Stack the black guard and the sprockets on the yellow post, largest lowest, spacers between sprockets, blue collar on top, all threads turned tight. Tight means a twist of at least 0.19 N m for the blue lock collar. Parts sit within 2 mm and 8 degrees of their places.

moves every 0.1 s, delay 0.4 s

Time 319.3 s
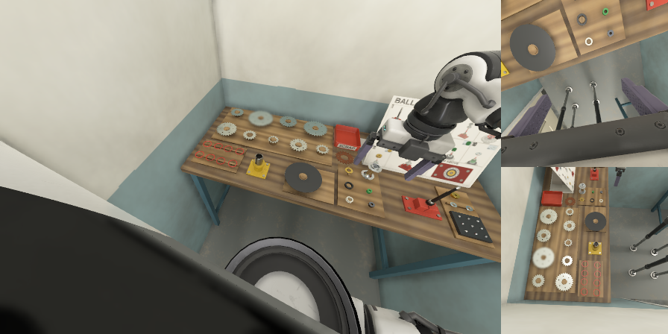C552 R585589312500600500591500458110e589545223

hold
R500503500
R500510500e500509500
R500518500e500518500
R500523500e500524500
R500521500e500522500
R500515500e500517500
R500507500
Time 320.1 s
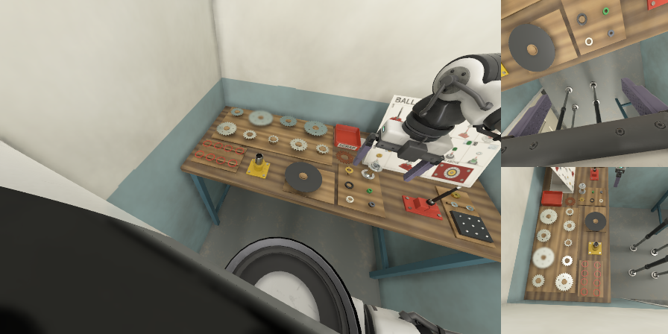C552 R585589312500600500591500458110e589544223

hold
hold
hold
hold
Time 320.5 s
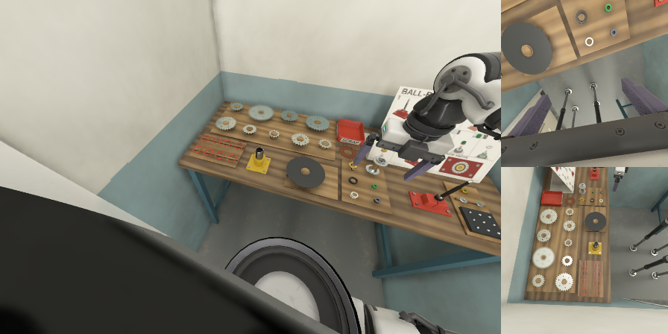C552 R585589311500600500591500458110e589545223

B495500500
B483500500
B467500500
B452500500
B442500500
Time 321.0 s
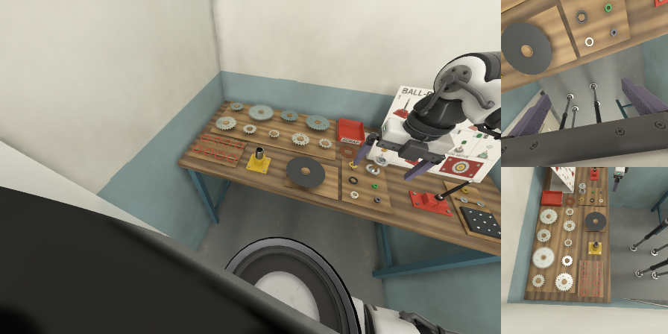C552 R585589312500600500591500458110e589545223

B437500501
B438500501
B445500500
B456500500
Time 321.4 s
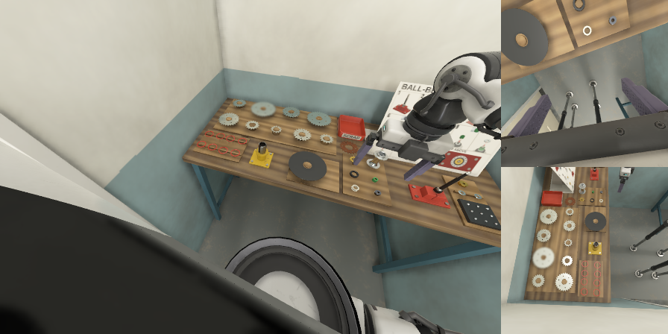C552 R585589311500600499591500458110e589545223

B471500500
hold
hold
hold
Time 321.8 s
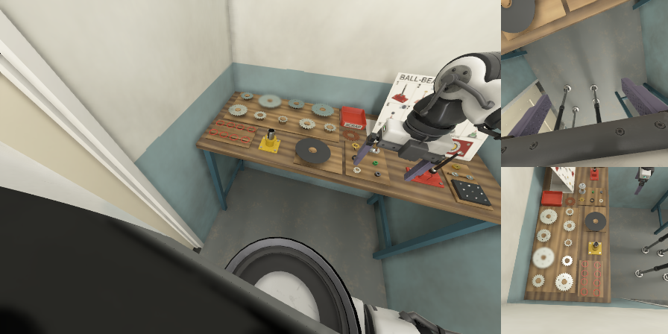C552 R585589312500600500591500458110e589545223

hold
hold
hold
hold
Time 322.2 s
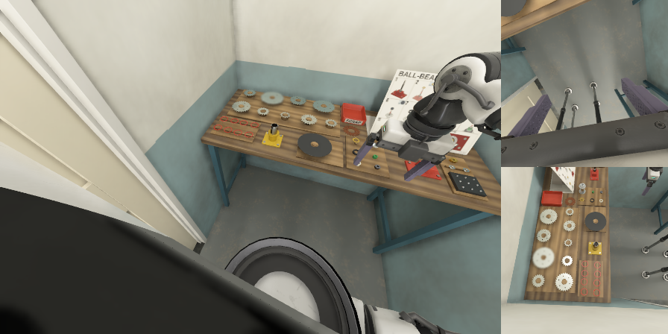C552 R585589312500600500591500458110e589545223

R492506508503505504460
R483512518507510509460
R471519530511517515460
R463522538513523520460
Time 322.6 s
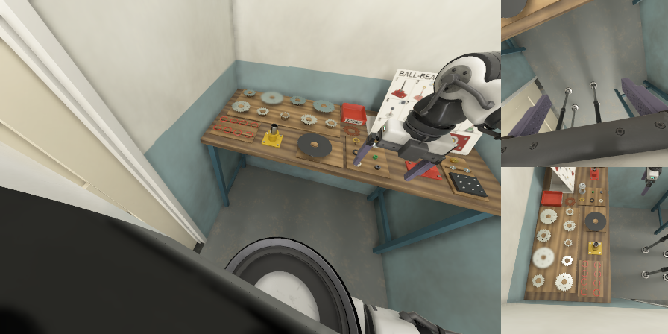C552 R585589312500600500591500458110e589545223

R455521542514528525460
R453517543513531529460e508534503
R454511542510533533460
R457505541508533535460
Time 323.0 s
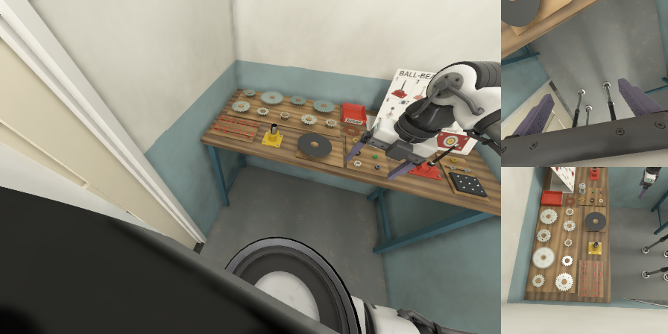C552 R579593318490599508584513448093e591550224

R462500538505532536473
R468497533503529535500
R476496525501523529500
R484497517501517521500
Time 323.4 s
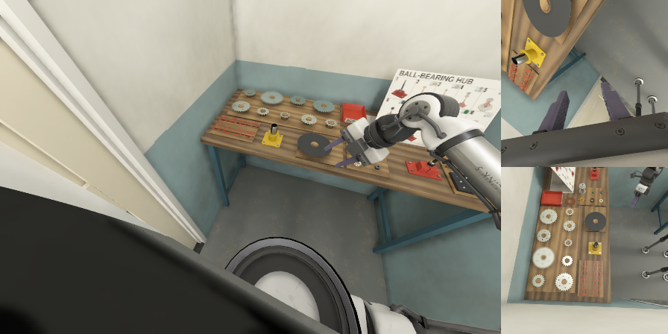C552 R561600335464587534545548425043e594563226

R492498509501509511500
R498499503
hold
R500500500500500500500
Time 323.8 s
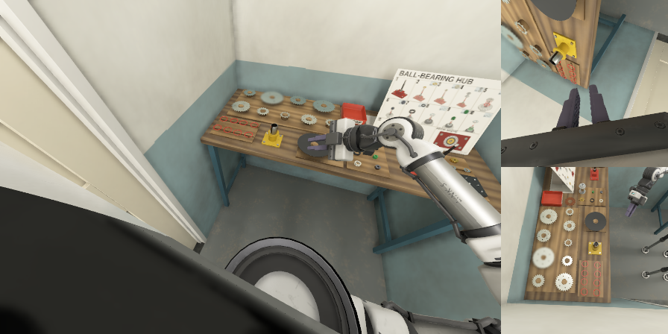C552 R548600348447564555489559420016e596575227

R500500500
hold
R498499501500502502500e500497500
R494497504500504507500e500498500
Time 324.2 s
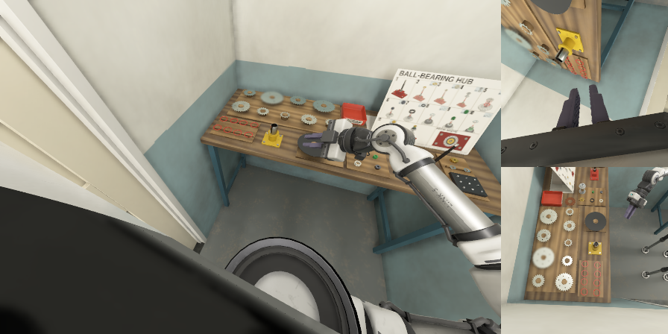C552 R546599350445558560476558422016e596577227

R490496507499506512500e501500501
R487494511499509518500e501502502
R485492514499512523500e500503503
R484489515498515528500e500504501
R486488517496517533500e500508503
R489487518495518537500e500509503
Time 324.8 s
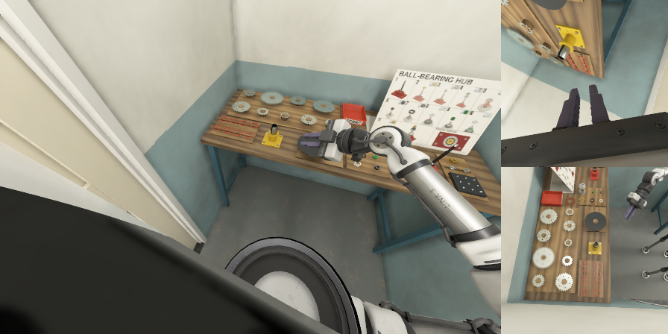C552 R544599352443554563468556423016e596576227

R495488519494520541500e500508503
R501491518492522544500
R508496517491523547500
R515500515491524548500
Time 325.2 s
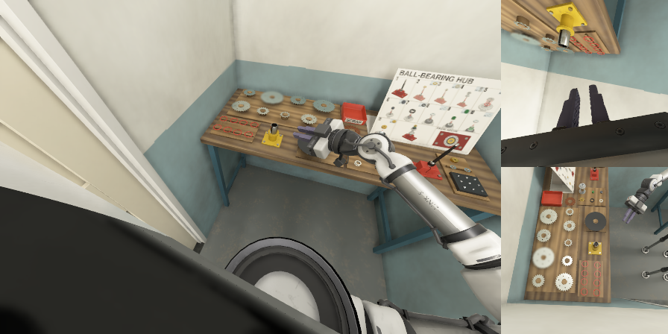C552 R537594357440535572437535431016e596577228

R522508512490524548500e500509501
R527515509490525546500e500507502
R530522505490525545500e500506503
R530528500490525543500e500506503
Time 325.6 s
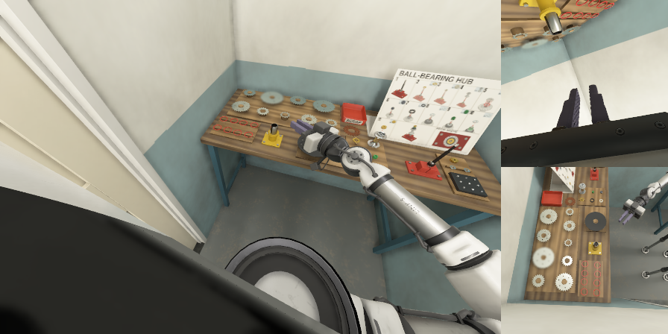C552 R537591365451510587413482453016e596580229

R531533494491525539500e500506501
R529534490492524534500e500505501
R526534487493523530500e500505502
R521532486494520525500e500503503
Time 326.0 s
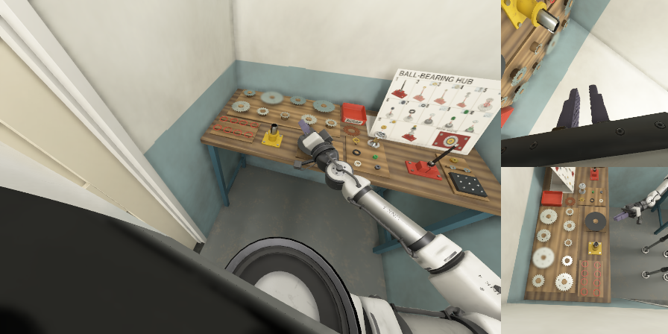C552 R547596369481500598434426487016e596584230

R518529486495518520500e500504503
R514523487496514515500e499503503
R509517489497510511500e500502500
R505510493498506507500e500501500
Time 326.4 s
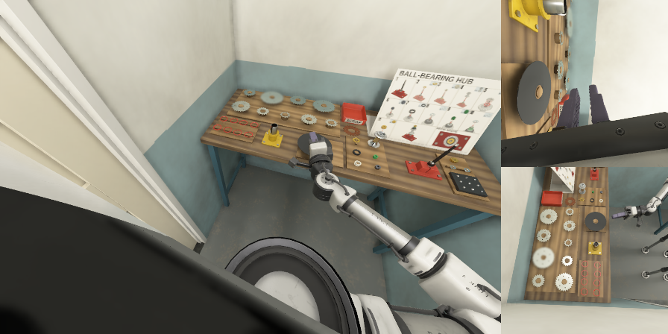C552 R558609365511509599477403512016e595587230

R503504497499503503500e500500501
Re500498502
R500500500
hold
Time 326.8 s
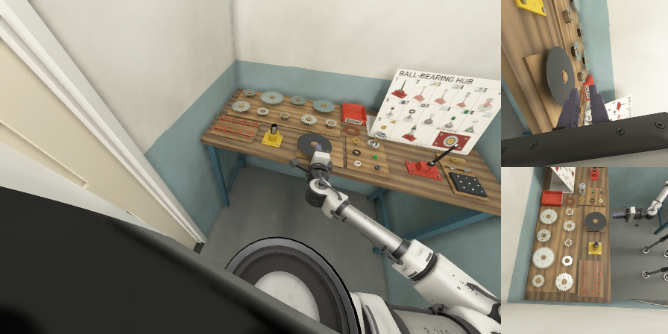C552 R564619360528519594503402519016e595588230

hold
R501509503503500499500
R501519505506500498500
R502527506509500497500
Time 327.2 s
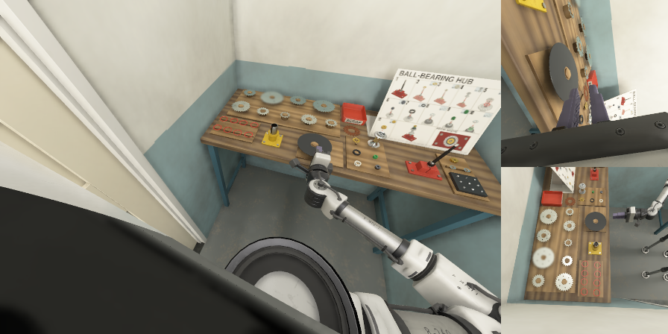C552 R565620359530521593506402520016e595588231

R502527505509500497500
R502528505509500497500
R501526507509500497500
R502520510506500498500e489528504
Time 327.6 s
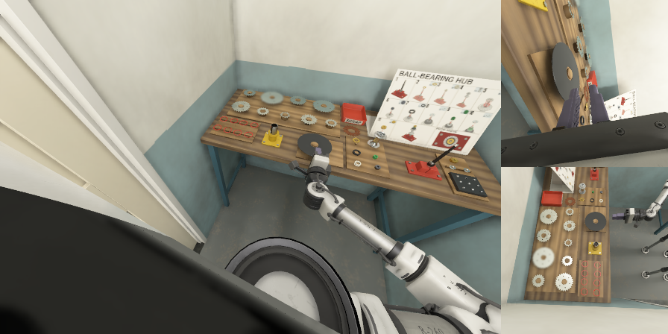C552 R565623360530517594505401516016e594594230

R504511512504500498500e495514509
R505504514
R505501516
R505500517
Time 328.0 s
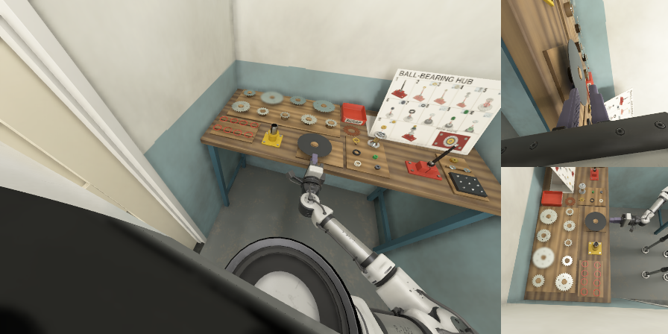C552 R565634362530504595501400504016e588613228

R505499516
R504500509
hold
R500500500
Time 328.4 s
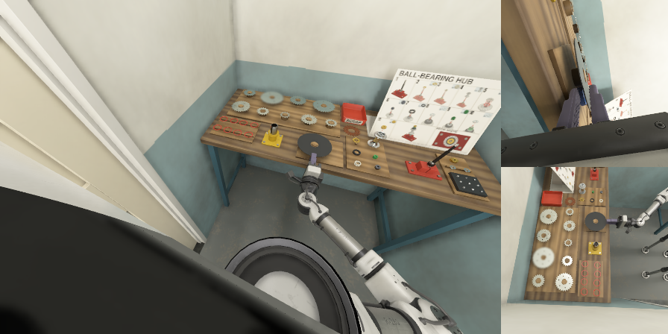C552 R567637369530500595499400500016e587617234

R500500500500500500484
hold
hold
hold
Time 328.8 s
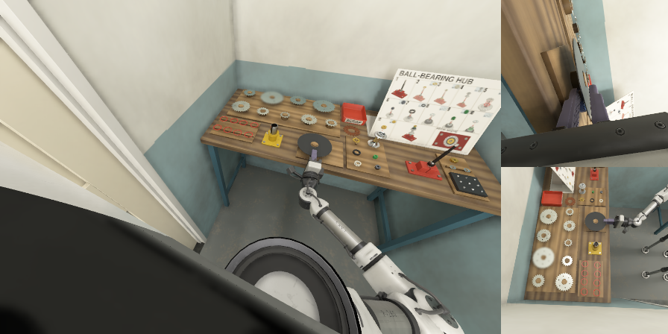C552 R568637372530500595499400500016e587617236

hold
hold
hold
hold
R499488500
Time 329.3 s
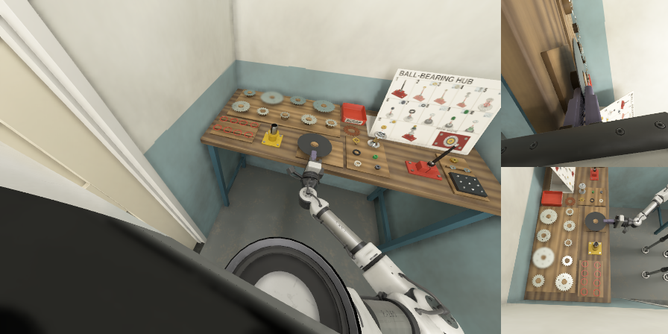C552 R568637372530500595499400500002e587617236

R497476501
R490469503500502500500
R481470507500503501500
R464473513500505501500e501499538
R451475517500506500500e493509554
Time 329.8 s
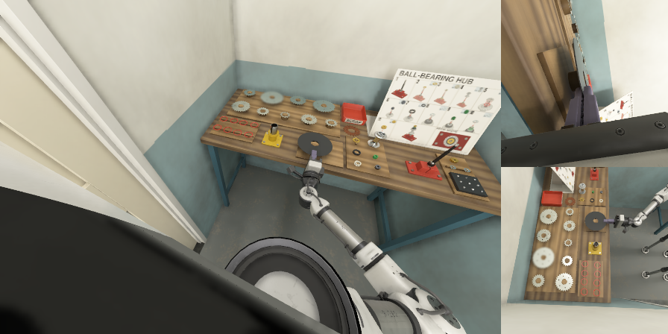C552 R568634372530500595499400500001e587616236

R443479519500507500500e485518563
R446483518500508500500e477522564
R450490517501508500500e472521560
R454497515501507500500e469519554
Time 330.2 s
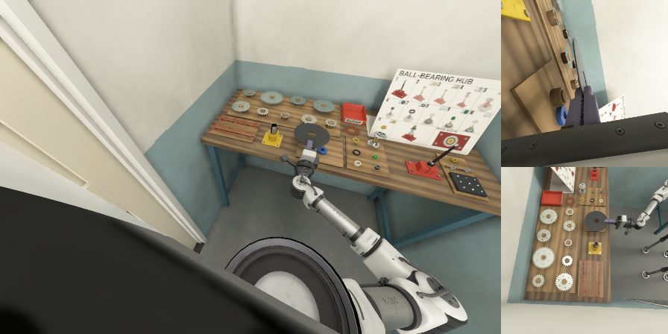C552 R558623376535500594500400500001e589613244

R456503515501506500500e466517549
R457505514500506500500e465515546
R462505513500506500500
R469504510500504500500
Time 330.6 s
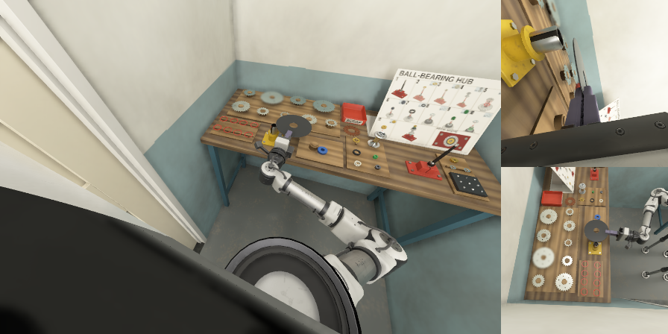C552 R537617383545500589500400500001e581620269

R483502506
R494500502500501500500
hold
hold
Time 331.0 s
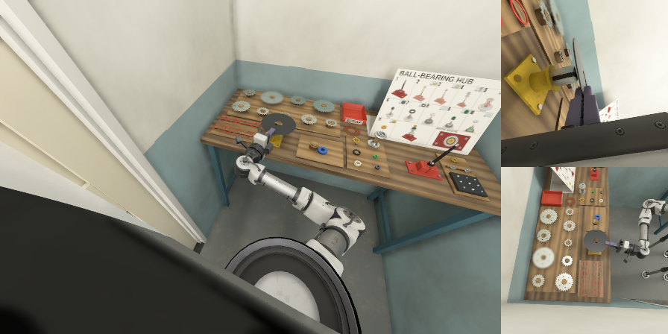C552 R521619388552500585500400500001e568626287

R500500500
hold
hold
R500502500
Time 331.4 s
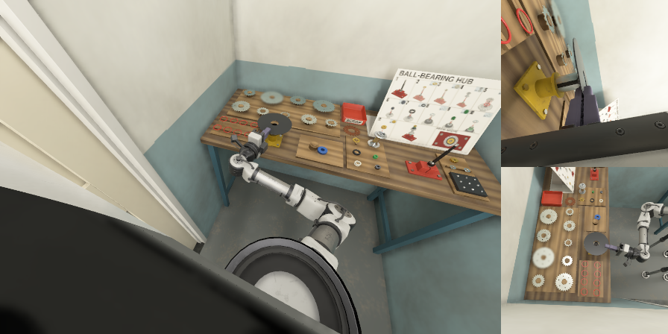C552 R518619389553500585500400500001e563627291

R500504500
R500506500
R500506500
R500506500
R500506500
R500506500
R500506500
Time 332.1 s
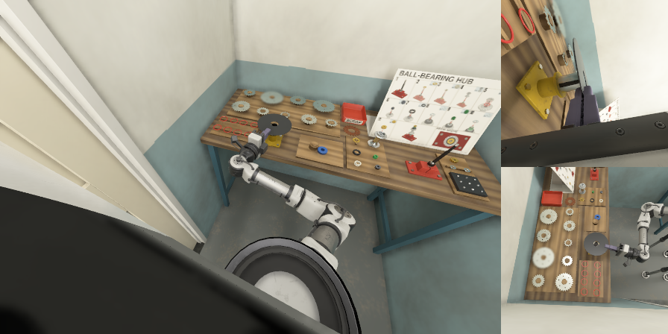C552 R518620389553500585500400500001e563628291

R500506500
R500506500
R500506500
R500506500
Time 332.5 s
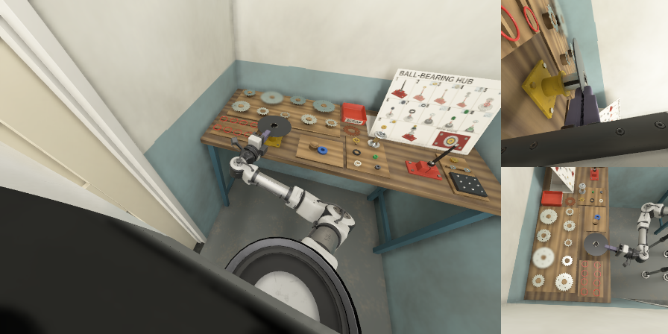C552 R518623389553500585500400500001e563628290

R500506500
R500505500
R500505500
R500505500
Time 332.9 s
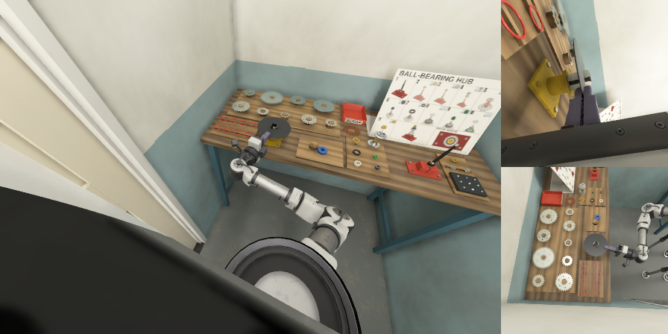C552 R518625389553500585500400500001e563629290

R500506500
R500506500
R500506500
R500506500
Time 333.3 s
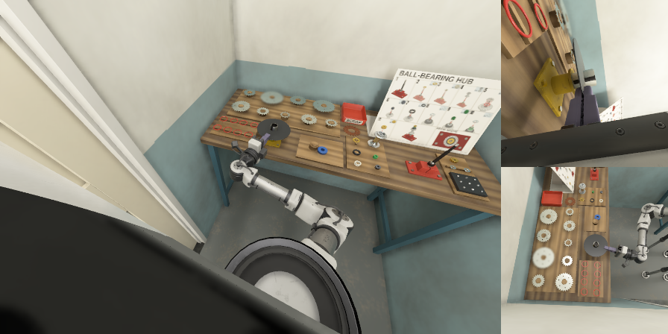C552 R518627389553500585500400500001e562630289

R500506500
R500506500500500500511e500499501
hold
hold
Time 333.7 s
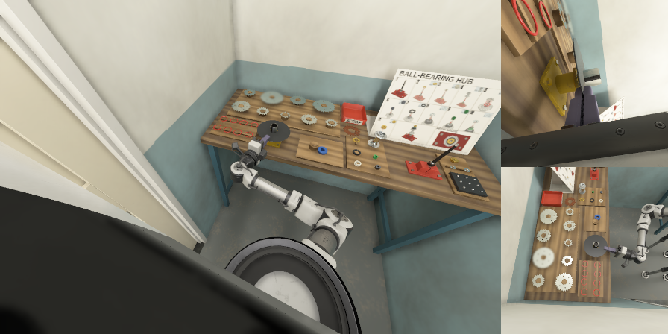C552 R518630389553500585500400500001e562631288

hold
hold
hold
hold
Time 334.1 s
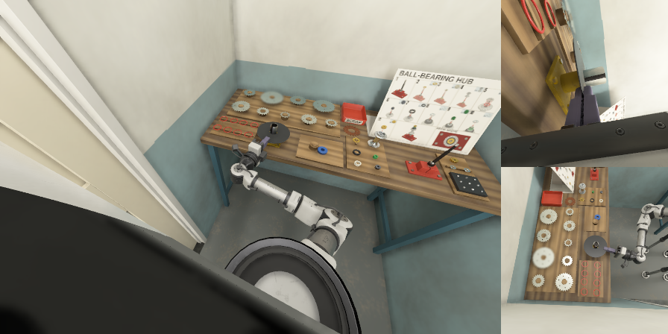C552 R518632389553500585500400500001e562631288

hold
R496499493
R492499487
R489499483
R490496485
R493483493499499501500
R497469503497496502500
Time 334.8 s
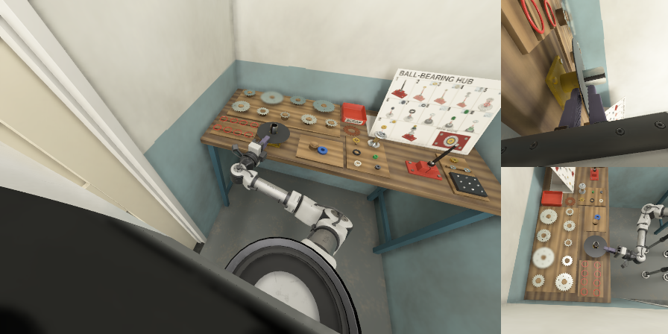C552 R518632388553500585500400500012e562631288

R500458519493492504500e511479510
R502456533489488505534e513471515
R503463547485485507500e512467518
R505477556483485508500e506468521
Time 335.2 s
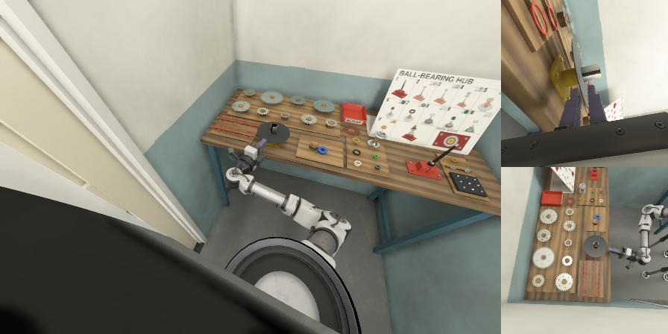C552 R514629383553501585501400501012e561632288

R508495562484492508500e494473528
R509510565486500507500e481478535
R510521565488506506500e470481539
R512524565489509505500e464480540
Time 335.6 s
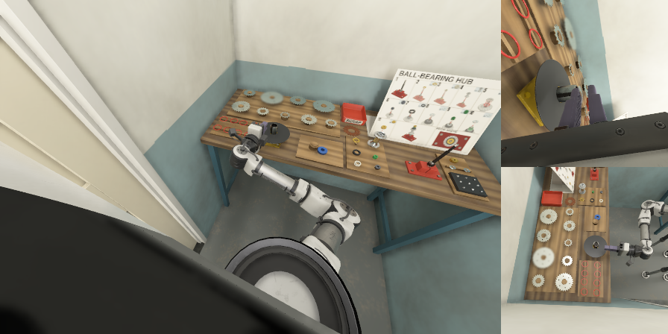C552 R515614394540516590506401515012e566622293

R512526564489510505500
R511526561489510505500
R509522550491508504500
R507516536494506503500
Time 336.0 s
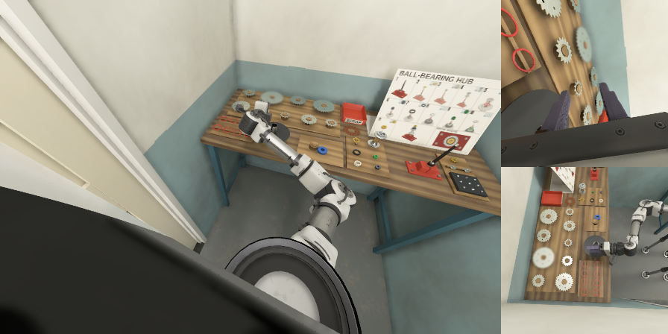C552 R518615419534538586515407535046e560613306

R505509519497503501500
hold
hold
hold
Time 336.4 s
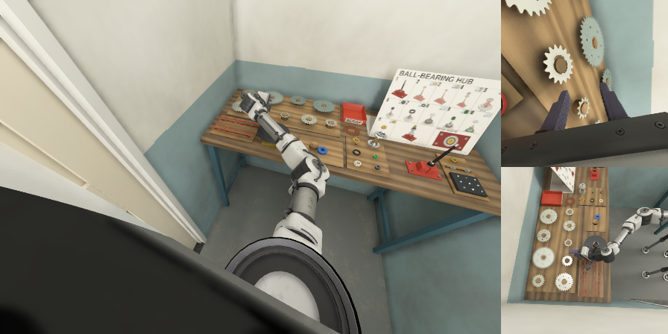C552 R522624443541552575526414545046e542604321

hold
hold
hold
R501501501
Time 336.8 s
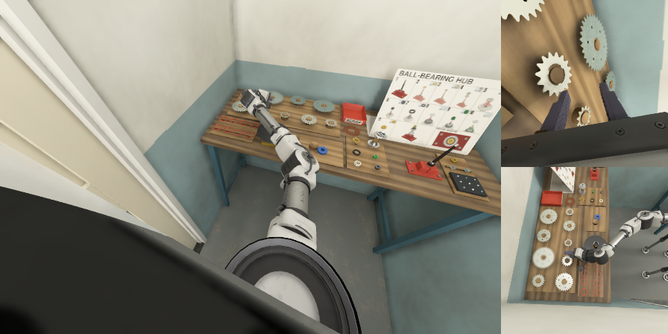C552 R523626448542554572528416547046e536602324

hold
hold
hold
B502501500
B509505500
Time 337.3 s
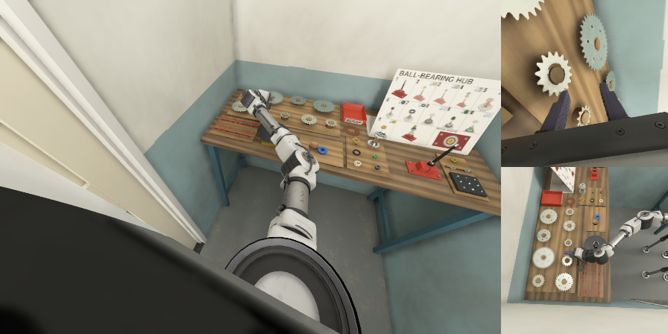C552 R523626448543554572528416546046e536602324

B522512500
R500502502 B536519500
B545524500
B544524500
B535519500
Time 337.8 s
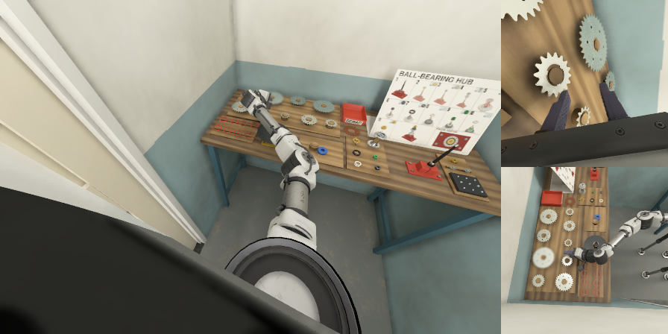C552 R523626448543554573528416546046e536602324

B519510500
hold
hold
hold
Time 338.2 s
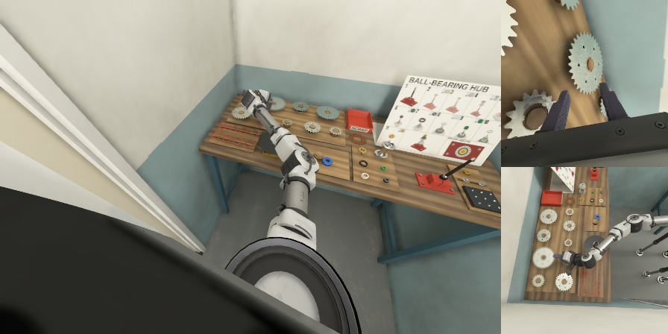C552 R523627448543554572528416547046e536602323

hold
hold
hold
R502509501
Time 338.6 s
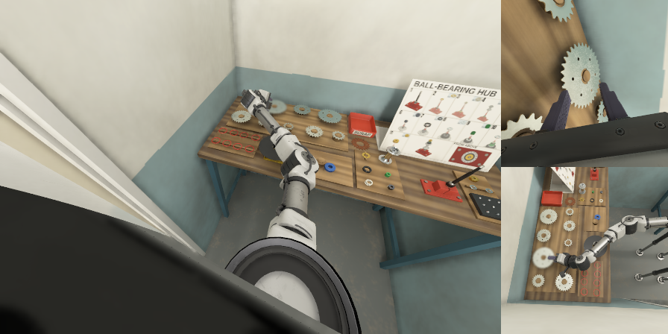C552 R523626448543554572528416546046e536602324

R504518504
R505523505499500499500
R504518506
R504511507
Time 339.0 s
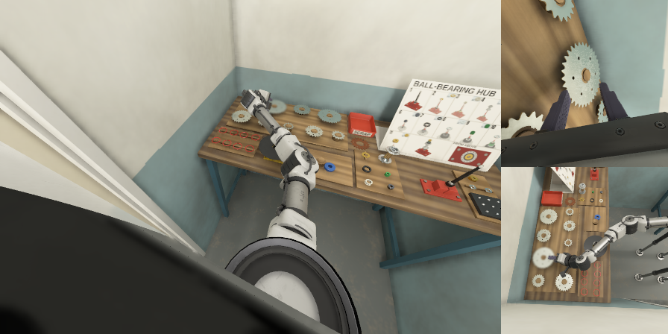C552 R523626448543554572528416546046e536602324

R506505509
R506501509
R505501508
R503500506
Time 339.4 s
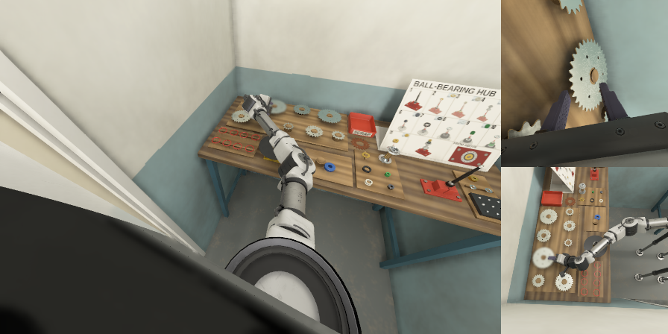C552 R525634450543554572527416547046e534604324

hold
hold
R500500500500500500460
R500500500500500500460
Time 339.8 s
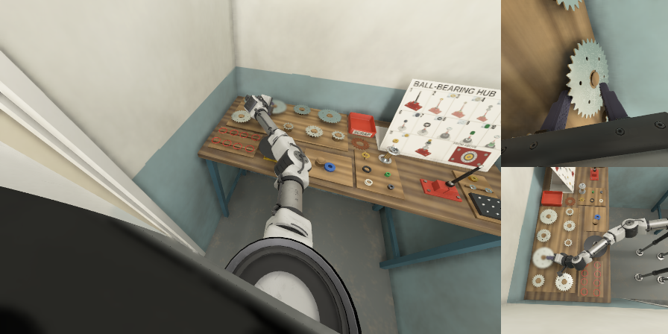C552 R527635453543554572527416547046e531602325

R500500500500500500460
hold
hold
R500500500500500500465
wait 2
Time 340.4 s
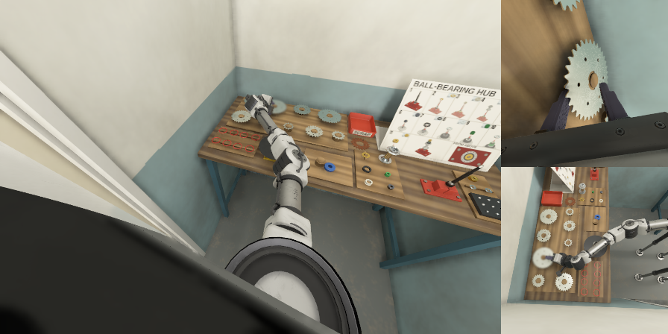C552 R527635454543554572527416547046e530602326

hold
hold
hold
hold
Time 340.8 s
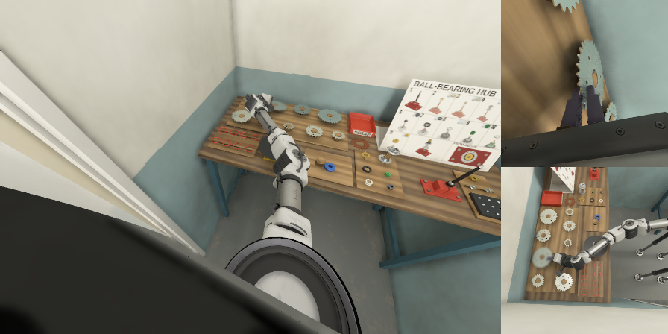C552 R528634455543554573527416546008e530602326

hold
hold
hold
R500496500
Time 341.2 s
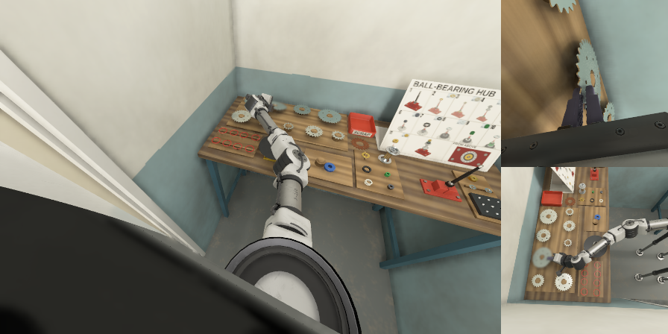C552 R528634455544552573526415545007e530602326

R502485503
R503477505
R502474504
R502474497500500500500
R502471488504500498500
R501469473510500495500e540510484
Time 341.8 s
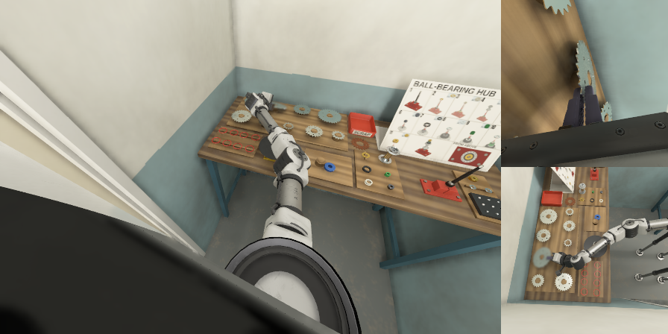C552 R528631455544552573526415546004e530600326

R498468461514500492500
R496471450515500491500
R495476443514500492500
R495483437513500493500e538524466
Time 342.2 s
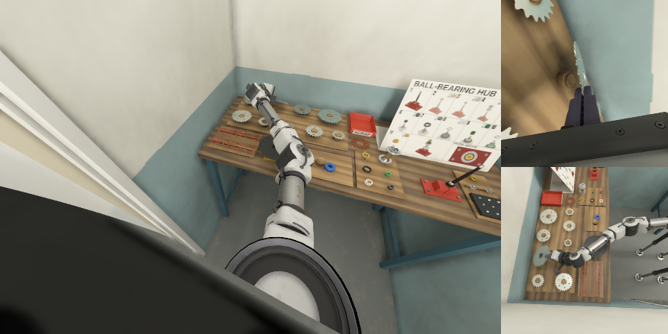C552 R529620454544551574526414545002e533597326

R494491433511500494500e534523465
R494495431509501494500e529522465
R494497430509501495500e525522465
R494499432508500495500e522520466
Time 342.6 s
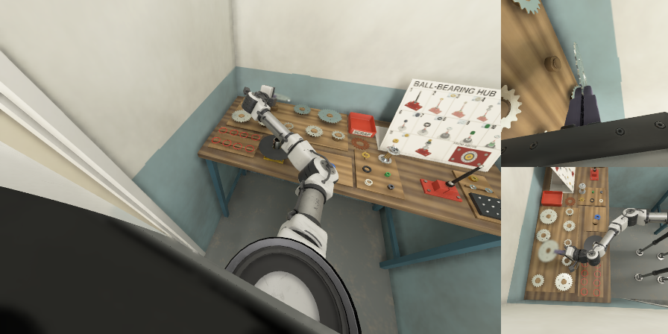C552 R528609436548532581516405528002e551605316

R494502434508500496500e519518467
R494507441506500496500
R494512448505501497500
R495518454504501498500
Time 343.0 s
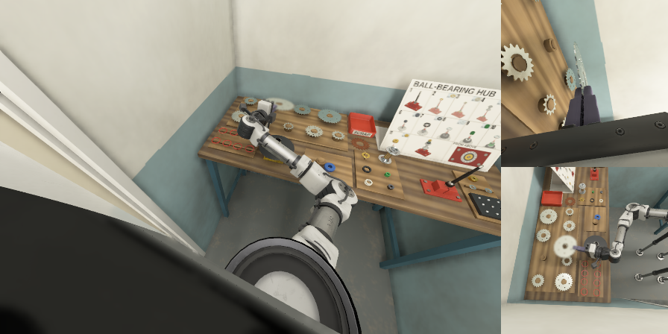C552 R525606409550517585509402515002e563614302

R495521456503500498500
R496521460503500498500e508509476
R496518466e508506481
R497513478
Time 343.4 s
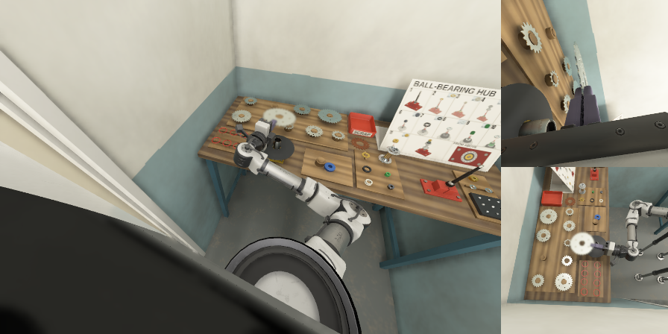C552 R523609385551508586504400507002e570621290

R499507489
hold
R500499500
R499499501501500499500
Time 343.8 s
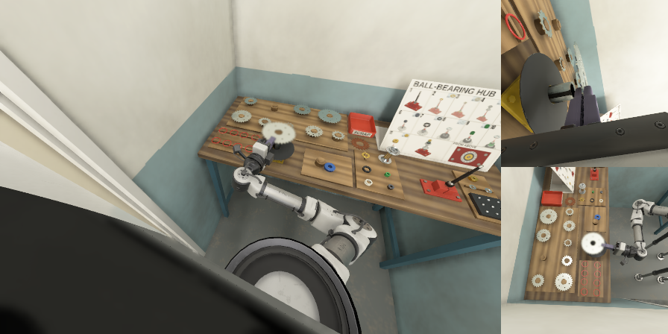C552 R521616369551504586502400503002e573625280

hold
hold
hold
hold
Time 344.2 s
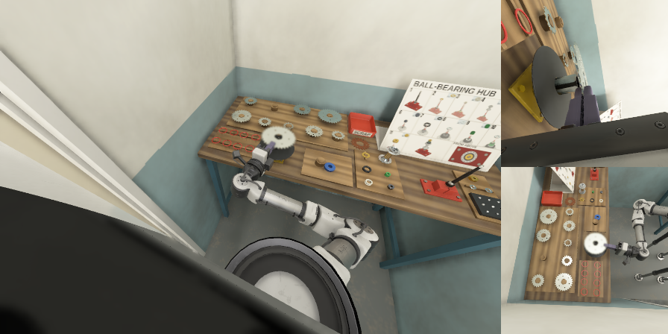C552 R521618366551504586502400503002e573626279

R500499499
R500499498
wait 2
R500499500
hold
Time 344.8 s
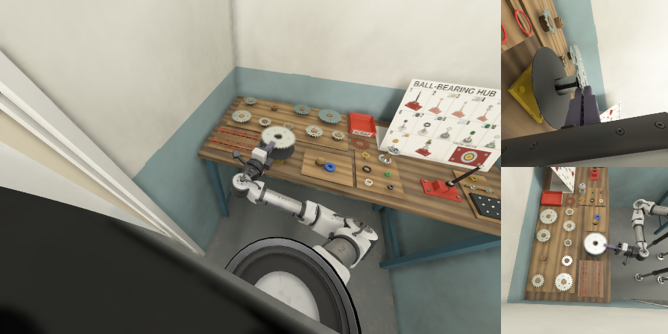C552 R521618367551503586501400503002e573626279

hold
R499502499501500500500
R499504498
R499505498
R499505498
R499505498
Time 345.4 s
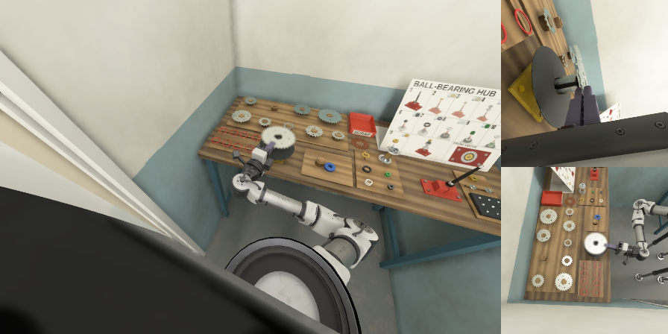C552 R521618366551503586501400503002e573626279

R500506499
R500506500
R500506500
R500505500
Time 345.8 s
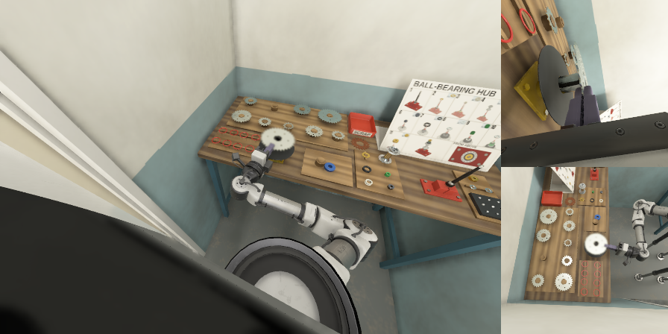C552 R521620365551503586501400503002e573626278

R500505500
R500506500500501500500
R500506500499501500500
R500506500499500500500
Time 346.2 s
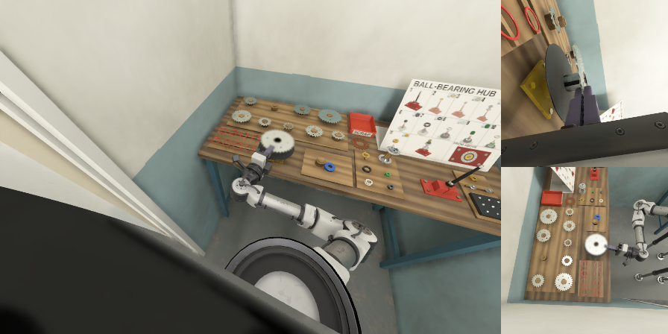C552 R521623365551503586501400502002e573627278

R500506500
R500506500499500501500
R500506500
R500506500499500501500
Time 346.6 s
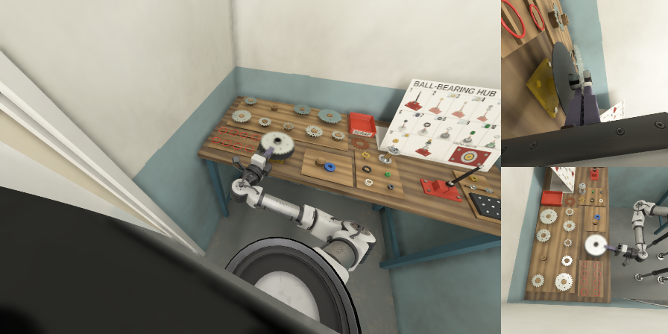C552 R521625365552504586502400504002e572628277

R500506500
hold
R500501500500500500500
hold
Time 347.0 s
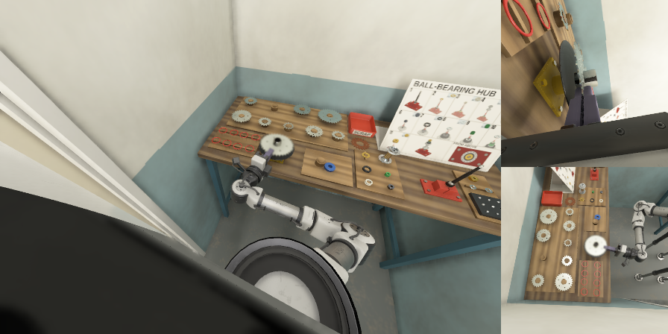C552 R521628365552506586503400505002e572629277

hold
R500499499500500500510
R500498499500500500507
R500497500
R499497499
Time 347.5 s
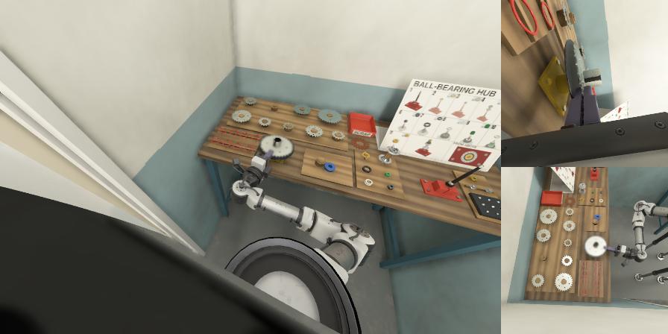C552 R521629365551507586503400506002e572629276

R496497493
R492498487e496508495
R490498484e491517489
R490496486500498500500e490520484
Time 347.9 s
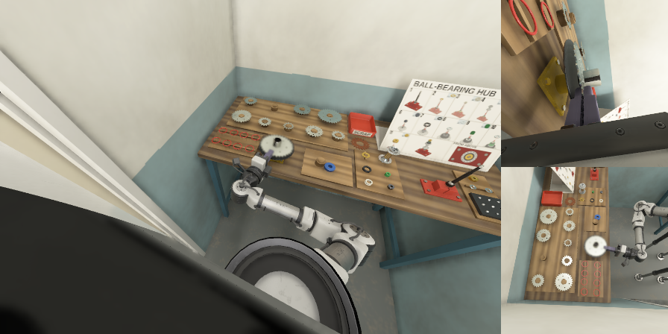C552 R521628365551507585504400506007e572629276

R491486498500492500500e500510482
R493476514500484499500e514490487
R494475536494476500500e525471497
R492482554487472501500e529457509
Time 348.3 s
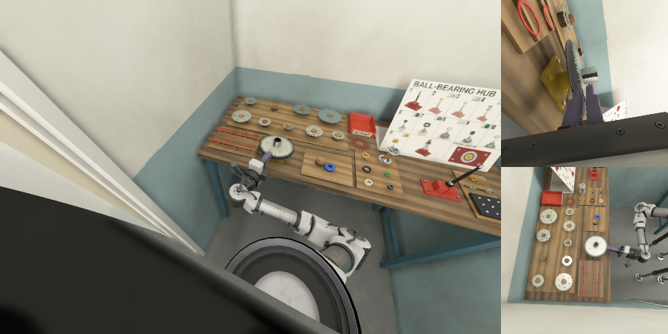C552 R518628361551507586504400506007e570632274

R490489565481470502500e527446521
R489493567478471502500
R490497563476474503500
R491498555475480505540
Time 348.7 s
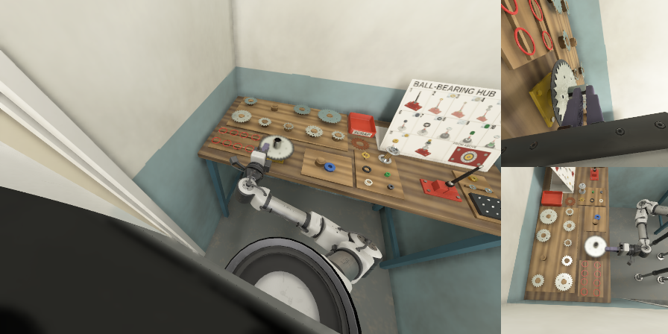C552 R515620369530512595501401512007e574630270

R492502542475491507540
R494506528474503509540
R495513514473515510540e478472540
R496516504472522510500
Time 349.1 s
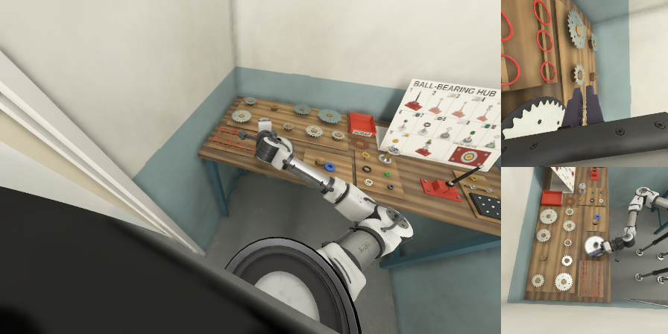C552 R511618394495541591495409540007e582607281

R496518498471526509500
R497518497471527509500
R496518496471528509500
R495517496471528509500
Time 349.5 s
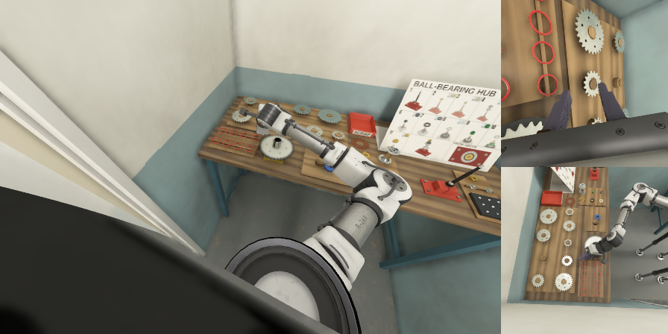C552 R509621404494569572510429569047e578590296

R494515495472527509500e463496529
R493514495473525508500e464496525
R494511496478521507500
R495508497484515505500
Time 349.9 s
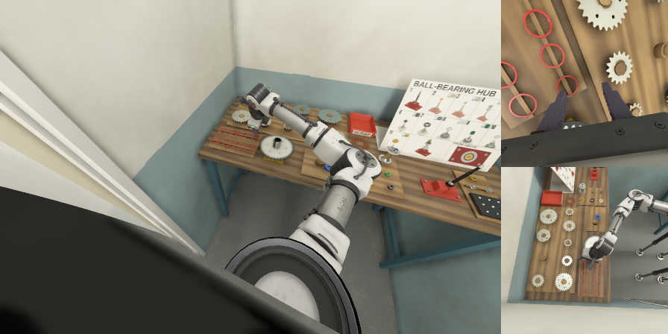C552 R508628403505592539546463581054e565586310

R499504499491508503500
R500502500497503501500
hold
R500500500
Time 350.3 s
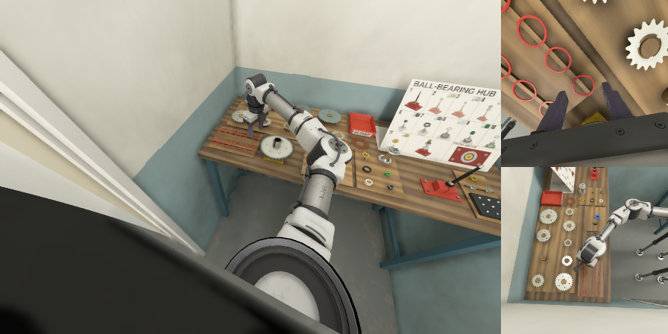C552 R505633401501600505573496568054e551585320

hold
R501504500
R502513500
R502518500
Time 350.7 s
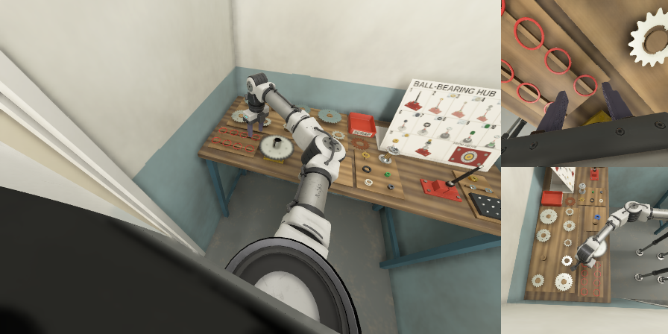C552 R505634401500600500576500565054e548586322

R501518500
R501511500
R500506500
hold
hold
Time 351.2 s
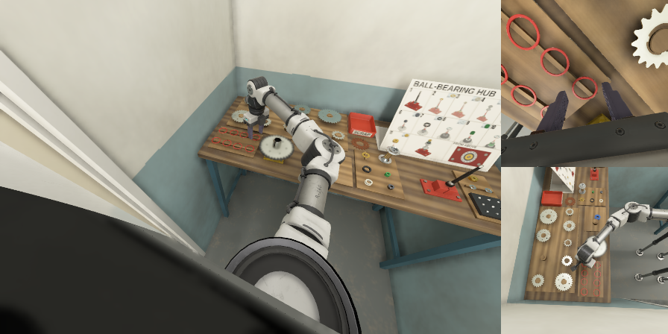C552 R505638401500600500576500565054e548588322

R500500500500500500474
hold
hold
hold
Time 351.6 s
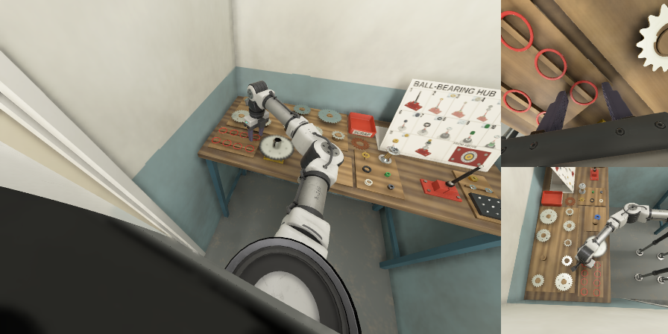C552 R505641401500600500576500565054e548590321

hold
hold
hold
hold
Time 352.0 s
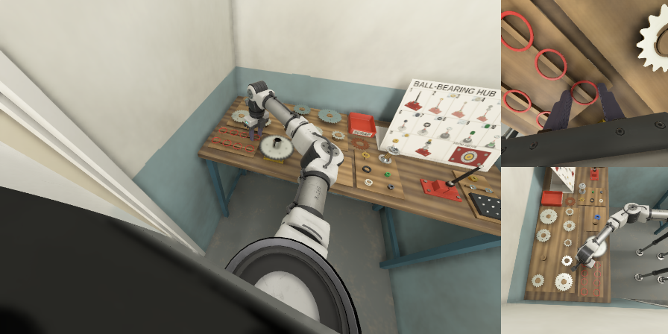C552 R505641401500600500576500565041e548590321

R500486500
R501472499e503484500
R505460494e509479497
R512457487e516479493
R522458476500500500500e528485484
R531463466e540479474
R538478458e547482466
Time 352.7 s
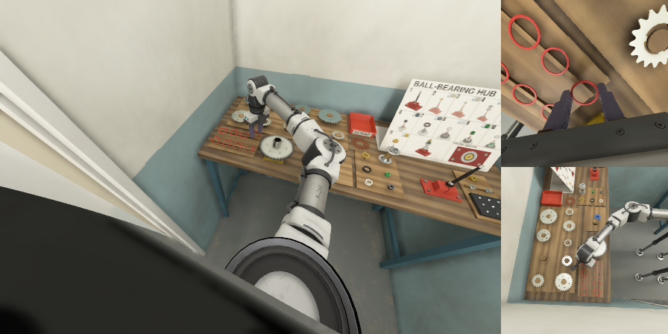C552 R506634400500600500576500565041e548587322

R540492456e547486462
R534503462499500500500
R525505472
R513505485
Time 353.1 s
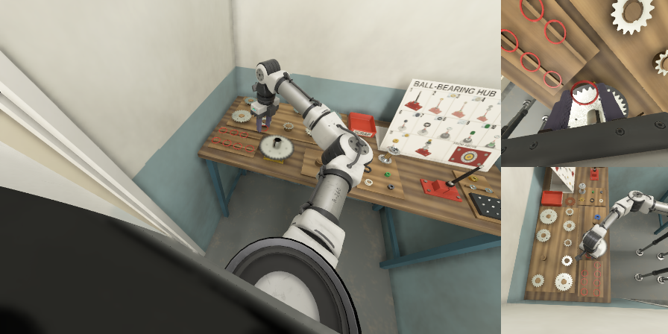C552 R515619390500600501576499565041e559579316

R505502494
hold
hold
Re500488500
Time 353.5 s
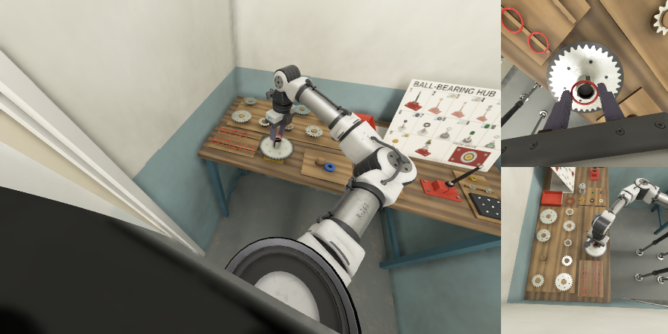C552 R527619377500600501576499565041e574577302

hold
Re500490500
hold
hold
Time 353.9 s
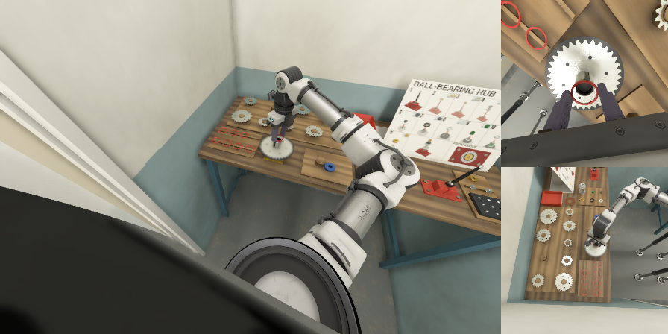C552 R528619376500600500576500565041e575578301

R500501500e500498500
R500503501e500498500
R500505501
R499507501
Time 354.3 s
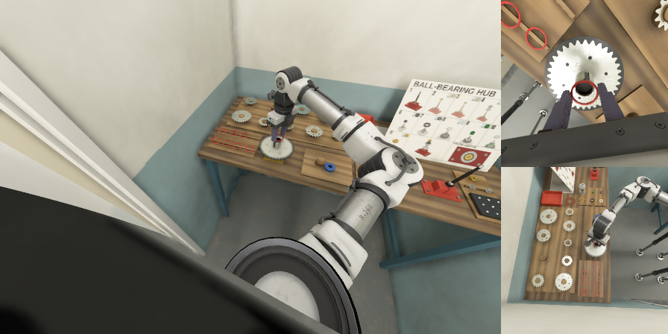C552 R528619376500600500576500565041e575576301

R499507501
R500506500
R501506500
R500506500
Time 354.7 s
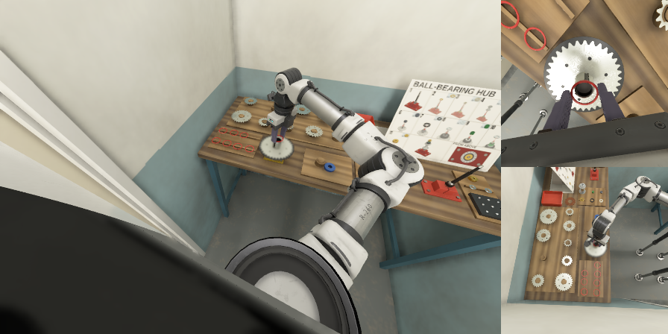C552 R528621376500600500576500565041e575576301

R500506500
R500506500
R500507500
R500507500
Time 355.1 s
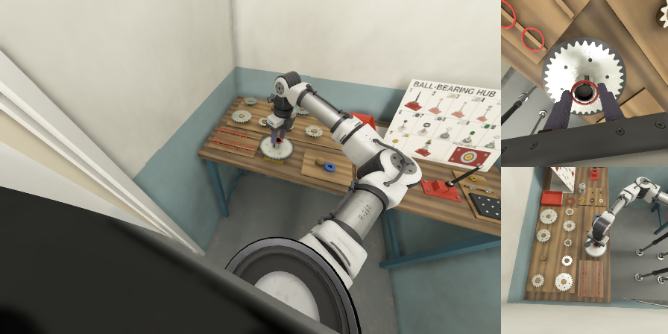C552 R528623376500600500576500565041e575577301

R500506500
R500506500
R500506500
R500506500
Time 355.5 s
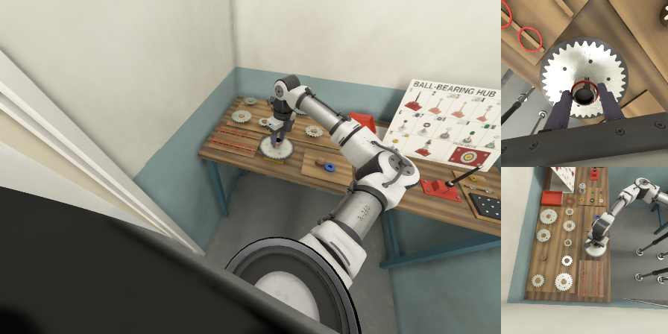C552 R528626376500600500576500565041e575579301

R500506500
R500506500
R500506500
R500506500
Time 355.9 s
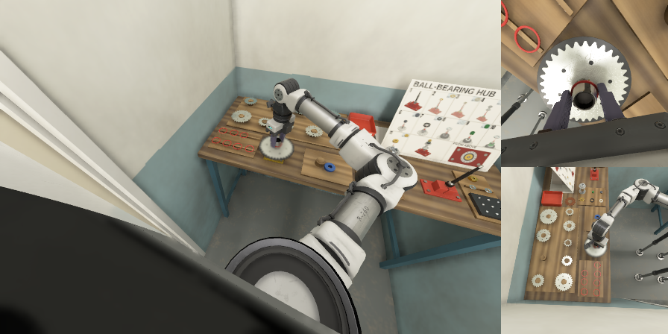C552 R528628376500600500576500565041e576580300

R500505500500500500510
R500503500500500500509
hold
hold
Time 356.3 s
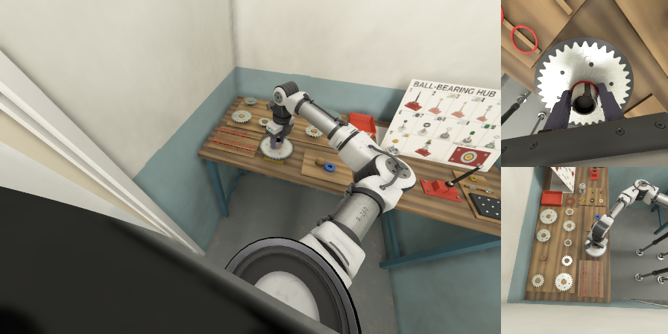C552 R528631376500600500576500565041e576582300

hold
hold
hold
hold
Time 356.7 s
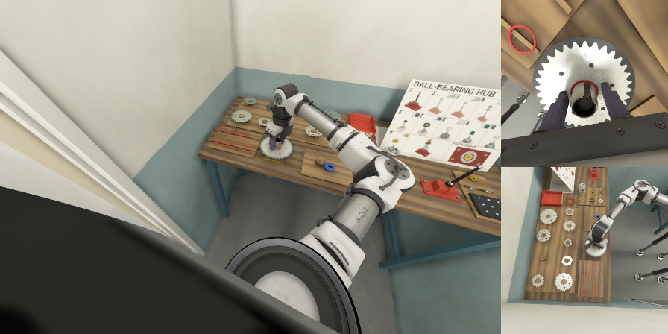C552 R528632376500600500576500565050e576582300

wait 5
R500486500e500489501
R501472500500500500496e501482500
R504462503502498499500e500479501
R511464507504494497500
R529474519510486493500
R547487529517477490500e513490483
R559494537521472487500e518496475
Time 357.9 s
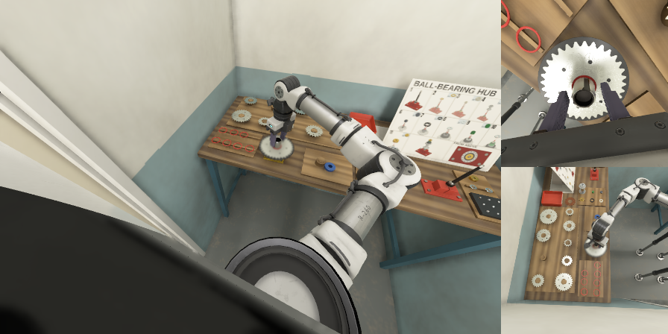C552 R528624376500600501576499565050e576578300

R561495538522471486500e519502473
R560498539522473487500
R559502538522477489500
R559509537521483491500e512523479
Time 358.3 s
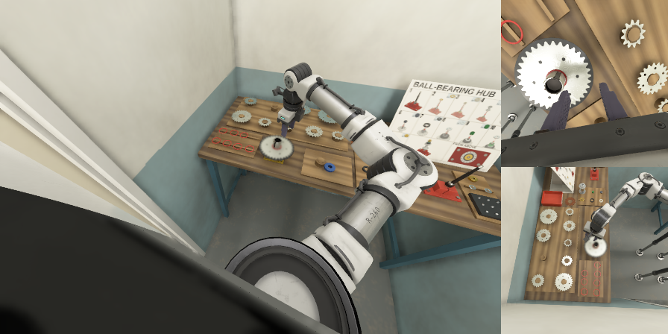C552 R541616385508598518559481579046e578573298

R559512537521488493500e509524482
R559515537520493495500e504527489
R559517536520495496500e500531494
R558518536520496496500e496530500
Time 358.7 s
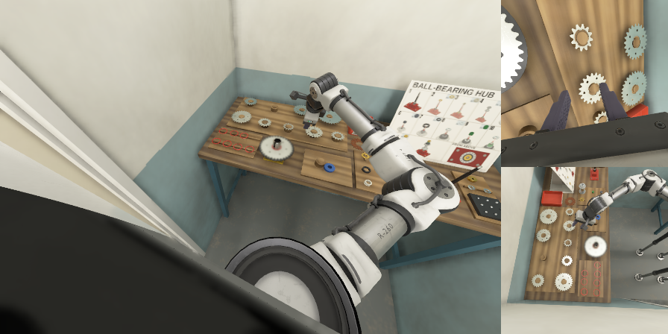C552 R564616400512587548524450583046e585577288

R555518534519496497500
R545514527515497498500
R533510519511498498500
R518505511507499498500
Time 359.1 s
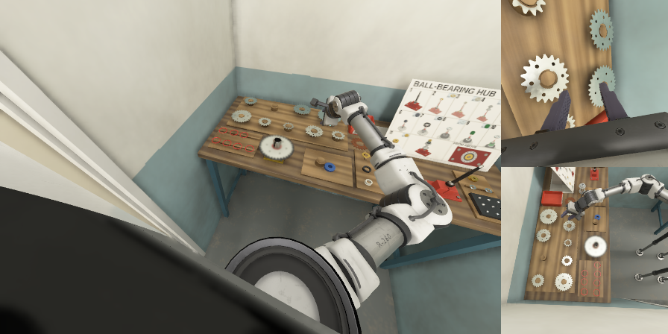C552 R587621414511570570512429569046e586586283

hold
hold
hold
hold
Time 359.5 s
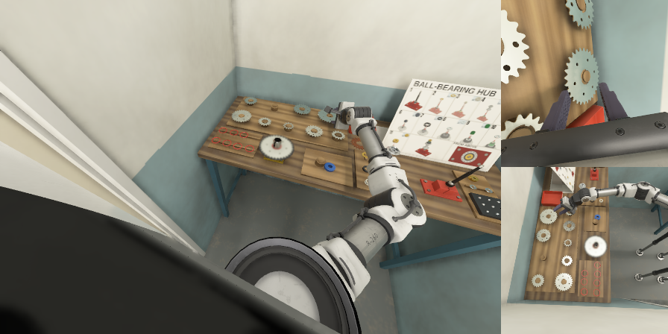C552 R604626424510556582506417555046e583595286

R501510502
R501519505
R501524507
R500520509
R501512509
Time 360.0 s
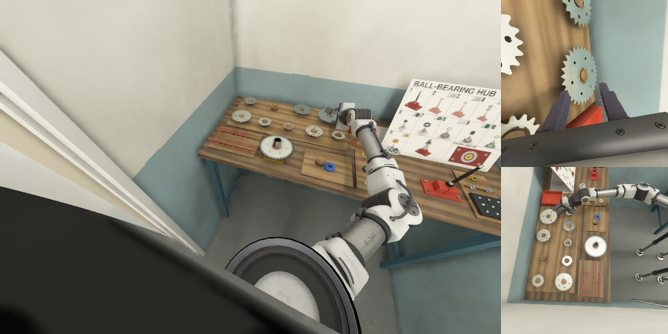C552 R604626425510554583506416554046e583596287

R501506510499500500500
R502502511
R501501511
hold
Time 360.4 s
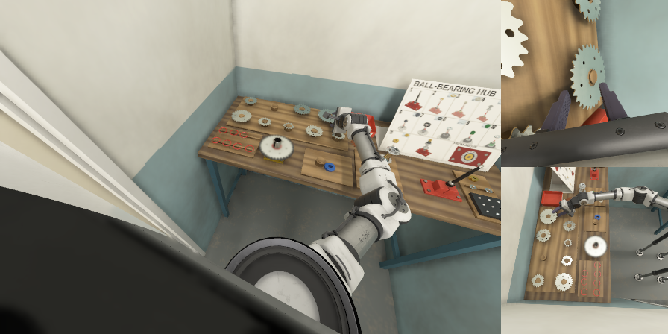C552 R605634427510554583506416554046e580599290

hold
R501499500
R500499501500500500460
R500500501500500500460
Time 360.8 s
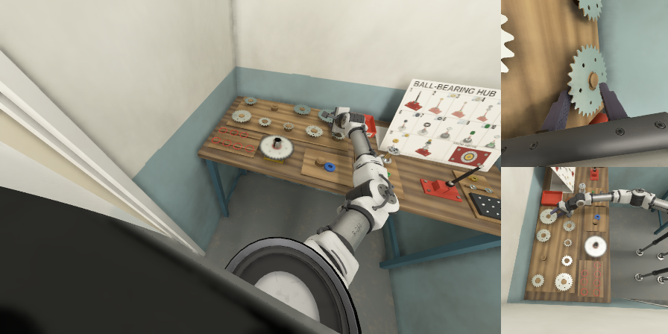C552 R605636431510555583506417555046e576599296

R499500500500500500460
hold
R500500500500500500461
hold
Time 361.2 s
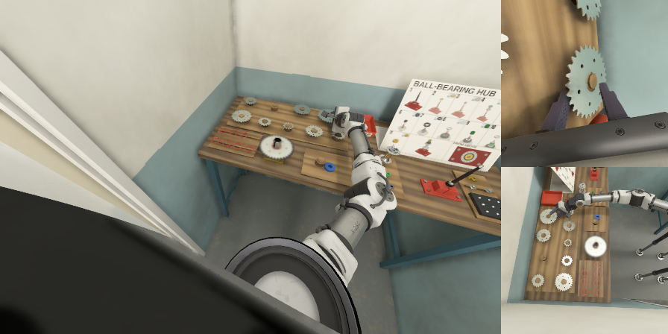C552 R605636432510555583506417555046e575599296

hold
hold
hold
hold
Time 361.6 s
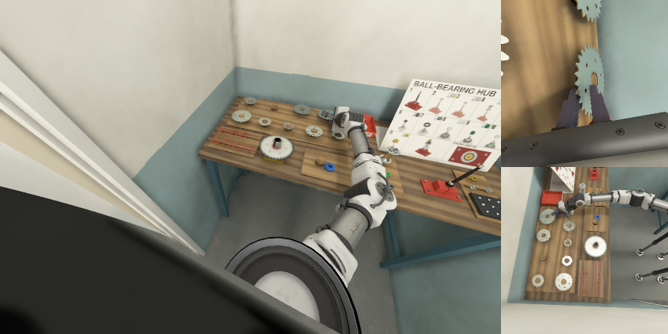C552 R605636432510555583506417555011e575599296

hold
R500498501
R501488504
R501479506e497482509
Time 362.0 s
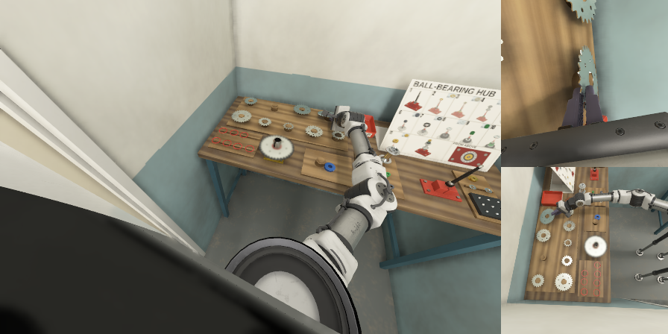C552 R605634433510553584506415553006e576599296

R500477505498500500500e499482506
R496476502500502500500e505483500
R492474497503503499500e511490489
R482473489507506498500
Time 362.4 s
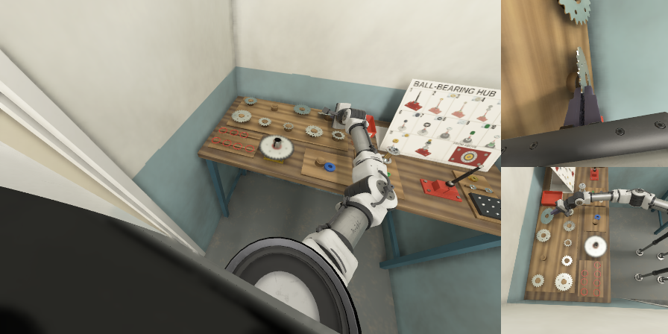C552 R606630434510553584506415553002e575597297

R473474481511508497500
R464475475514510497500
R459476471515511497500
R455478468515511497500e500545474
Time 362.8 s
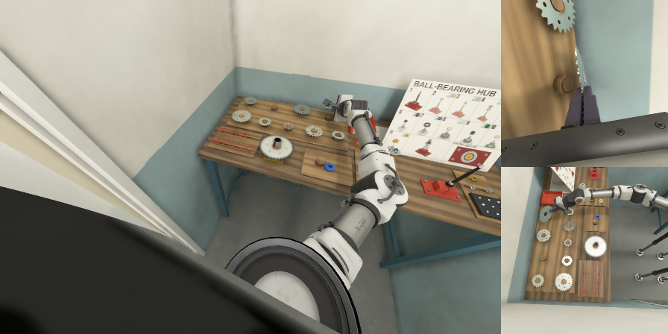C552 R604621434513552584507415552002e577592297

R453484464513511496500
R452490462510511496500
R450495461508511496500
R449497461507511497500
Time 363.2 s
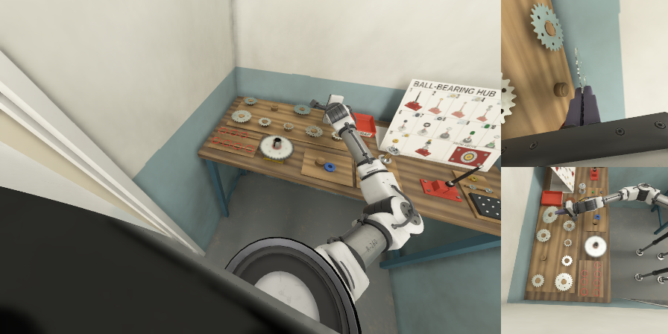C552 R589611423527535589509406534002e584599283

R448499461507511497500e481531499
R448499461507511496500e481526503
R449501461506510496500
R451504463505510497500
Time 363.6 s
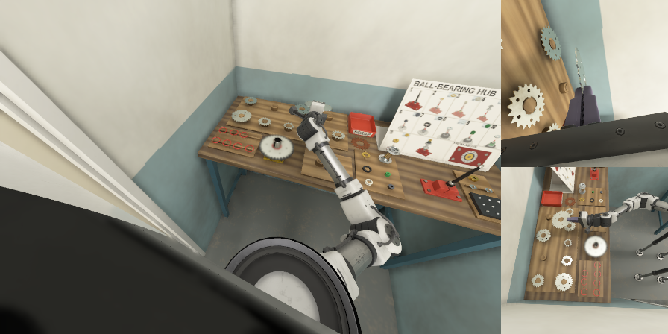C552 R570607408542521588507402520002e580616277

R456508466504509497500
R460512470503508497500
R464516473502506498500e481514508
R465520474501506498500e482513508
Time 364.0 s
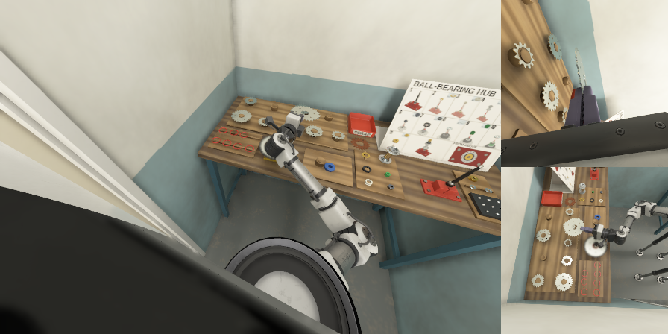C552 R549606392555511583505401510002e573627277

R466522475501506498500e475520503
R468521476501506498500e466530496
R472518480501505499500e464533491
R480512485500503499500e472525491
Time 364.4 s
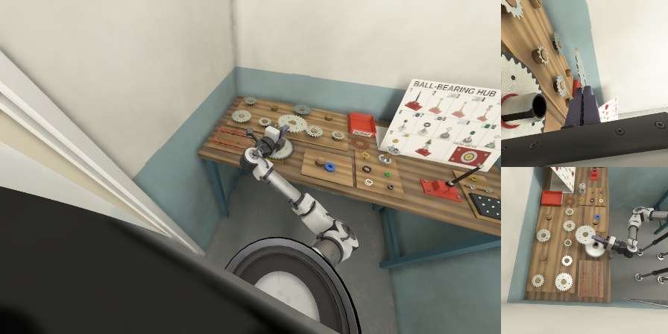C552 R534611380563505577503400504002e564635280

R491506493500502499500
hold
hold
R500500500
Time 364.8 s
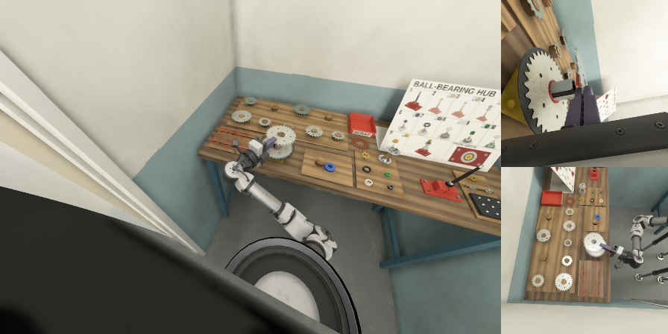C552 R522618371569503573501400502002e553644279

hold
R499501499e497504496
R498503498501499500500e494508491
R497504497e493510488
R497504497501498500500e493509489
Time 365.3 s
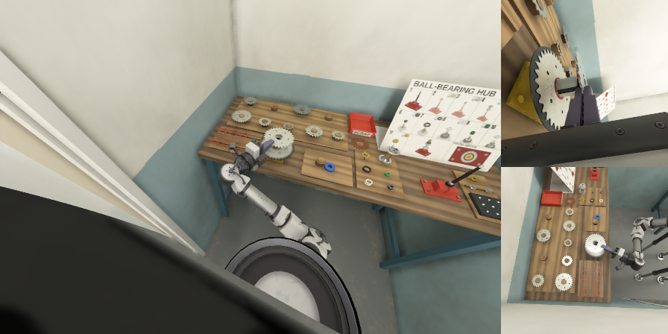C552 R521619370569502572501400502002e549648278

R499504497e496506491
R500505499
R500505499500500500500
R500506500
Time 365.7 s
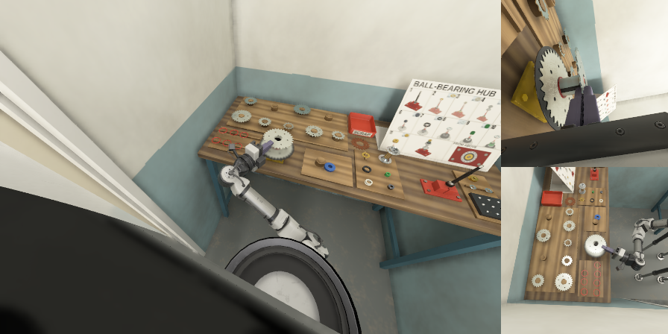C552 R520620369569502573501400502002e547650276

R500506500500500501500
R500505500
R500505500499500501500
R500506500
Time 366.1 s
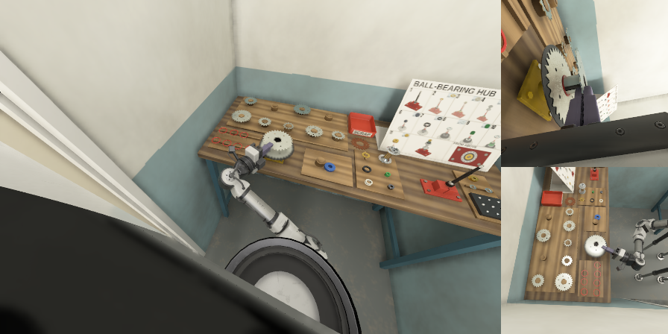C552 R520622368568502573501400502002e546652273

R500506500499500501500
R500506500499500501500
R500506500499500501500
R500506500499500501500
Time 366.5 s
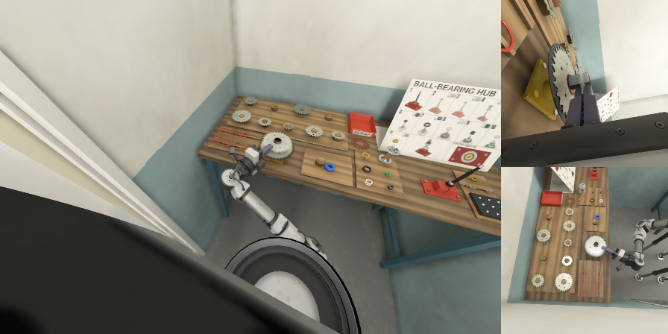C552 R520624369568504573503400503002e546652272

R500504500
hold
hold
hold
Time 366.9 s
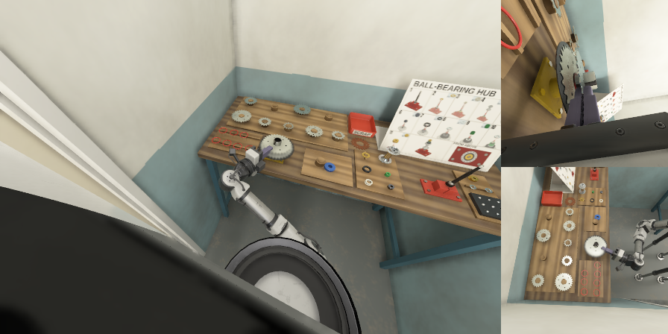C552 R520627369568506573504400504002e545653271

R500499500500500500510
R500498500500500500508
hold
R499498499
R495498495
R490498490
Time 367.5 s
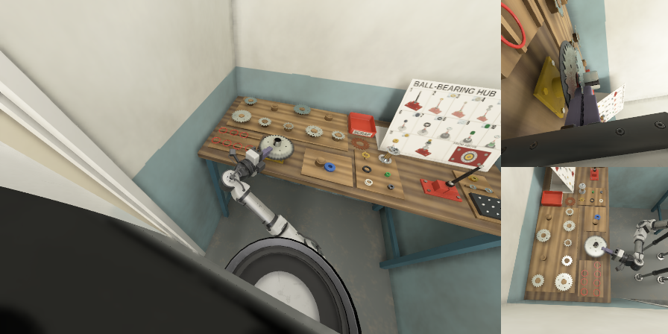C552 R520628369568507573505400505002e545653271

R487498487e489507494
R488497488500499500500e484511489
R490490495500494500500e493506490
R492484505500488500500
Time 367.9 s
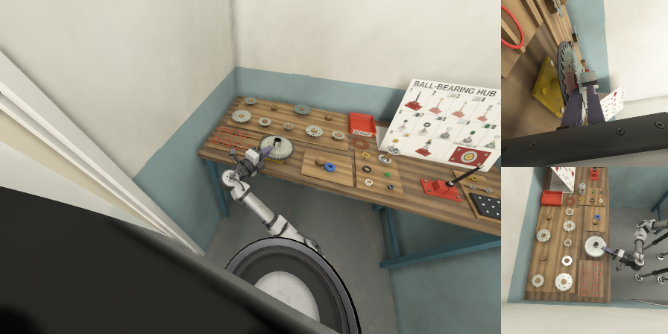C552 R519627368568507573505400505009e545653271

R493480520496480501500
R491481532490474503500
R488486540484470504500
R486492543479470506500
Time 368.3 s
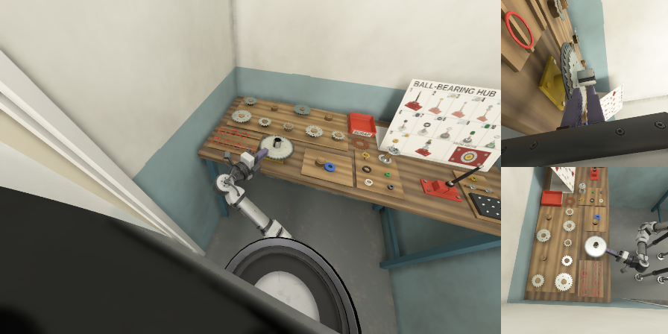C552 R514625364566507575505400505009e541656268

R485497541476471506500e527466537
R485499536475473506540e527459540
R486504525473477504540
R487509515470482503540
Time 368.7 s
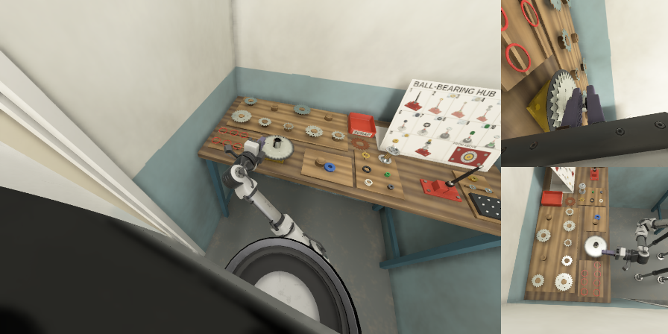C552 R511619375539519590505402519009e549651271

R488516503466487500540
R489520494464490497537
R490522488463492496500
R491522486463492495500e492462535
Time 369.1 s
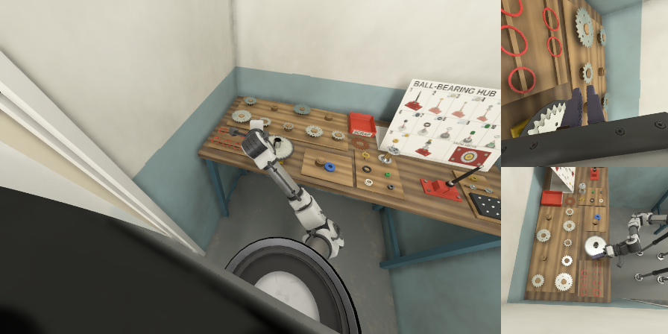C552 R505618389504551586499414551009e558636286

R491521486464493495500e495454533
R492518486466493495500e497448530
R494513488472495497500e495456524
R496509491480497498500e494470516
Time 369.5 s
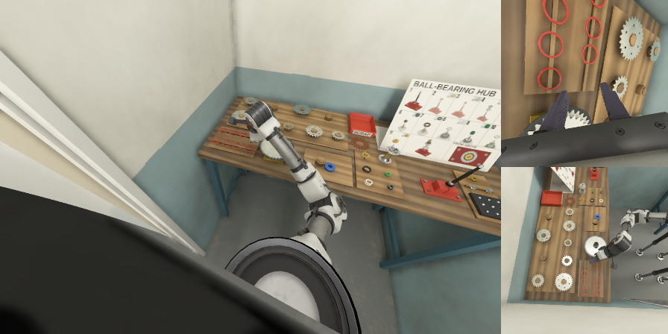C552 R501626388495585552487447584051e558622301

R497505495489498499500e495484509
hold
hold
hold
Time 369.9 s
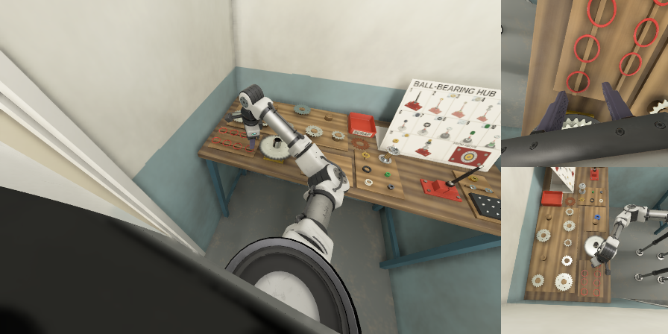C552 R498633383499600509477491597054e556603313

hold
hold
R500509500e504497498
R500517500501500500500e507495497
R501520500e507495497
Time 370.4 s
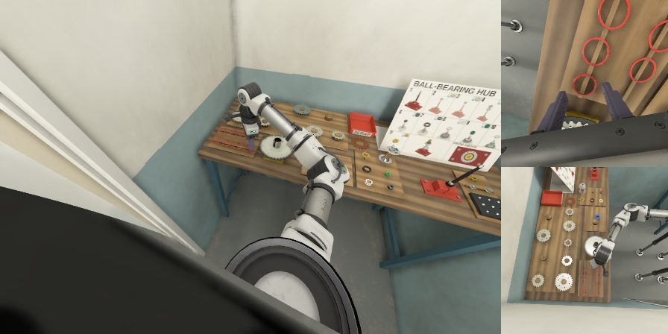C552 R498634381500600499475500597054e554599316

R500515500e504497498
R500508500e502498499
R500504500
hold
R500500500500500500474
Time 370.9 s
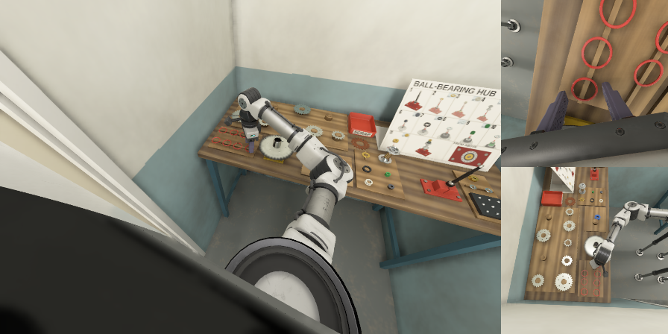C552 R498639381500600500475500597054e556598315

hold
hold
hold
hold
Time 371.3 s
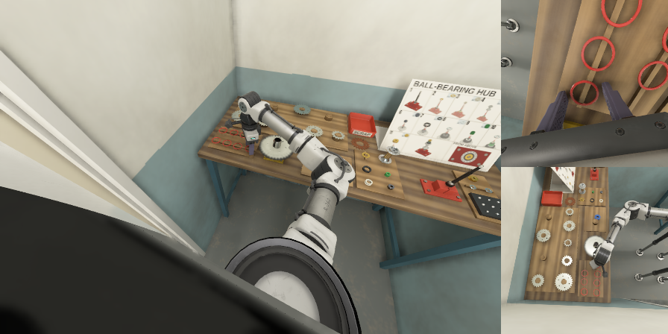C552 R498642381500600500475500597054e557598314

hold
hold
hold
R500487500e501490502
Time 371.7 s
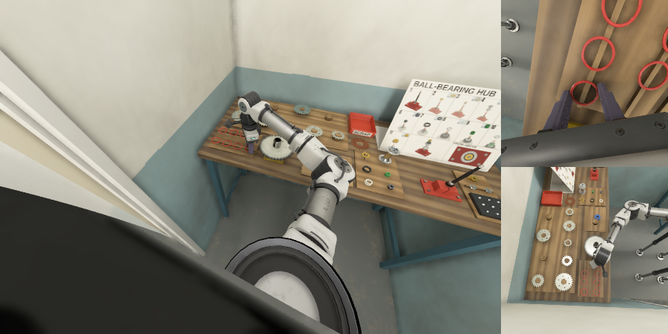C552 R498642381500600500475500597041e557598314

R501473500e504473504
R505461499e508464502
R513459498e512459498
R527459495e519463490
R541464493e527462482
R552479490e530475474
R555493490e529490473
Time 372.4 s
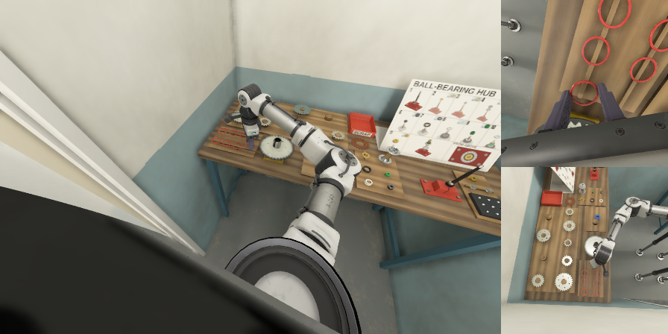C552 R498633381500600501475499597041e558590315

R546503491499500500500e522501477
R534505494
R518503497
R507501499
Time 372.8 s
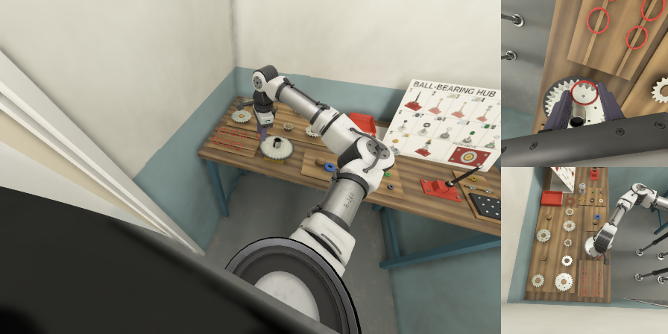C552 R513619379500600501475499597041e568576309

hold
hold
hold
R500502500
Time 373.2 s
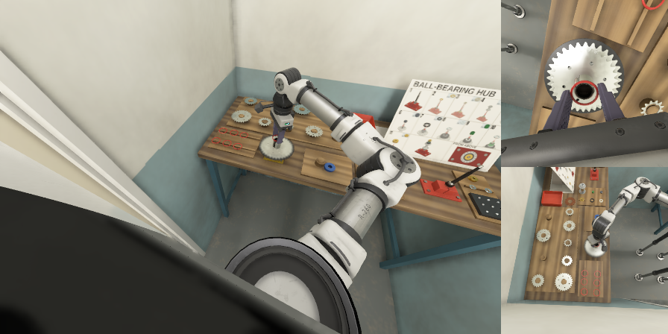C552 R527621376500600500475500597041e575577301

R500505500
R500506500
R500506500
R500506500
R500506500
R500506500
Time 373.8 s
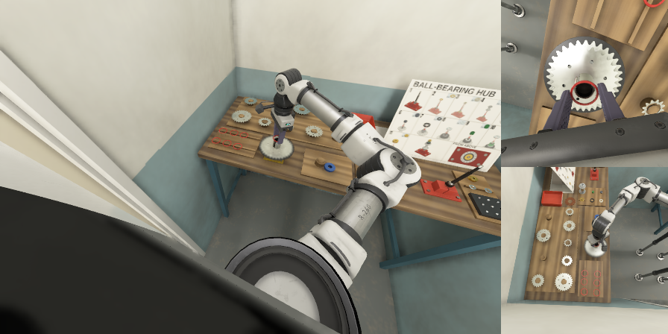C552 R528622376500600500475500597041e575578301

R500506500
R500506500
R500505500
R500505500
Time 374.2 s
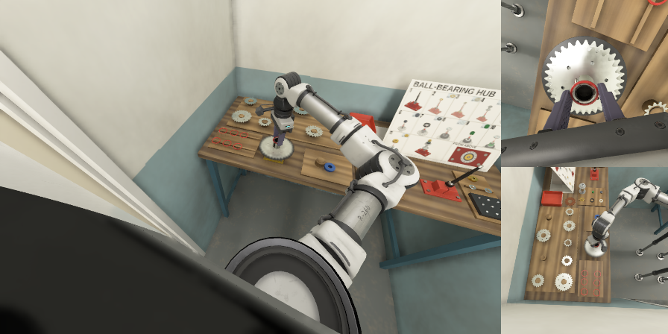C552 R528624376500600500475500597041e575579301

R500506500
R500506500
R500506500
R500505500
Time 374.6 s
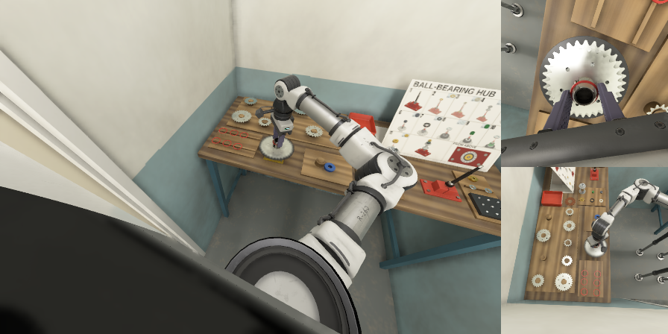C552 R528626376500600500475500597041e575580301

R500506500
R500506500
R500505500500500500510
R500503500500500500509
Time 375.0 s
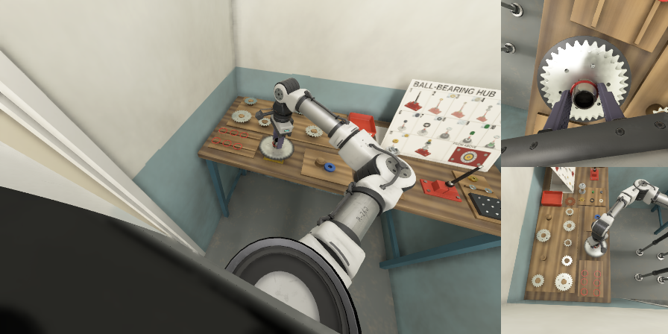C552 R528628376500600500475500597041e575581301

hold
hold
hold
hold
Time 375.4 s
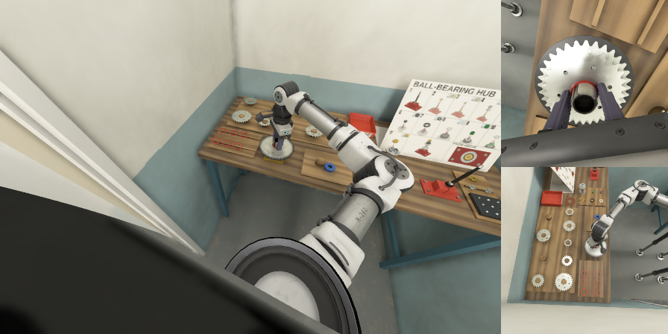C552 R528630376500600500475500597041e575582300

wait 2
R500487500e500490501
R499473501500500500540e500482501
R493464504500500500540
R484468508500500500540
R467482519500500500540
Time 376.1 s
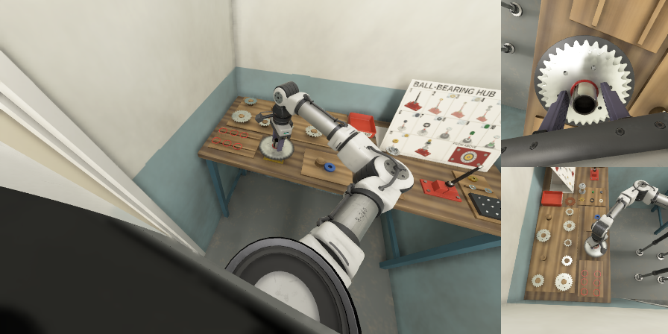C552 R528631376500600500475500597050e575583300

R452495528500500500540e463493536
R442507533e453497541
R442512533e451501537
R443518533e448507534
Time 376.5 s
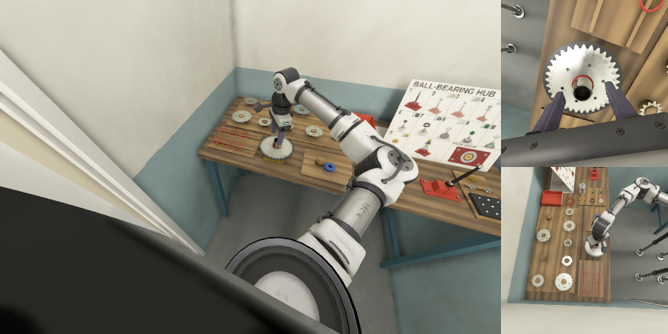C552 R525619378500600500475500597069e573576303

R444520534e445506531
R444522533e442506528
R447522531e441505523
R457519525
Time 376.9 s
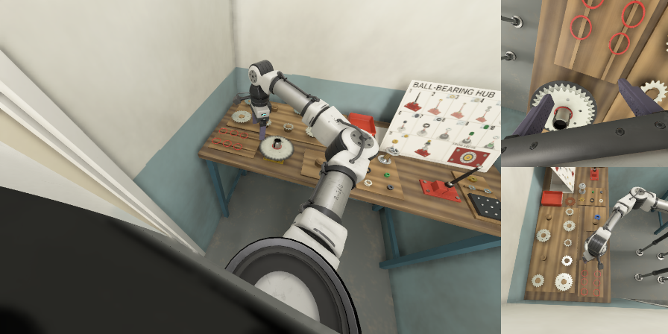C552 R504620389500600499475501597108e557574318

R469513519
R484507510
R494503504501501500500
hold
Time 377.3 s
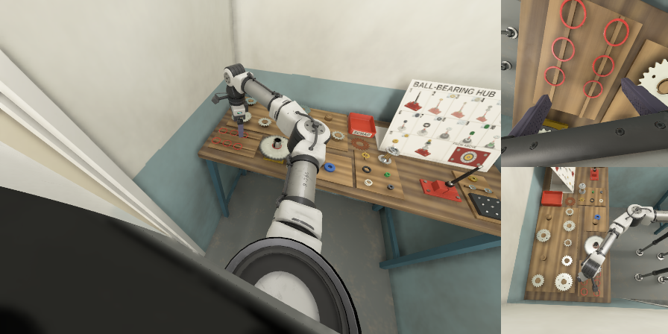C552 R482628402500600499475501597109e533577329

hold
hold
B504501500
B515503500
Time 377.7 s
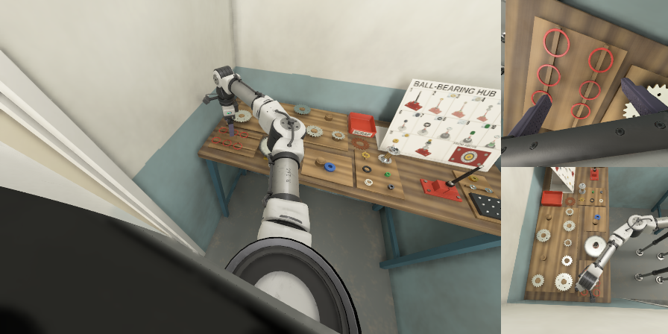C552 R474631407500600500476500597109e522577331

B531507500
B546511500
B555513500
B555512500
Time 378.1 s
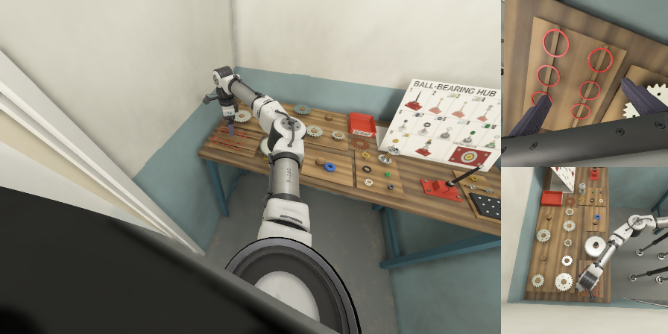C552 R474631407500600500476500597109e523578331

B548511500
B535508500
B518504500
hold
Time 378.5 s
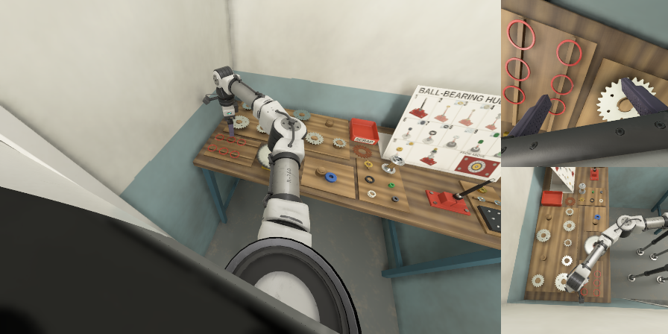C552 R474631407500600500476500597109e523578331

R500497498
hold
hold
hold
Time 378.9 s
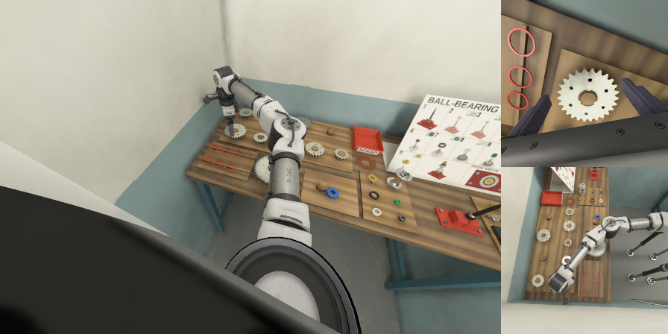C552 R474631407500600500476500597109e523577330

hold
R500507501
R500515503
R500519503
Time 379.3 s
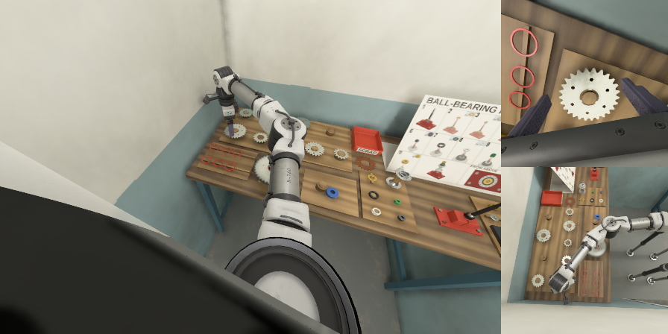C552 R474631407500600500476500597109e523577331

R501516501
R506509501
R512504503
R515501504
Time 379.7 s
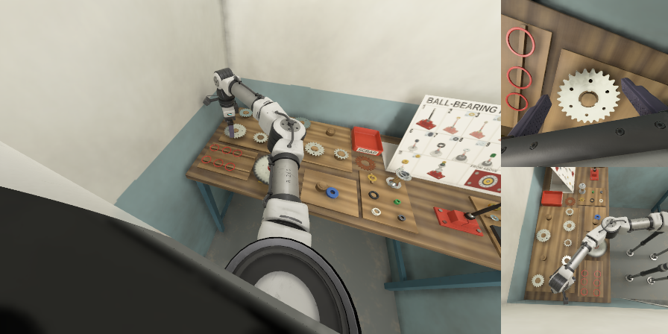C552 R474634407500600500476500597109e522579331

R514501503
R509500502
hold
hold
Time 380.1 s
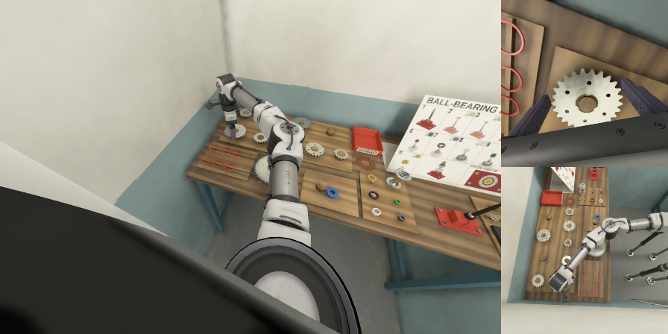C552 R476638408500600500476500597109e523581331

R500500500500500500484
R500500500
hold
hold
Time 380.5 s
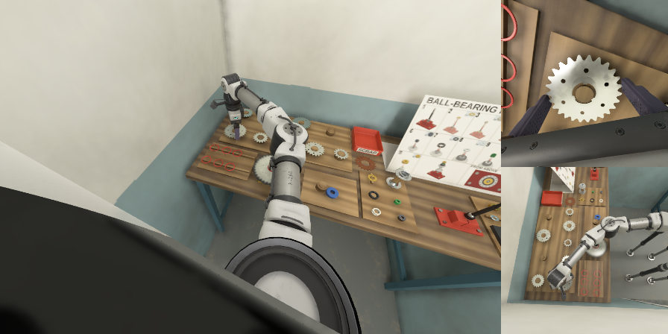C552 R480638409500600500476500597109e525581331

hold
hold
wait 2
R500487499
R501475496500502500500
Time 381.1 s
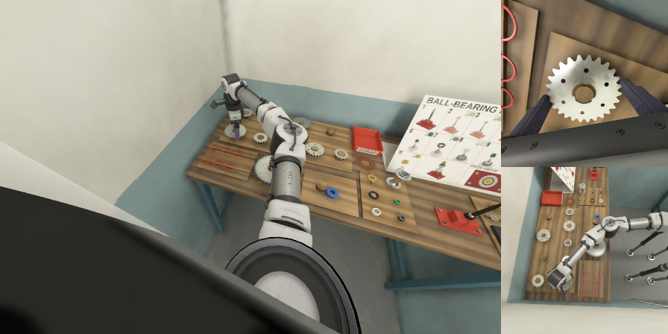C552 R480638409500600500476500597108e525581331

R507470482500508500500
R513475465500516500500e544490488
R520481449499522500500e558494480
R522485440499526500500e560496475
R523487436499528500500
R524487436499528500500
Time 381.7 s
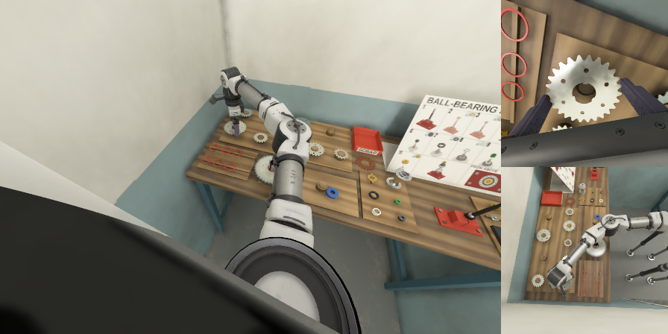C552 R481631407500600500480500598107e528579330

R524486436499528500500e547499468
R524487436499528500500
R523487436499528500500
R523489436498528500500e541479458
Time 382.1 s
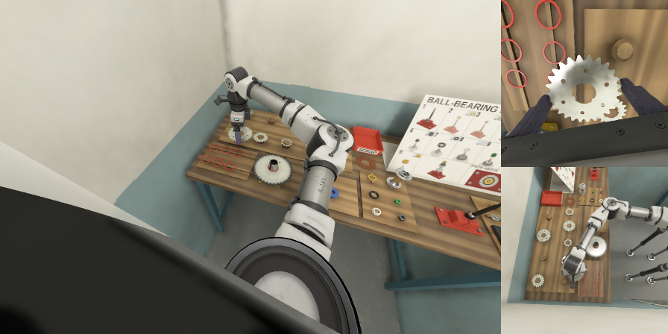C552 R489624385501600501513499599107e551577321

R523493436498527500500e538478456
R524497436499525500500e534487454
R523502436499523501500e531502452
R522505439499521500500
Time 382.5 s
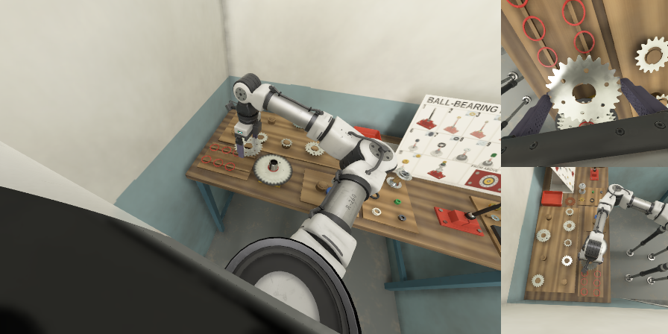C552 R499618357501600501553499585107e573575303

R518505450499517500500
R513504464499512500500
R507502481
hold
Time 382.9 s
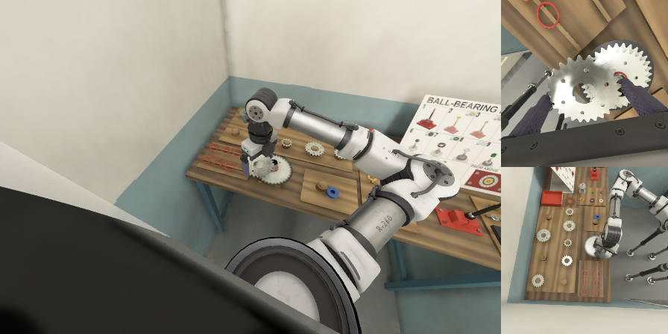C552 R507617335500600501576499565107e584571289

hold
hold
R500500500 B504500500
B516502500
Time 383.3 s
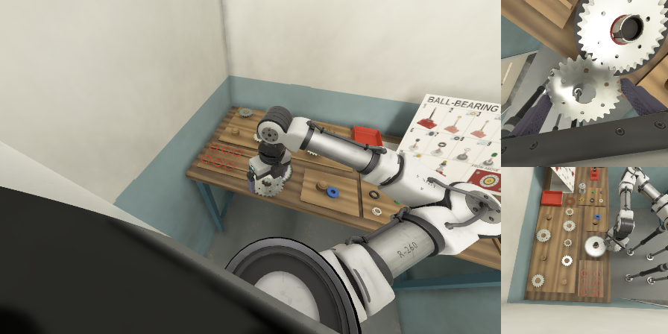C552 R513618320500600500586500551107e590573276

B533504500
B547506500
B554506499
B552506499
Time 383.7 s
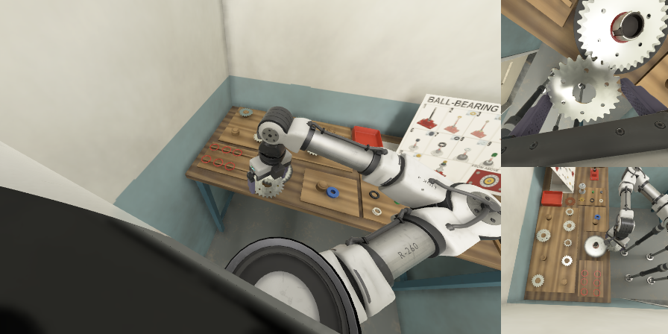C552 R513618320500600500586500551107e590573276

B541505499
B524503500
hold
hold
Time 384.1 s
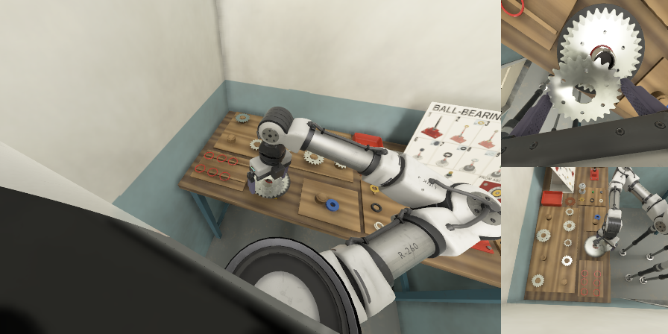C552 R513618320500600500586500551107e590572275

hold
hold
hold
hold
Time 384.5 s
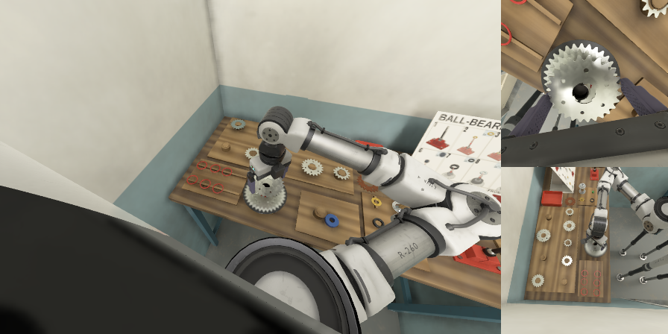C552 R513618319500600499586500551107e590572275

hold
R500501500
R499503499
R498505498
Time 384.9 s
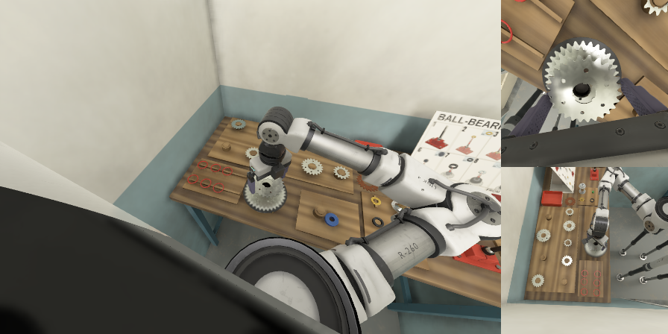C552 R513618320500600500586500551107e590573276

R498505498
R498506499500501500500
R499506500
R499506500
R500505500
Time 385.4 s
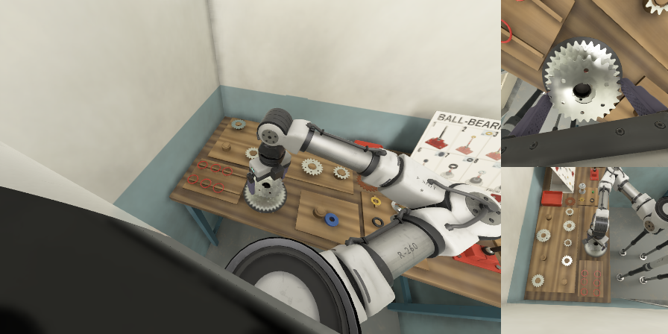C552 R513619319500600500586500551107e590573276

R500506500
R500506500
R500506500
R500505500
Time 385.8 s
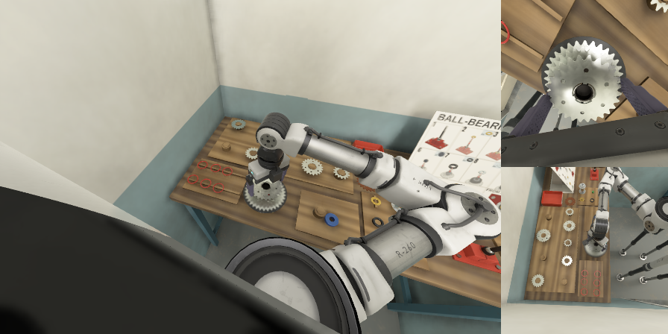C552 R512622319500600500587500550107e590574276

R500506500
R500506500
R500506500
R500506500
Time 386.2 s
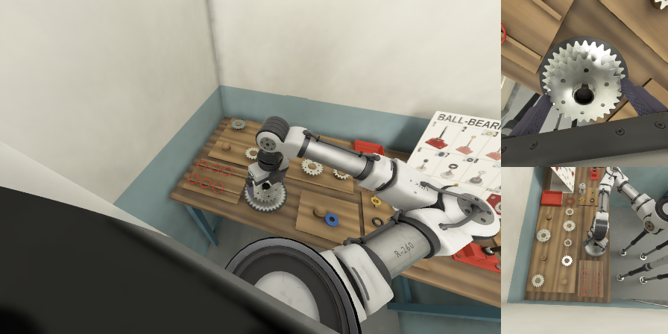C552 R512624319500600500587500550107e590576276

R500506500
R500506500
R500505500500500500510
hold
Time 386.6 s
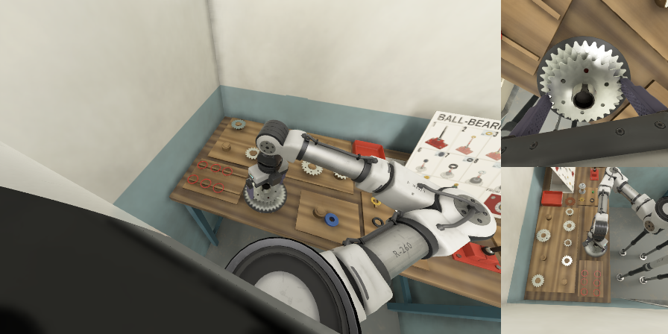C552 R512627319500600500587500550107e590577276

hold
hold
hold
hold
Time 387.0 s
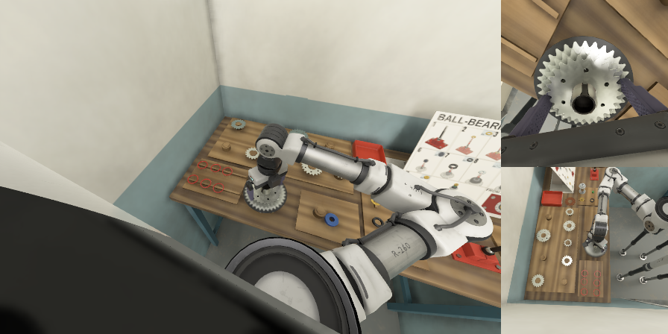C552 R512629319501600500587500550107e590579276

R500486499
R499473500500500500460
R492465501500499500460e496478510
R482470504500498500460
R463482508500497500460
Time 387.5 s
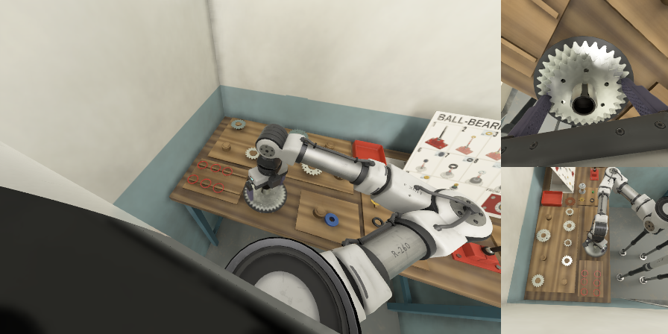C552 R512629319500600500587500550110e590579276

R446496511500496500465
R438511513500494500500
R439522513500493500500e457502557
R444531512500493501500e457507548
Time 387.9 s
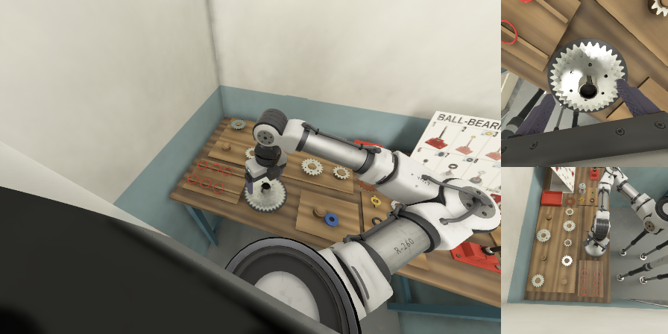C552 R509618320500600500586500551089e589572280

R448535511501493501500
R458531508501493501500
R470523506501495501500
R485513504
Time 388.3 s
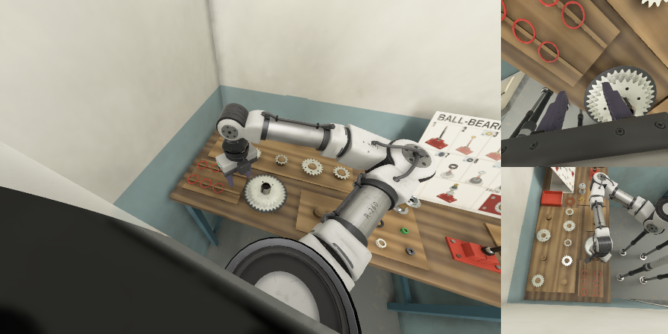C552 R484622325501600500581500558054e569570307

R494505502500499501500
hold
R501500500500500500500
hold
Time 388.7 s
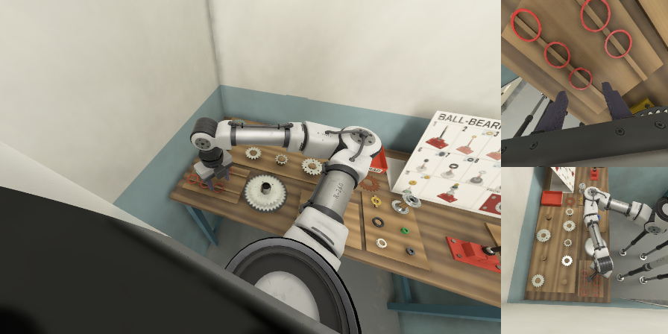C552 R469631327500600500577500564054e559574316

R501505500
R501512501
R501517501
R500517501
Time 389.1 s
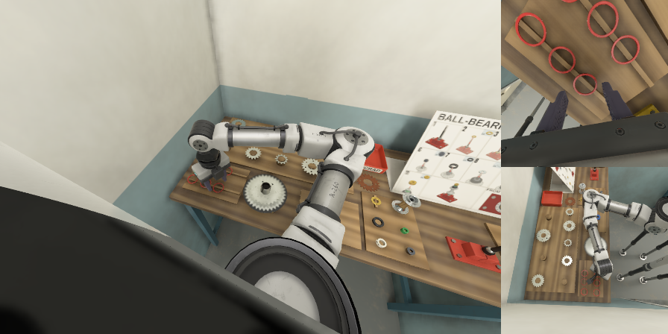C552 R468633328500600500576500565054e558575317

R500512500
hold
R500501500
hold
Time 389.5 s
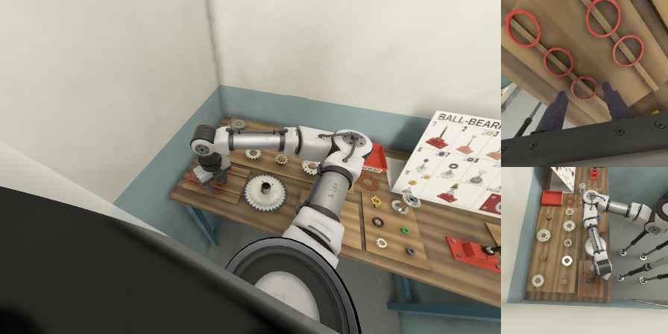C552 R468638328500600500576500565054e558577317

R500500500500500500474
hold
hold
hold
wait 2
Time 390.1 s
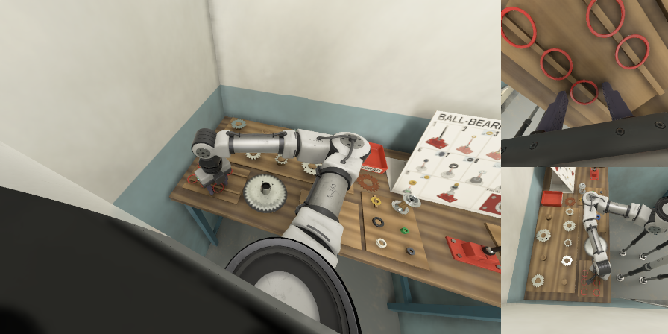C552 R468640328500600500576500565054e558579317

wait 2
R500488500
R501475500
R507465499500502500500
R515464497500506500500e515479489
R532467493499513500500e527480477
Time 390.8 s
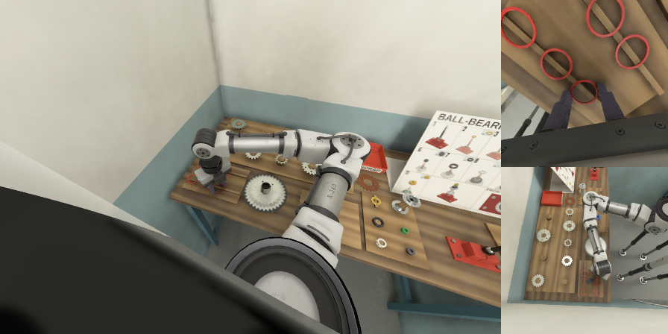C552 R468640328500600500576500565041e558579317

R547472489499519500500e541485463
R557477488499522500500e547490452
R559482488500521499500e546494447
R559491488500520499500e542499443
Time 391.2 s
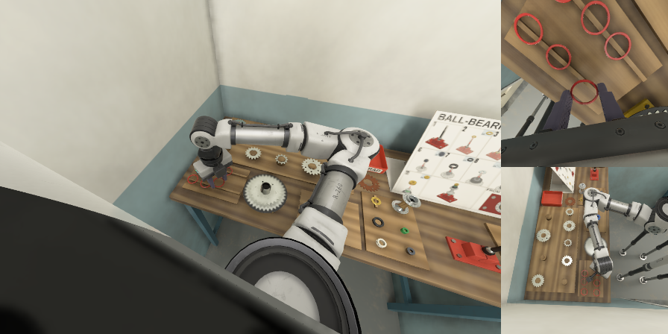C552 R471628328500600500578500562041e560573315

R556500487499517499500e538505442
R546505490499514500500e528507450
R533505493500509500500e518507463
R518503497500505499500e509501480
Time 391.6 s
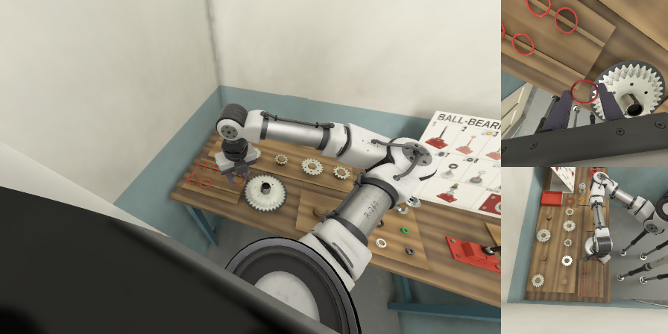C552 R491618324500600500592500539041e577568298

Re503501494
hold
R499500500
hold
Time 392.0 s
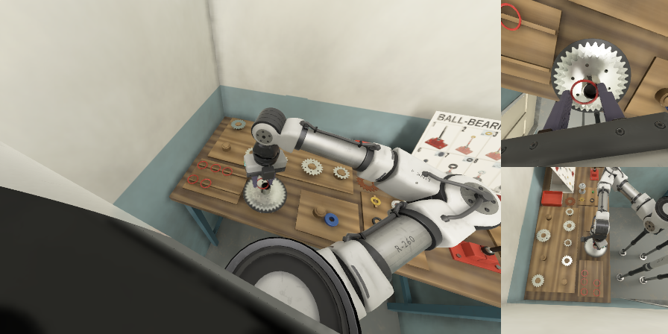C552 R510619320499600500598501520041e589571278

R500501499
R500503499
R500505499
R500506500
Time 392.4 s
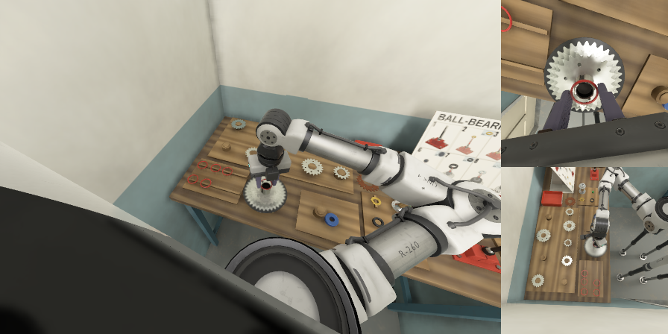C552 R512619319500600500598500518041e590571276

R500505500
R500505500
R500506500
R500506500
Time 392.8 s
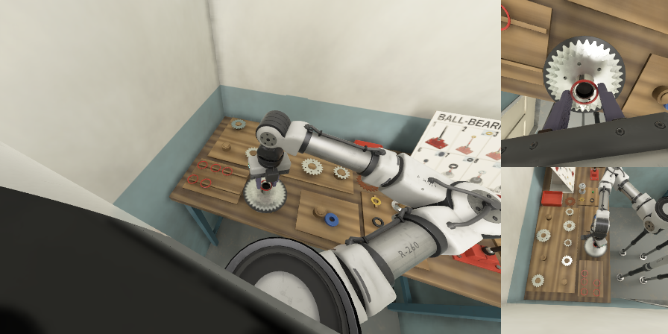C552 R512620319500600500598500518041e590572276

R500506500
R500505500
R500505500
R500505500
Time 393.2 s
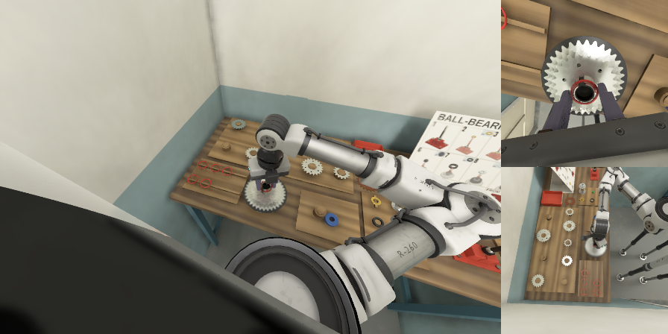C552 R512622319500600500598500518041e590573276

R500506500
R500506500
R500506500
R500505500
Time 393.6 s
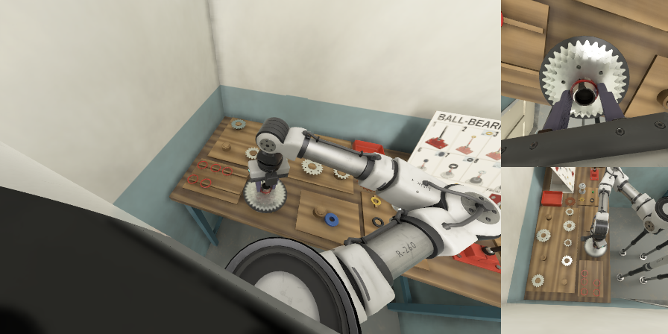C552 R512625319500600500598500518041e590574276

R500504500500500500510
R500502500500500500509
hold
hold
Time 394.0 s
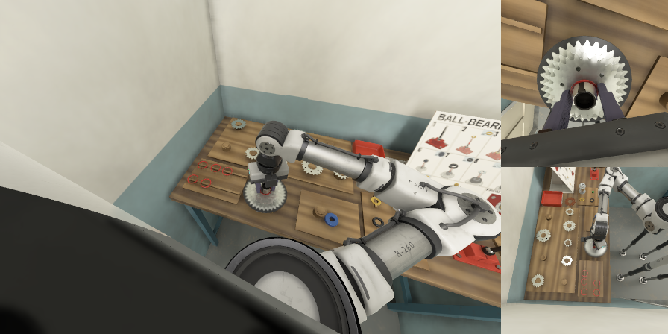C552 R512627319500600500598500518041e590575276

hold
hold
hold
hold
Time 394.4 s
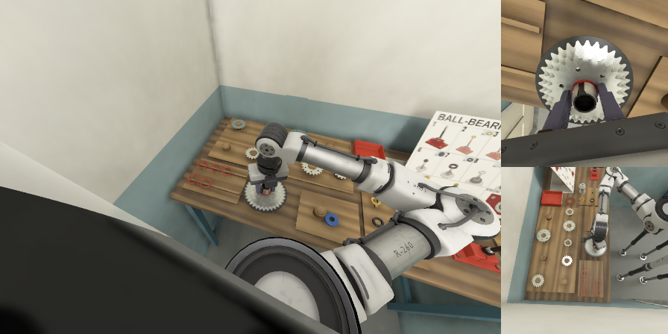C552 R512628319500600500598500518041e591576276

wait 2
R500487500
R501474501500501500540e500485500
R505468509500504500540e500481500
R511472519500508500540e498482501
R520484537500514501540e498489502
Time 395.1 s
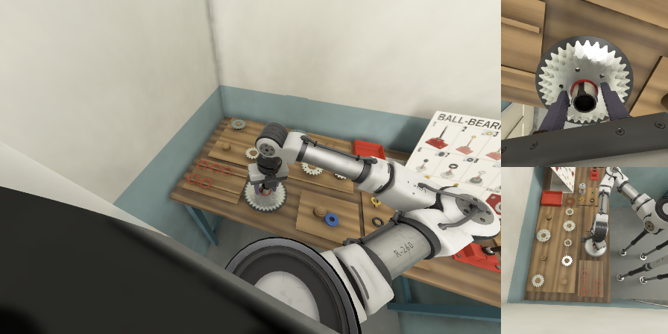C552 R512628319500600500598500518050e590576276

R527495551500519501540
R532504559500521500540
R532509560500520500533
R533511560500518500500e491504520
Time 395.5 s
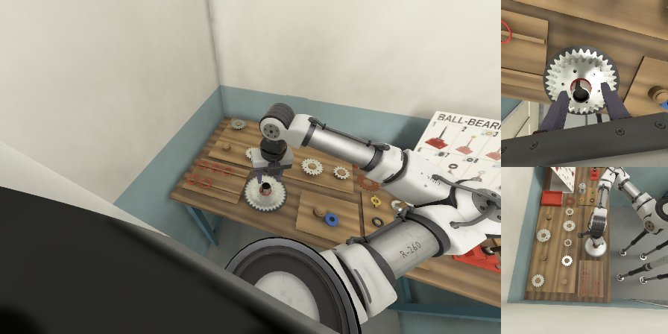C552 R515616324500600500599500511055e590570276

R533513559500517500500e490503521
R533514559501517499500e488502523
R532515560501517499500e485507527
R532515560501517500500e482508530
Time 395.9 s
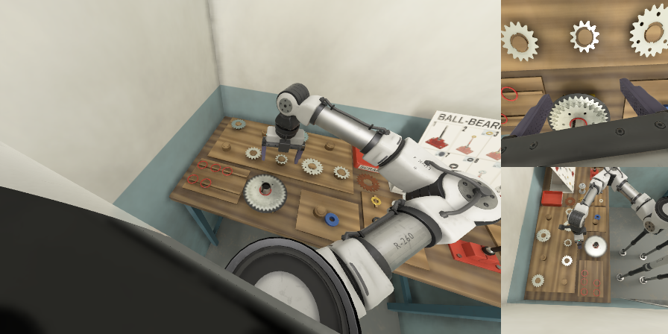C552 R527618347499600499599501483110e588569280

R532515560501516500500e479505531
R532515558501516499500
R530513556501515499500
R525512546501513499500
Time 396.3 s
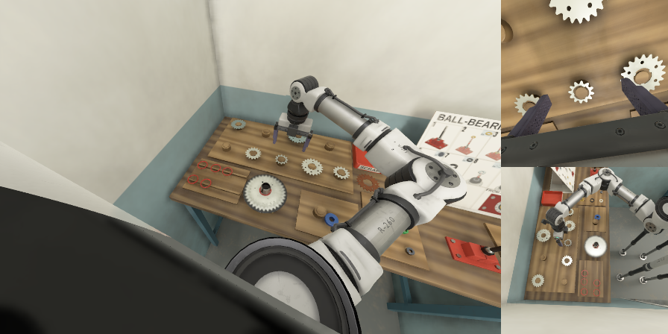C552 R540623370499600499592500461110e583572290

R518510534501509500500
R510505518501505499500
R504502507
hold
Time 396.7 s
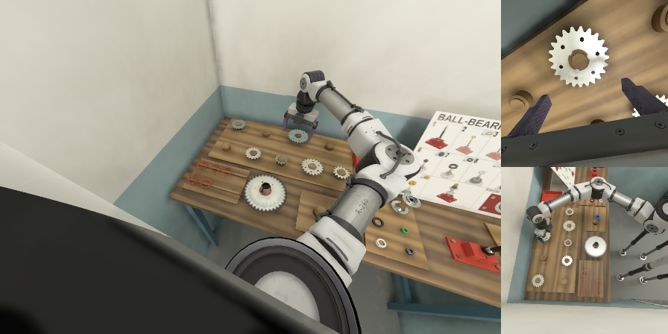C552 R552628392499600499582501442110e573574303

R500501500500500500500
hold
R500500500
R501505500
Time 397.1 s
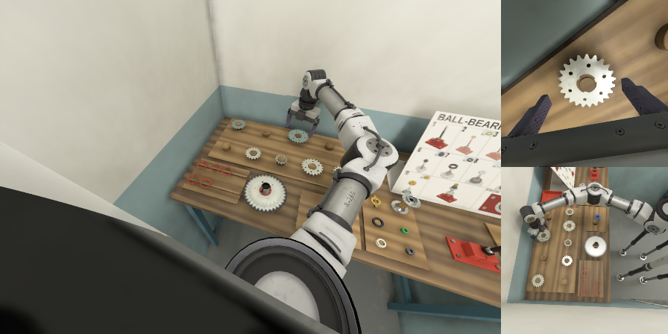C552 R555630399499600500578500437110e567575309

R503513500500501499500e502503499
R503519499e502505499
R502518500
R501513500
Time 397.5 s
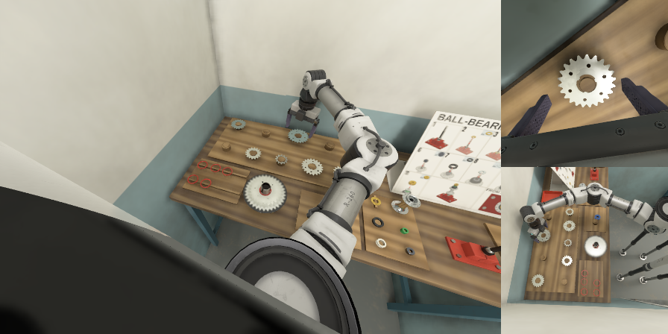C552 R555630399499600500578501437110e567575309

hold
R500501500
hold
R500500500500500500472
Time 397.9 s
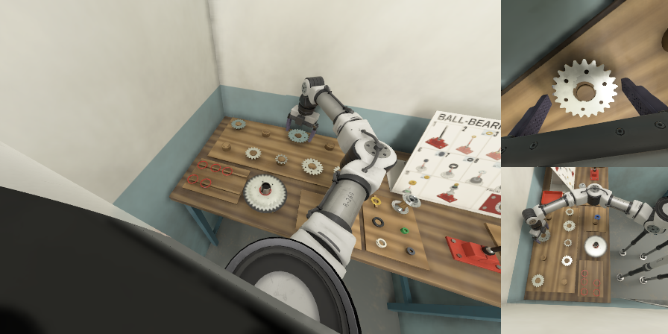C552 R556636399500600500577500437110e567577309

hold
hold
hold
hold
hold
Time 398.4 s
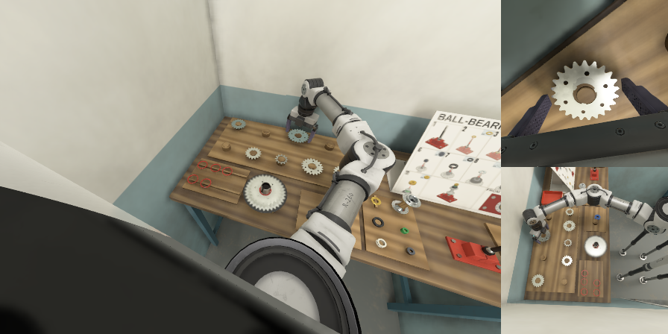C552 R556637399500600500577500437110e567578309

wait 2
R499488499
R498476496
R491471484501499500500
R483476469500498500500e522487477
R476482456500497500500e528490469
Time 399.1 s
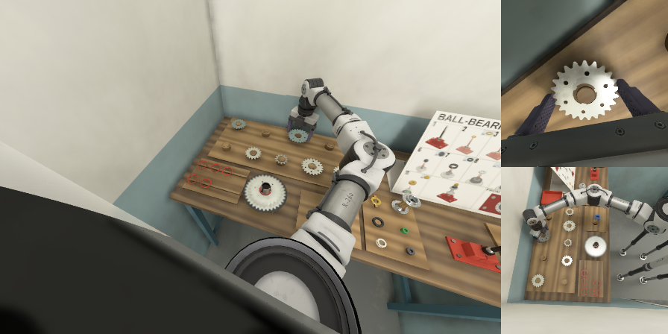C552 R556637399500600500577500437096e567578309

R471485448499496500500e527493467
R469488443499496500500e525494466
R468489442499496500500e521496469
R468489443499496501500e518496471
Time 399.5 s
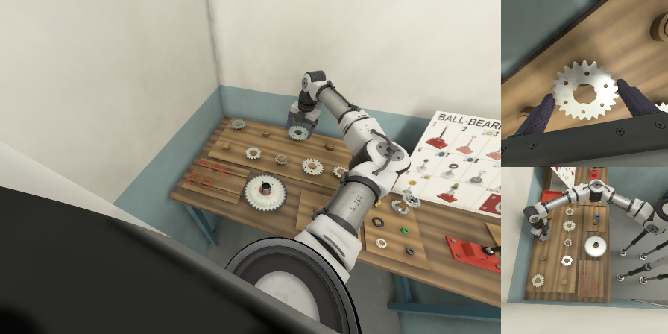C552 R553628393500600501578500438095e572574304

R468487443499496501500e516494472
R468489442499497501500e513494475
R468490442499497500500e510495479
R468494443499497500500e509497481
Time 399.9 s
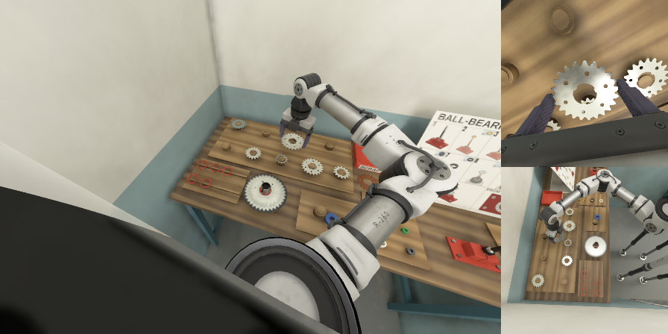C552 R541622372501600501581500442095e582571291

R468498443499496500500e507498484
R469503444499497501500e506501486
R470505447499497501500e504501490
R476506456e503502493
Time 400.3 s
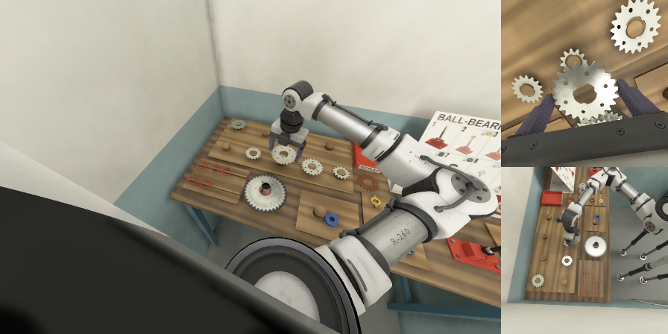C552 R529618349501600501584500446095e588569281

R482505468499498500500e502500497
R490502483
hold
hold
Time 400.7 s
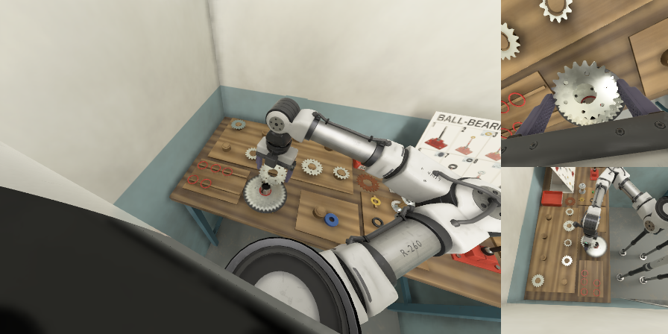C552 R517619328500600501586500449096e590569275

hold
R500501500
R499503501500501500500
R499505501
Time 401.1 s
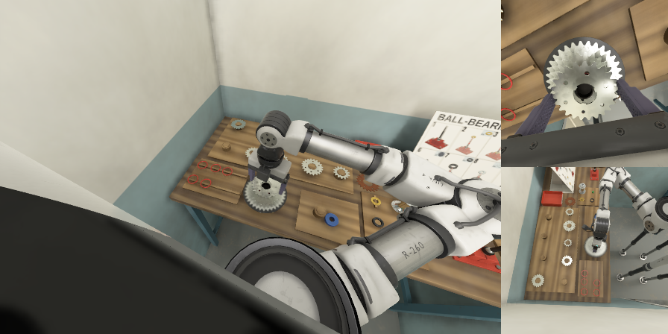C552 R512620319501600500587500451095e590568275

R499506501
R500506500
R500506500
R500506500
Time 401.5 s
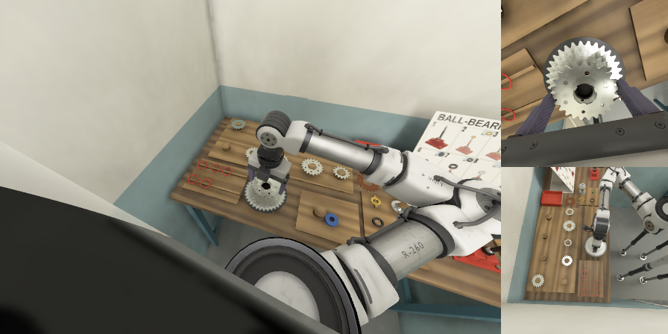C552 R512620319500600500587500451095e590569275

R500506500
R500506500
R500505500
R500505500
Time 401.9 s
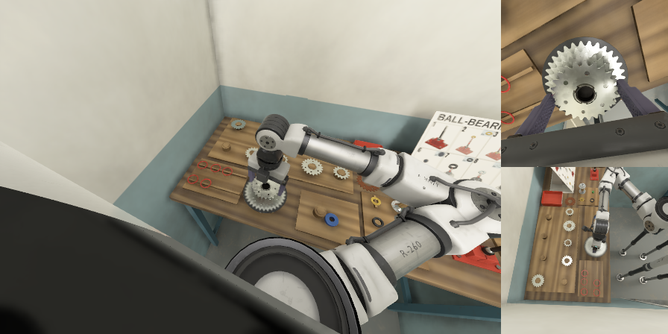C552 R512623319500600500587500450096e590570275

R500506500
R500506500
R500506500
R500504500500500500510
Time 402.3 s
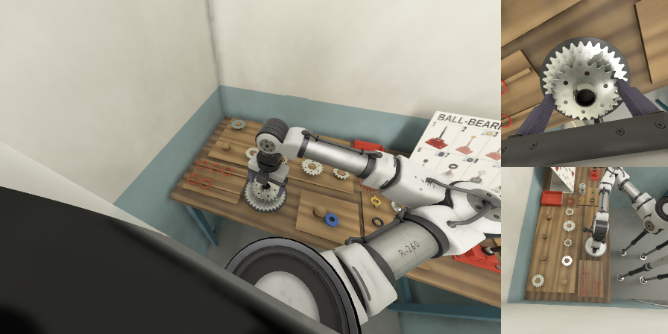C552 R512625319500600500587500450095e590571275

R500502500500500500509
hold
hold
hold
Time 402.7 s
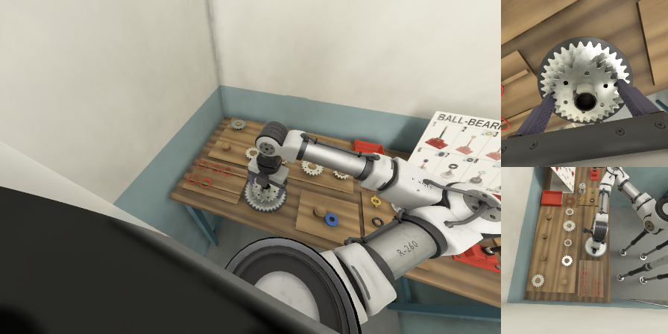C552 R512628319500600500587500450095e590572275

hold
hold
hold
R500487500
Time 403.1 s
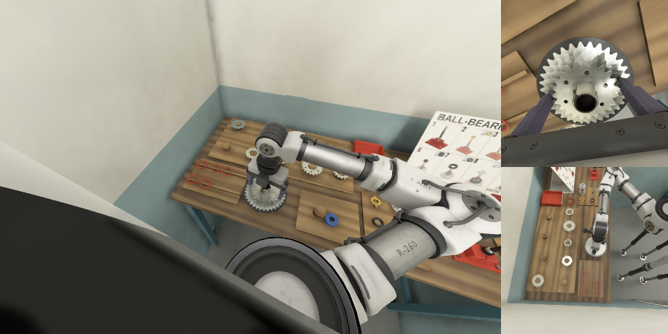C552 R512628319500600500587500450104e590573275

R498474501500501500460
R491468506500504500460
R482473514500508500460e488480524
R467485526500514501500e476480542
R455498535500520501460
R450513539500526501471
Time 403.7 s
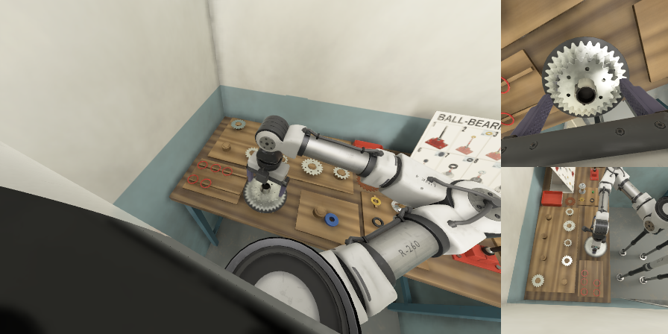C552 R511622320500600500586500449104e590570276

R451523538500530500500
R454531536500533500500
R457534533500533500500
R466530527501528501500e467511530
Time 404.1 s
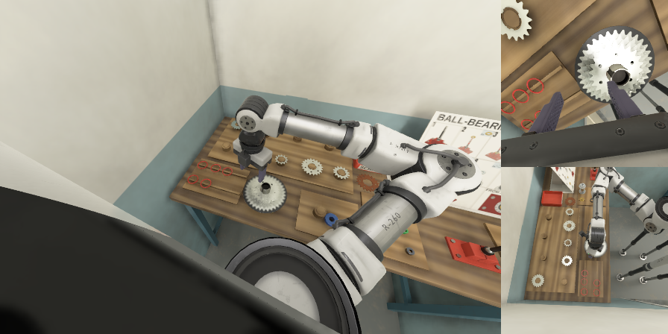C552 R497617330500600500573500432064e582563290

R475523520501520501500e476507520
R487512511501511501500
hold
hold
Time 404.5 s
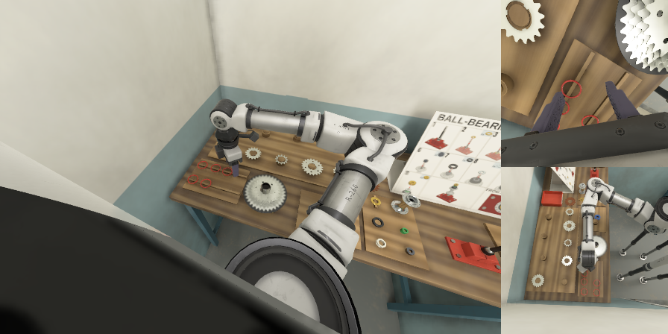C552 R480629344500600499538499407065e565566310

hold
hold
hold
R501509501
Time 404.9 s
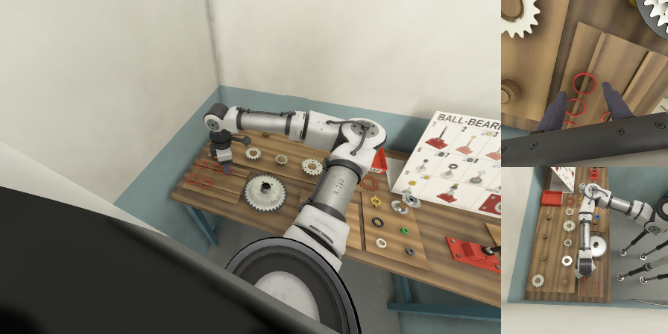C552 R475633348499600500524500403055e559567315

R501517501500500499500
R501520501
R500515500
R500509500
R500503499
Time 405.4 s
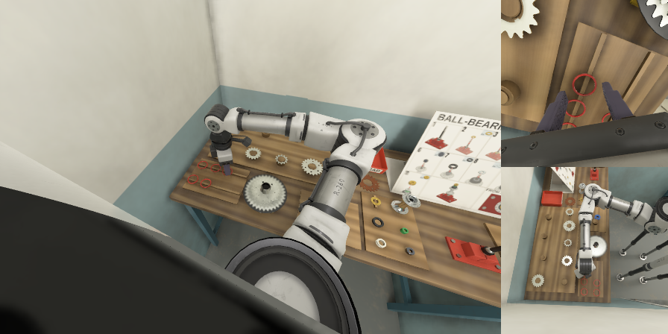C552 R475635348499600500525500403055e559568315

R500500500
R500500500500500500474
hold
R500500500
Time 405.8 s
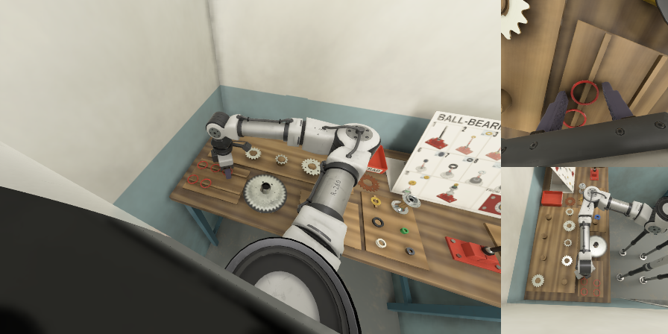C552 R475640348500600500525500403055e559571316

hold
hold
hold
hold
hold
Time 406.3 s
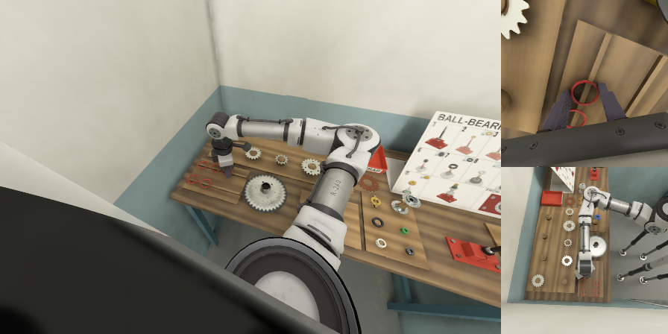C552 R475640348500600500525500403041e559572316

R500487500
R501474499
R507464495500497500500e508480492
R514464489500494500500e515479486
R528467478500487500500e528482474
R540472468500481500500e538489463
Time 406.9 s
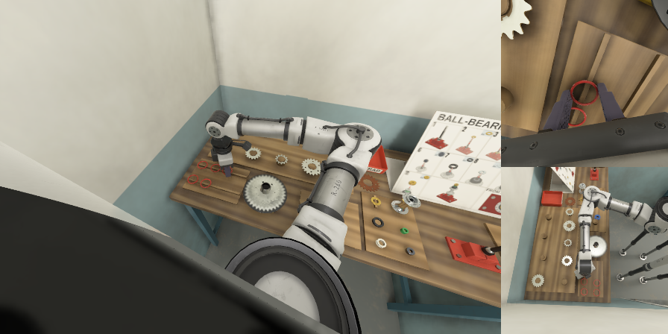C552 R475637348500600500525500403041e559571316

R548477462500479500500e544494453
R549482460500479500500e542497448
R549492461499480499500
R548500462499482499500
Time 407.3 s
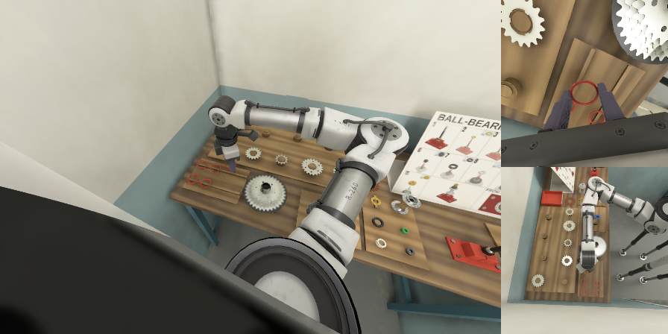C552 R483624342500600501536501407041e565563310

R539505469499486500500
R528505477500491500500
R515504488500495500500
hold
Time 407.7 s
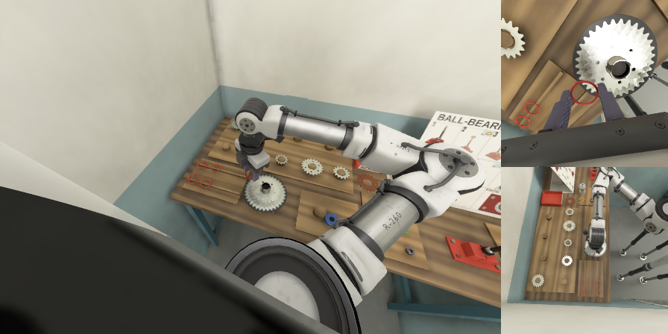C552 R502618327500600501561501421041e582562290

hold
hold
hold
R500501500
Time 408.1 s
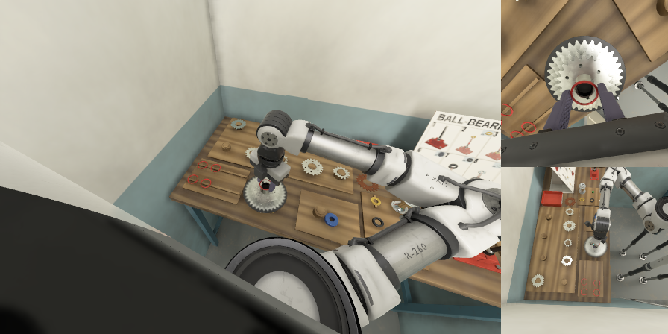C552 R512619319499600501570501428041e591567274

R500503501
R500505501
R500506501
R500507500
R500507500
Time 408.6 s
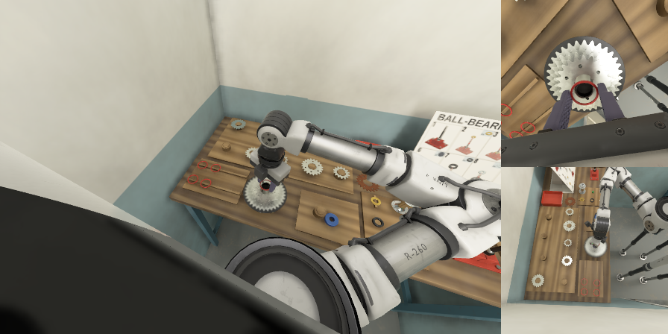C552 R512619319499600501570501428041e591567274

R500506500
R500506500
R500506500
R500507500
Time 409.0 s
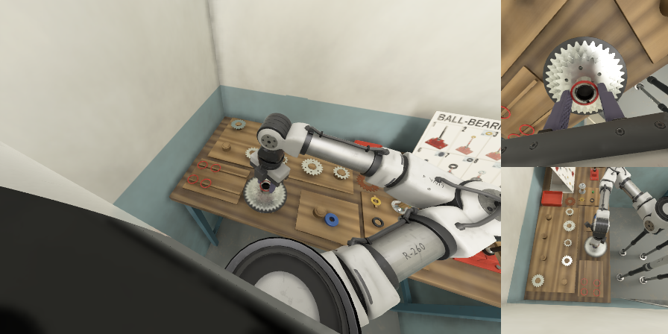C552 R512622319499600501570501428041e591568274

R500506500
R500506500
R500505500500500500510
R500503500500500500509
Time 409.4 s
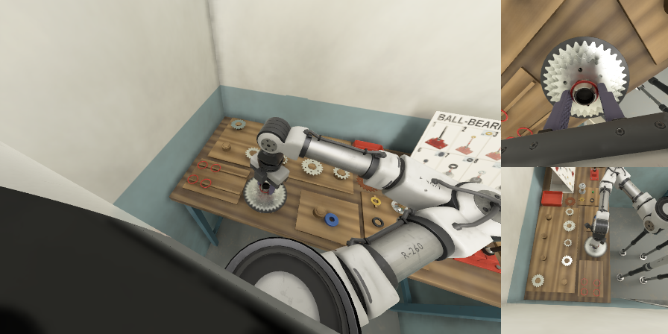C552 R512624319499600501570501428041e591570274

hold
hold
hold
hold
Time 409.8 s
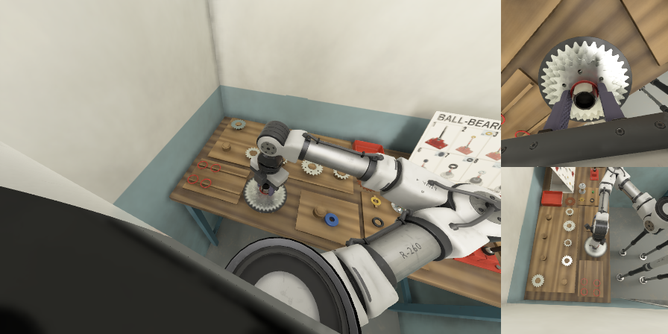C552 R512627319499600501570501428041e591571274

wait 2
R500488500e499490500
R502476501500500499540
R509471506500501499540
R519476513499503500540
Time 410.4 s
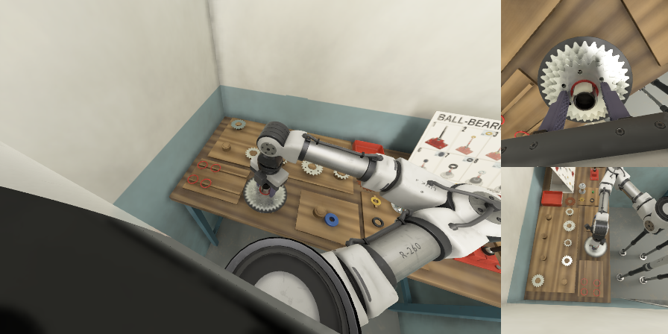C552 R512627319499600501570501428050e591571274

R535486523499505500540
R547497530500506500531
R553507534500508500500e506508482
R553513535500508500500e504506487
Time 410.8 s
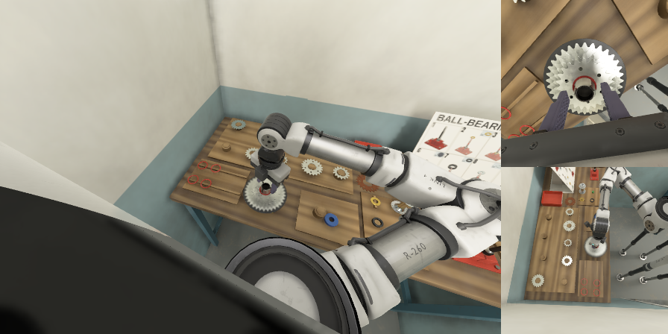C552 R513620320500600501569500428053e591567274

R552517534500509499500
R552520533500509499500
R551522533500509499500
R548522531500508500500
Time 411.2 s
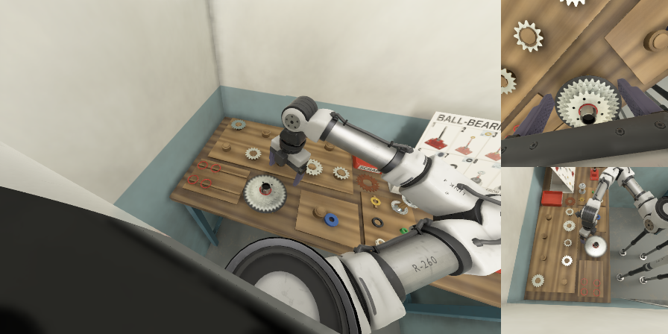C552 R530617331500600500563500423099e593568267

R538517526501506499500e499507505
R527512519501505499500e499502504
R515506510e499499503
R506503504e500503501
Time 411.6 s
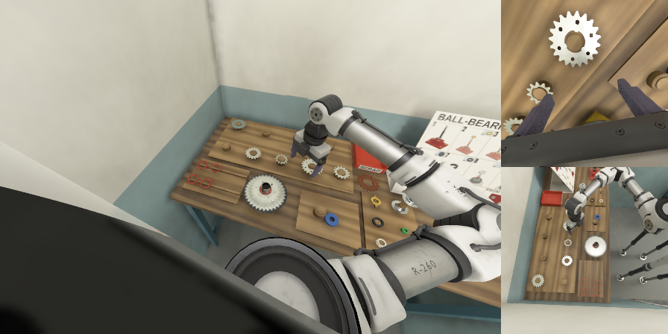C552 R550624344500600499553499415099e594572265

Re500501500
hold
hold
hold
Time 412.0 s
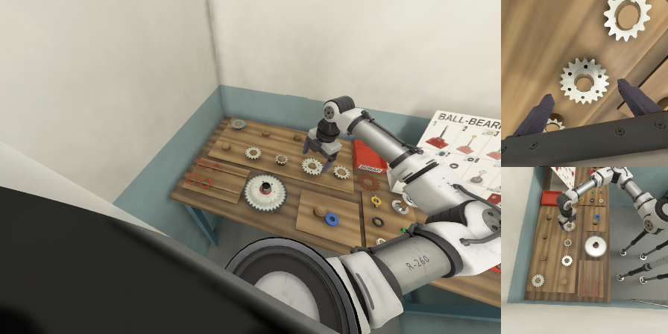C552 R562629351500600499547499412099e593573267

hold
R500510499
R501518499
R501521499501500501500
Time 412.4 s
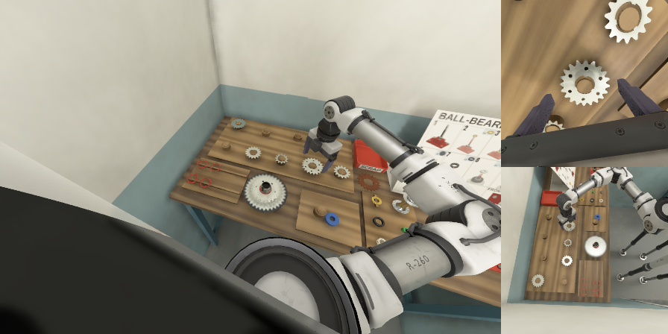C552 R562629352501600500547499412099e593573267

R501515500
R500509500
hold
hold
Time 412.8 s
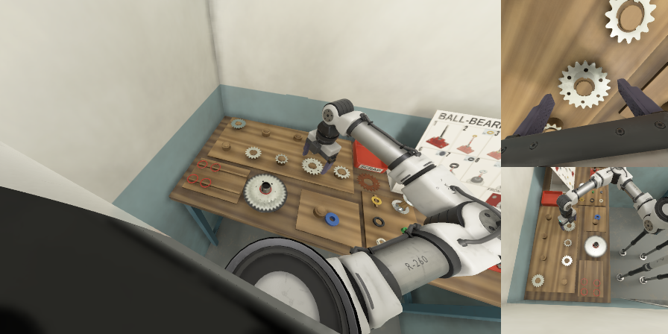C552 R562632352501600500547499412099e593575267

R500500500500500500470
hold
hold
hold
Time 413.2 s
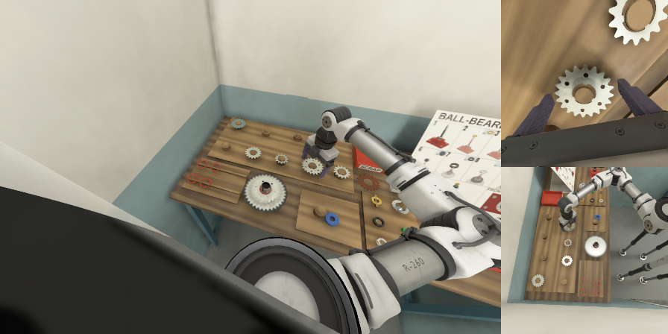C552 R563636352500600501547501412099e594578266

hold
hold
hold
hold
R500488499
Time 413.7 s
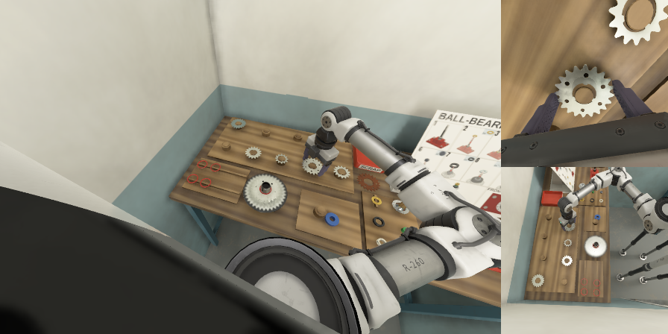C552 R563636352500600501547501412083e594578266

R497476498500501500500
R487470492500504500500e500482499
R475473484499508500500e500481498
R463476476499512500500
R454478471500514500500
R450480468500515500500
R450481468499516500500e498485503
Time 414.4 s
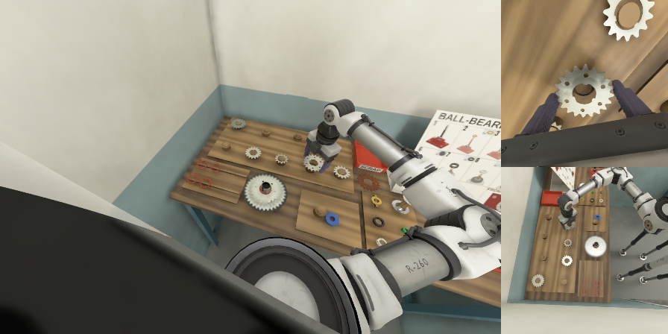C552 R561630350500600501545501411083e594575266

R449487468499515501500e497484506
R448493468499514501500
R449500468500512501500
R452505469500511500500
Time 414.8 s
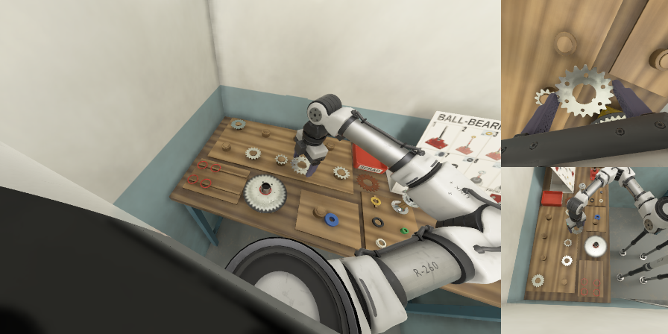C552 R544621340501600501529501404083e594570265

R461506475499508500500
R472504482499506501500
R485502491
hold
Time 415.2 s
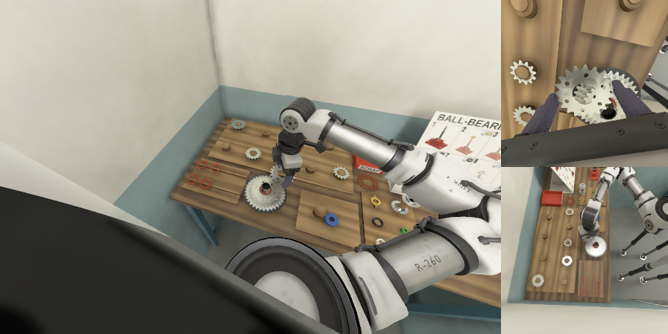C552 R524618327500600500509500400083e592565268

R499500500500500500500
hold
hold
R501501500
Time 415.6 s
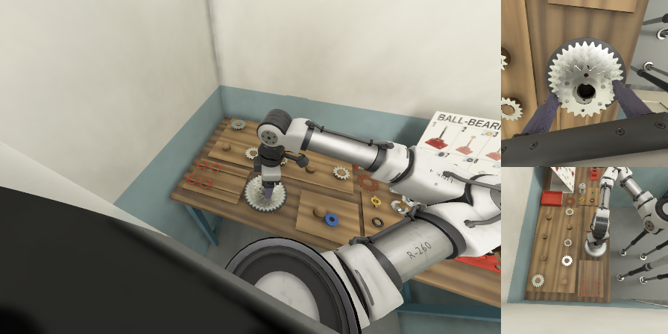C552 R512619319500600500501500400083e590564274

R501503500
R501506500
R500506500
R500506500
R500506500
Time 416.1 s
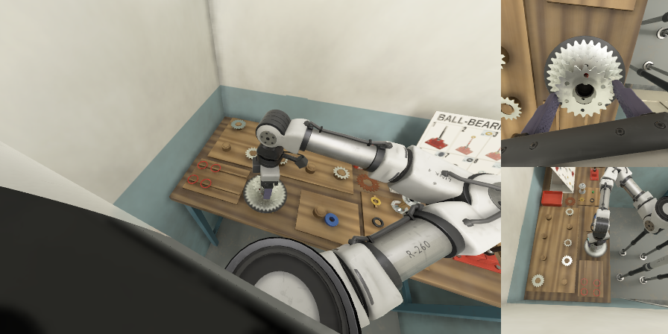C552 R512620319500600500501500400083e590564274

R500507500
R500506500
R500506500
R500506500
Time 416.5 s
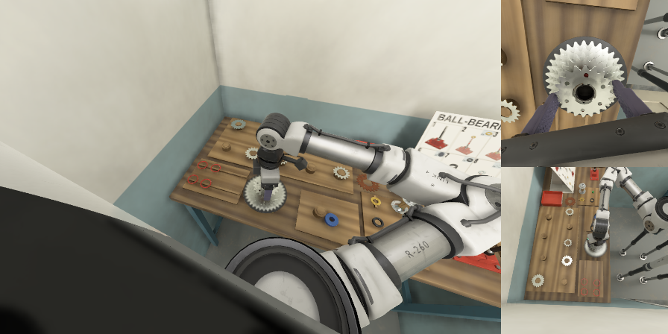C552 R512622319500600500501500400083e590565274

R500506500
R500506500
R500505500500500500510
R500503500500500500509
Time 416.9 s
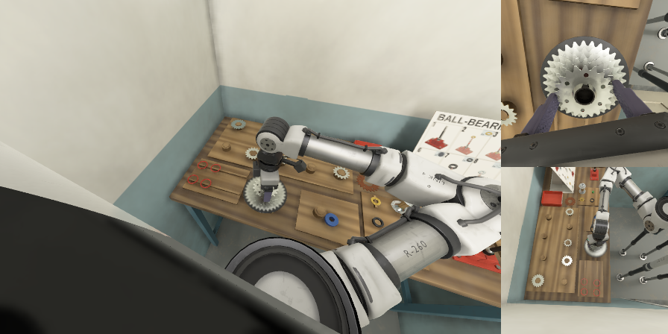C552 R512624319500600500501500400083e590566274

R500501500
hold
hold
hold
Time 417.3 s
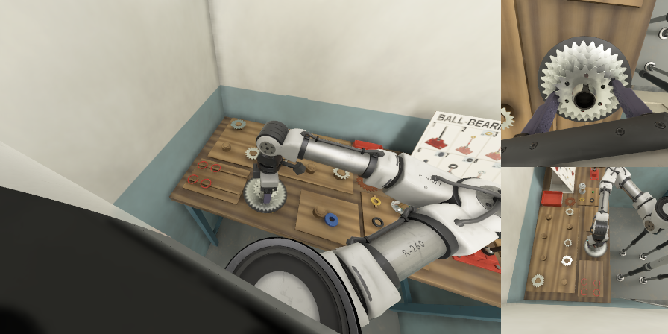C552 R512627319500600500501500400083e590567275

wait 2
R500487500e499490499
R499475501500500500462
R491470506500499500500
R480476513500498500500
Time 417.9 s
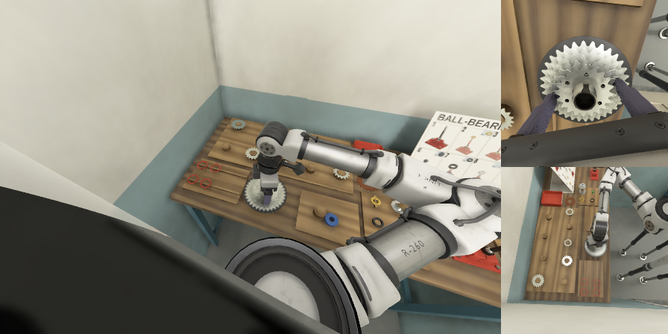C552 R512627319500600500501500400092e590568275

R464487524500496500500
R453498532500494500500
R447509536500493500500e460498561
R448516536500493500500e457503556
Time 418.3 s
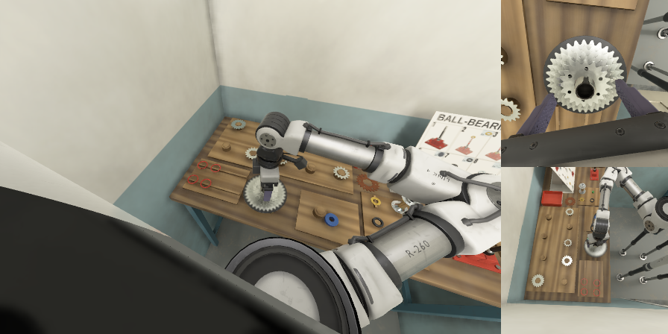C552 R511620320500600500501500400090e589563276

R449522534500493500500e457508550
R450525533501492501500e455514545
R451527533501492501500e454515540
R454526532501493501500e456515534
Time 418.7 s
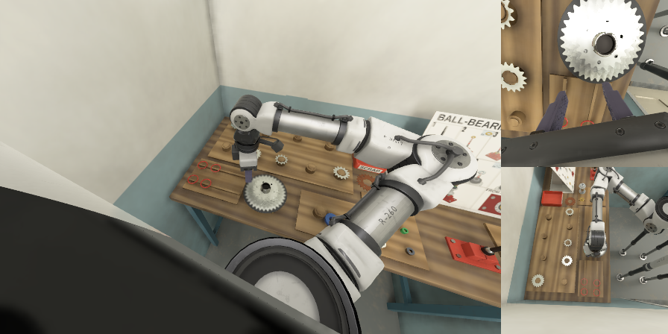C552 R494617331500600500508500400054e577560296

R463522526501494500500e464511525
R473516518501496500500
R486508510
hold
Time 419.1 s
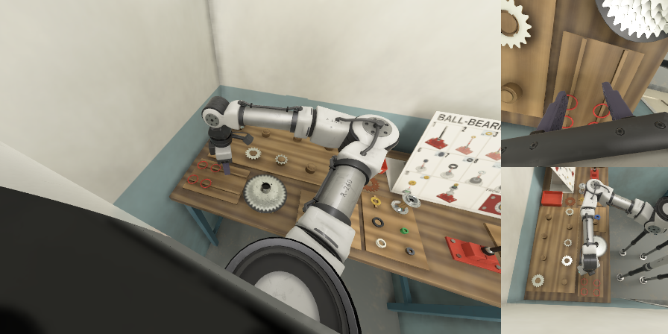C552 R474626344500600499518499402054e559564315

hold
hold
R501509501500499501500
R501517501
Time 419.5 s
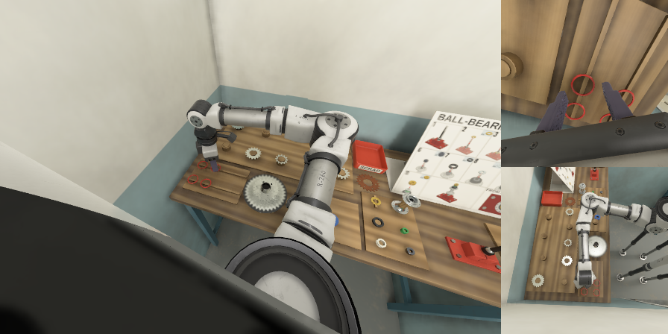C552 R462633352501600500524500403054e547568323

R501520500
R500515500
R500508500
R500503500
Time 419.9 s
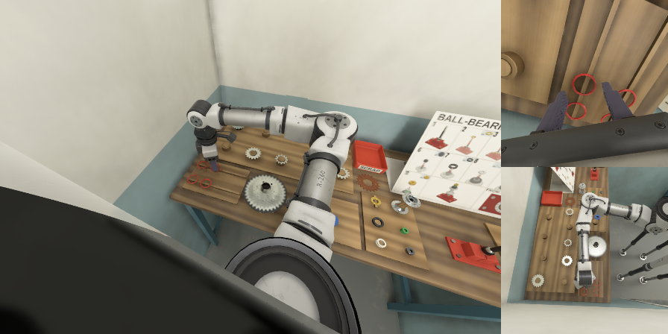C552 R462634352500600500525500403054e547569323

hold
R500500500500501500474
hold
R500500500500500500500
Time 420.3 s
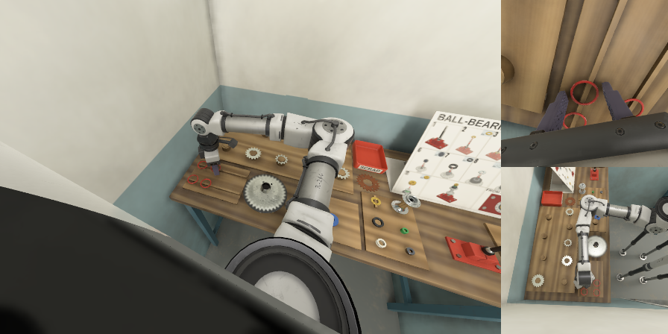C552 R463640352500600500525500403054e548572323

hold
hold
hold
hold
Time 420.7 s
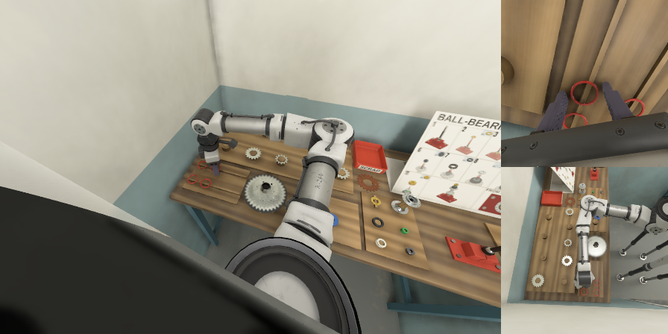C552 R463640352500600500524500403048e548573323

hold
R501488500
R503477498e504486497
R512470492e514482491
R524472483e524483484
R537474475e535484475
R545476470
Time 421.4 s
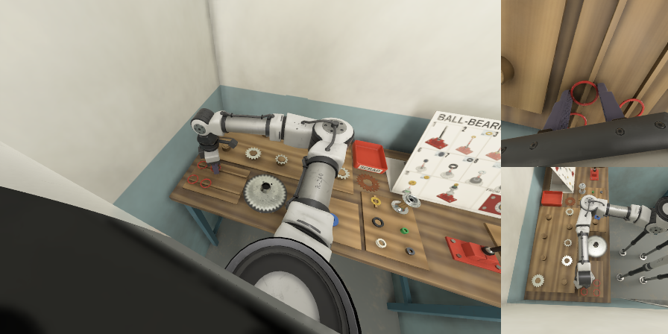C552 R463639352500600500525500403041e548572322

R548478467
R549479466
R549482466e543491452
R549486467
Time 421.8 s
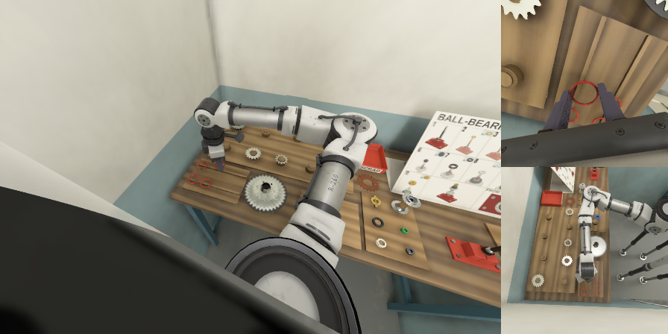C552 R471628347499600501525501403041e557565317

R549494467
R547502468
R538506474
R527505481500500499500
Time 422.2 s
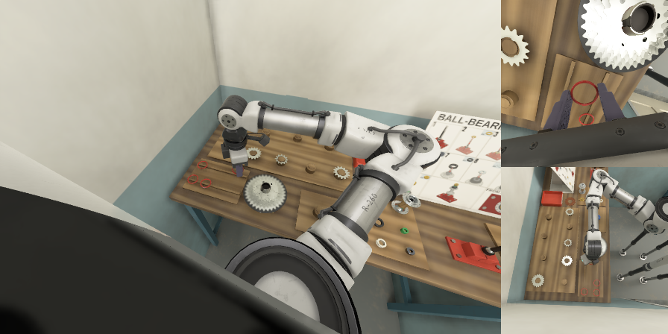C552 R490619334499600501524501403041e575562300

R514503490
hold
hold
R500500501
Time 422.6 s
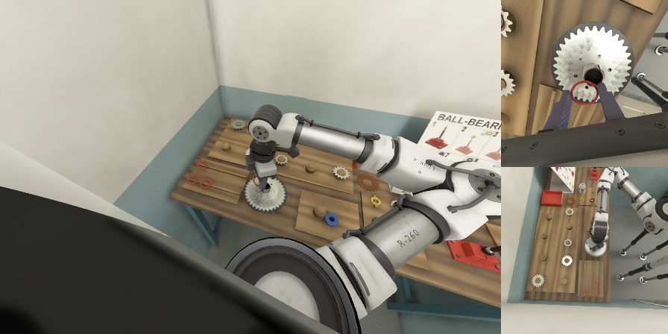C552 R508619321499600500525501403041e588564278

hold
hold
hold
R500502500
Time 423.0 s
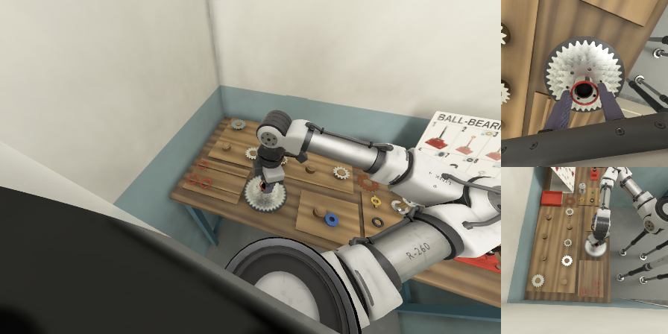C552 R512619319500600500525500403041e590565274

R500504501
R500506501
R500506501
R500505500
R500505500
R500505500e501500499
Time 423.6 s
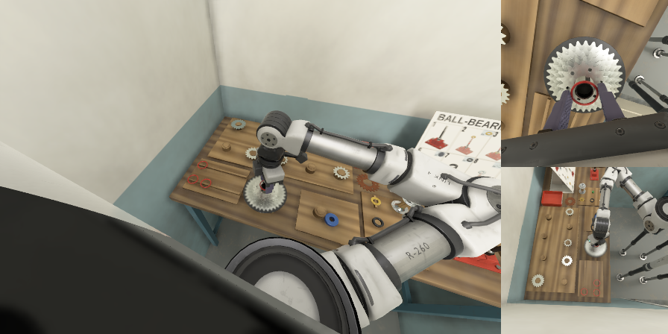C552 R512620319500600500525500403041e590565274

R500506500e500498499
R500506500e501501499
R500506500e501504500
R500505500e500504501
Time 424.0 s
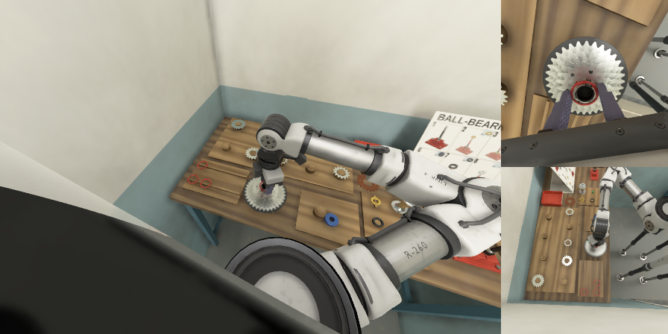C552 R512622319500600500525500403041e590566274

R500505500500500500510e500501500
R500503500500500500509
hold
R500500500
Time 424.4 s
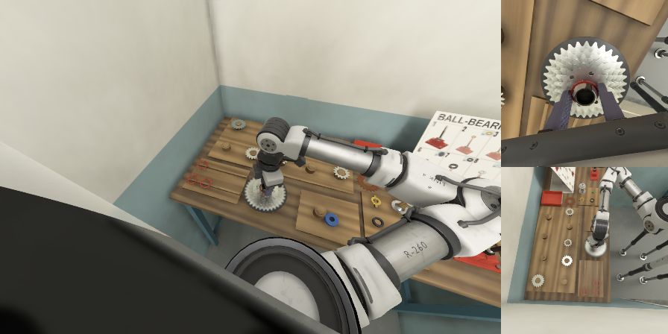C552 R512625319500600501525501403041e591567274

hold
hold
hold
hold
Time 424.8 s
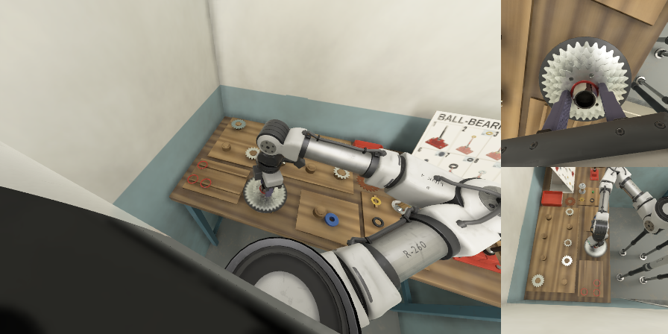C552 R512626319500600500525500403050e591567274

R500486500
R499474502500500500540
R495472515500498500540
R488481532500496500540
R482492549499495500536
R478499559500494500500
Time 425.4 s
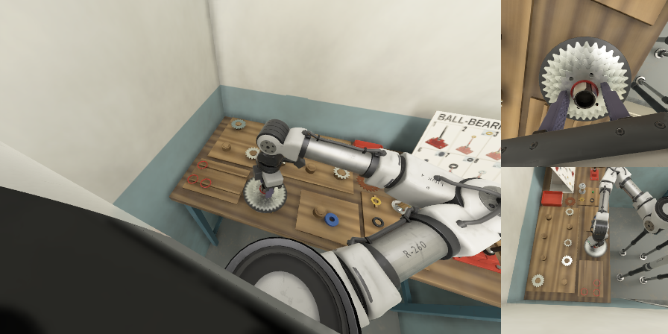C552 R512624319500600500525500403050e590566274

R477505563500494500500e469501550
R477509564500494500500e467503547
R477512564501495500500e465505544
R477513564501495500500e462508542
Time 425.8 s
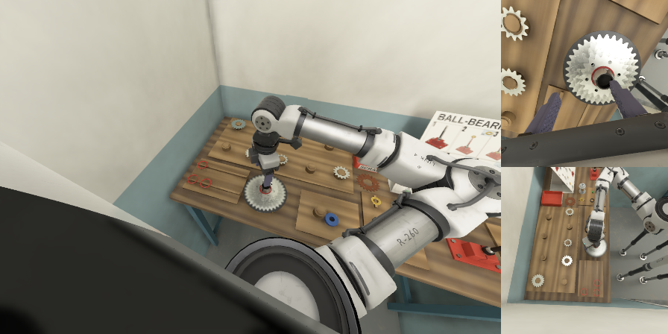C552 R508616330500600500529500404084e586562284

R477513565501495500500e459509540
R477514565501495500500e456511538
R477514564501495500500e453510535
R477514564501495500500e448509533
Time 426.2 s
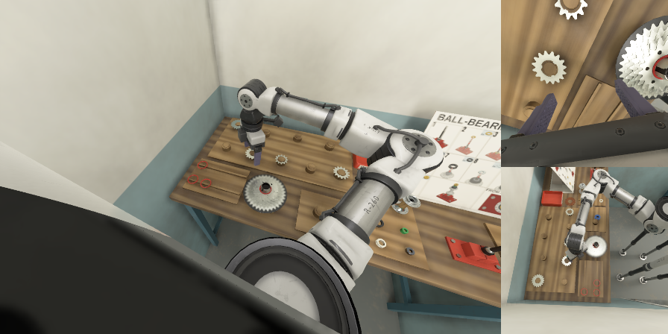C552 R499619355500600499536499407091e572564303

R477514563501496500500e444510530
R478513560501496500500e440510527
R483511549501496500500e446509521
R488508536501497500500e457505513
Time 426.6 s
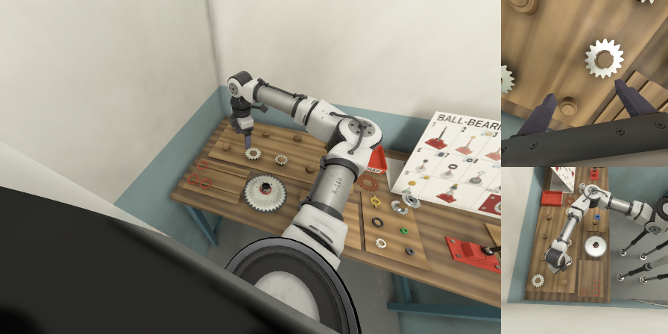C552 R490624380500600499542499409091e555568318

R494504520e476502506
R498502508
hold
hold
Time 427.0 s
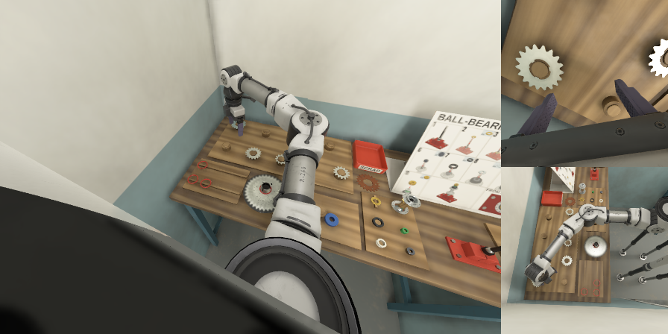C552 R481629403500600499548499412091e532571329

hold
B504501500
B515503500
B528505500
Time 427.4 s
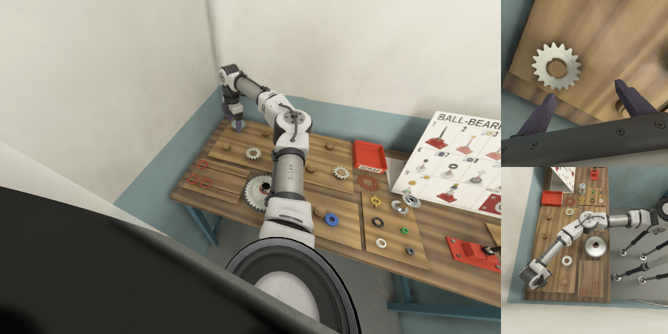C552 R479630408500600499549499413091e525572331

B534506500
B528504500
hold
hold
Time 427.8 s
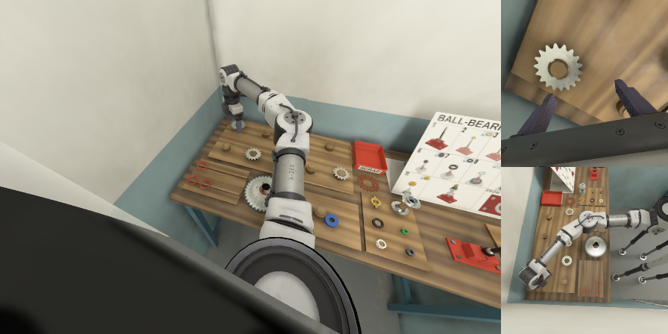C552 R480629409500600500549500413091e526572331

hold
hold
hold
hold
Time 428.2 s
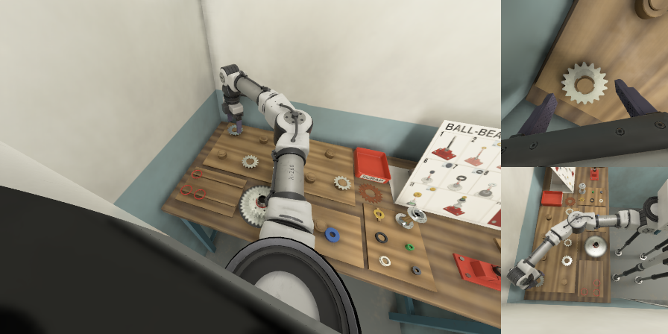C552 R480630408500600499549499413091e525572330

R500499500
hold
hold
hold
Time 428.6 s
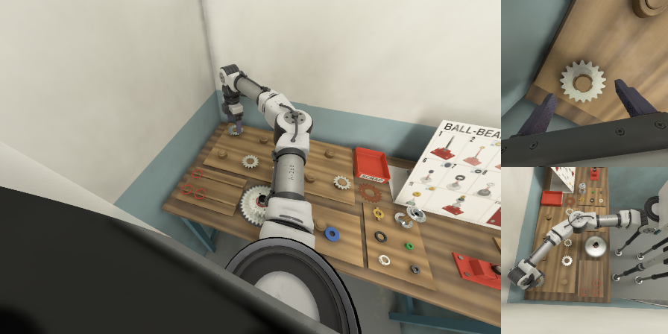C552 R480630408500600500549500413091e525572330

R501509502
R502517503501500499500
R502521503
R502515502
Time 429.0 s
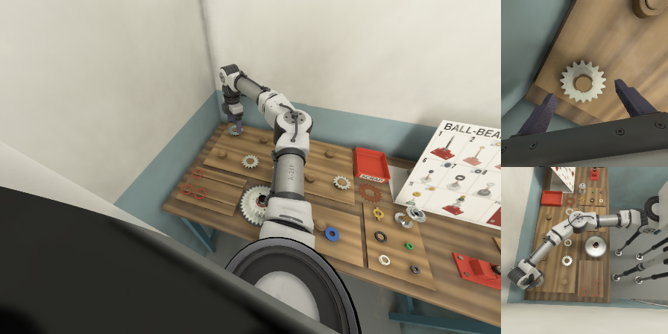C552 R480630408500600500549500413091e525572331

R501509500
R500503500
hold
R500499500500500500470
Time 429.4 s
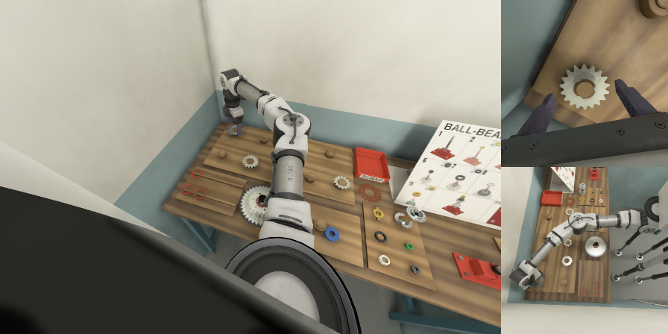C552 R480635409501600500549500413091e525574331

hold
R500500500
hold
hold
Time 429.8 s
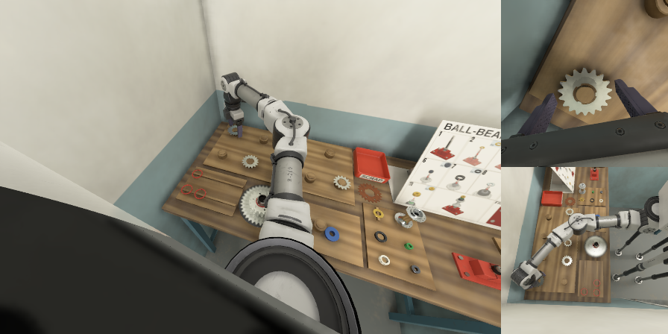C552 R480637409501600501549500413091e525576331

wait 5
R500501501
hold
hold
hold
R500488499
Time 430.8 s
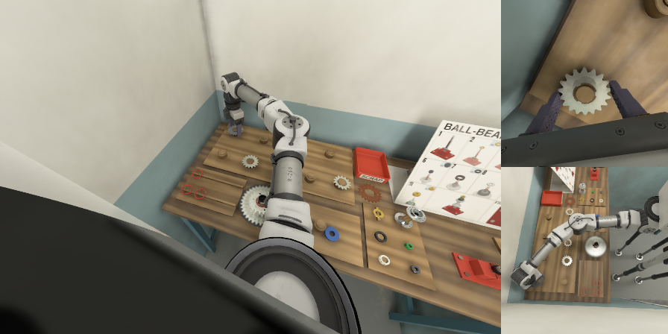C552 R480637409501600501549500413075e525576331

R502476495500499500500
R507471481500494500500e526483493
R513476464500488500500e545484486
R519482450500483500500e558485478
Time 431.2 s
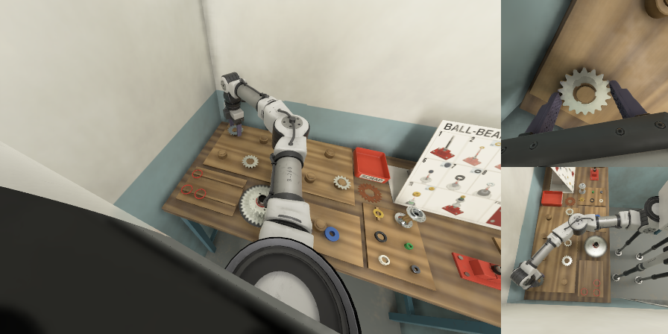C552 R480637409501600500549500413075e525576331

R522486441499481501500e560490473
R523488436499479500500e558493469
R523488435499479500500e553494467
R522488435499479500500e548494465
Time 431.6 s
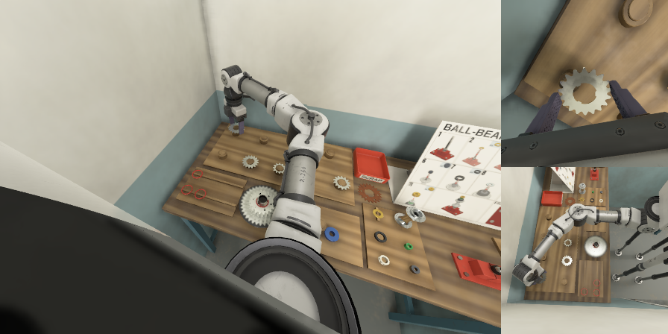C552 R484627400501600501558501418075e534571328

R523488436499479500500e544494463
R523488436499479500500e540493461
R523488436499479500500
R523491435499480500500
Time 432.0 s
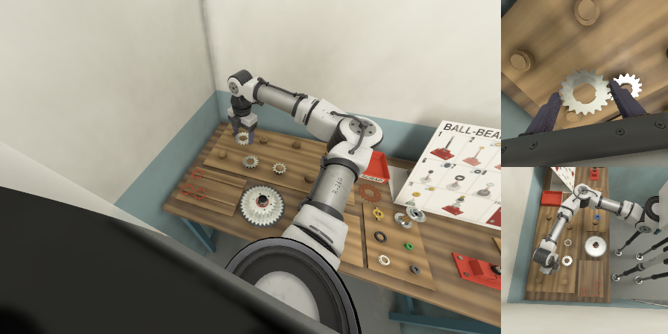C552 R492622376500600502578501437075e557567316

R523494436499481500500
R522500437499482500500
R521505440499484500500e527508453
R517507450499488500500e521507459
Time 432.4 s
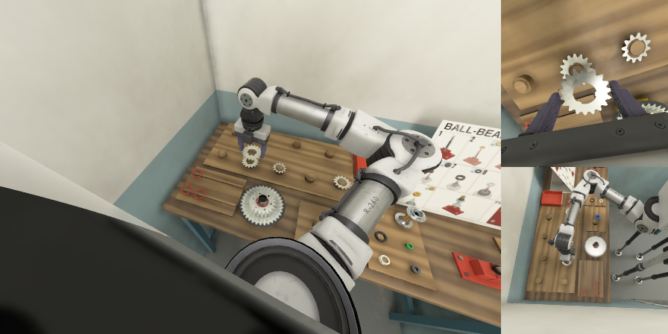C552 R501617350500600502592501462075e574564301

R513505464499491500500e513503469
R507503481e507504483
R503501493
R500500499
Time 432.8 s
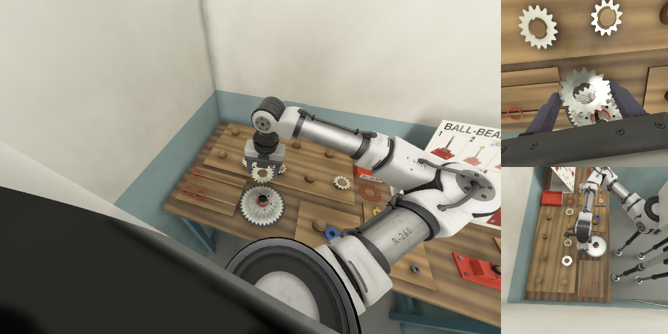C552 R511618324499600501599501485075e589568279

hold
hold
B496499500
B484498500
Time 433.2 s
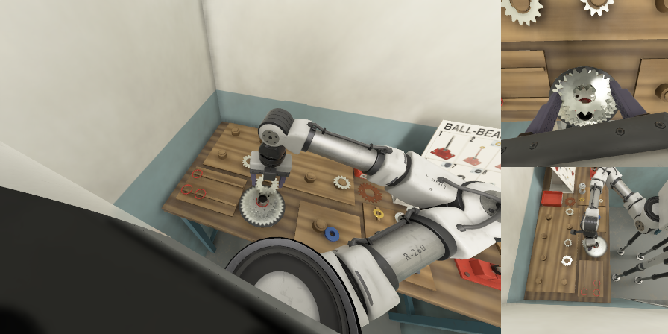C552 R512619319499600500599501490075e591568274

B471497500
B465496500
B472496500
B486498500
hold
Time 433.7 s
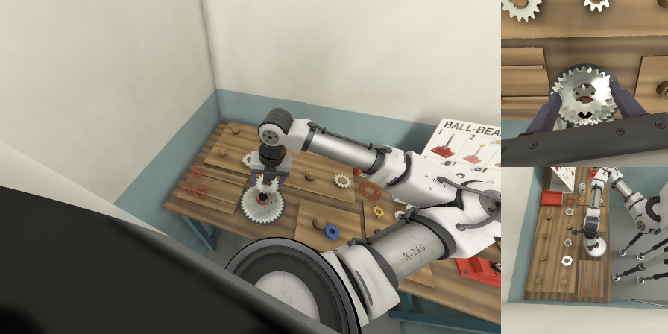C552 R512619319499600500599501489075e591568275

hold
hold
hold
hold
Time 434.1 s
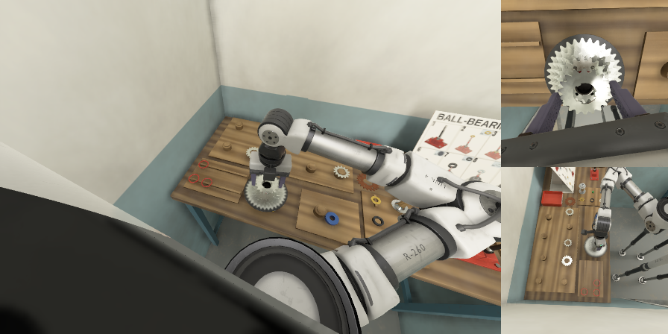C552 R512618319499600501599501489075e591569275

hold
R500502500
R500504500
R500505500
R500506500500499500500
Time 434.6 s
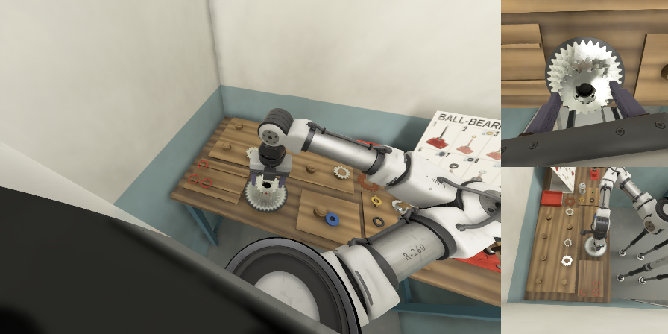C552 R512619319499600500599501489075e591568274

R500506500
R500506500
R500506500
R500506500
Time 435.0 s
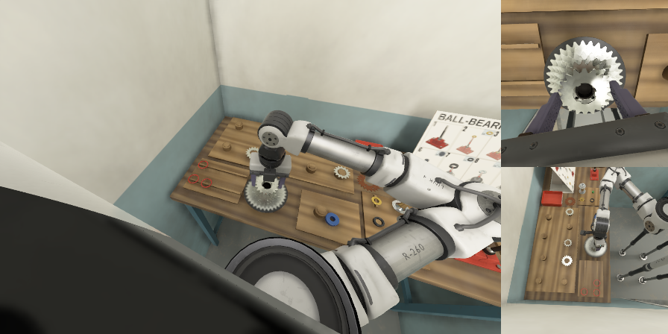C552 R512620319499600500599501490075e591569274

R500506500
R500506500
R500506500
R500506500500500500510
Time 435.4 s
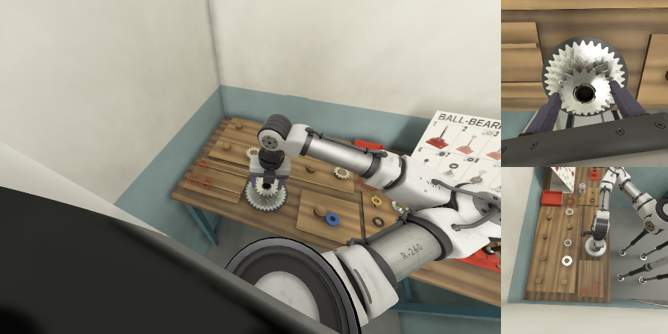C552 R512623319499600500600501490075e591571274

R500504500500500500509
hold
hold
hold
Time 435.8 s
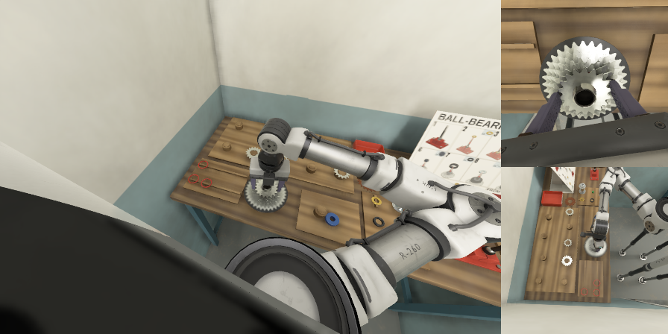C552 R512625319500600500600501490075e591572274

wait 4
R500488500
R498476500500500500470
R487472503500496500500
R474479506500491500500e485484530
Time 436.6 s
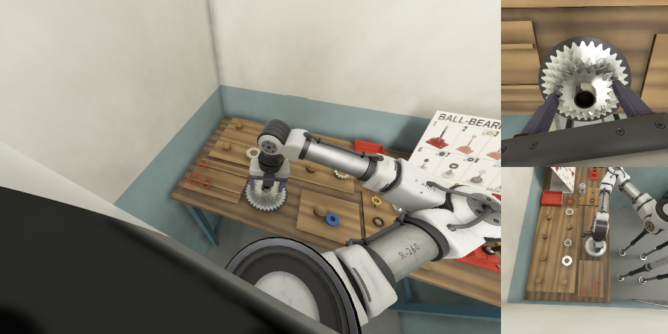C552 R512626319500600500600501490084e591572274

R458489511500485500500e475486547
R446499514500481500500
R440509515500478500500
R441517515500477500500
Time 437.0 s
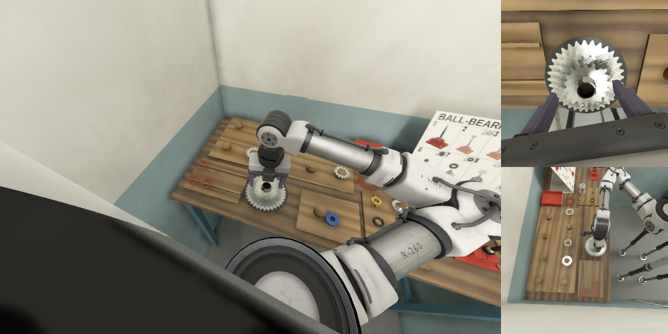C552 R511619320499600501600501492082e590569276

R443522515500476500500
R444525515500475500500e451511546
R445526514500475500500e451511540
R448525513500477501500e453512533
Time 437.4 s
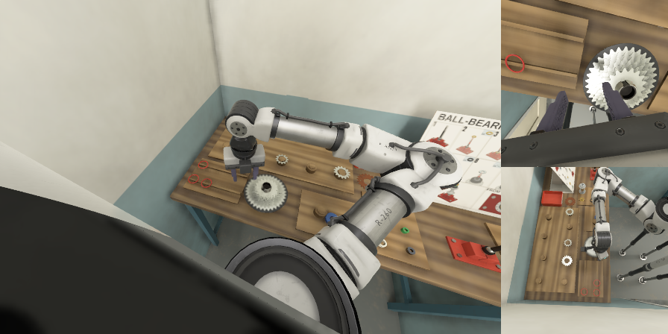C552 R491617325500600500599500516054e577566297

R458520511500482501500e462511524
R470515508501487501500
R485508504501493500500
R495503502
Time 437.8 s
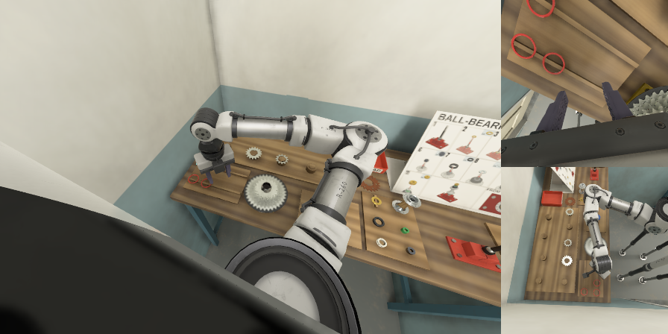C552 R469627330501600500588500548054e558570316

hold
hold
hold
hold
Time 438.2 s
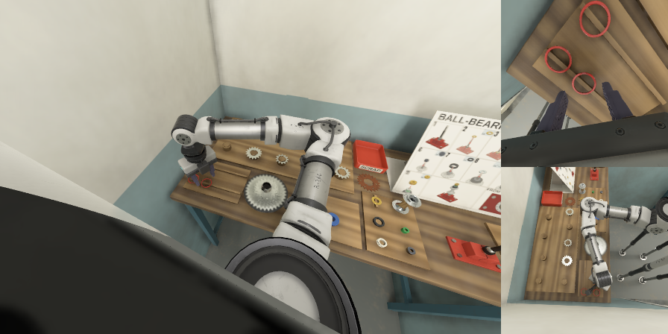C552 R456633333500600500577500564054e545573324

hold
R500499500
hold
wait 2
R500508500
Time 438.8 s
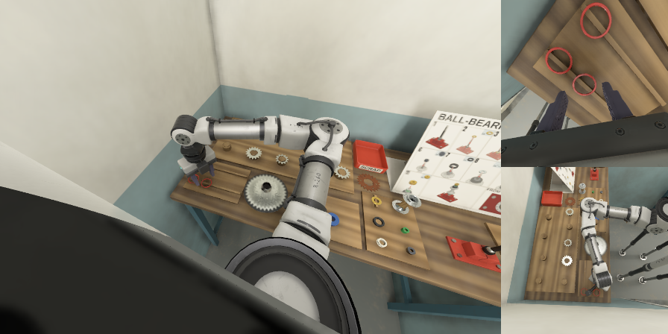C552 R456633334500600500577500564054e545573324

R500517500
R500520500
R500515501500500501500
R500508500
hold
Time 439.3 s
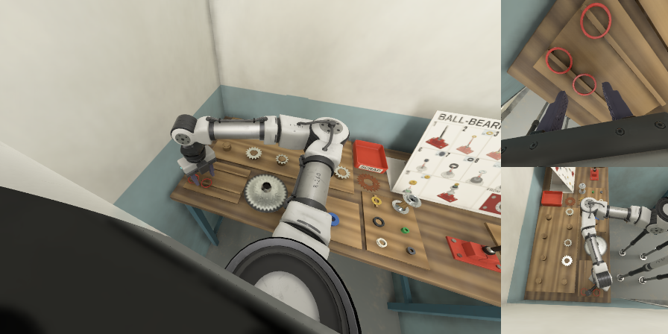C552 R456634334500600500577500564054e545574324

hold
R500500500500500500474
hold
hold
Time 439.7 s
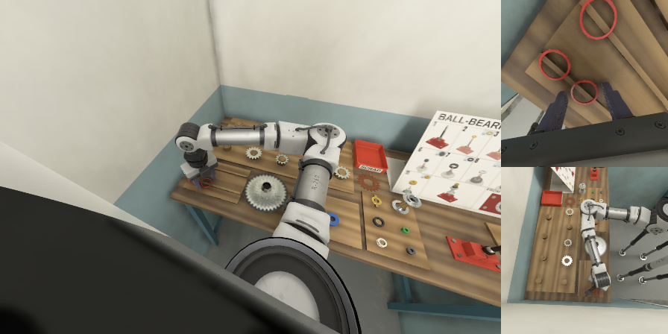C552 R456640334499600500577500564054e546577324

hold
hold
hold
hold
hold
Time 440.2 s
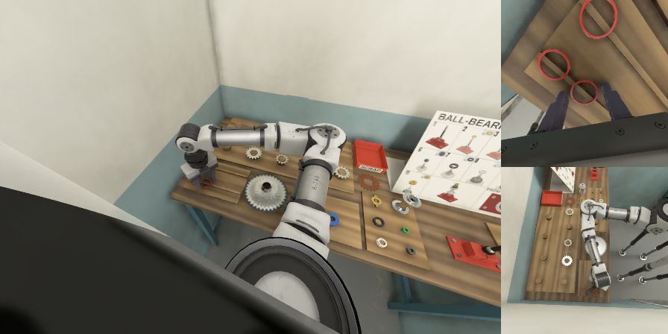C552 R456640334499600500577500564045e546577324

R500488500
R503477500
R514470497e512483493
R527472493e526481485
R542474490
R551477487
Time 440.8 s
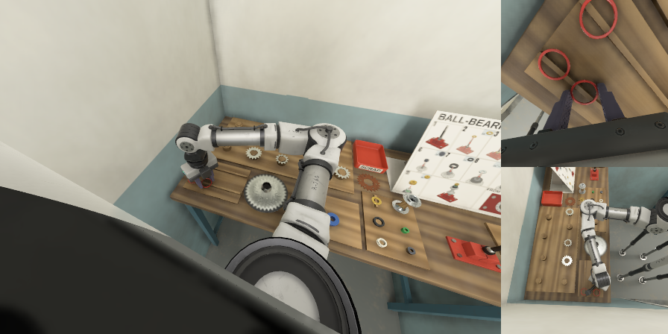C552 R456639334499600500577500564041e546577324

R556478486500500499500
R557479485e546491457
R557481485
R557486486
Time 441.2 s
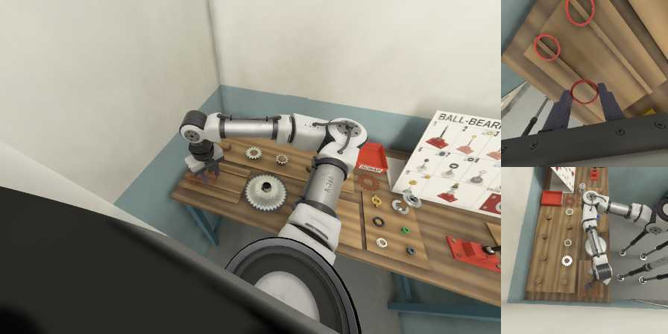C552 R465627331499600500577500564041e555570318

R556495486
R553502487e534508445
R543505489
R531504492
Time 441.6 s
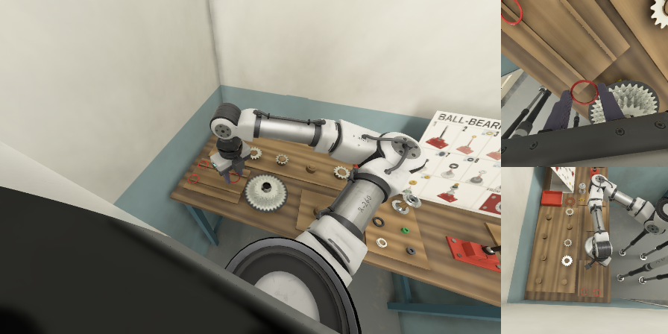C552 R488619326500600501577500564041e575568301

R516503496
R506501499
R501500500
hold
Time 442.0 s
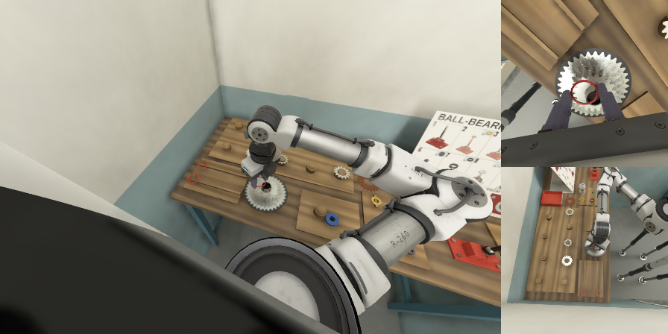C552 R508618321499600501577500564041e588571280

hold
R500501500
R500503499
R500505499
R500506499
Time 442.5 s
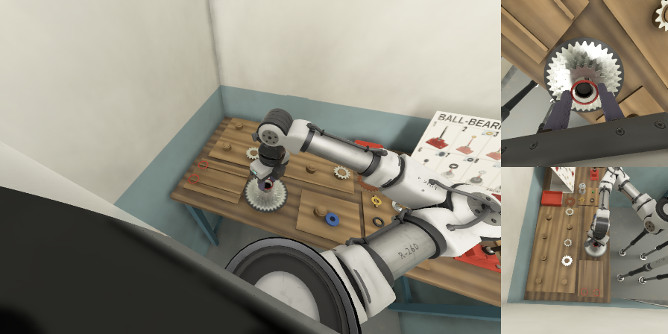C552 R513619320500600500577500564041e590573275

R500506500
R500506500
R500506500
R500506500
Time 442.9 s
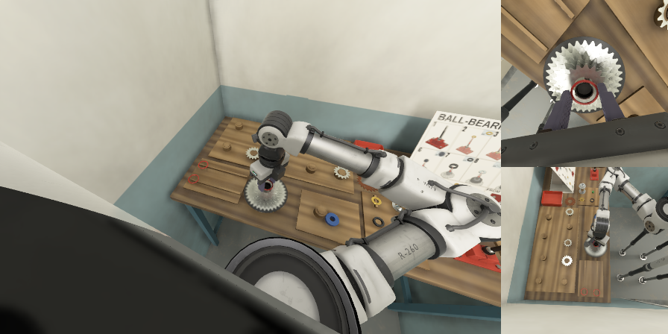C552 R513621319500600500577500564041e591574275

R500506500
R500506500
R500505500500500500510
R500503500500500500509
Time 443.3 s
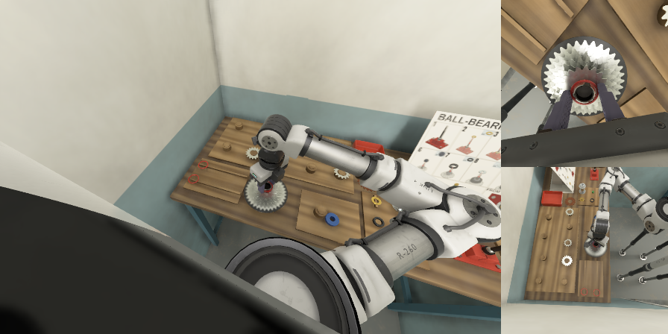C552 R513623319500600500577500564041e591574275

hold
hold
hold
hold
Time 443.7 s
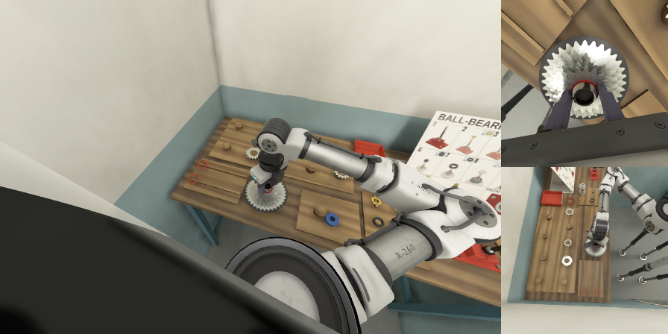C552 R513625319500600500577500564041e591576275

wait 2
R500487500
R499475503500500500533
R496474518
R492484536e487486528
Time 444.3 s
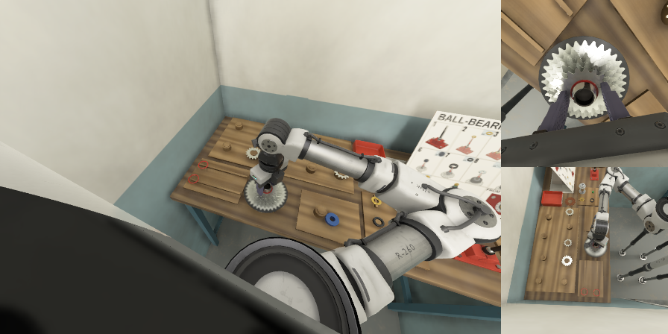C552 R513625319500600500577500564050e591576275

R489495552500501500500
R487503560500502500500
R487513562500503500500
R487521562
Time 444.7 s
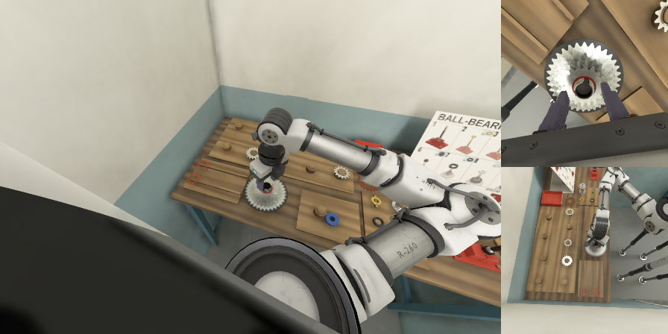C552 R512618322500600500577500564050e590573277

R488526560501503500500e474509535
R489526557e471508534
R491522547501502500500e475507527
R493517534
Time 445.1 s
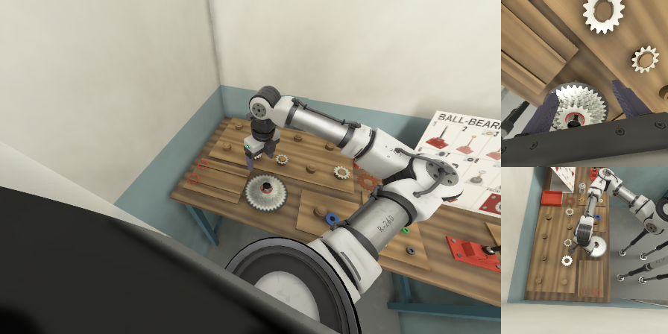C552 R507618344500600500578500563083e581571293

R496508518501501500500
R499503506
hold
hold
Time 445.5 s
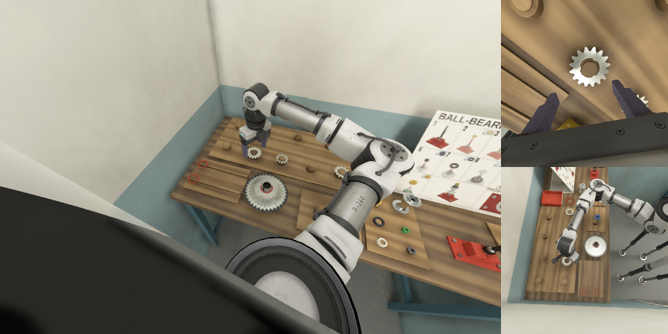C552 R503627365500600499580500560083e570573306

R501509501
R503518502500501500500
R503521502
R501516502
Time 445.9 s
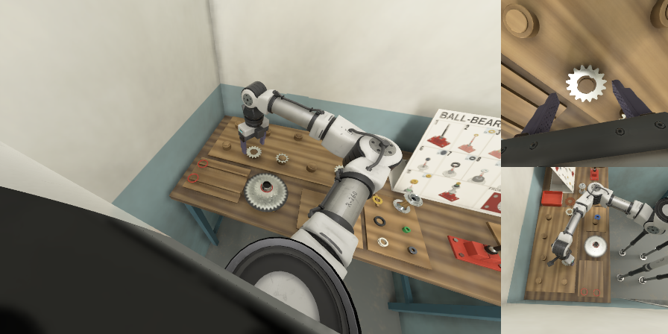C552 R502628370500600500580500559083e568574309

R500508500
R500503500
hold
R500500500500500500470
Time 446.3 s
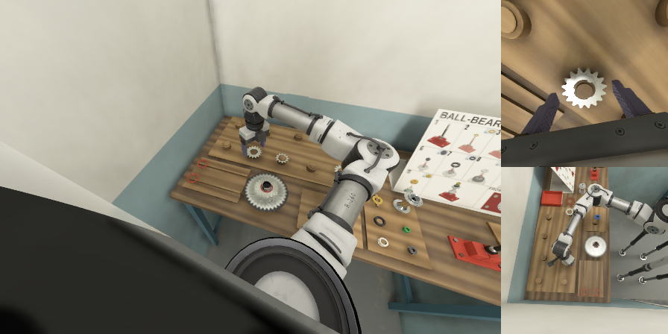C552 R503634371500600500581500559083e568577308

hold
hold
hold
hold
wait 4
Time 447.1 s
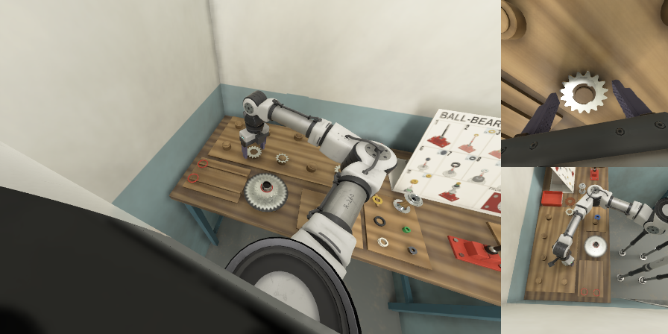C552 R503636371500600500581500559083e568578309

hold
hold
hold
R500488499
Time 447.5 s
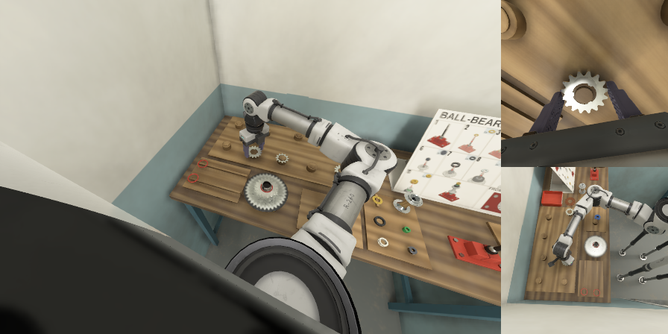C552 R503636371500600500581500559067e568578308

R501475496500499500500
R504467482501496500500e512482488
R506469466500493500500e519482480
R510472452500490500500e526486471
R511475444499489500500e527490467
R512480439499488500500e529494462
R512486436499488500500e526497461
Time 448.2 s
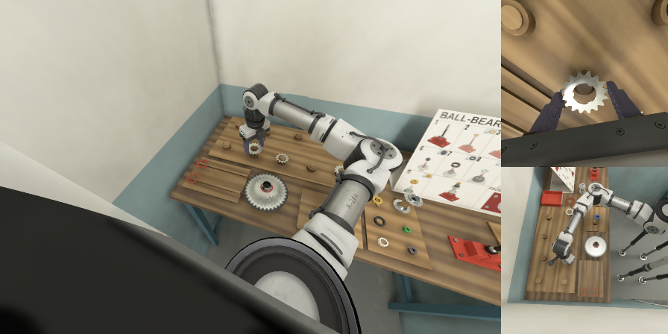C552 R503628368500600501580500561067e570575307

R511495437499489500500e525500459
R511503439499491500500
R509506450499493500500
R507505463499495500500
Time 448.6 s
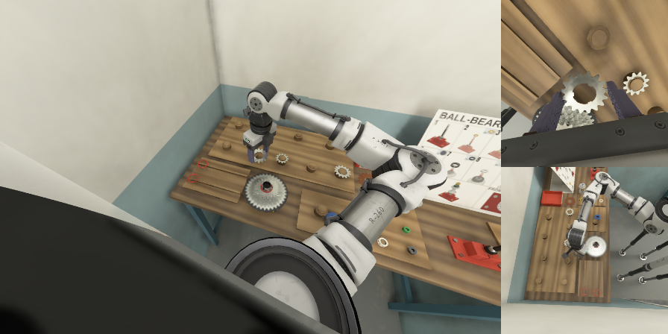C552 R507618348500600501570499571067e580570294

R503503480
hold
hold
hold
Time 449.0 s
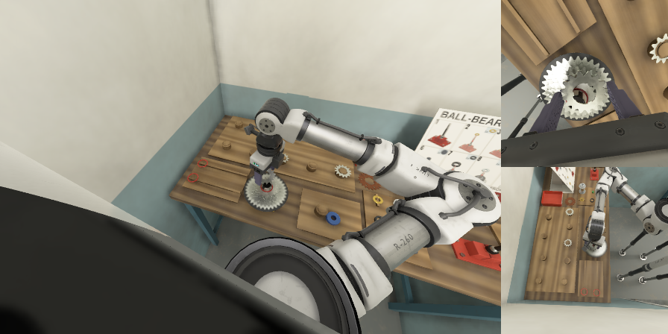C552 R512617324500600501560499580067e589571279

R500501500
R500503500
R500505500
R500505500500499500500
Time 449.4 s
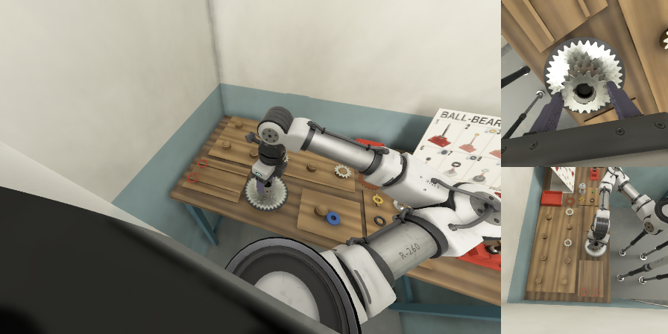C552 R512617319500600500559500581067e590572275

R501505500
R501505500
R500505500
R500505500
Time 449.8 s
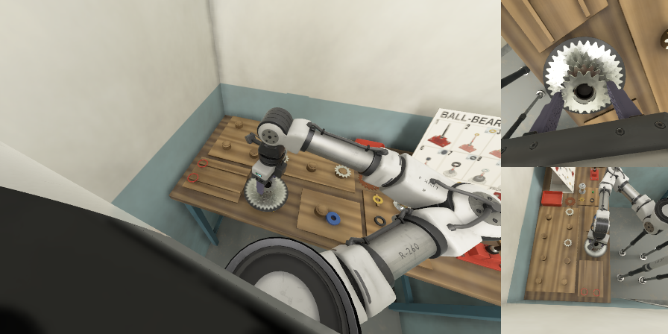C552 R512619319500600500559500581067e590572275

R500505500
R500505500
R500504500500500500510
R500503500500500500509
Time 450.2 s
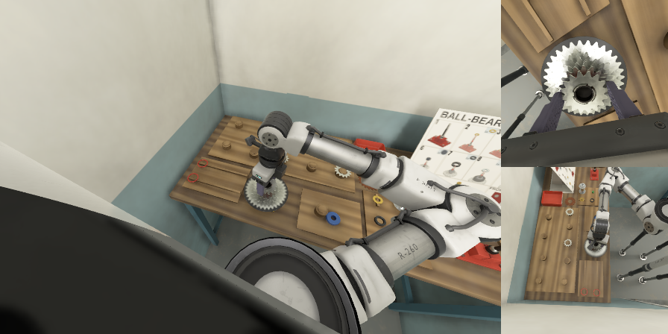C552 R513621319500600500558500582067e591573275

hold
hold
hold
hold
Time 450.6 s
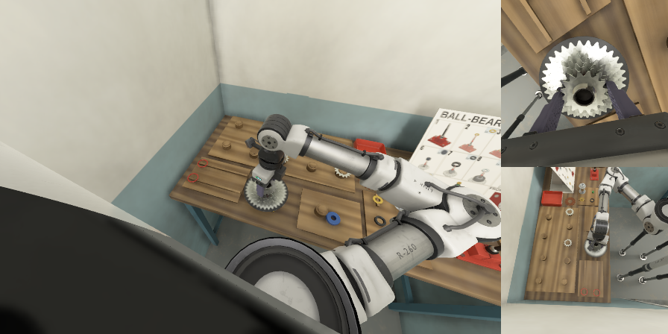C552 R512623319500600500558500582067e591575275

hold
hold
R500488500
R498477502500500500478e499485503
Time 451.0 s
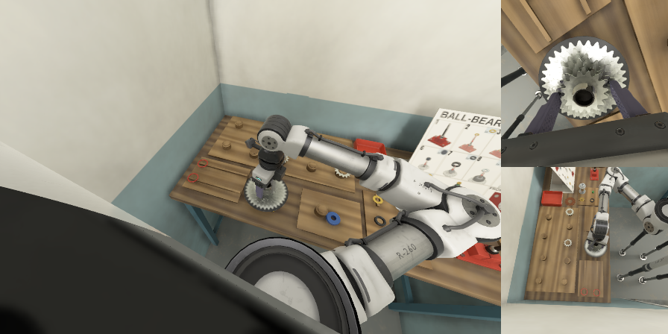C552 R513623319500600500558500582076e591575275

R487474508501498501500
R473482516501496501500
R458492524501494501500
R450500530500493501500
R446508532501493502500e462498555
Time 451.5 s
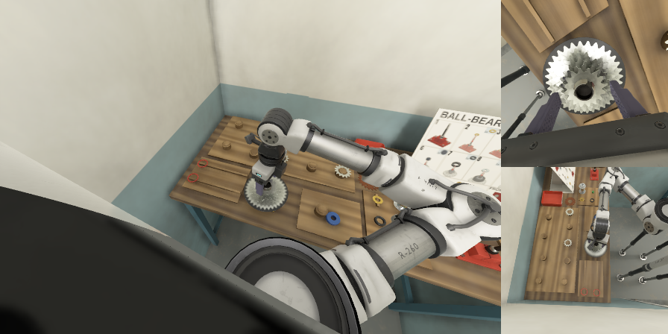C552 R512617320500600500558500582076e590573276

R446513532501493502500e460500550
R447517531501493502500e459505545
R447519531501492502500e456509542
R447520531501492502500e454509538
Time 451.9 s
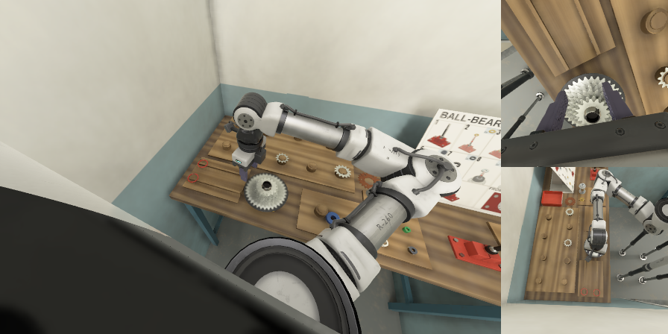C552 R495615330498600501551500586054e581569293

R447520531501493502500e453508534
R448520530502493502500
R452518529502493502500
R461515523501495502500
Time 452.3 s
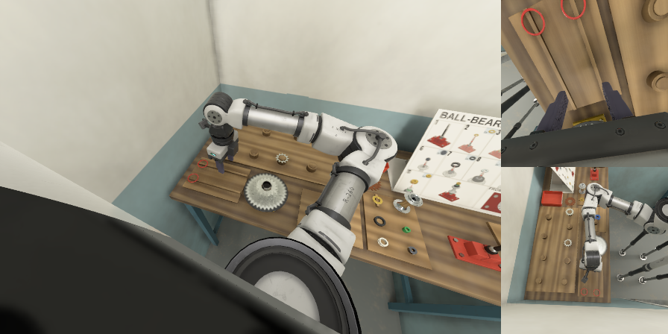C552 R474622342496600501542501591054e564571311

R472511517501497501500
R486506510501498501500
hold
hold
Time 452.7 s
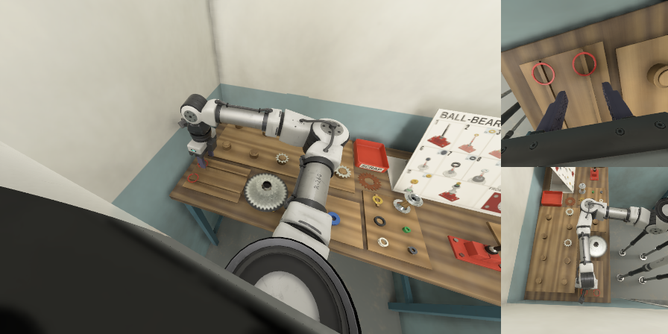C552 R454629353494600502533500594054e546574324

R500500500
hold
hold
R500509500
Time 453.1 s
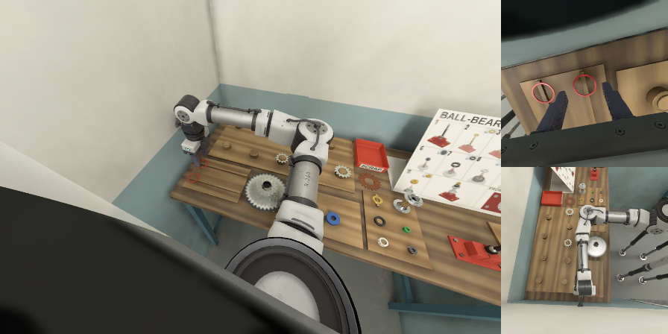C552 R449631357493600502530500595054e538576327

R500517500e500504500
R500520500
R500514501500500499500
R500508500
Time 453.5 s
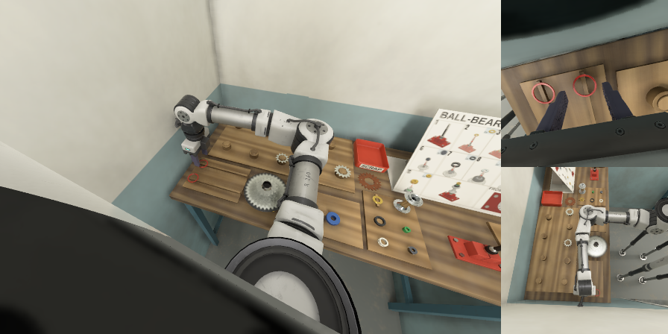C552 R448631357493600503531500595054e538576327

hold
hold
R500500500500500500474
hold
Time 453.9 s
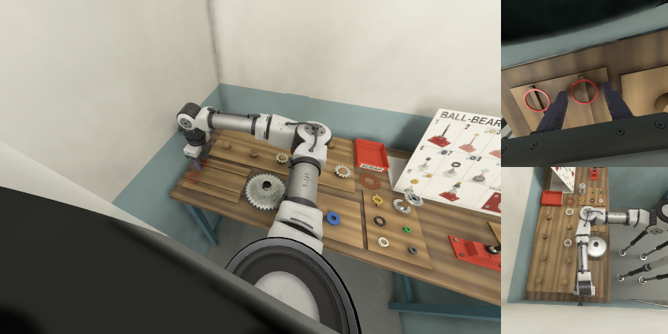C552 R448638357493600502531500595054e538578327

hold
hold
hold
hold
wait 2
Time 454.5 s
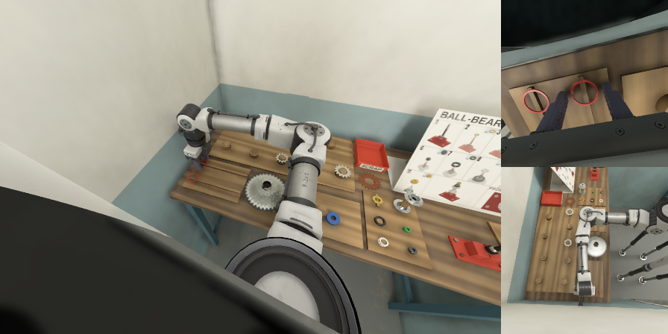C552 R448638357494600502531500595054e538579327

R501488500
R504477498
R514471492
R527474484
R540478476e541488480
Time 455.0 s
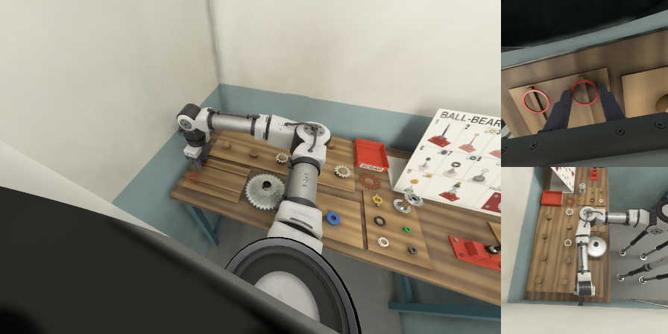C552 R448638357494600502531500595041e538579327

R549481472e549491473
R553483469e552492467
R553484468e551495463
R553484468e549496459
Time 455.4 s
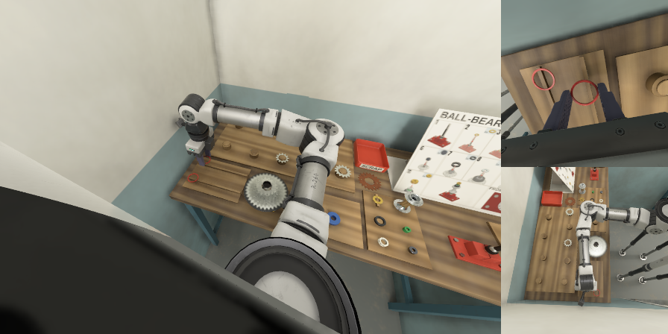C552 R456627353493600503531500595041e543575325

R553484469e547498455
R553487469e544499451
R553490469499500500500e540502447
R552496469e539508442
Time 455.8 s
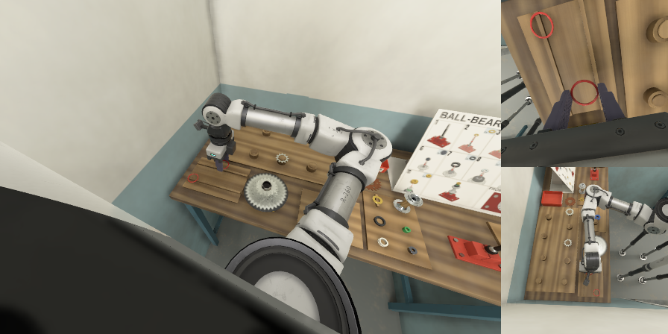C552 R476621340493600503531499595041e563572313

R550503470e533513441
R540506476e525510449
R529505483e516507462
R515503491e507505481
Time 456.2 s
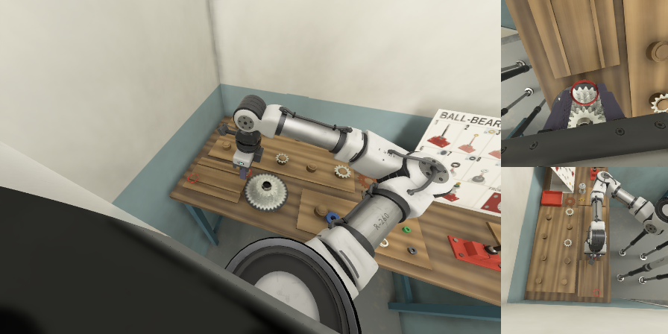C552 R497616328493600503531500595041e581571293

R506501497e502503494
hold
hold
hold
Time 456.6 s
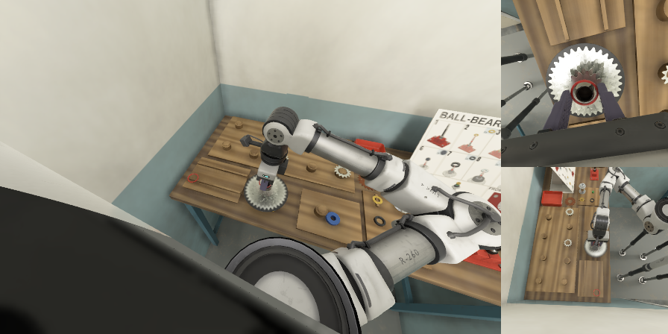C552 R512617319493600502531500595041e591576273

R500501500
R500503500
R500505500
R499505500
R499505500
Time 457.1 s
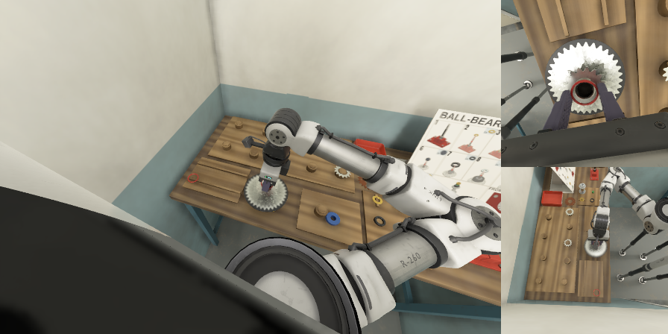C552 R512618319493600502531500595041e592576272

R500505501
R500506501
R500506500
R500505500500500500510
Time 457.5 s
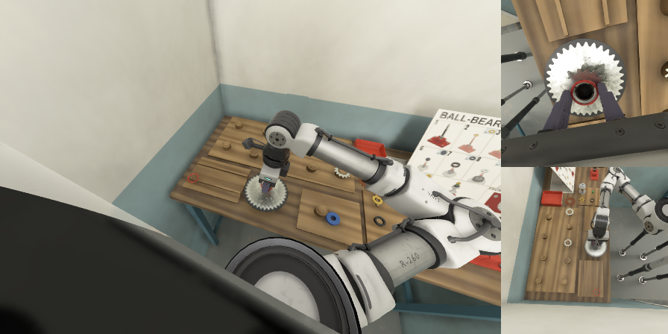C552 R512620319493600502531500595041e592578272

R500502500500500500509
R500500500
hold
hold
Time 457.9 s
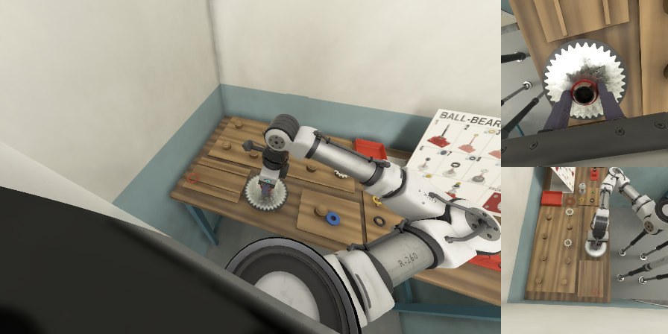C552 R512622319493600502531500595041e592579271

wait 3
R501488500
R505477501500502500525
R521477507500509499500
R540487513499517499500e508491473
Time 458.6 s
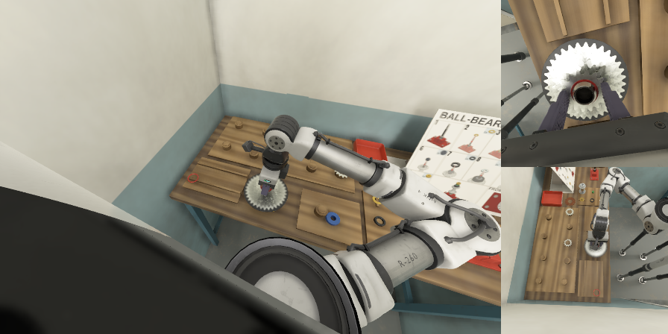C552 R512622319493600502531500595050e592579271

R555497518499523499500e509495465
R561503520498525499500
R562508520498525499500
R563512520499524498500
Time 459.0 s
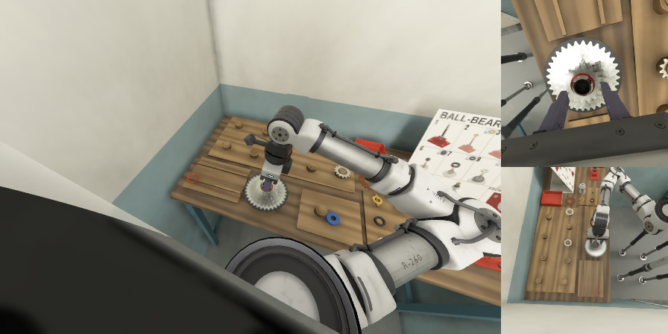C552 R515615320493600502535500594051e593576270

R563514520499523498500e503504482
R563515521499522498500e502501488
R562515521499522498500
R562516520499522498500
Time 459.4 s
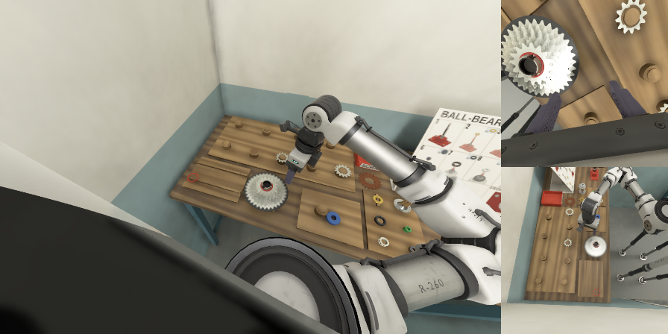C552 R538615328495600502563502578075e596575257

R561515520499522498500
R558514519499521498500e499502507
R547512516500517499500e499499509
R534509512500512499500
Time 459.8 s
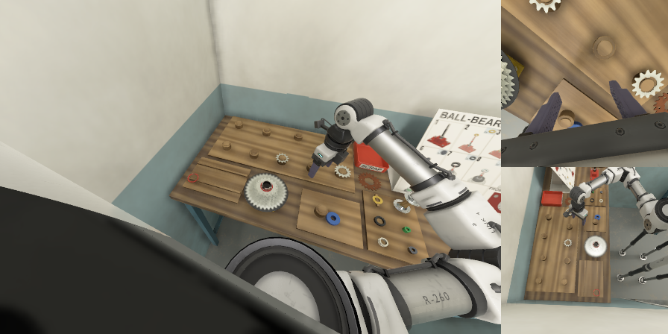C552 R563621336498600501584502554075e596577252

R518505507500507499500
hold
hold
hold
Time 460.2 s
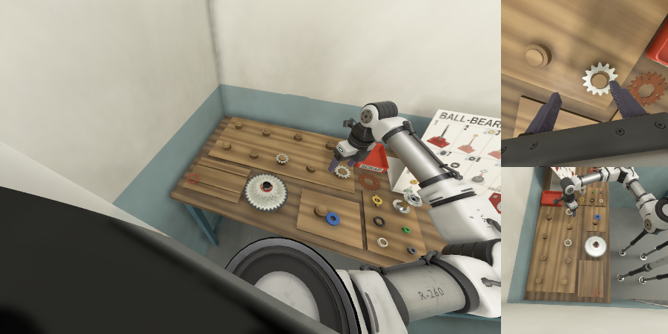C552 R586627343499600500596501529075e596579254

hold
R500510500
R500519500501499500500
R500522500
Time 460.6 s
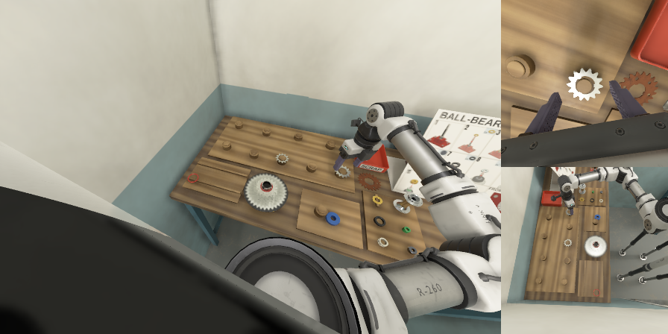C552 R590628345500600500597500523075e596578255

R500516500
R500509500
hold
R500500500
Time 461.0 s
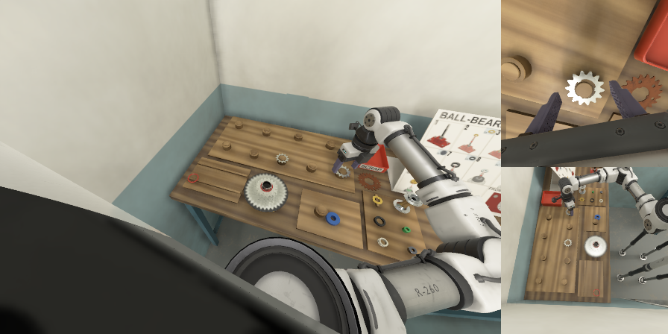C552 R590633345500600500597500524075e596580255

R500499500500500500470
hold
R500500500
hold
hold
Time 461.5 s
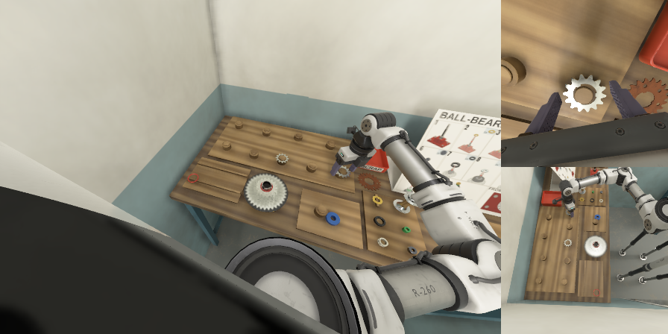C552 R591636344500600501597500524075e596583254

hold
hold
hold
R499488500
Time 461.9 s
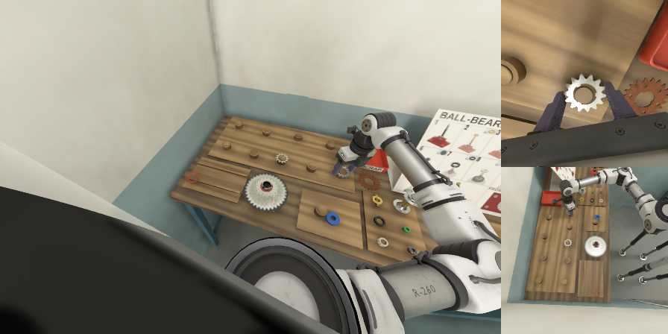C552 R591636344500600501597500524060e596583254

R495476499500501500500
R481470494500503500500e501484498
R464476488500505500500e501487495
R449481483500507500500e501490494
R441485481499508500500e501494496
R437487480499508501500e500495502
R436486480499508501500
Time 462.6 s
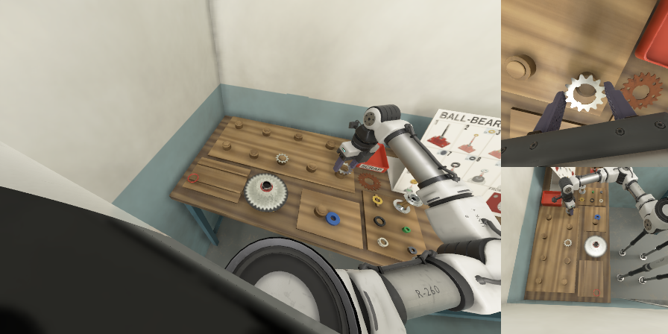C552 R588629344500600501598500522060e596580254

R436487479499508501500
R436487479499509501500e498490515
R436490480500509501500e496486520
R436493480500508501500
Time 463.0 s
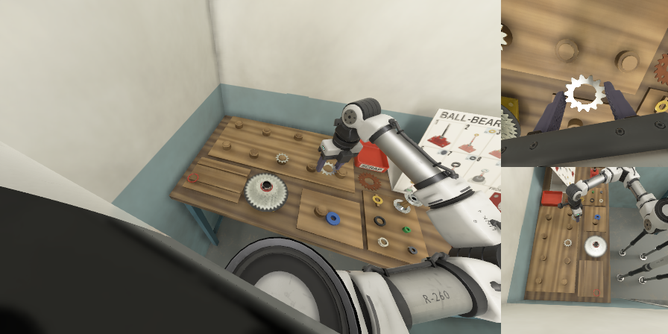C552 R566622337501600501599499512060e596576253

R436498480499507501500
R439504481499506501500
R450506485500505501500
R464505489500504500500
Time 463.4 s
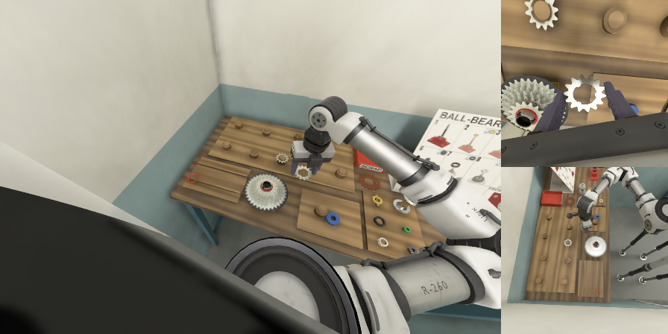C552 R541617329500600500600500500060e595572258

R480502494
hold
R499501500500500501500
hold
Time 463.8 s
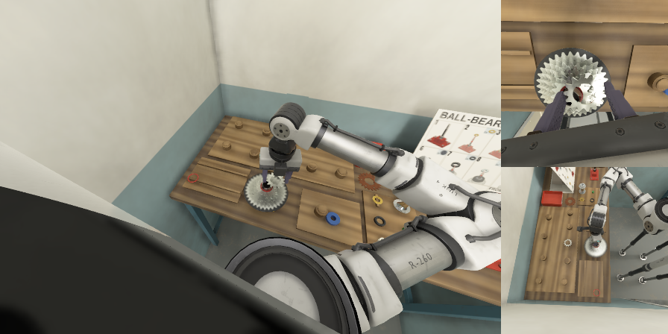C552 R517617321500600500600500492060e592569271

hold
hold
hold
R500501500500499500500
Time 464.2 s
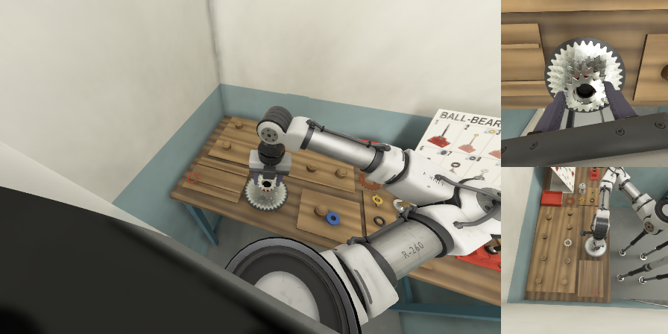C552 R512618320500600500599500490060e590569275

R500504500
R500505500500499500500
R501505500500499500500
R501505500
R500505500
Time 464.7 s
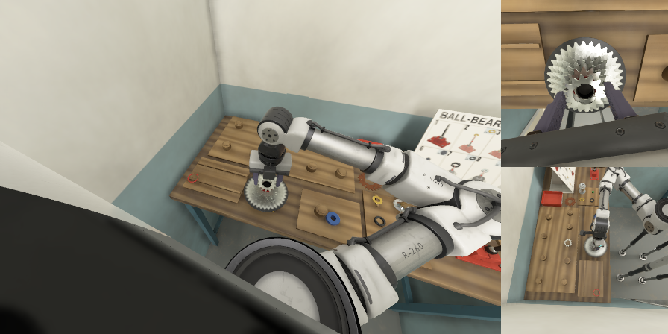C552 R512618320500600500600500491060e590569275

R500505500
R500505500
hold
hold
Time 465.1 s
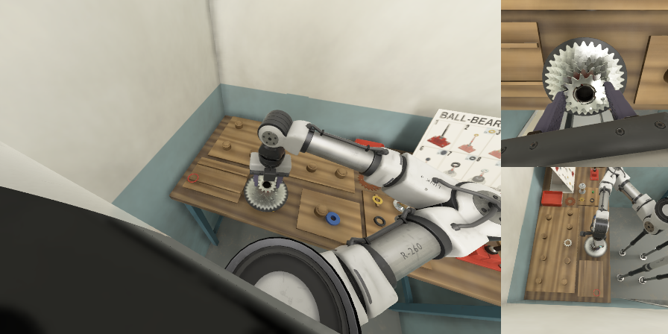C552 R513620320500600500600500492060e591570275

R500500500
hold
hold
R500500500500500500510
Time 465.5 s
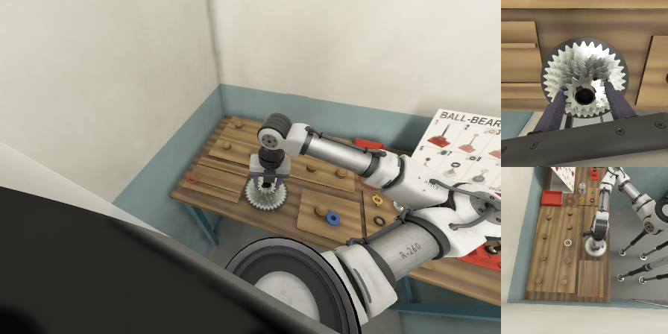C552 R513622320500600500600500492060e591571275

R500500500500500500509
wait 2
R499493500
R498481500500499500500e498487502
R486476504500492500486
R465482510501480500500
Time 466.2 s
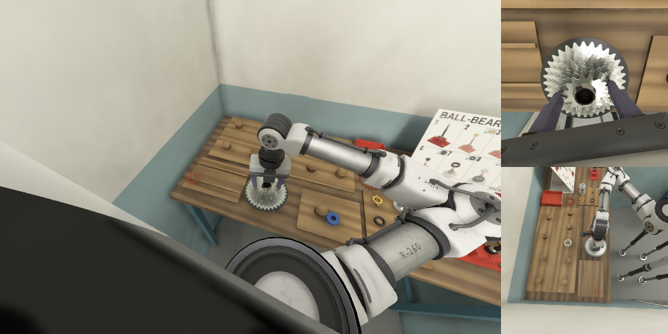C552 R513622320500600500600500492069e591571275

R446495515501470501500
R436504518502465501500e460501565
R434511517502463502500e455503561
R434516517502463501500
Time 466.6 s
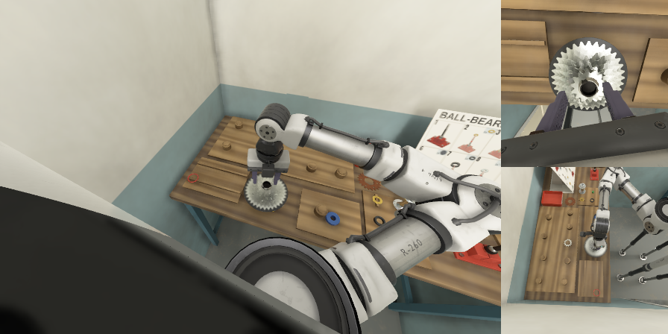C552 R509615321500600500600500498055e590568277

R435521517502464502500
R435523518502465502500
R435523518502465502500e446514539
R435523517502465501500e442511535
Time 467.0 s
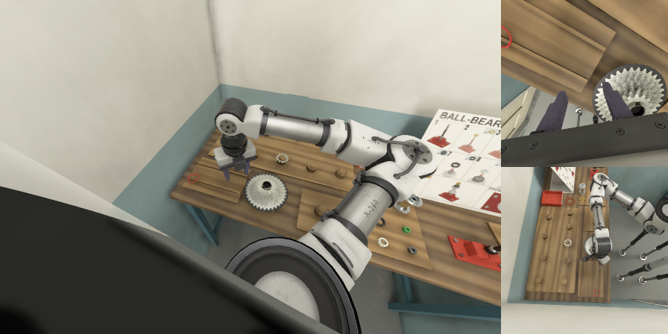C552 R484617327498600502589501545055e575567301

R443520515502469501500e449511527
R456516512501476501500e461510518
R473511508501485501500e477507510
R488505504501493501500e490504504
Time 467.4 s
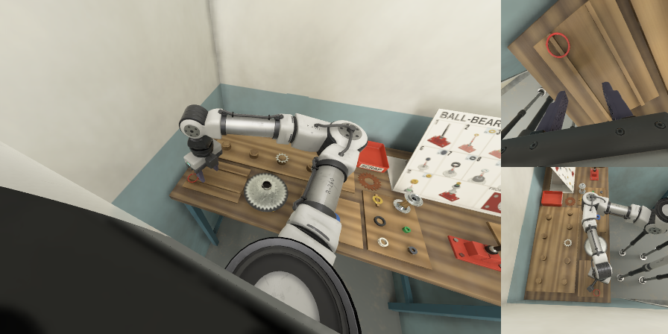C552 R458626334495600502558501582055e553572320

R497500502501498501500e500500500
hold
hold
R500509501
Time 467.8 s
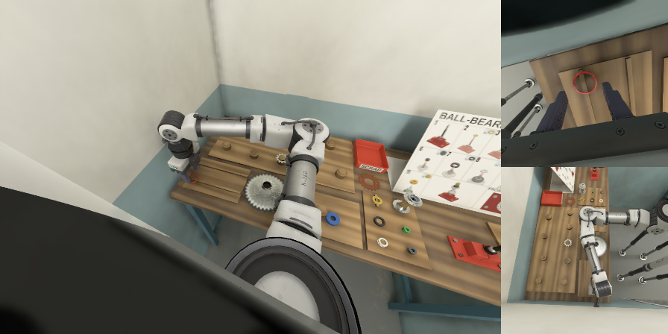C552 R442632338494600501531500595055e536576328

R500516501500500501500
R499519501
R500514501
R499508500
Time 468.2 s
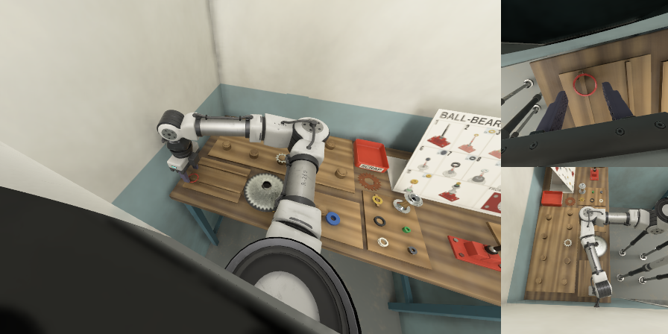C552 R442632338494600502530500595055e536576328

hold
hold
R500500500500500500474
hold
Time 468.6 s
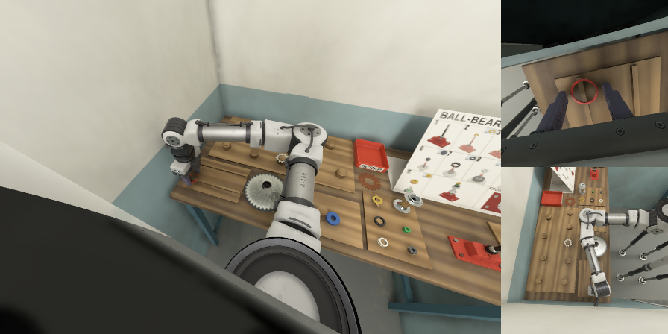C552 R442638339493600502530500595055e536580328

hold
hold
hold
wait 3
R501488500
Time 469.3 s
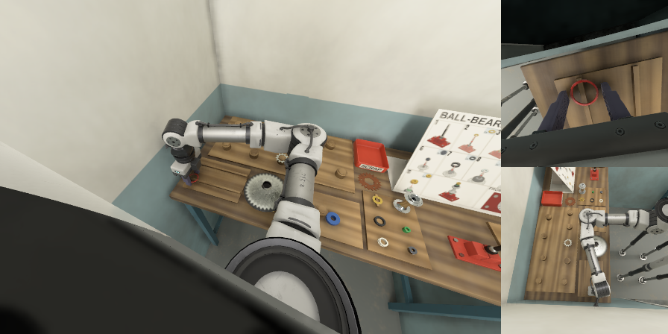C552 R442639338493600502530500595044e536580328

R503477499e503485500
R515471496
R529474492
R545478488
R554481485e551492473
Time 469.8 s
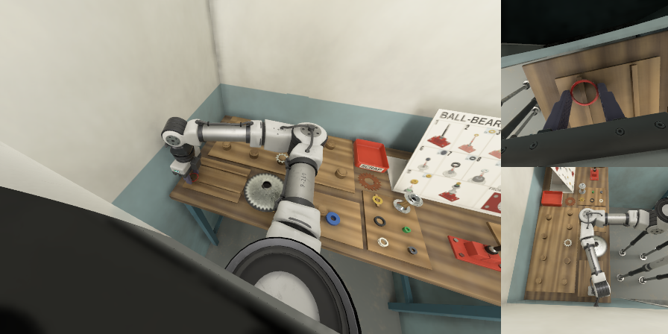C552 R442636338493600502530500595041e536580328

R558483484500500499500e552492468
R558483484e552492463
R558483484
R559483483
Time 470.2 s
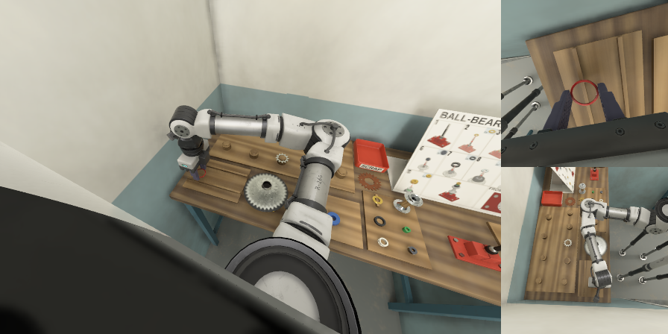C552 R455626335492600502530500595041e546574324

R559486483
R559490484e544504444
R558497485
R556502485
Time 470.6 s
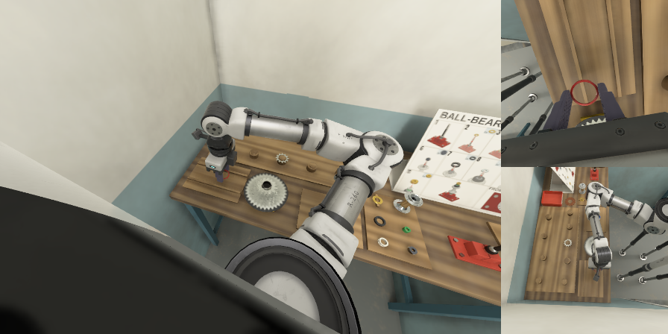C552 R478619329493600503530500595041e567572309

R544505487
R532505491
R516503496
R506501499
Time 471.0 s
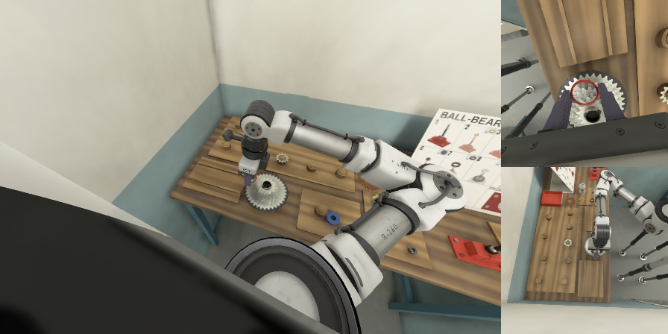C552 R501615322493600502530500595041e585574288

hold
hold
R500502500
R500504500
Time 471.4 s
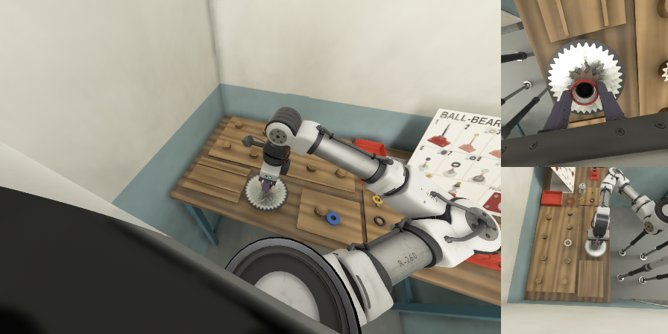C552 R512617319493600502530500595041e592579272

R500506500
R500506500e499498499
R500506500e500499499
R500506500
R500506500
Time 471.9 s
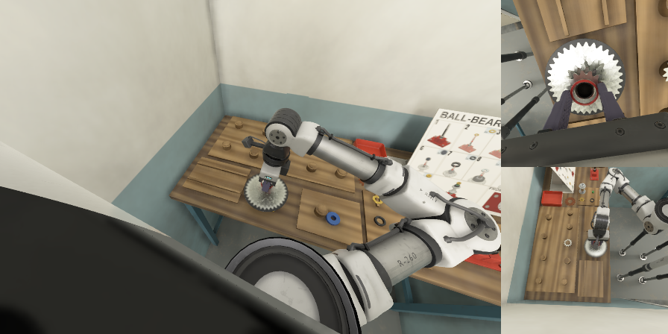C552 R512618319493600502530500595041e592579272

hold
hold
hold
hold
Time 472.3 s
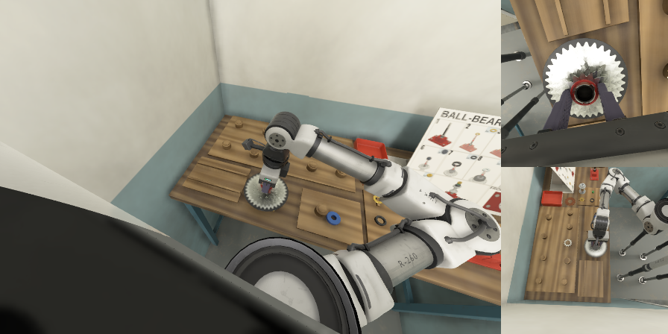C552 R512620319493600502530500595041e592579272

R500500500500500500510
R500500500500500500509
hold
hold
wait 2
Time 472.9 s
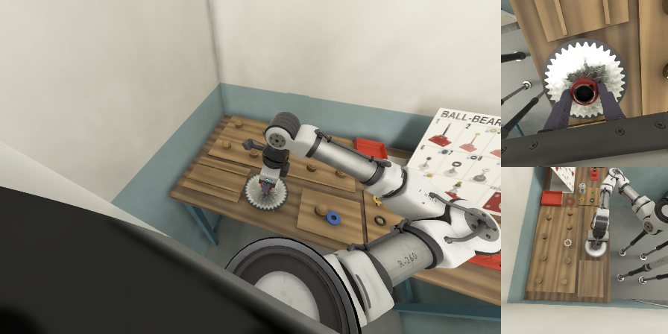C552 R512620319493600502530500595041e592579272

R500494500
R501484501
R505480511500502499517
R512485526500505499500
R518494541499507499500
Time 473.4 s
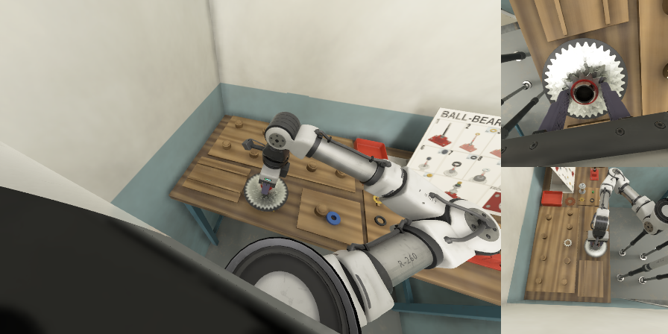C552 R512620319493600502530500595050e592579272

R523501549499509499500e494496515
R524509552499511498500e493495517
R523517551500514497500
R523524549499515497500
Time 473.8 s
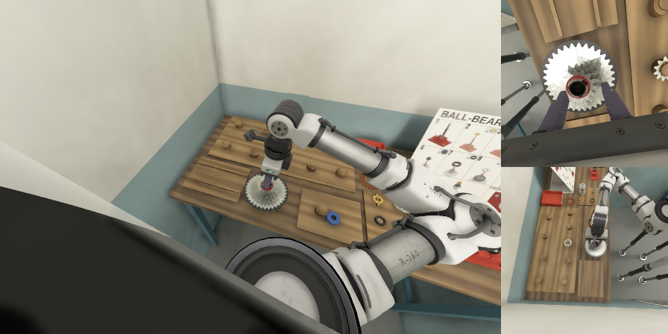C552 R515614324494600502533500594058e591576274

R522526547499515497500
R519524540499513498500
R514519530500510498500e493503513
R509512519501507499500
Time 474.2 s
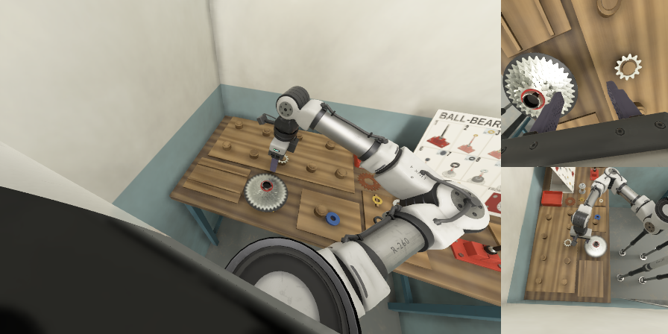C552 R524618343496600501547501589067e589576280

R504506509
hold
hold
hold
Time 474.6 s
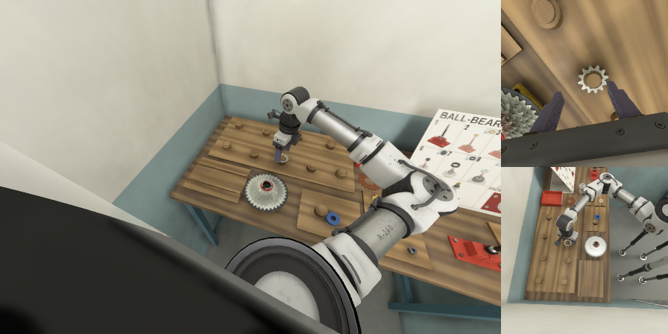C552 R531627359499600499562501579067e585578287

hold
hold
R500509500499500500500
R500517501
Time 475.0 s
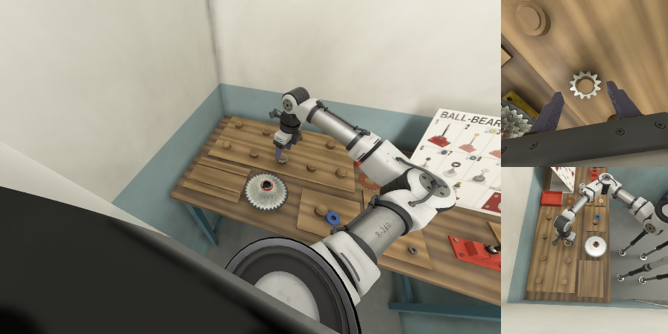C552 R532628362500600500564500577067e584578288

R500520501
R501515500
R500508499
R500503500
hold
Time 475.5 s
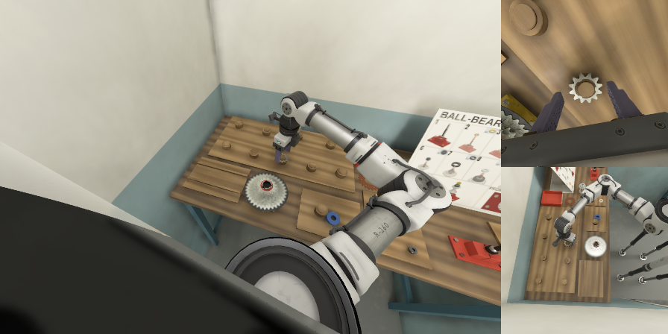C552 R532632362500600499564501577067e584580288

R500500500500500500470
hold
hold
hold
hold
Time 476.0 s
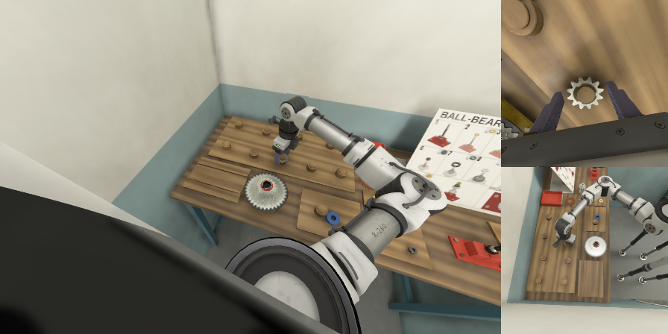C552 R532635362500600500564500577067e584582288

hold
hold
hold
R500488500
R500476499e500486501
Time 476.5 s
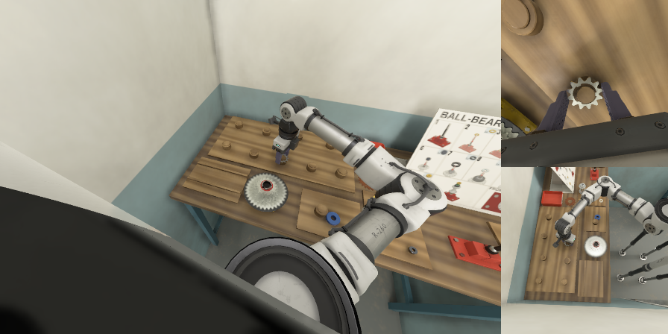C552 R532635362500600500564500577052e584582288

R498467496500497500500e501480500
R495468490500492500500
R490474479500481500500
R485480468500471500500
R482485461500466500500e508494485
R481487459500465500500e508479482
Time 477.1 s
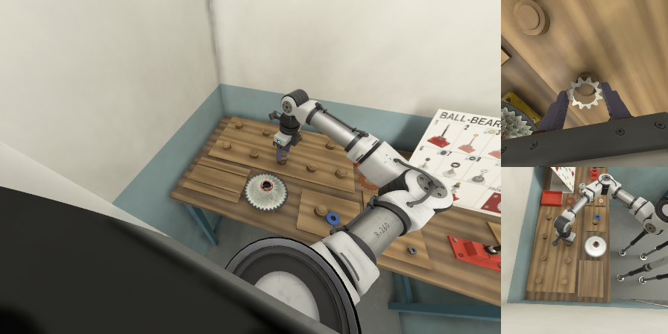C552 R532628361500600500563500578052e584578288

R480490457500465500500e507480483
R478495454499465500500e506492486
R477499452499466500500e506502488
R477505452499468500500e505506490
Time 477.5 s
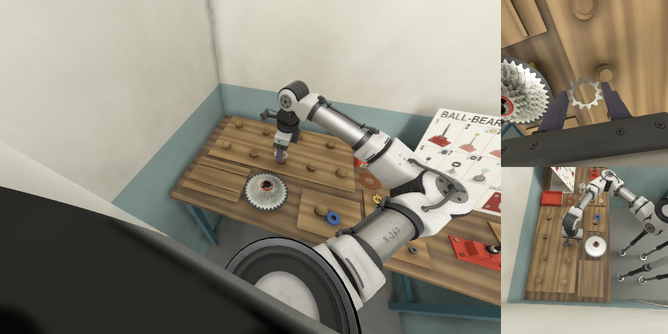C552 R527619350500600500533500594052e587575284

R481506459499474500500
R486505471499482500500
R493502485500491501500
R497501494500497501500
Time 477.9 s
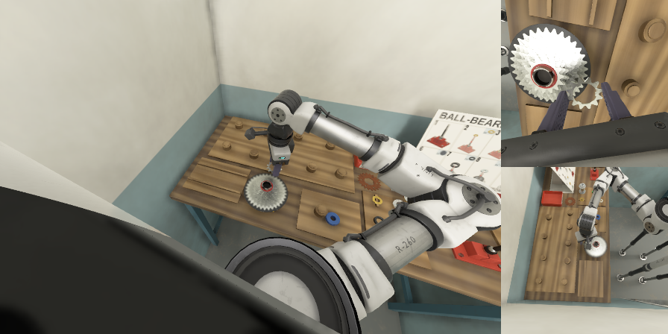C552 R518616332500600500486500599052e589571278

hold
hold
hold
R500501500
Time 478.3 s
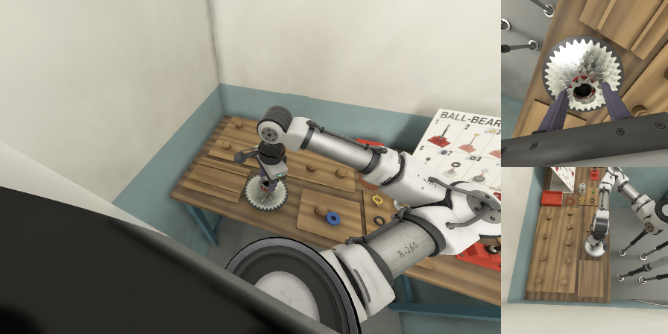C552 R512618320500600500459500591052e590572276

R500503500500499500500
R500505500
R500505500
R500505500
R500505500
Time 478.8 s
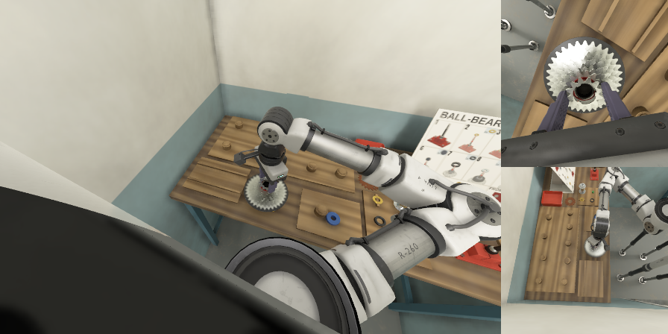C552 R512618319500600500459500591052e590573276

R500504500
hold
hold
hold
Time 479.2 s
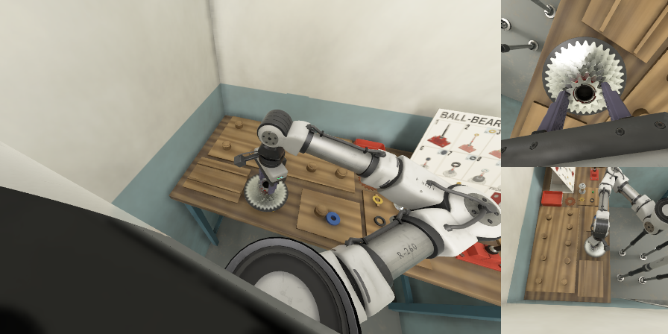C552 R512620319500600500458500591052e590574276

R500500500500500500510
R500500500500500500509
hold
hold
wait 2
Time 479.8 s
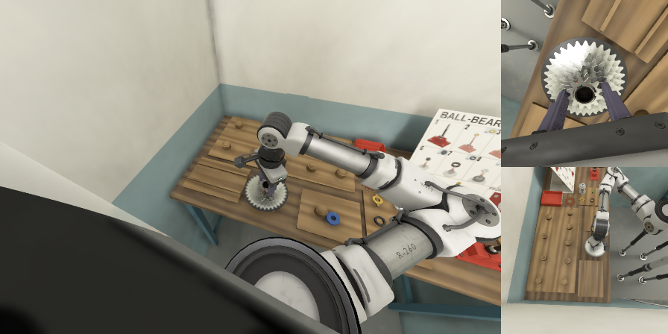C552 R512621319500600500458500591052e591574276

R501494500
R503482499500501500500
R516478494500505500500e507483479
R538485485500512500500e514476447
R556497478500518500500e516485424
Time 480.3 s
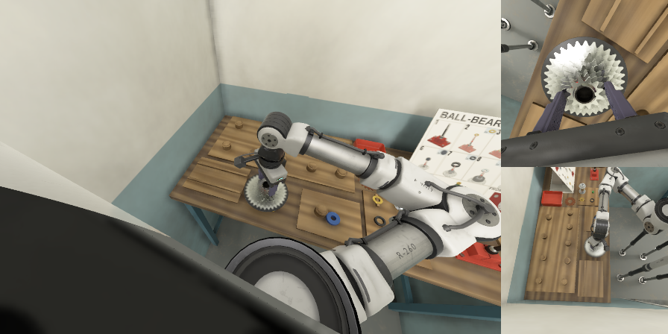C552 R512621319500600500458500591061e591574276

R563507475500522500500e512501417
R563515476500523500500
R562522476500524499500
R561526476499525499500e494520431
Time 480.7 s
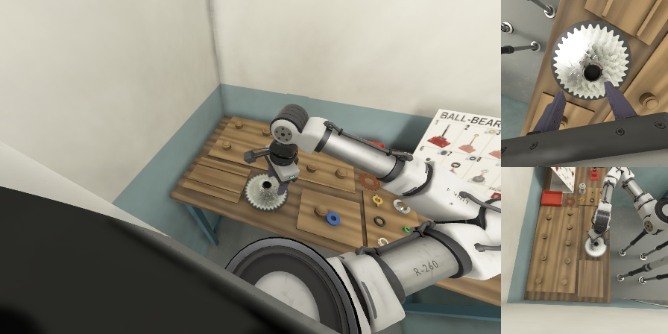C552 R522614316500600500468500595061e593569267

R560527476499525499500
R554524480500522500500
R542519484500517500500e488509464
R527512490500511499500
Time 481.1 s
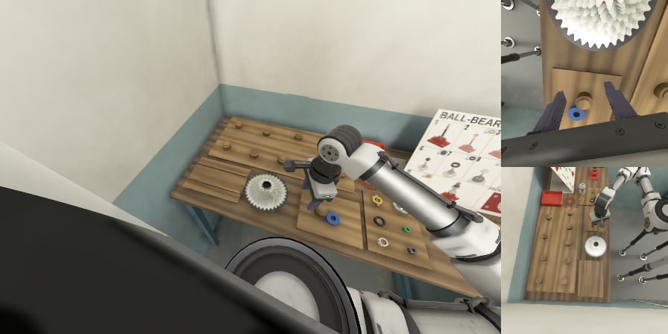C552 R547621306500600500500500600061e596573234

R513506496
R503503499
hold
hold
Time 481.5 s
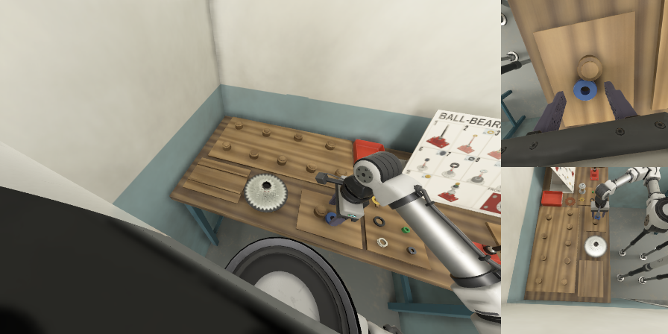C552 R566631298499600500528500596061e592582213

hold
R499510500500500501500
R499520500
R499522500
R499516500
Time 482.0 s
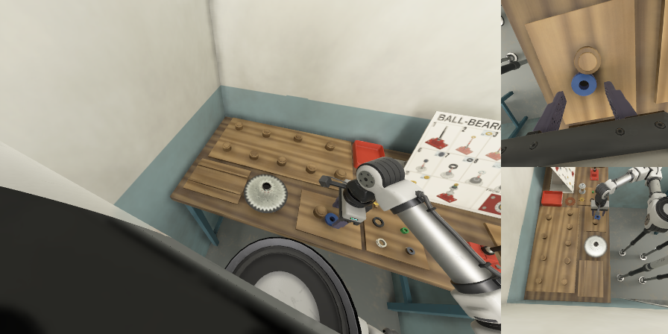C552 R568633298500600500530500595061e591582211

R499509500
hold
hold
R500500500499500500470
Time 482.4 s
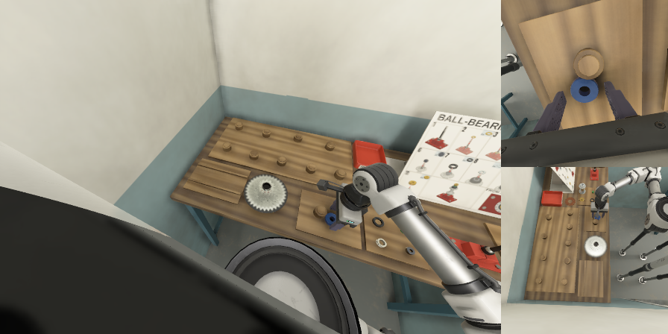C552 R568639297499600500530500595061e591585210

hold
R500500500500500500500
hold
hold
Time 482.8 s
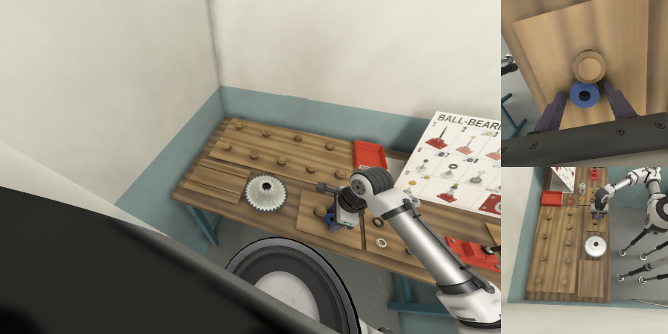C552 R568641298499600500530500595061e590586210

hold
hold
hold
R500488500
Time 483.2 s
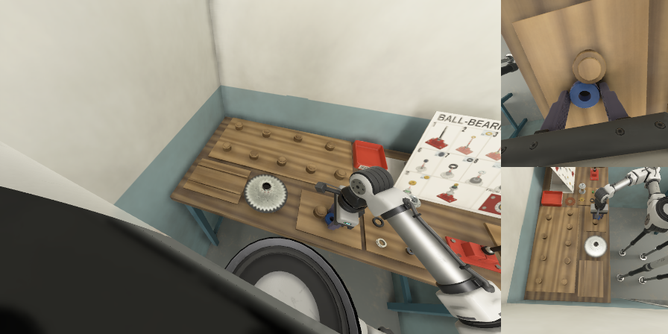C552 R568641297499600500530501595043e590586210

R499476501500498500500
R493472503500489500500
R486477506500479500500e506487512
R480483508500470500500e507489516
R477486510500465500500e507491522
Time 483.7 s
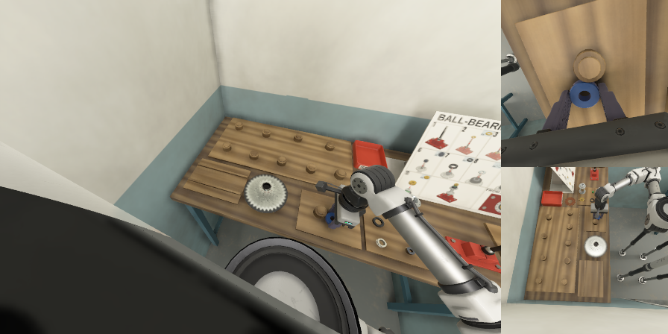C552 R568638297500600500530500595043e590586210

R476488510500462500500e507493522
R475489509500461500500
R475490509500462500500
R475489510500462500500
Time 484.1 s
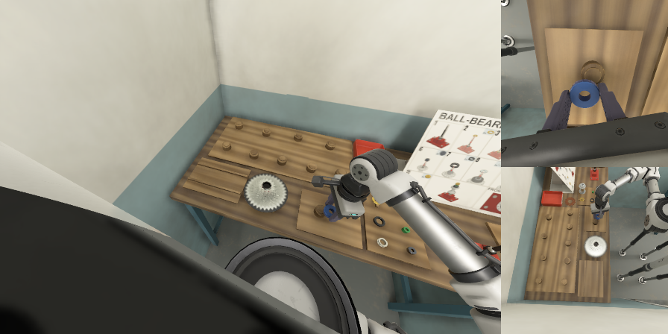C552 R562628300500600500499500600043e593579215

R475489510500462501500
R475488510500462501500e504492529
R475488510500462501500e502476527
R475488510500462500500e502476527
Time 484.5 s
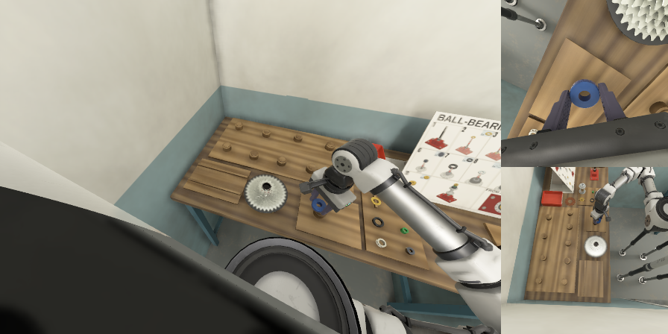C552 R552625304500600500449501586043e595579224

R475489510500462500500e501485529
R475490510500462501500e500498532
R475491511500462501500e499501534
R473493511501462500500e497503537
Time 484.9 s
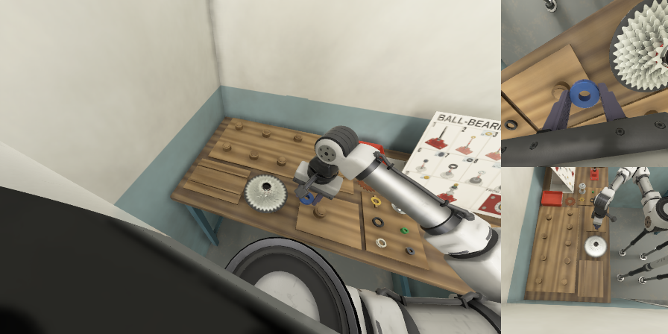C552 R542620308500600499412500548043e597575236

R470498512501462500500e495502540
R468501513500462500500e493504544
R467504513500462501500e491506543
R468505512500464501500e490506540
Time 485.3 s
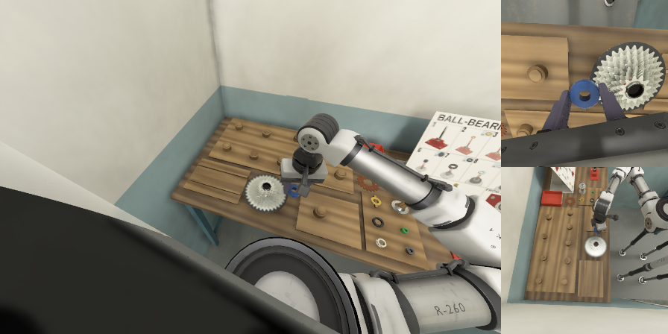C552 R532616312500600499400500497043e597571249

R474505510500471500500e491505533
R482503508500480500500e492503524
R490502504501489500500e495500512
Re499501503
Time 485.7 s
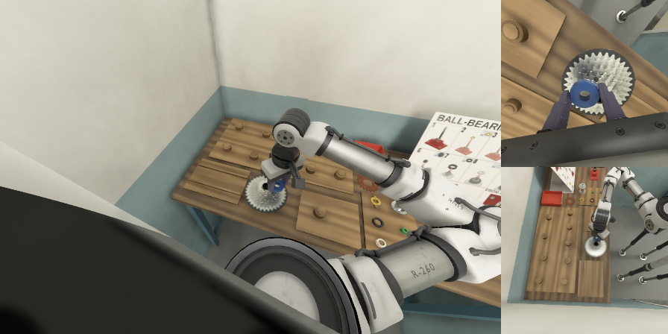C552 R519617317500600499415499447043e594573266

hold
hold
hold
R501501500
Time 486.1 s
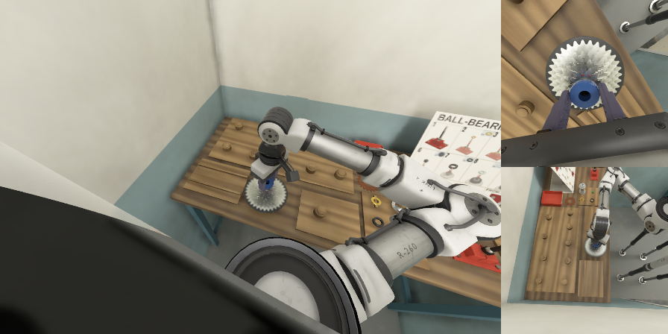C552 R512618319500600500431500428043e590574276

R501502499499500500500
R501503499
R501503499
R501503500
R500503500
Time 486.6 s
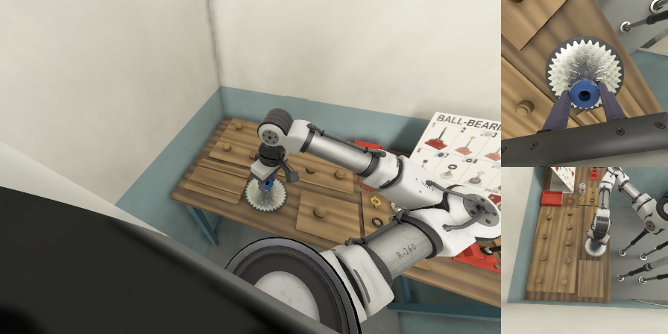C552 R513619319500600500431500428043e590574276

R500503500
R500503500
R500502500
R500500500
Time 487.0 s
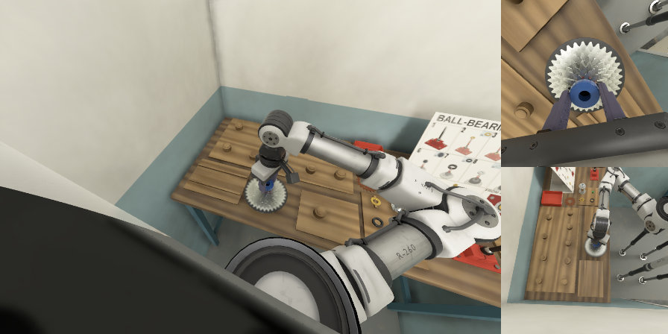C552 R513620319500600499431499428043e591575275

hold
hold
hold
hold
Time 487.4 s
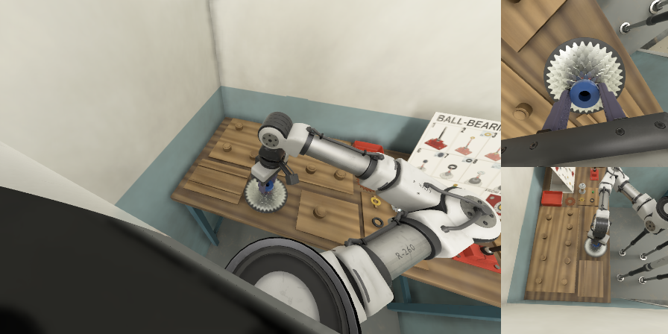C552 R513621319500600499431499428043e591576276

hold
R501500501500515500500
R501500501500532500500
R501500501500548500500e501491497
R501500501500556500500
R501500501500560499500e500485498
R501500501500561499500
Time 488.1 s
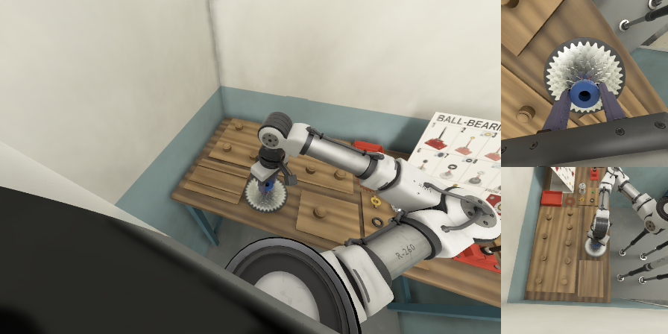C552 R513621319500600499423499436043e591576276

R502500501500562499500e500485497
R502500501500562499500e499482497
R502500501500562499500
R502500501499562499500e499482497
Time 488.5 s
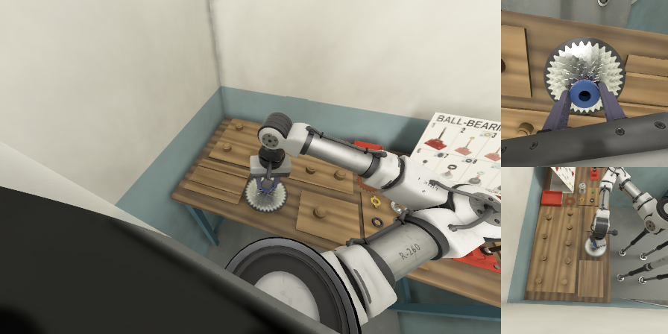C552 R513621319500600499400500506043e591572275

R503500500499562499500
R503500500499562499500
R503500500499562498500e498482498
R503500500499562498500
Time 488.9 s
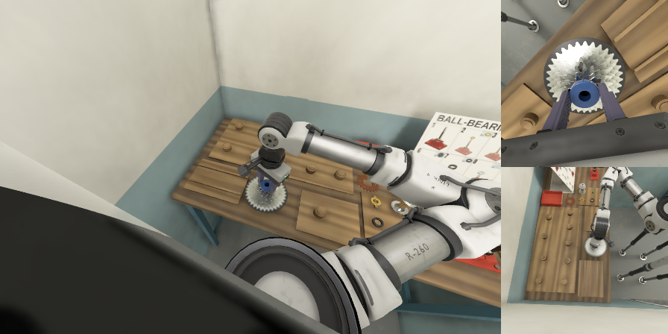C552 R512621319499600500437500578043e591566274

R503500499499562498500e496478498
R503500499499562499500
R502500499499561499500e496478496
R502500499499561499500
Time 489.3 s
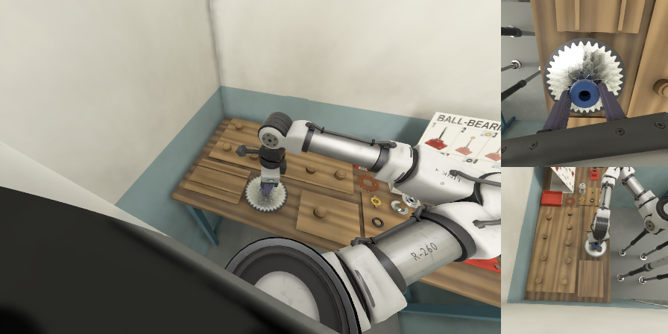C552 R512621319499600500516500599043e590560272

R502500498499562499500
R502500498499562500500e498497499
R502500498499562500500
R502500498499561500500e499496498
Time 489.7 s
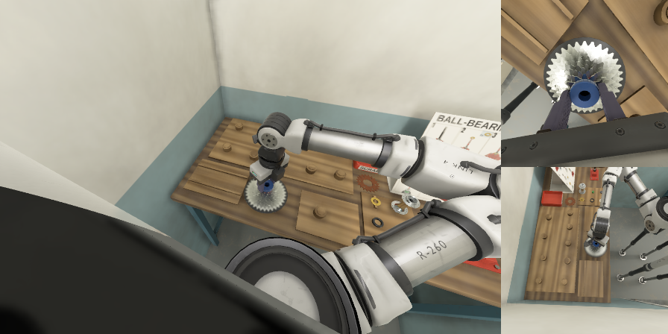C552 R512621319500600500584500555043e589553271

R501500498499561499500e501500500
R501500498499562499500
R501500498499562500500e500502500
R501500498499560500500e501502499
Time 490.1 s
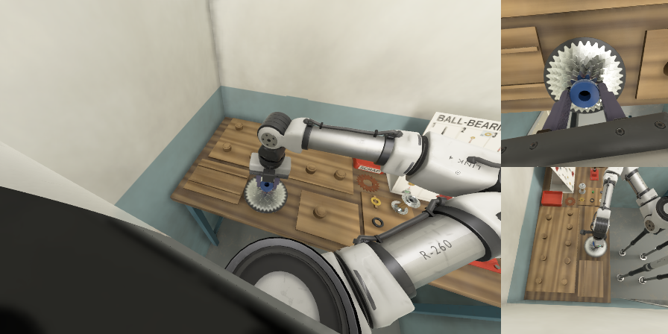C552 R513621319500600500597500474043e588549271

R501500499499553500500
R500500499499544499510
R500500499499527499509
hold
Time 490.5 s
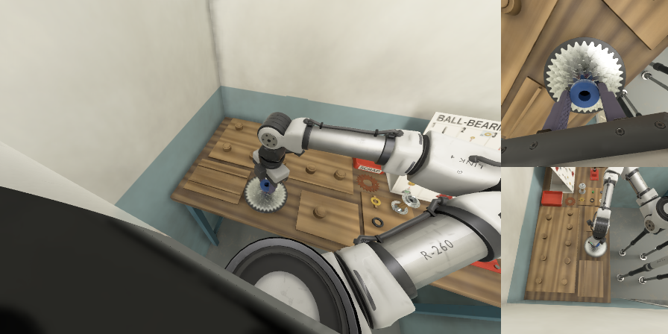C552 R513621319500600500546500411043e588548270

hold
hold
hold
R500501500500498500500
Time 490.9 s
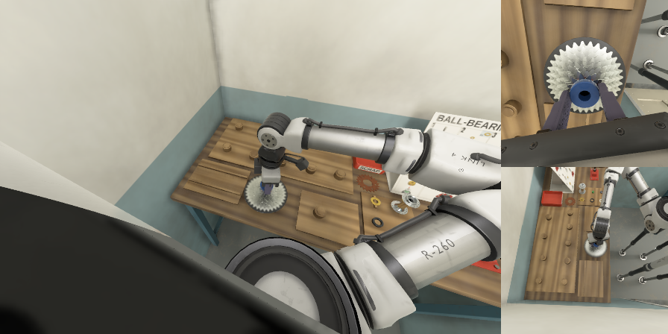C552 R513621319500600500497500400043e587547270

R500500500500485500500
R500500500500469500500
R500500500500454501500e503514502
R500500500500445501500
R501500500500441500500
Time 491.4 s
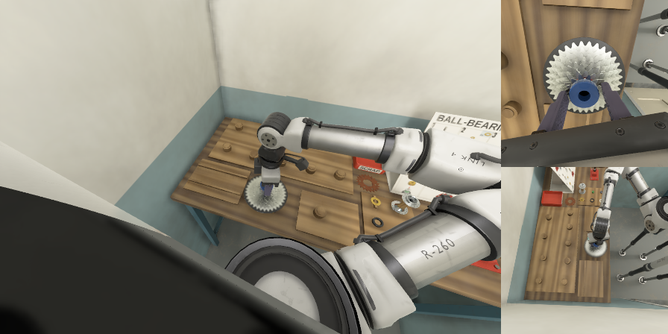C552 R513621319500600499497499400052e587547271

R500500500500439500500
R500500500500439500500e503516503
R500500500500439501500
R500500500500439500500
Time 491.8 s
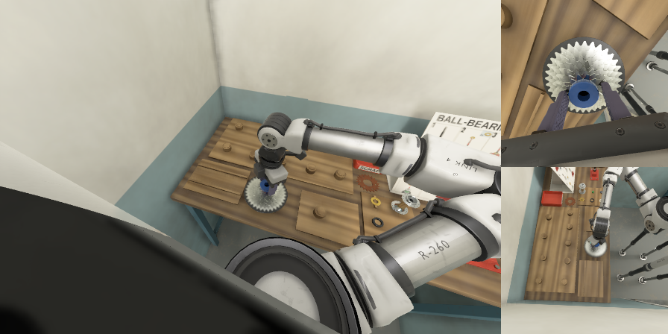C552 R513621319500600499550500414052e589552271

R500500500500439500500e502515503
R500500501500439500500
R500500500500440500500
R500501500500440501500e501516502
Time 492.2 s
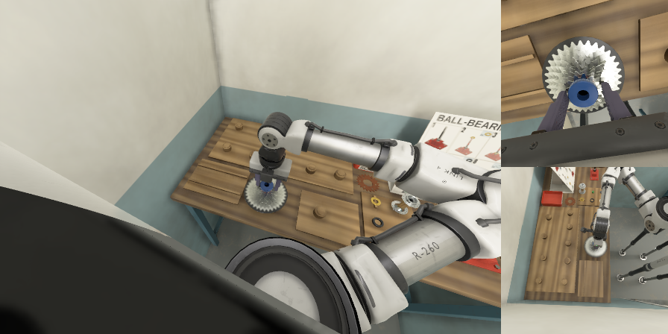C552 R513621319500600499598500479052e590559272

R500500500500439500500
R500500500500439500500e500511503
R500500500500439500500
R500500500500439500500
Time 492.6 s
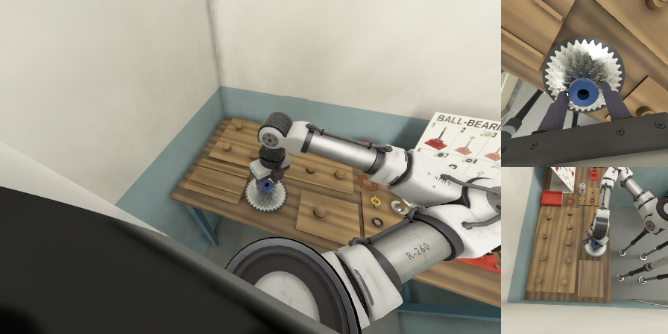C552 R513621319500600499581500559052e591566274

R500500500500439500500e501513502
R500500500500439501500
R500500500500439501500e501505500
R500500500500440500500e502492498
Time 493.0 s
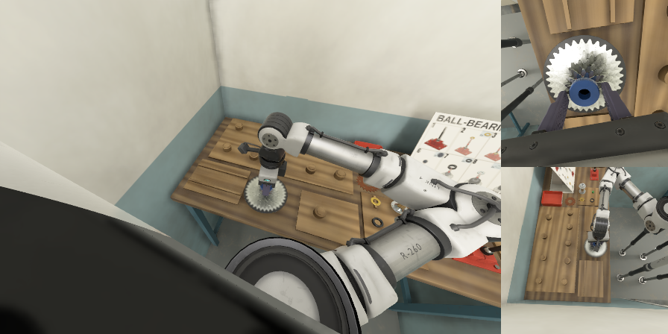C552 R513622319500600499511501599052e591572275

R500500500501440500500e499489499
R500500500500439500500
R500500500500439501500e500511501
R500499501500439501500e501499499
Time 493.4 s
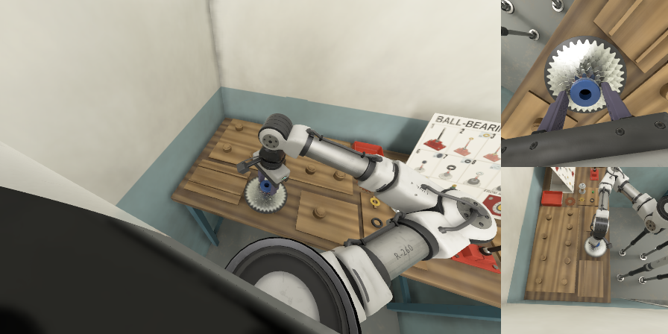C552 R513622319499600499434500575052e591577275

R500501500500441500500e501489498
R500501499500447500500
R500500500500457500480e501504500
R500500500500474501500
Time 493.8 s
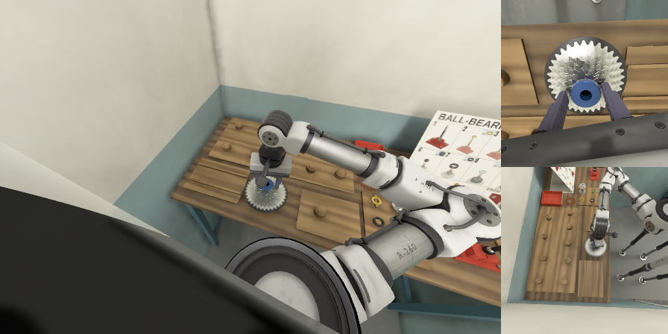C552 R513620319500600499400500501052e590575275

hold
hold
hold
hold
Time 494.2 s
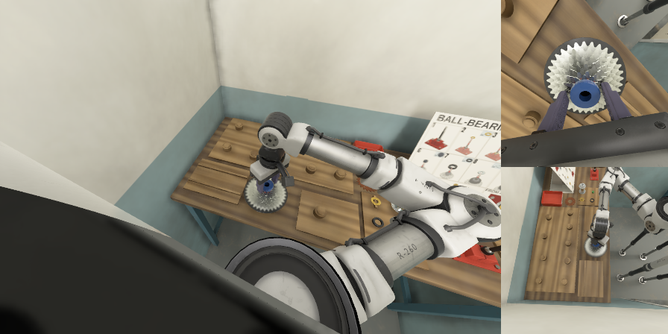C552 R513621319500600499424499435052e591574275

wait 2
R501499501500515499500
R501500501500532499500e500490499
R501500501500548499500
R501500501500556499500
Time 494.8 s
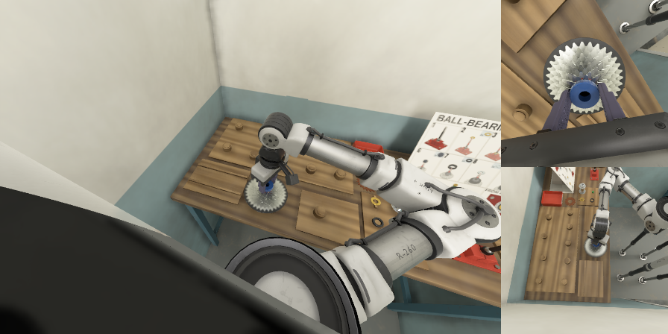C552 R513621319500600499431499428043e591575275

R501500501500561499500e501487497
R501500501500562499500
R502500501500562499500e499483497
R502500501500562499500
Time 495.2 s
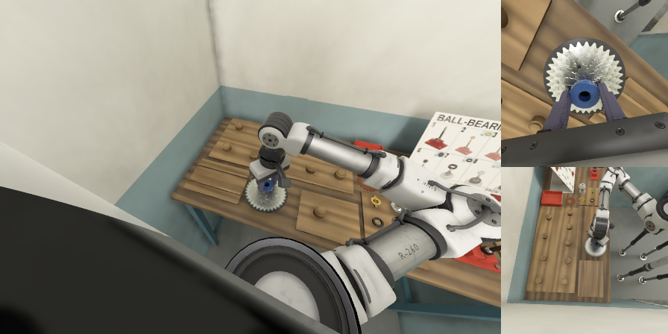C552 R513621319500600499410499457043e591572275

R502500501500562498500e499481498
R502500501499562498500
R503500501499562499500e496479498
R503500500499562499500
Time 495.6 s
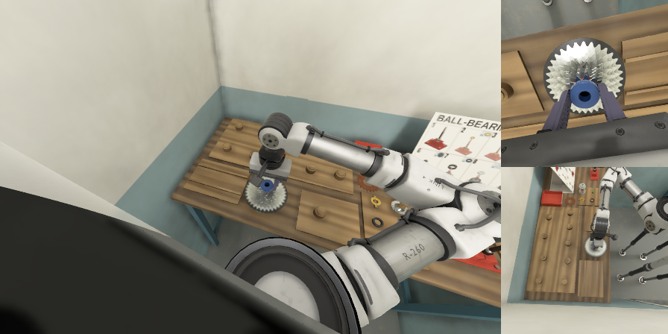C552 R512621319499600499407499537043e591568274

R503500500499562498500
R503500500498562498500e496481500
R503500499498562499500e495478498
R503500499498562499500
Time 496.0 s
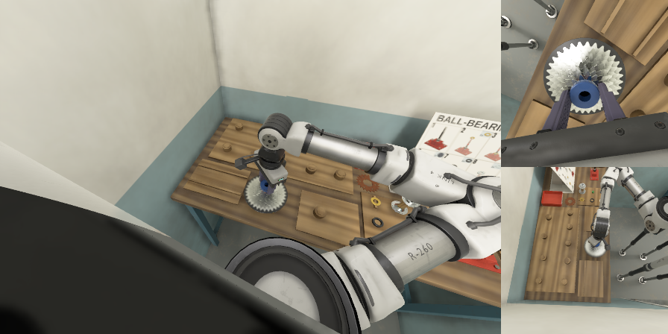C552 R512622319499600500465499593043e591562273

R503500499498562499500e495479497
R503500498498562499500
R502500498499563500500e499493497
R502500498499563500500e500499499
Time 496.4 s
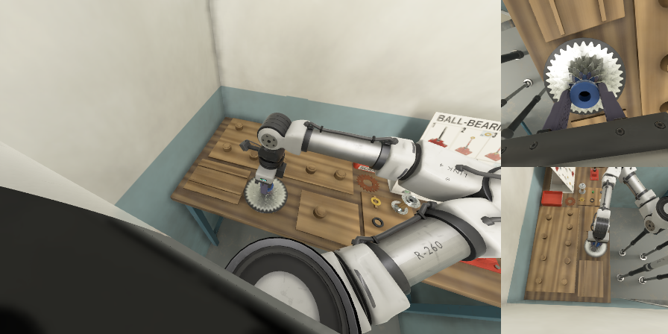C552 R512621319499600501545500589043e589555272

R502500498499562500500e500499499
R502500498499562500500e500503500
R501500498499562500500
R501500498499562500500e501503500
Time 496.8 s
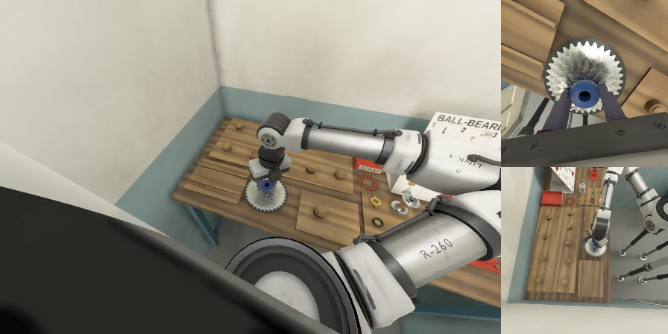C552 R513621320500600500597500526043e588548271

R501500498499562500500e501503500
R500500498499560500500
R500500498499554500500
R500500499499544500510
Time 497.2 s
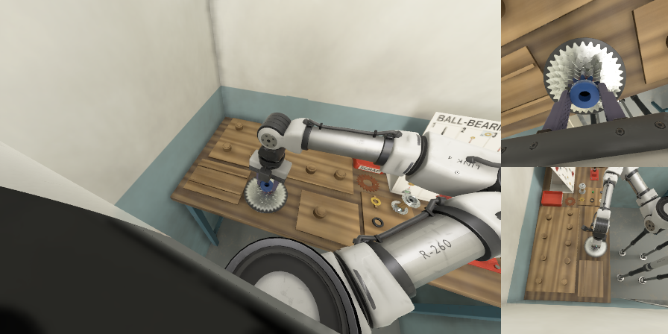C552 R513621319500600500584500445043e588549271

R500500499499526500500
hold
R500500499499502500500
hold
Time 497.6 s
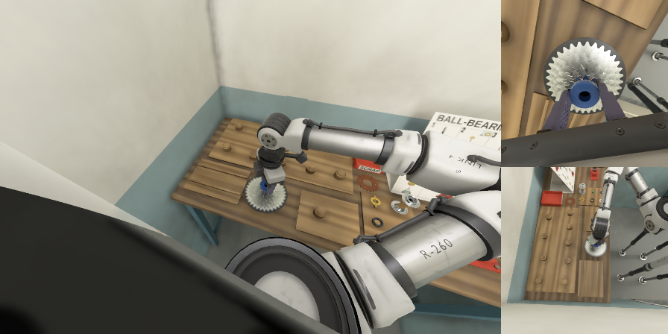C552 R513622319500600500519500402043e587548271

hold
R500500500500497500500
R500500500500485500500e501503500
R500500500500470500500
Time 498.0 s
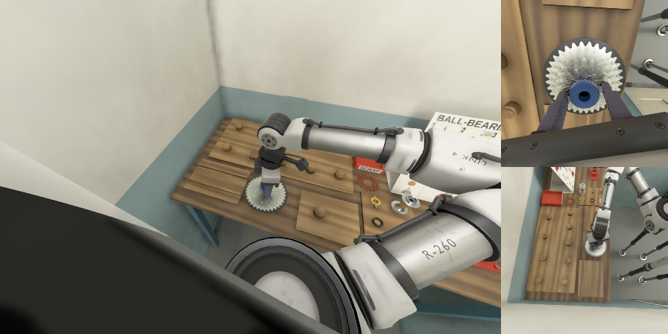C552 R513622319500600499496499400053e587546270

R500500500500454500500e505514502
R500500500500445501500
R500500500500440501500e505518502
R500500500500439500500
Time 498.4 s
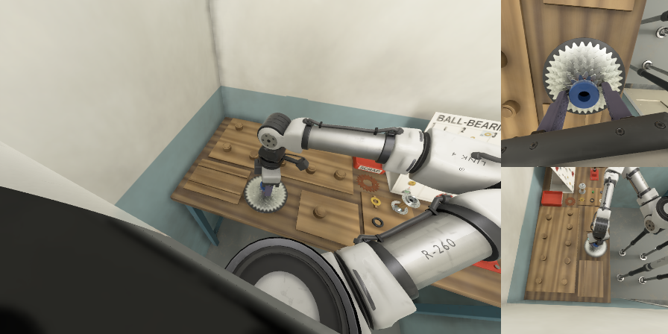C552 R513622319500600499503499400053e587546270

R500500501500439500500
R500500500500439500500e503516503
R500500500500440501500
R500500500500439500500
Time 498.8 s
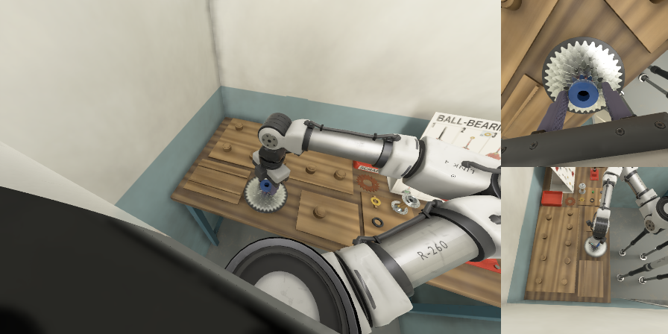C552 R513622319499600499567500426053e589553271

R500500500500439500500e502515503
R500500500500439500500
R500500500500440500500
R500500500500439501500e500516503
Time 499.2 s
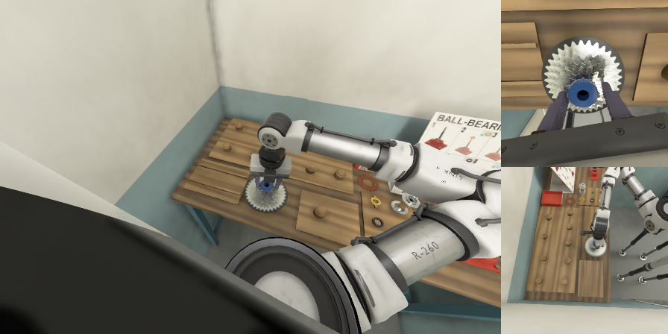C552 R513621319500600499600500500053e590560272

R500500500500439501500
R500500500500439500500e500512503
R500500500501439500500
R500500501501439500500e500511502
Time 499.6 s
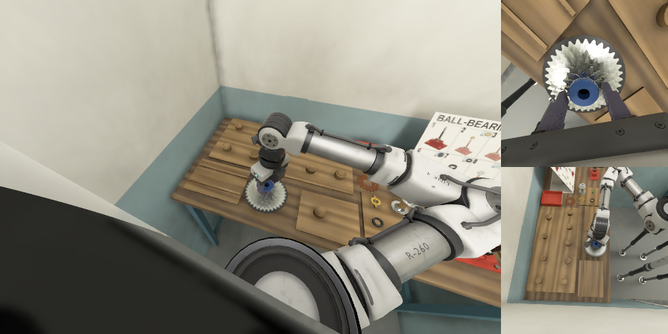C552 R513621319500600499568501574053e591566274

R500500500500440500500
R500500500500440500500e498509503
R500501500500439500500e500506501
R500500500500439500500e501490498
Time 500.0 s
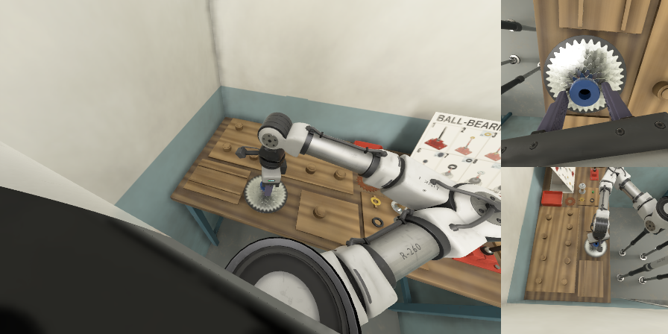C552 R513621319500600499490501600053e591572275

R500499500500439500500e500490499
R500500500500439500500
R500500500500439501500e500512501
R500500500500441501500
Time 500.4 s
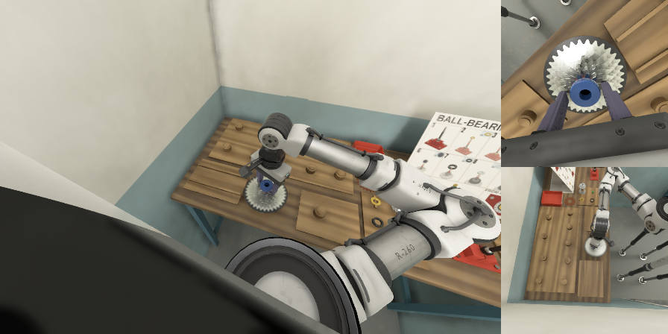C552 R513622319500600499420500560053e591576275

R500500500500447500500
R500501500500457500479e499508502
R500500500500474500500
hold
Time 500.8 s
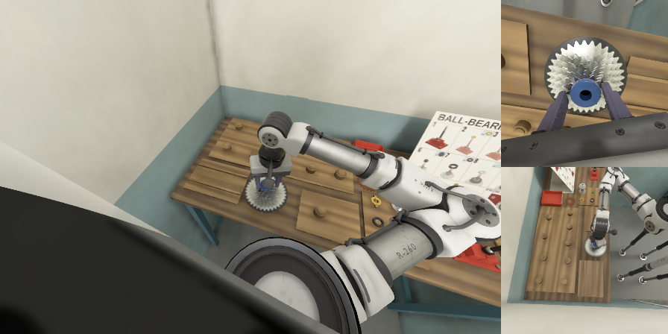C552 R513621319500600499402500481053e590575275

hold
hold
hold
hold
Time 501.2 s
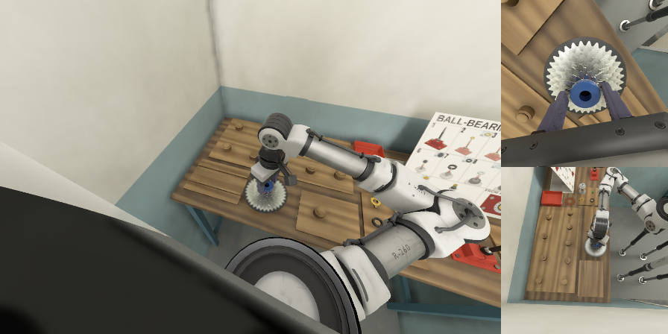C552 R513622319500600499429499429052e590579276

hold
R501500501500515500500
R501500501500532500500
R501500501500547500500e501490498
R501500501500556500500
R501500501500561499500e501486498
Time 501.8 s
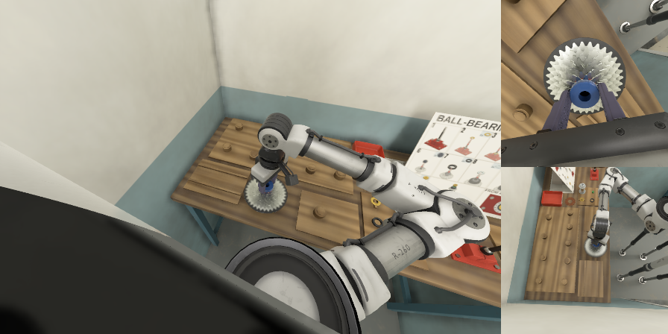C552 R513622319500600499430499428043e590579276

R501500501500562499500
R502500501500561499500e502485496
R502500501500562499500
R502500501500562499500e500483497
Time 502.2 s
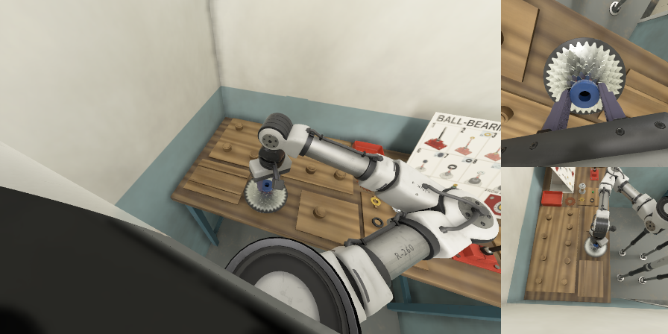C552 R513622319500600499403499475043e591576275

R502500501500562499500
R503500501499562499500
R503500500499562499500e499484497
R503500500499562499500
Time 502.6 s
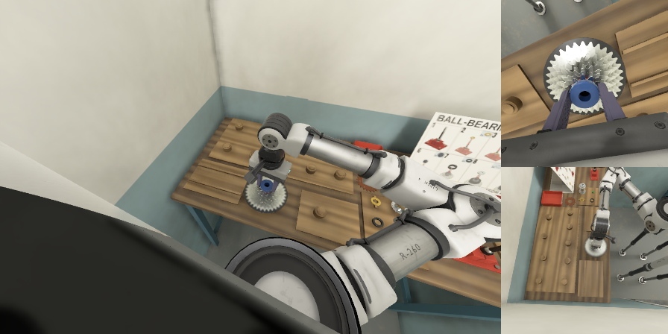C552 R512622319499600499417500555043e591571275

R503500500499561498500
R503500499499562498500e498481498
R503500499499562499500
R503500499498562499500e497479497
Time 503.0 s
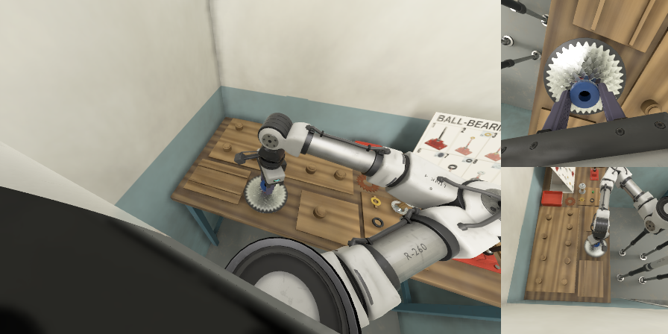C552 R512622319499600500485500599043e591566273

R503500498498561499500
R502500498498561499500
R502500498499562500500e495480496
R502500498499562500500
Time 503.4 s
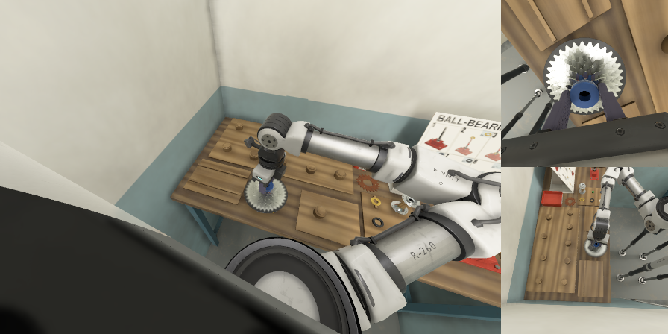C552 R512622319499600501563500577043e590560272

R502500498499562500500
R501500498499562500500e499496499
R501500498499562500500
R501500498499561500500e499498499
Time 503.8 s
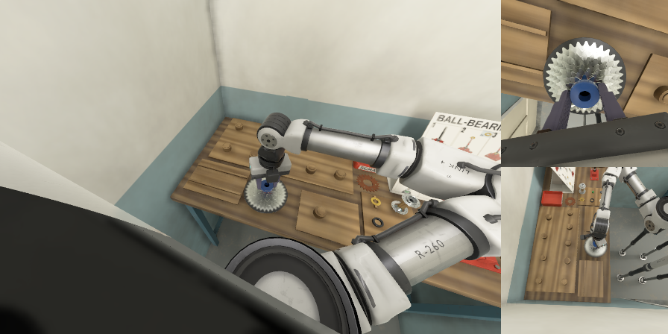C552 R512622319500600500600500506043e589553272

R500500498499560500500e501504500
R500500498499553500500
R500500499499543500510
R500500499499526500500
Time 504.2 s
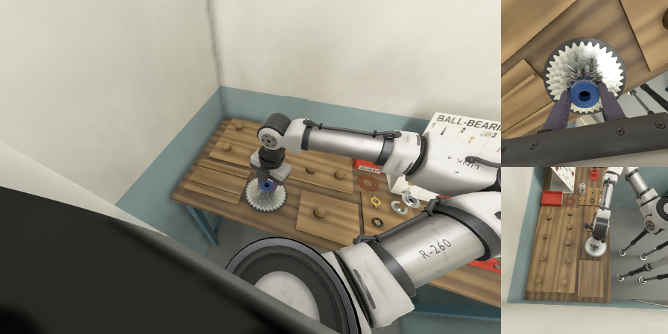C552 R513622319500600500571500430043e588549271

R500500499499511500500
hold
hold
hold
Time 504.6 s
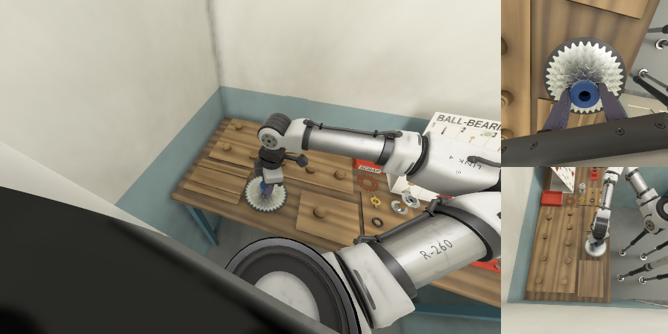C552 R513622319500600500507500400043e587548271

R500500500500498500500
R500500500500485500500
R500500500500470500500
R500500500500454500500
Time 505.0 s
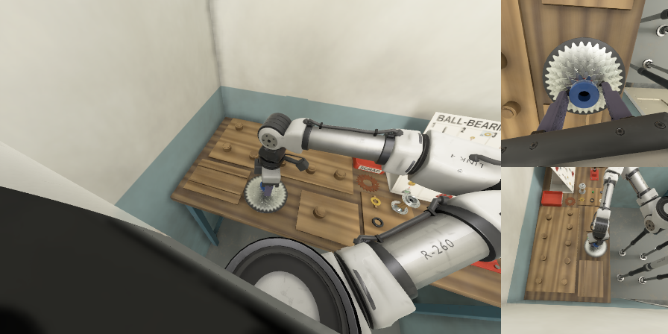C552 R513622319500600499497499400053e587547270

R500500500500445500500e504516503
R500500500500440501500
R500500500500439501500
R500500501500439500500e503517504
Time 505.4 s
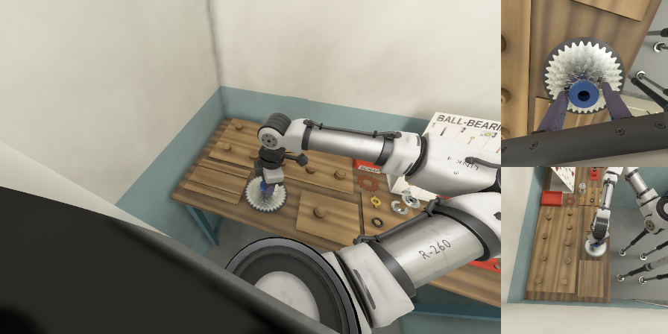C552 R513622319500600499524499403053e588550271

R500500500500439500500
R500500500500440500500e503514502
R500500500500440501500
R500500500500439500500e501512503
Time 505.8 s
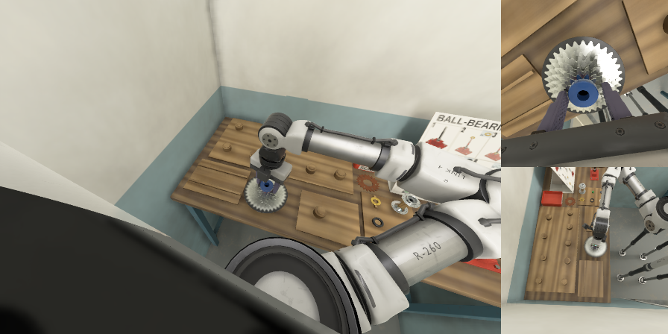C552 R513622319500600499587500451053e590557272

R500500500500439500500
R500500500500439500500
R500500500500439501500e500513502
R500500500500439501500
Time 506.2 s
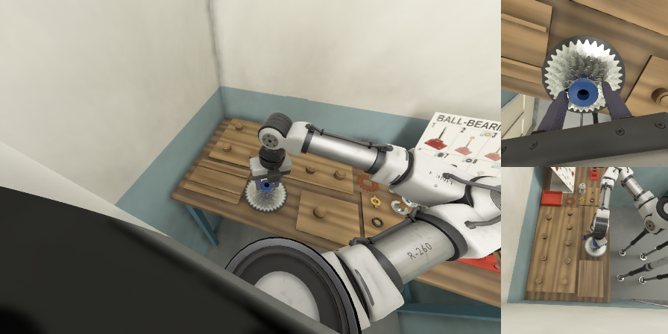C552 R513622319500600499595501531053e590564273

R500500500501439500500
R500500500501439500500e500513502
R500501500500439500500
R500500500500440500500e499510503
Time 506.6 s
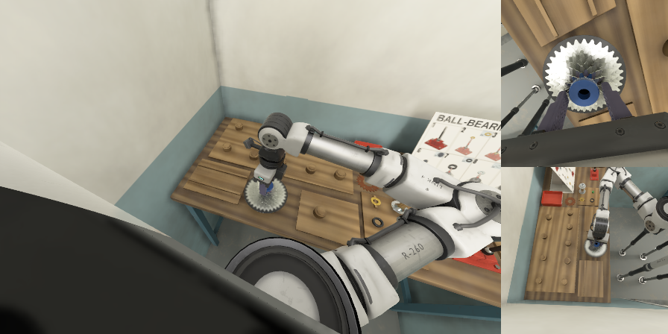C552 R513622319500600499541501591053e591569274

R500500500500440500500
R500500500500439500500e501491498
R500501500500439500500e501489498
R501500500500439500500
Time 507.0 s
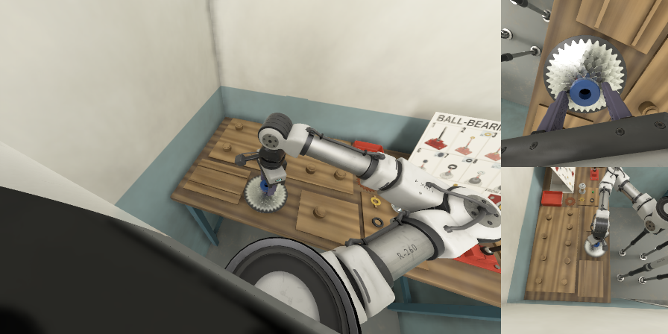C552 R513622319500600499450501587053e591576275

R500499500500439501500e500509501
R500501500500439501500
R500500501500441500500e500509502
R500500500500447500500
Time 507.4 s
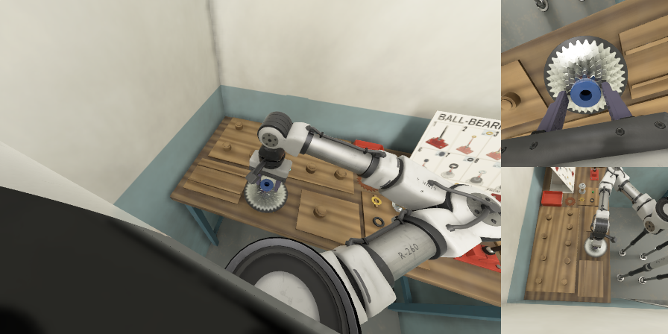C552 R513621319500600499405500532053e591574275

R500500500500457500479
R500499500500474501500
R500500500
hold
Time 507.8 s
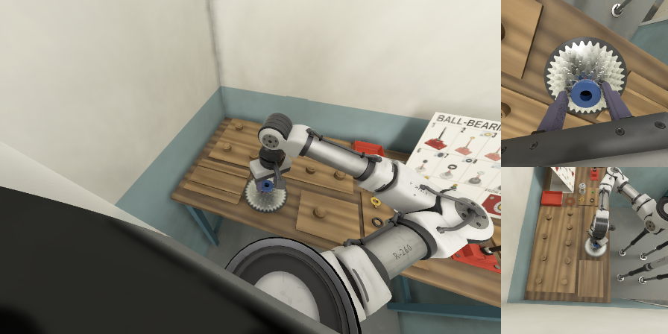C552 R513622319500600499412500452053e590578276

hold
hold
hold
hold
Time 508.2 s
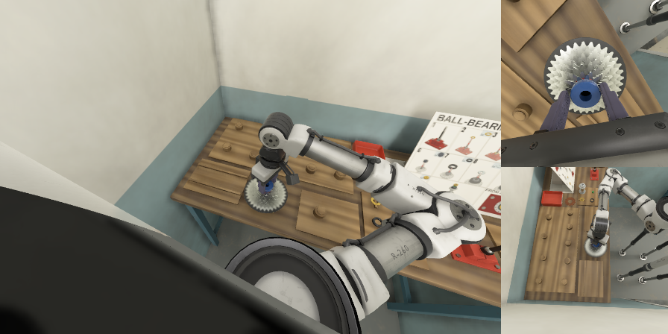C552 R513621319499600499431499427043e590580276

R501500501500516499500e500493500
R501500501500532499500
R501500501500548499500e502488498
R501500501501556499500
R501500501500561499500
R501500501500562499500e500486498
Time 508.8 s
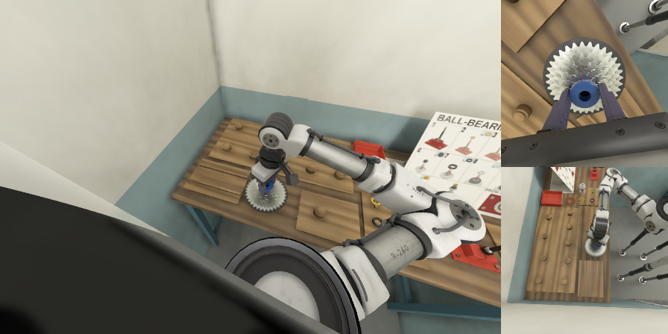C552 R513622319499600499427499432043e590580276

R502500501500562499500
R502500501500562498500
R502500501500562498500e500485499
R503500501500563498500
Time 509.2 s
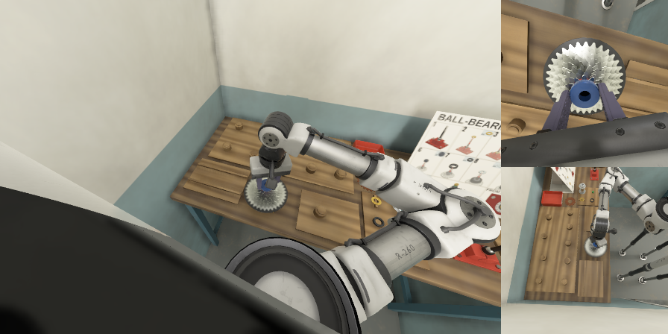C552 R513621319499600499400499495043e591576275

R503500501500563498500e500484498
R503500500499562499500e499484497
R503500500499562499500
R503500500499562499500e499483497
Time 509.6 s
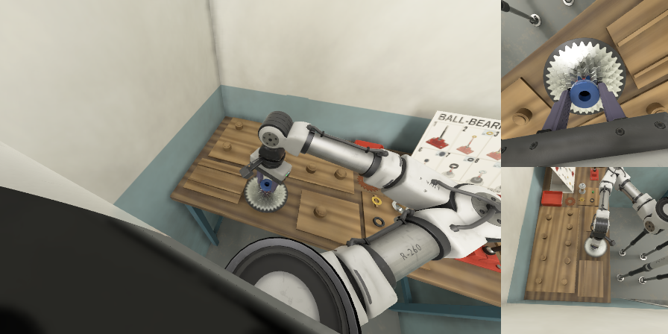C552 R512621319499600499429500570043e591571274

R503500499499563498500
R503500499499562498500e497479498
R502500499499562499500
R502500499499562499500
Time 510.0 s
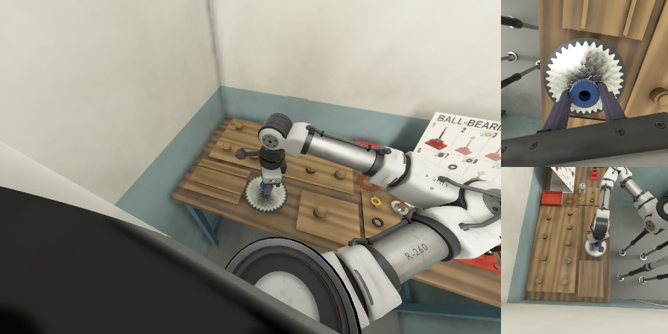C552 R512622319499600500505500600043e591566273

R502500499499563499500e497482498
R502500498499562500500e495478496
R502500498499562500500
R502500498499562500500
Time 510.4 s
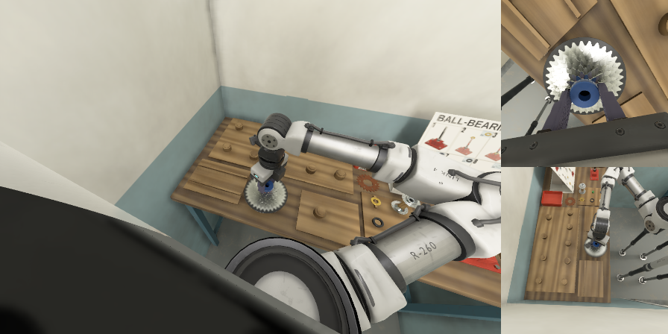C552 R512622319499600500577500563043e590560272

R501500498499563500500e495482497
R501500498499562500500e499494498
R501500499499562500500e500499499
R501500499499561500500
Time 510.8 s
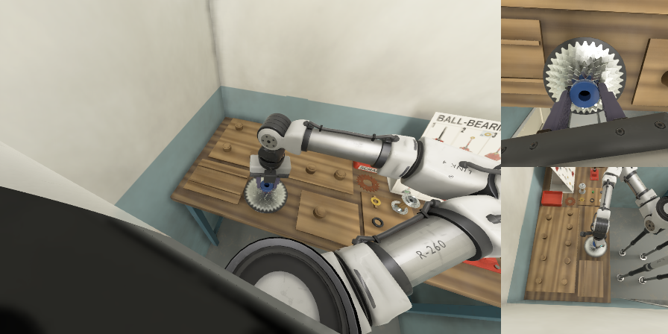C552 R513622319500600500599500485043e589552271

R501500499499554500500
R501500499499544499510
R501500499499527499500
hold
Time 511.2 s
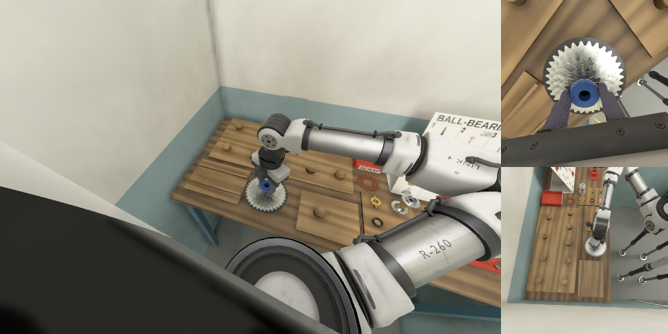C552 R513622319500600500555500417043e588549271

hold
hold
R499500500500500500500
R499500500500498500500
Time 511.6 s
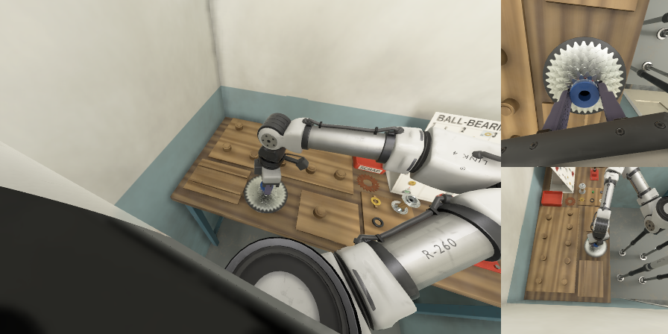C552 R513622319500600500499500400043e587545270

R500500500500486500500e502503500
R500500500500471500500
R500500500500456501500e505514501
R500501500500447501500
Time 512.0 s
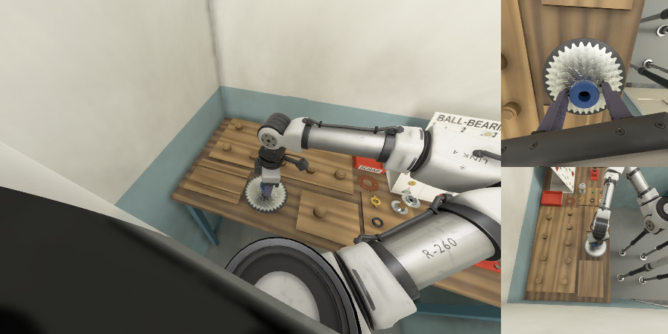C552 R513622319500600499497499400053e586545270

R501500500500443500500e505517502
R500500500500441500500
R500500500500441500500e504517503
R500500500500442501500
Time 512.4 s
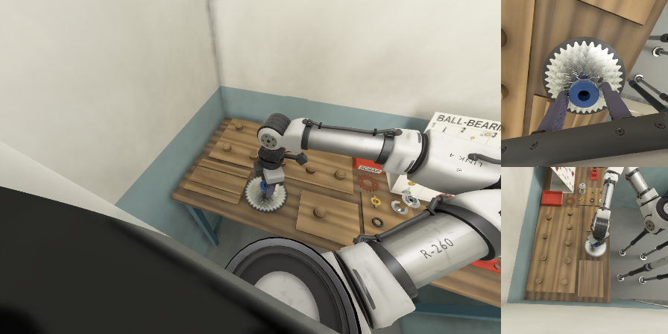C552 R513622319500600499531499405053e587548271

R500500500500442500500e502513503
R500500500500441500500
R500500500500441500500
R500500500500442501500e502516502
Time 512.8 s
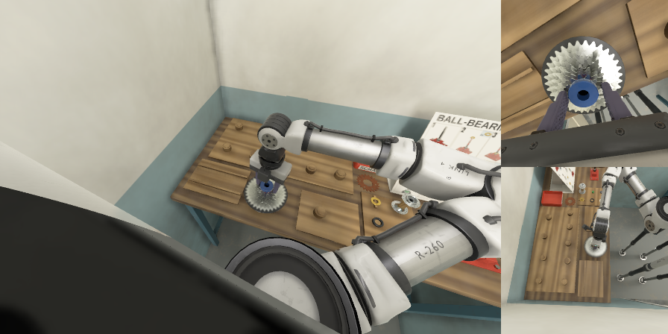C552 R513622319500600499590500455053e589556272

R500500501500442501500
R500500500500442500500e502512502
R500500500500441500500
R500500500500441500500e501510502
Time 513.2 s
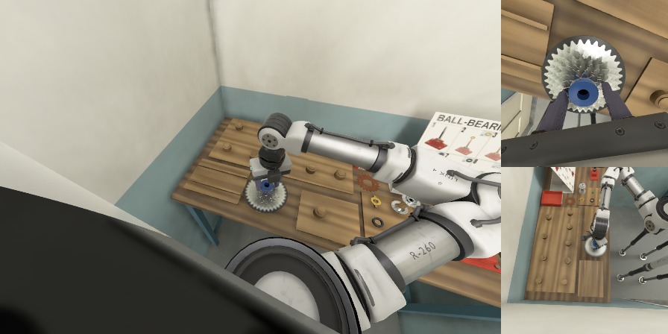C552 R513622319500600499594500533053e590562273

R500500500500441501500
R500500500501443500500
R500500500501450500500e500509501
R500500500500459500479
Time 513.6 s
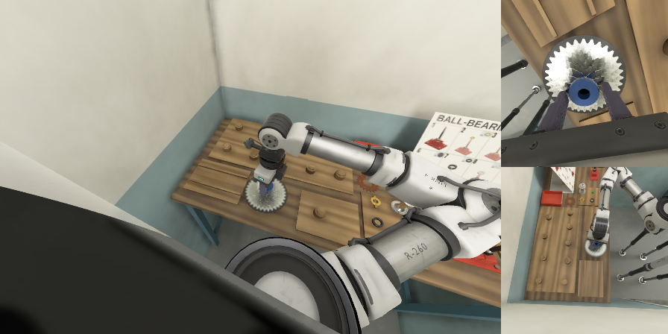C552 R513622319500600499542501591053e591568274

R500500500500476500500
R500500500500490500500
hold
hold
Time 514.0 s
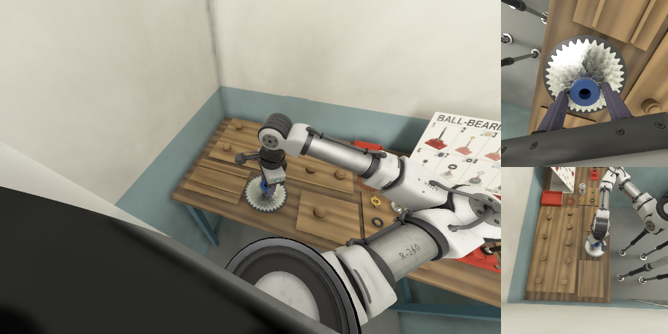C552 R513622319500600500467500594053e591572275

hold
hold
hold
R501500499499515500500
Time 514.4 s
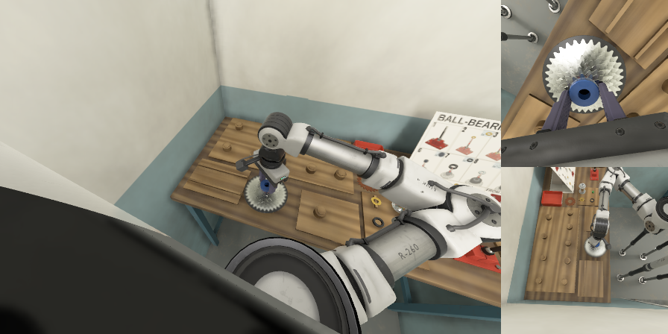C552 R513621319500600500447500585043e591573275

R501500499499531500500
R501500499499546500500e500490498
R500500499499554499500
R500501499499558499500e500483498
R500501499499559499500
R500501500499559500500
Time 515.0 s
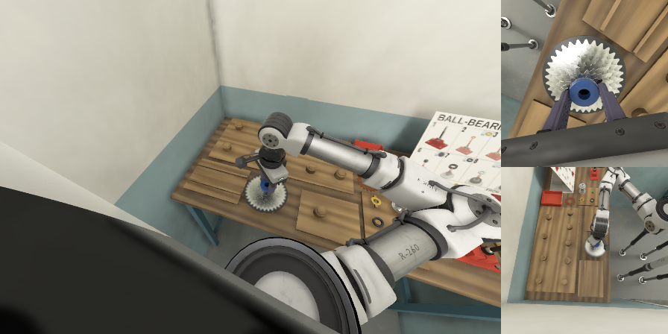C552 R513621319499600500463500593043e591573275

R500500500499559500500
R501501500500559500500e499486497
R501501500500557500500
R501501500500551500500e498485497
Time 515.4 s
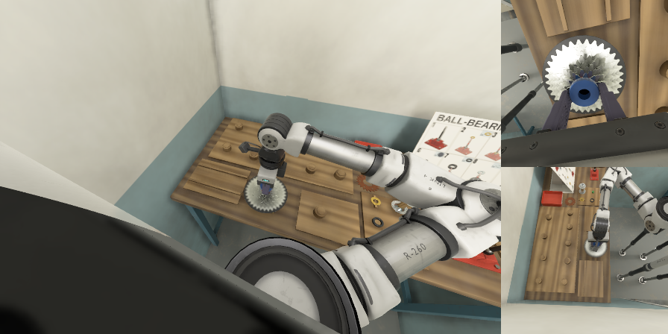C552 R513622319500600500537500593043e591567274

R501500501499542500500
R501501501500530500500
R501501501500519500500
R501501501500511500500
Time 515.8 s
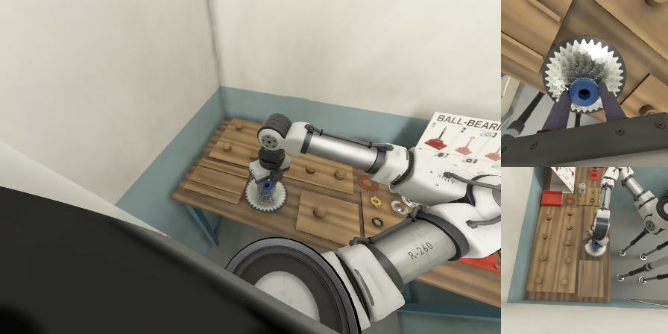C552 R513622319500600500593500538043e590562273

R502501501500506500500
R502501501500504500500
R502501501500504500500
R502501501500504500500
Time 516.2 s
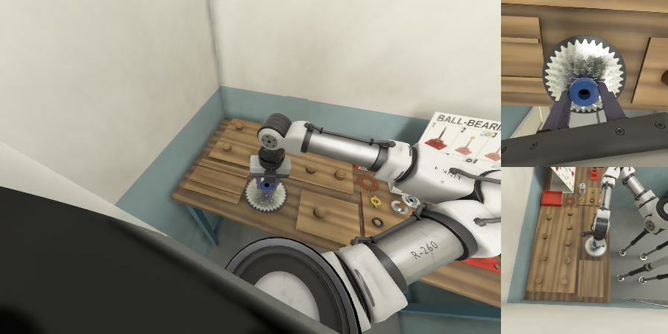C552 R513622319500600499600500494043e590559273

R502501501500505500500
R502501501500507500500
R502501501500510499500
R502501501500512499500
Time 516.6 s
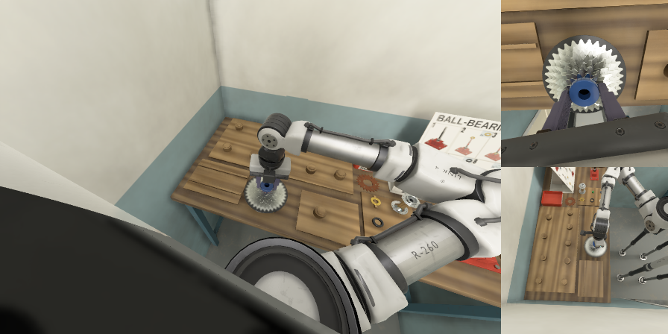C552 R513622319500600499599500486043e590559273

R502501501500513500500e499493498
R502501501500513499500
R502501501501513499500
R502500501501512499500
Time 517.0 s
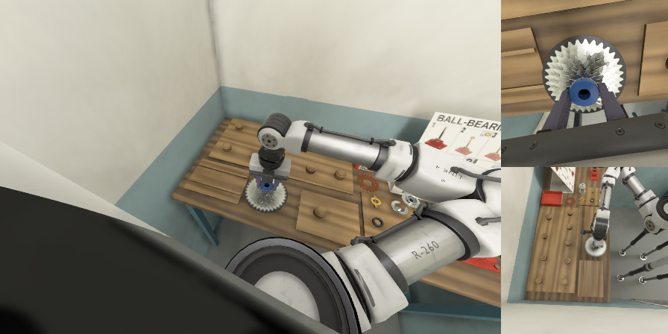C552 R513622319500600499597500477043e590558273

R502500501500512499500
R502500501500510499500
R502500501500507499500
R500500500500498500500
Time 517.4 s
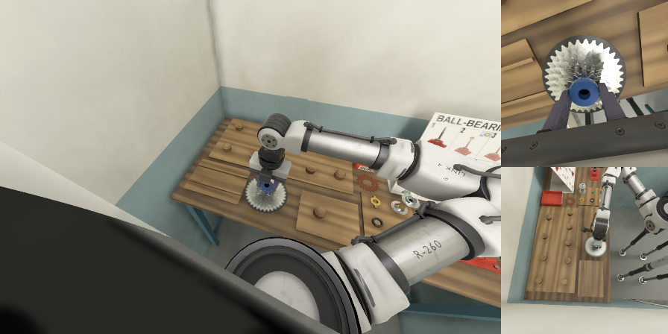C552 R512622319499600499592500460043e589556272

hold
R500500500500497500500
hold
hold
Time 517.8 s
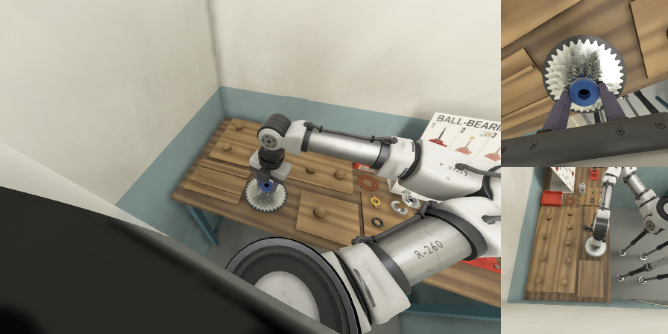C552 R512622319499600499586500448043e589555272

R500500500500504500500
R500500500500509500500
R500500500500513500500
R500500500500513500500
R500500500500495500500
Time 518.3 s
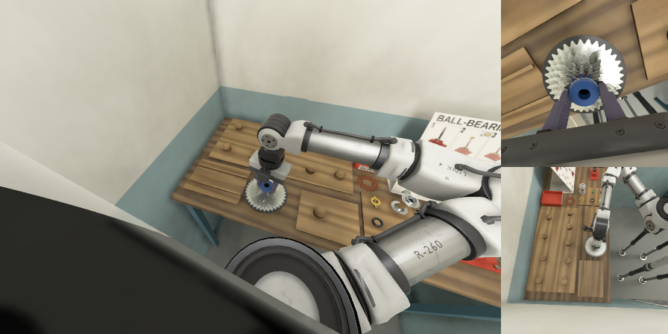C552 R512622319499600499587500450043e589555272

hold
R500500500500493500500
hold
hold
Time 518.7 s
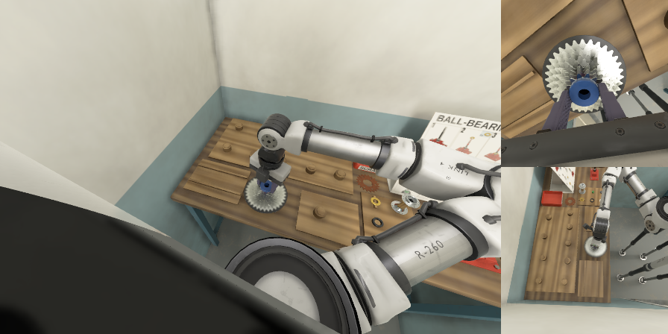C552 R512622319499600499579500438043e589555272

R500500500500504500500
R500500500500509500500
R500500500500513500500
R500500500500499500500
hold
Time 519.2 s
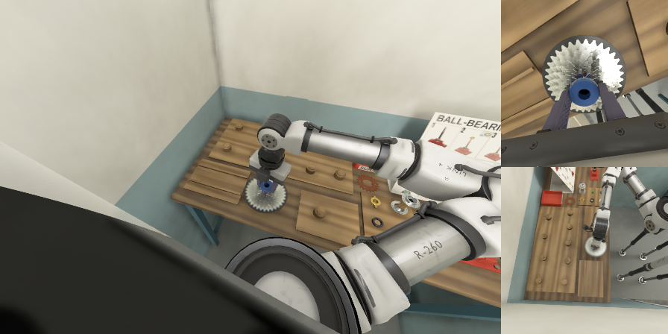C552 R512622319499600499584500445043e589556272

R500500500500494500500
hold
hold
R500500500500504500500
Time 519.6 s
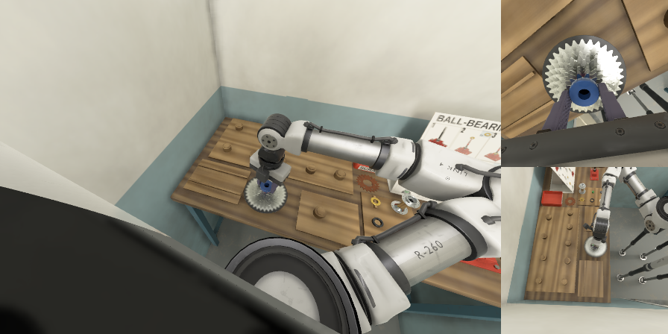C552 R512622319499600499581500441043e589555272

R500500500500508500500
R500500500500507500500
R500500500500504500500
hold
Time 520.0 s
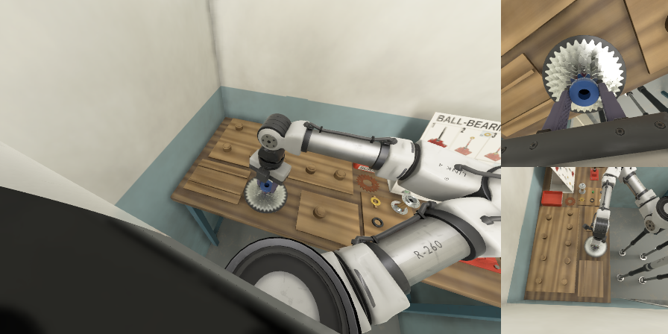C552 R512622319499600499581500441043e589556272

hold
R500500500500501500517
hold
hold
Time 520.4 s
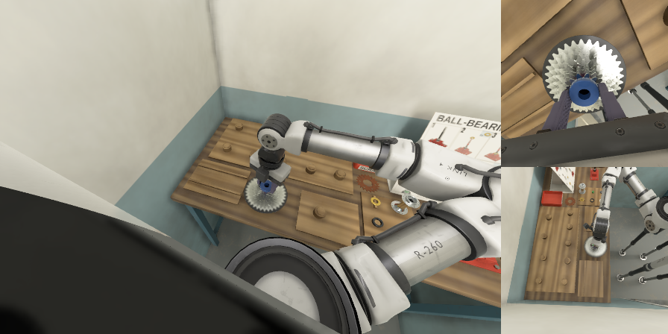C552 R512622319499600499577500437043e589555272

hold
hold
hold
R500498500
R500490500
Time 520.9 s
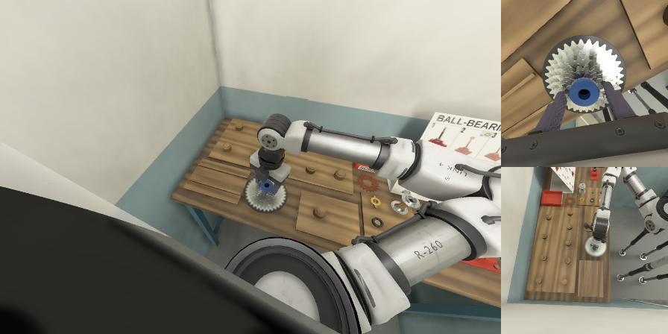C552 R512622319499600499577500436060e589555272

R500479500
R500467500e497483494
R500460500
R500457499
R500458500
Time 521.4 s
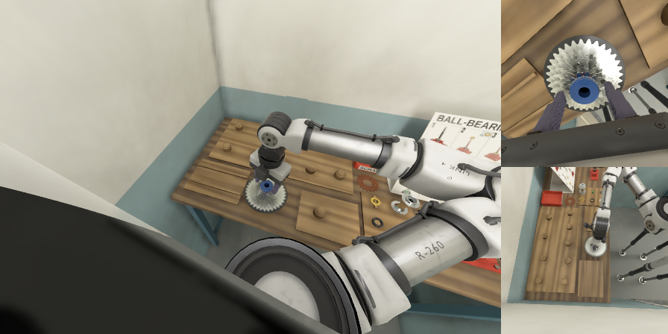C552 R512620319499600499577500436060e589555272

R500465500
R500473500
R500486500
hold
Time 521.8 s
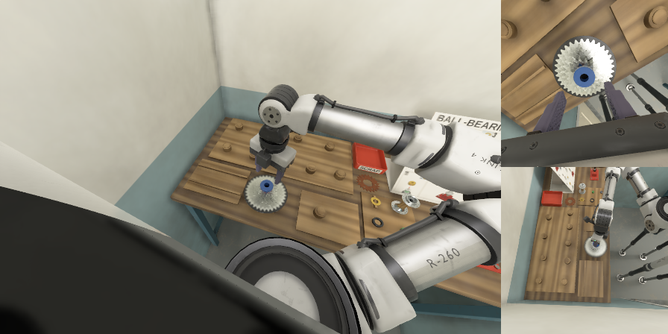C552 R512604319499600500577500436060e588548269

R500500500
hold
hold
hold
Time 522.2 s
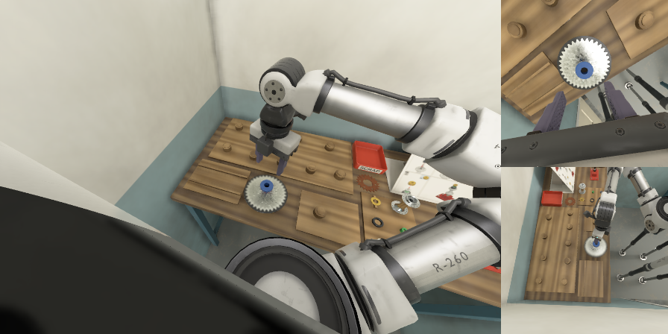C552 R512594319499600499577500436060e587544268

hold
hold
hold
hold
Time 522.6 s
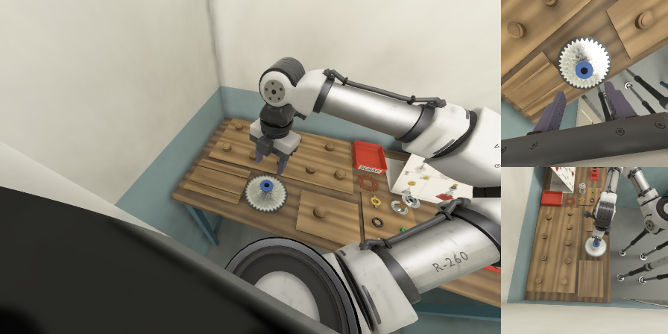C552 R512594319499600499577500436060e587544268

hold
hold
hold
hold
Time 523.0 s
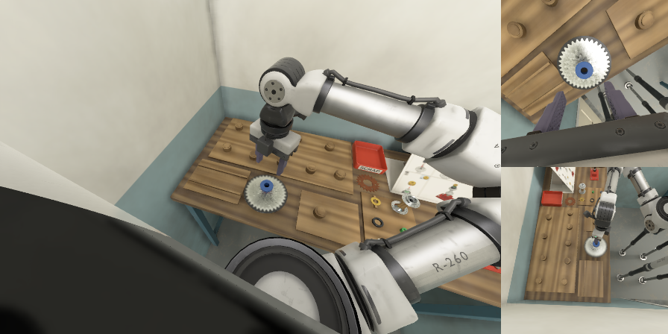C552 R512594319499600499577500436060e587544268

done
